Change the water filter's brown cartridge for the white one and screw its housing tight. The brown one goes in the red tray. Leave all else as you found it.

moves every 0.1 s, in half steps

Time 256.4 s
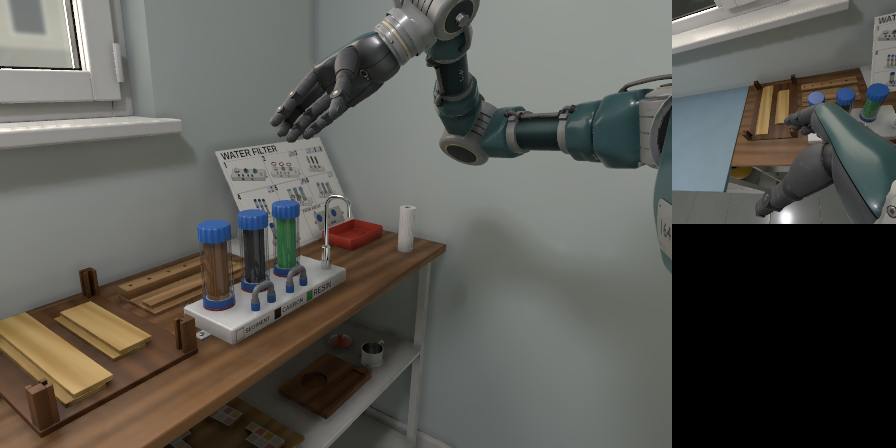C518 R491514394454566441436521574096t515488623i521606624m504606625r487607622l472604602e563525462

R502498498
R502494498
R502480498e502482502
R501462496e500466500
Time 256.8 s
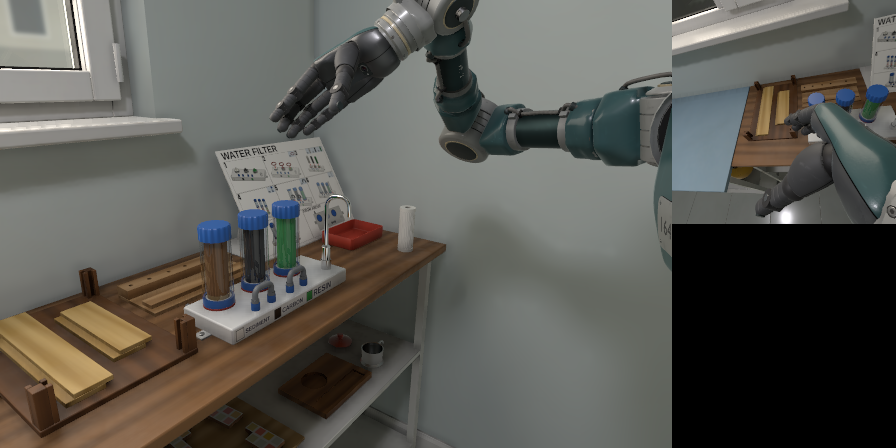C518 R491512395454566441436521574096t515488623i521606624m504606625r487607622l472604602e563524462

R501448496e500454500
R501448496e500454500
R502454498e502458502
R502462498e504464501
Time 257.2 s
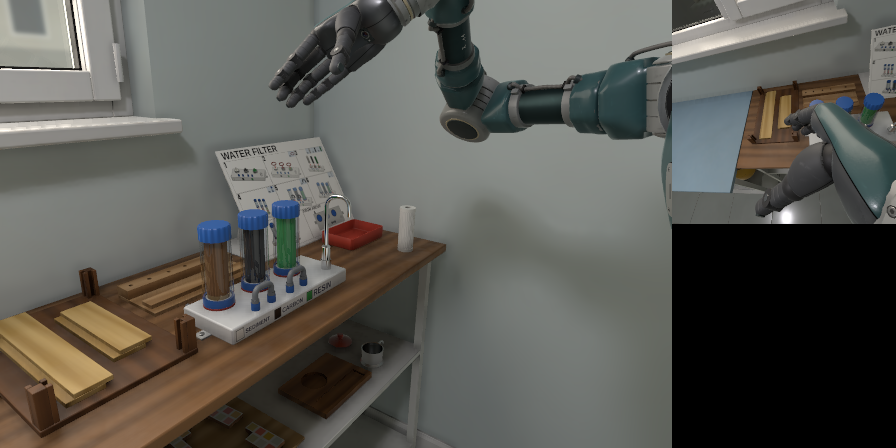C518 R491502394454566441436521574096t515488623i521606624m504606625r487607622l472604602e563514461

R502474498e509472503
hold
R501500496
hold
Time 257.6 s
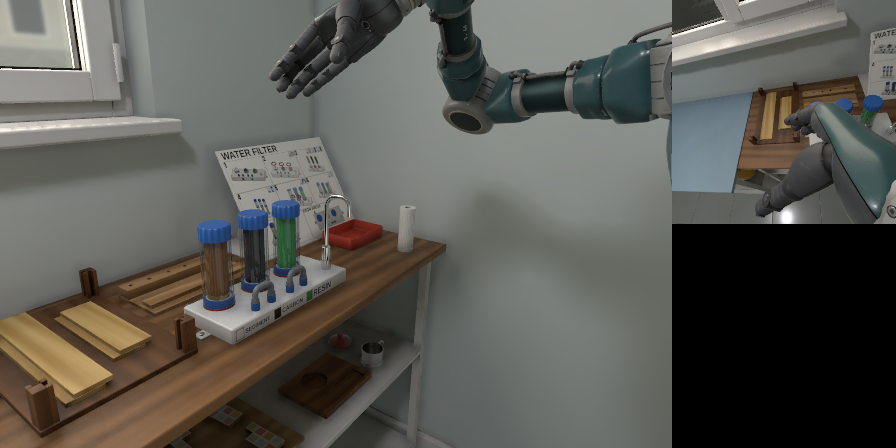C518 R491500394454566441436521573096t515488623i521606624m504606625r487607622l472604602e564511462

hold
hold
B502500500
B507500498
B515501496
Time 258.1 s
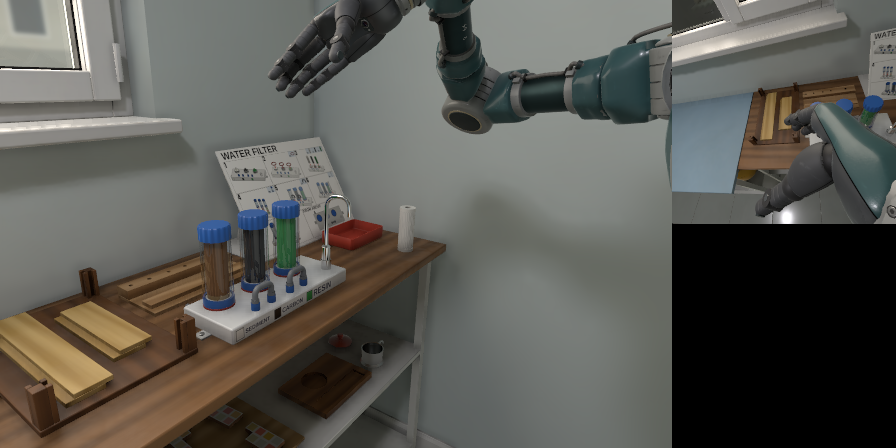C518 R490500395454566441436521574096t515488623i521606624m504606625r487607622l472604602e563511462

B525502494
B534502493
B541502492
B546502490
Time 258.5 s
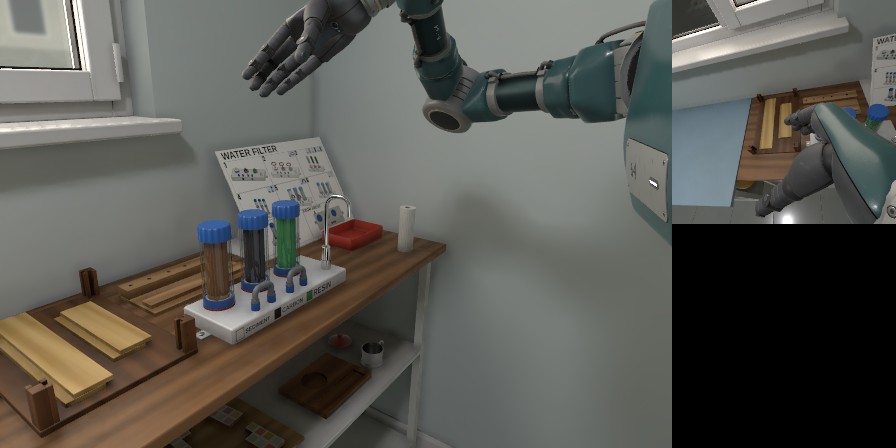C518 R481500399453566442437521575096t515488623i521606624m504606625r487607622l472604602e553511466

B550503489
B553503488
B555503488
B554502488
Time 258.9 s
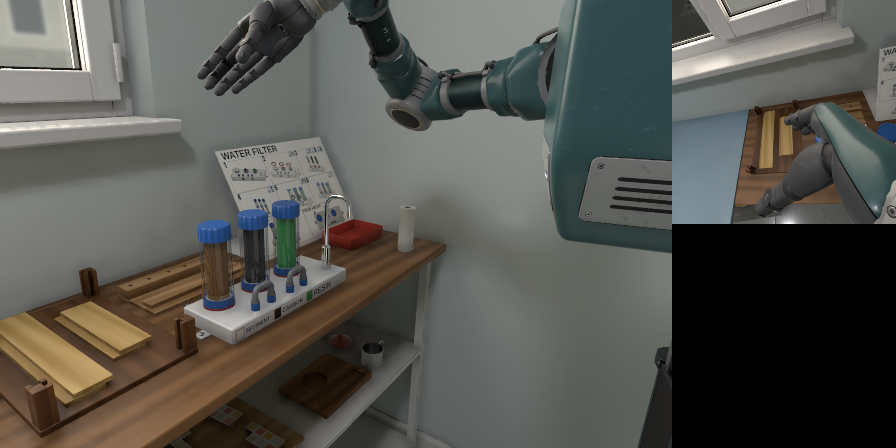C518 R460500411451566443440521577096t515488623i521606624m504606625r487607622l472604602e536511474

B552502489
B548502490
B543503490
B536502491
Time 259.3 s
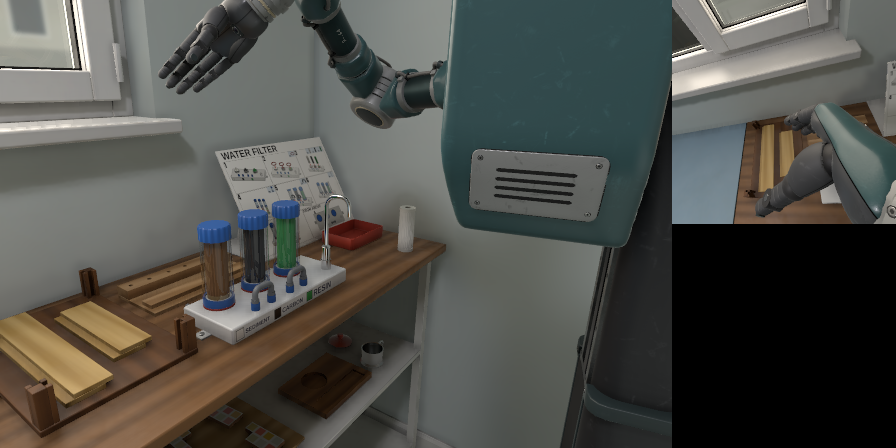C518 R442500421449566445442521579096t515488623i521606624m504606625r487607622l472604602e521511482

B529502493
B521501496
B512501498
hold
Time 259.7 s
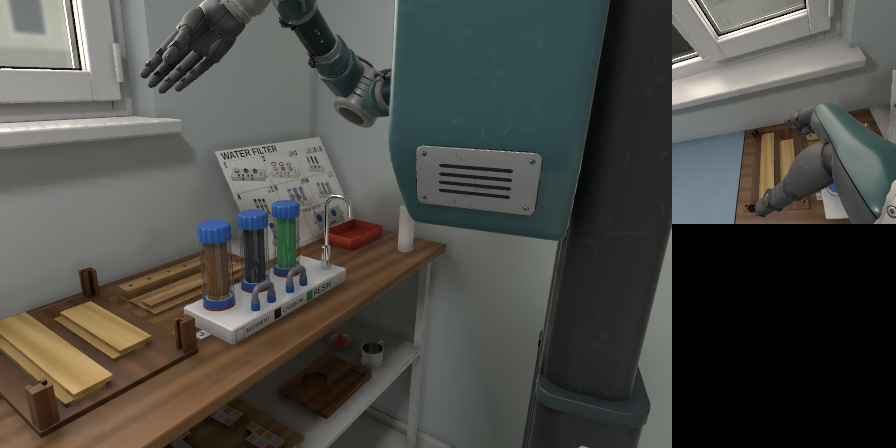C518 R435500426448566446443521579096t515488623i521606624m504606625r487607622l472604602e514511486

hold
hold
hold
hold
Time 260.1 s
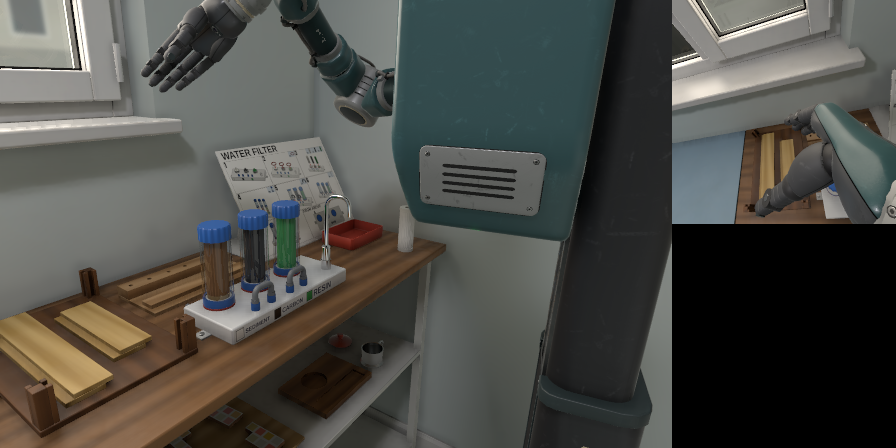C518 R435500426448566446443521580096t515488623i521606624m504606625r487607622l472604602e514511485

hold
hold
hold
hold
Rr500499500
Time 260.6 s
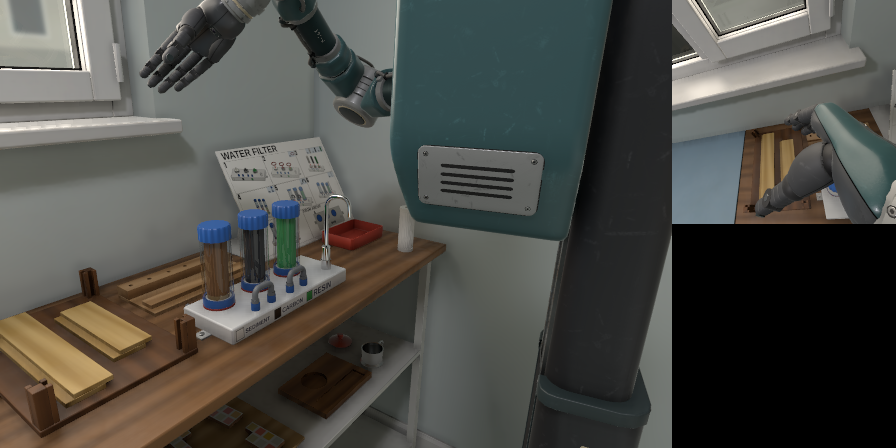C518 R435500426448566446443521580096t515488623i521606624m504606625r487607622l472604602e514511485

Ri501500500m501500500r500482501l500495503
Ri502500500r501452490l503467506
Ri502500500m502500500r502438461l507440489
Rr502456449l507443460
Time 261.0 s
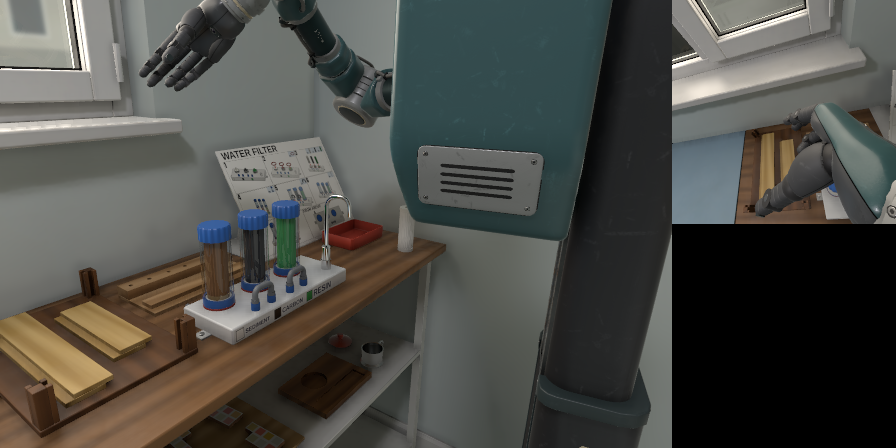C518 R435500426448566446443521580096t515488623i523605624m505606625r488557610l476569608e514511485

Rl502471455
Rr501498481
Rl501501489
Rr500500495l501500495
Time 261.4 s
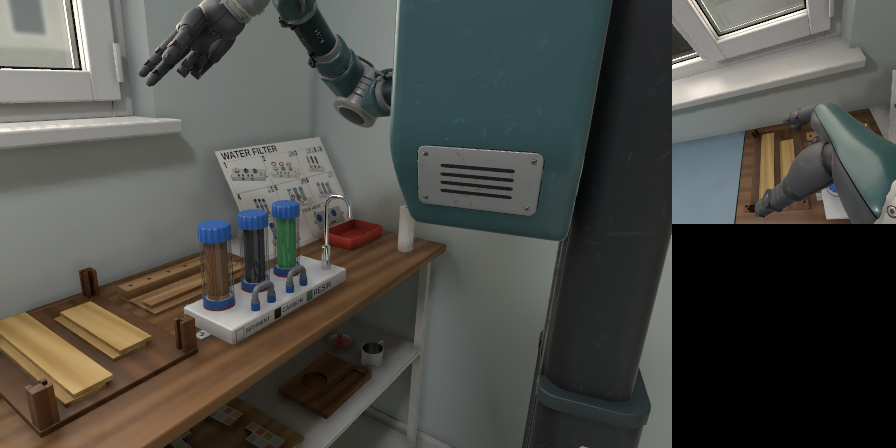C518 R435500426448566446443521580096t515488623i523606624m506606625r490540569l478539563e514511485

R501500494
R500502490498498498500
R497506482493494497500e505502503
R496510474489492496500e505502503
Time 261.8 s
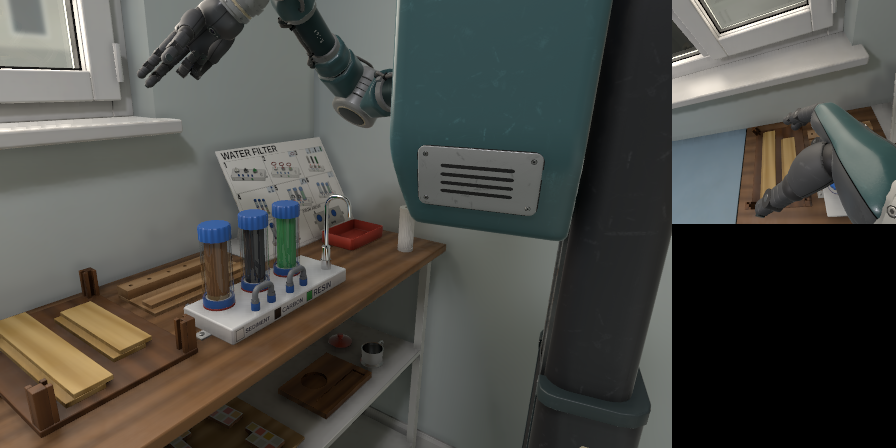C518 R434500424450565443442523578096t515488623i523606624m506606625r490540566l479539559e513511485

R497514466487490494500e502500502
R498516458483488493500e500506500
R498518450478484491500e497506496
R499520443474482490500e497506496
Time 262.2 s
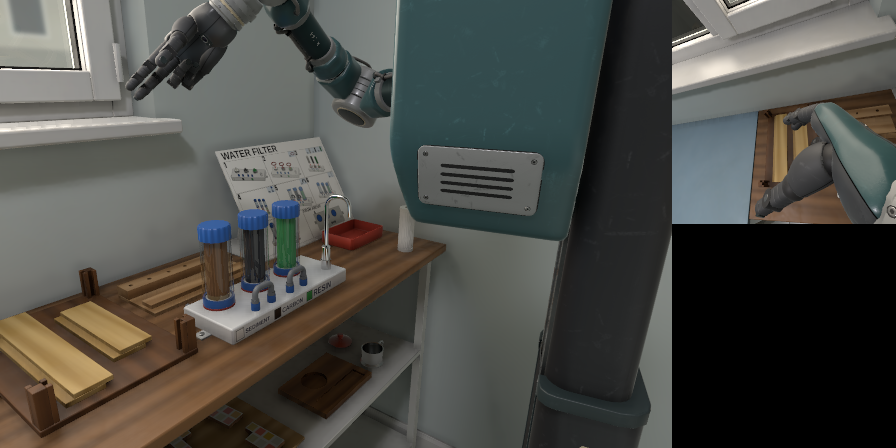C518 R434503416458560432437535569096t515488623i523606624m506606625r490540566l479539559e513511485

R501520437470482488500e497502496
R502518433465484485500e495502497
R503516429459484482500e495502497
R503512427452484479500e495504497
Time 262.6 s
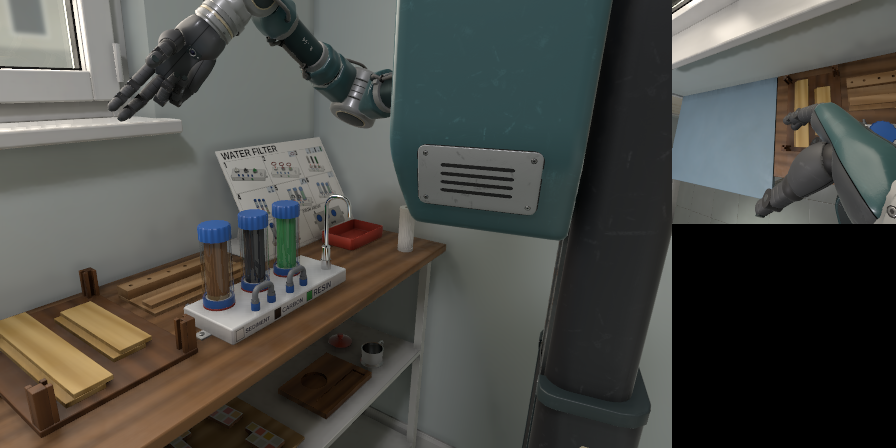C518 R435507402473545415435557550096t515488623i523606624m506606625r490540566l479539559e511512484

R503506427448486478500e495504497
R501500429443490474500e495504497
R498494434439494471500e495504497
R491488441436498467500e493506495
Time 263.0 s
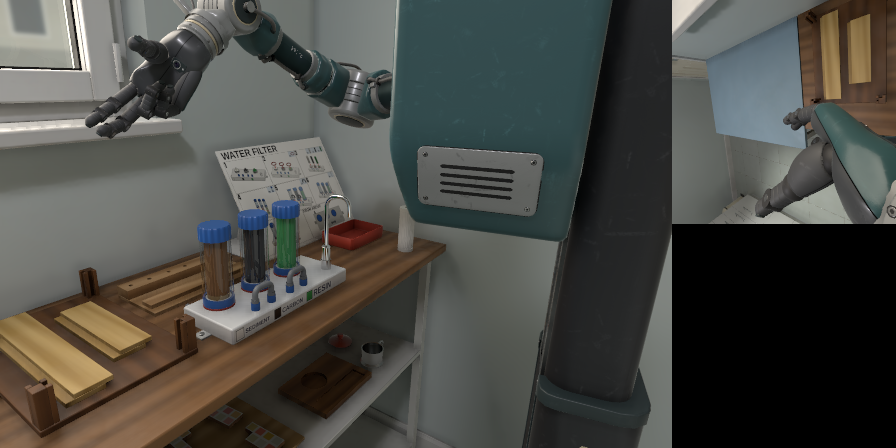C518 R435506389485517403442579522096t515488623i523606624m506606625r490540566l479539559e510512483

R481482452432504464500e493506495
R468480464429512460500e495506497
R454480479427520457500e495506497
R444482490426526453500e491504493
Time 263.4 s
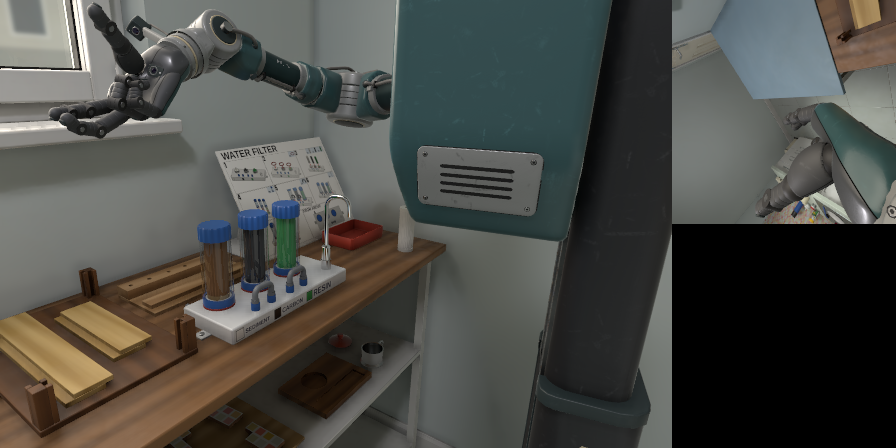C518 R430501380479474406466592482096t515488623i523606624m506606625r490540566l479539559e508513482

R439482499427530446500e491498495
R444478503426532440500e489486496
R458472500425532435500
R475470496427526434500
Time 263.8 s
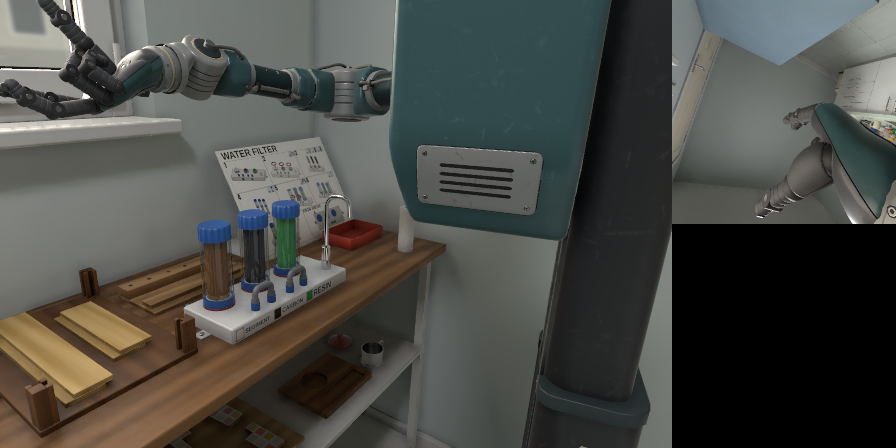C518 R416495382440446442496575434096t515488623i523606624m506606625r490540566l479539559e506509481

R491470491432520438500
R500474490434516439500
R506478489432514440500e494460499
R509484491430512440500
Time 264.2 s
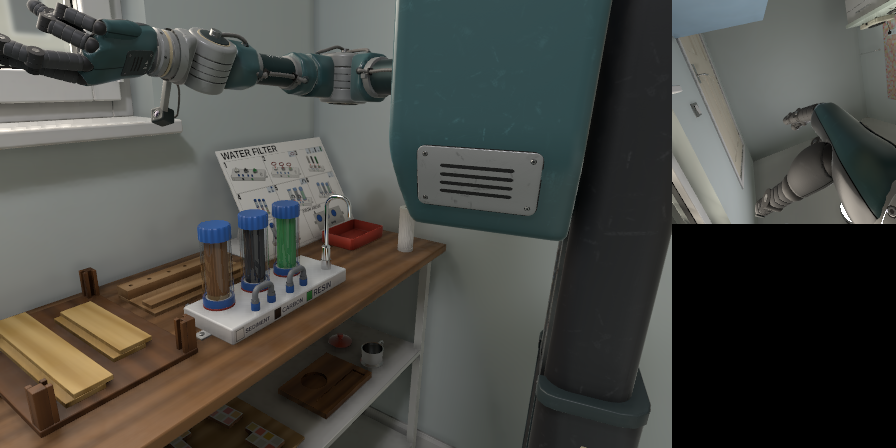C518 R413490382415457471511540409096t515488623i523606624m506606625r490540566l479539559e504501480

R511490494428512442500
R514496498428512442500e497452494
R516502500429514444500e499436496
R518502501427514448500e499442494
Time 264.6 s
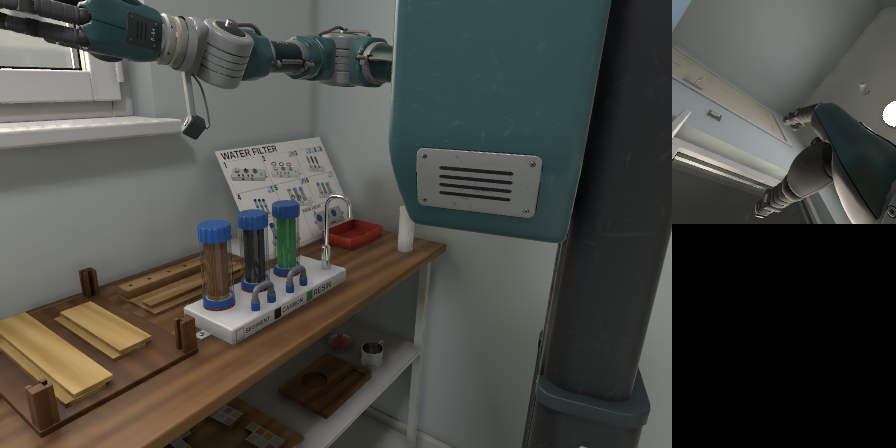C518 R415490383400492495506480402096t515488623i523606624m506606625r490540566l479539559e503492480

R517514507425516449500e499460492
R513516516423522449500e498456490
R504524524423528449500e496454488
R491534534421538449500e486450476
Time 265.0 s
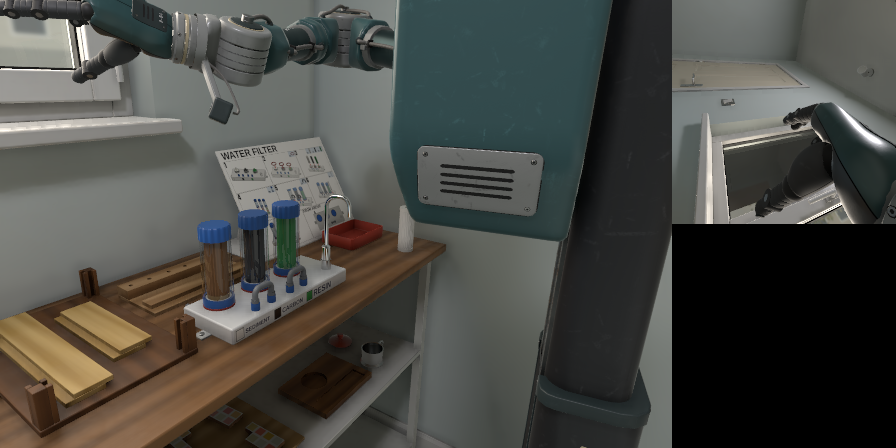C518 R418495386405530503477435427096t515488623i523606624m506606625r490540566l479539559e503483478

R479546546421550449500e479448469
R473554559428562452500e474448461
R476556568439568459500e473452456
R487554573448572467500e475452453
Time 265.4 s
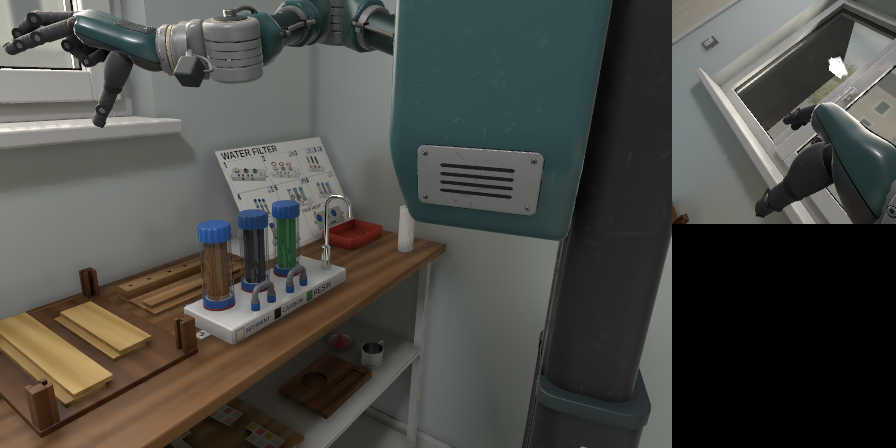C518 R413508398425564513434426483096t515488623i523606624m506606625r490540566l479539559e498473471

R501548575456574474500e477454453
R513544575462574479500e479460457
R523544573467574483500e484468464
R529546572469570482500e488480474
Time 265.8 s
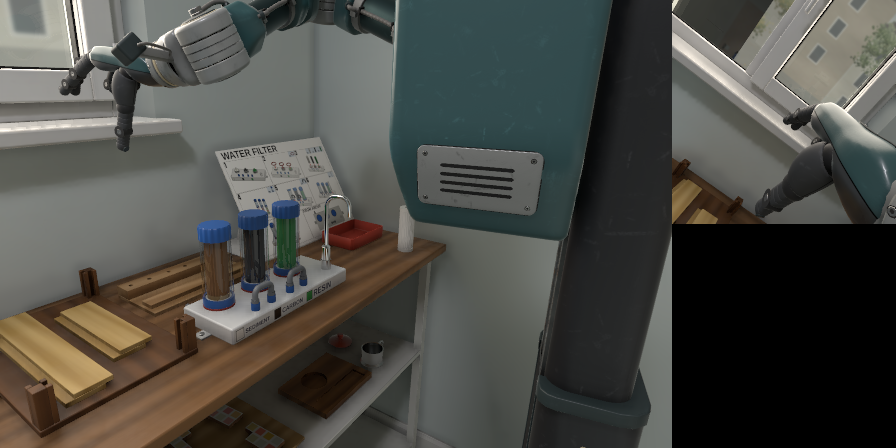C518 R416518415447581525429441539096t515488623i523606624m506606625r490540566l479539559e494465463

R535550570469566482500e494490485
R538554565469562482500e495500495
R541560556469560482500e496510503
R542560548469556484500e499512506
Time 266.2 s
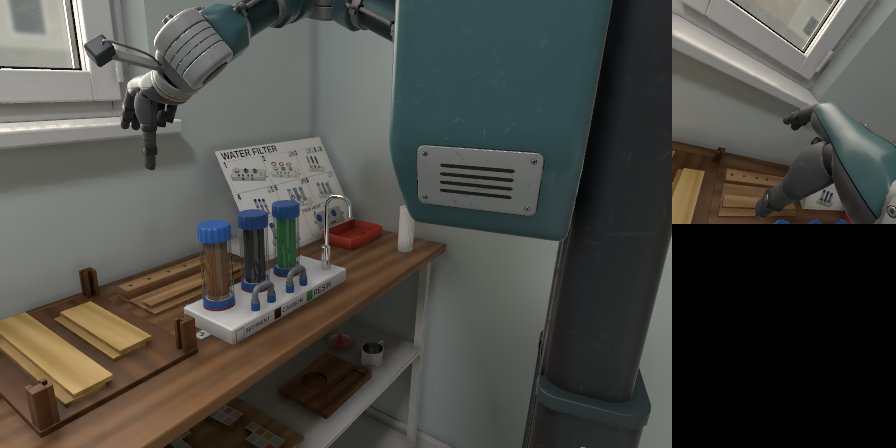C518 R423528427466591525446459574096t515488623i523606624m506606625r490540566l479539559e494464462

R543558540470552486500e502514510
R544550534474550486500e504512514
R545544528476548488500e502514512
R541540520480544489500e502514510
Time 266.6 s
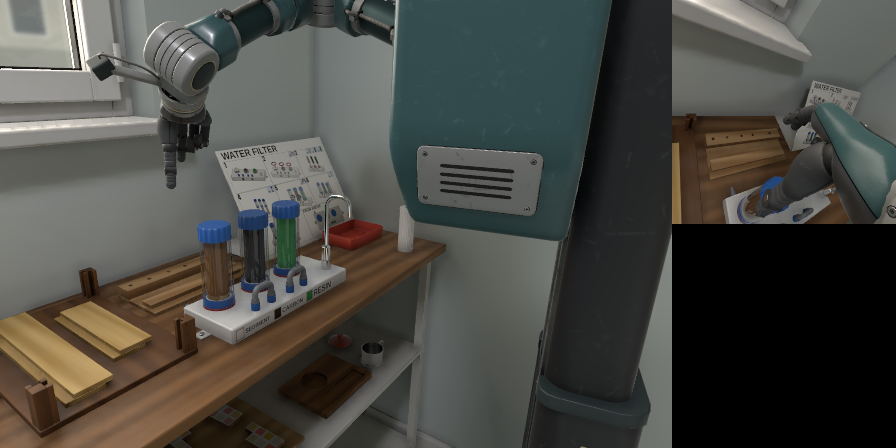C518 R433541436486598514479483596096t515488623i523606624m506606625r490540566l479539559e494467464

R539534516482538489500e501514508
R534528513484534490500e503512510
R530522510487532492500e503510510
R527518504491528493500e501508506
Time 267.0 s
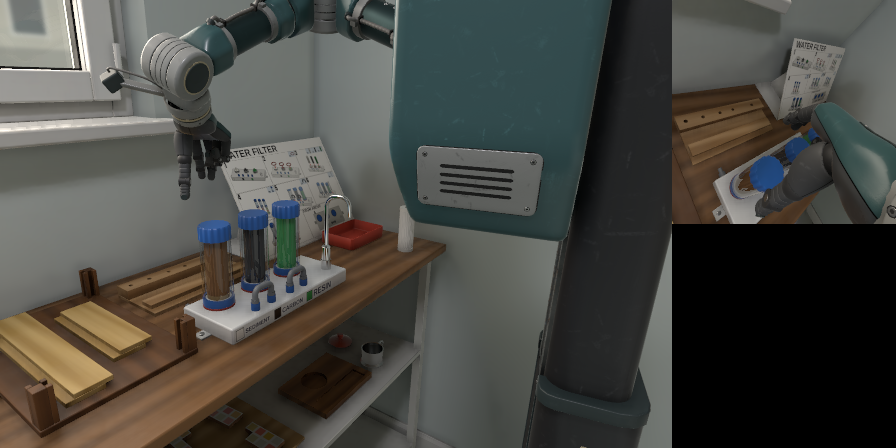C518 R441548439495600505504495600096t515488623i523606624m506606625r490540566l479539559e495469466

R523514503493522493500e501508504
R518512501493518495500e501506504
R514508500495514497500
R508504499498508498500
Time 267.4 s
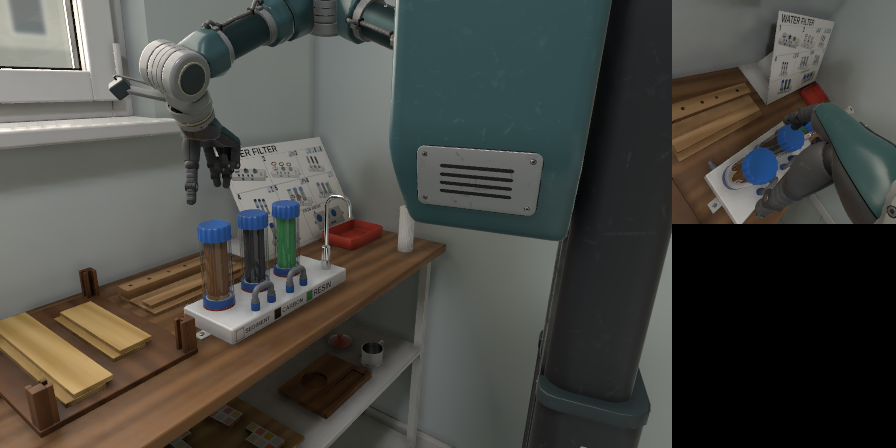C518 R445550440499600501518500598096t515488623i523606624m506606625r490540566l479539559e495470467

hold
R502500498
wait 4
R503498495
hold
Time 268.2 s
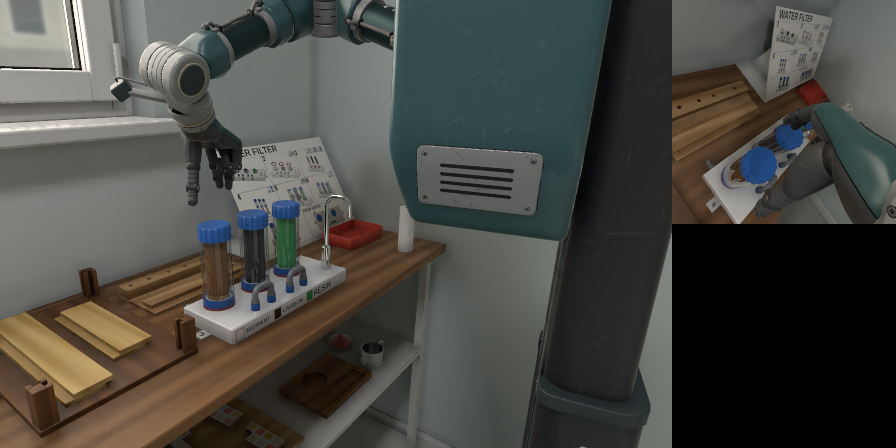C518 R445551440500600500519500598096t515488623i523606624m506606625r490540566l479539559e495470467

hold
R499498496
hold
R501502496t500503501i500494501m500497500
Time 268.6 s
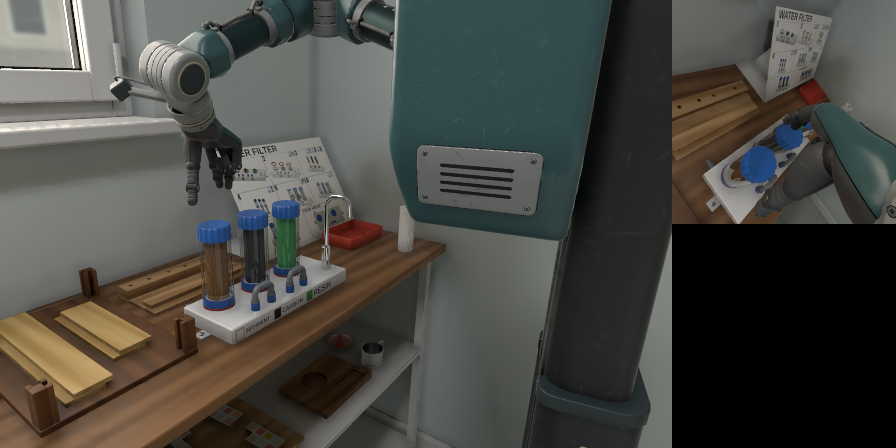C518 R445551440500600500519500598096t515488623i523605624m506606625r490540566l479539559e495470467

R504522497t500508501i500489501m500492500
R502546500500502498500t500512501i501486501m500488500
R502566500t500512500i501495500m500488500
R500572500t500504500i500496500m500495500e481538497
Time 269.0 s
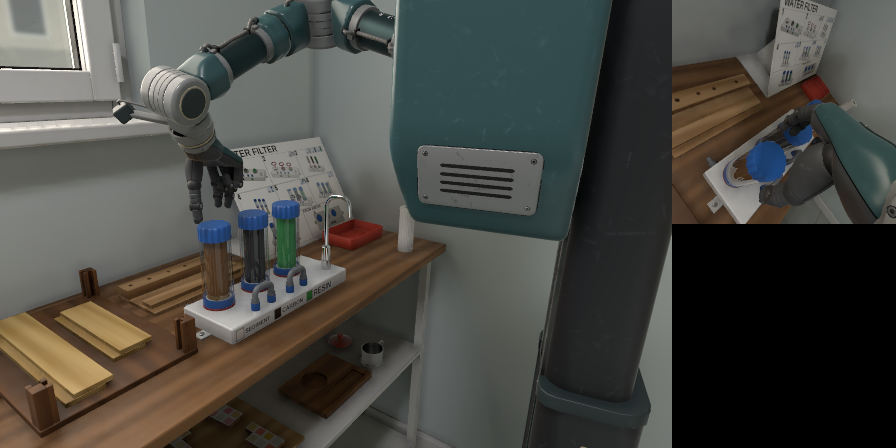C518 R446561440501600500520500598077t515501624i524593626m506593625r490540566l479539559e493475467

R502562498t500501500i500501500m501500500
R502546498t500507501i500495500m500497500
R504524497t500503500i500499500m500498500
Rt500505500i500498500m500497500
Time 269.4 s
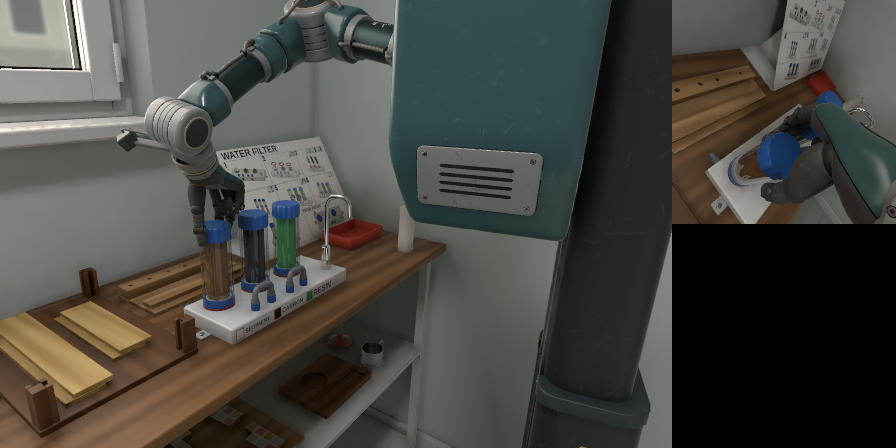C518 R446569440501600500520500598070t515505625i524590626m506591625r490540566l479539559e491481466

Rt500498500i500501500
R500498498
Rt500502500i500498500m500497500
Rt500509500i500492500m500492500
Rt500510500i500489500m500488500
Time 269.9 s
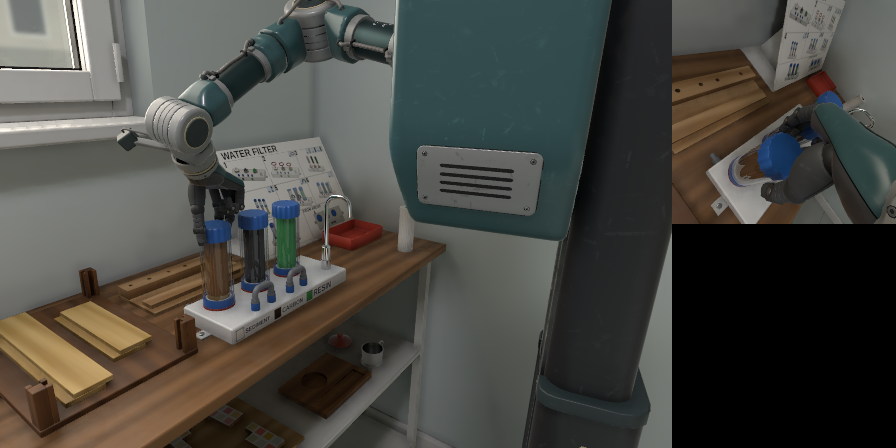C518 R446569440501600500520500598065t515507625i524587626m506587625r490540566l479539559e491481466

Rt500510500i500489500m500488500
Rt500509500i500488500m500492500
Rt500505499i499497499m500496499
Rt501524495i499490498m499489496r500500498l500500498
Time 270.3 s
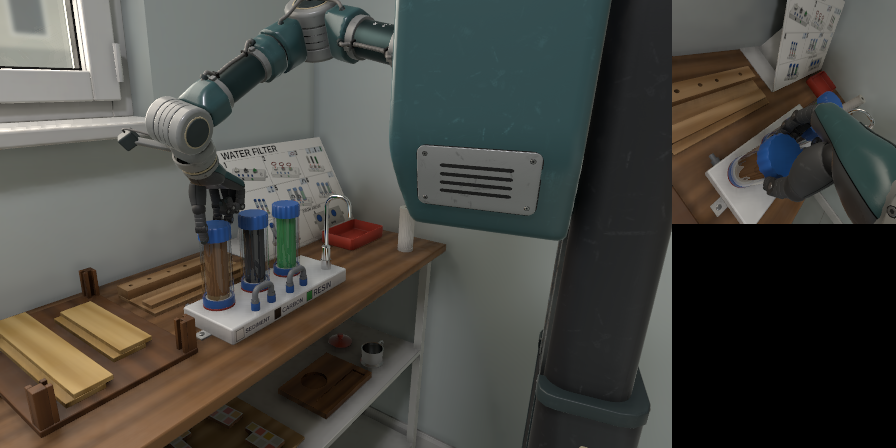C518 R446569440501600500520500598052t515512625i524579626m507580626r490540566l479539559e491481466

Rt503540488i498481496m499481494r500500497
R501498496500494500500t504544485i498477495m499477493r500500497l501500497
R502498498500462500500t504545484i498474494m500474492r500500497
R502498498500426500500r500500497l501501498
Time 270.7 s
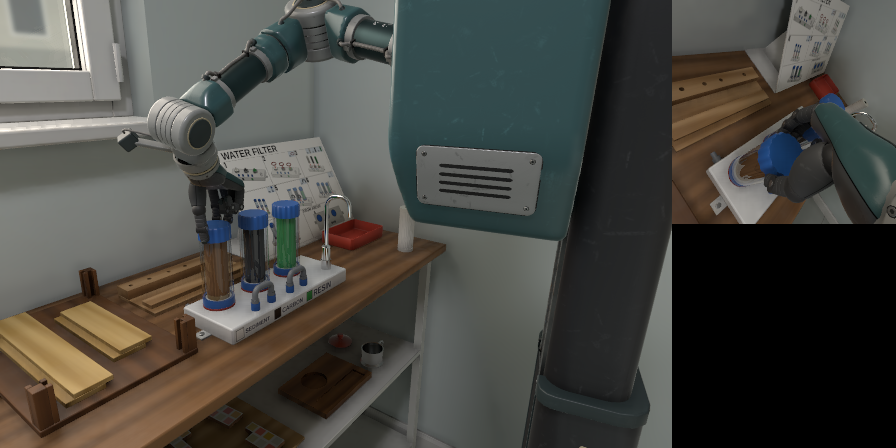C518 R446569440501600500510500599049t516516624i524580625m506580625r490540562l479539556e492480467

R502500498500398498500r500500497l501501498e554494550
R500500498500384498500r500500497l500500498
R500502498500376498500l500500498e592514573
R501502496500374498500t504546483r500501497l500500498e611536580
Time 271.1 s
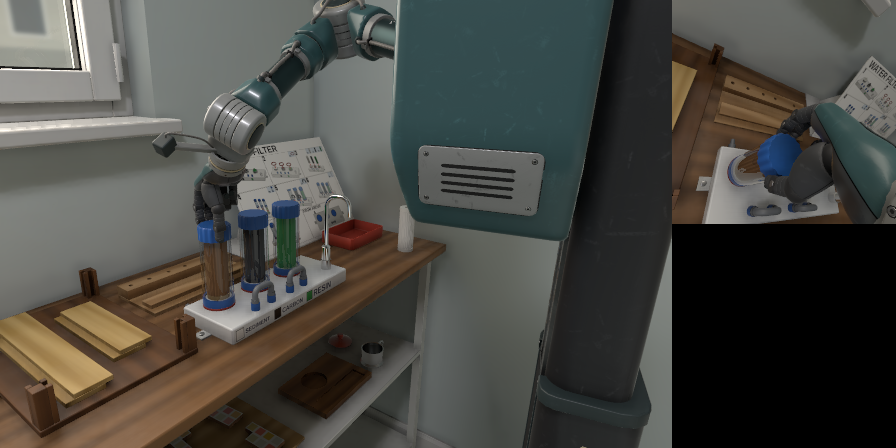C518 R446569440501600500446501584049t515514624i525578625m507579625r490540560l479540554e505479479

R502504498500376498500
R502504498500378498500l500501498
R502504498500394498500e573488527
R502504498498410498500t505547483r500501499e539470506
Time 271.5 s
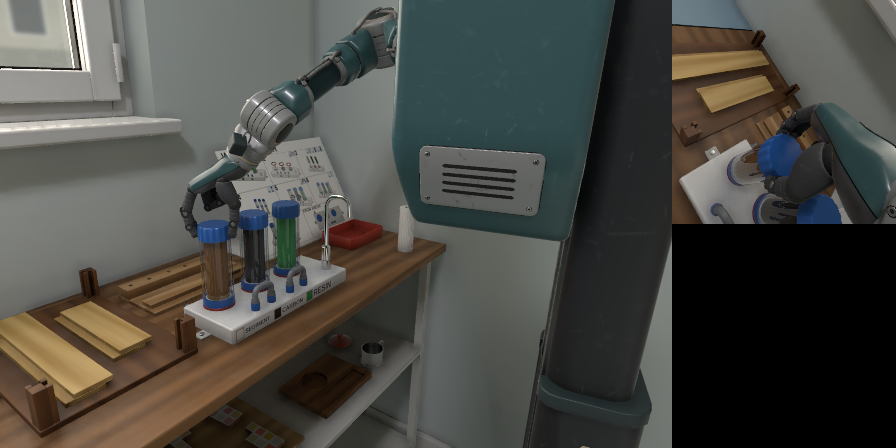C518 R446568440500600501400500505049t515514624i525578625m507579625r490541557l478541552e525482489

R502504498498420498500
R500504498498436498500e488440477
R500502500500454498500m499477493r499502499l500501499
R500502500500466498500e481466481
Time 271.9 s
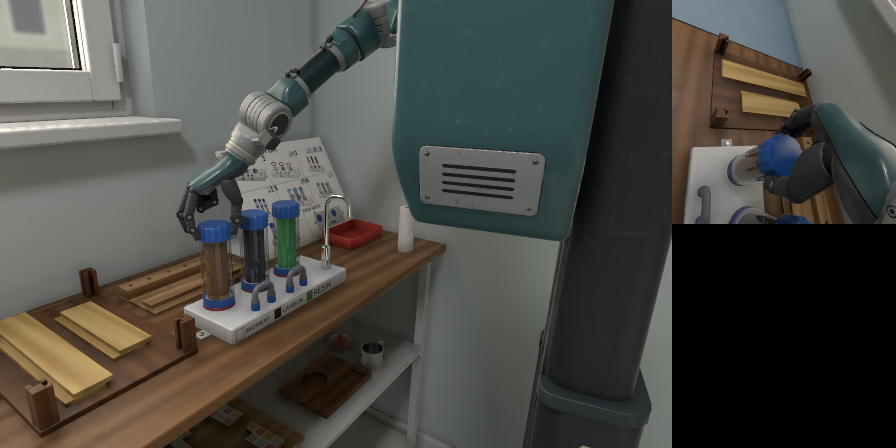C518 R446568440500600500409500459049t515514624i525577625m507579625r490542556l478541551e524471485

R498504498500470498500
R499504496500468498500
R499504496500466498500e521576531
R499504496500466498500e525580531
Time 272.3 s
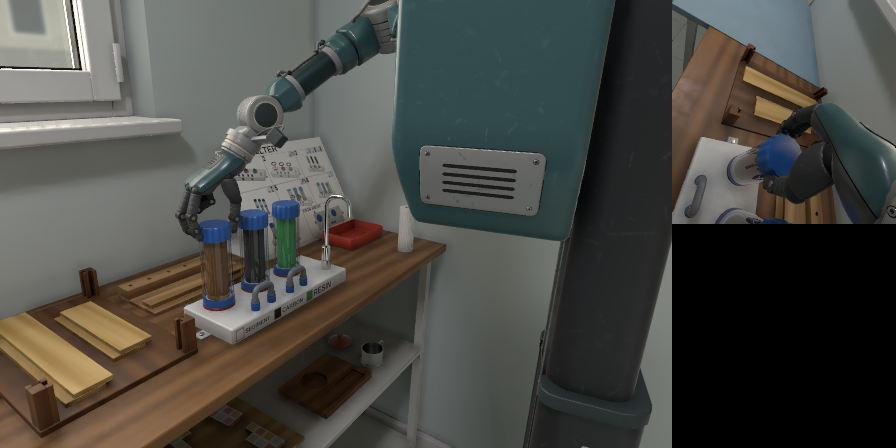C518 R446568440499600501421500439049t516513625i525577625m507578625r490543556l478542550e526477488

R499504496499460496500
R501504494499444496500
R501502494497428496500
R501502494497414496500i496478495
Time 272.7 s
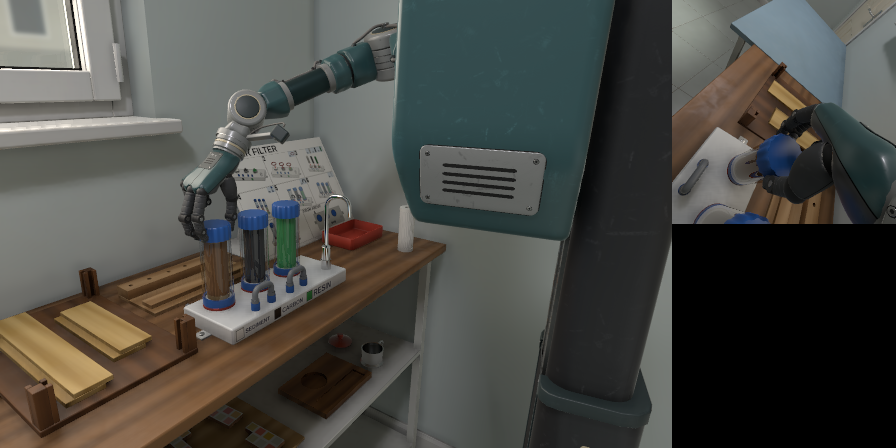C518 R446568441499600501442500418049t517513625i525577625m507578625r490543556l478542550e527490491

R499502494499398496500e432540478
R499500494500382498500
R499500492500374498500e397520451
R499500492499374496500e396510441
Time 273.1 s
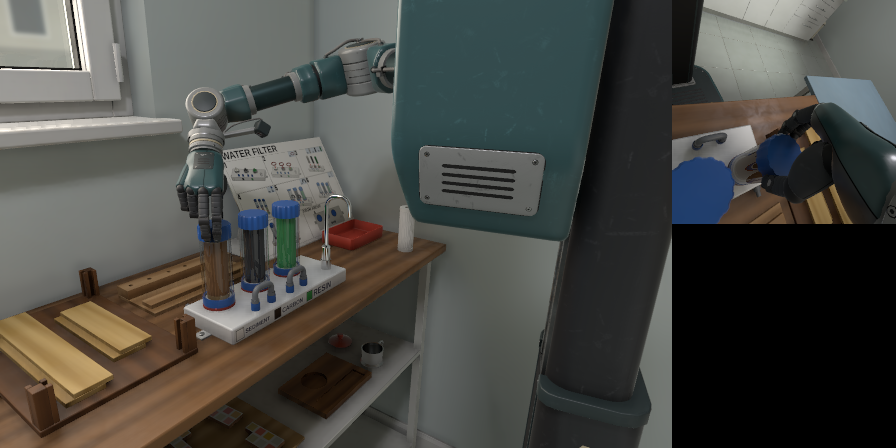C518 R446568441498600500524500403049t519513625i523578625m506578625r490543556l478542550e511497485

R499498492501374496500t500548483i498477495e403500436
R499498492501374496500e413500434
R499496492502374498500e424494437
R499496492502378498500t498548483e441486444
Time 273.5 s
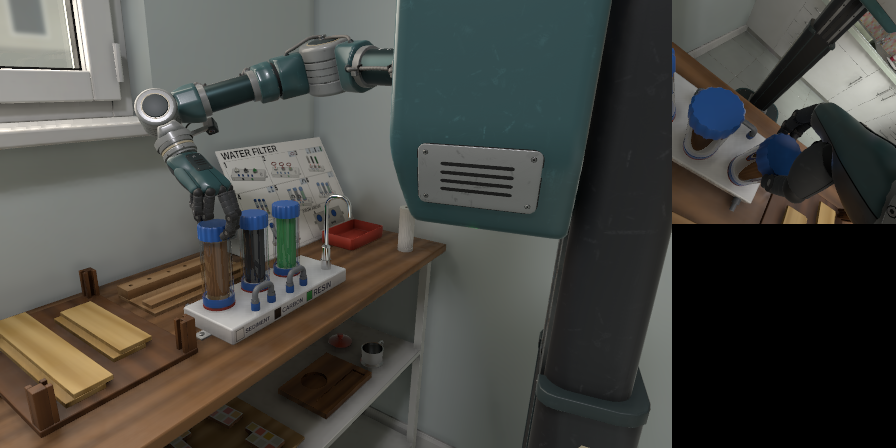C518 R446568441499600499590500457049t519514625i524578625m507578625r490543556l478542550e495496473

R497496492502388498500e457486456
R497496492502410498500e469490468
R498496490502448498500e485490482
Re490496489
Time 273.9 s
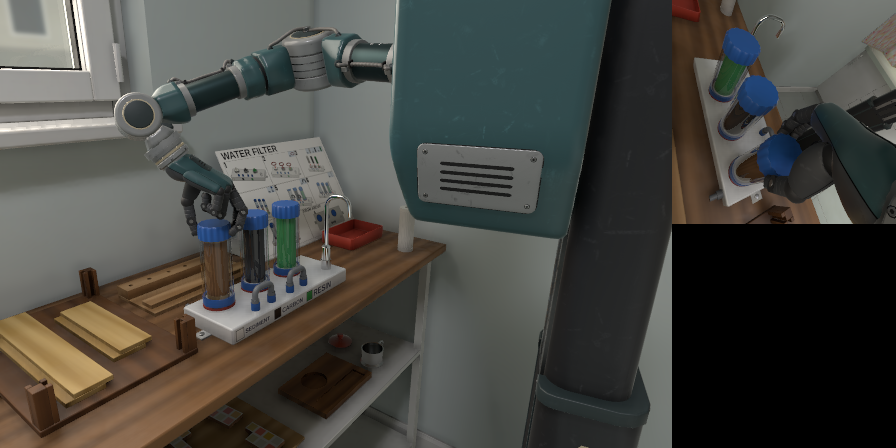C518 R446569441500600499598500518049t516514625i524579625m507579625r490543556l478542550e489494467

hold
hold
Rt500532492i498484497m500484496
Rt500508499i500496499m500496499
Rt500499500i500501500m500501500
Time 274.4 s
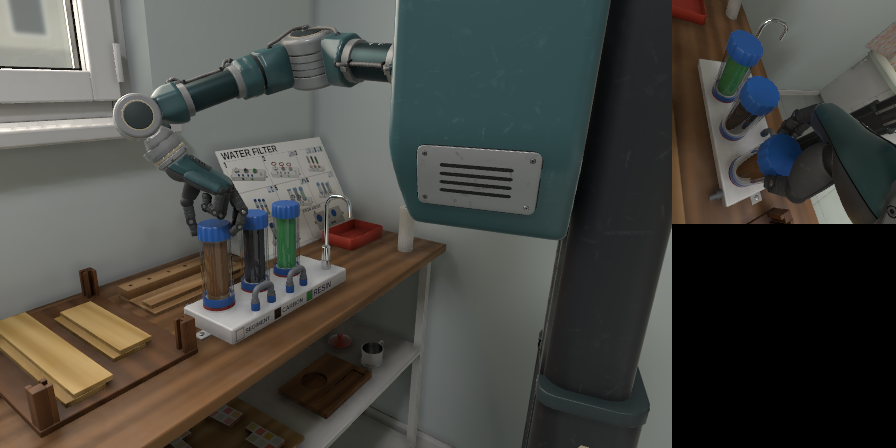C518 R446568441500600500598500519050t516514625i525579625m507580625r490543556l478542550e489493467

Rt500498500i500501500
Rt499498500i499501500m500501500
Rt500498500i499501500m500501500
Rt500493499i499505500m499505500r500499502l500499501
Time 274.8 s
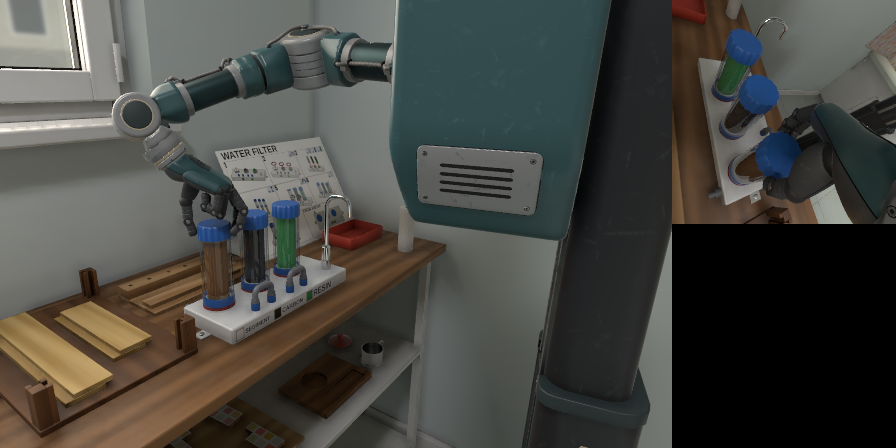C518 R446568440500600500598500519055t516512625i525582625m507583625r490543556l478542550e489493467

Rt499490500i499511500m499511500r501496504l501498505
Rt499493500i499511500m499509500r500499505l500498504
Rt499498500i500504500m500503500r500499503l501498506
R502500498500512500500i500497500m500497500r500501505
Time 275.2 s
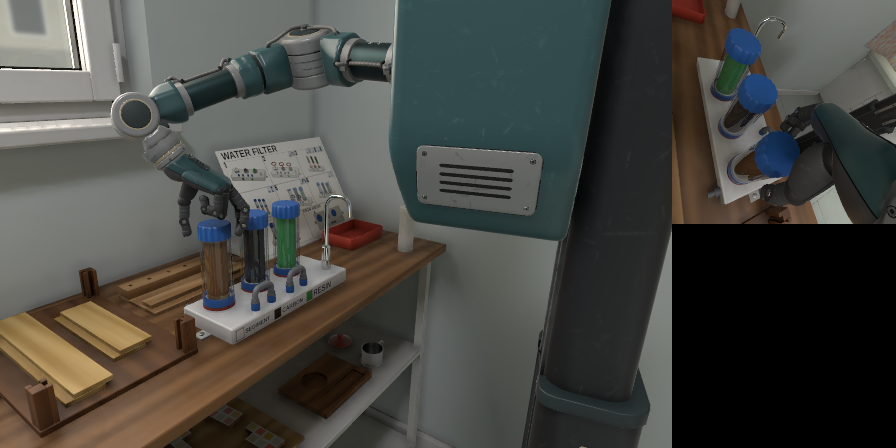C518 R446568440500600499598500519074t515503624i524594625m506592626r490541560l478540555e488493467

R502500498500544500500t500502500i500495500l501499504
R502500498500580502500
R502500500500606502500r500500502e534518535
R504500497500618502500e547510545
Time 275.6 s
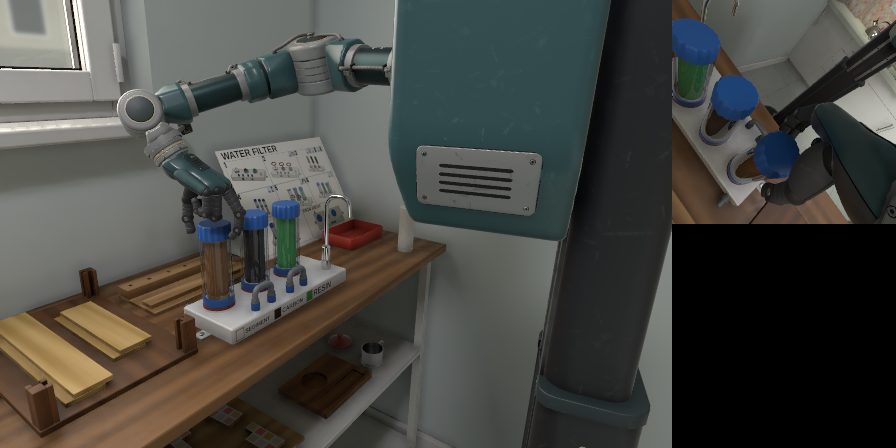C518 R446568440500600500596500470069t515505624i524589625m506589626r490541564l479539559e492496471

R503500495500624502500r500499501
R503500495498626502500r500499501
R502500498498626502500
R502500498498624502500
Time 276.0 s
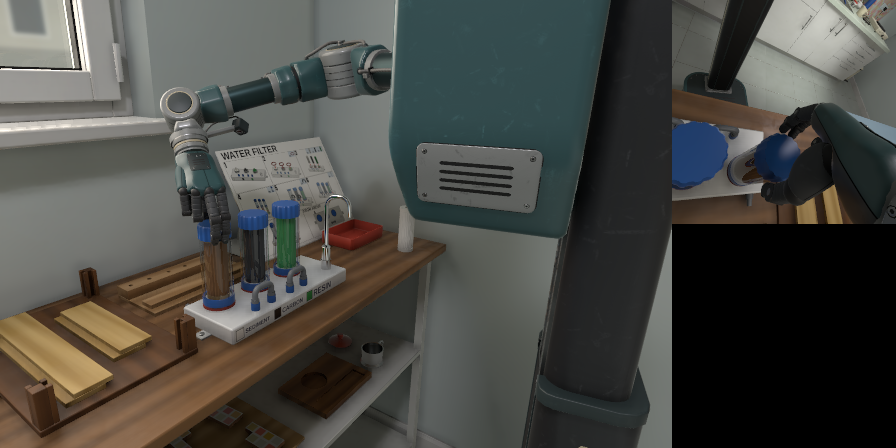C518 R446568440500600500538500407069t515505624i524589625m506589626r490540566l479539559e508499483

R501500496500624502500
R501500496500620502500
R501498496501604504500e564442521
R501500496501588504500
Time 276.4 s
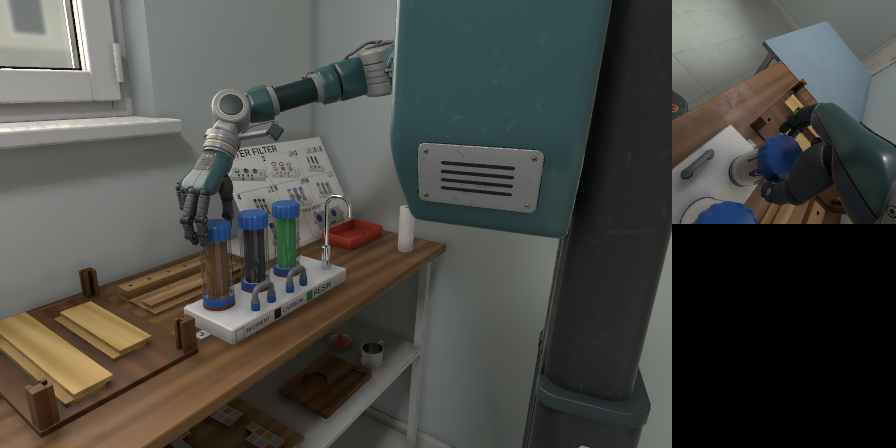C518 R446568440501600500465501406068t515505624i524589625m506589626r490540566l479539559e525494491

R500498498501578504500
R502500498500566502500e514446496
R502498500500556502500
R502498498500550502500e494450487
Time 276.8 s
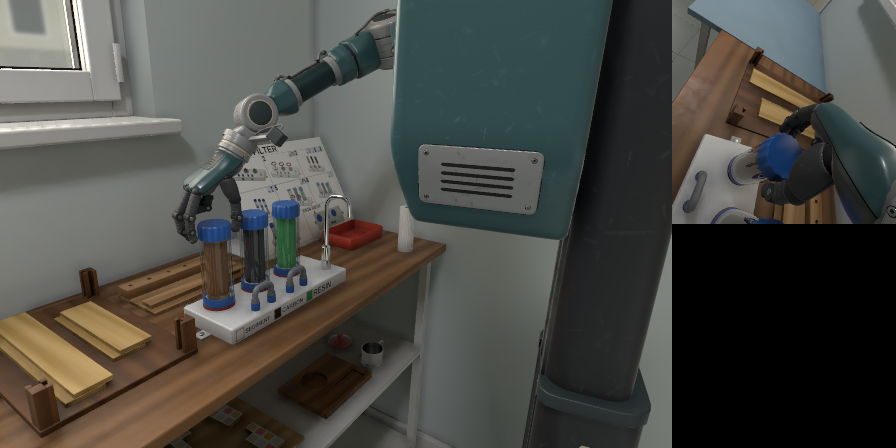C518 R446568440500600500421500439068t515505624i524589625m506589626r490540566l479539559e528481490

R503500495500548500500e501484496
R503500493500548500500e511524508
R501500494500560500500e519564519
R499500496502574502500e515588520
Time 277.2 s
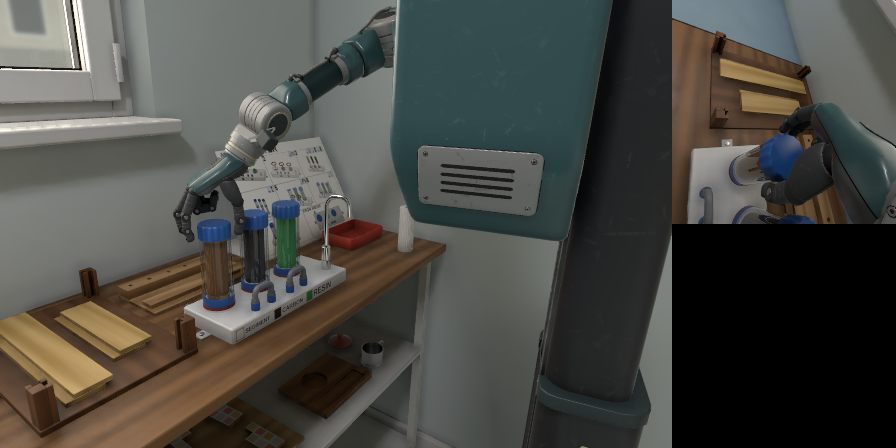C518 R446569440501600500404501471068t515505624i524589625m506589626r490540566l479539559e529484491

R498498498502584502500e498586510
R498498498502596502500
R499498496502608502500
R499498494503618504500e406520466
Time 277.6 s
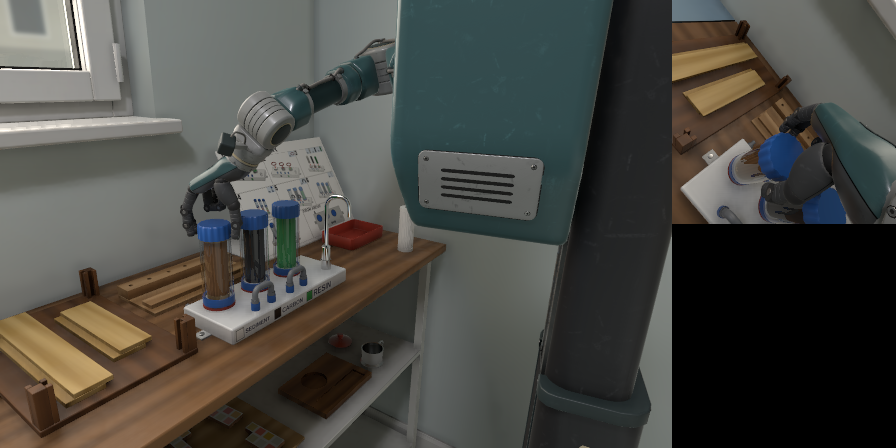C518 R446568440501600500407501536068t515505624i524589625m506589626r490540566l479539559e523497490

R499498496503624504500e393512452
R499498496502626502500e392504442
R501498496502624500500
R501496496502616500500
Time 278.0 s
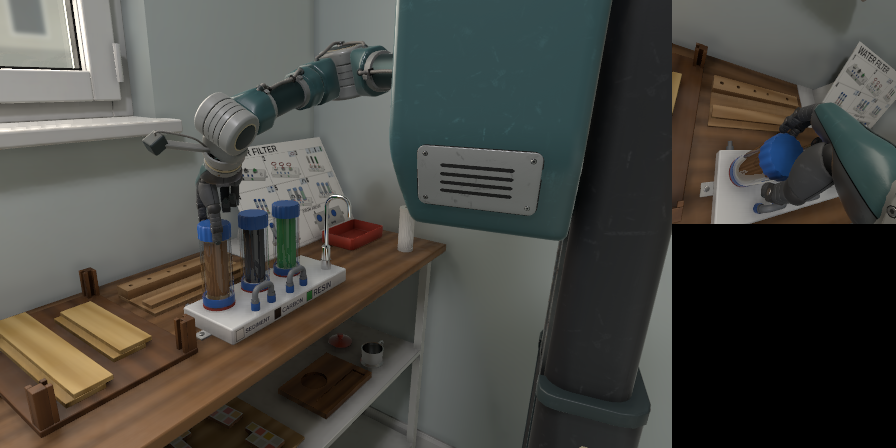C518 R445568440499600499468500595068t515505624i524589625m506589626r490540566l479539559e503500480

R504500497502604498500
R504498497502572498500
hold
R502500498500508500500
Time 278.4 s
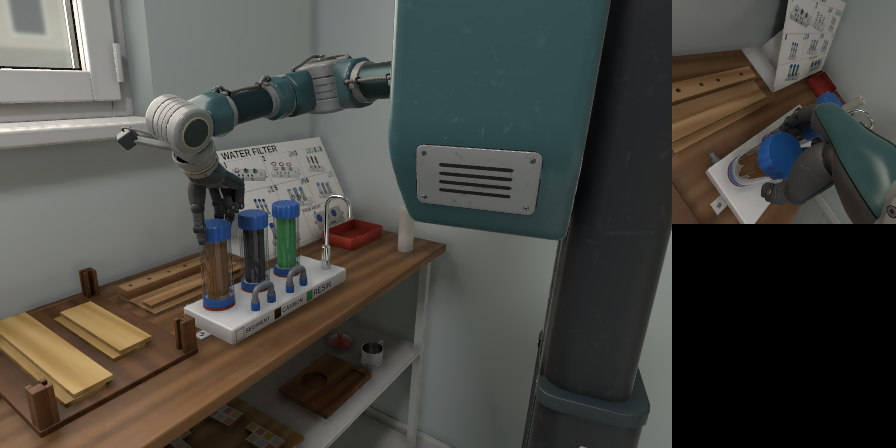C518 R446568440500600500520500598068t515505624i524589625m506589626r490540566l479539559e496506474

R502500498500500500500
hold
R499498496
hold
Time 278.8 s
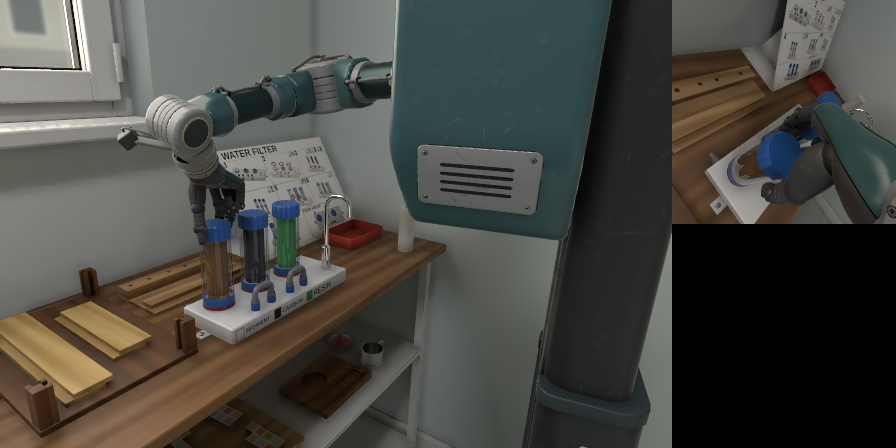C518 R446568440500600500520500598068t515505624i524589625m506589626r490540566l479539559e496506474

R499500494
R499500494
hold
hold
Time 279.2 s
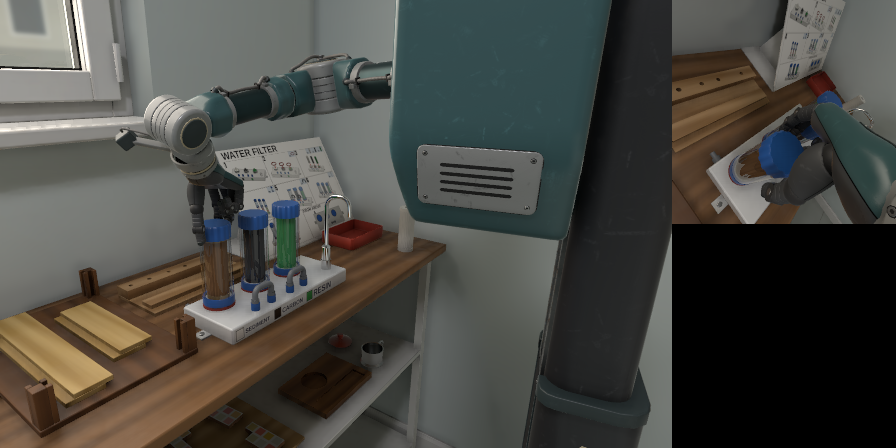C518 R446568440501600500520500598068t515505624i524589625m506589626r490540566l479539559e495506473

Rt500501500i500499500m500499500
Rt500507500i500493500m500493500
Rt500512500i500488500m500488500
Rt500507500i500497500m500497499
Rt501519498i499492500m500492498r500500498l500501498
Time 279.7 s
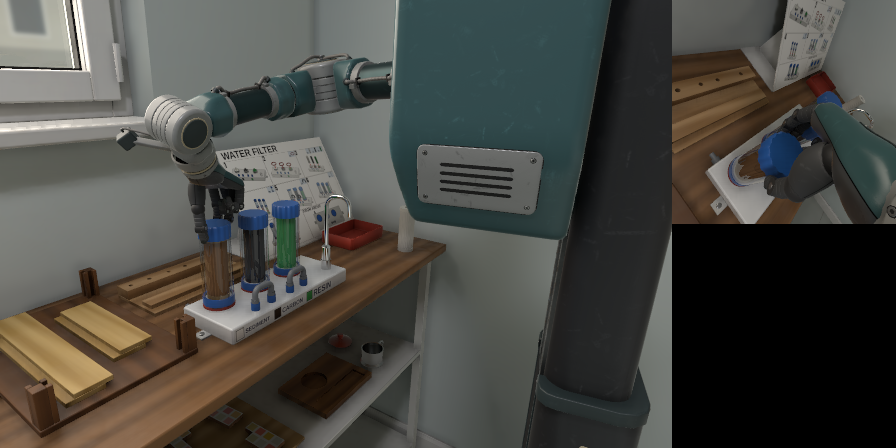C518 R446568440501600500520500598054t515514624i524583626m506583625r490540566l479539559e495506473

Rt502533492i498484498m500485496r500500497l501500497
Rt503541487i498478496m500479494l501500497
R502498498500474500500t503538487r500500497l501501497e510478511
R502498498500438500500t503540486i498473495m499474493r500500497l501500497
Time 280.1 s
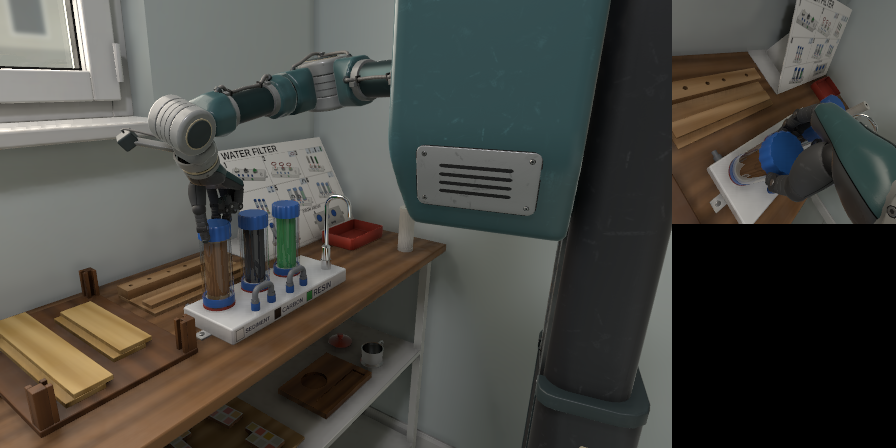C518 R446568440500600500508500600050t515518624i523582625m506583625r490540562l479540555e496504474

R502498498500404500500t503537488i498476496m499476494l500500498e546460539
R500500498500386498500t503532491i499480497m500480496r500500497l500500498
R500500498500378498500t502528493i499483498m501484497l500501498
R500500498500376498500t502522495i500487498m501487497r500501497e602478557
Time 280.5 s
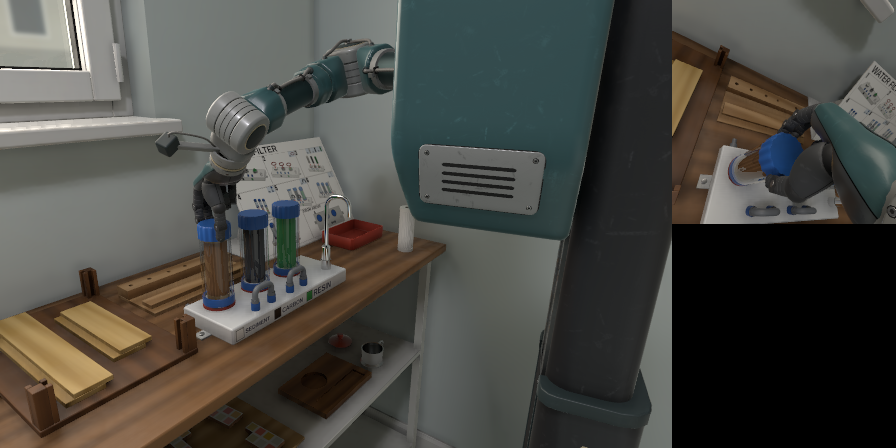C518 R446568440500600500442500582050t514516624i524580625m506581625r490540559l479540553e508498483

R500502498500376498500t502518497i499491499m500490498l500501498
R499502496500378498500t502514498i499494499m500493499e604480543
R499502496498390498500t502513499i500496500m500495500r499501499l500501499
R499502496498408498500t502518497i500494499m500493499
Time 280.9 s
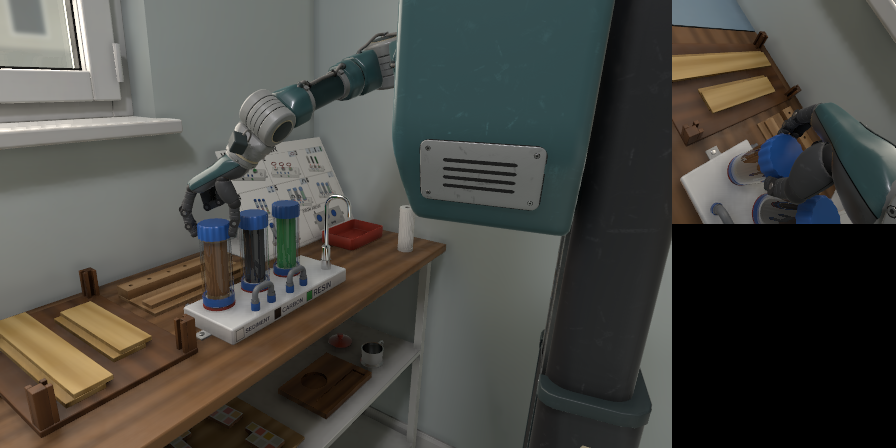C518 R446568440501600501400501503052t515513624i523579625m506580625r490541557l479541551e527493492

R499502496498420498500t502526495i500490499m500491498r499501499l500501500
R499502496498426498500t503533492i499488498m500488497r500502499e514472500
R499502496498432500500
R499502496498438500500
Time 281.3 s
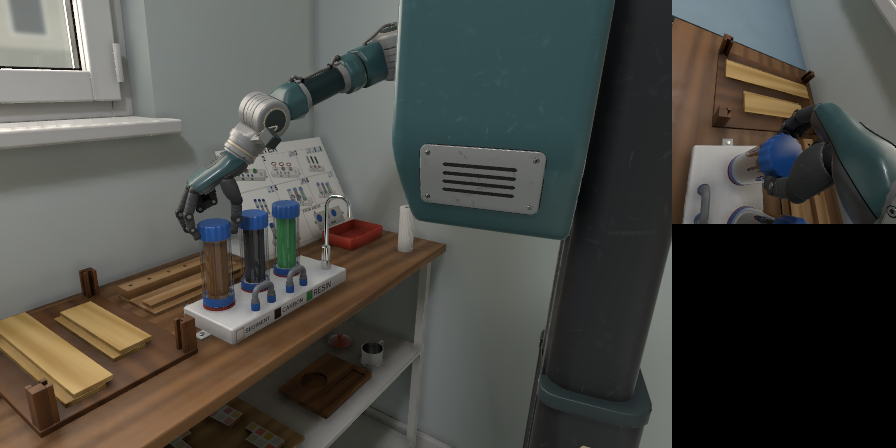C518 R446568440500600501409500459050t516513624i524578625m506579625r490543556l478542551e531489492

R497502494498440498500t502530493m500489498e498520502
R497502494500438498500t501529494i499489499m500490498e497554505
R499500492498428498500t500527495i499491499m500491499
R499500492498418498500t499525495i499492499m501493499
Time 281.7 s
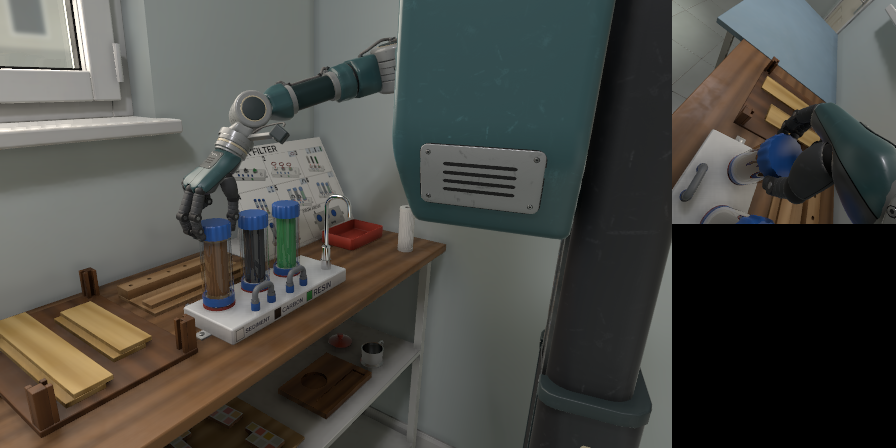C518 R446568441499600501441500419050t517513624i524578625m506578625r490543556l478542551e530496493

R499500492497408496500t498523496i499493499m501494499
R499500492499394496500t498522496m500495499
R497498490499382496500t497521497i500494500e407526462
R497496490497374496500t497522496i499493499m500494499e399516451
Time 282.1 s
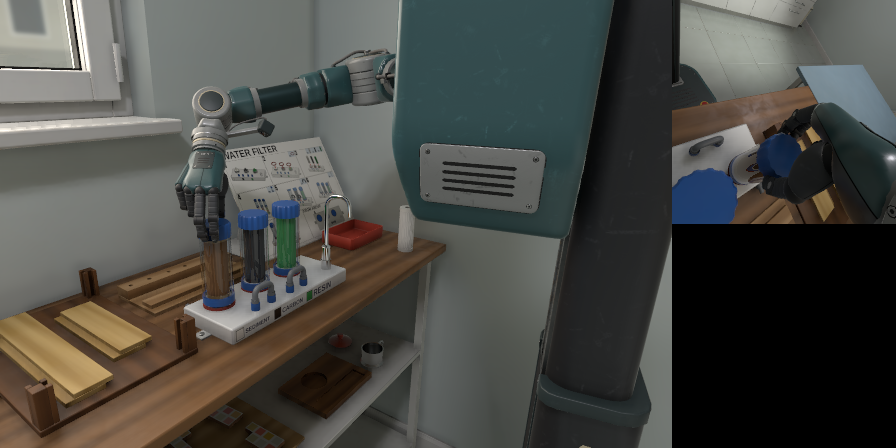C518 R446568441499600501512501401051t518513624i524579625m506579625r490543556l478542551e517502488

R497496490497372496500t497526495i499491499m500492499e396504441
R498496490500374498500t497527495i499490499e402500438
R498494490502374498500t497528494i499489499m500490498e411496437
R498494490502374498500e424490439
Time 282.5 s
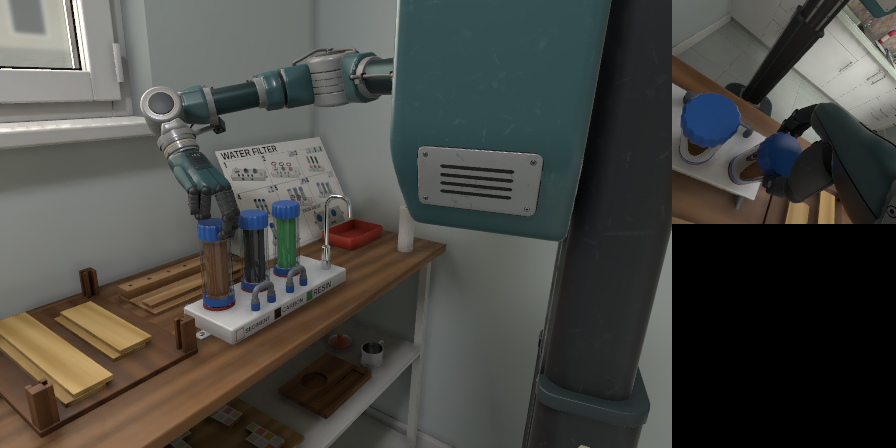C518 R446568441499600499584501446050t518514624i525580625m507580625r490543556l478542551e499502477

R498494488501376496500t496526495e437476445
R498494490502388498500
R500494490502408498500e469466466
R500494490502448498500t496523495e483476480
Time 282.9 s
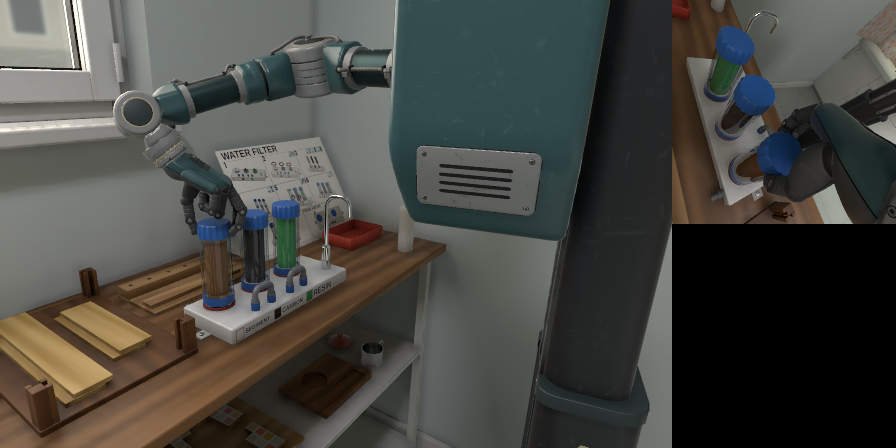C518 R446568441500600499599500515050t517516624i525581626m507581625r490543556l478542551e490497468

R500494490502480498500
Rt496522496
hold
R500494490t498514498i499492499m500492499
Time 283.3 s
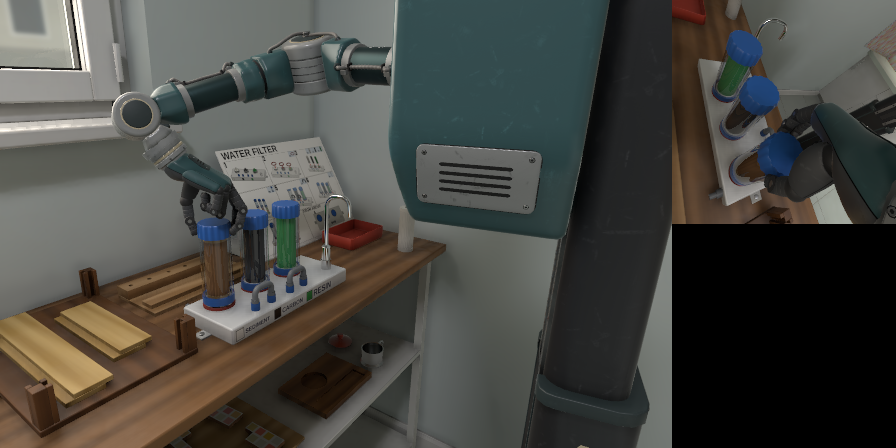C518 R446568441500600500598500519051t516515625i525581626m507582626r490543556l478542551e489496467

Rt500503500i500498500m500498500
Rt501500500i500501500m500501500
Rt500499500i500501500m500501500
Rt499498500i499502500m500501500
Rt499497500i499502500m500502500
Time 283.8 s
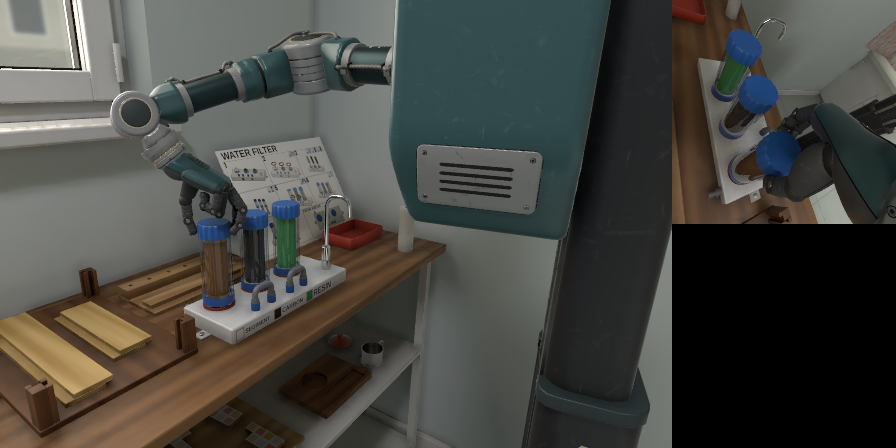C518 R445568440500600500598500519055t517514625i526584626m507584626r490543556l478542551e489496467

Rt499492500i499506500m499506500r500499502l500499501
Rt499492500i499507500m499507500r500500504l500499503
Ri499505500m499504500r500499504l500499503
Ri499499500m500499500r500497504l501499506
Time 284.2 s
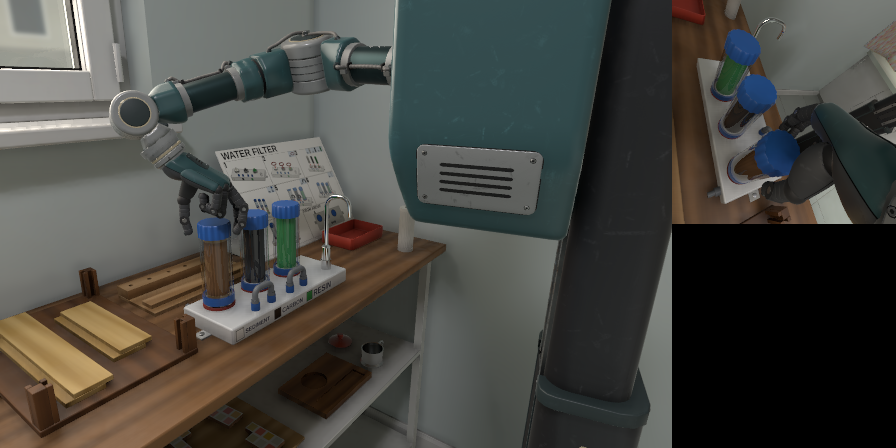C518 R445567440500600500598500519070t515506625i524591626m506591626r490542559l478541554e489496467

R502500498500512500500r500497504
R502500498500544502500r500498504l501499504
R502500498500580502500r500500502l500500502
R502500498500606502500r500500502l500500501e531514534
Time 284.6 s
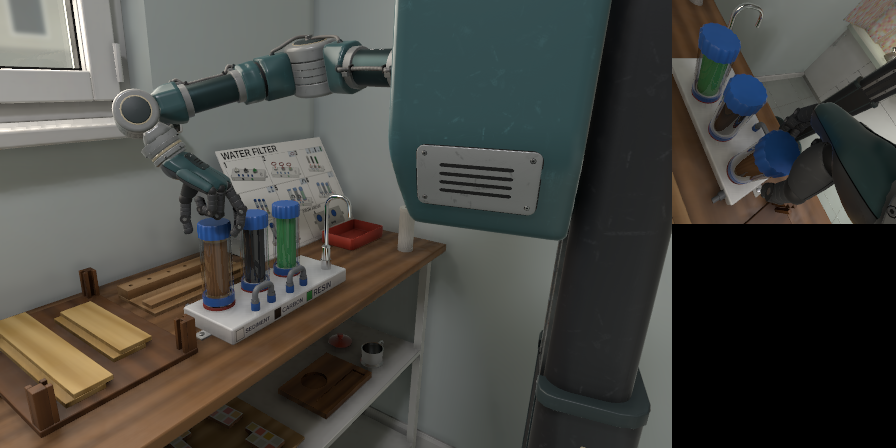C518 R445568440500600500600500499068t515505625i524589626m507588626r490539564l479539558e491498469

R504500497500618502500l500500501
R504500497500624502500e563506555
R504502497498626502500r500501501
R502500498498626502500e588500561
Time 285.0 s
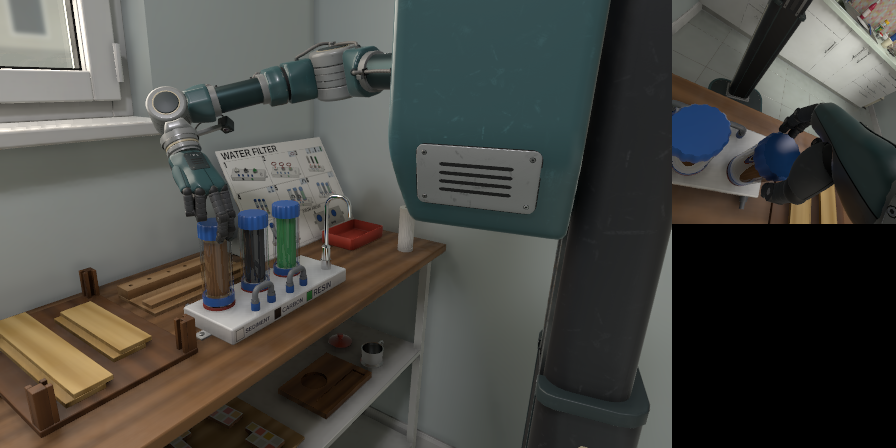C518 R446568440500600501566500425068t515505625i524589626m507588626r490539565l479539560e503500480

R501498496498626502500
R501500496500626502500
R501500496500620502500e593478538
R501500496501606504500
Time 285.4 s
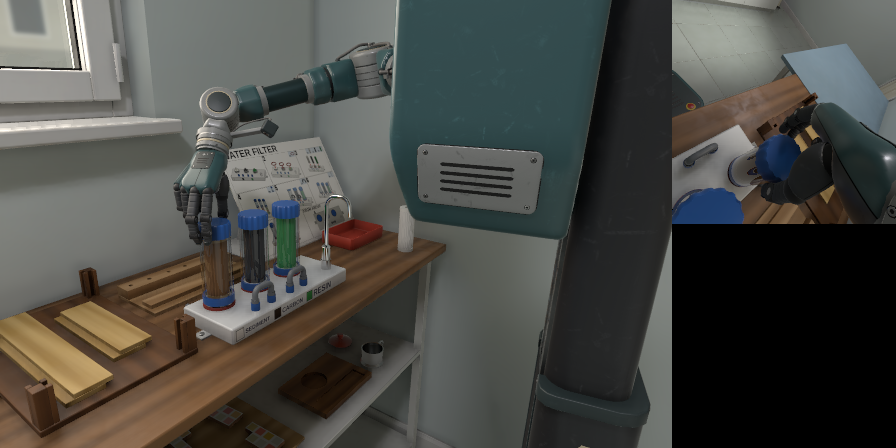C518 R446568440501600501483501401068t515505625i524589626m507588626r490540566l479539560e522497490

R499498496501594504500
R500498498501584504500e533446505
R502498498500572502500
R502498498500560502500
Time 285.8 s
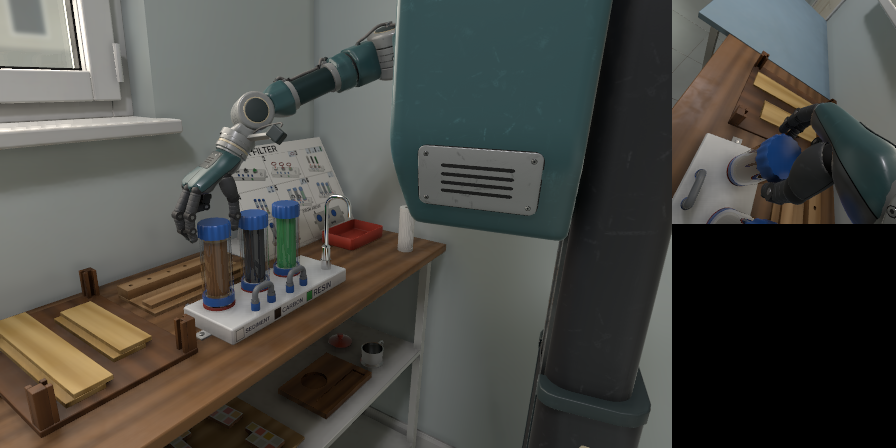C518 R445568440500600500427500431068t515505625i524589626m507588626r490540566l479539560e529487491

R503502495500556500500e508490501
R501500496500556500500e513526508
R501500496500566502500e518558513
R500500498502576502500
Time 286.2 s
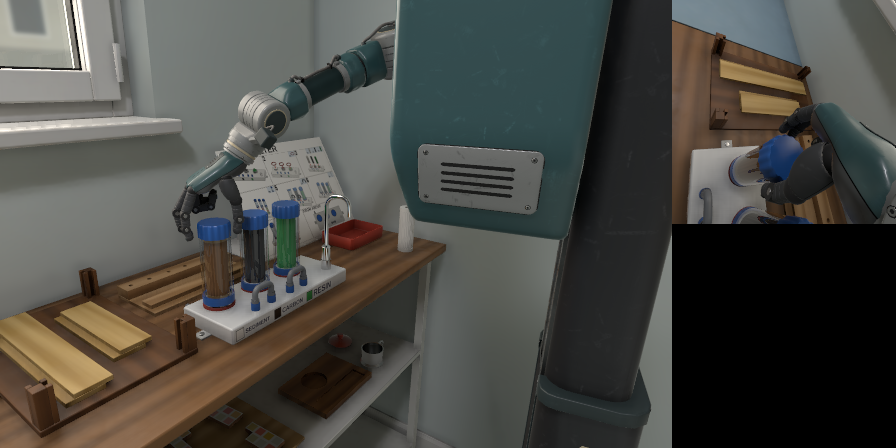C518 R446568440501600500404501471068t515505625i524589626m507588626r490540566l479539560e531490492

R500498498502584502500
R497496496502596502500
R499498496503608504500
R499498496503618504500e403518462
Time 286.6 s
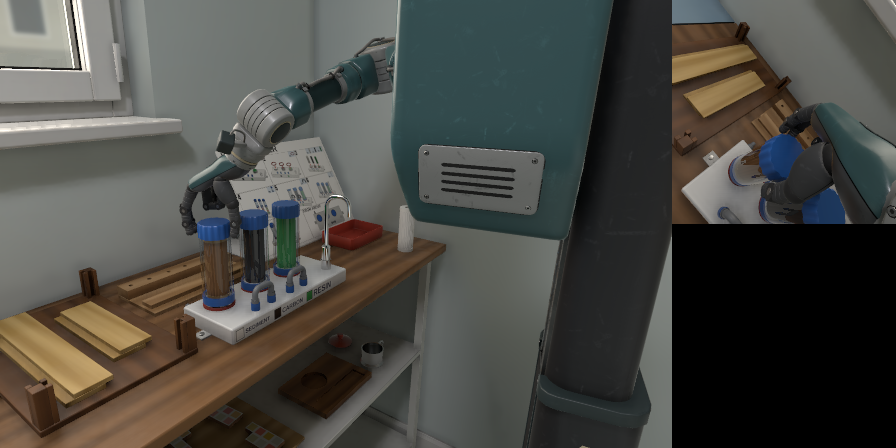C518 R446568440501600500404501527068t515505625i524589626m507588626r490540566l479539560e523497490

R499498496502624502500
R499496496502626502500e392518442
R501500496502624500500e402510438
R502498498502616500500
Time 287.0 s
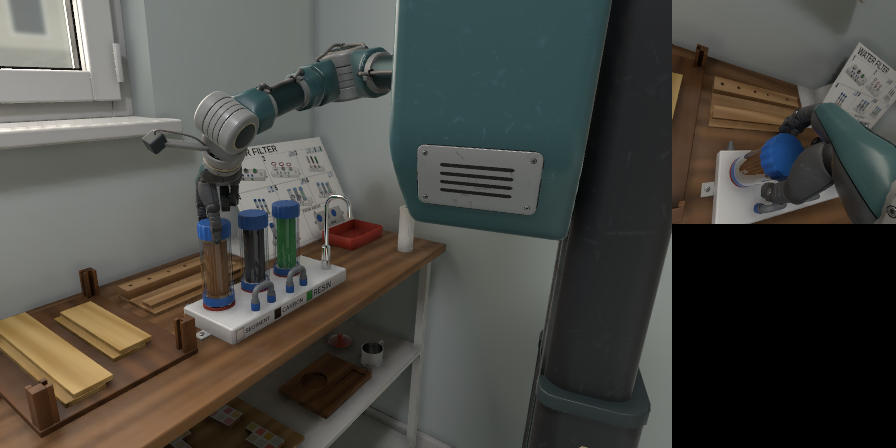C518 R445568440499600499468501595068t515505625i524589626m507588626r490540566l479539560e503500480

R504496497502604500500
R504498497502572498500
R502498498502534498500
hold
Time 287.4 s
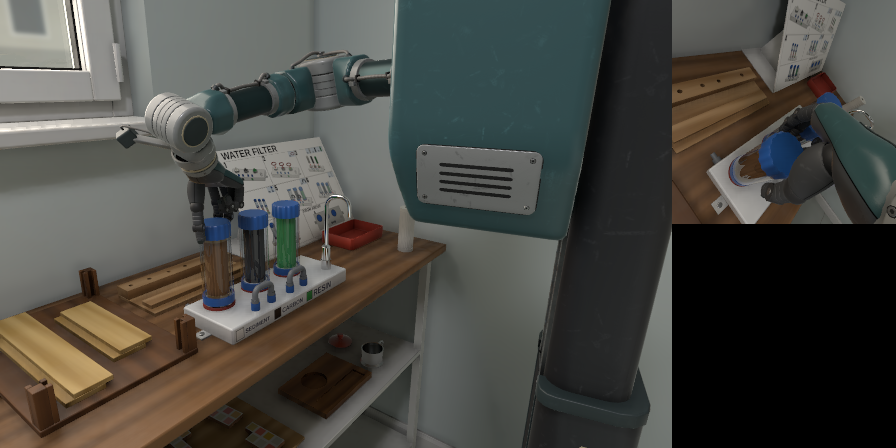C518 R445568440500600500520500598068t515505625i524589626m507588626r490540566l479539560e495504473

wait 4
R502500498
Re486406486
Re486406486
Re486406486
Re486406486
hold
hold
Rt500502500i500498500m500496500
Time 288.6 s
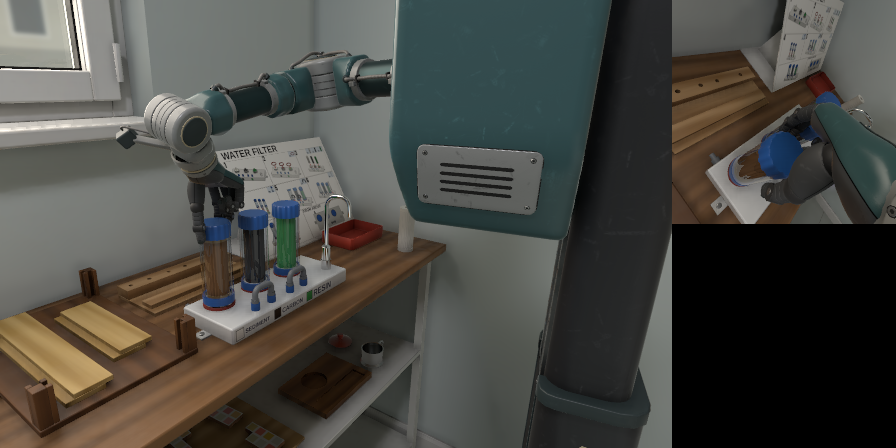C518 R446568440500600500520500598068t515505625i524589626m507588626r490540566l479539560e495504473

Rt500508500i500492500m500491500
Rt500510500i500490500m500489500
Rt500510499i500490499m500494499
Rt500503500i500500499m500497499l500500499
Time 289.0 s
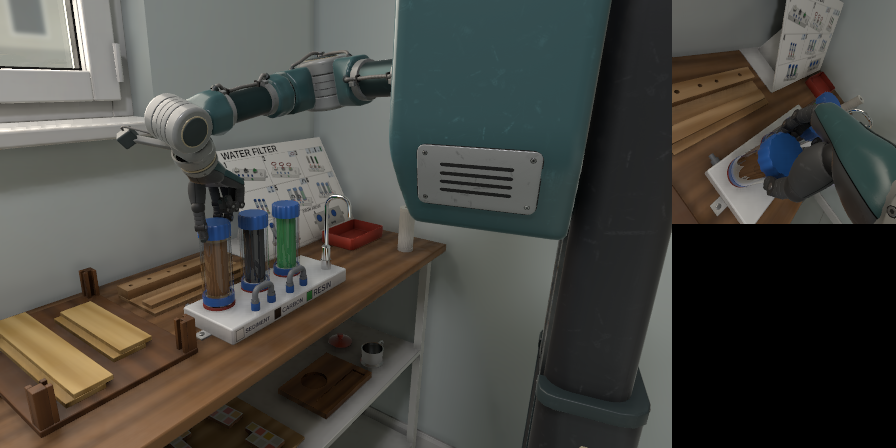C518 R446568441500600500520500598054t515513625i524582626m507582626r490540566l479539560e495504473

Rt501518497i499494499m499490496r500500498l500500498
Rt503535491i498485498m499481494r500500497l501500497
Rt503540488i498480497m499478493r500500497
R502498498500488500500t503540487i498476496m500475493r500500497l501501498e505488505
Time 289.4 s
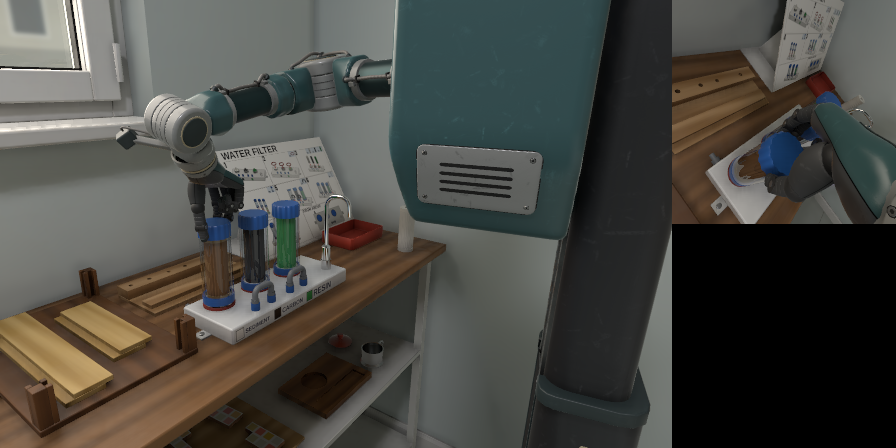C518 R446568440500600500520500598050t516516624i523581625m506582625r490540563l479540557e495504473

R502498498500456500500t503538488m500474493r500500497l500500498
R502498498500420500500t502534490i499479496m500477494r500500497l500500498e537464533
R502498498500394498500t502529493i499484498m500480496r500500497l500500498
R500500498500382498500t501523495i499488498m500484496r500500497l500501498e577466553
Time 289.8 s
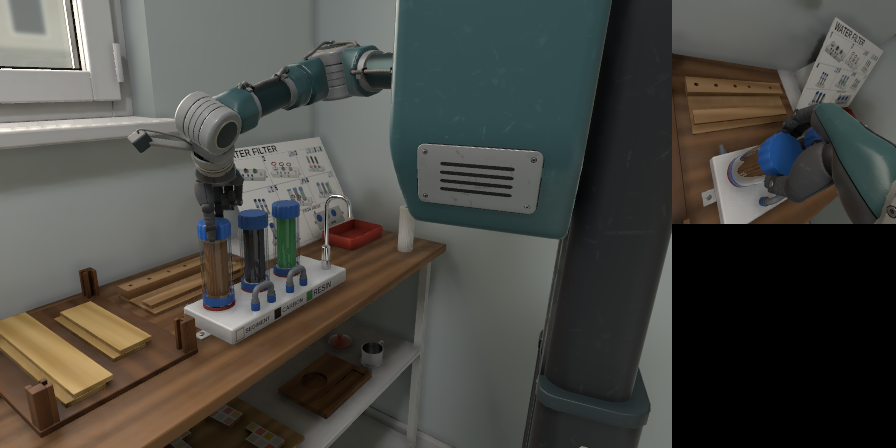C518 R446568440500600500472500596050t515515624i524579625m507580625r490540560l479540554e502498479

R500500498500376498500t500518497i499491499m500487498l500501498
R500502498498376498500t500514498i499494499m500490498r500501498l500501498e607482554
R502502498498378498500t500512499i499496500m500492499l500501498
R502502498498384498500e596486534
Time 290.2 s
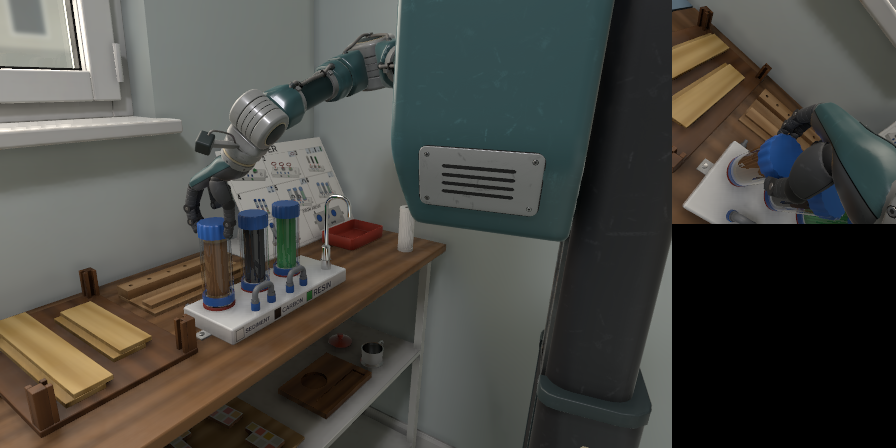C518 R446567440500600500408500540051t515512624i523578625m506579625r490541557l478541552e522494490

R502502498500400498500t501521497i500494500m500490498r499501499
R502502498498416498500t501527495i499490499m500487497
R502502498498426498500t501529494i499489499m500486497r499501499e525476504
R500502498498432498500t501529494m500485497r500502499
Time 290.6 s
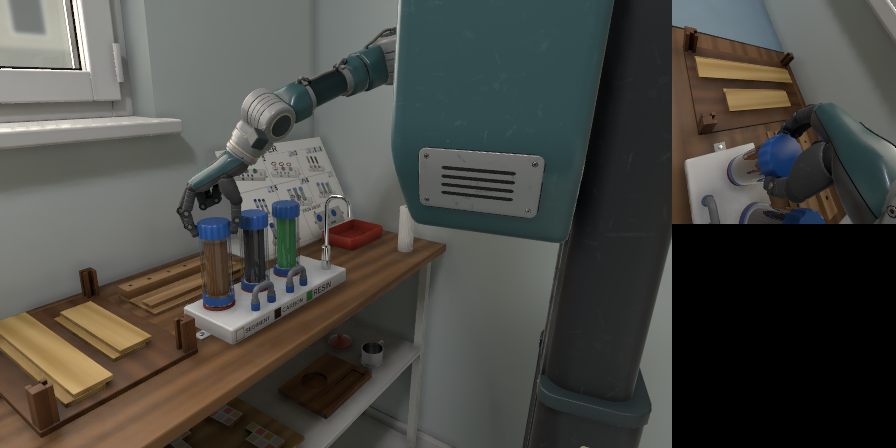C518 R446567440500600500403500477050t515513624i523578625m506579625r490542556l478542551e532490492

R500502498500436498500t501527495m500486497
R500502498500440498500t500526495e500514502
R499502496500440498500t500524496i499491499m499488498e499542504
R499502496497434496500t499523496i499492499e495572505
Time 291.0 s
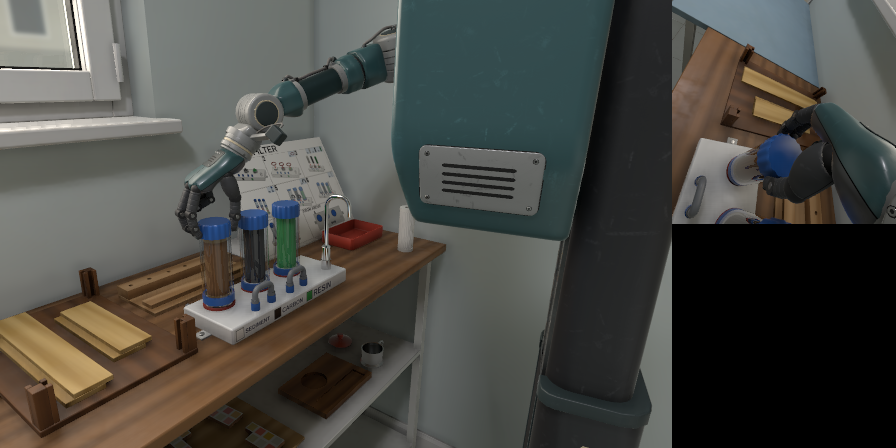C518 R446567440499600501421500438050t516512625i524578625m506578625r490543556l478542551e532491493

R499502494497422496500t499522496i499493499m500490498
R499502494497412496500t498521497e464576489
R499500494499400496500i500493499
R499500496499386496500t497522496
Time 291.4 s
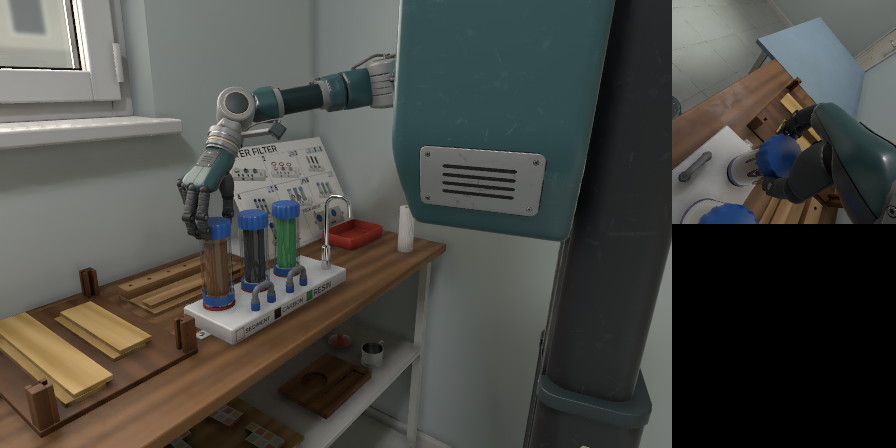C518 R446567441499600500470500405051t517512625i524578625m506578625r490543556l478542551e525505491

R499498494499376496500t497524496e398516455
R499498494499374496500
R497496494500374498500t497525496i499492499m499489498e394490439
R497496494502374498500
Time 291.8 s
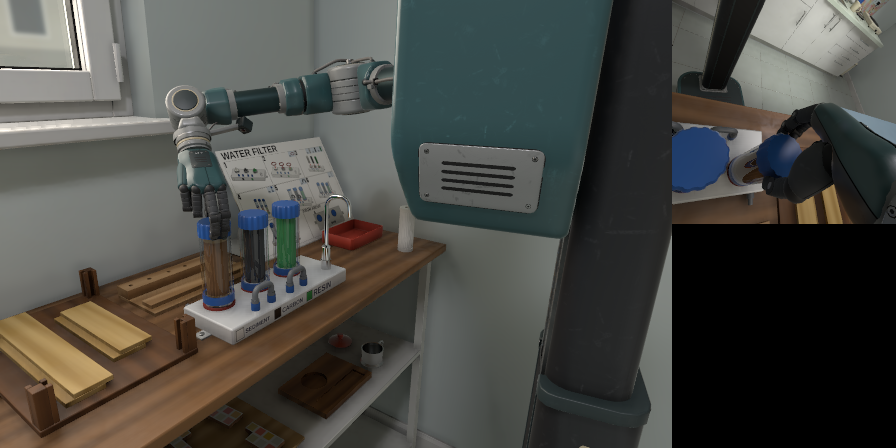C518 R446567441499600499553500415051t517513625i524578625m507578626r490543556l478542551e506506481

R497496494502374498500e416482438
R497494492501374496500t496523496i498490499m500487497e428464440
R497494492502382498500
R499494492502394498500
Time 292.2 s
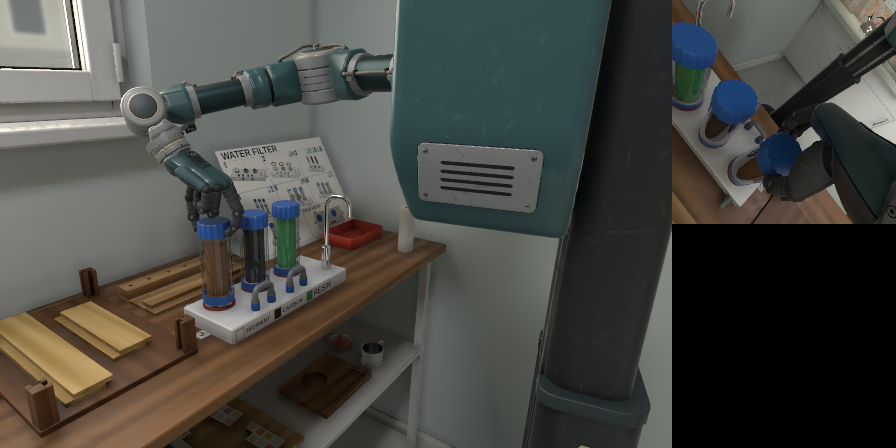C518 R446567441500600499599500486050t517514625i524580626m507580626r490543556l478542551e492501471

R499494492502428498500
Re485458482
R499494492502492500500
hold
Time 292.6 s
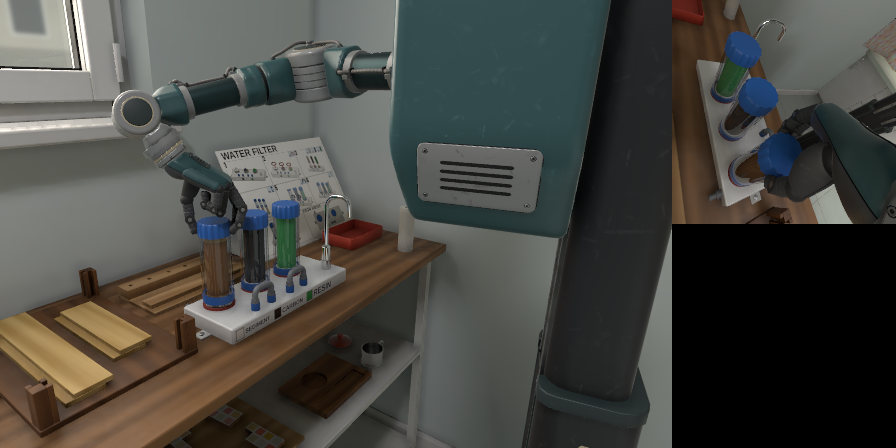C518 R446567441500600500598500518050t515515625i524580626m507580626r490543556l478542551e490500469

Rt498519496m500486497
Rt499508499i500495500m500494499
Rt500499500i500501500m500500501
Rt500499500i500501500m500501500
Rt500498500i499501500m500501500
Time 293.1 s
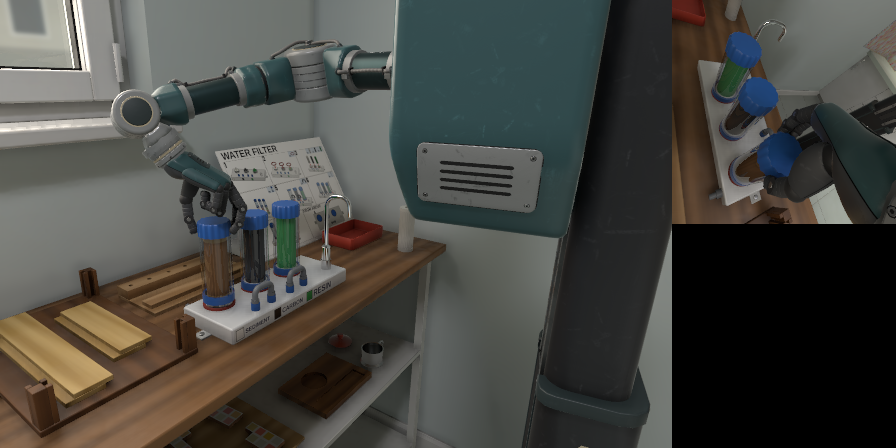C518 R446567441500600500598500518054t516513625i525582626m507583627r490543556l478542551e490500468

Rt500498500i499501500m500501499
Rt500496500i499503500m500503499
Rt500492500i500507500m499507499r500498503l501498502
Ri500508499m499506499r500499503l500498505e495464493
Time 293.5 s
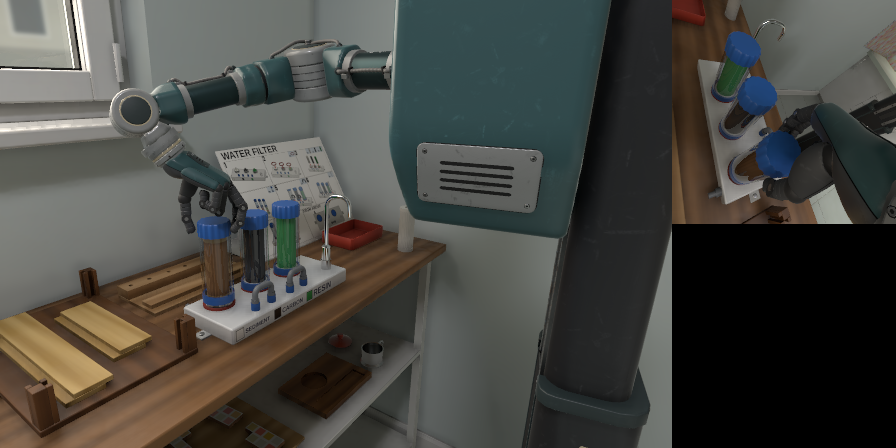C518 R445567440500600500598500518062t516509625i524586626m507587626r490543556l478541551e490500468

Ri500503500m499502500r500498506l500499504
R504500497500502500500t499499500i500499500m500499500r500499503l500499503
R504500497500526500500r500500502l500500502
R502500498500562502500r500500502
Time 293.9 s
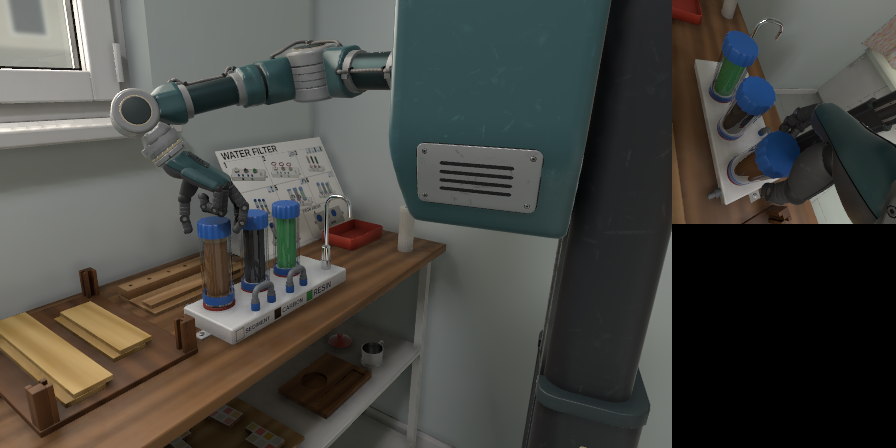C518 R446567440500600500599500512069t515505625i524589626m506589625r490541561l478539556e490500469

R502500498500596502500l501500502
R502500498500614502500r500500502l501500502
R502502498500622502500r500500502e547470543
R502500498500626502500r500500502l500500502
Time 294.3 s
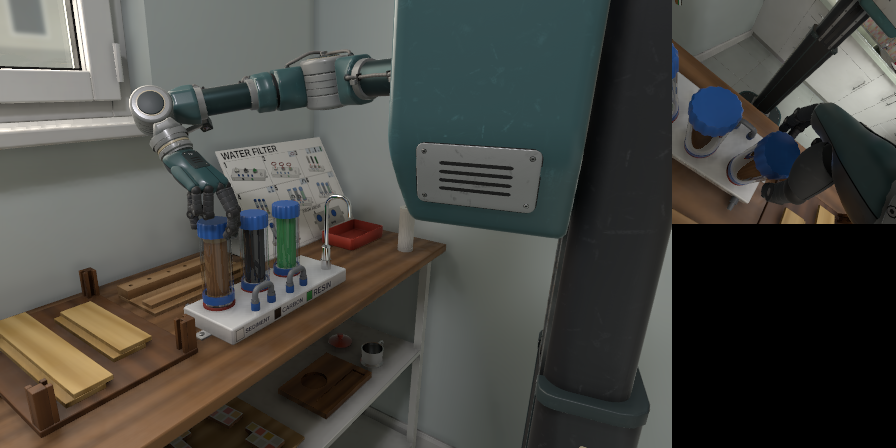C518 R446567440500600500581500441069t515505625i524589626m506589625r490541564l479539558e497502476

R502498498500626502500e580478559
R504502497498626502500r500499501
R502500498499626504500r500499501
R502500498499624504500
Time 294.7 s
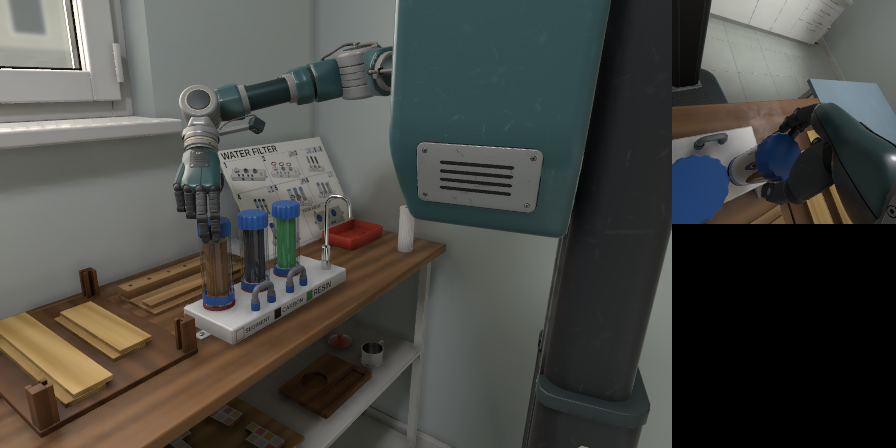C518 R446567441501600501505501400069t515505625i524589626m506589625r490540566l478539560e515499487

R501498496498614502500
R501498496500600502500e562454519
R501500496501590504500e537434506
R500498498503576504500
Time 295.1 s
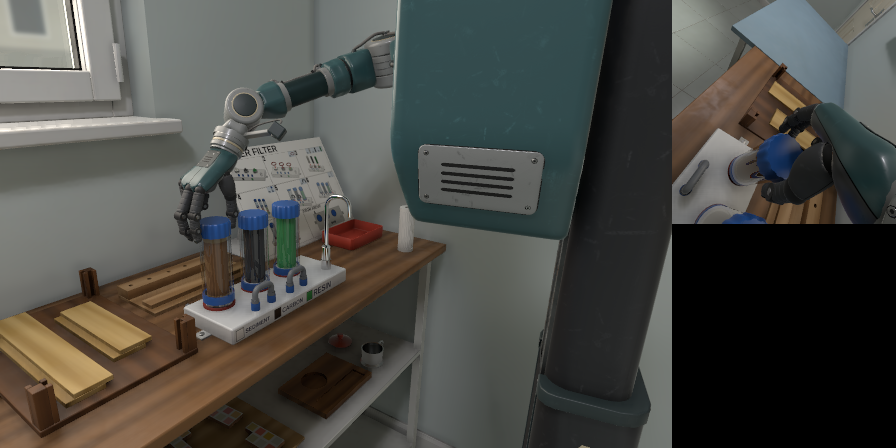C518 R446567441501600500437501423068t515505625i524589626m506589625r490540566l478539560e528491492

R502498498500564502500
R502500498500556502500
R504500497500554500500e510498502
R503500495500558500500e516536510
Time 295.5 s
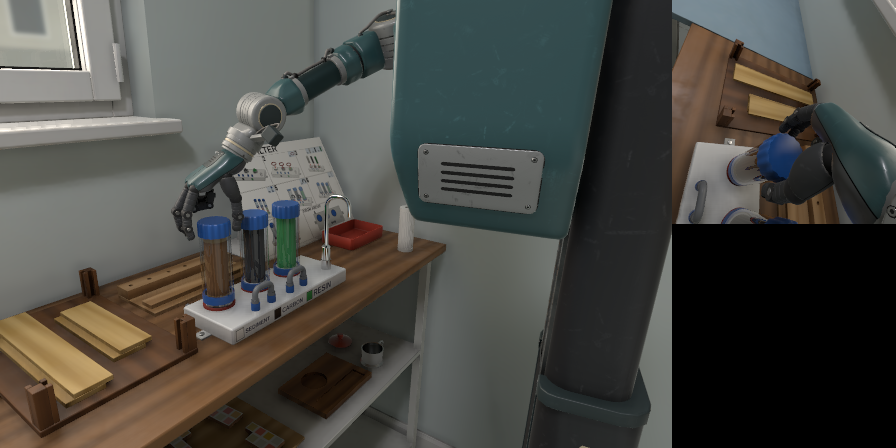C518 R446567440500600500411500455068t515505625i524589626m506589625r490540566l478539560e530484491

R502500498500568500500e514558512
R500498498502576502500
R497498496503584504500
R497498494503598504500
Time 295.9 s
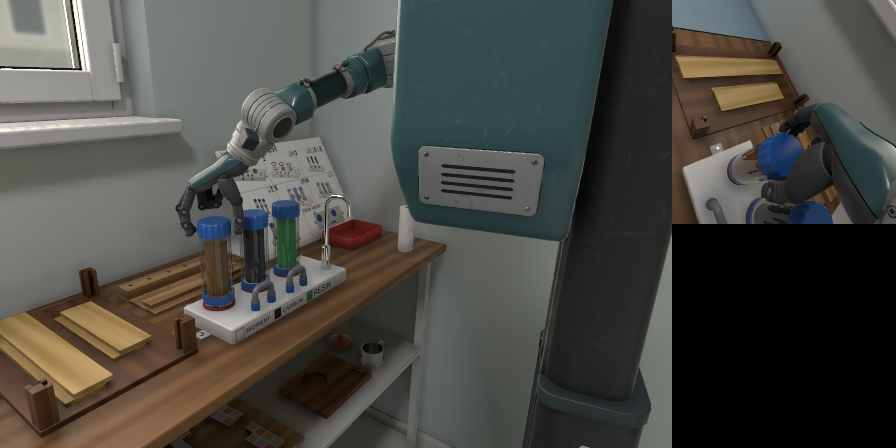C518 R446567441501600500400501497068t515505625i524589626m506589625r490540566l478539560e529493492

R497498496502612502500e417518472
R500498498502622502500
R500498498502624502500e393514450
R501498496502626502500
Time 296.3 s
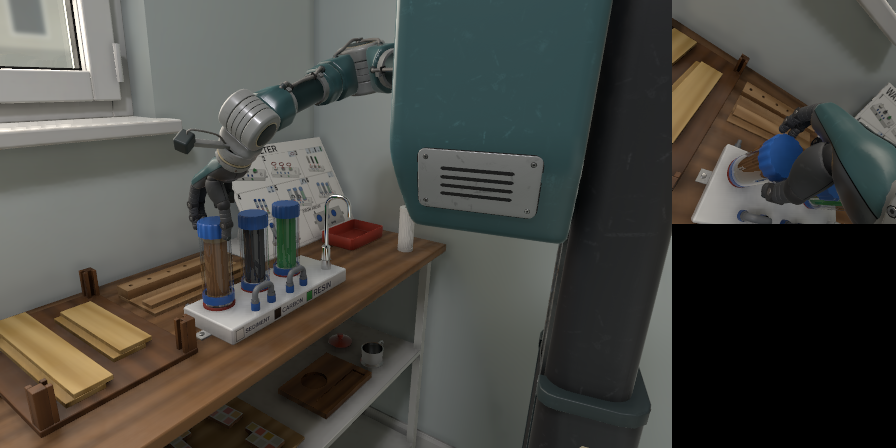C518 R445567440499600499436500577068t515505625i524589626m506589625r490540566l478539560e511497485

R501498496502624500500
R503498495502614500500
R504498497502596500500
R504498497502560498500
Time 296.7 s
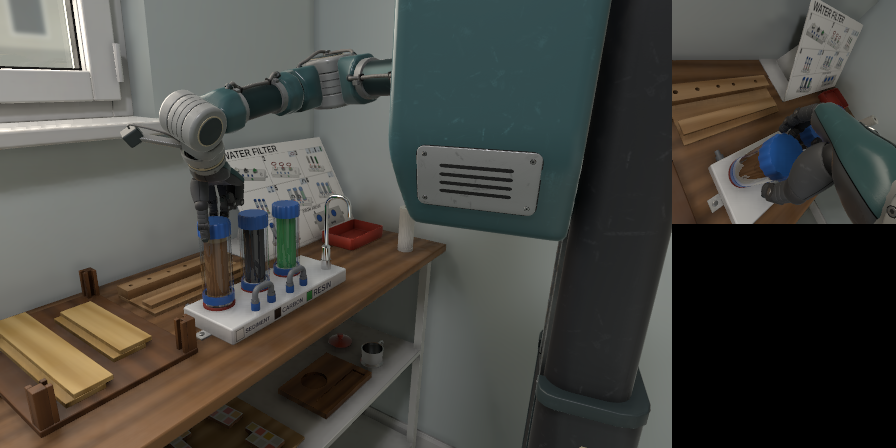C518 R445567441499600500510500600068t515505625i524589626m506589625r490540566l478539560e497504475

hold
hold
hold
hold
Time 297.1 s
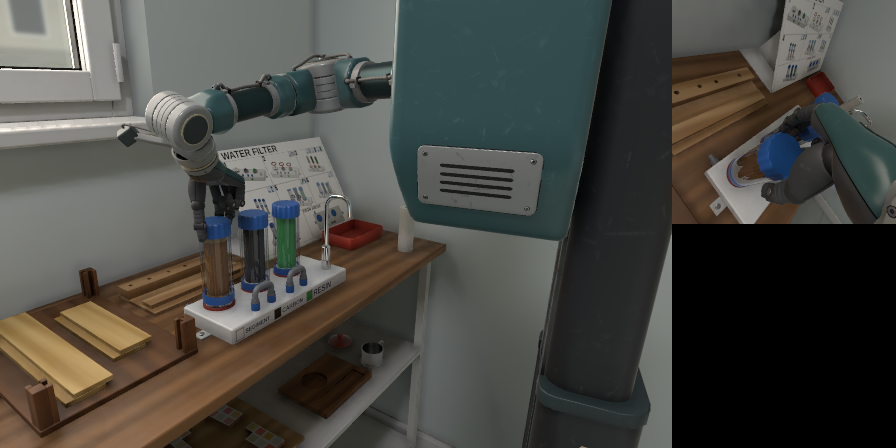C518 R446567441500600500520500598068t515505625i524589626m506589625r490540566l478539560e496506474

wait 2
Rt500501500i500498500m500497500
Rt500507500i500493500m500492500
Rt500511500i500489500m500488500
Rt500510500i500490500m500495500
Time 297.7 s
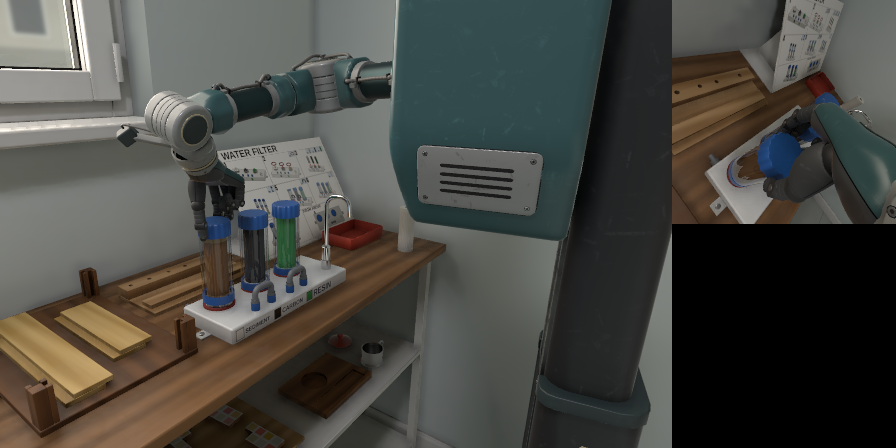C518 R446567441500600500520500598054t515512625i524581626m506581626r490540566l478539560e496505474

Rt500503500i500495500m500500499
Rt501506499i499497499m500495498
Rt502525495i498488498m500486497r500500498l501500498
Rt503541488i498479496m499478494r500500497
R499498496500494502500t504543486i498477495m499477493l501500497e503488504
R500498498500464500500i498476495m499476493r500500497e512470512
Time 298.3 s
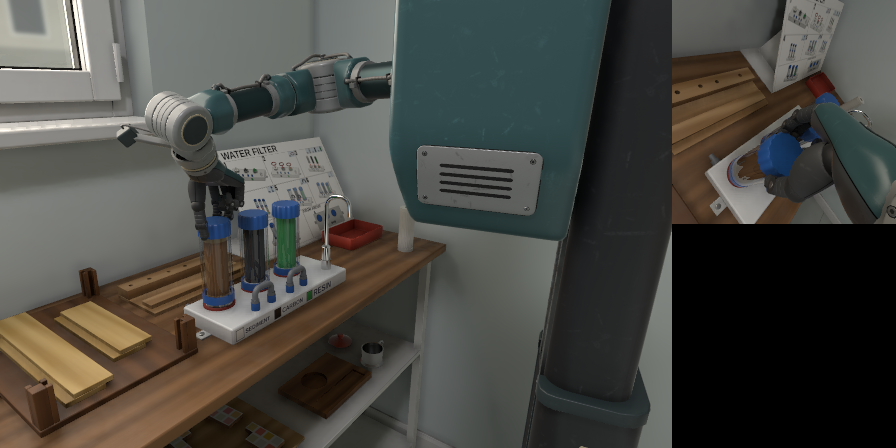C518 R446567441500600500519500598049t515515624i524580625m506580625r490540563l479539558e496505474

R500498498500426500500t503537489i498479496m500478494r500500497l501500497
R500498500500396498500t502531492i499482497m500482496r500500497e555464542
R500500500500382498500t501525495i499486498m500485497r500500497l500500498
R500500498500376498500t501520497i499490499m500489498r500500497l500500498e594472557
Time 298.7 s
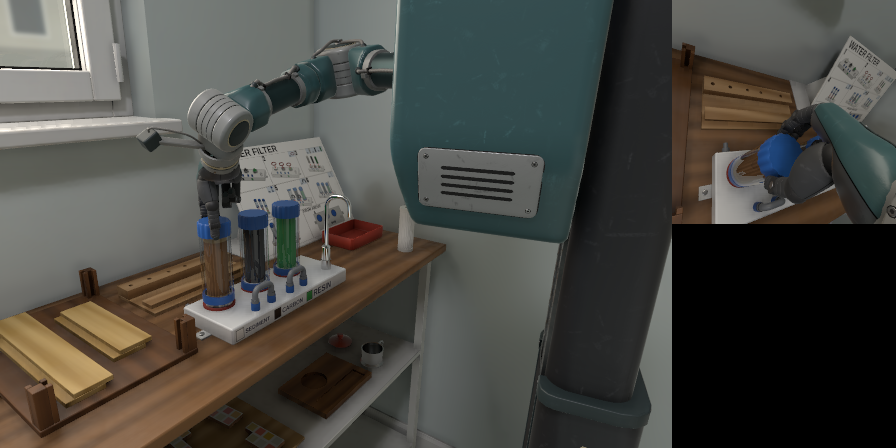C518 R446567441500600500465500594050t515514624i524578625m506579625r490540560l479539555e506498482

R502502498498376498500t500515498i499493499m501492499l500500498
R502502498498378498500t500512499i500495500m501494500r500501498l500501498e608484546
R502504498498380498500m501494499
R502502498498396498500t500519497i499493499m500492498l500501499e574484523
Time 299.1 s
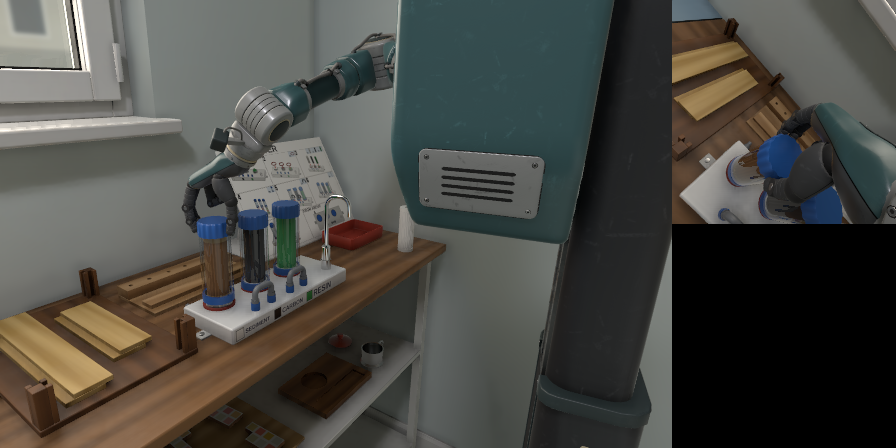C518 R446567440500600500403500524051t515512625i524578625m506578625r491540557l479540552e526494491

R502504500498414498500t501526495i499490498m500489497r499501499l500501499
R502504498498424498500t501528495
R502504500498428498500t501529495i499489499m500488498r499501499l500501499
R500504500498434498500r500502499
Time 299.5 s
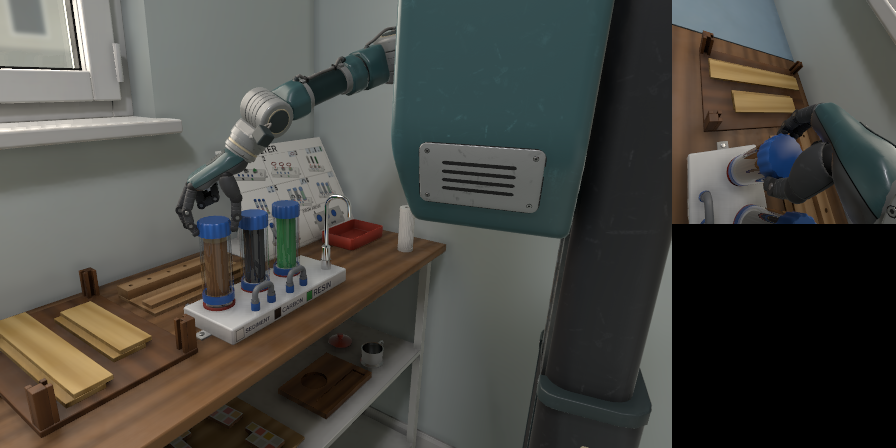C518 R446566440500600500406500467050t515512624i524577625m507578625r490541556l478541551e532490493

R500502500500438498500t500527495
R500504498500440498500e494530501
R499504496498434498500t499524496i499490499m499489498e490562502
R499502496497422496500t499524496m499490498
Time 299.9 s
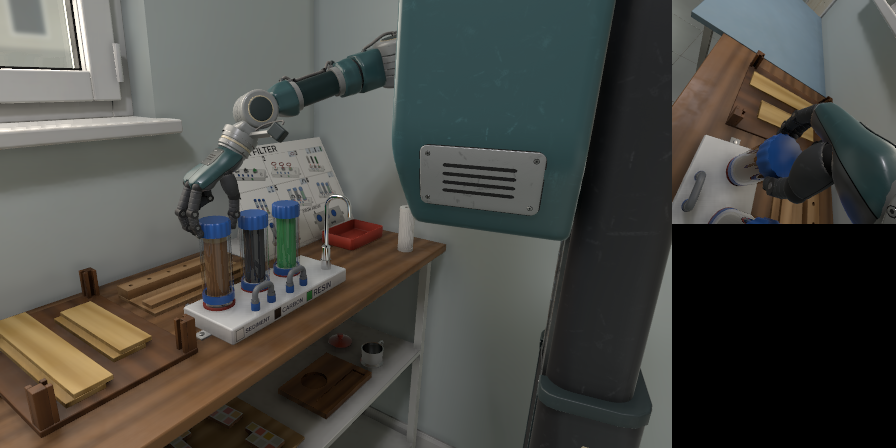C518 R446566441499600500429500430050t516512625i524577626m507578625r490543556l478542551e532495493

R499502496497414496500t498523496i499491498m500491498
R499502496499402496500t498522496e444574480
R499502496499388496500t498522497i499492499
R499500496499384496500t498522496
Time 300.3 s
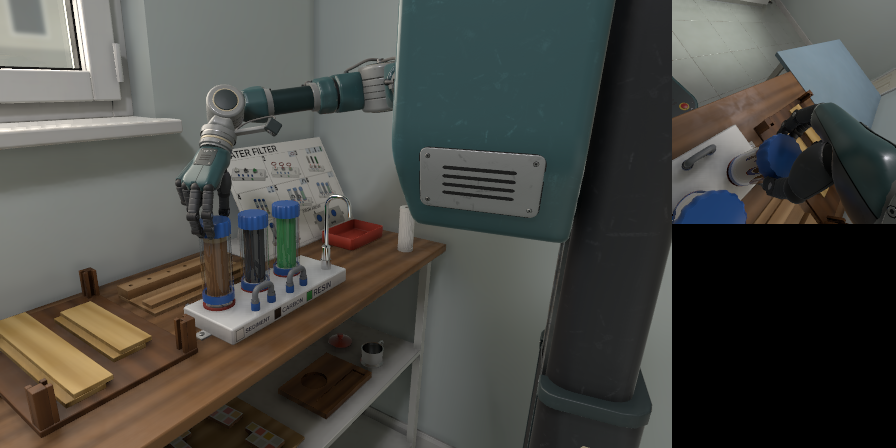C518 R446566441499600500489500401051t516512625i524578625m507578625r490543556l478542551e521507489

R497498496500392498500t498525495i499490499m499490498e408506455
R497498494500412498500t497526495m499489498
R497496494502432498500i498489498e438484465
R503496495501452496500t500524496
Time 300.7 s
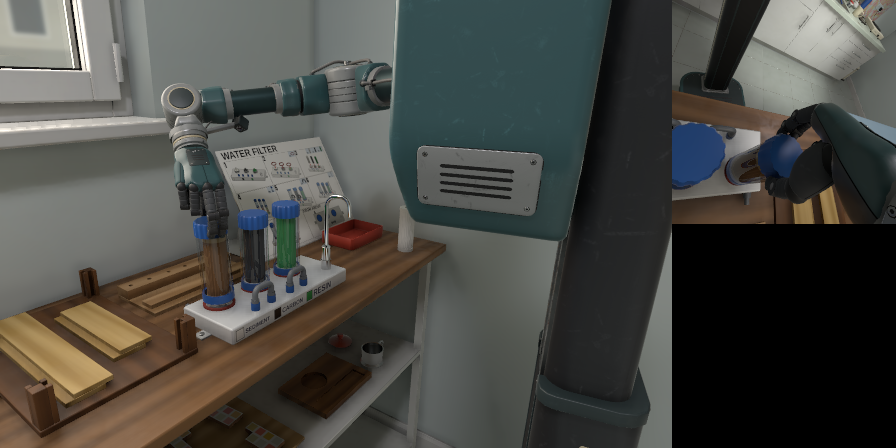C518 R445566440499600499551500414050t513513624i524578625m506579625r490543556l478542551e506507482

R504492499502468498500
R504492499502482498500
Rt502523497i499490499
R501498496
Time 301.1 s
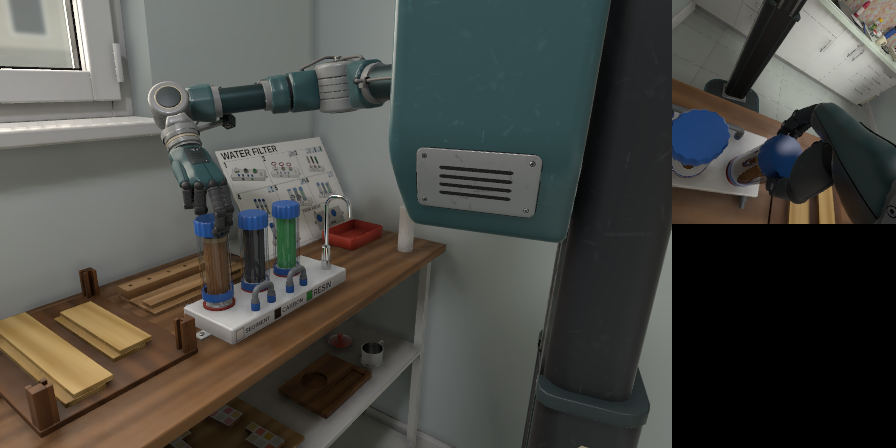C518 R446566441501600500564499423050t513513624i524578625m506579625r490543556l478542551e503506479

Rt503522497
Rt503523496
hold
hold
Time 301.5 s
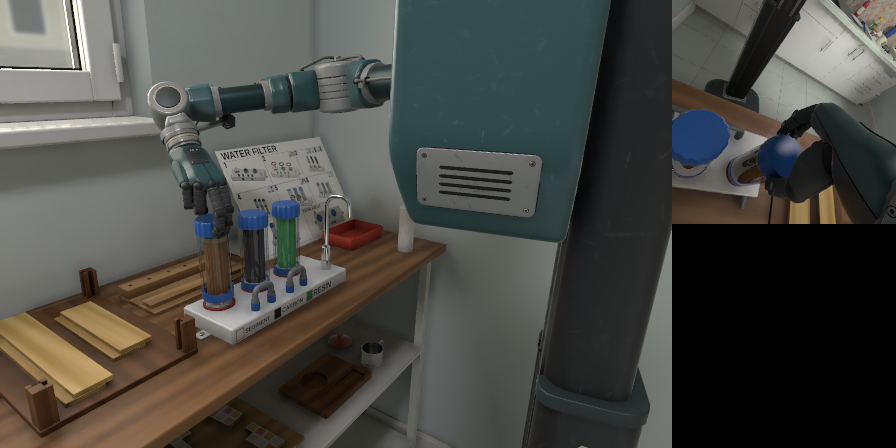C518 R445566441501600500563500423050t514513625i524578625m506579625r490543556l478542551e502506479

R502496498
hold
hold
hold
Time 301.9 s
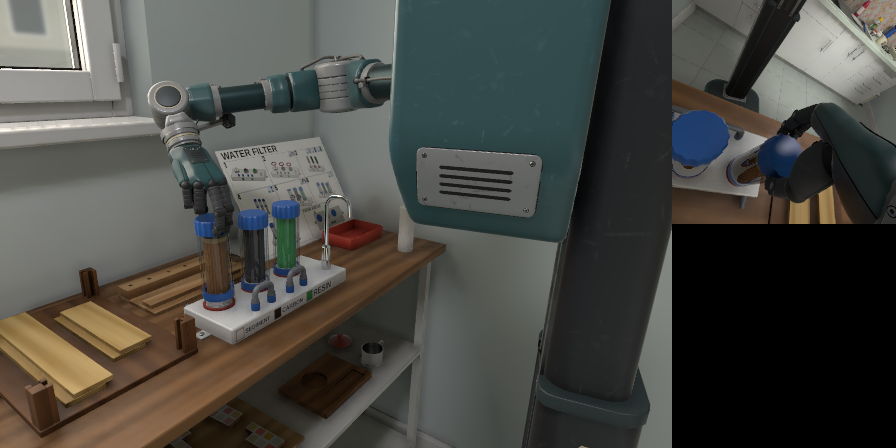C518 R446565441501600500563500423050t514513625i524578625m506579625r490543556l478542551e503506479

R502478498500512502500
R504454497500526502500
R504426497500538502500e530466522
R501410496500548500500e536462525
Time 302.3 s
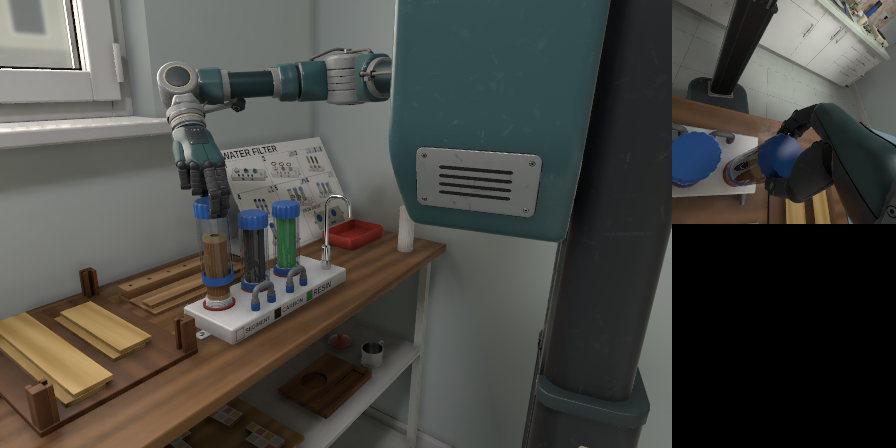C518 R446557441500600500551500414050t514513625i524578625m506579625r490543556l478542551e507502482

R501396496500554500500e542456524
R502392498498556500500e542456522
R504386499500550500500e541454518
R511384506500542500500e541452514
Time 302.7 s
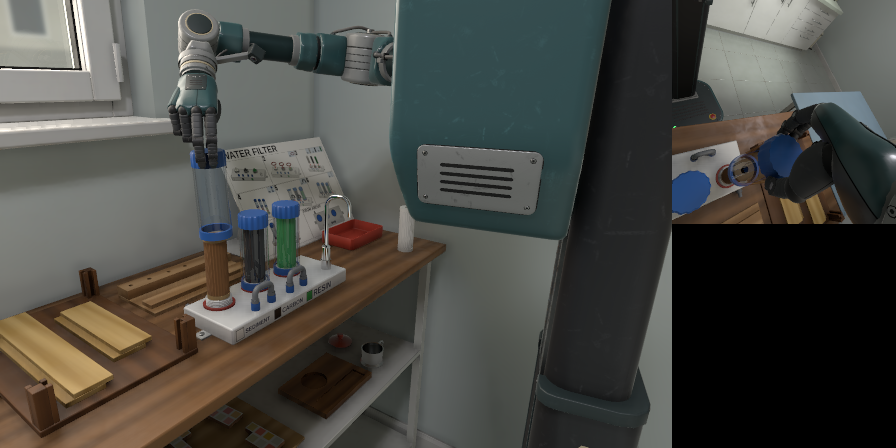C518 R446532441501600500512500401050t514513625i524578625m506579625r490543556l478542551e515493487

R531396534500544500500
R556418564500554500500
R576452590498564500500t503523496
R586482600498568502500
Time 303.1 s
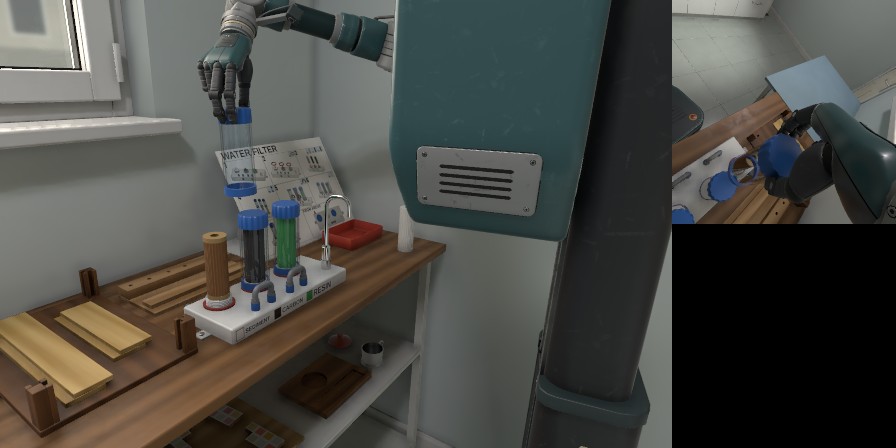C518 R455519453500600500478500402050t514513625i524578625m506579625r490543556l478542551e534488493

R586498602500570500500e652520517
R584498600500572500500e642516503
R584498598500572498500
R586500600500572498500
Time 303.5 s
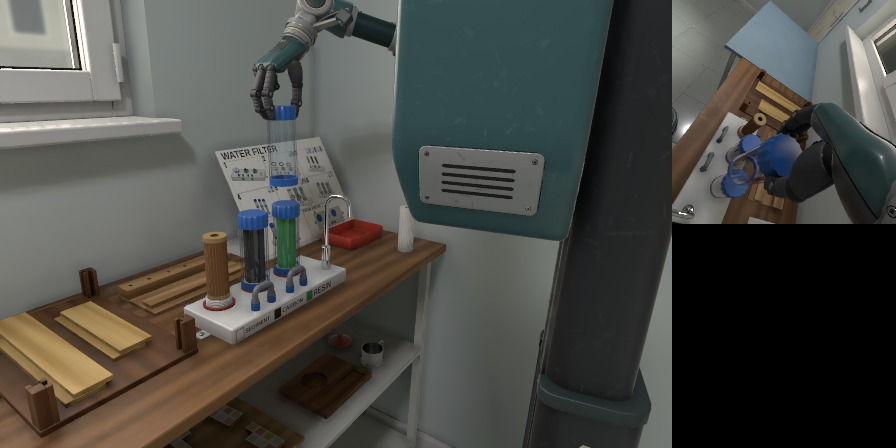C518 R475518478500600499429499430050t515513625i524578625m506579625r490543556l478542551e564492494

R586500602502572500500
R584500602502572500500
R584500602500572500500
R584504600500572500500
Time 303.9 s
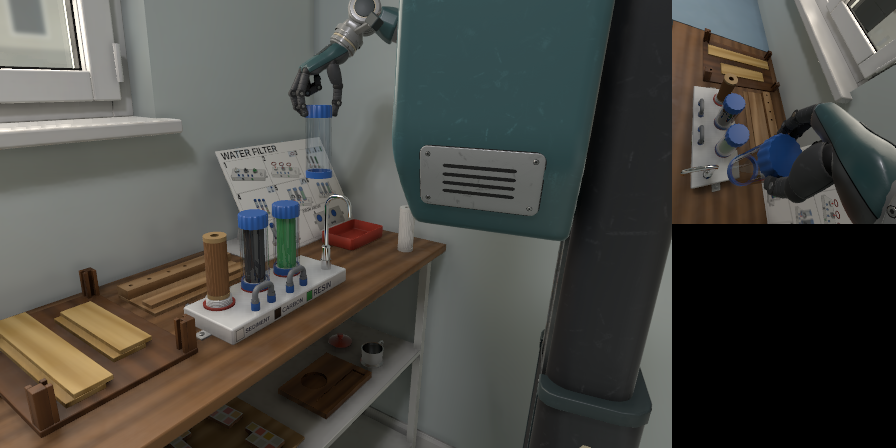C518 R490519497499600499405499468050t515513625i524578625m506579625r490543556l478542551e586499489

R579530593502566498500
R567560579502556498500
R542596550502536498500e550520468
R522618523502518500500e537516474
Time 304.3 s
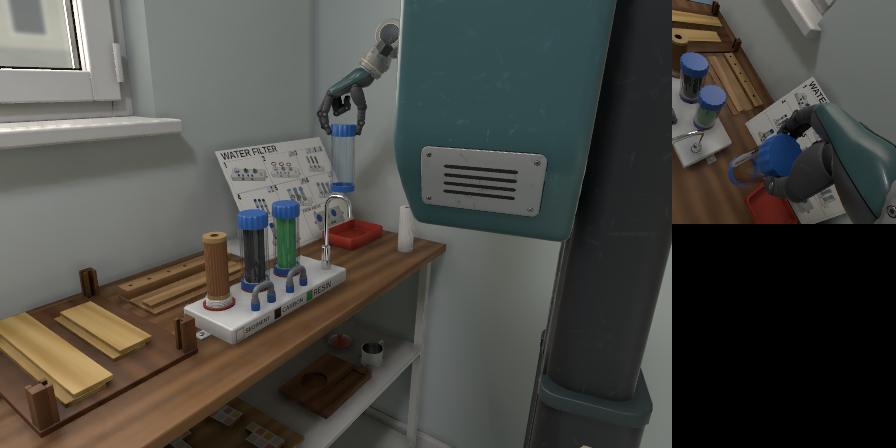C518 R504533514500600499400500509050t515513625i524578625m506579625r490543556l478542551e599503481

R505630505502506500500e524512482
R500630500
R499628496
R501622496
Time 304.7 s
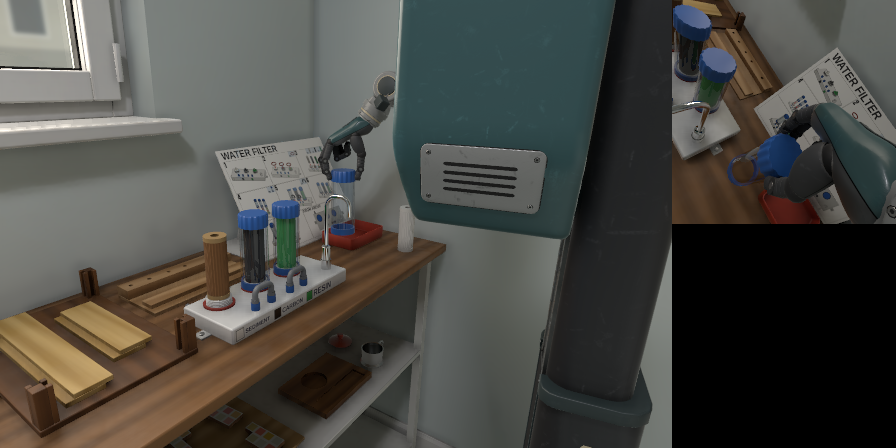C518 R505559515500600499401500511050t515513625i524578625m506579625r490543556l478542551e602504479

R501602496
R499578496
R499552496
R499534496
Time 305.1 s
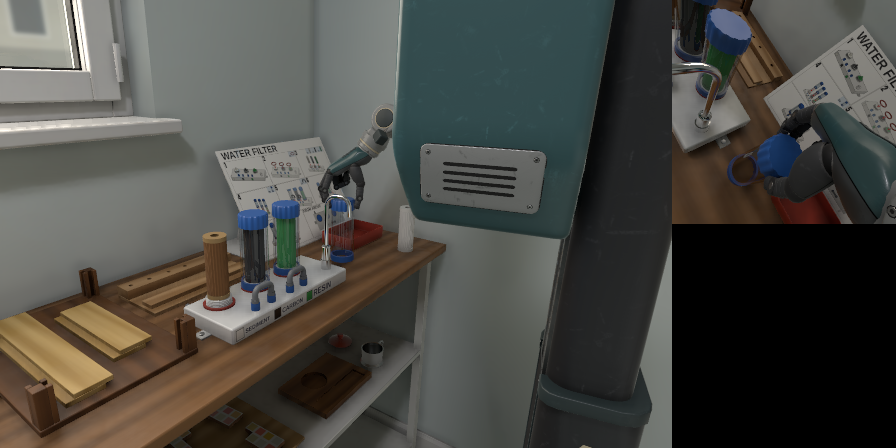C518 R505575515500600499401500510050t515513625i524578625m506579625r490543556l478542551e600503481

R502522498
R501518496
hold
R502508498t500523496
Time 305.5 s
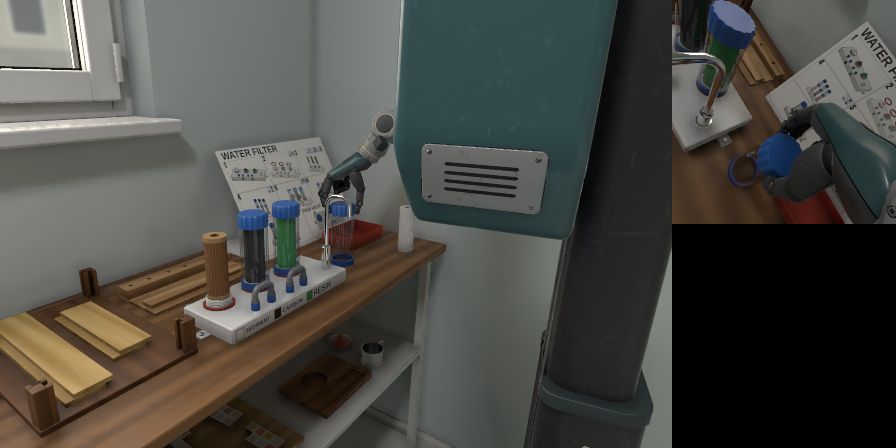C518 R505577514499600500401499510050t516513625i524578625m506579625r490543556l478542551e599503482

Rt500525495i498488498
hold
R502508498t500519497i499491499m500491498
Rt500507500i500497500m500497500
Rt501500500i500501500m500501500
Rt500499500i500502500m500502500
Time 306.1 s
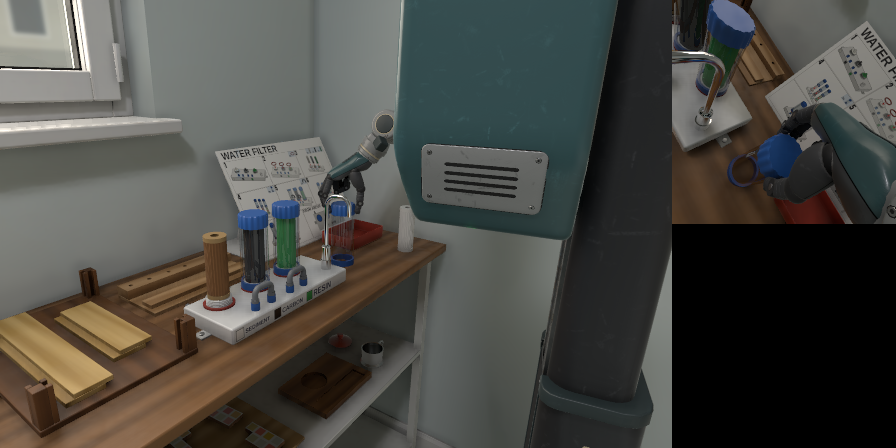C518 R505577515499600500401499510052t516511625i524579625m506579625r490543556l478542551e599503482

Rt500499500i500502500m500502500
Rt500498500i500502500m500502500
Rt500495500i500506500m500505500r500499501l500499501
Rt499491500i500510500m500509500r500499502
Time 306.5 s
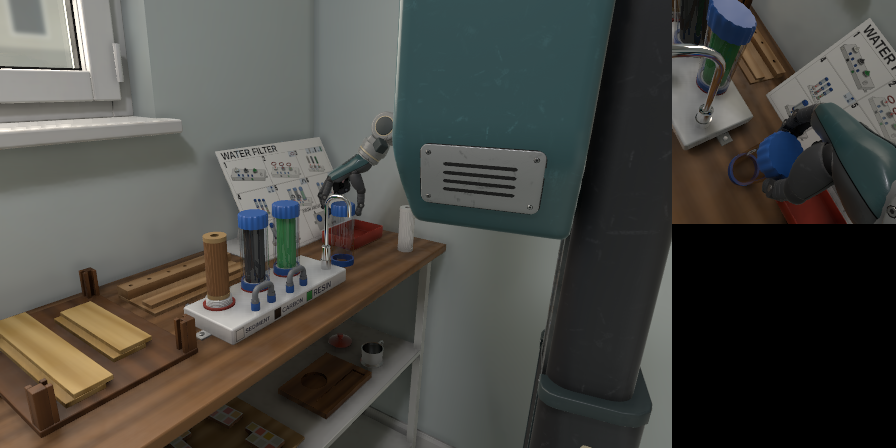C518 R505578515500600500401500510058t516509624i524582625m506583625r490543556l478542551e599503482

Rt499494500r500498506l501498505
Rr500499504l501499503
R499494496l500499503
R499474496r500498503l500499504e507506495
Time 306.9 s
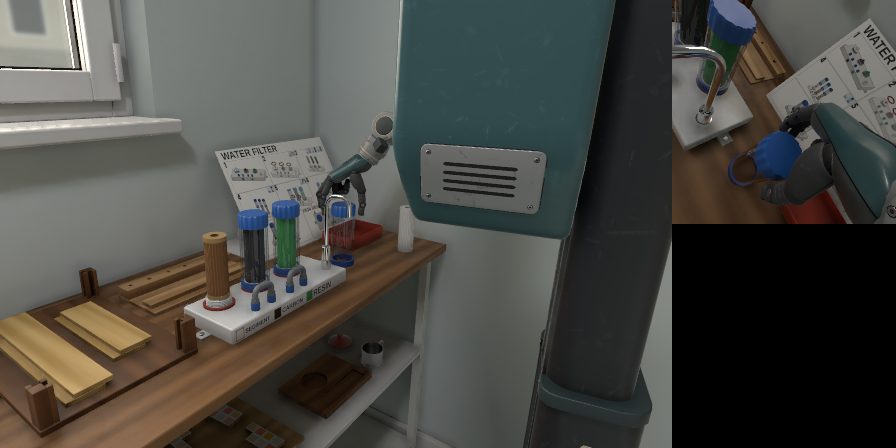C518 R505578515500600500401500510072t515503624i524591625m506590625r490541561l478540555e599503482

R499450496r500498503e515510490
R497420492r500499503l501500503
R492404485502498500500r500500502
R472402460504494499500
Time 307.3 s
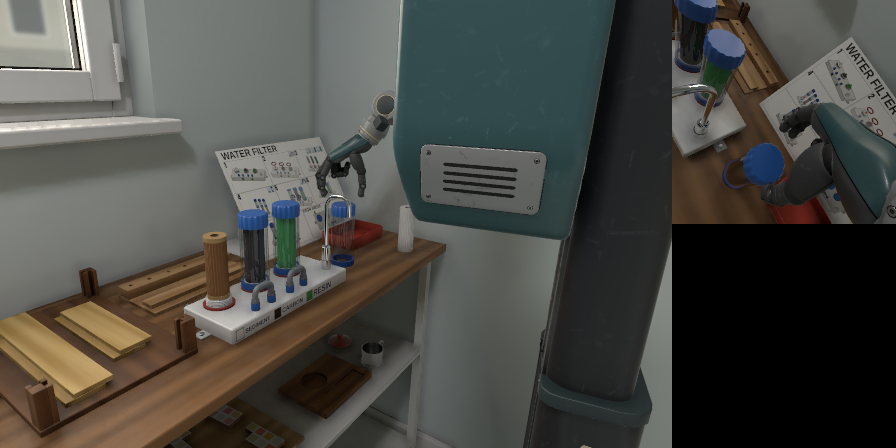C518 R504564514500600500400500510072t515503624i524591625m506590625r490539564l479539559e602504480

R450416435508488499500r500501501l500500501
R430446412512484498500r500501501
R420476399512484498500
R417494393512482500500
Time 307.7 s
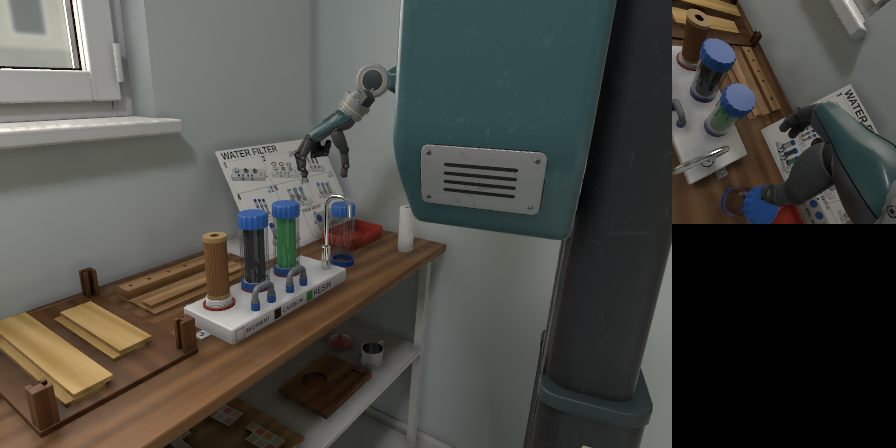C518 R491552498500600507400500500072t515503624i524591625m506590625r490540566l479539560e596502483

R419498393514482502500
R419500393514482502500
R419500393512482502500
R419498393512482502500
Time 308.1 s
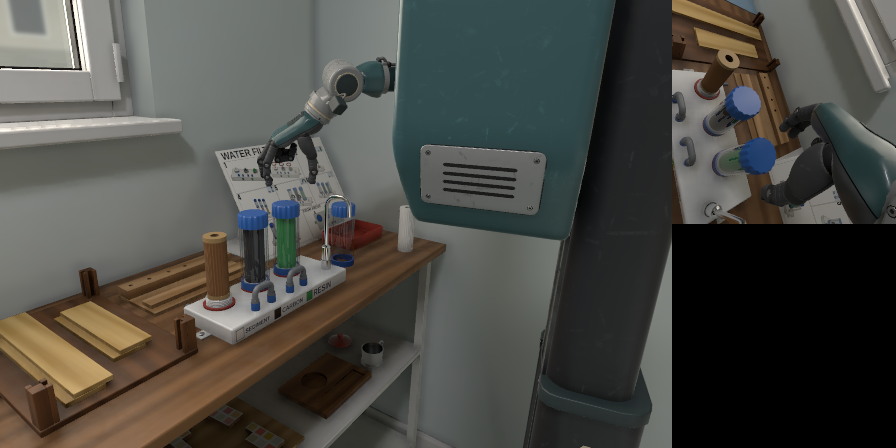C518 R474552477498599516401500487072t515503624i524591625m506590625r490540566l479539560e579499491

R421498393514482502500e385480526
R421500393515482504500e373476519
R419502395515482504500e368476510
R424518398513482504500
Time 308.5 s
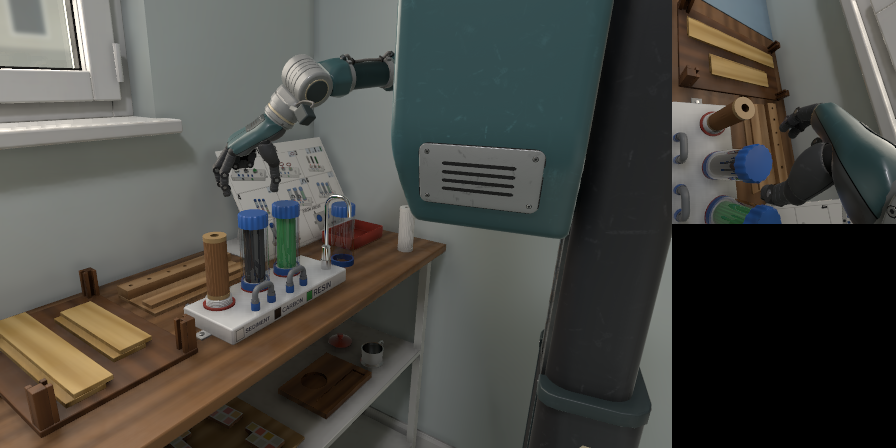C518 R458552455493597525403500475072t515503624i524591625m506590625r490540566l479539560e552495495

R429536408511484504500
R451562431509488503500
R471578458505492503500
R489578481502496502500
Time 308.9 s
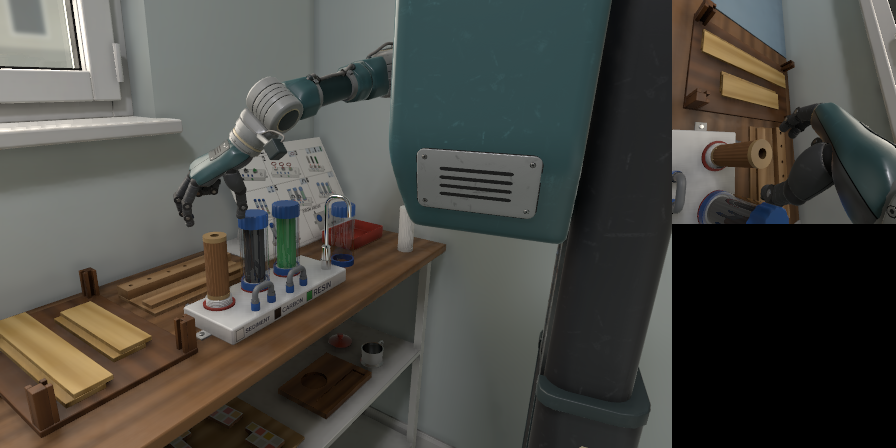C518 R446564441489595530406500466072t515503624i524591625m506590625r490540566l479539560e531499493

R499568494
R502552498
R502538498e495516497
R502520498
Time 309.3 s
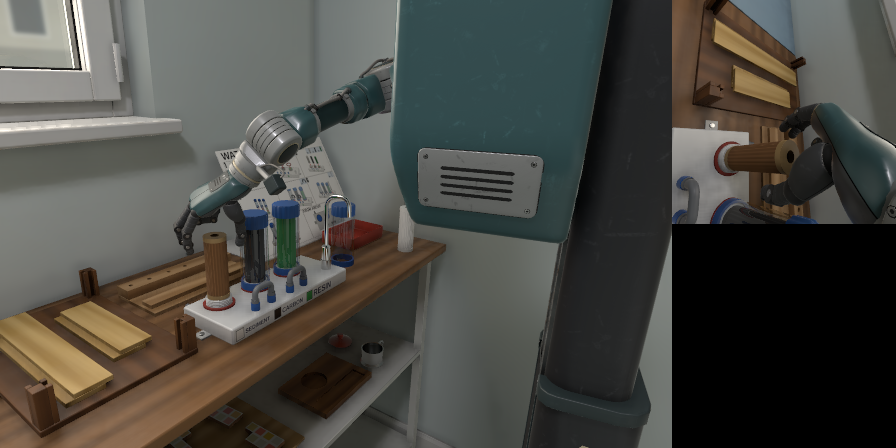C518 R446574440489595530406500466072t515503624i524591625m506590625r490540566l479539560e529505492

hold
hold
hold
R502498498t500502500i500497500m500497500
R504498499t500508500i500492500m500492500
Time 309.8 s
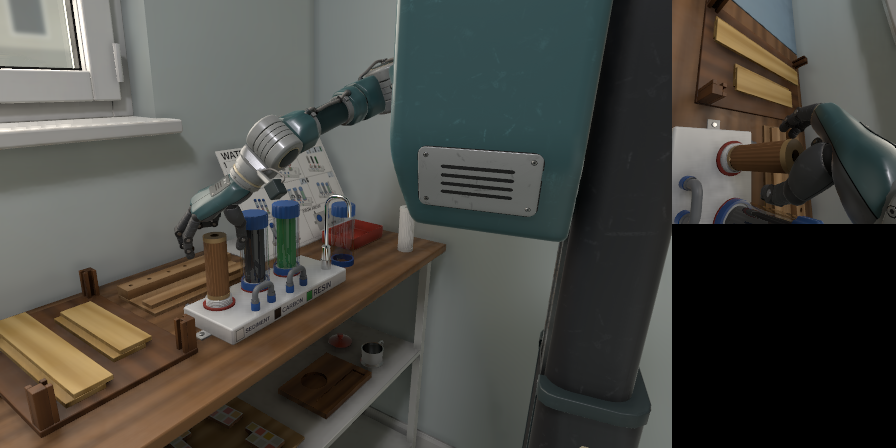C518 R446576440489595530406500466072t515503624i524591625m506590625r490540566l479539560e529505492

Rt500512500i500488500m500488500
Rt500511500i500488500m500488500
Rt500511500i500488500m500488500
Rt500510500i500488500m500489500
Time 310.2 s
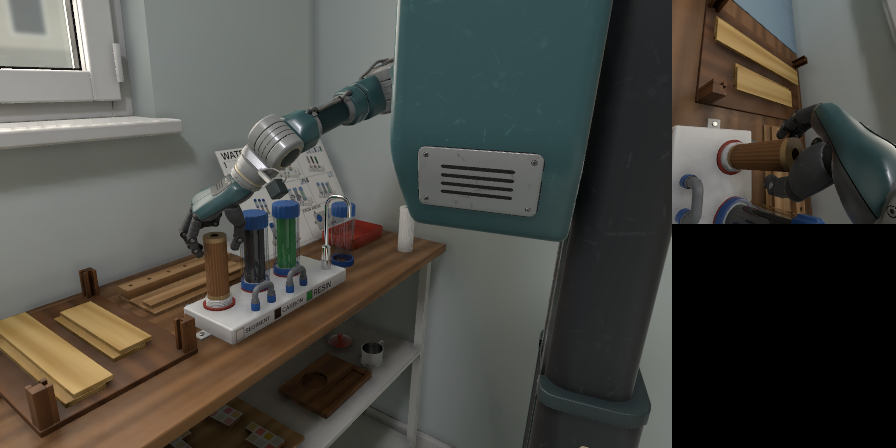C518 R447576441489595530406500466048t515515625i524577625m506577625r490540566l479539560e529505492

Rt500510500i500495500m500495500
R501496496t500499500m500499500
R501478496t502515496i498492498m500492497r500500499l500500499
R501456496t503532489i498483495m499484493r500500497l501500497
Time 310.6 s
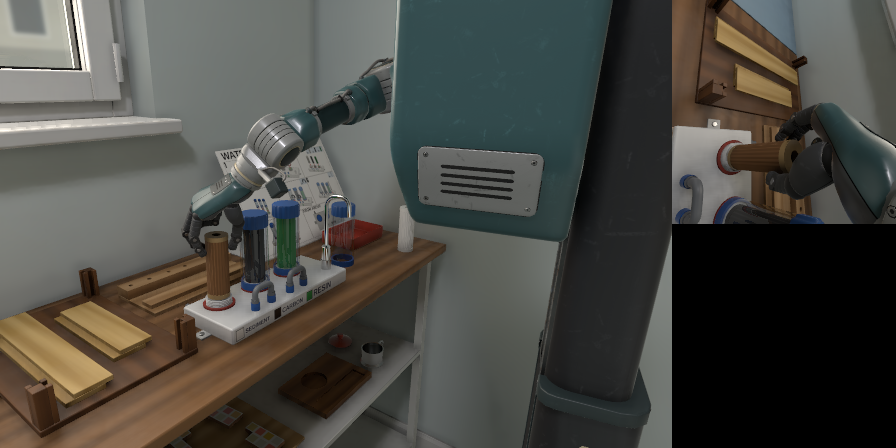C518 R447576440489595530406500466038t515519625i524572626m506572626r490540566l479539560e529505492

R502438498t505542483i497478493m499480491
R502428498t504540484r500500497
R499410496t504541484i497477493m500478492r500500497l501500497
R502392498t503539485i498478493m500479492e517444504
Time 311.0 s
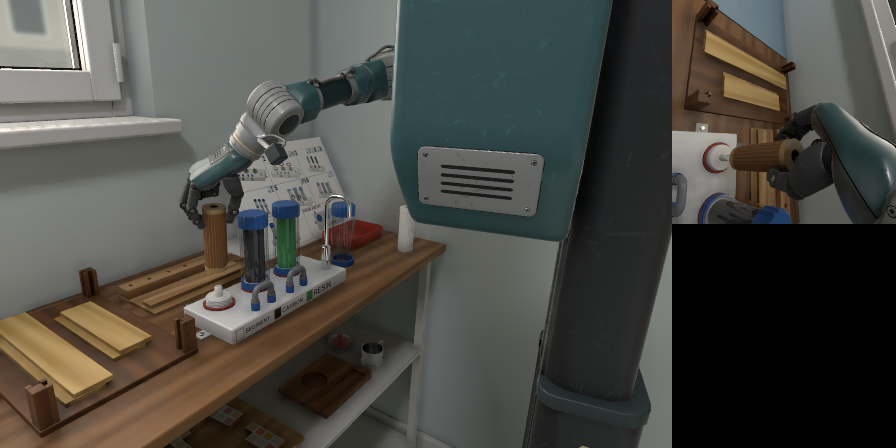C518 R446560441489595530406500465033t515522624i524570625m505570625r490540562l479539556e531498493

R510380511500502500500t503535487i498480494m500481493r500500497e531442503
R521380529500504500500t502531490i498483495m500484494r500500497l500500498e554446506
R537404559500506500500t502526492i497486496m500486495l500500498
R551432585500508500500t501523494i498488497m500488496r499501498l500500498
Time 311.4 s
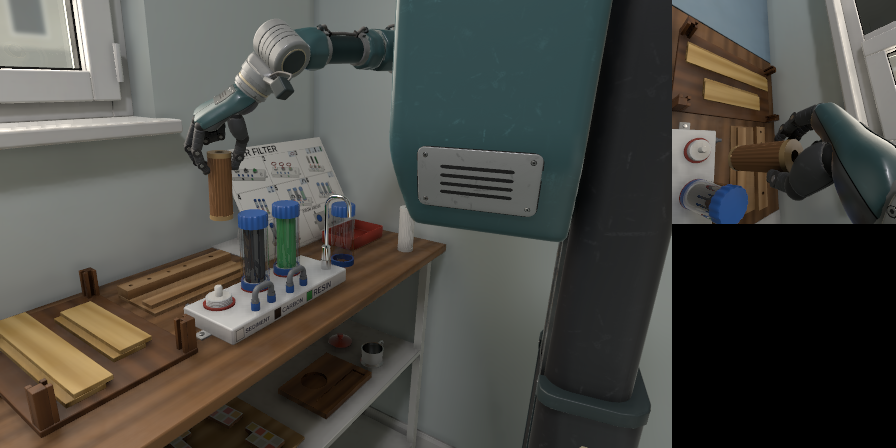C518 R450537447489595530405499468034t515521624i525570625m507570625r491540558l479539553e541488494

R562466604500512500500t501521495i498489498m499489497l500501498
R566488611502512500500t501520496
R566498611502512500500r500501499l500501499
R566500611502512500500t502521495r500501499l500501499
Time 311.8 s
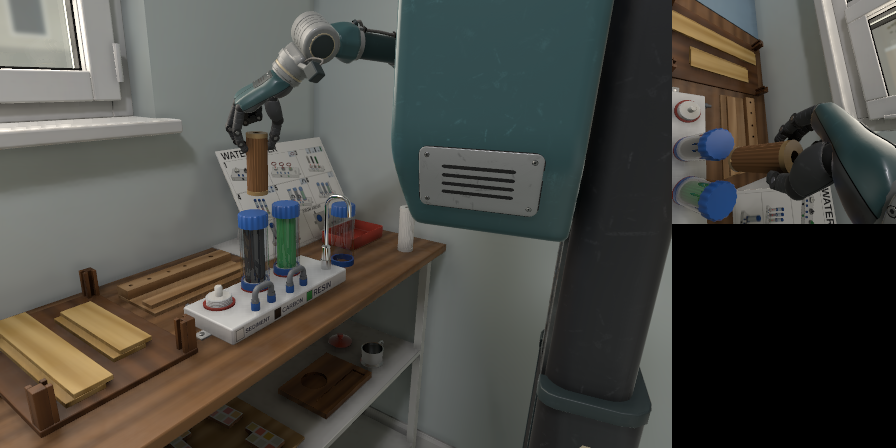C518 R463533470491594532403499475034t514520625i524569626m506569626r490541557l479540552e565493494

R568500611500512500500i499490497
R568500611500512500500
R566498611502512500500t502523494r500502499l500501500
R566500611502512500500t502525494i498489497m500489496
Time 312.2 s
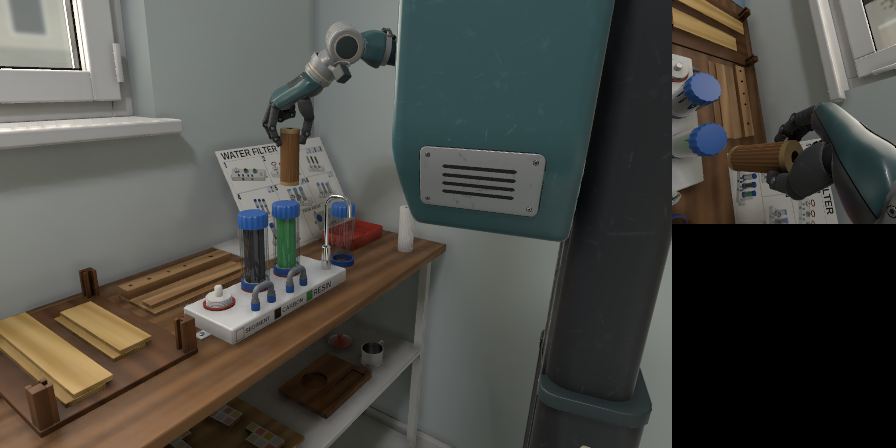C518 R477533494494594533401499484034t515520624i524569625m506569626r490542556l478541551e584499490

R566498611502510500500t502526493i498488497m500488496
R566498611502510500500t502527492m500487495
R566500611502512500500
R566500613502512500500
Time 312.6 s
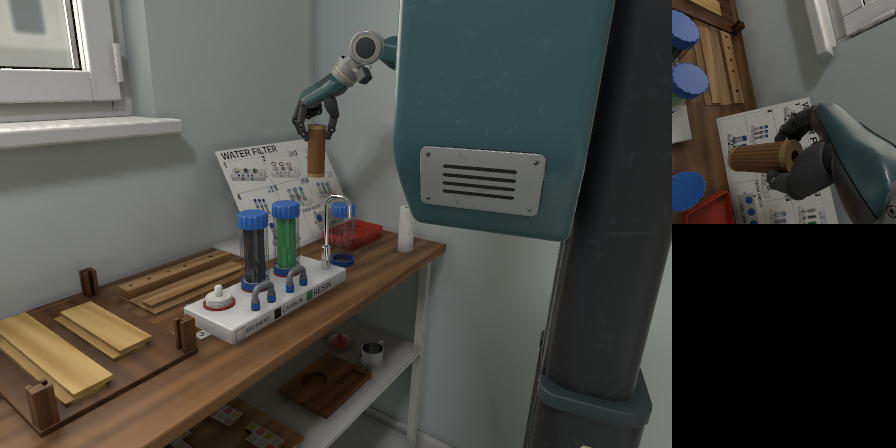C518 R490533518496594534400499491034t515521624i524569625m506570626r490543556l478542551e593502485

R566498613502512500500
R566500611502512500500
R565508609502512500500t502525493
R563524606502512500500
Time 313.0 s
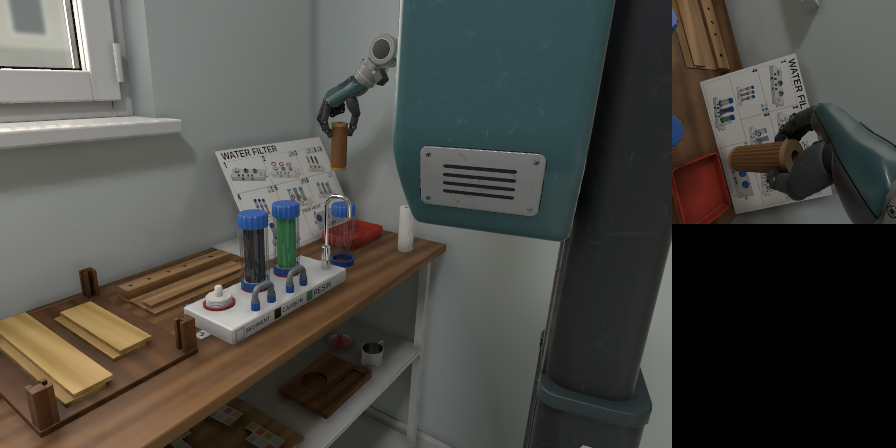C518 R503534542499594535400499500034t515521624i524569625m506570626r490543556l478542551e595502484

R552556587502510500500
R540590563502508500500
R524614535
R510624513
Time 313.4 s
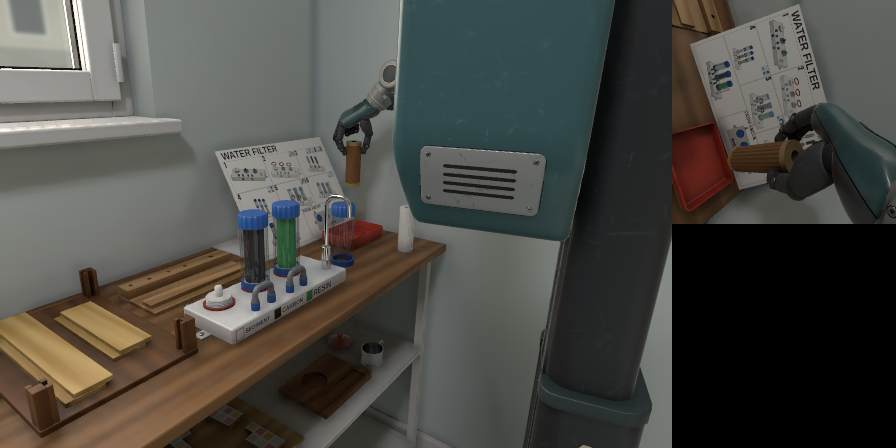C518 R512551557501594535400499505034t515520624i524569625m506569626r490543556l478542551e594501484

R502618500502500500500
R499604494
R499578494
R499556494
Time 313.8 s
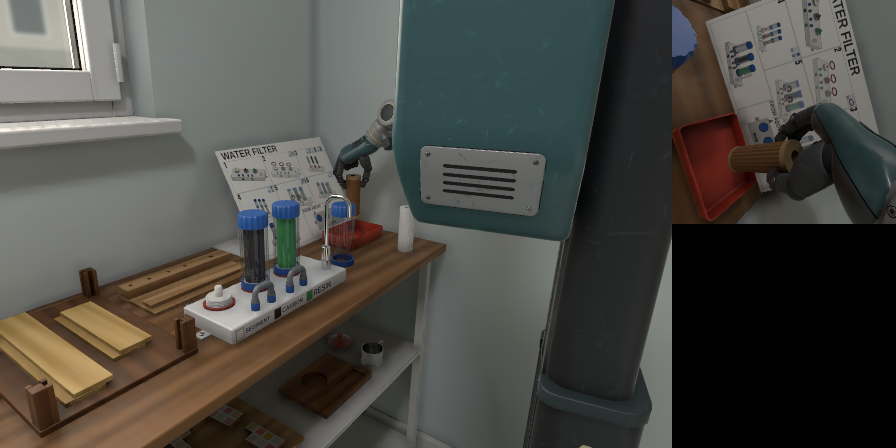C518 R512571557502594535400500505034t515520624i524569625m506569626r490543556l478542551e591501486

R501528496
R501508496
hold
Rt502524494
hold
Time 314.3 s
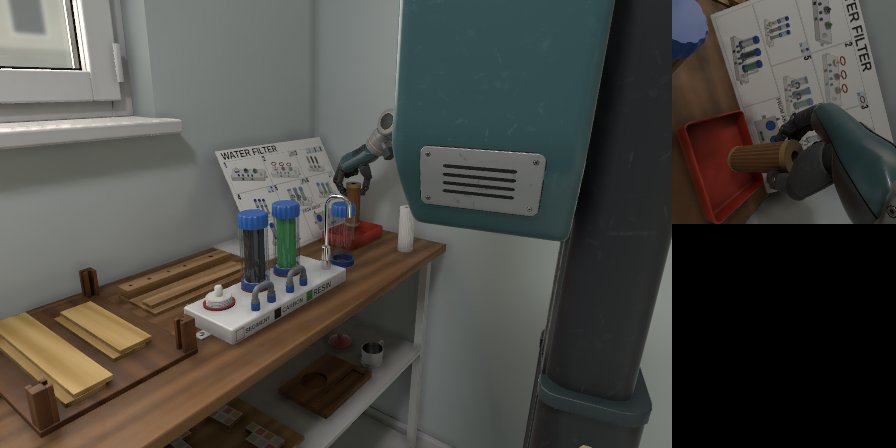C518 R512576557501593536400499505034t515520624i524569625m506569626r490543556l478542551e590501487

hold
R499496494
R497496494
hold
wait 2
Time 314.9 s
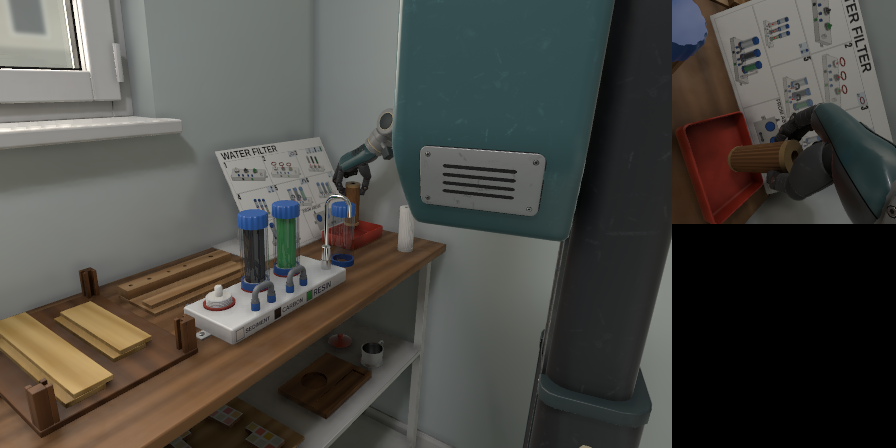C518 R512576557501593536400499505034t515520624i524569625m506569625r490543556l478542551e589501487

R500514498498500498500
R498532502496500499500
R497542505496500499500
R498540502496500499500
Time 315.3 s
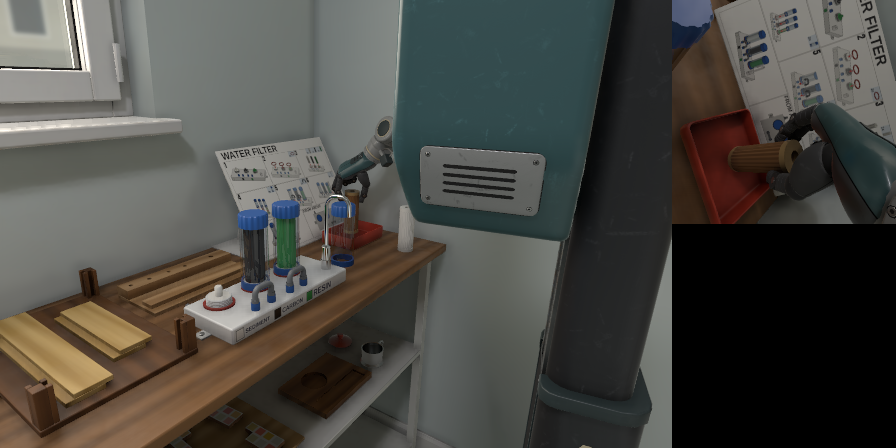C518 R511583558502594533400501505034t515520624i524569625m506569625r490543556l478542551e586502489

R500530498
R501518496
R501506496
R499500496
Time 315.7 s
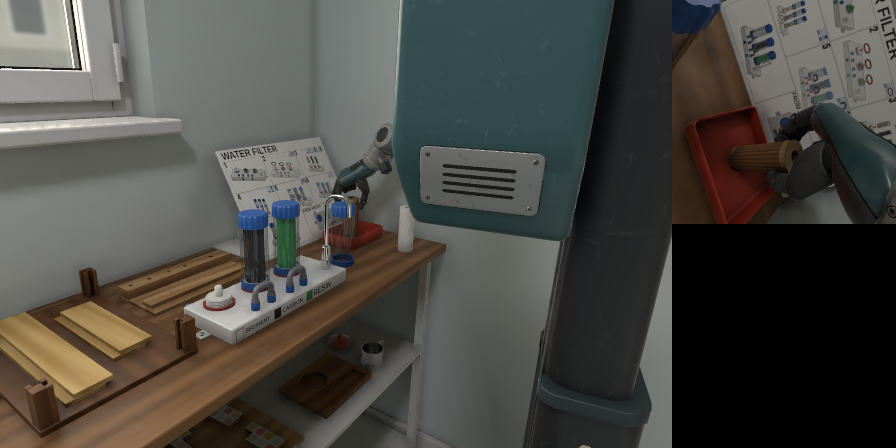C518 R511587559503595532400501505034t515520624i524569625m506569625r490543556l478542551e583502490

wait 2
Rt502519496i498491498m500491497
Rt501506499i499497499m500497499
Rt500499500i500501500m500501500
Rt500499500m500501500
Rt500499500i500502500m500502500
Rt500498500i500502500m500502500
R501498496t500495500i500507500m500507500r500499501l500499501
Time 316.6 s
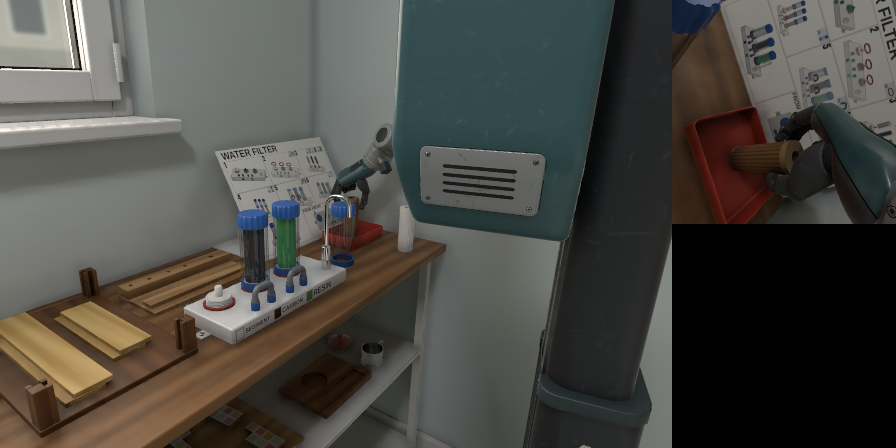C518 R511588559503595532400501505040t514517624i524572626m506572626r490543556l478542551e582502490

Rt500491500i500511500m500511500r500499502l500500503
Rt501491500i500512500m500512500r500498506l500499504
Rt501495500r500499504l501497504
Rr500497504l501498505
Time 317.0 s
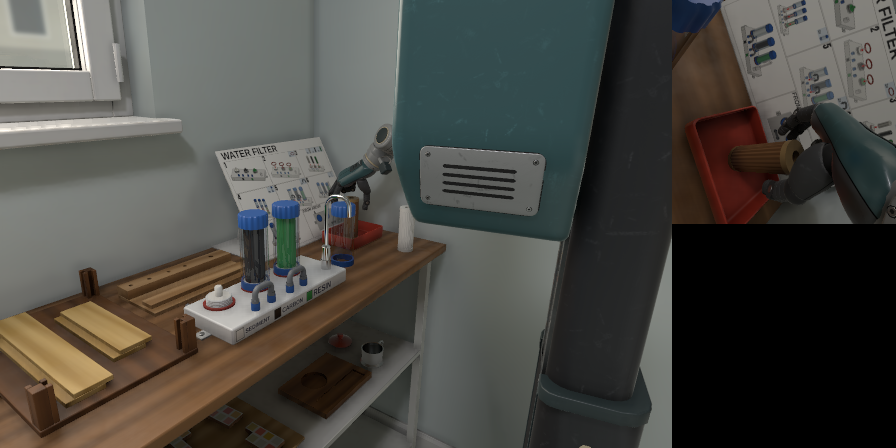C518 R511588559503595532400501505062t515508625i524585626m506585626r490541561l478539556e582502490

Rr500498503l500500503
R501492496r500499503l500500503
R501474494
R503452493r500500502
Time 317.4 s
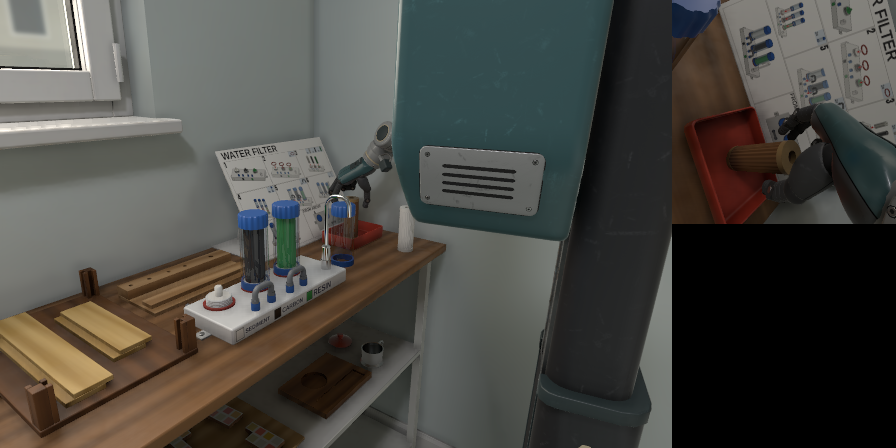C518 R511586559503595532400501505062t515508624i524585626m506585626r490539564l478539559e583502490

R512434488500504500500r500501502l501500501
R529430477500508500500
R561446460500516500500
R589468446500524500500e594492443
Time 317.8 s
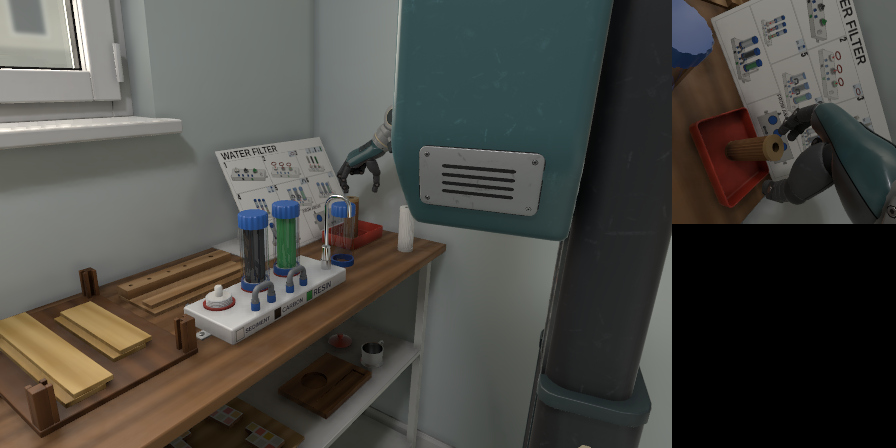C518 R517573555504595532401501511062t515508624i524585626m506586626r490540566l479539560e595501484

R604486438500528502500e597490433
R601494436500528502500e588486428
R590504442500524500500
R576508452500520500500
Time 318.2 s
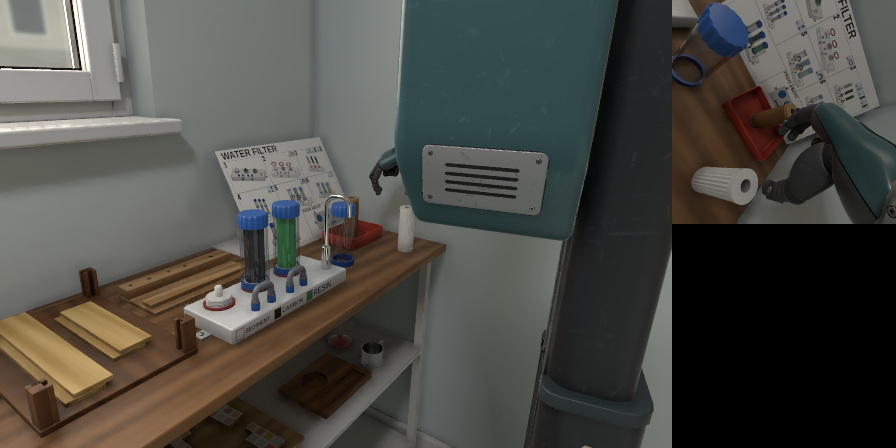C518 R540572542510594532405500531062t515508624i524585626m506586626r490540566l479539560e613497470

R555512465500516500500
R539514474500512500500
R518510485
R507504493
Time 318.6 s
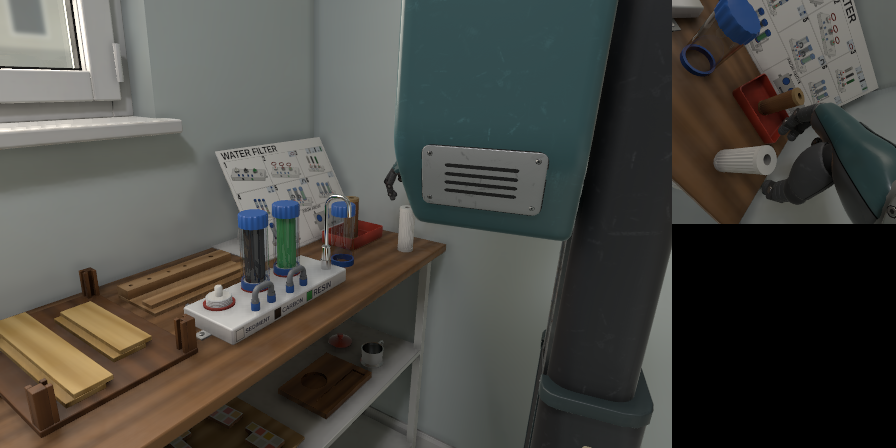C518 R548574538512594531407499537062t515508624i524585626m506586626r490540566l479539560e619495463

hold
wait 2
R498500498
R496500501
hold
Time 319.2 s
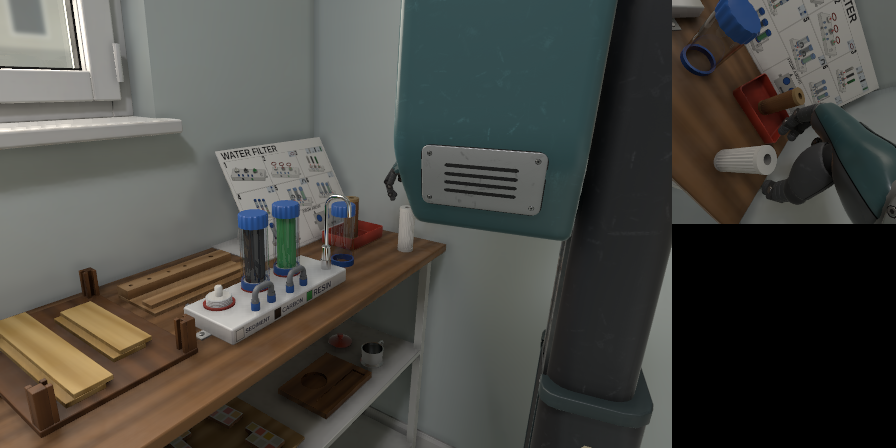C518 R547574538512594531407500537062t515508624i524585626m506586626r490540566l479539560e619495464

R498500498
hold
hold
R500516500
R502532502
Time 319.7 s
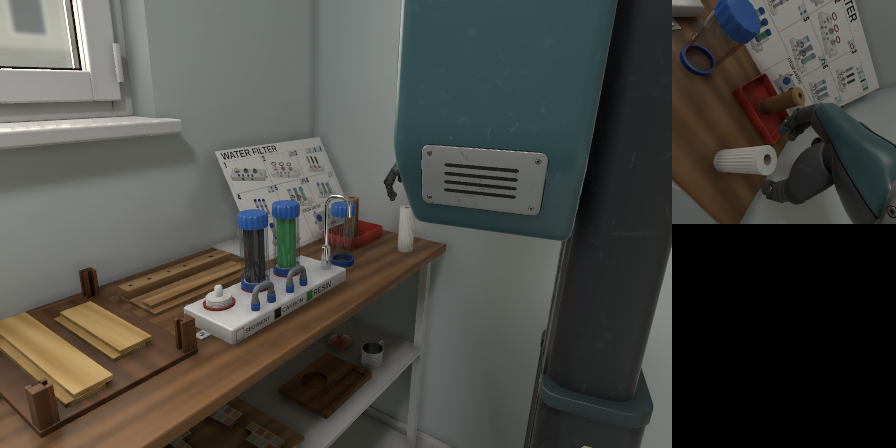C518 R547575538512594531407499537062t515508624i524585626m506586626r490540566l479539560e618495464

R505544503
R505544503e490514514
R502538500
R498528498
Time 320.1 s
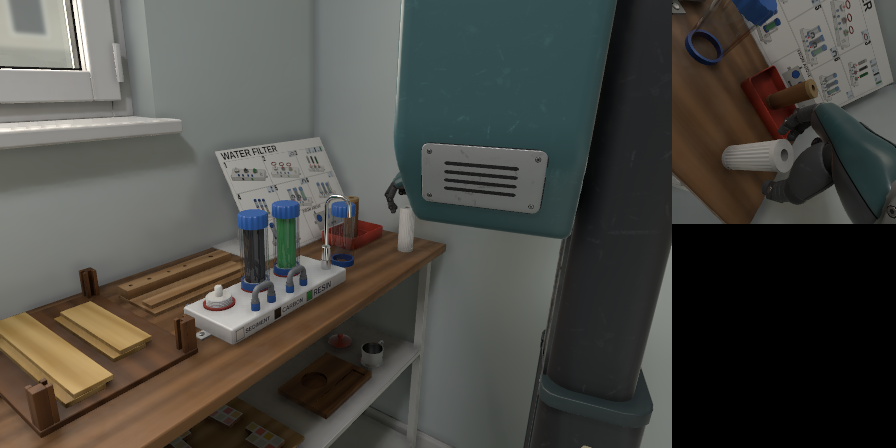C518 R549584539512594531407499537062t515508624i524585626m506586626r490540566l479539560e616497467

R497516496
hold
hold
hold
Rt500505500i500495500m500494500
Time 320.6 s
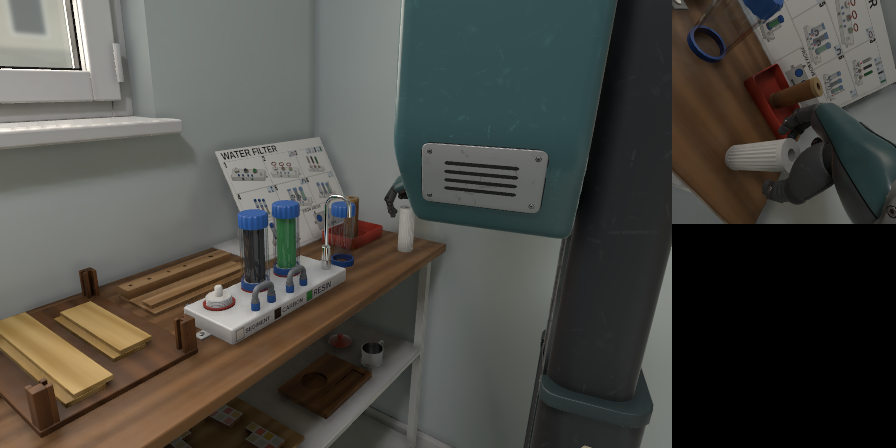C518 R549586539512594531407499537062t515508624i524585626m506585626r490540566l479539560e615497468

Rt500511500i500489500m500489500
Rt500512500i500488500m500488500
Rt500511500i500488500m500487500
Rt500509500i500494500m500494500
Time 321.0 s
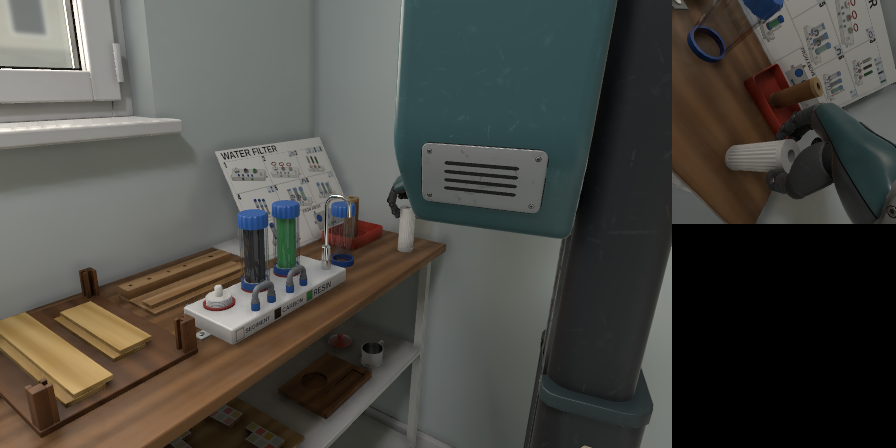C518 R549586539512594531407499537037t515520625i524572626m506571626r490540566l479539560e615497467

Rt500498500i500498500
Rt501515496i499492498m500493497r500500499l500500499
Rt503532489i498483495m500485493r500500497l500500497
R497486494t504541484i497479494m499481492
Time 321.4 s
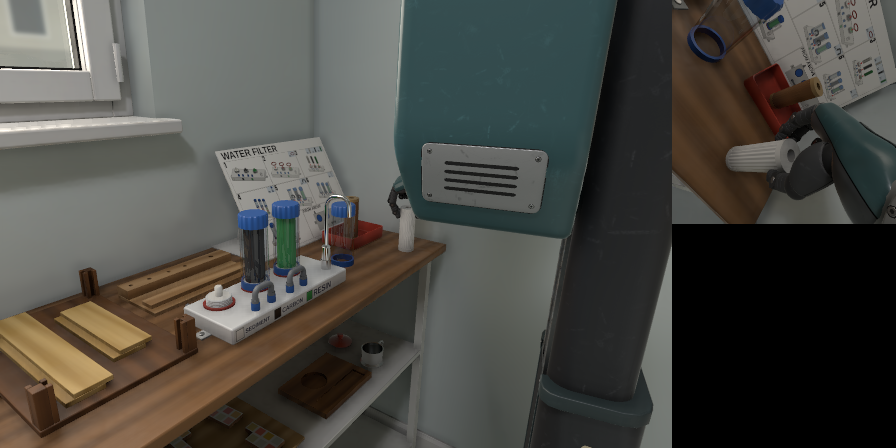C518 R549586539512594531407500537033t515522624i524571625m506570625r490540564l479539558e615497467

R497462494t504538485r500500497l501500497
R497432496t504539485i497478493m499480492r500500497l501501497
R499408496t503536487i497478494m500482493
R497386496t503532489i498480494m500483494r500500497l500500498e520490473
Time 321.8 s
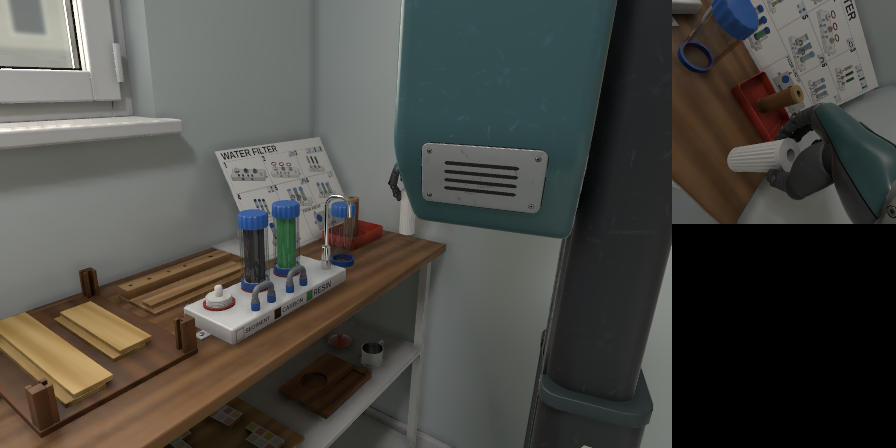C518 R548571539512594531407500537033t515522624i524571626m506569625r491540561l479540555e619495464

R499372496t502529491i498483495m500486495r500500497l500500498e522492470
R495362497t502525493i498485496m500488496l500500498e515490478
R491360491t502522494i498487497m500489497r499501498l500501498e508488487
R474372476500496500500t502520495i498488497m500490497l500501498
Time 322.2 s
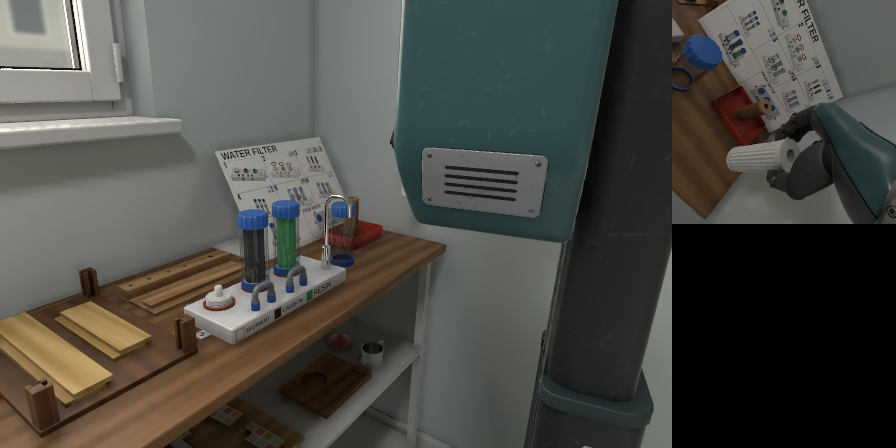C518 R547543538512594532407500537033t515521624i524571626m506569625r490540558l479541552e622492458

R453384455500490500500t501519495i499489497m500491497
R429416432500484500500r500501499l500501499
R412450414500482500500t502522495i498488497m500490497
R403478406500480500500t503526493i498486497m500488496r500502499
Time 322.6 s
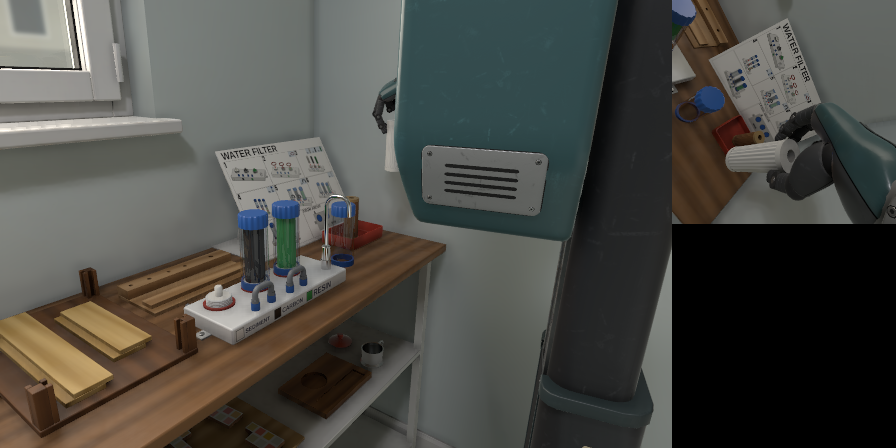C518 R533528523509594533404500526034t515521624i524570625m506569625r490541557l478542551e621489459

R398492404498480500500t503530491i498484496m500486495e475504534
R396498403498480500500e468508543
R398500402500480500500t503529491e457510551
R398498402500478500500t503528492m499487495
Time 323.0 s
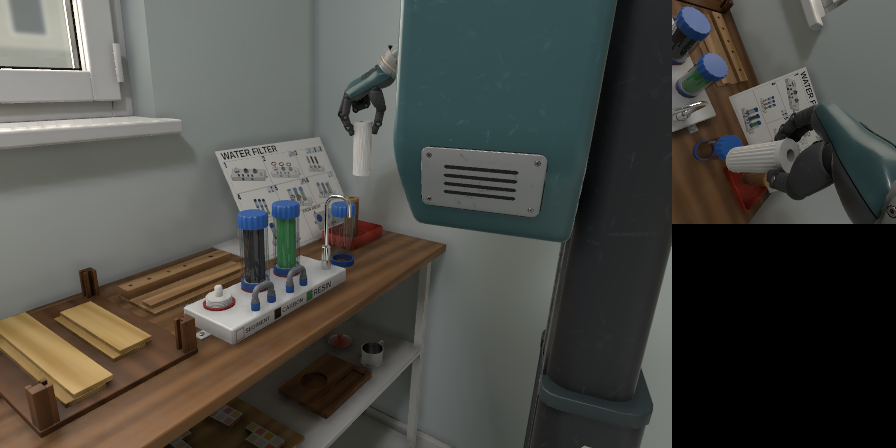C518 R512528504504594534401500512033t515521624i525570626m507569625r490543556l478542551e615490467

R398498402500478500500t503527492i497485496
R398498402500478500500t503526493i497486496m499488496
R400500400500480500500t503525493
R400498400500480500500t502524493m500489496
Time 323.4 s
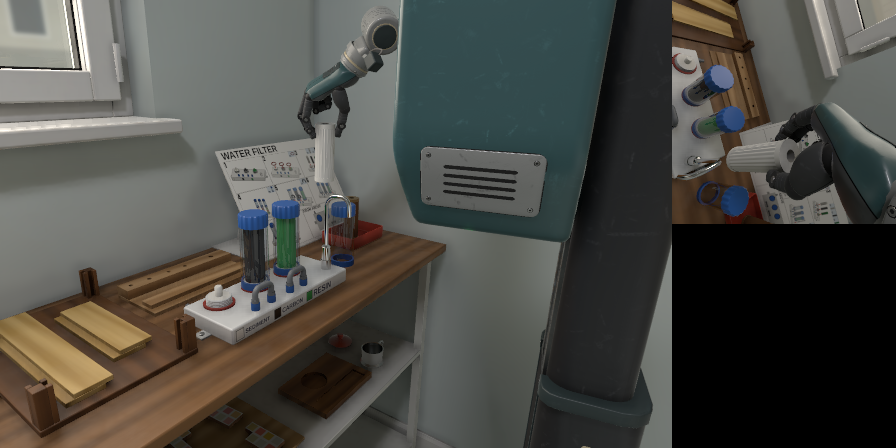C518 R494528486500594534400500499033t516521624i524570626m506569625r490543556l478542551e598494482

R400498400500478500500i499487497
R398498400500478500500
R400498400500478500500e351536545
R400500400500480502500
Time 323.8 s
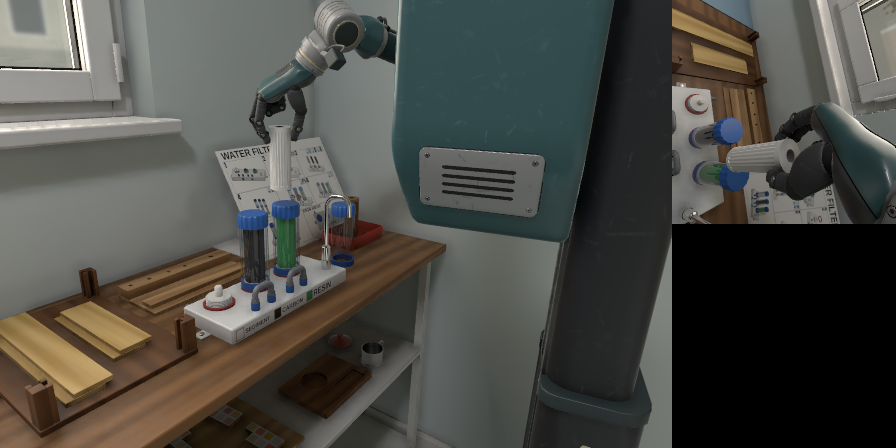C518 R473528466495594533401500484033t516521624i524570626m506569625r490543556l478542551e568502494

R402500400502480502500
R406518403502480500500
R411542408500480500500
R430576426500484502500
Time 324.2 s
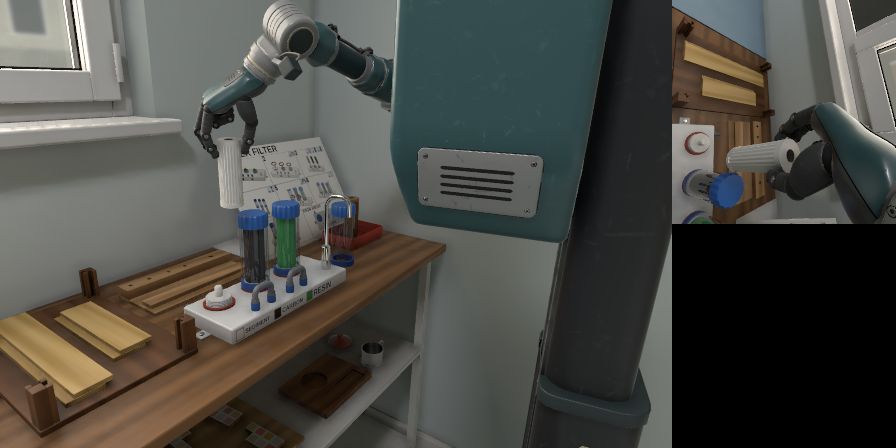C518 R453532447490594532404500470033t516521624i524570626m506569625r490543556l478542551e537508494

R454606450500488502500
R478622473e494552489
R492620489
R502602498
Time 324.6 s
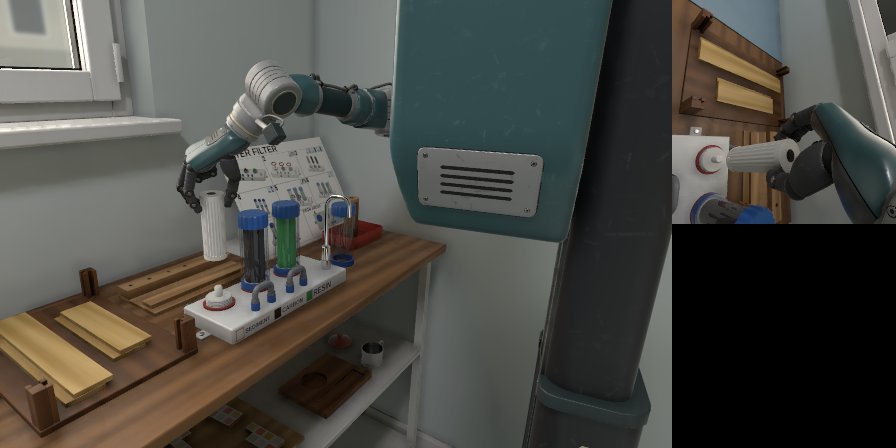C518 R446558440488594531406500466033t516521624i524570626m506569625r490543556l478542551e532519491

R504578499
R502548500
R502522498
hold
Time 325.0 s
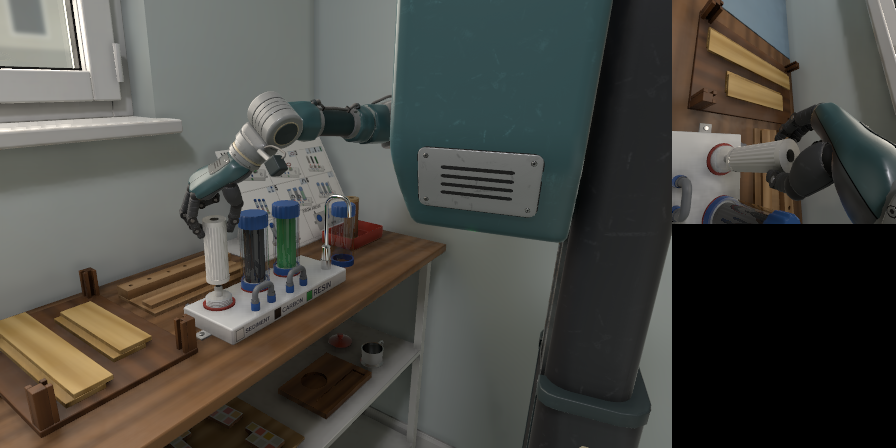C518 R446566440488594531406499466033t516521624i524570626m506569625r490543556l478542551e534524490

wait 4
R502498498
hold
hold
R501498496
hold
R500502498
R496510501498500498500
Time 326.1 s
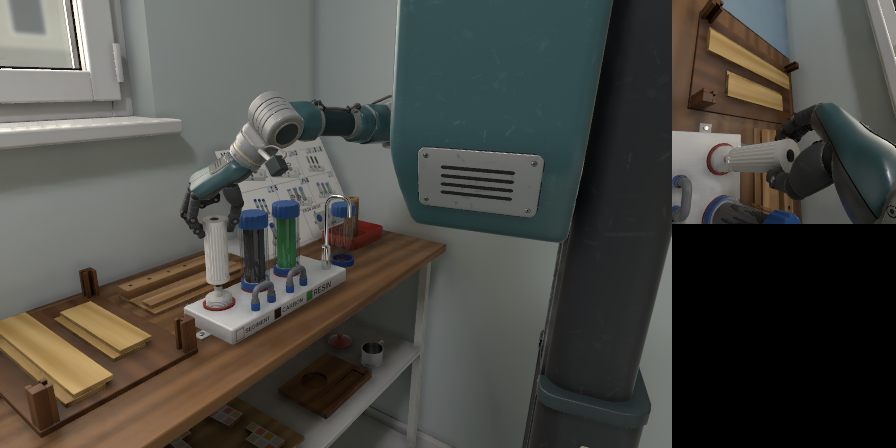C518 R446567440488594531406499466033t516521624i524570626m506569625r490543556l478542551e535524490

R494516501497500496500
R496514499
R500512498498500498500
R502510498
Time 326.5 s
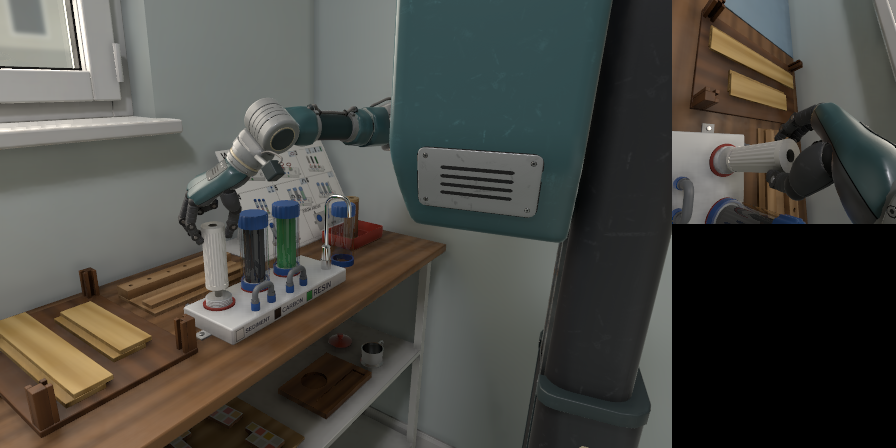C518 R446570441490595529406500466033t516521624i524570626m506569625r490543556l478542551e534525490

R500510500498500498500
R498512500498500498500
R498514502496500499500
R500514502496500499500
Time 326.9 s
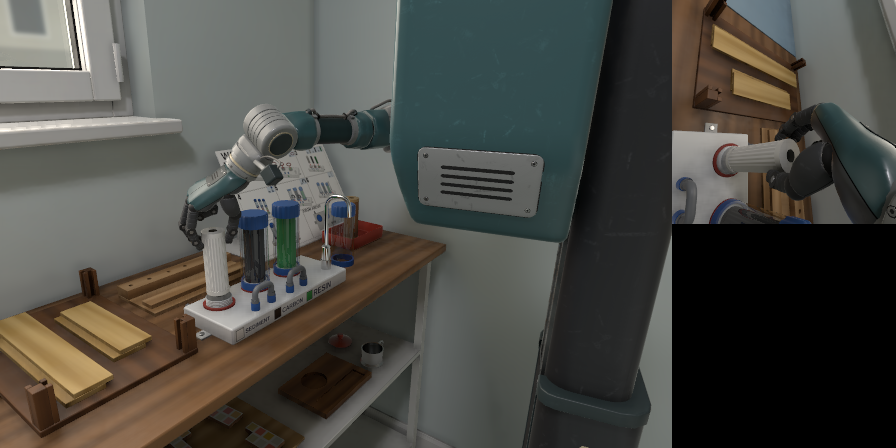C518 R445573441491596527406501466033t516521624i524570626m506569625r490543556l478542551e535526490

R500514500t502524494i498486496m499490497
R500512498
R499510496
R502506498
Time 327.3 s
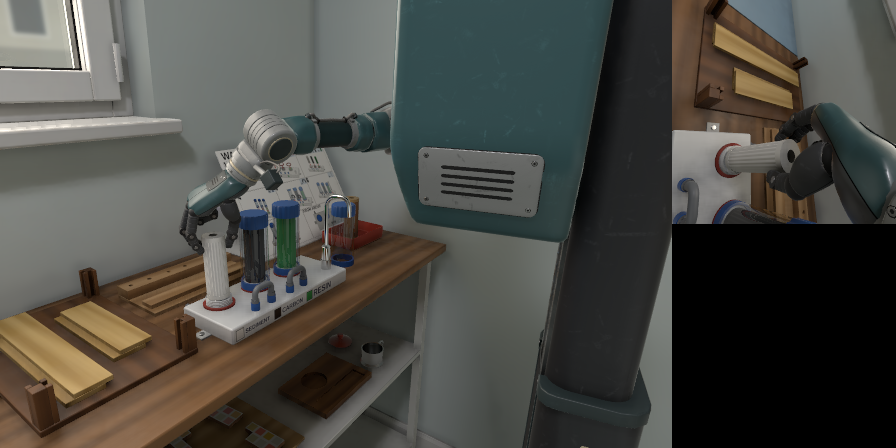C518 R445575441491596526406500465033t515521624i524570625m506569625r490543556l478542551e536527490

R502506498
hold
Rt503526493
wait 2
Rt502514497i499493498m500495498
Rt500499500i500499500m500499500
Ri500501500m500501500
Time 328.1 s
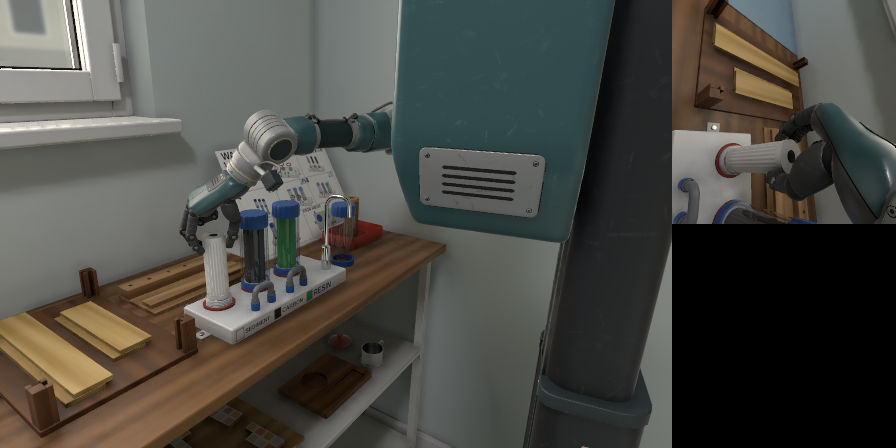C518 R445575441491596526406500466034t515520624i524570625m506569625r490543556l478542551e536527489

Rt500499500i500502500m500502500
Rt500499500i500503500m500503500
Rt500498500i500503500m500503500
Rt500493500i500508500m500510500r500499502l500498502
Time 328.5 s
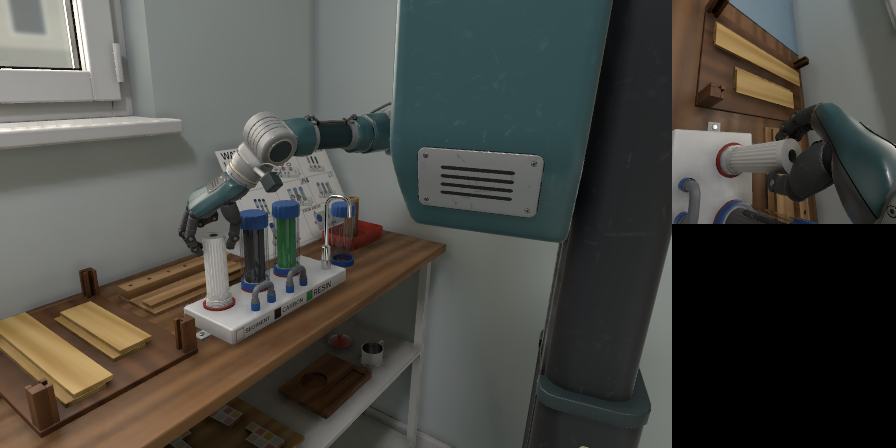C518 R445575441491596526406501466040t515517624i524573625m506572625r490543556l478542551e536527489

Rt500489500i500513500m500514500r500498506l501497503
Rm500512500l501498505
Rt500495500i499507500
Rm501503500r500500502
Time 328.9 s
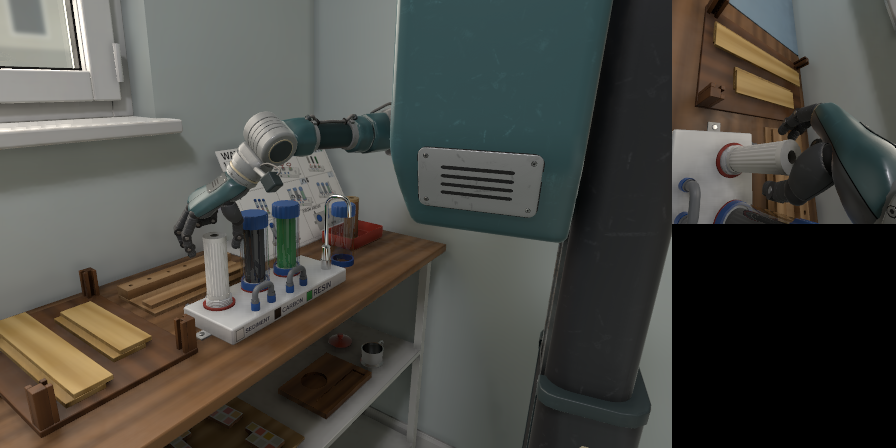C518 R445575441491596526406501466064t515507624i524586625m506586625r490541562l479539556e536527489

Rr500500502l500500502
R502486498r500500502
R502460498r500500502l500500502
R502430500r500500502l500500502
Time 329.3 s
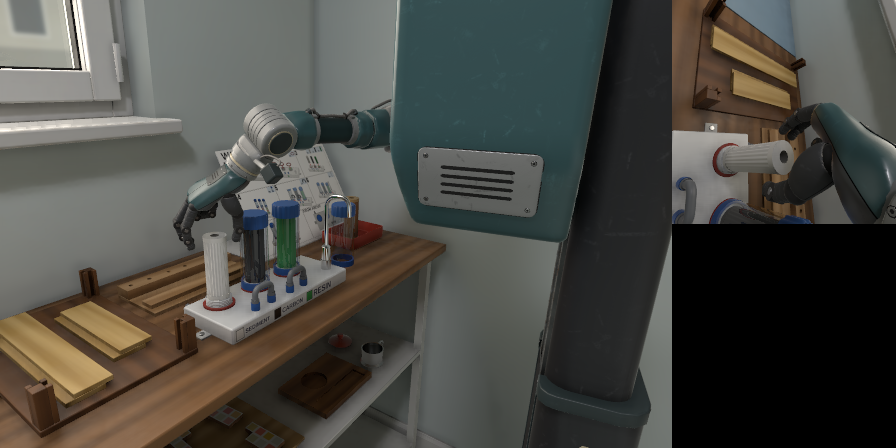C518 R445570442491596526406501466065t515507624i523586625m507587625r490541565l479539558e536526490

R509404507500502498500
R527400528496504499500e529444518
R551414559491508497500e577438525
R574442588490512498500
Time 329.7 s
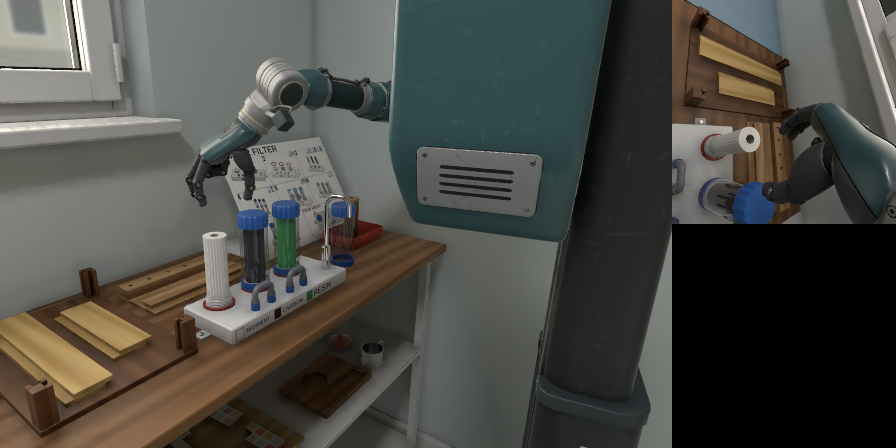C518 R452552450493597523405501469065t515507624i523586625m507587625r490541566l478539559e542516493

R586472602489514496500
R589492606487516496500
R587500606488516498500
R587500608488516498500
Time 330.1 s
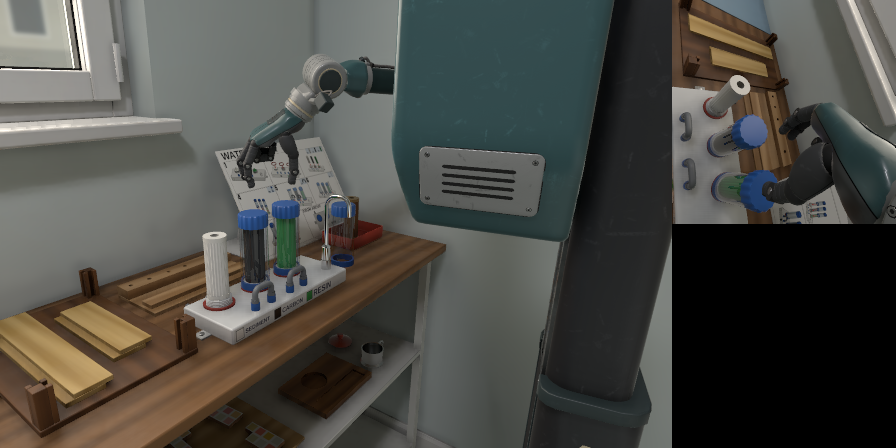C518 R470550472497599516402500479065t515507624i523586625m507587625r490541566l478539559e571506493

R589498608488514498500
R589498608488514498500
R589500608488516498500
R589504606488516500500e565468464
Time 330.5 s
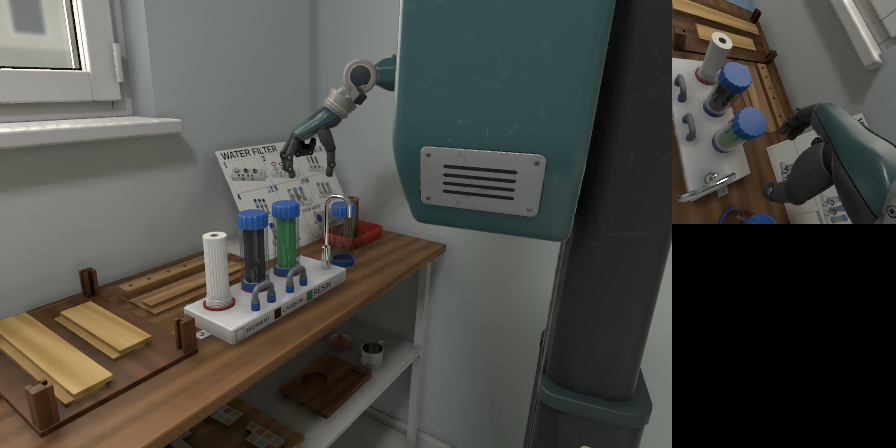C518 R488550495500600507401500490065t515507624i523586625m507587625r490541566l478539559e591495486

R589508606488514500500e552478468
R579526593490512500500
R564552573492510499500
R539564547496508501500
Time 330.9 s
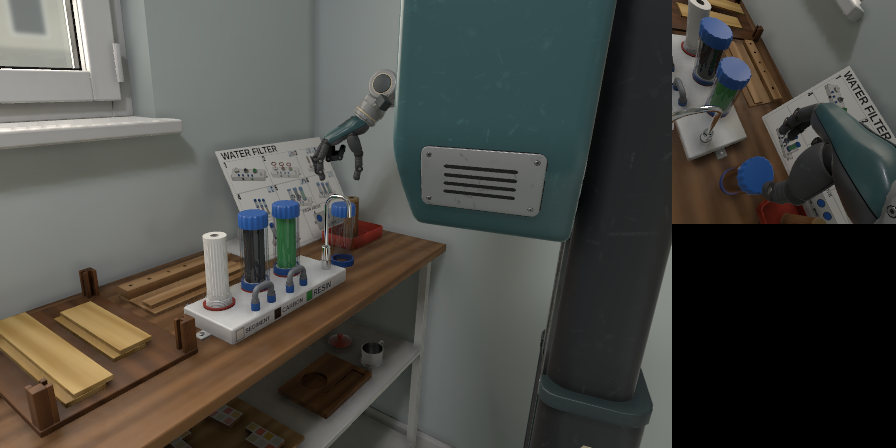C518 R503558513500600500400500498065t515507624i523586625m507587625r490541566l478539559e599492481

R519562521
R507546505
hold
hold
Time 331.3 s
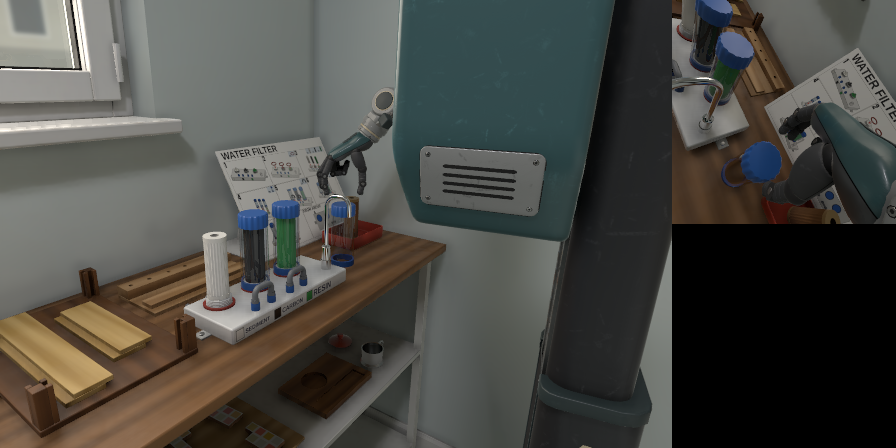C518 R505565515500600500400500499065t515507624i523586625m507587625r490541566l478539559e598492482

hold
hold
R503524491t500495500i500506500m500506500
R504548489
R504556489
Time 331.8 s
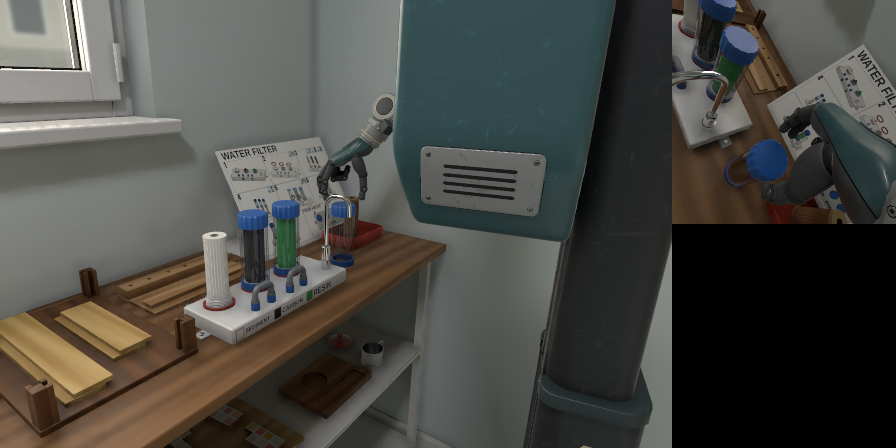C518 R505570514500600500400500499073t514503624i523591626m507591625r490541566l478539559e597492482

R501544494
R499526496
hold
hold
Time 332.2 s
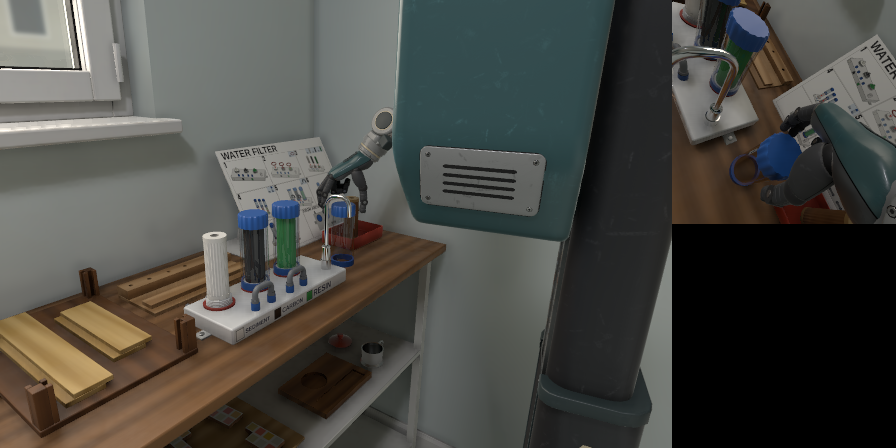C518 R505577514500600500400500499075t514502624i523592625m507592625r490541566l478539559e596494483

hold
R501498496t501506500i500495500m500494500
Rt501511500i500489500m500489500
R501498496t500512500i500488500m500488500
Rt500510500i500489500m500489500
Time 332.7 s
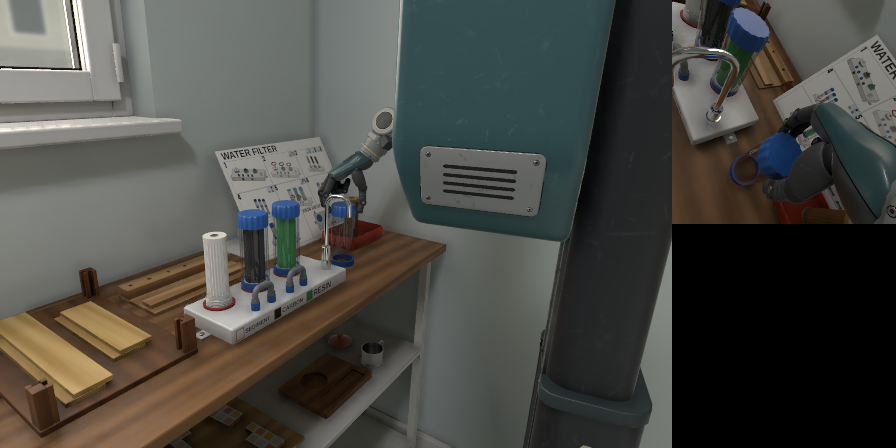C518 R505576513500600500400500499060t515509624i523585625m507585625r490541566l478539559e596493483

Rt500509499i500496500m500496499r500500499
Rt502526495i499490499m499489497r500500497l501501498
Rt504543487i498482496m499482494
Rt504543486i498479496m499479494r500500497l501500497
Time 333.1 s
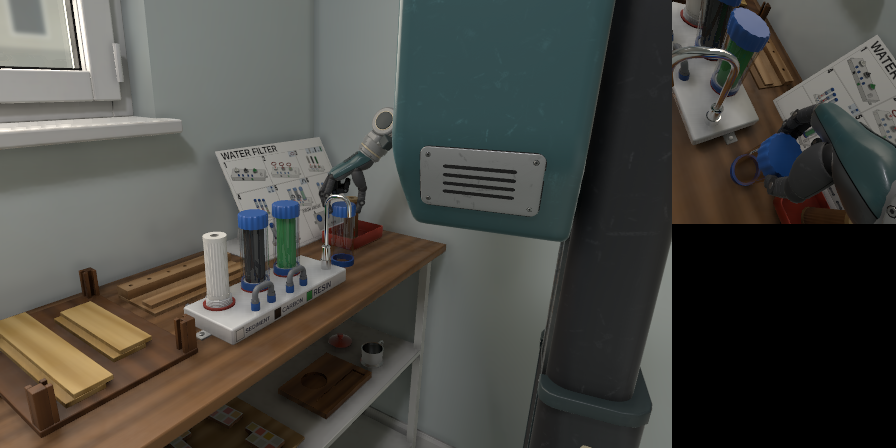C518 R505577513500600500400500499050t516515624i524580625m506581625r490541563l479540558e596493483

R499484496t503543486i498476495m500476493r500500497l500500498
R499462496t503538488i498478496m500478494l500500498
R501432496500500500500t502533491i499482497m500482495r500500497l500500498
R501408496t501527494i499486498m500485497l501501498
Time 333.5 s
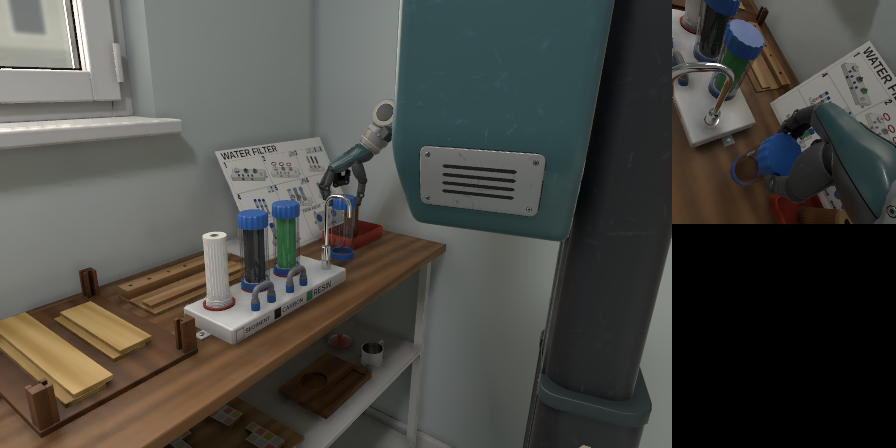C518 R505570513500600500400500499050t516515624i524580625m506580625r490541560l479540555e598492482

R499388496t500521496i499489499m501489498r500501497l500501498
R500372498t500516497i499491499m501491498l500501498
R499364496t500513498i499493499m500492498r500501498l500500498
R499362496t500512498r500501498l500501498e506508497
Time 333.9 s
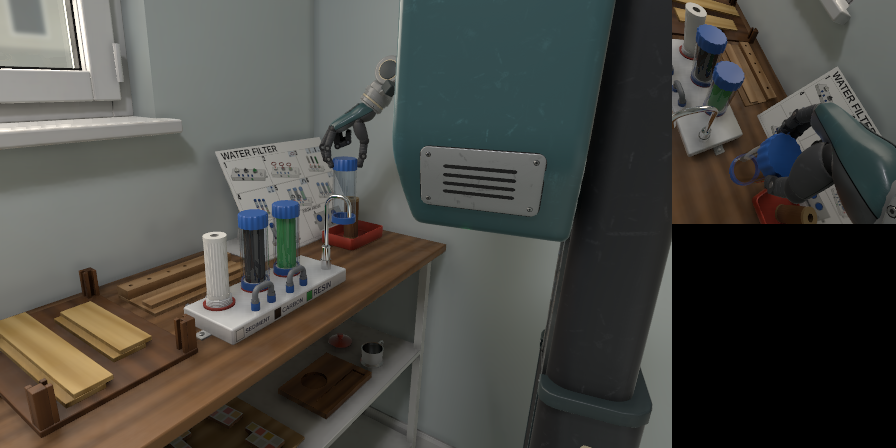C518 R505545513500600500400500499051t515514624i524580625m506580625r490542557l479541552e602489479

R492366487498490500500t500518498i498491499m500490498e489514510
R477372471498472500500t501526495i498487498m500487497r499501499
R458396448500450500500t502530494i498486498m500485497
R438434426500430500500t502531493i499485498
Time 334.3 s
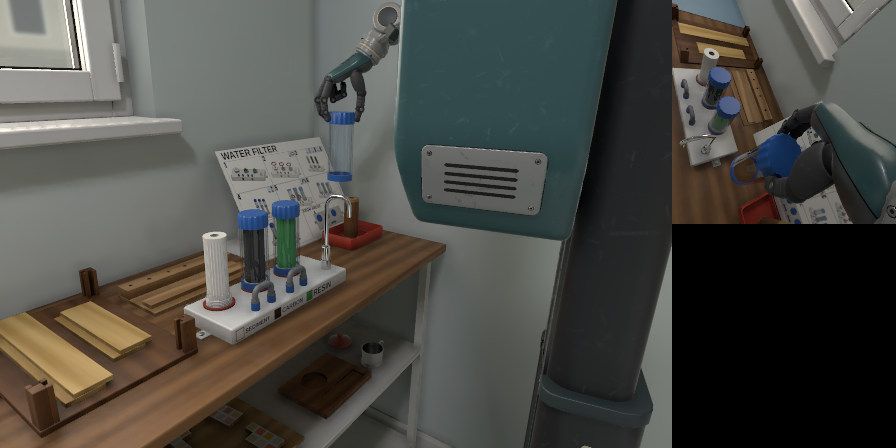C518 R502520508499600500402499482050t515514624i524579625m506580625r490542556l478542551e596493483

R428468414500418498500
R425488408500412498500t502529493i498486498
R425496408500412500500t502528494m500486496
R427498408500414500500t502526495i498487498m500487497
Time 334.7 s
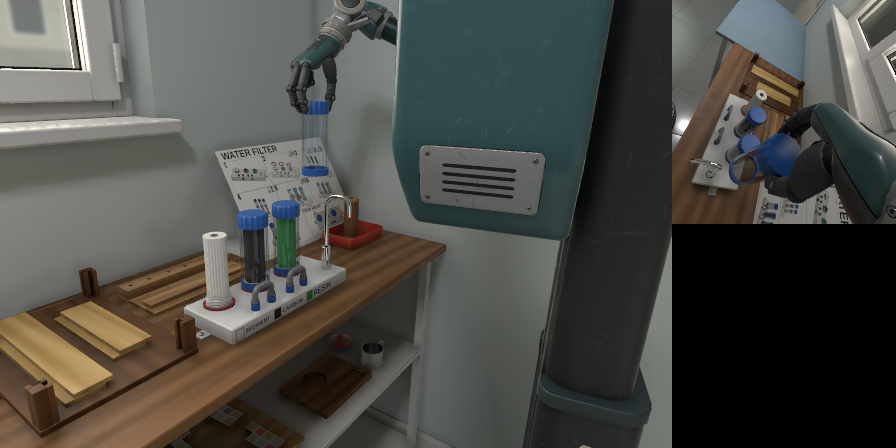C518 R487516491500600500429500430050t515514624i524579625m506580625r490543556l478542551e573501493

R429496408500414500500t502524495i499488498
R429496408500414500500t501523496i499489499m501488498
R429498408500414500500t501521497i499490499m501489498e351508494
R429498408500414500500t501520497e362480485
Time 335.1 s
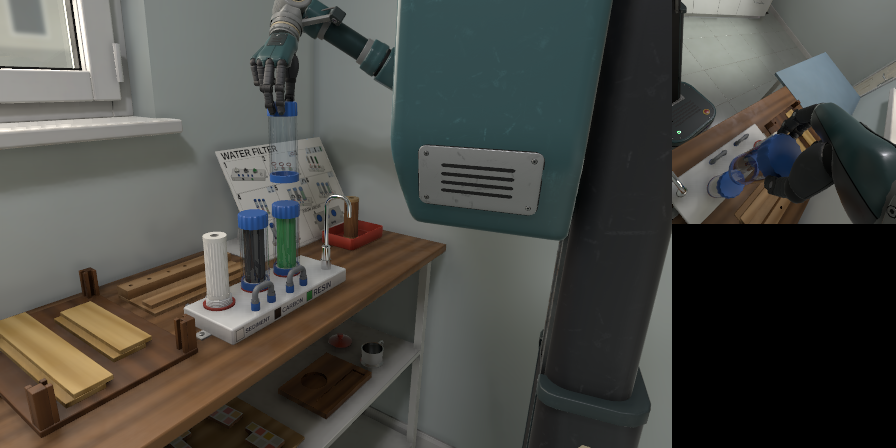C518 R472516472500600500483500402051t515514624i524580625m507580626r490543556l478542551e543506495

R432496409500414500500m500490498e373454477
R432496409500414500500
R432500411500416500500t501521496m500489497
R430508412500416500500t501522496i498489498e390416442
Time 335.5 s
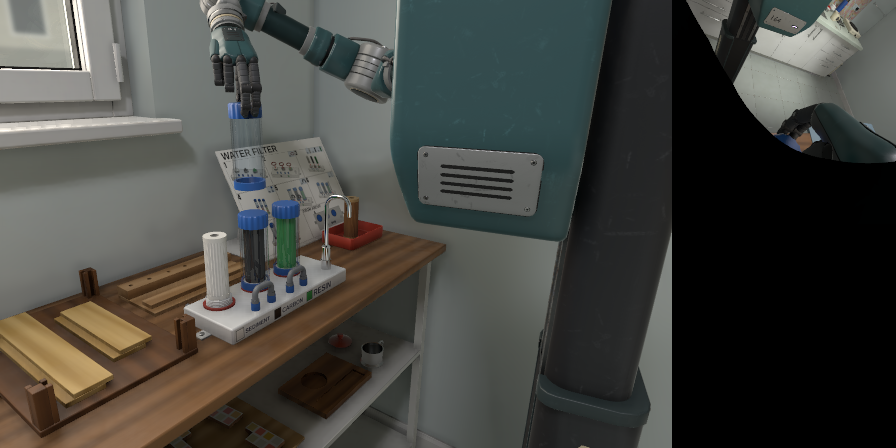C518 R459516456500600500536500407051t515514624i524580625m507580626r490543556l478542551e516498487

R440522422502426500500t501523496m500488497e412414441
R454544438502442500500t502525495i498488498e431456448
R472560460500462500500t502526495m500487497e452494465
R485558480498480502500e475504484
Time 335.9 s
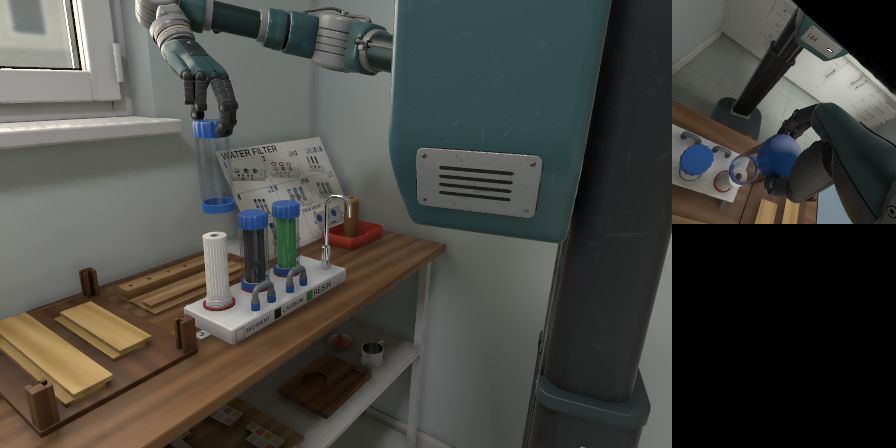C518 R447525441501600500577499436050t515514624i524579625m506580625r490543556l478542551e501487477

R497540492500492502500e493502495
R501518496e498500498
hold
hold
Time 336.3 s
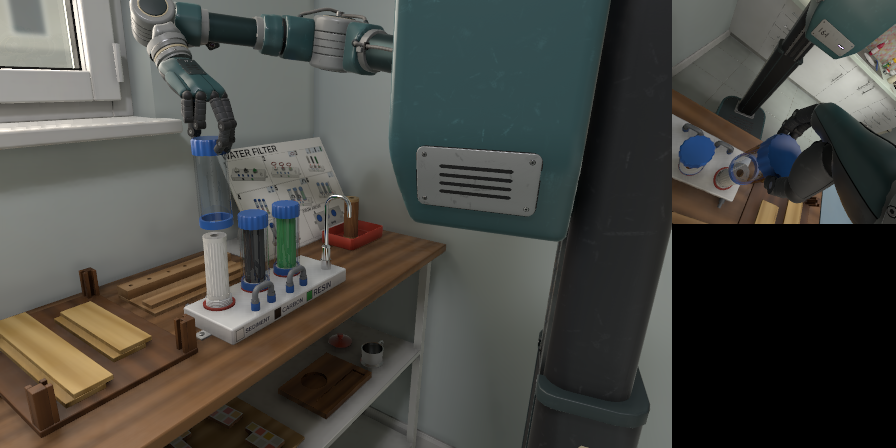C518 R447530441500600500579500439050t515514624i524579625m506580625r490543556l478542551e500487476

hold
hold
R500508498500500502500
R497516496
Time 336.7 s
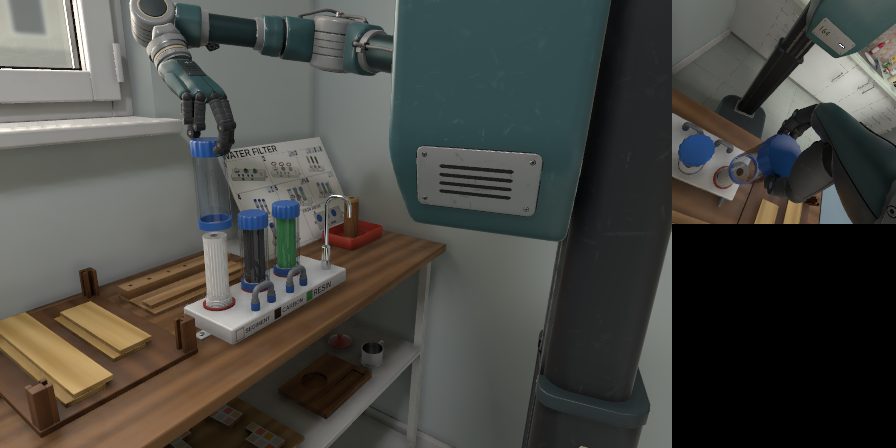C518 R446531440499600500579501439050t515514624i524579625m506580625r490543556l478542551e500487477

R497522496500500502500
R499524496
R502526498
R502528498
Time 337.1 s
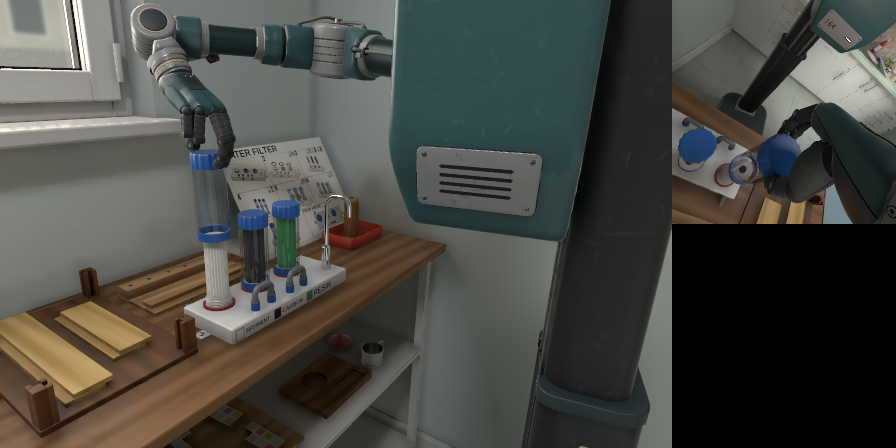C518 R446537440499600500579501439050t515514624i524579625m506580625r490543556l478542551e500490477

R502542498e500516502
R502560498e496524501
R502574498e500530502
R502578498
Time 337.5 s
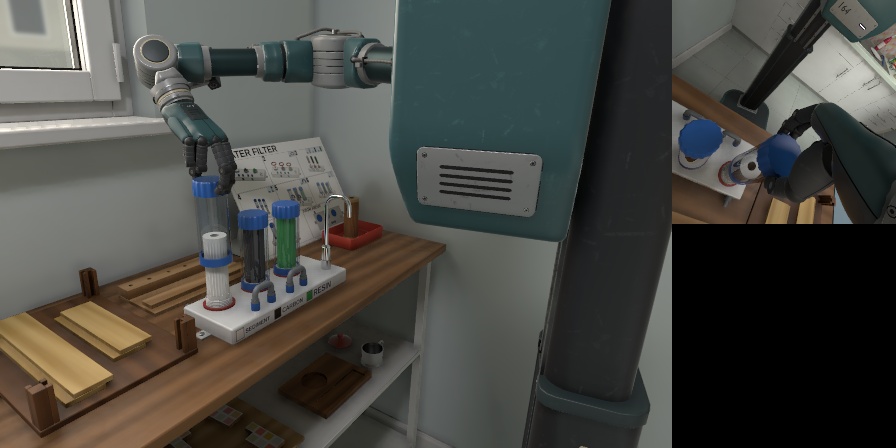C518 R446550440499600500579501439050t515514624i524579625m506580625r490543556l478542551e500494477

R502566498
R502550498
R501526496
hold
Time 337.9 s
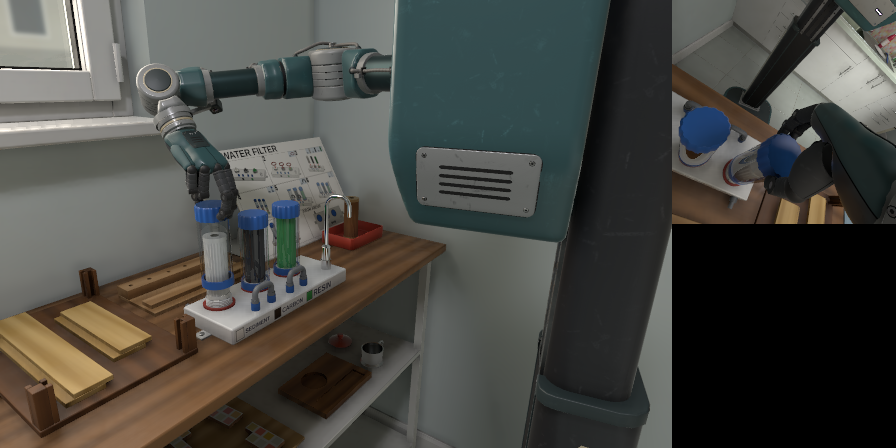C518 R446559440499600500579501439050t515514624i524579625m506580625r490543556l478542551e500500477

hold
R502498498
hold
R502506500
R502514500
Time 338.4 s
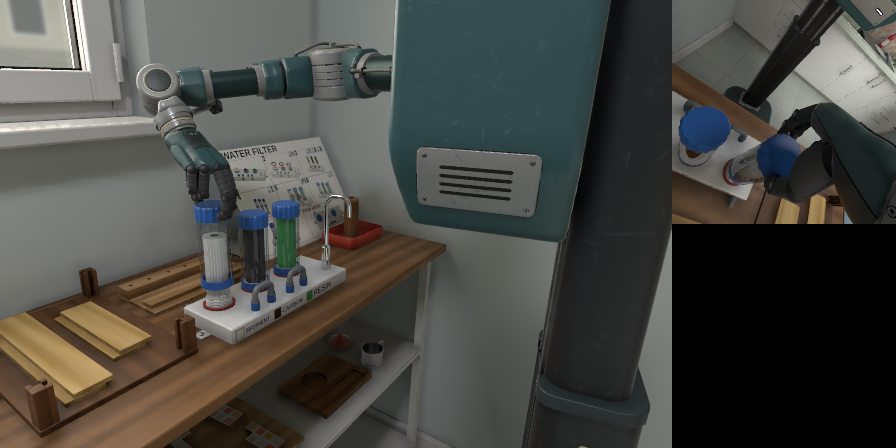C518 R446559440499600500579501439050t515514624i524579625m506580625r490543556l478542551e500500477

R502520500
R502520498
R502518498
R502516498
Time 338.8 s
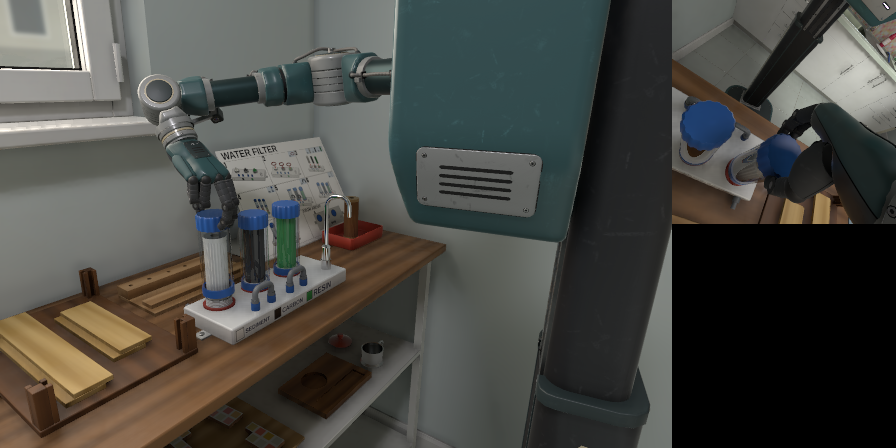C518 R446564441499600500579501439050t515514624i524579625m506580625r490543556l478542551e500503477

R502512498
R501510496
hold
hold
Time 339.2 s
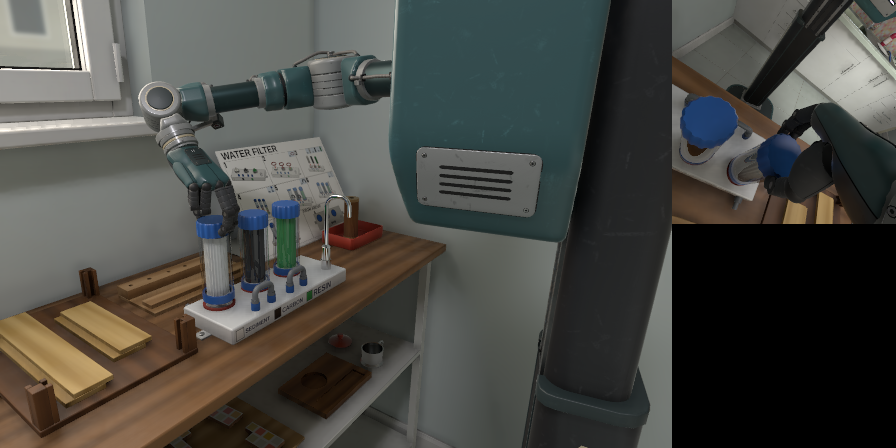C518 R446566441499600501579501439051t516514625i524579625m507579625r490543556l478542551e499504477

R501498496
hold
Rt500525495m500488497
R501500496
R501502494
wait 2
R501502494500538500500e521498515
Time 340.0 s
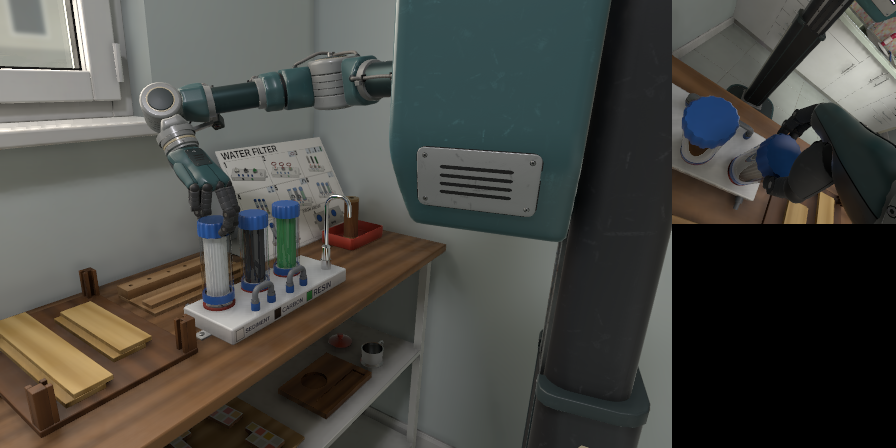C518 R446566441499600500579501439051t516513624i524579625m507579625r490543556l478542551e499504477

R501504494500576502500
R501504496500606502500
R501504496500620502500t498526495e587502551
R499506496500628500500
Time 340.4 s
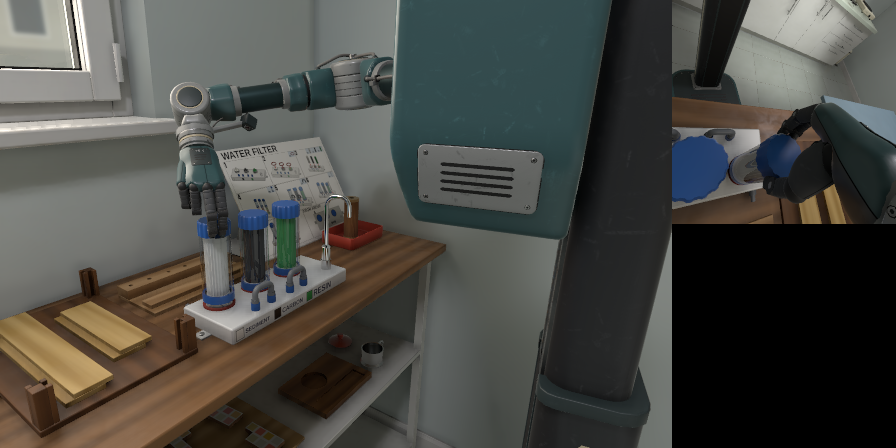C518 R446566441499600502525502403051t516513624i524579625m507579625r490543556l478542551e512504486

R499506496498626502500e600488543
R499506496498616502500e588478533
R499506496500604502500
R500506498500594502500e540440508
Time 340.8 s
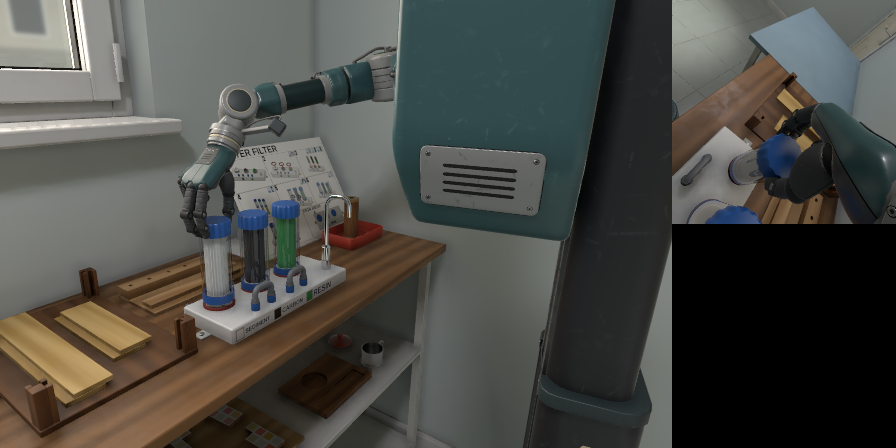C518 R446566441501600501454501411050t514513624i524578625m507579625r490543556l478542551e529499492

R500506500500580502500
R500506500500570502500t502527495m500489498e512450498
R500506500500566502500
R502506500502566502500
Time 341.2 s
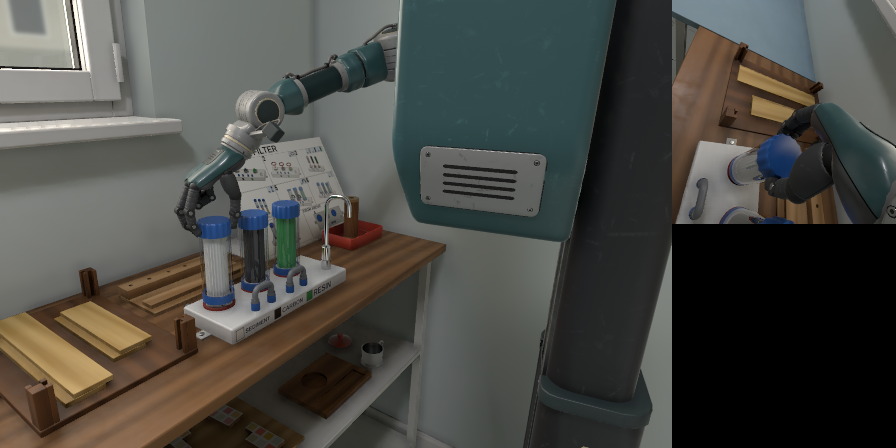C518 R446566440501600500412501452051t514513624i524578625m507579625r490543556l478542551e532489492

R502506500502568500500
R500506500500570500500
R500506500500572502500t503526495
R502506500502584502500e460518490
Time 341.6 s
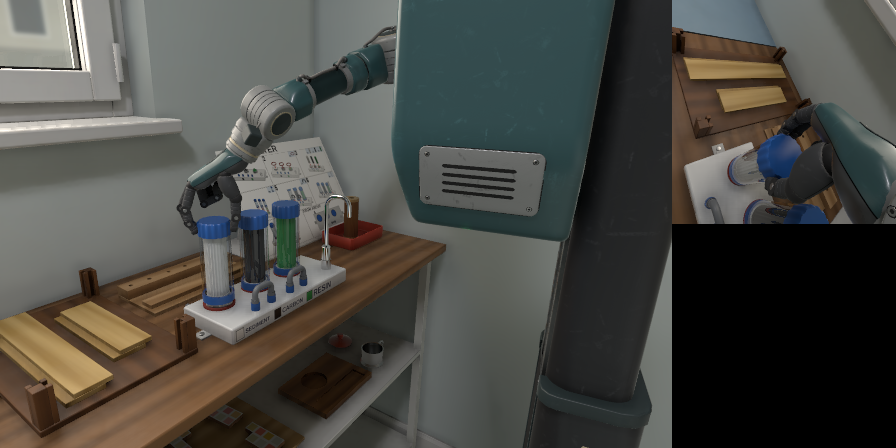C518 R446566440501600499400501492051t514513624i524578625m507579625r490543556l478542551e530491492

R502504500502602502500
R500504500502616502500e410514467
R500504500503624504500
R502502498502628502500e393516446
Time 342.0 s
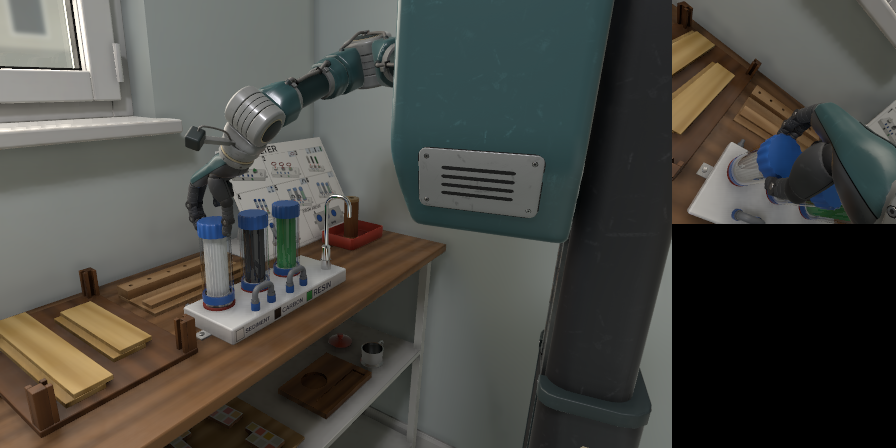C518 R446566440500600499420501559051t514513624i524579625m507579625r490543556l478542551e514494486

R502502498502628502500
R502500498504620501500t504525496i498489499e409498435
R504500497504610501500e426466438
R504498497504582499500e445454448
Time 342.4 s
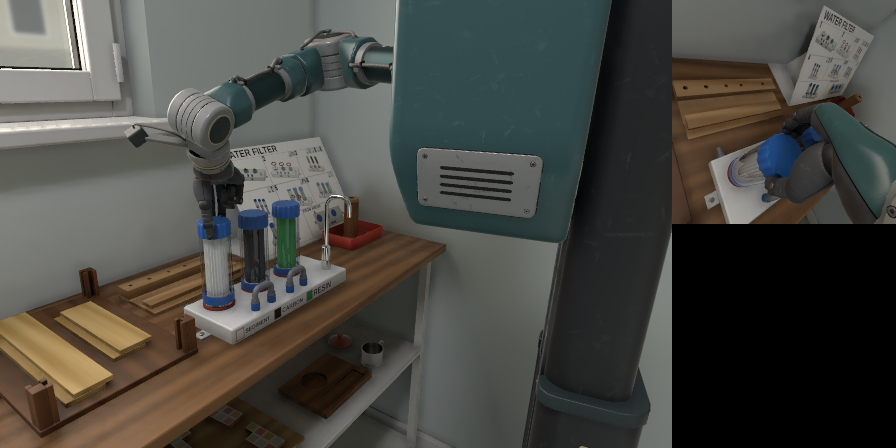C518 R446567441499600499502501600051t515514624i524580625m507580625r490543556l478542551e497493475

R502498498502542500500
hold
R502498498502502500500
hold
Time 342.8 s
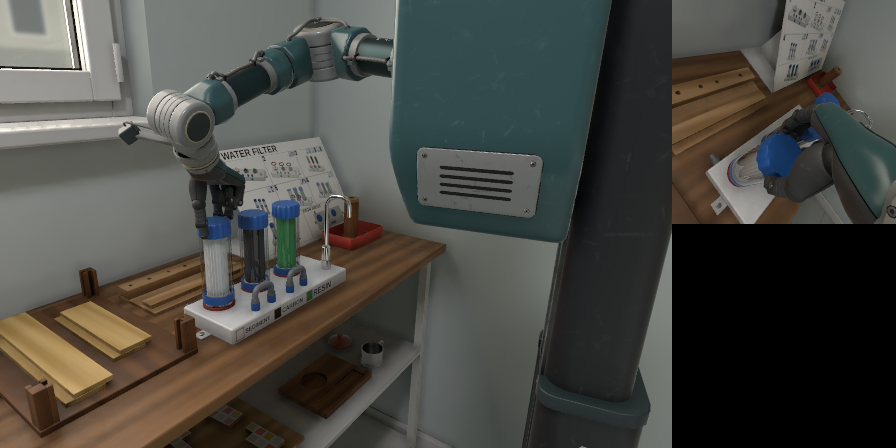C518 R446567441500600499520501598051t516514624i524580626m507580626r490543556l478542551e494490471

hold
R502500498t501512499i499493500m500494499
Rt500499500i500499500m500499500
Ri500501500m500501500
Rt500499500i500502500m500502500
Rt500499500i500502500m500502500
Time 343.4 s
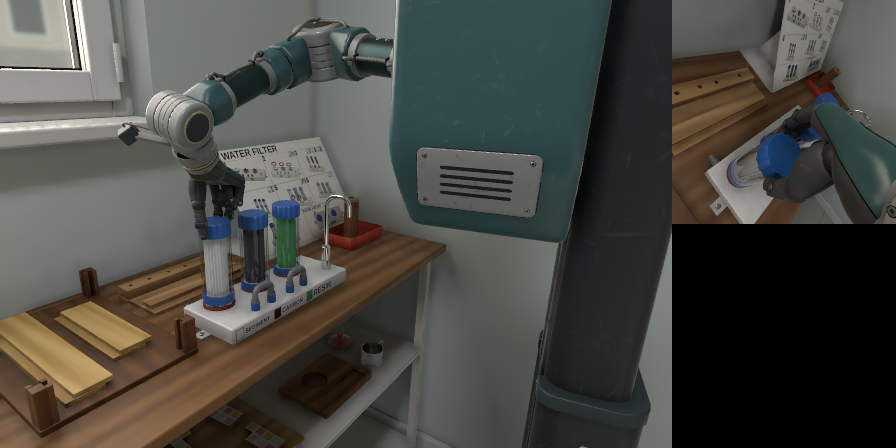C518 R446567441500600500520500598055t516512624i524582626m507582626r490543556l478542551e493490471

Rt500498500i500503500m500503500
Rt500492500i500507500m500507500r500500503l501498502
Rt500493500i500506500m500505500r500499504l501498503
Ri500503500r500498507l501498505
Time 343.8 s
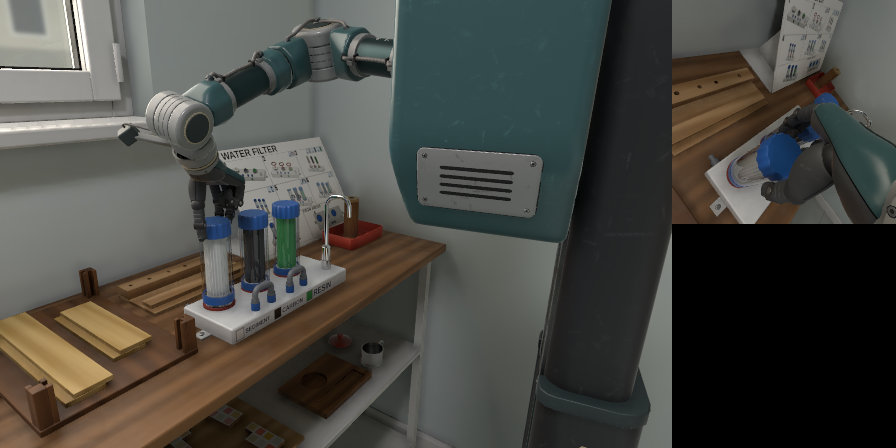C518 R446567441500600500520500598068t516505625i524588626m507588626r490542559l479540553e493490471

Rt500499500
R502498498500480500500r500500503
R502500498500444500500r500500502l500500502
R502500500500410500500r500500502e544476534
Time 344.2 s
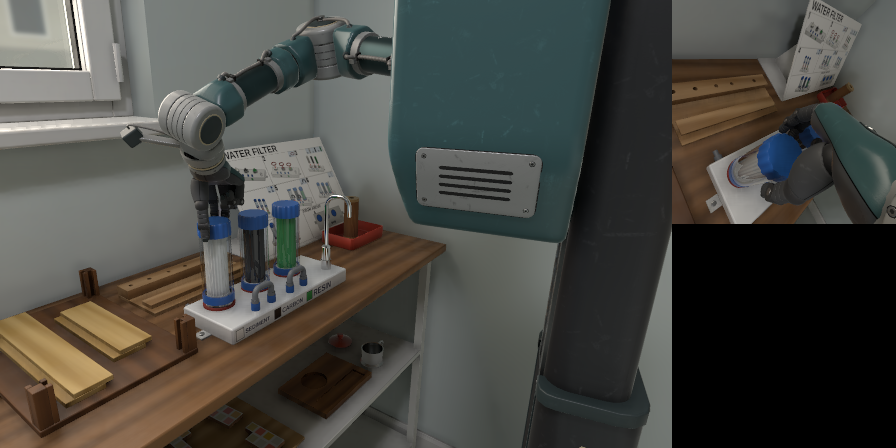C518 R446567440500600500495500600068t516505625i524588626m507588626r490541564l479539557e495489473

R502500500500388498500l500500502
R500498498500378498500r500500502l500500502e581474552
R502500498500376498500
R502500498500374498500e608490556
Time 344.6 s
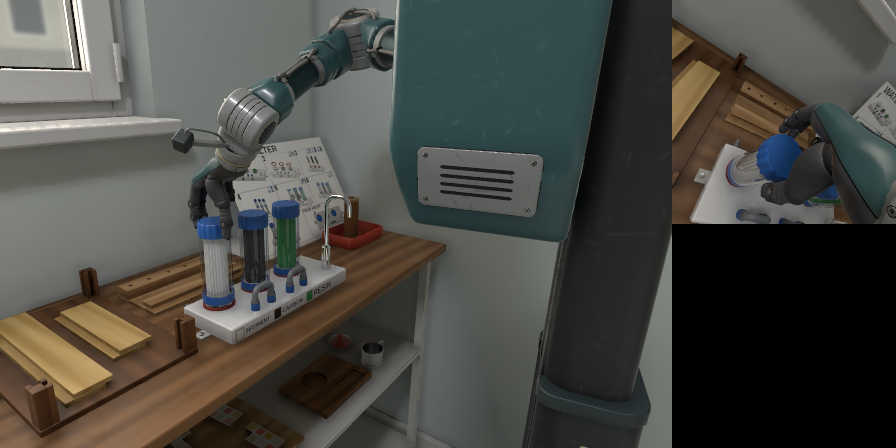C518 R446567441501600500421501562068t516505625i524588626m507588626r490541566l478539559e511484483

R502502498500374498500e607490548
R502500498498384500500
R500498498498402500500e559476515
R500498498498414500500
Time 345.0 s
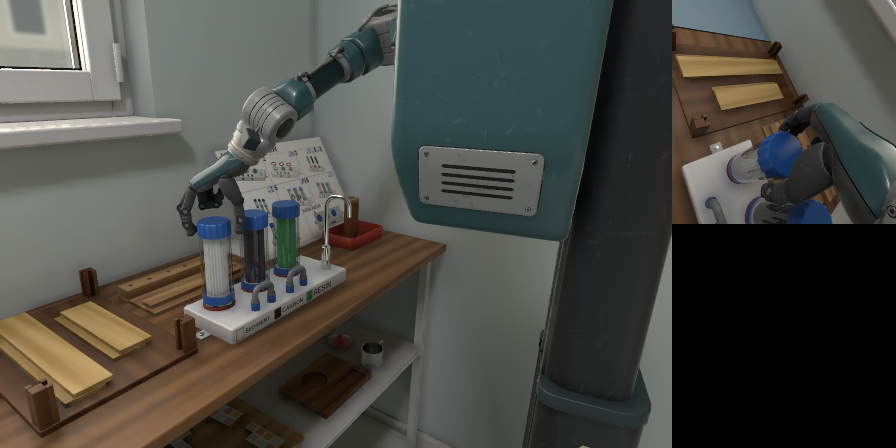C518 R446567441501600500401501489068t516505625i524588626m507588626r490541566l478539559e527481490

R499498496498426500500e495434479
R498496498498444500500e482436472
R496494501500458500500e490474487
R500498498500462500500
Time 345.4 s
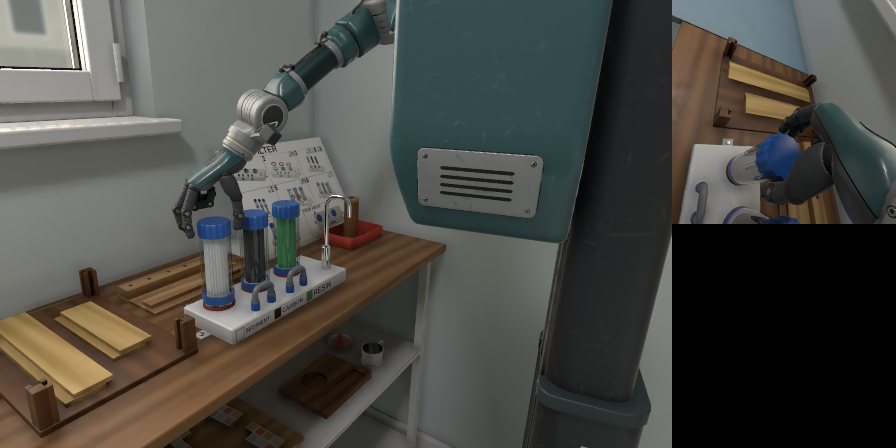C518 R446567440501600500412501452068t516505625i524588626m507588626r490541566l478539559e525471486

R504500497498460500500e523566529
R503502495498460500500e523582531
R501500496500458498500e518582526
R501500494500442498500e502588516
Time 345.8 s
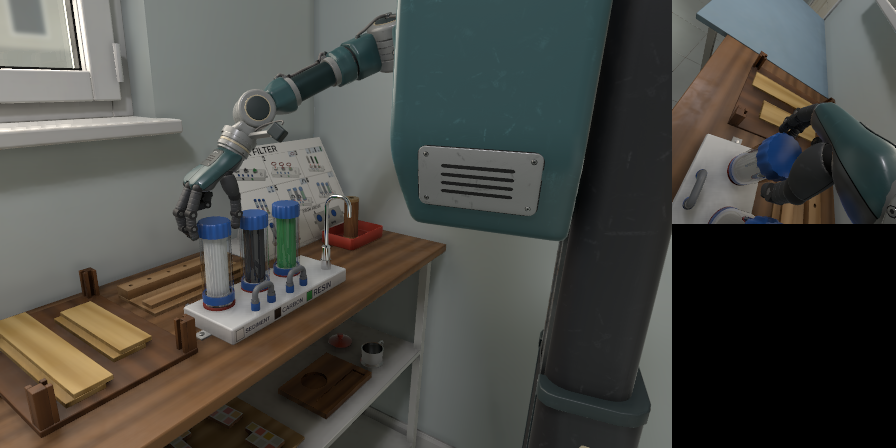C518 R446567441500600500426500432068t516505625i524588626m507588626r490541566l478539559e529484491

R501500494500422500500e485598506
R501500496498406500500
R502498498500392500500
R499494496500380500500
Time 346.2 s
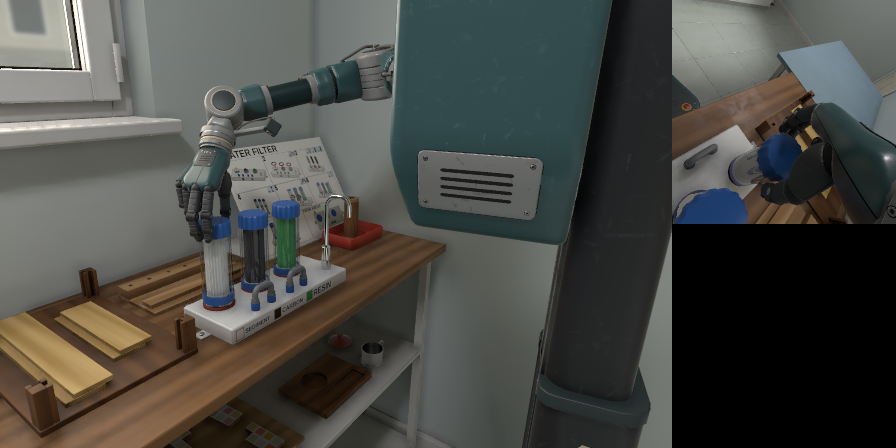C518 R446567441500600500480500402068t516505625i524588626m507588626r490541566l478539559e522499490

R499496494500374498500e397516451
R499496496500374498500
R500498498502374498500e404486438
R502498498504374499500
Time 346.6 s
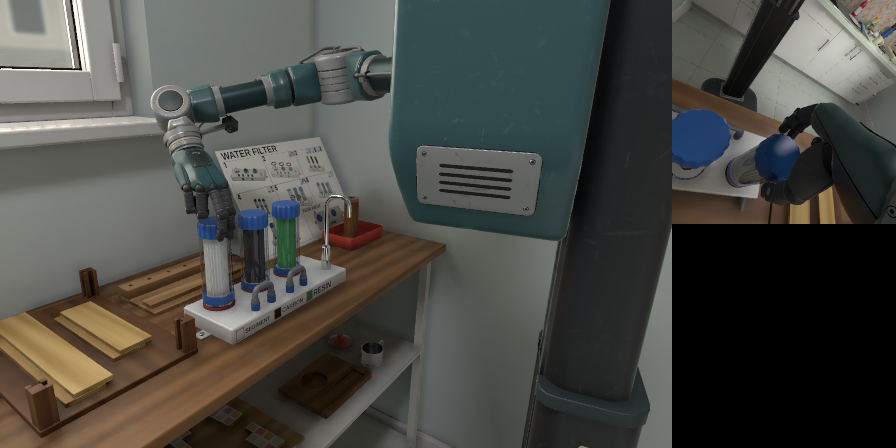C518 R446567440500600499571499430068t516505625i524588626m507588626r490541566l478539559e503501480

R500494500504374499500e428478440
R500496500504376499500
R498496500504386499500e455478456
R500498498504406499500e468460464
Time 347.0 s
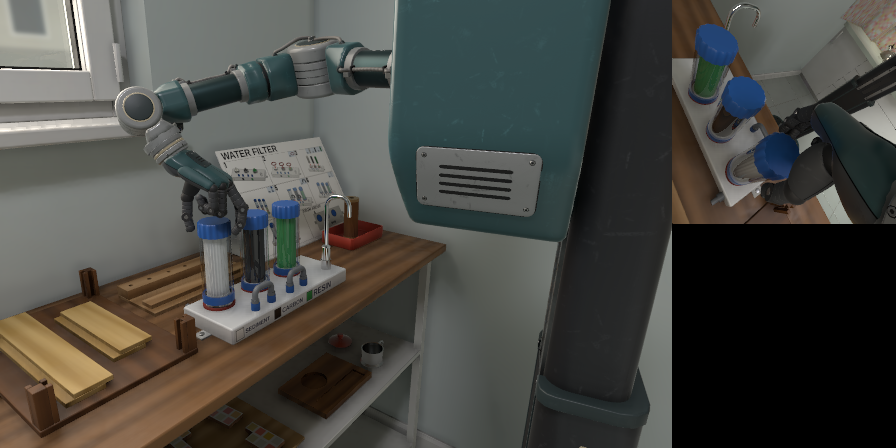C518 R446567440500600498600500496068t516505625i524588626m507588626r490541566l478539559e491498470

R500498500504444499500
R500498500504478499500
hold
hold
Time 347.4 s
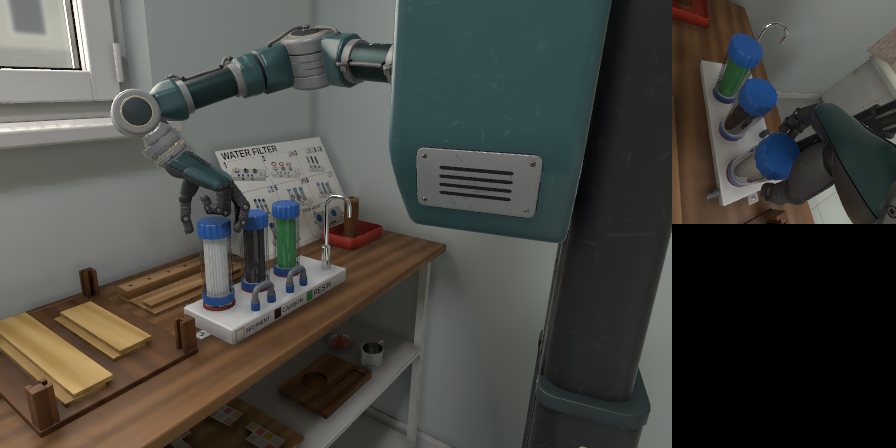C518 R446567440501600500598499522068t516505625i524588626m507588626r490541566l478539559e489493467

hold
Ri500502500m500499500
R502498498t499506500i500496500m500494500
Rt499511500i500490500m500488500
Rt500511500m500493500
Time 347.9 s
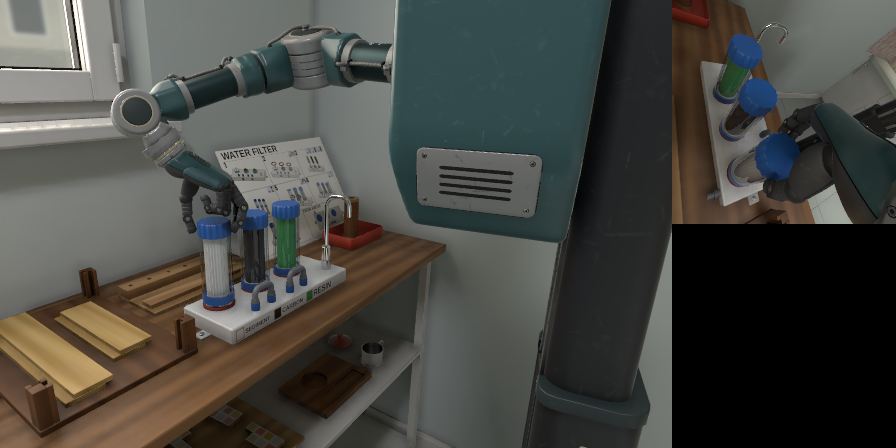C518 R446567440500600500598500521058t515510625i524584626m507582626r490541566l478539559e489493467

Rt500503500i500496500m500494500
Rt501507499i499497499m500494498r500500499
Rt502525495i499488498m499486496r500500497l501500498
Rt504542488i498479496m499478493
Rt504543486i498478496m499477492r500500497l501501497
R502498498500524502500t504541487i498478496m500476493r500500497
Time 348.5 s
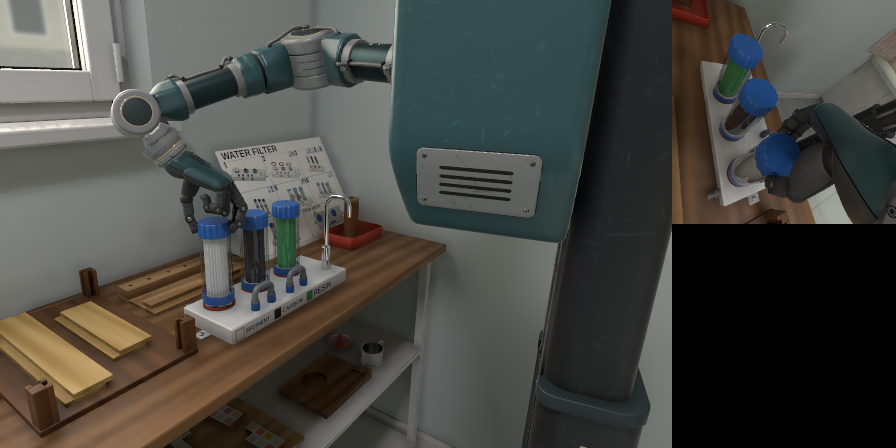C518 R446567441500600500598500521049t515515624i524580625m506579625r490541563l479539557e489493467

R502498498500560502500t503536490i498480497m500478494l501500498e508510511
R502500498500594502500t502530492i498483497m500482495r500500497l500500498
R501500496500612502500t502524495i498487498m499485496l500500498e534516535
R501502496498622502500t502518497i499491499m499488497r500501497l500500498
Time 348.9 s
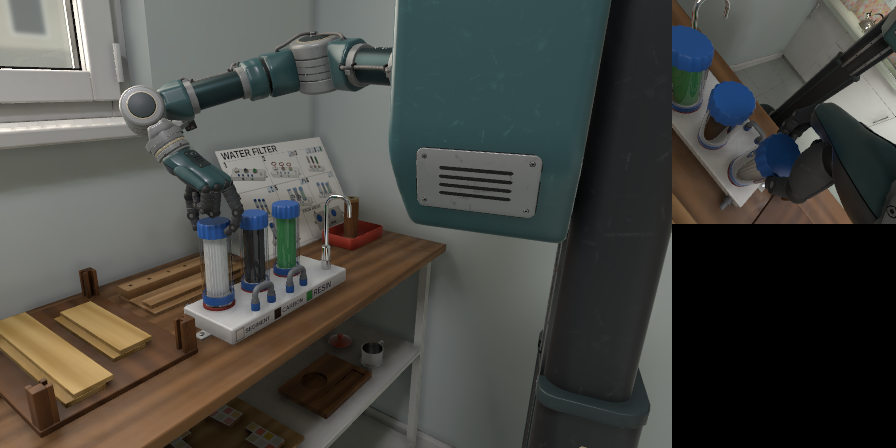C518 R446567441500600501594500465050t514514624i524579625m507579625r490541560l479540555e493496472

R501502496498626502500t502514498i499494499m499491498r500501497l500501498e567508556
R502502498500626502500t501510499i499496500m500493499l500501498
R502504498500626502500r500501498l500501498e590498559
R502504498500626502500t501517498i499493500m500491499
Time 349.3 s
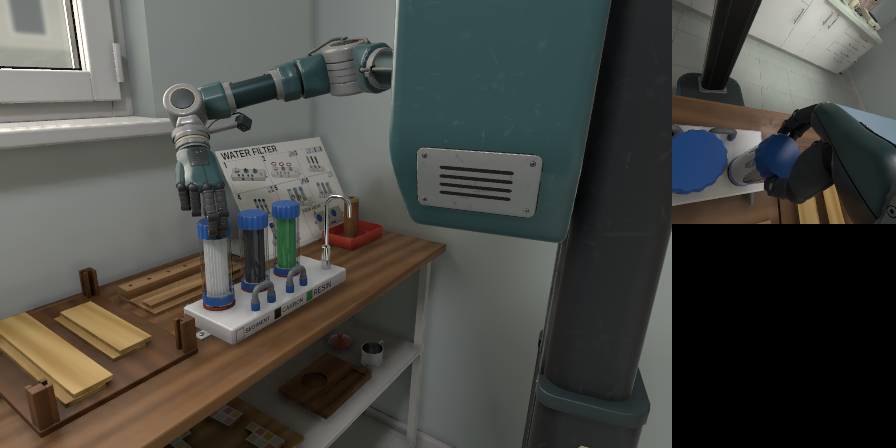C518 R446567441501600500531500405051t515512624i524579625m506578625r490542557l478541552e509497484

R502504498500626502500t502526495i499489498m500488497r500501499e600484547
R504504497500614502500t502530494i499488498m500486496
R504506497500598502500l500501500e568468522
R504506497502586502500t504528495m499486497
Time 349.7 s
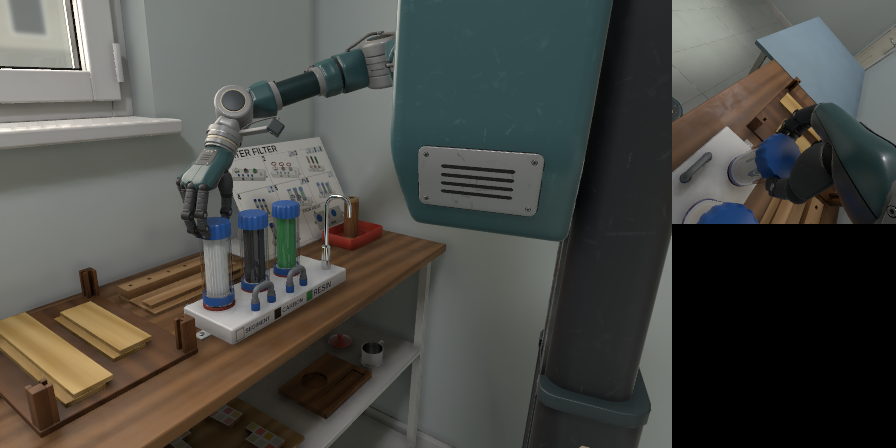C518 R446567441501600499460500408050t513513624i524578625m507578625r490542556l478541551e526492491

R504506497502574502500t504526495i499489499m499487497
R504506497502562502500t504525496i499490499e511446494
R504506497502554502500t504524496m500488497
R504506497504550499500t504523496i499491499e499464492
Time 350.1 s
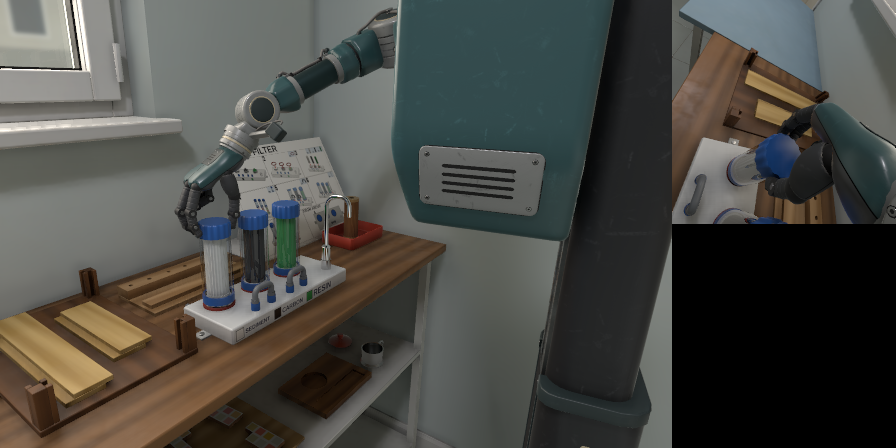C518 R446567441500600499418499443050t514513624i524579625m506578625r490542556l478542551e529481490

R504506497502548500500m500489498e509502503
R503506495502554500500t503522497e512544512
R503506493502564500500e515570518
R503506495502574500500t504522497e502576512
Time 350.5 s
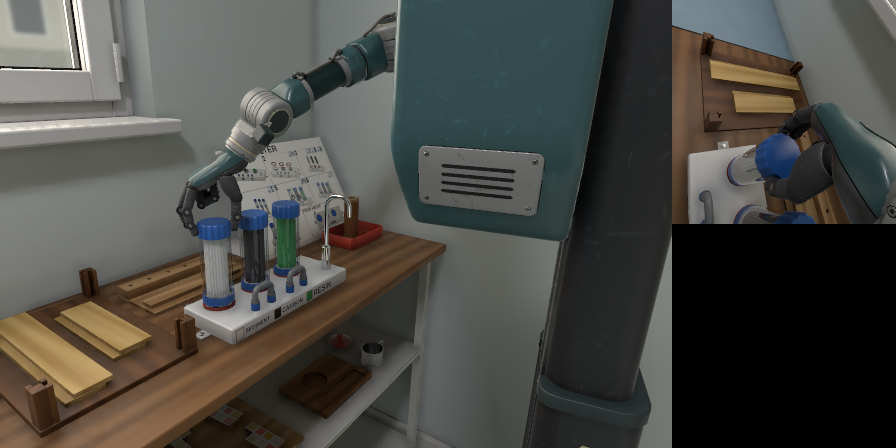C518 R446567441500600499402500478050t513513624i524579625m506578625r490542556l478542551e531486492

R503506495504582501500
R501506496504598501500t505523496m500488497
R501506496504612501500
R501504494502622502500e394520457
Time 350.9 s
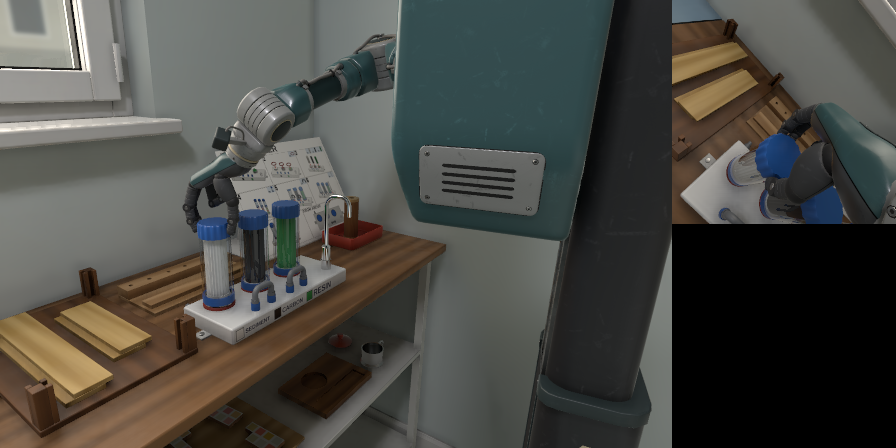C518 R446567441500600499410500544050t514513624i524579625m507578625r490542556l478542551e522495490

R501504494502624502500
R499502494504626499500
R501502494504622499500t506524496i499490499m499487497
R501502494504612499500
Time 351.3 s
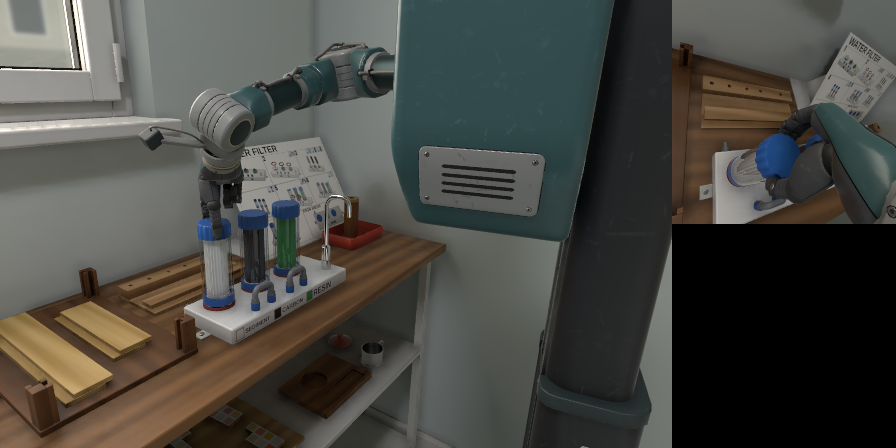C518 R446567441499600499477501597050t513513624i524579625m506578625r490542556l478542551e502501480

R499500496504594499500
R499500496502556500500
Re469402470
R499500496502502500500
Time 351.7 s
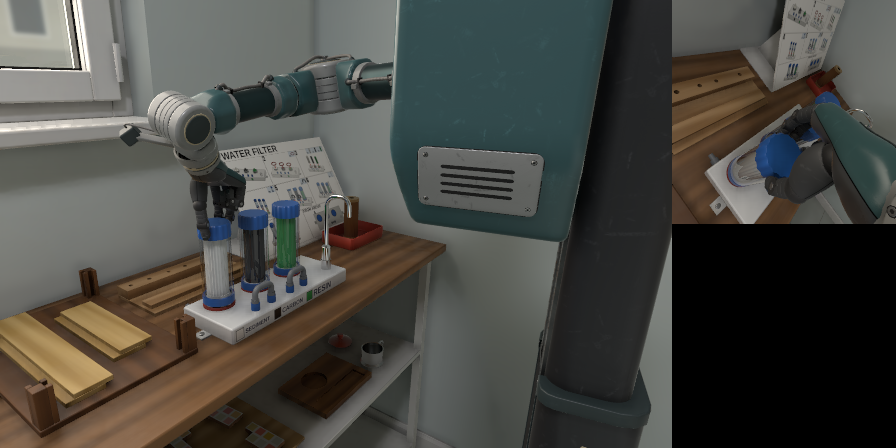C518 R446567441499600499521501598050t514514624i524580625m506578626r490542556l478542551e497506475

hold
hold
hold
hold
Rt503516498i499492499m500491498e495492497
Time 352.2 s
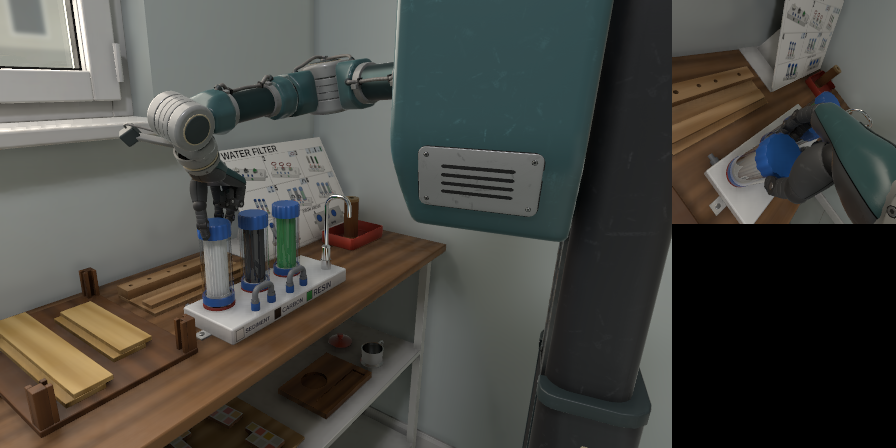C518 R446567441500600499521501598050t515514624i524580625m506578626r490542556l478542551e496506474

Rt501505500i500498500m500497500
Rt500499500i500501500m500501500
Rt500499500i500501500m500501500
Rt500498500i500502500m500502500
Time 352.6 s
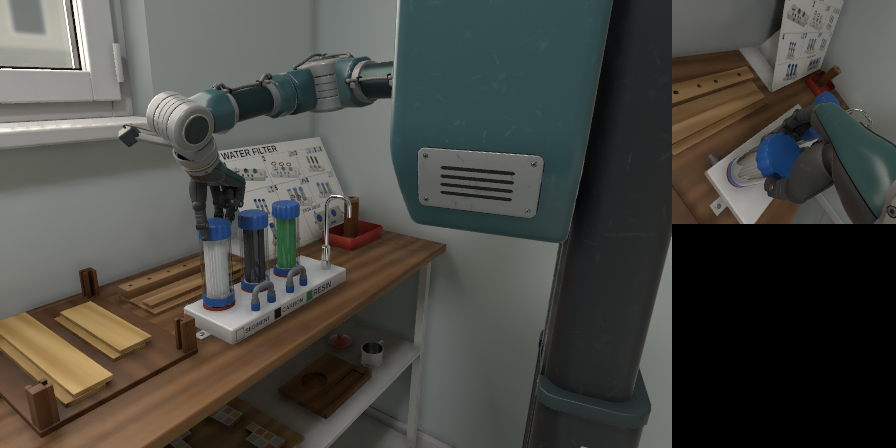C518 R446567441500600500521500598054t514512624i524582625m505581626r490542556l478542551e496505474

Rt501498500i500502500m500502500
Rt501494500i500506500m500506500r500499502l500499501
Rt501493500i500506500m501509499l500498503
Rt500495500m501506499r500498506l501498505
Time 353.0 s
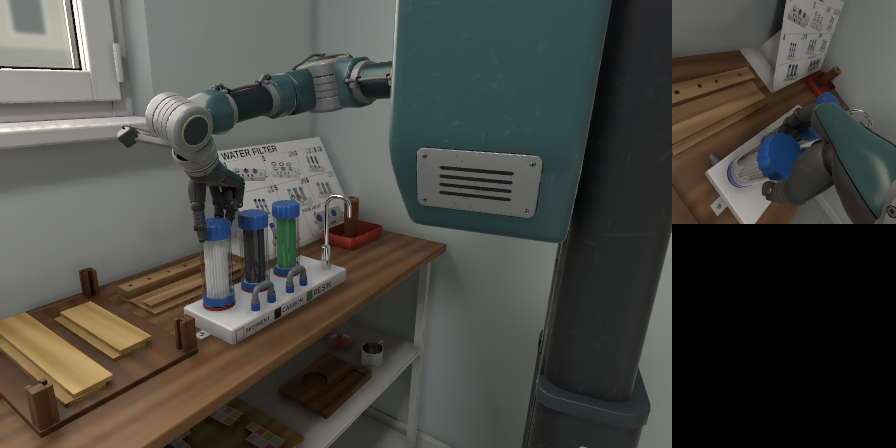C518 R446567441500600500520500598067t515506624i524588626m506588625r490541558l478540553e496505474

Rt500498500r500499504l501499503
R502498498500492500500m500499500
R500498498500460500500r500500502l500500502e517476516
R500500500500424500500
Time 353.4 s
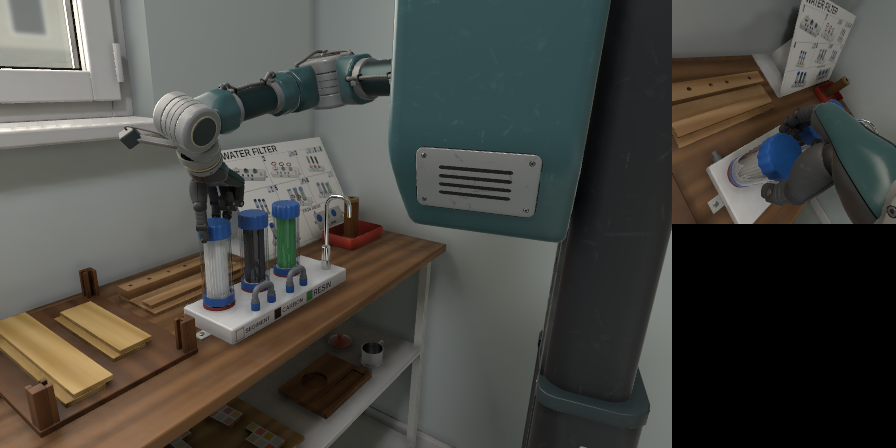C518 R445567441500600500502500600068t515505624i524588626m506588625r490540563l478540557e497503475

R502500500500396500500r500500502e557460544
R504500499500380498500r500500502l500500502
R502500498500374498500r500500502e596472556
R502500498500374498500r500500502
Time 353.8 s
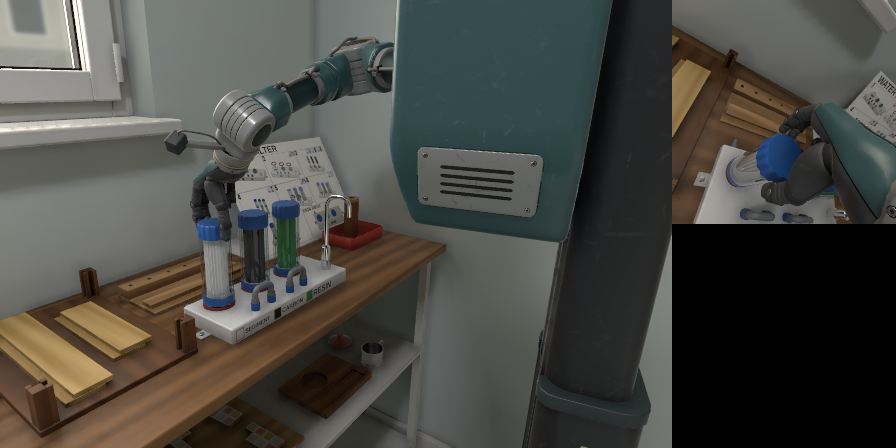C518 R446568441500600500427500569068t515505624i524588626m506588625r490540565l478540559e511497485

R502500498498376498500e610486546
R502500498498382500500l501499501
R500498498498398500500e570484520
R500498498498416500500
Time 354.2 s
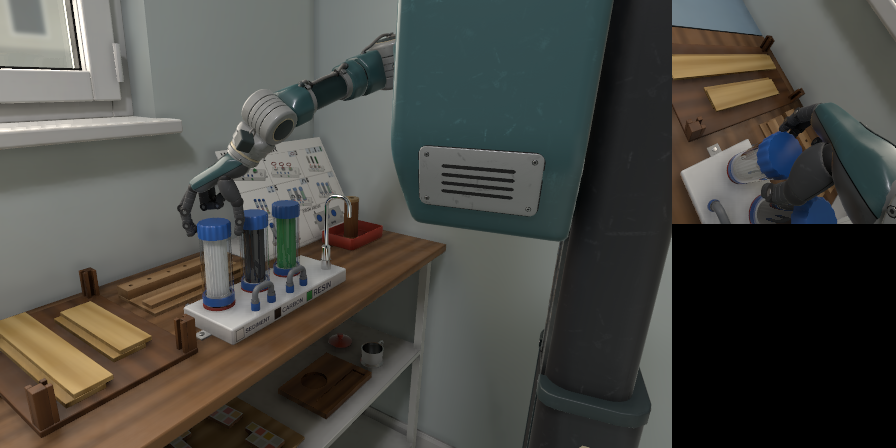C518 R446567441501600500400501497068t515505624i524588626m506588625r490540566l479539560e530493492

R499498496498426500500
R502500498498430500500
R500498500498436500500
R498498500498438500500e498510500
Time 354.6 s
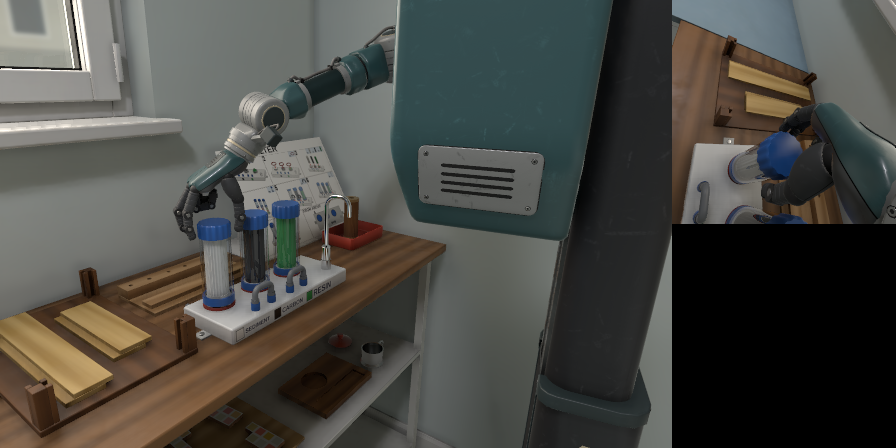C518 R446568441500600500410500457068t515505624i524588626m506588625r490540566l479539560e533490493

R499498496498438500500e494538501
R501498494500432498500e492566503
R503498493500420498500
R501498494498410500500e460572488
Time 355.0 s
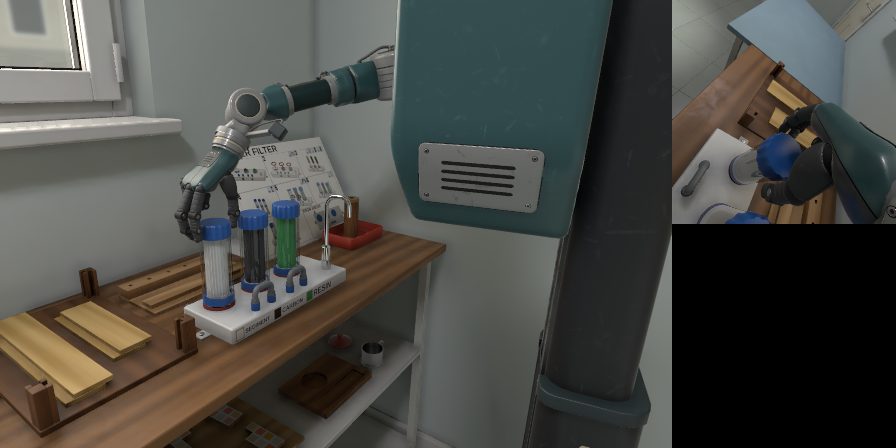C518 R446567441501600500440501420068t515505624i524588626m506588625r490540566l479539560e530499493

R499498494498396500500
R502498498500384498500
R499496496500376500500
R501498496500374498500e397500447
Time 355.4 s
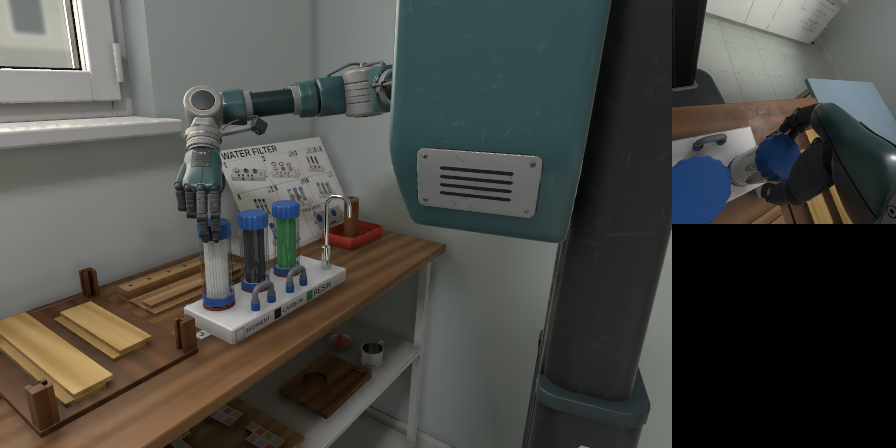C518 R446567441500600500514500401068t515505624i524588626m506588625r490540566l479539560e515508487

R502498498502372498500e396484439
R500494498502372500500
R500496498504374499500e422474441
R502498500504374499500e429448444
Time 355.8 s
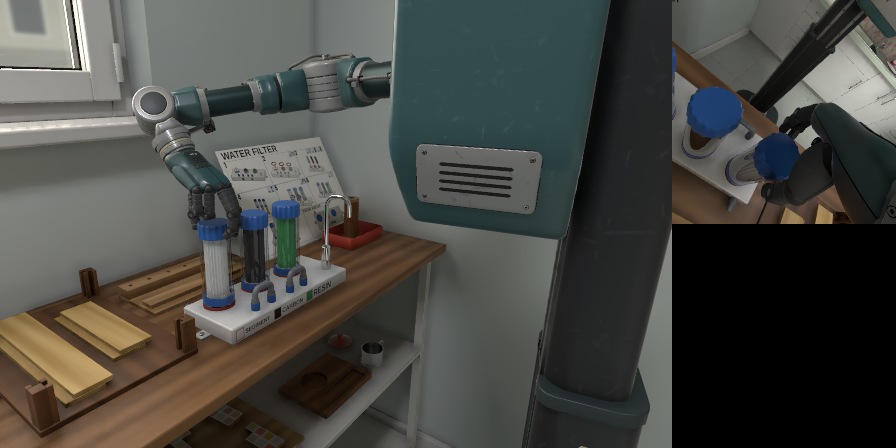C518 R446567440500600499591500459068t515505624i524588626m506588625r490540566l479539560e497505475

R500496502504382499500e446440452
R500494502504396497500e461442459
R500496502504428499500e475454471
R500498500504466499500
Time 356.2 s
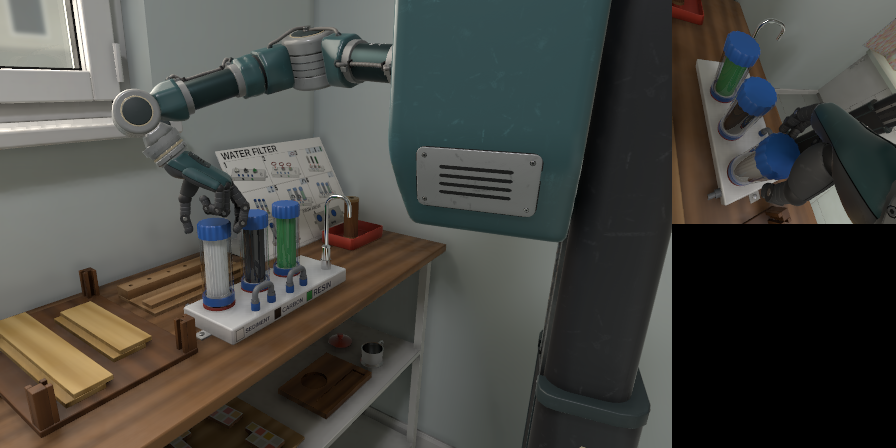C518 R446567440500600499598500518068t515505624i524588626m506588625r490540566l479539560e489494467

hold
hold
hold
hold
Rt500505500i500497500m500496500
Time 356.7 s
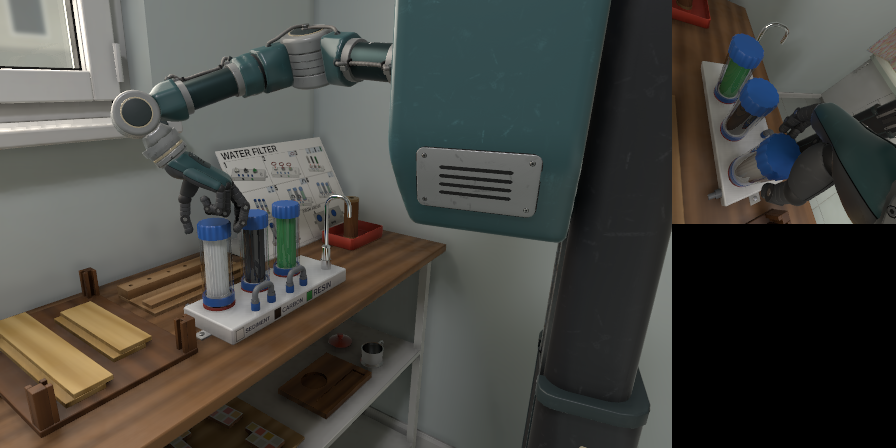C518 R446567441500600500598500521068t515505624i524588626m506588625r490540566l479539560e489493467

Rt500510500i500491500m500491500
Rt500512500i500489500m500489500
Rt500507500i500497500m500497500l500500499
Rt501520497i499491499m500491498r500500498l500500498
Rt503537490i498483497m500483495r500500497l500500497
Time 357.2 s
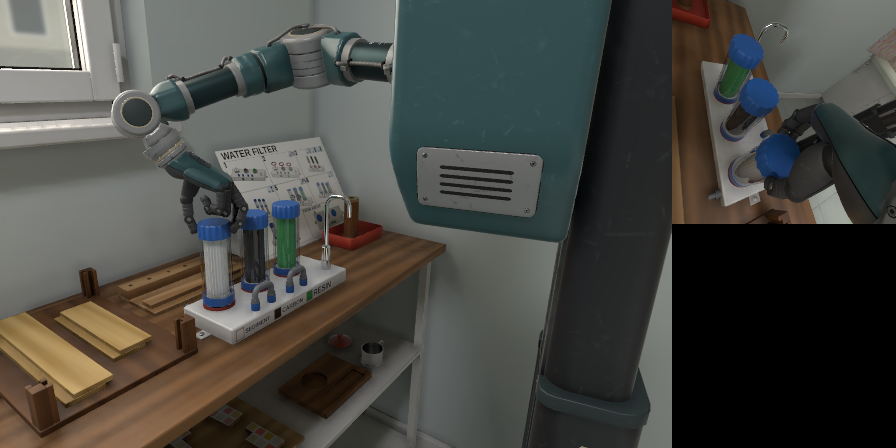C518 R446567441500600500598500521052t515514624i524581626m506581625r490540566l479539559e489493467

R502500498500512500500t504544486i498478496m500479494l501500497
R502498498500546502500t504540487i498480496r500500497
R504500497500580502500i498478496m499477494r500500497l501501497e517514520
R504500497500606502500t503535490i498481497m499480495
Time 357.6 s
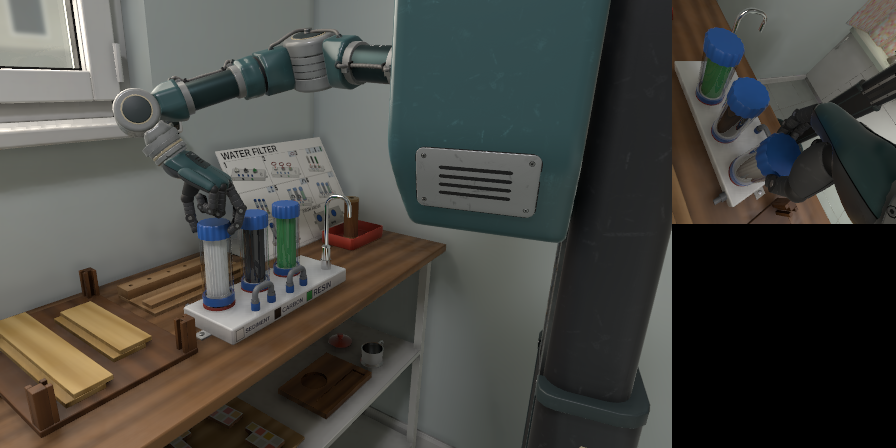C518 R446567441500600501600500492049t515516624i524580625m506580625r490540562l479539556e491495469

R503502495500620502500t503529493i498484498m500484496r500500497l500500498
R501502496498626502500t502523495i498488498m500488497l500500498e561512553
R501502496498626502500t501517497i498491499m500491498r500501497l500500498
R501504496500626502500t501514498i499494499m500493499l500501498e586500560
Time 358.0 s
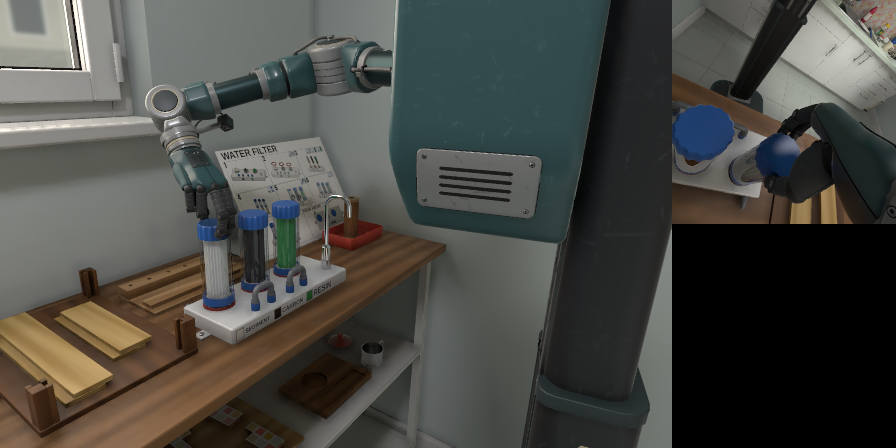C518 R446567441501600501559500419050t515514624i524580625m506580625r491540559l479540553e502497479

R501504496500626502500t500513498
R502504498500626502500t501517498i499493500r499501499l500501499e601488551
R502506498500620502500t501524496i498490499m500489498l500501499
R502506498500604502500t502530493i498487498m500486497r499501499e575474527
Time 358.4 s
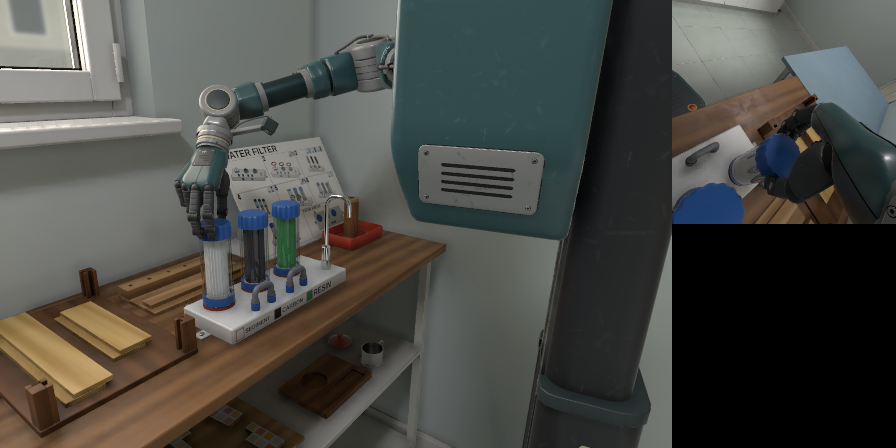C518 R446567441501600500475500403051t515514624i524580625m506580625r490542557l479541551e521494490

R502506498501590504500i498486498r500501499
R500506498502580502500i498487498l500501500e535452505
R500506498502568502500t503529494m500487497r500501499
R500506500502556502500
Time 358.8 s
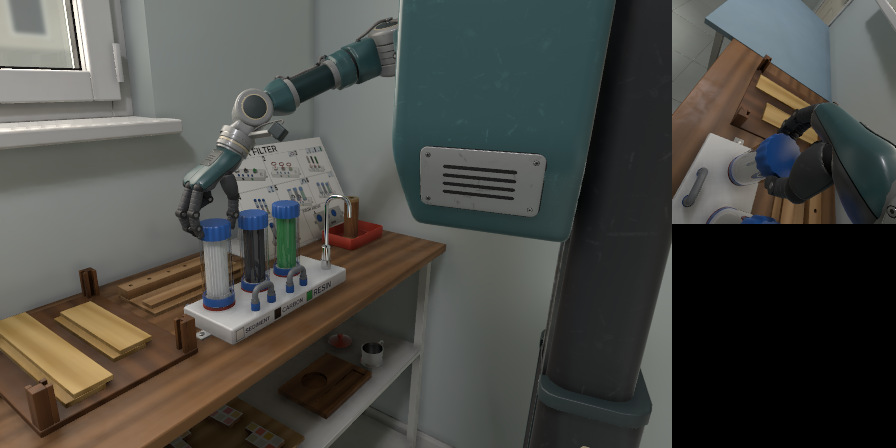C518 R446567441500600499426500433050t515514624i524579625m506579625r490543556l478542551e529485491

R500506500502550502500t502527495i498489499m500488498e501456492
R502506500504550499500t502525495i499490499m500489498e502484498
R502506498504552499500t501523496m500490498e511520508
R502508498502560500500t501522496i499491499m500491498e517558516
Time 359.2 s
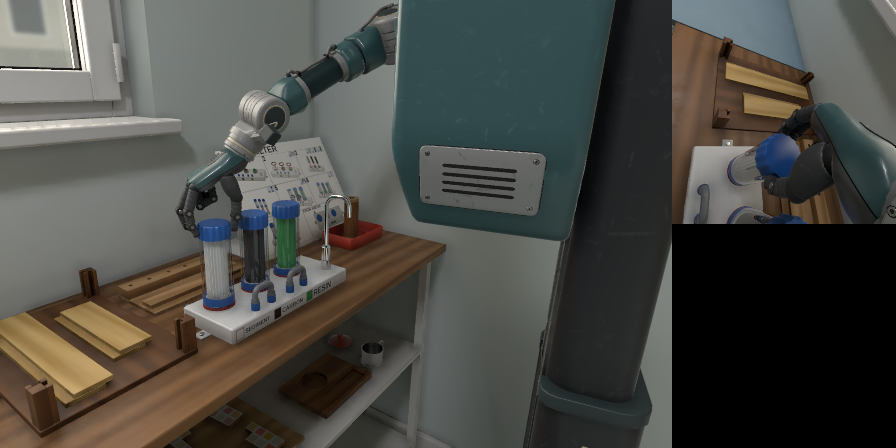C518 R446567441500600499409500459050t515514624i524579625m506579625r490543556l478542551e530482491

R502508498502570500500e508578515
R500506498504578501500e491570507
R500506498504592501500t503523496i498490499m500489498
R500506498504608501500t503525496i498489499m500488498
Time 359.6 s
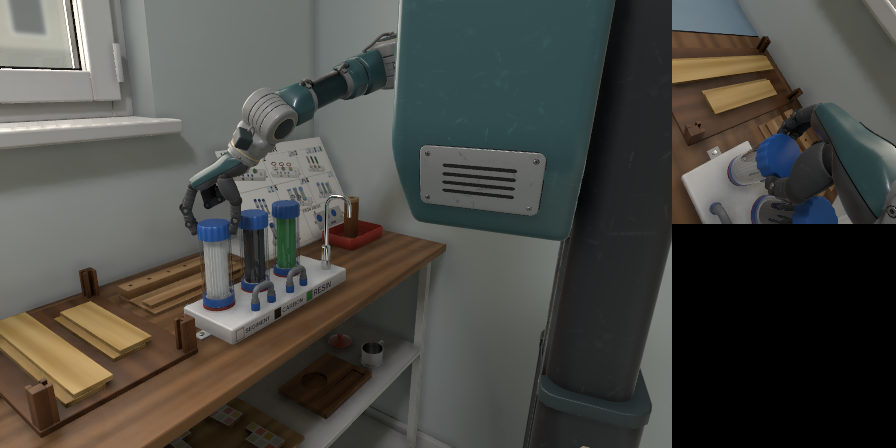C518 R446567441500600498401500517050t514514624i524579625m506580625r490543556l478542551e528494492

R500506498504620501500t503526495e399518463
R500504498504624501500
R500504498504626501500e392524444
R500504498502626500500t504526495
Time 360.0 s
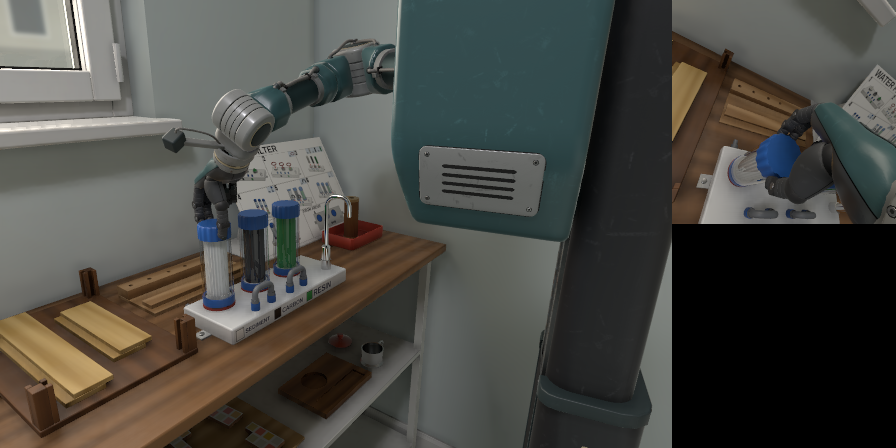C518 R446567441499600498448501586050t514514624i524579625m506579625r490543556l478542551e508498483

R500502498504618499500
R500502498504604499500
R500500498504572499500
Rt505525496
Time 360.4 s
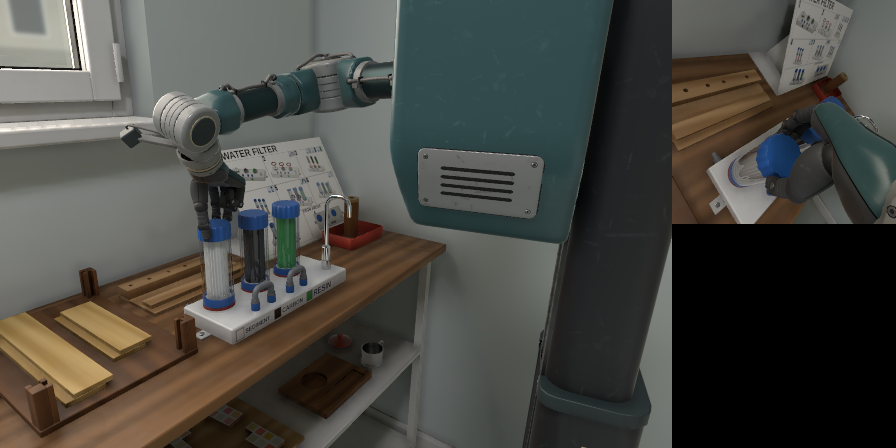C518 R446568441499600500517501599050t514514624i524579625m506580625r490543556l478542551e497506475

R502500498502508500500
hold
Rt504523496
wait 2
Rt503521497i498490499m500490498
Rt501510499i499496500m500495499
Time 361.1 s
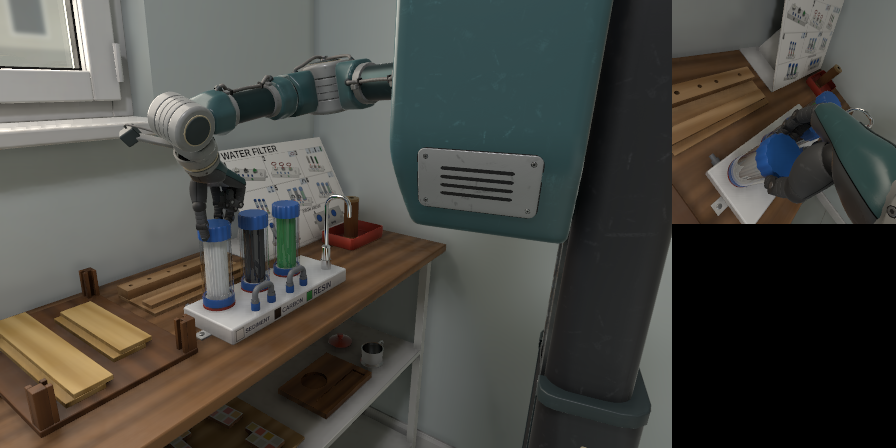C518 R446568441499600500521501598050t515514624i524580625m506580625r490543556l478542551e496506474

Rt500499500i500501500m500501500
Rt500499500
Rt500499500i500502500m500502500
R500500498t500498500i500502500m500502500
Rt500497500i500504500m500504500
Rt500492500i500507500m500507500r500498504l501498503
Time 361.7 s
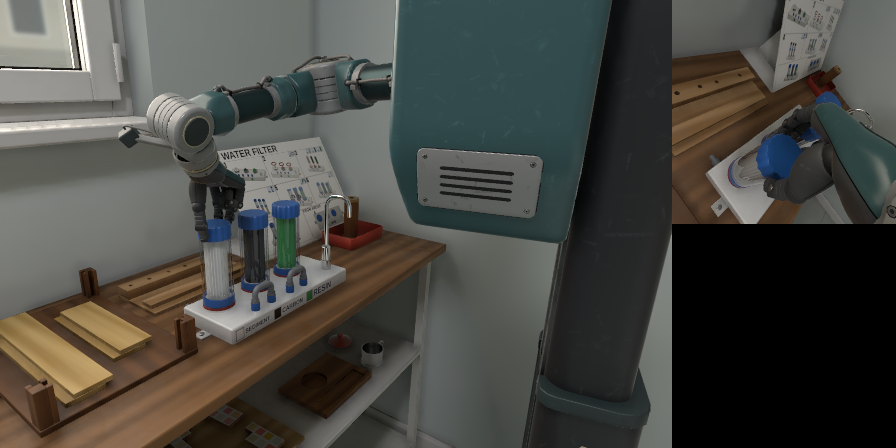C518 R446568441499600500521500598057t515511624i524583626m506583625r490543556l478542551e496506474

Rt500494500i500505500m500505500r500499504l500499503
Rr500498507l500499504
Rl500499502
R502500498500474500500r500500504l501498504e510474511
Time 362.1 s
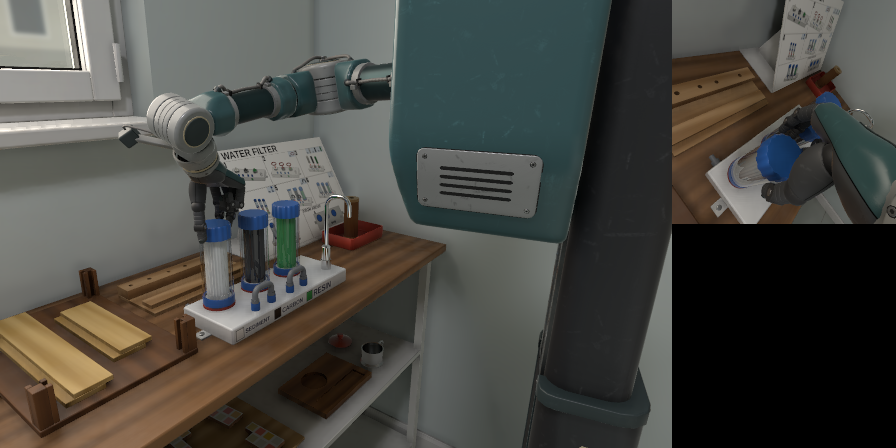C518 R446568441499600500521500598068t515505624i524588626m506588625r490540563l478540555e496506474

R500500500500436498500r500500502
R502498500500404498500t500501500r500500502l501499503e551462543
R502500500500386498500
R502500498500378498500r500500501e590468557
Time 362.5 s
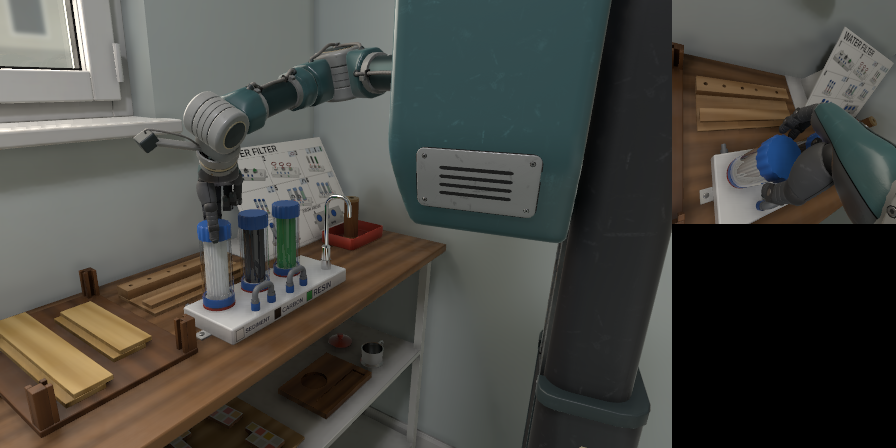C518 R446568441500600500462500593068t515505624i524588626m506588625r490540565l479539559e505499481

R502502498500374498500l500500501
R502500498498376500500e610484548
R502500498498380500500
R500498498498394500500e583488526
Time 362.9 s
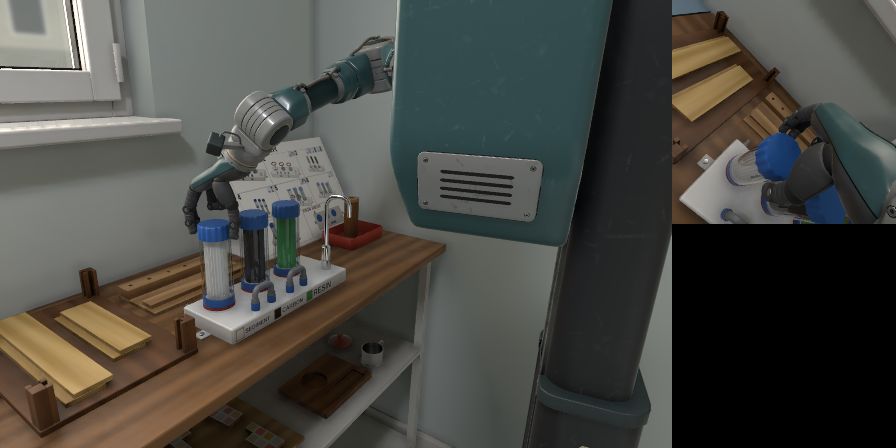C518 R446568441501600500405501531068t515505624i524588626m506588625r490541566l479539559e525495491

R500496498498410500500
R500498498498422500500e533476507
R500500498498428500500
R500498498498434500500
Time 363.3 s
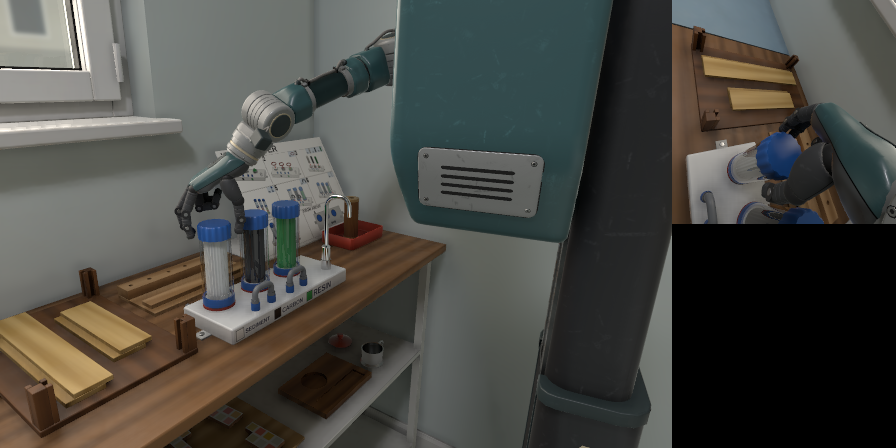C518 R446568441501600500402500478068t515505624i524588626m506588625r490541566l479539559e533491493

R500498498498438498500
R500498498498438500500e496528501
R499500496500436500500e501560506
R501500496500426500500
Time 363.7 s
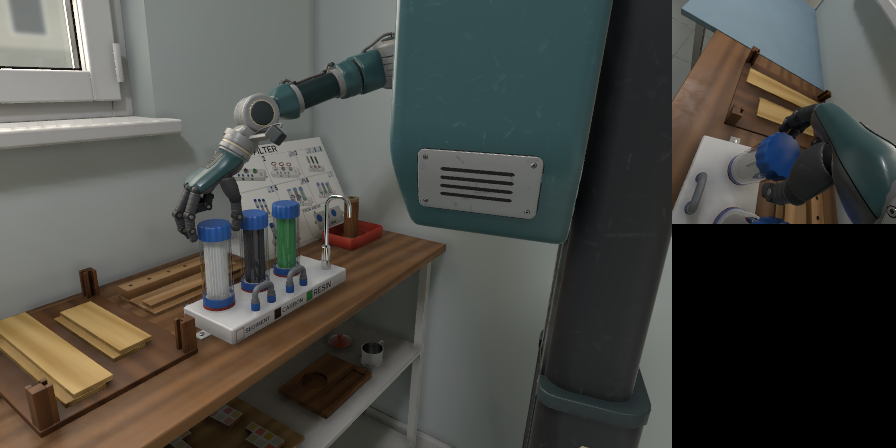C518 R446568441501600500425500434068t515505624i524588626m506588625r490541566l479539559e532495493

R501498496498414498500
R501498494498402498500e451574483
R501498494498390500500
R501498496500380500500
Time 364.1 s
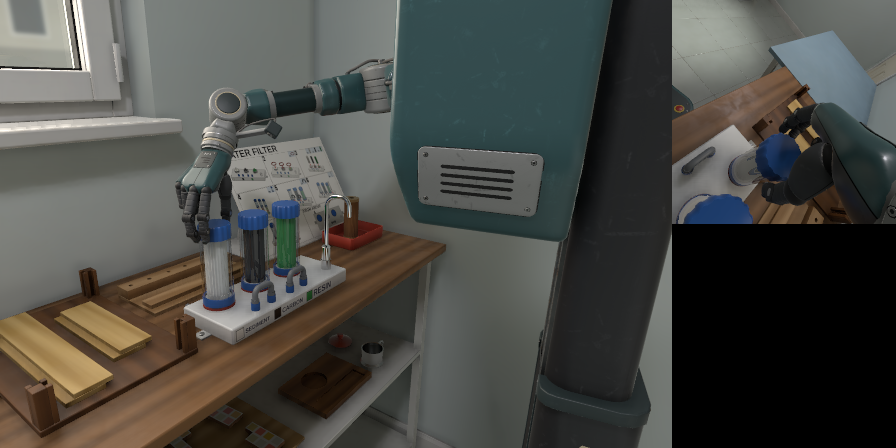C518 R446568441501600499481500402068t515505624i524588626m506588625r490541566l479539559e523508490

R499494496500374500500e395502451
R501496496502374498500e394490443
R502496498502374498500e400482438
R502496500504372497500
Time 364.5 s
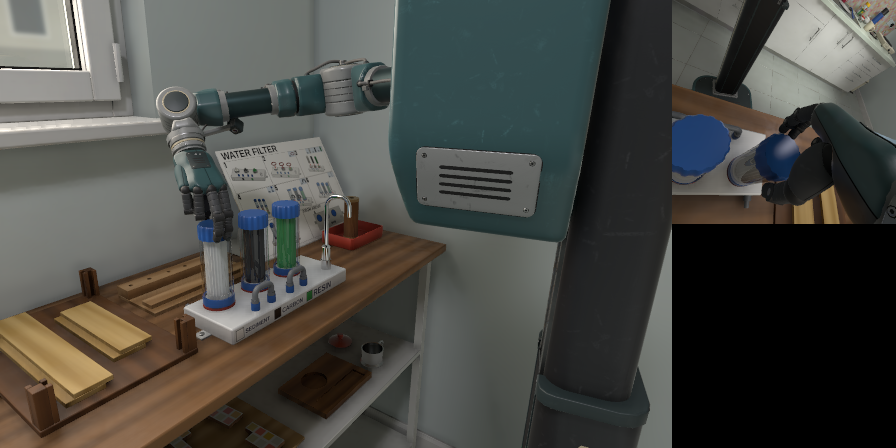C518 R446568441500600499564499423068t515505624i524588626m506588625r490541566l479539559e503507480

R500496500504372499500e424464441
R500496500504378499500
R500496500504388499500
R502498500504410497500
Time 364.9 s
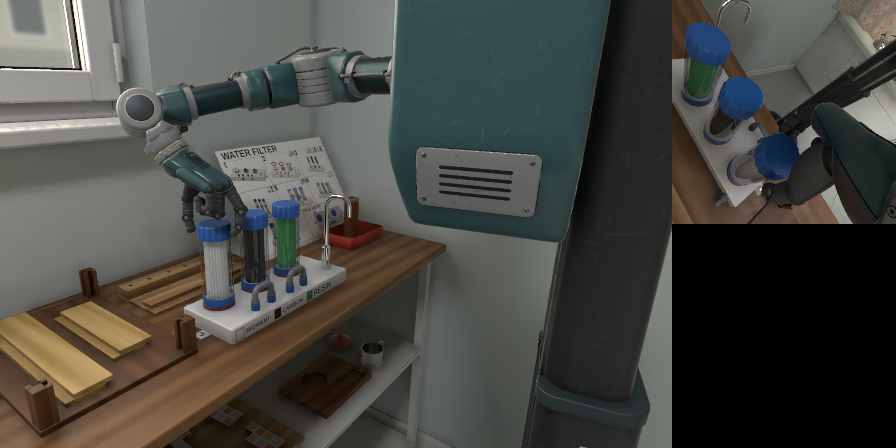C518 R446568441500600499600500498068t515505624i524588626m506588625r490541566l479539559e492502470

R500498502504448499500
hold
hold
R502498498502500500500
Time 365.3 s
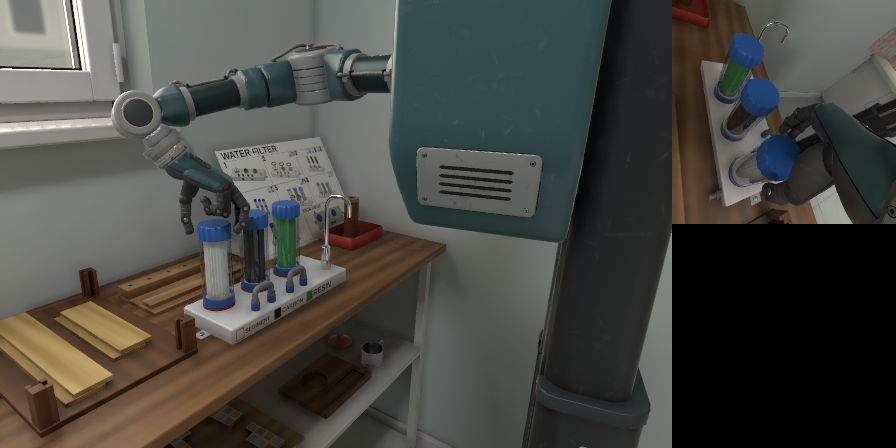C518 R446568441500600500598500521068t515505624i524588626m506588625r490541566l479539559e490501469

Rt500504500i500497500m500496500
Rt500510500i500491500m500490500
Rt500512500i500489500m500488500
R500500498t500511500i500489500m501488500
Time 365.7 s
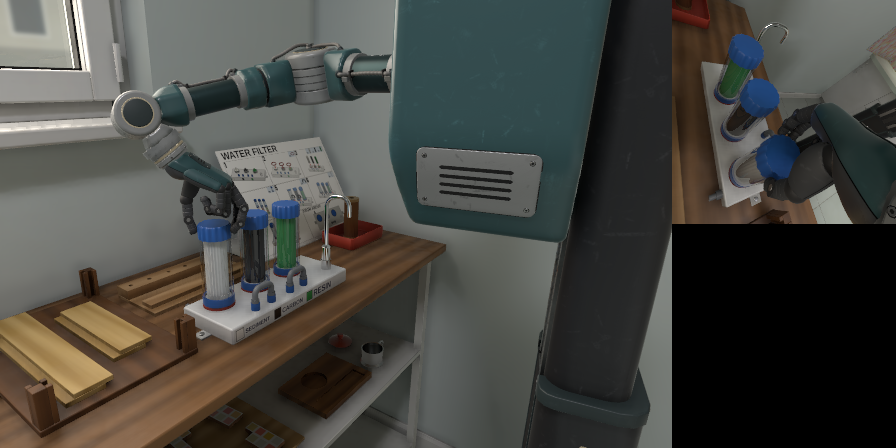C518 R446567441500600501598500521053t515513624i524581626m506581626r490541566l479539559e490501469

Rt501500500i500495500m501499500
Rt502519497i499492499m500490497r500500499l500501499
Rt503536491i498483497m499482494r500500497l501500497
Rt504546484i497478495m499477492
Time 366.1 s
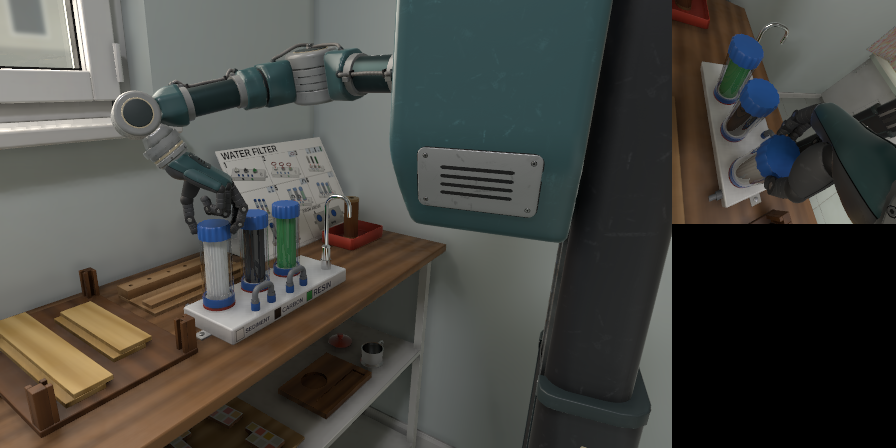C518 R446567441500600501598499521050t515514624i524579626m506580626r490541565l479539558e490501469

R502500498500510502500i497477495m500477492r500500497l501501497
R502500498500542502500t505546484i497475494m500474492r500500497l501500497e507496507
R502500498500574502500l500500498
R501500496500598502500t505546483r500500497l500500498
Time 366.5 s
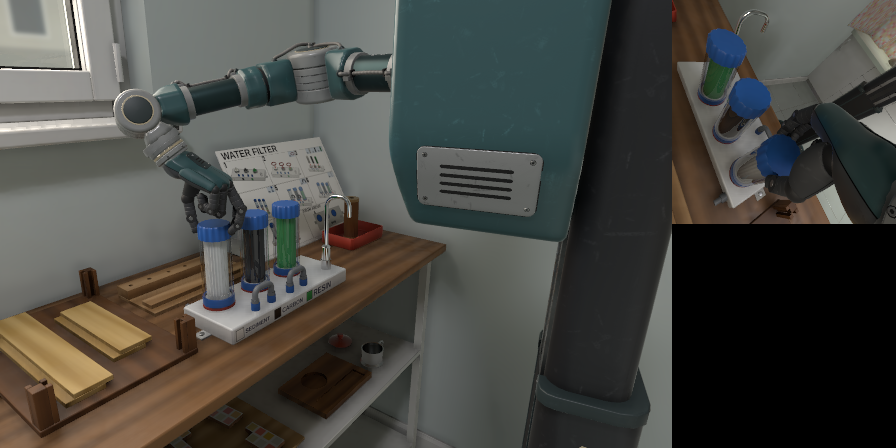C518 R446567441500600501600500494049t515515624i524579626m505580625r490540561l479539555e491501470

R501502496498610502500e542518538
R499502496498616502500r500501497l500501498
R499502496500616502500e564510551
R499504496500616502500
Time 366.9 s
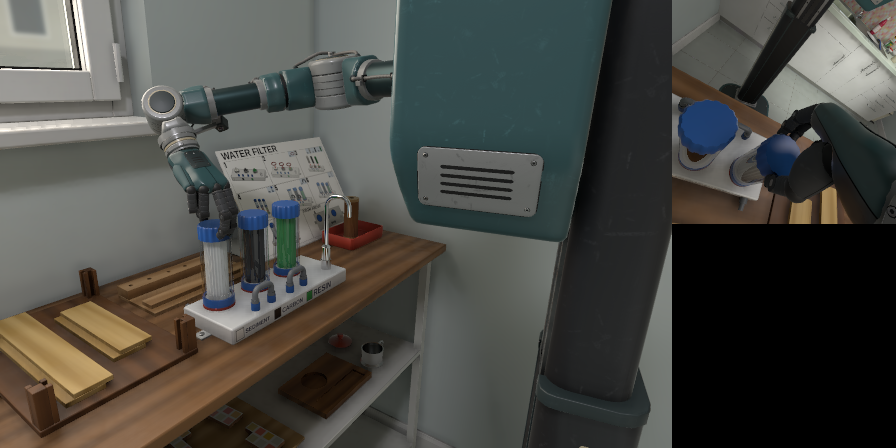C518 R446567441501600501573500432049t516515624i524579626m505580625r490541558l479540553e502504479

R499504496500616502500t503546483r500501498l500501499e589500555
R499504496501618504500
R500506498501616504500
R500506498501614504500r499501499l500501499e591484537
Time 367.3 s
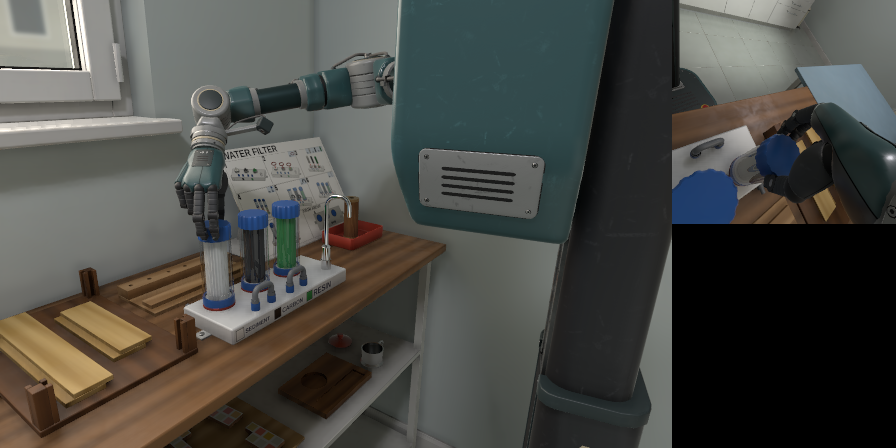C518 R446567441501600500500500400049t516515625i524578626m505579625r490542556l478541551e520504489

R498506498502608502500
R498508498502594502500
R498508500502580502500
R500508502502574502500
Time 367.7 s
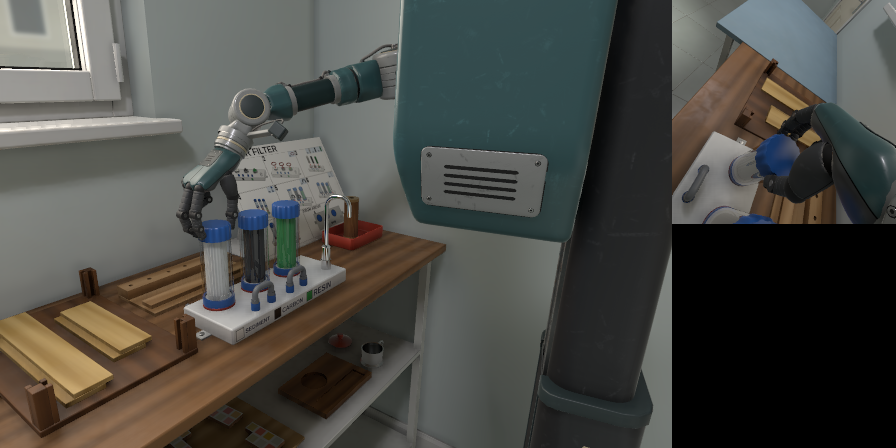C518 R446567441501600499435500424049t516514625i524578625m505579625r490543556l478542551e532498493

R500508502502570502500
R500508500502568502500e512502502
R500508500502568500500e504514501
R500508500504574499500t501547483m501476492e494526501
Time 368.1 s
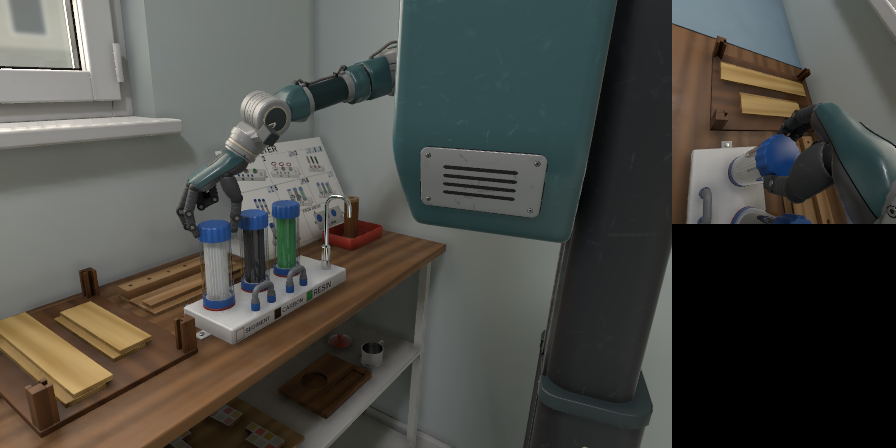C518 R446567441500600498405500470049t516514625i524578625m505579625r490543556l478542551e535497494

R500508500504580499500e479524497
R500508502504588501500
R500506502504598501500
R500506502504610501500e415516473
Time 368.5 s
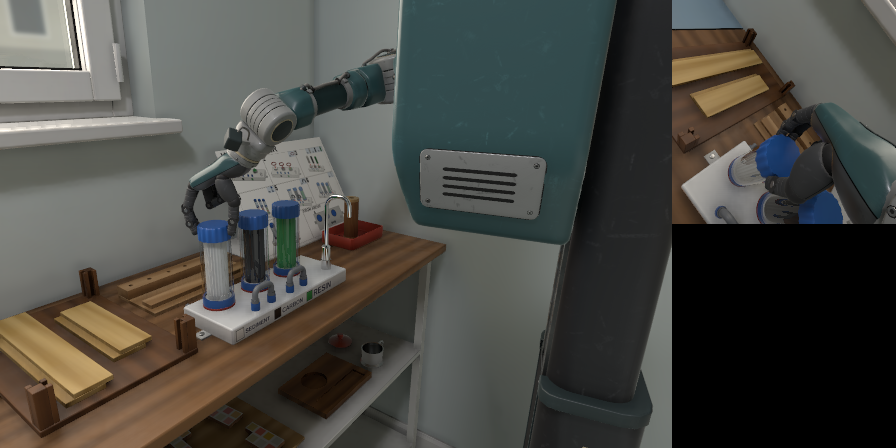C518 R446567441500600498402500521049t514514624i525577625m507579625r490543556l478542551e528502492

R500506502502616502500
R500504502504616499500
R502504502504608499500t506548483i497478495e407520449
R502502500504598499500e418488452
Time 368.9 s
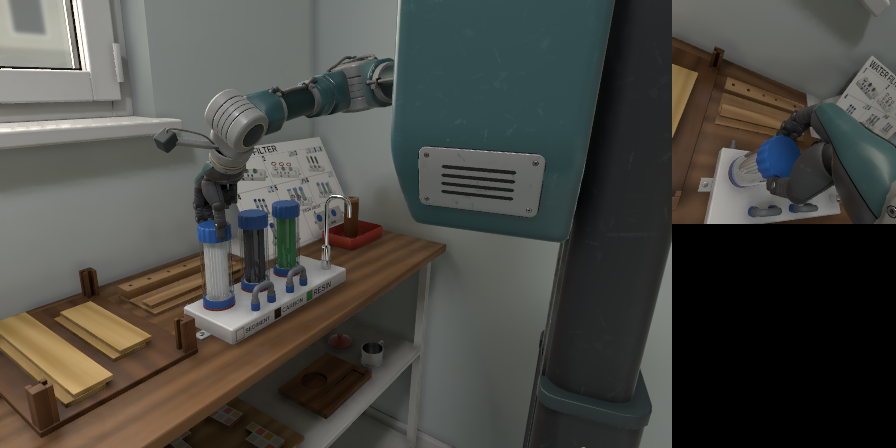C518 R445568441499600498454501589049t512514624i525577625m507579625r490543556l478542551e509506483

R504502499504580499500e433470456
R504502499504566499500e448464463
R504500501504554499500t512547483m498475492
R506500501502546500500
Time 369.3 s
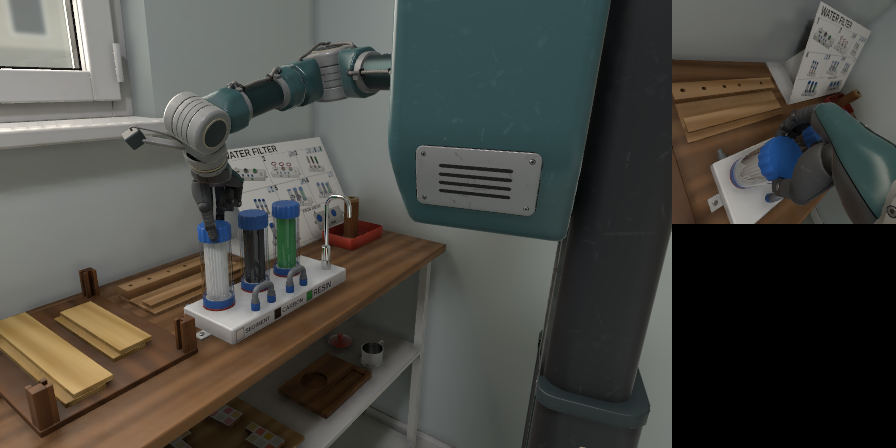C518 R445568441498600500501500600047t504515623i526575625m509580625r490543556l478542551e498500476

R508500501502538498500t519546484
R508500501502530498500
R508500499502522498500t524545485i495481495
Rt525543486i494482495m496476492e485436484
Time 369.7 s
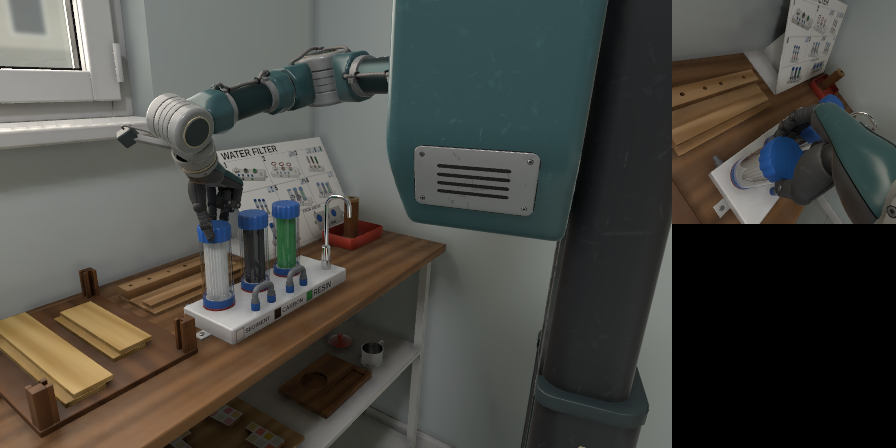C518 R445568441498600500519500598047t501515623i527574625m509580626r490543556l478542551e496502474

Rt527542487i494483496e488434486
Rt528541487m496477493e488434486
hold
hold
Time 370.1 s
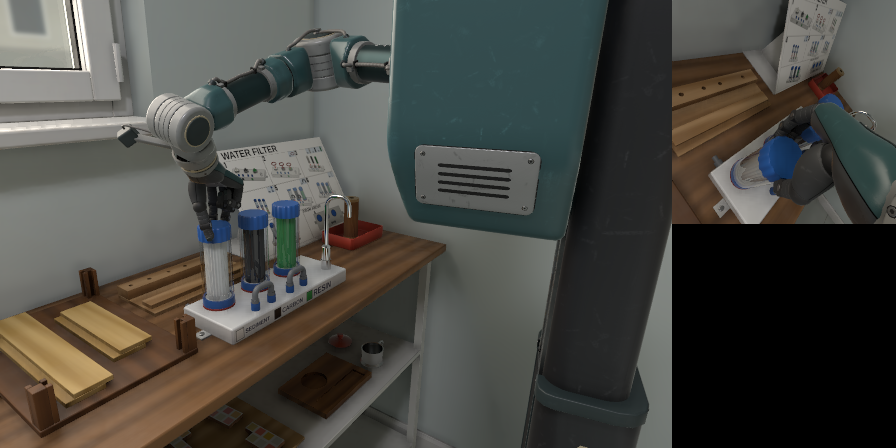C518 R445568441498600500519500598047t503515623i527575625m508580626r490543556l478542551e494493472

R508500501500508498500
Rt522535492i494485496m497480494
Rt511515499i497494499m498492498
Rt500499500i500501500m500501500
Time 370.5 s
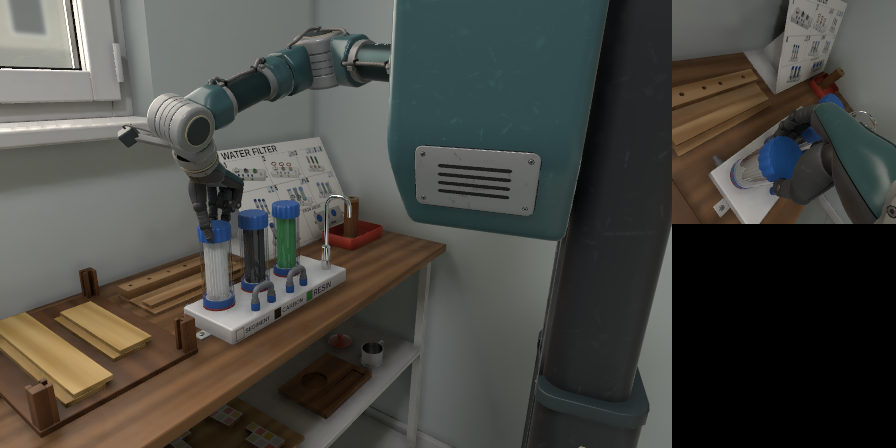C518 R445568441498600500519500598048t503514623i527575625m508580626r490543556l478542551e494493473

hold
Rt501499500i500502500m501502500
Rt500500499i500502500m501503500
Rt500498499i500504500m500505500
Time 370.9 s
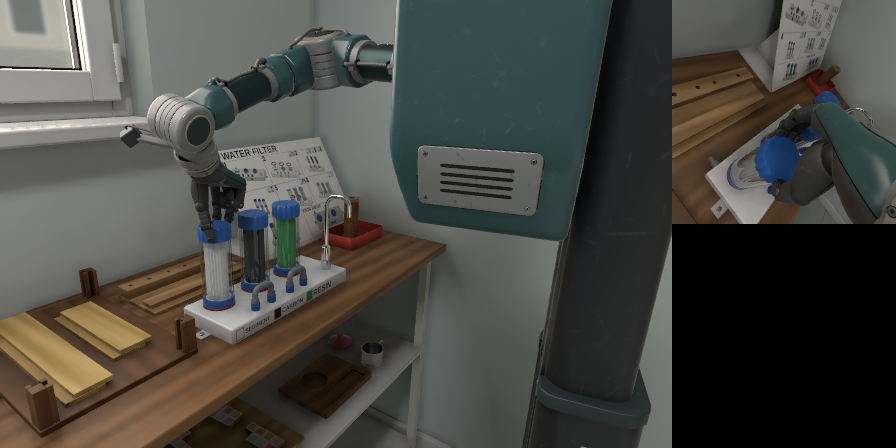C518 R446568441499600500522500598053t504511623i528577625m508581626r490543556l478542551e494494472

Rt506492500i498509500m499509500r500497503l500499501
Rt510488501i497512500m499513500r500498506l501498505
Rt509492502m499509500r500499505l500498504
Rt506498501m499503500r500500503l501499506
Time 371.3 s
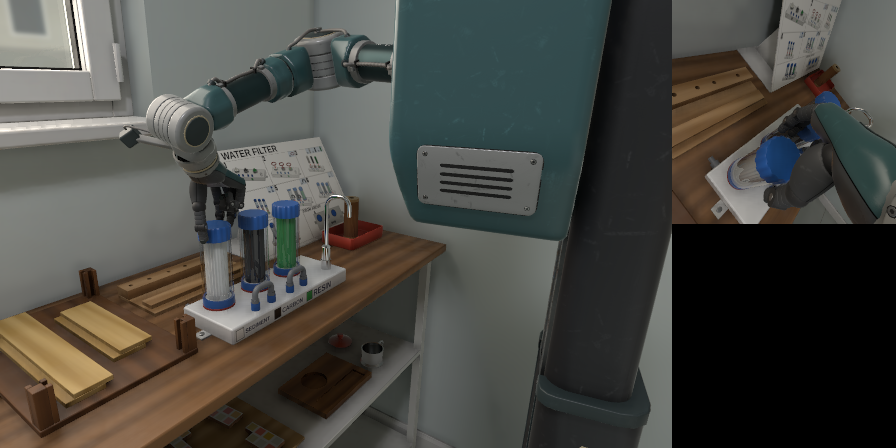C518 R446568441499600500522500597076t512500624i525589626m507594626r490540561l478540554e494494472

Rt503502501i499501500m499497500r500500502
Rt501503500m499496500r500500502l501500504
Rr500500502
R501496496t500501500r500500502
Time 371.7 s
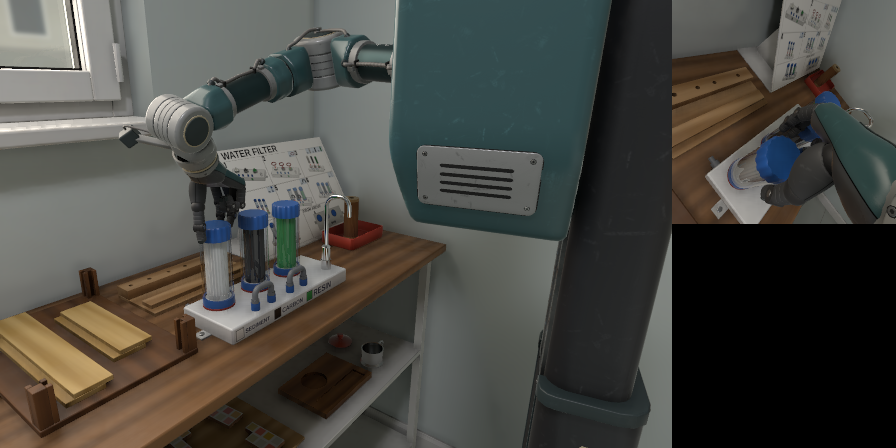C518 R446568441499600500522500597072t515503624i524590626m506591626r490540563l479539559e494494472

R501480496r500500502e502480500
R502460498502496500500r500500502e501454494
R499446496508480499500e502428488
R501442494514460498500e506420485
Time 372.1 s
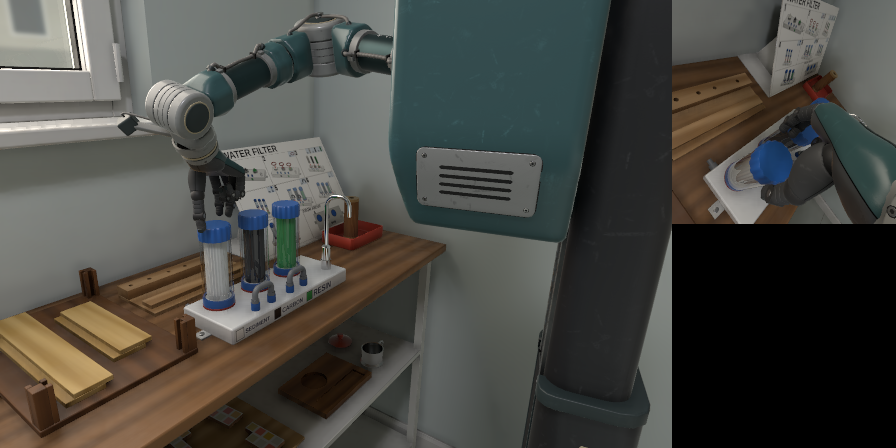C518 R446563441499600501520499598072t515503624i524590626m506591626r490540565l479539559e494486471

R501442494518446499500e513432490
R503444495520442501500e522446501
R504448497521440503500e529454508
R504448497521440503500
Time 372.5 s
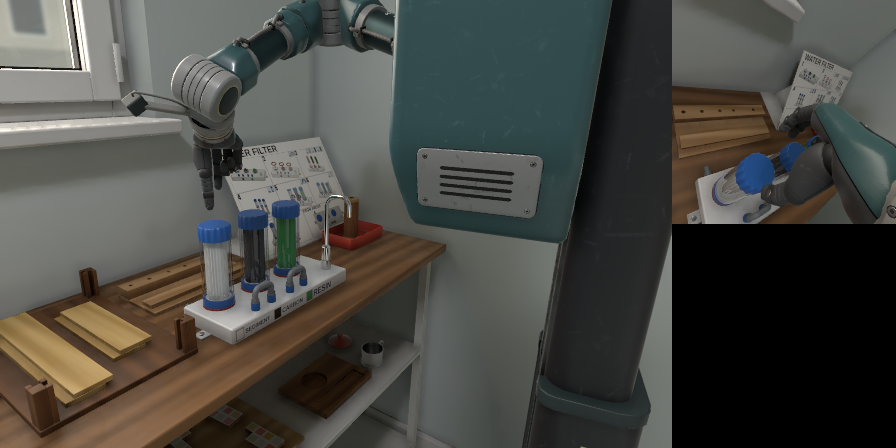C518 R446550441495599515477484596072t515503624i524590626m506591626r490540566l479540559e498473470

R503448495521440505500
R505452495519444507500
R505460493514452510500e551486531
R503468495509462509500
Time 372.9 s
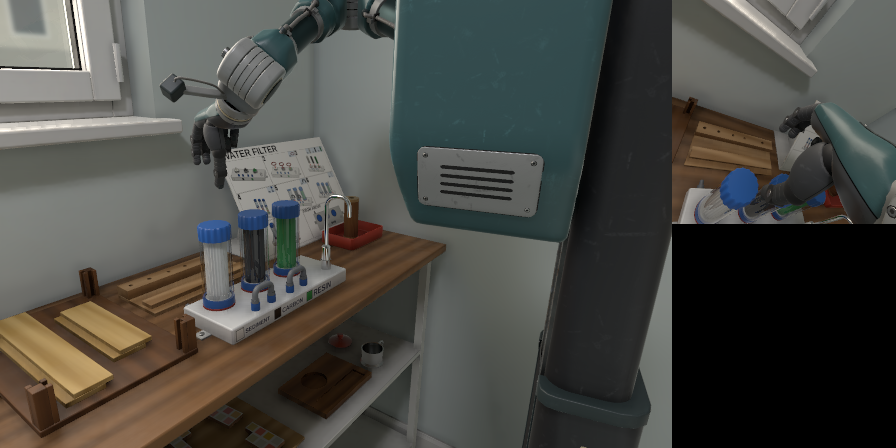C518 R446541441482596523443471577072t515503624i524590626m506591626r490540566l479540559e508466475

R502480498507478505500
hold
R501500496500498500500
hold
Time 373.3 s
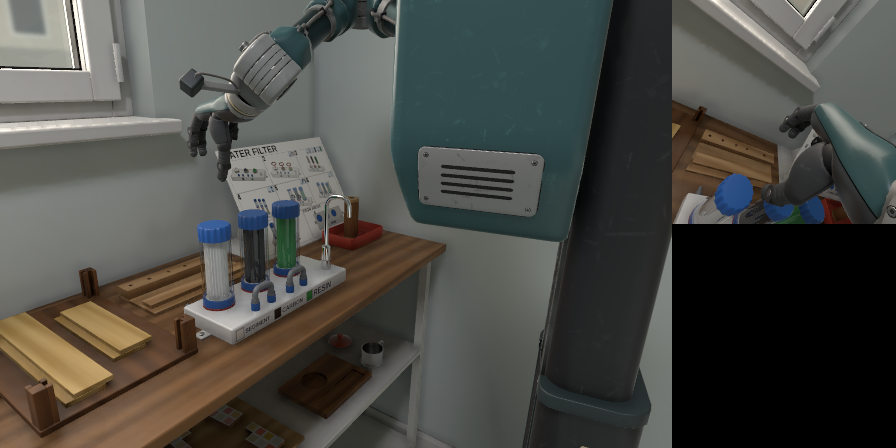C518 R446538441477594524437467570072t515503624i524590626m506591626r490540566l479540559e511466477

hold
hold
R499498496
R499498496
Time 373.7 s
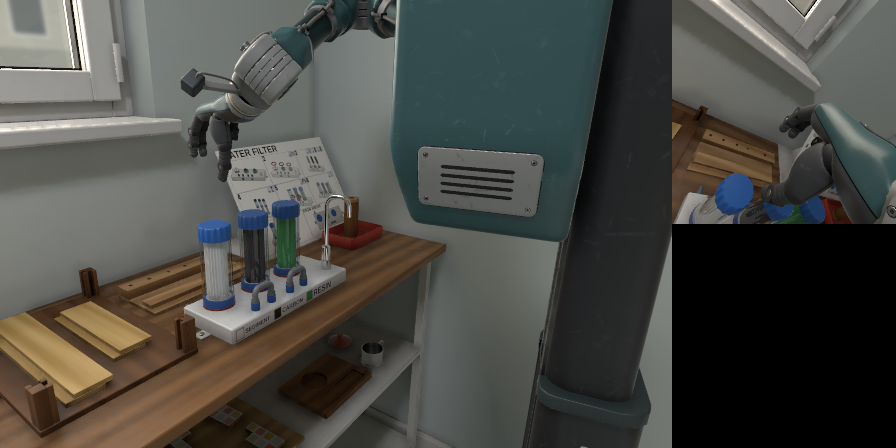C518 R446538441477595523436468570072t515503624i524590626m506591626r490540566l479540559e511466477

hold
hold
hold
hold
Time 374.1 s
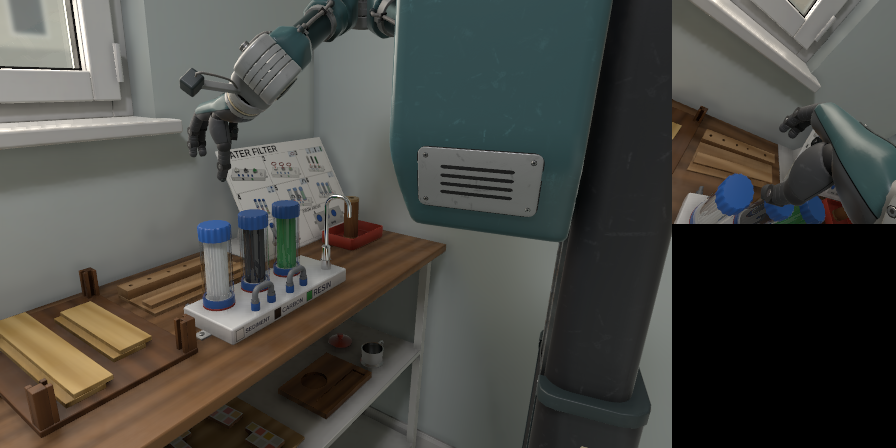C518 R446538441477595523437468570072t515503624i524590626m506591626r490540566l479540559e511466477

hold
hold
hold
hold
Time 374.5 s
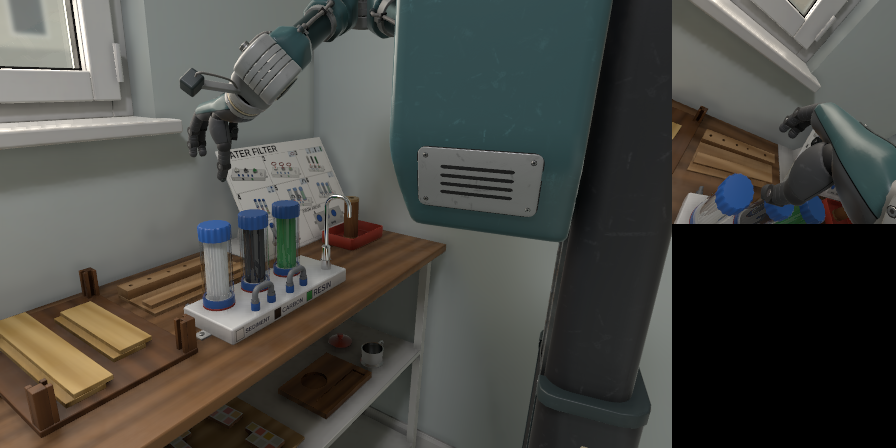C518 R446538441477595523437468570072t515503624i524590626m506591626r490540566l479540559e511466477

done
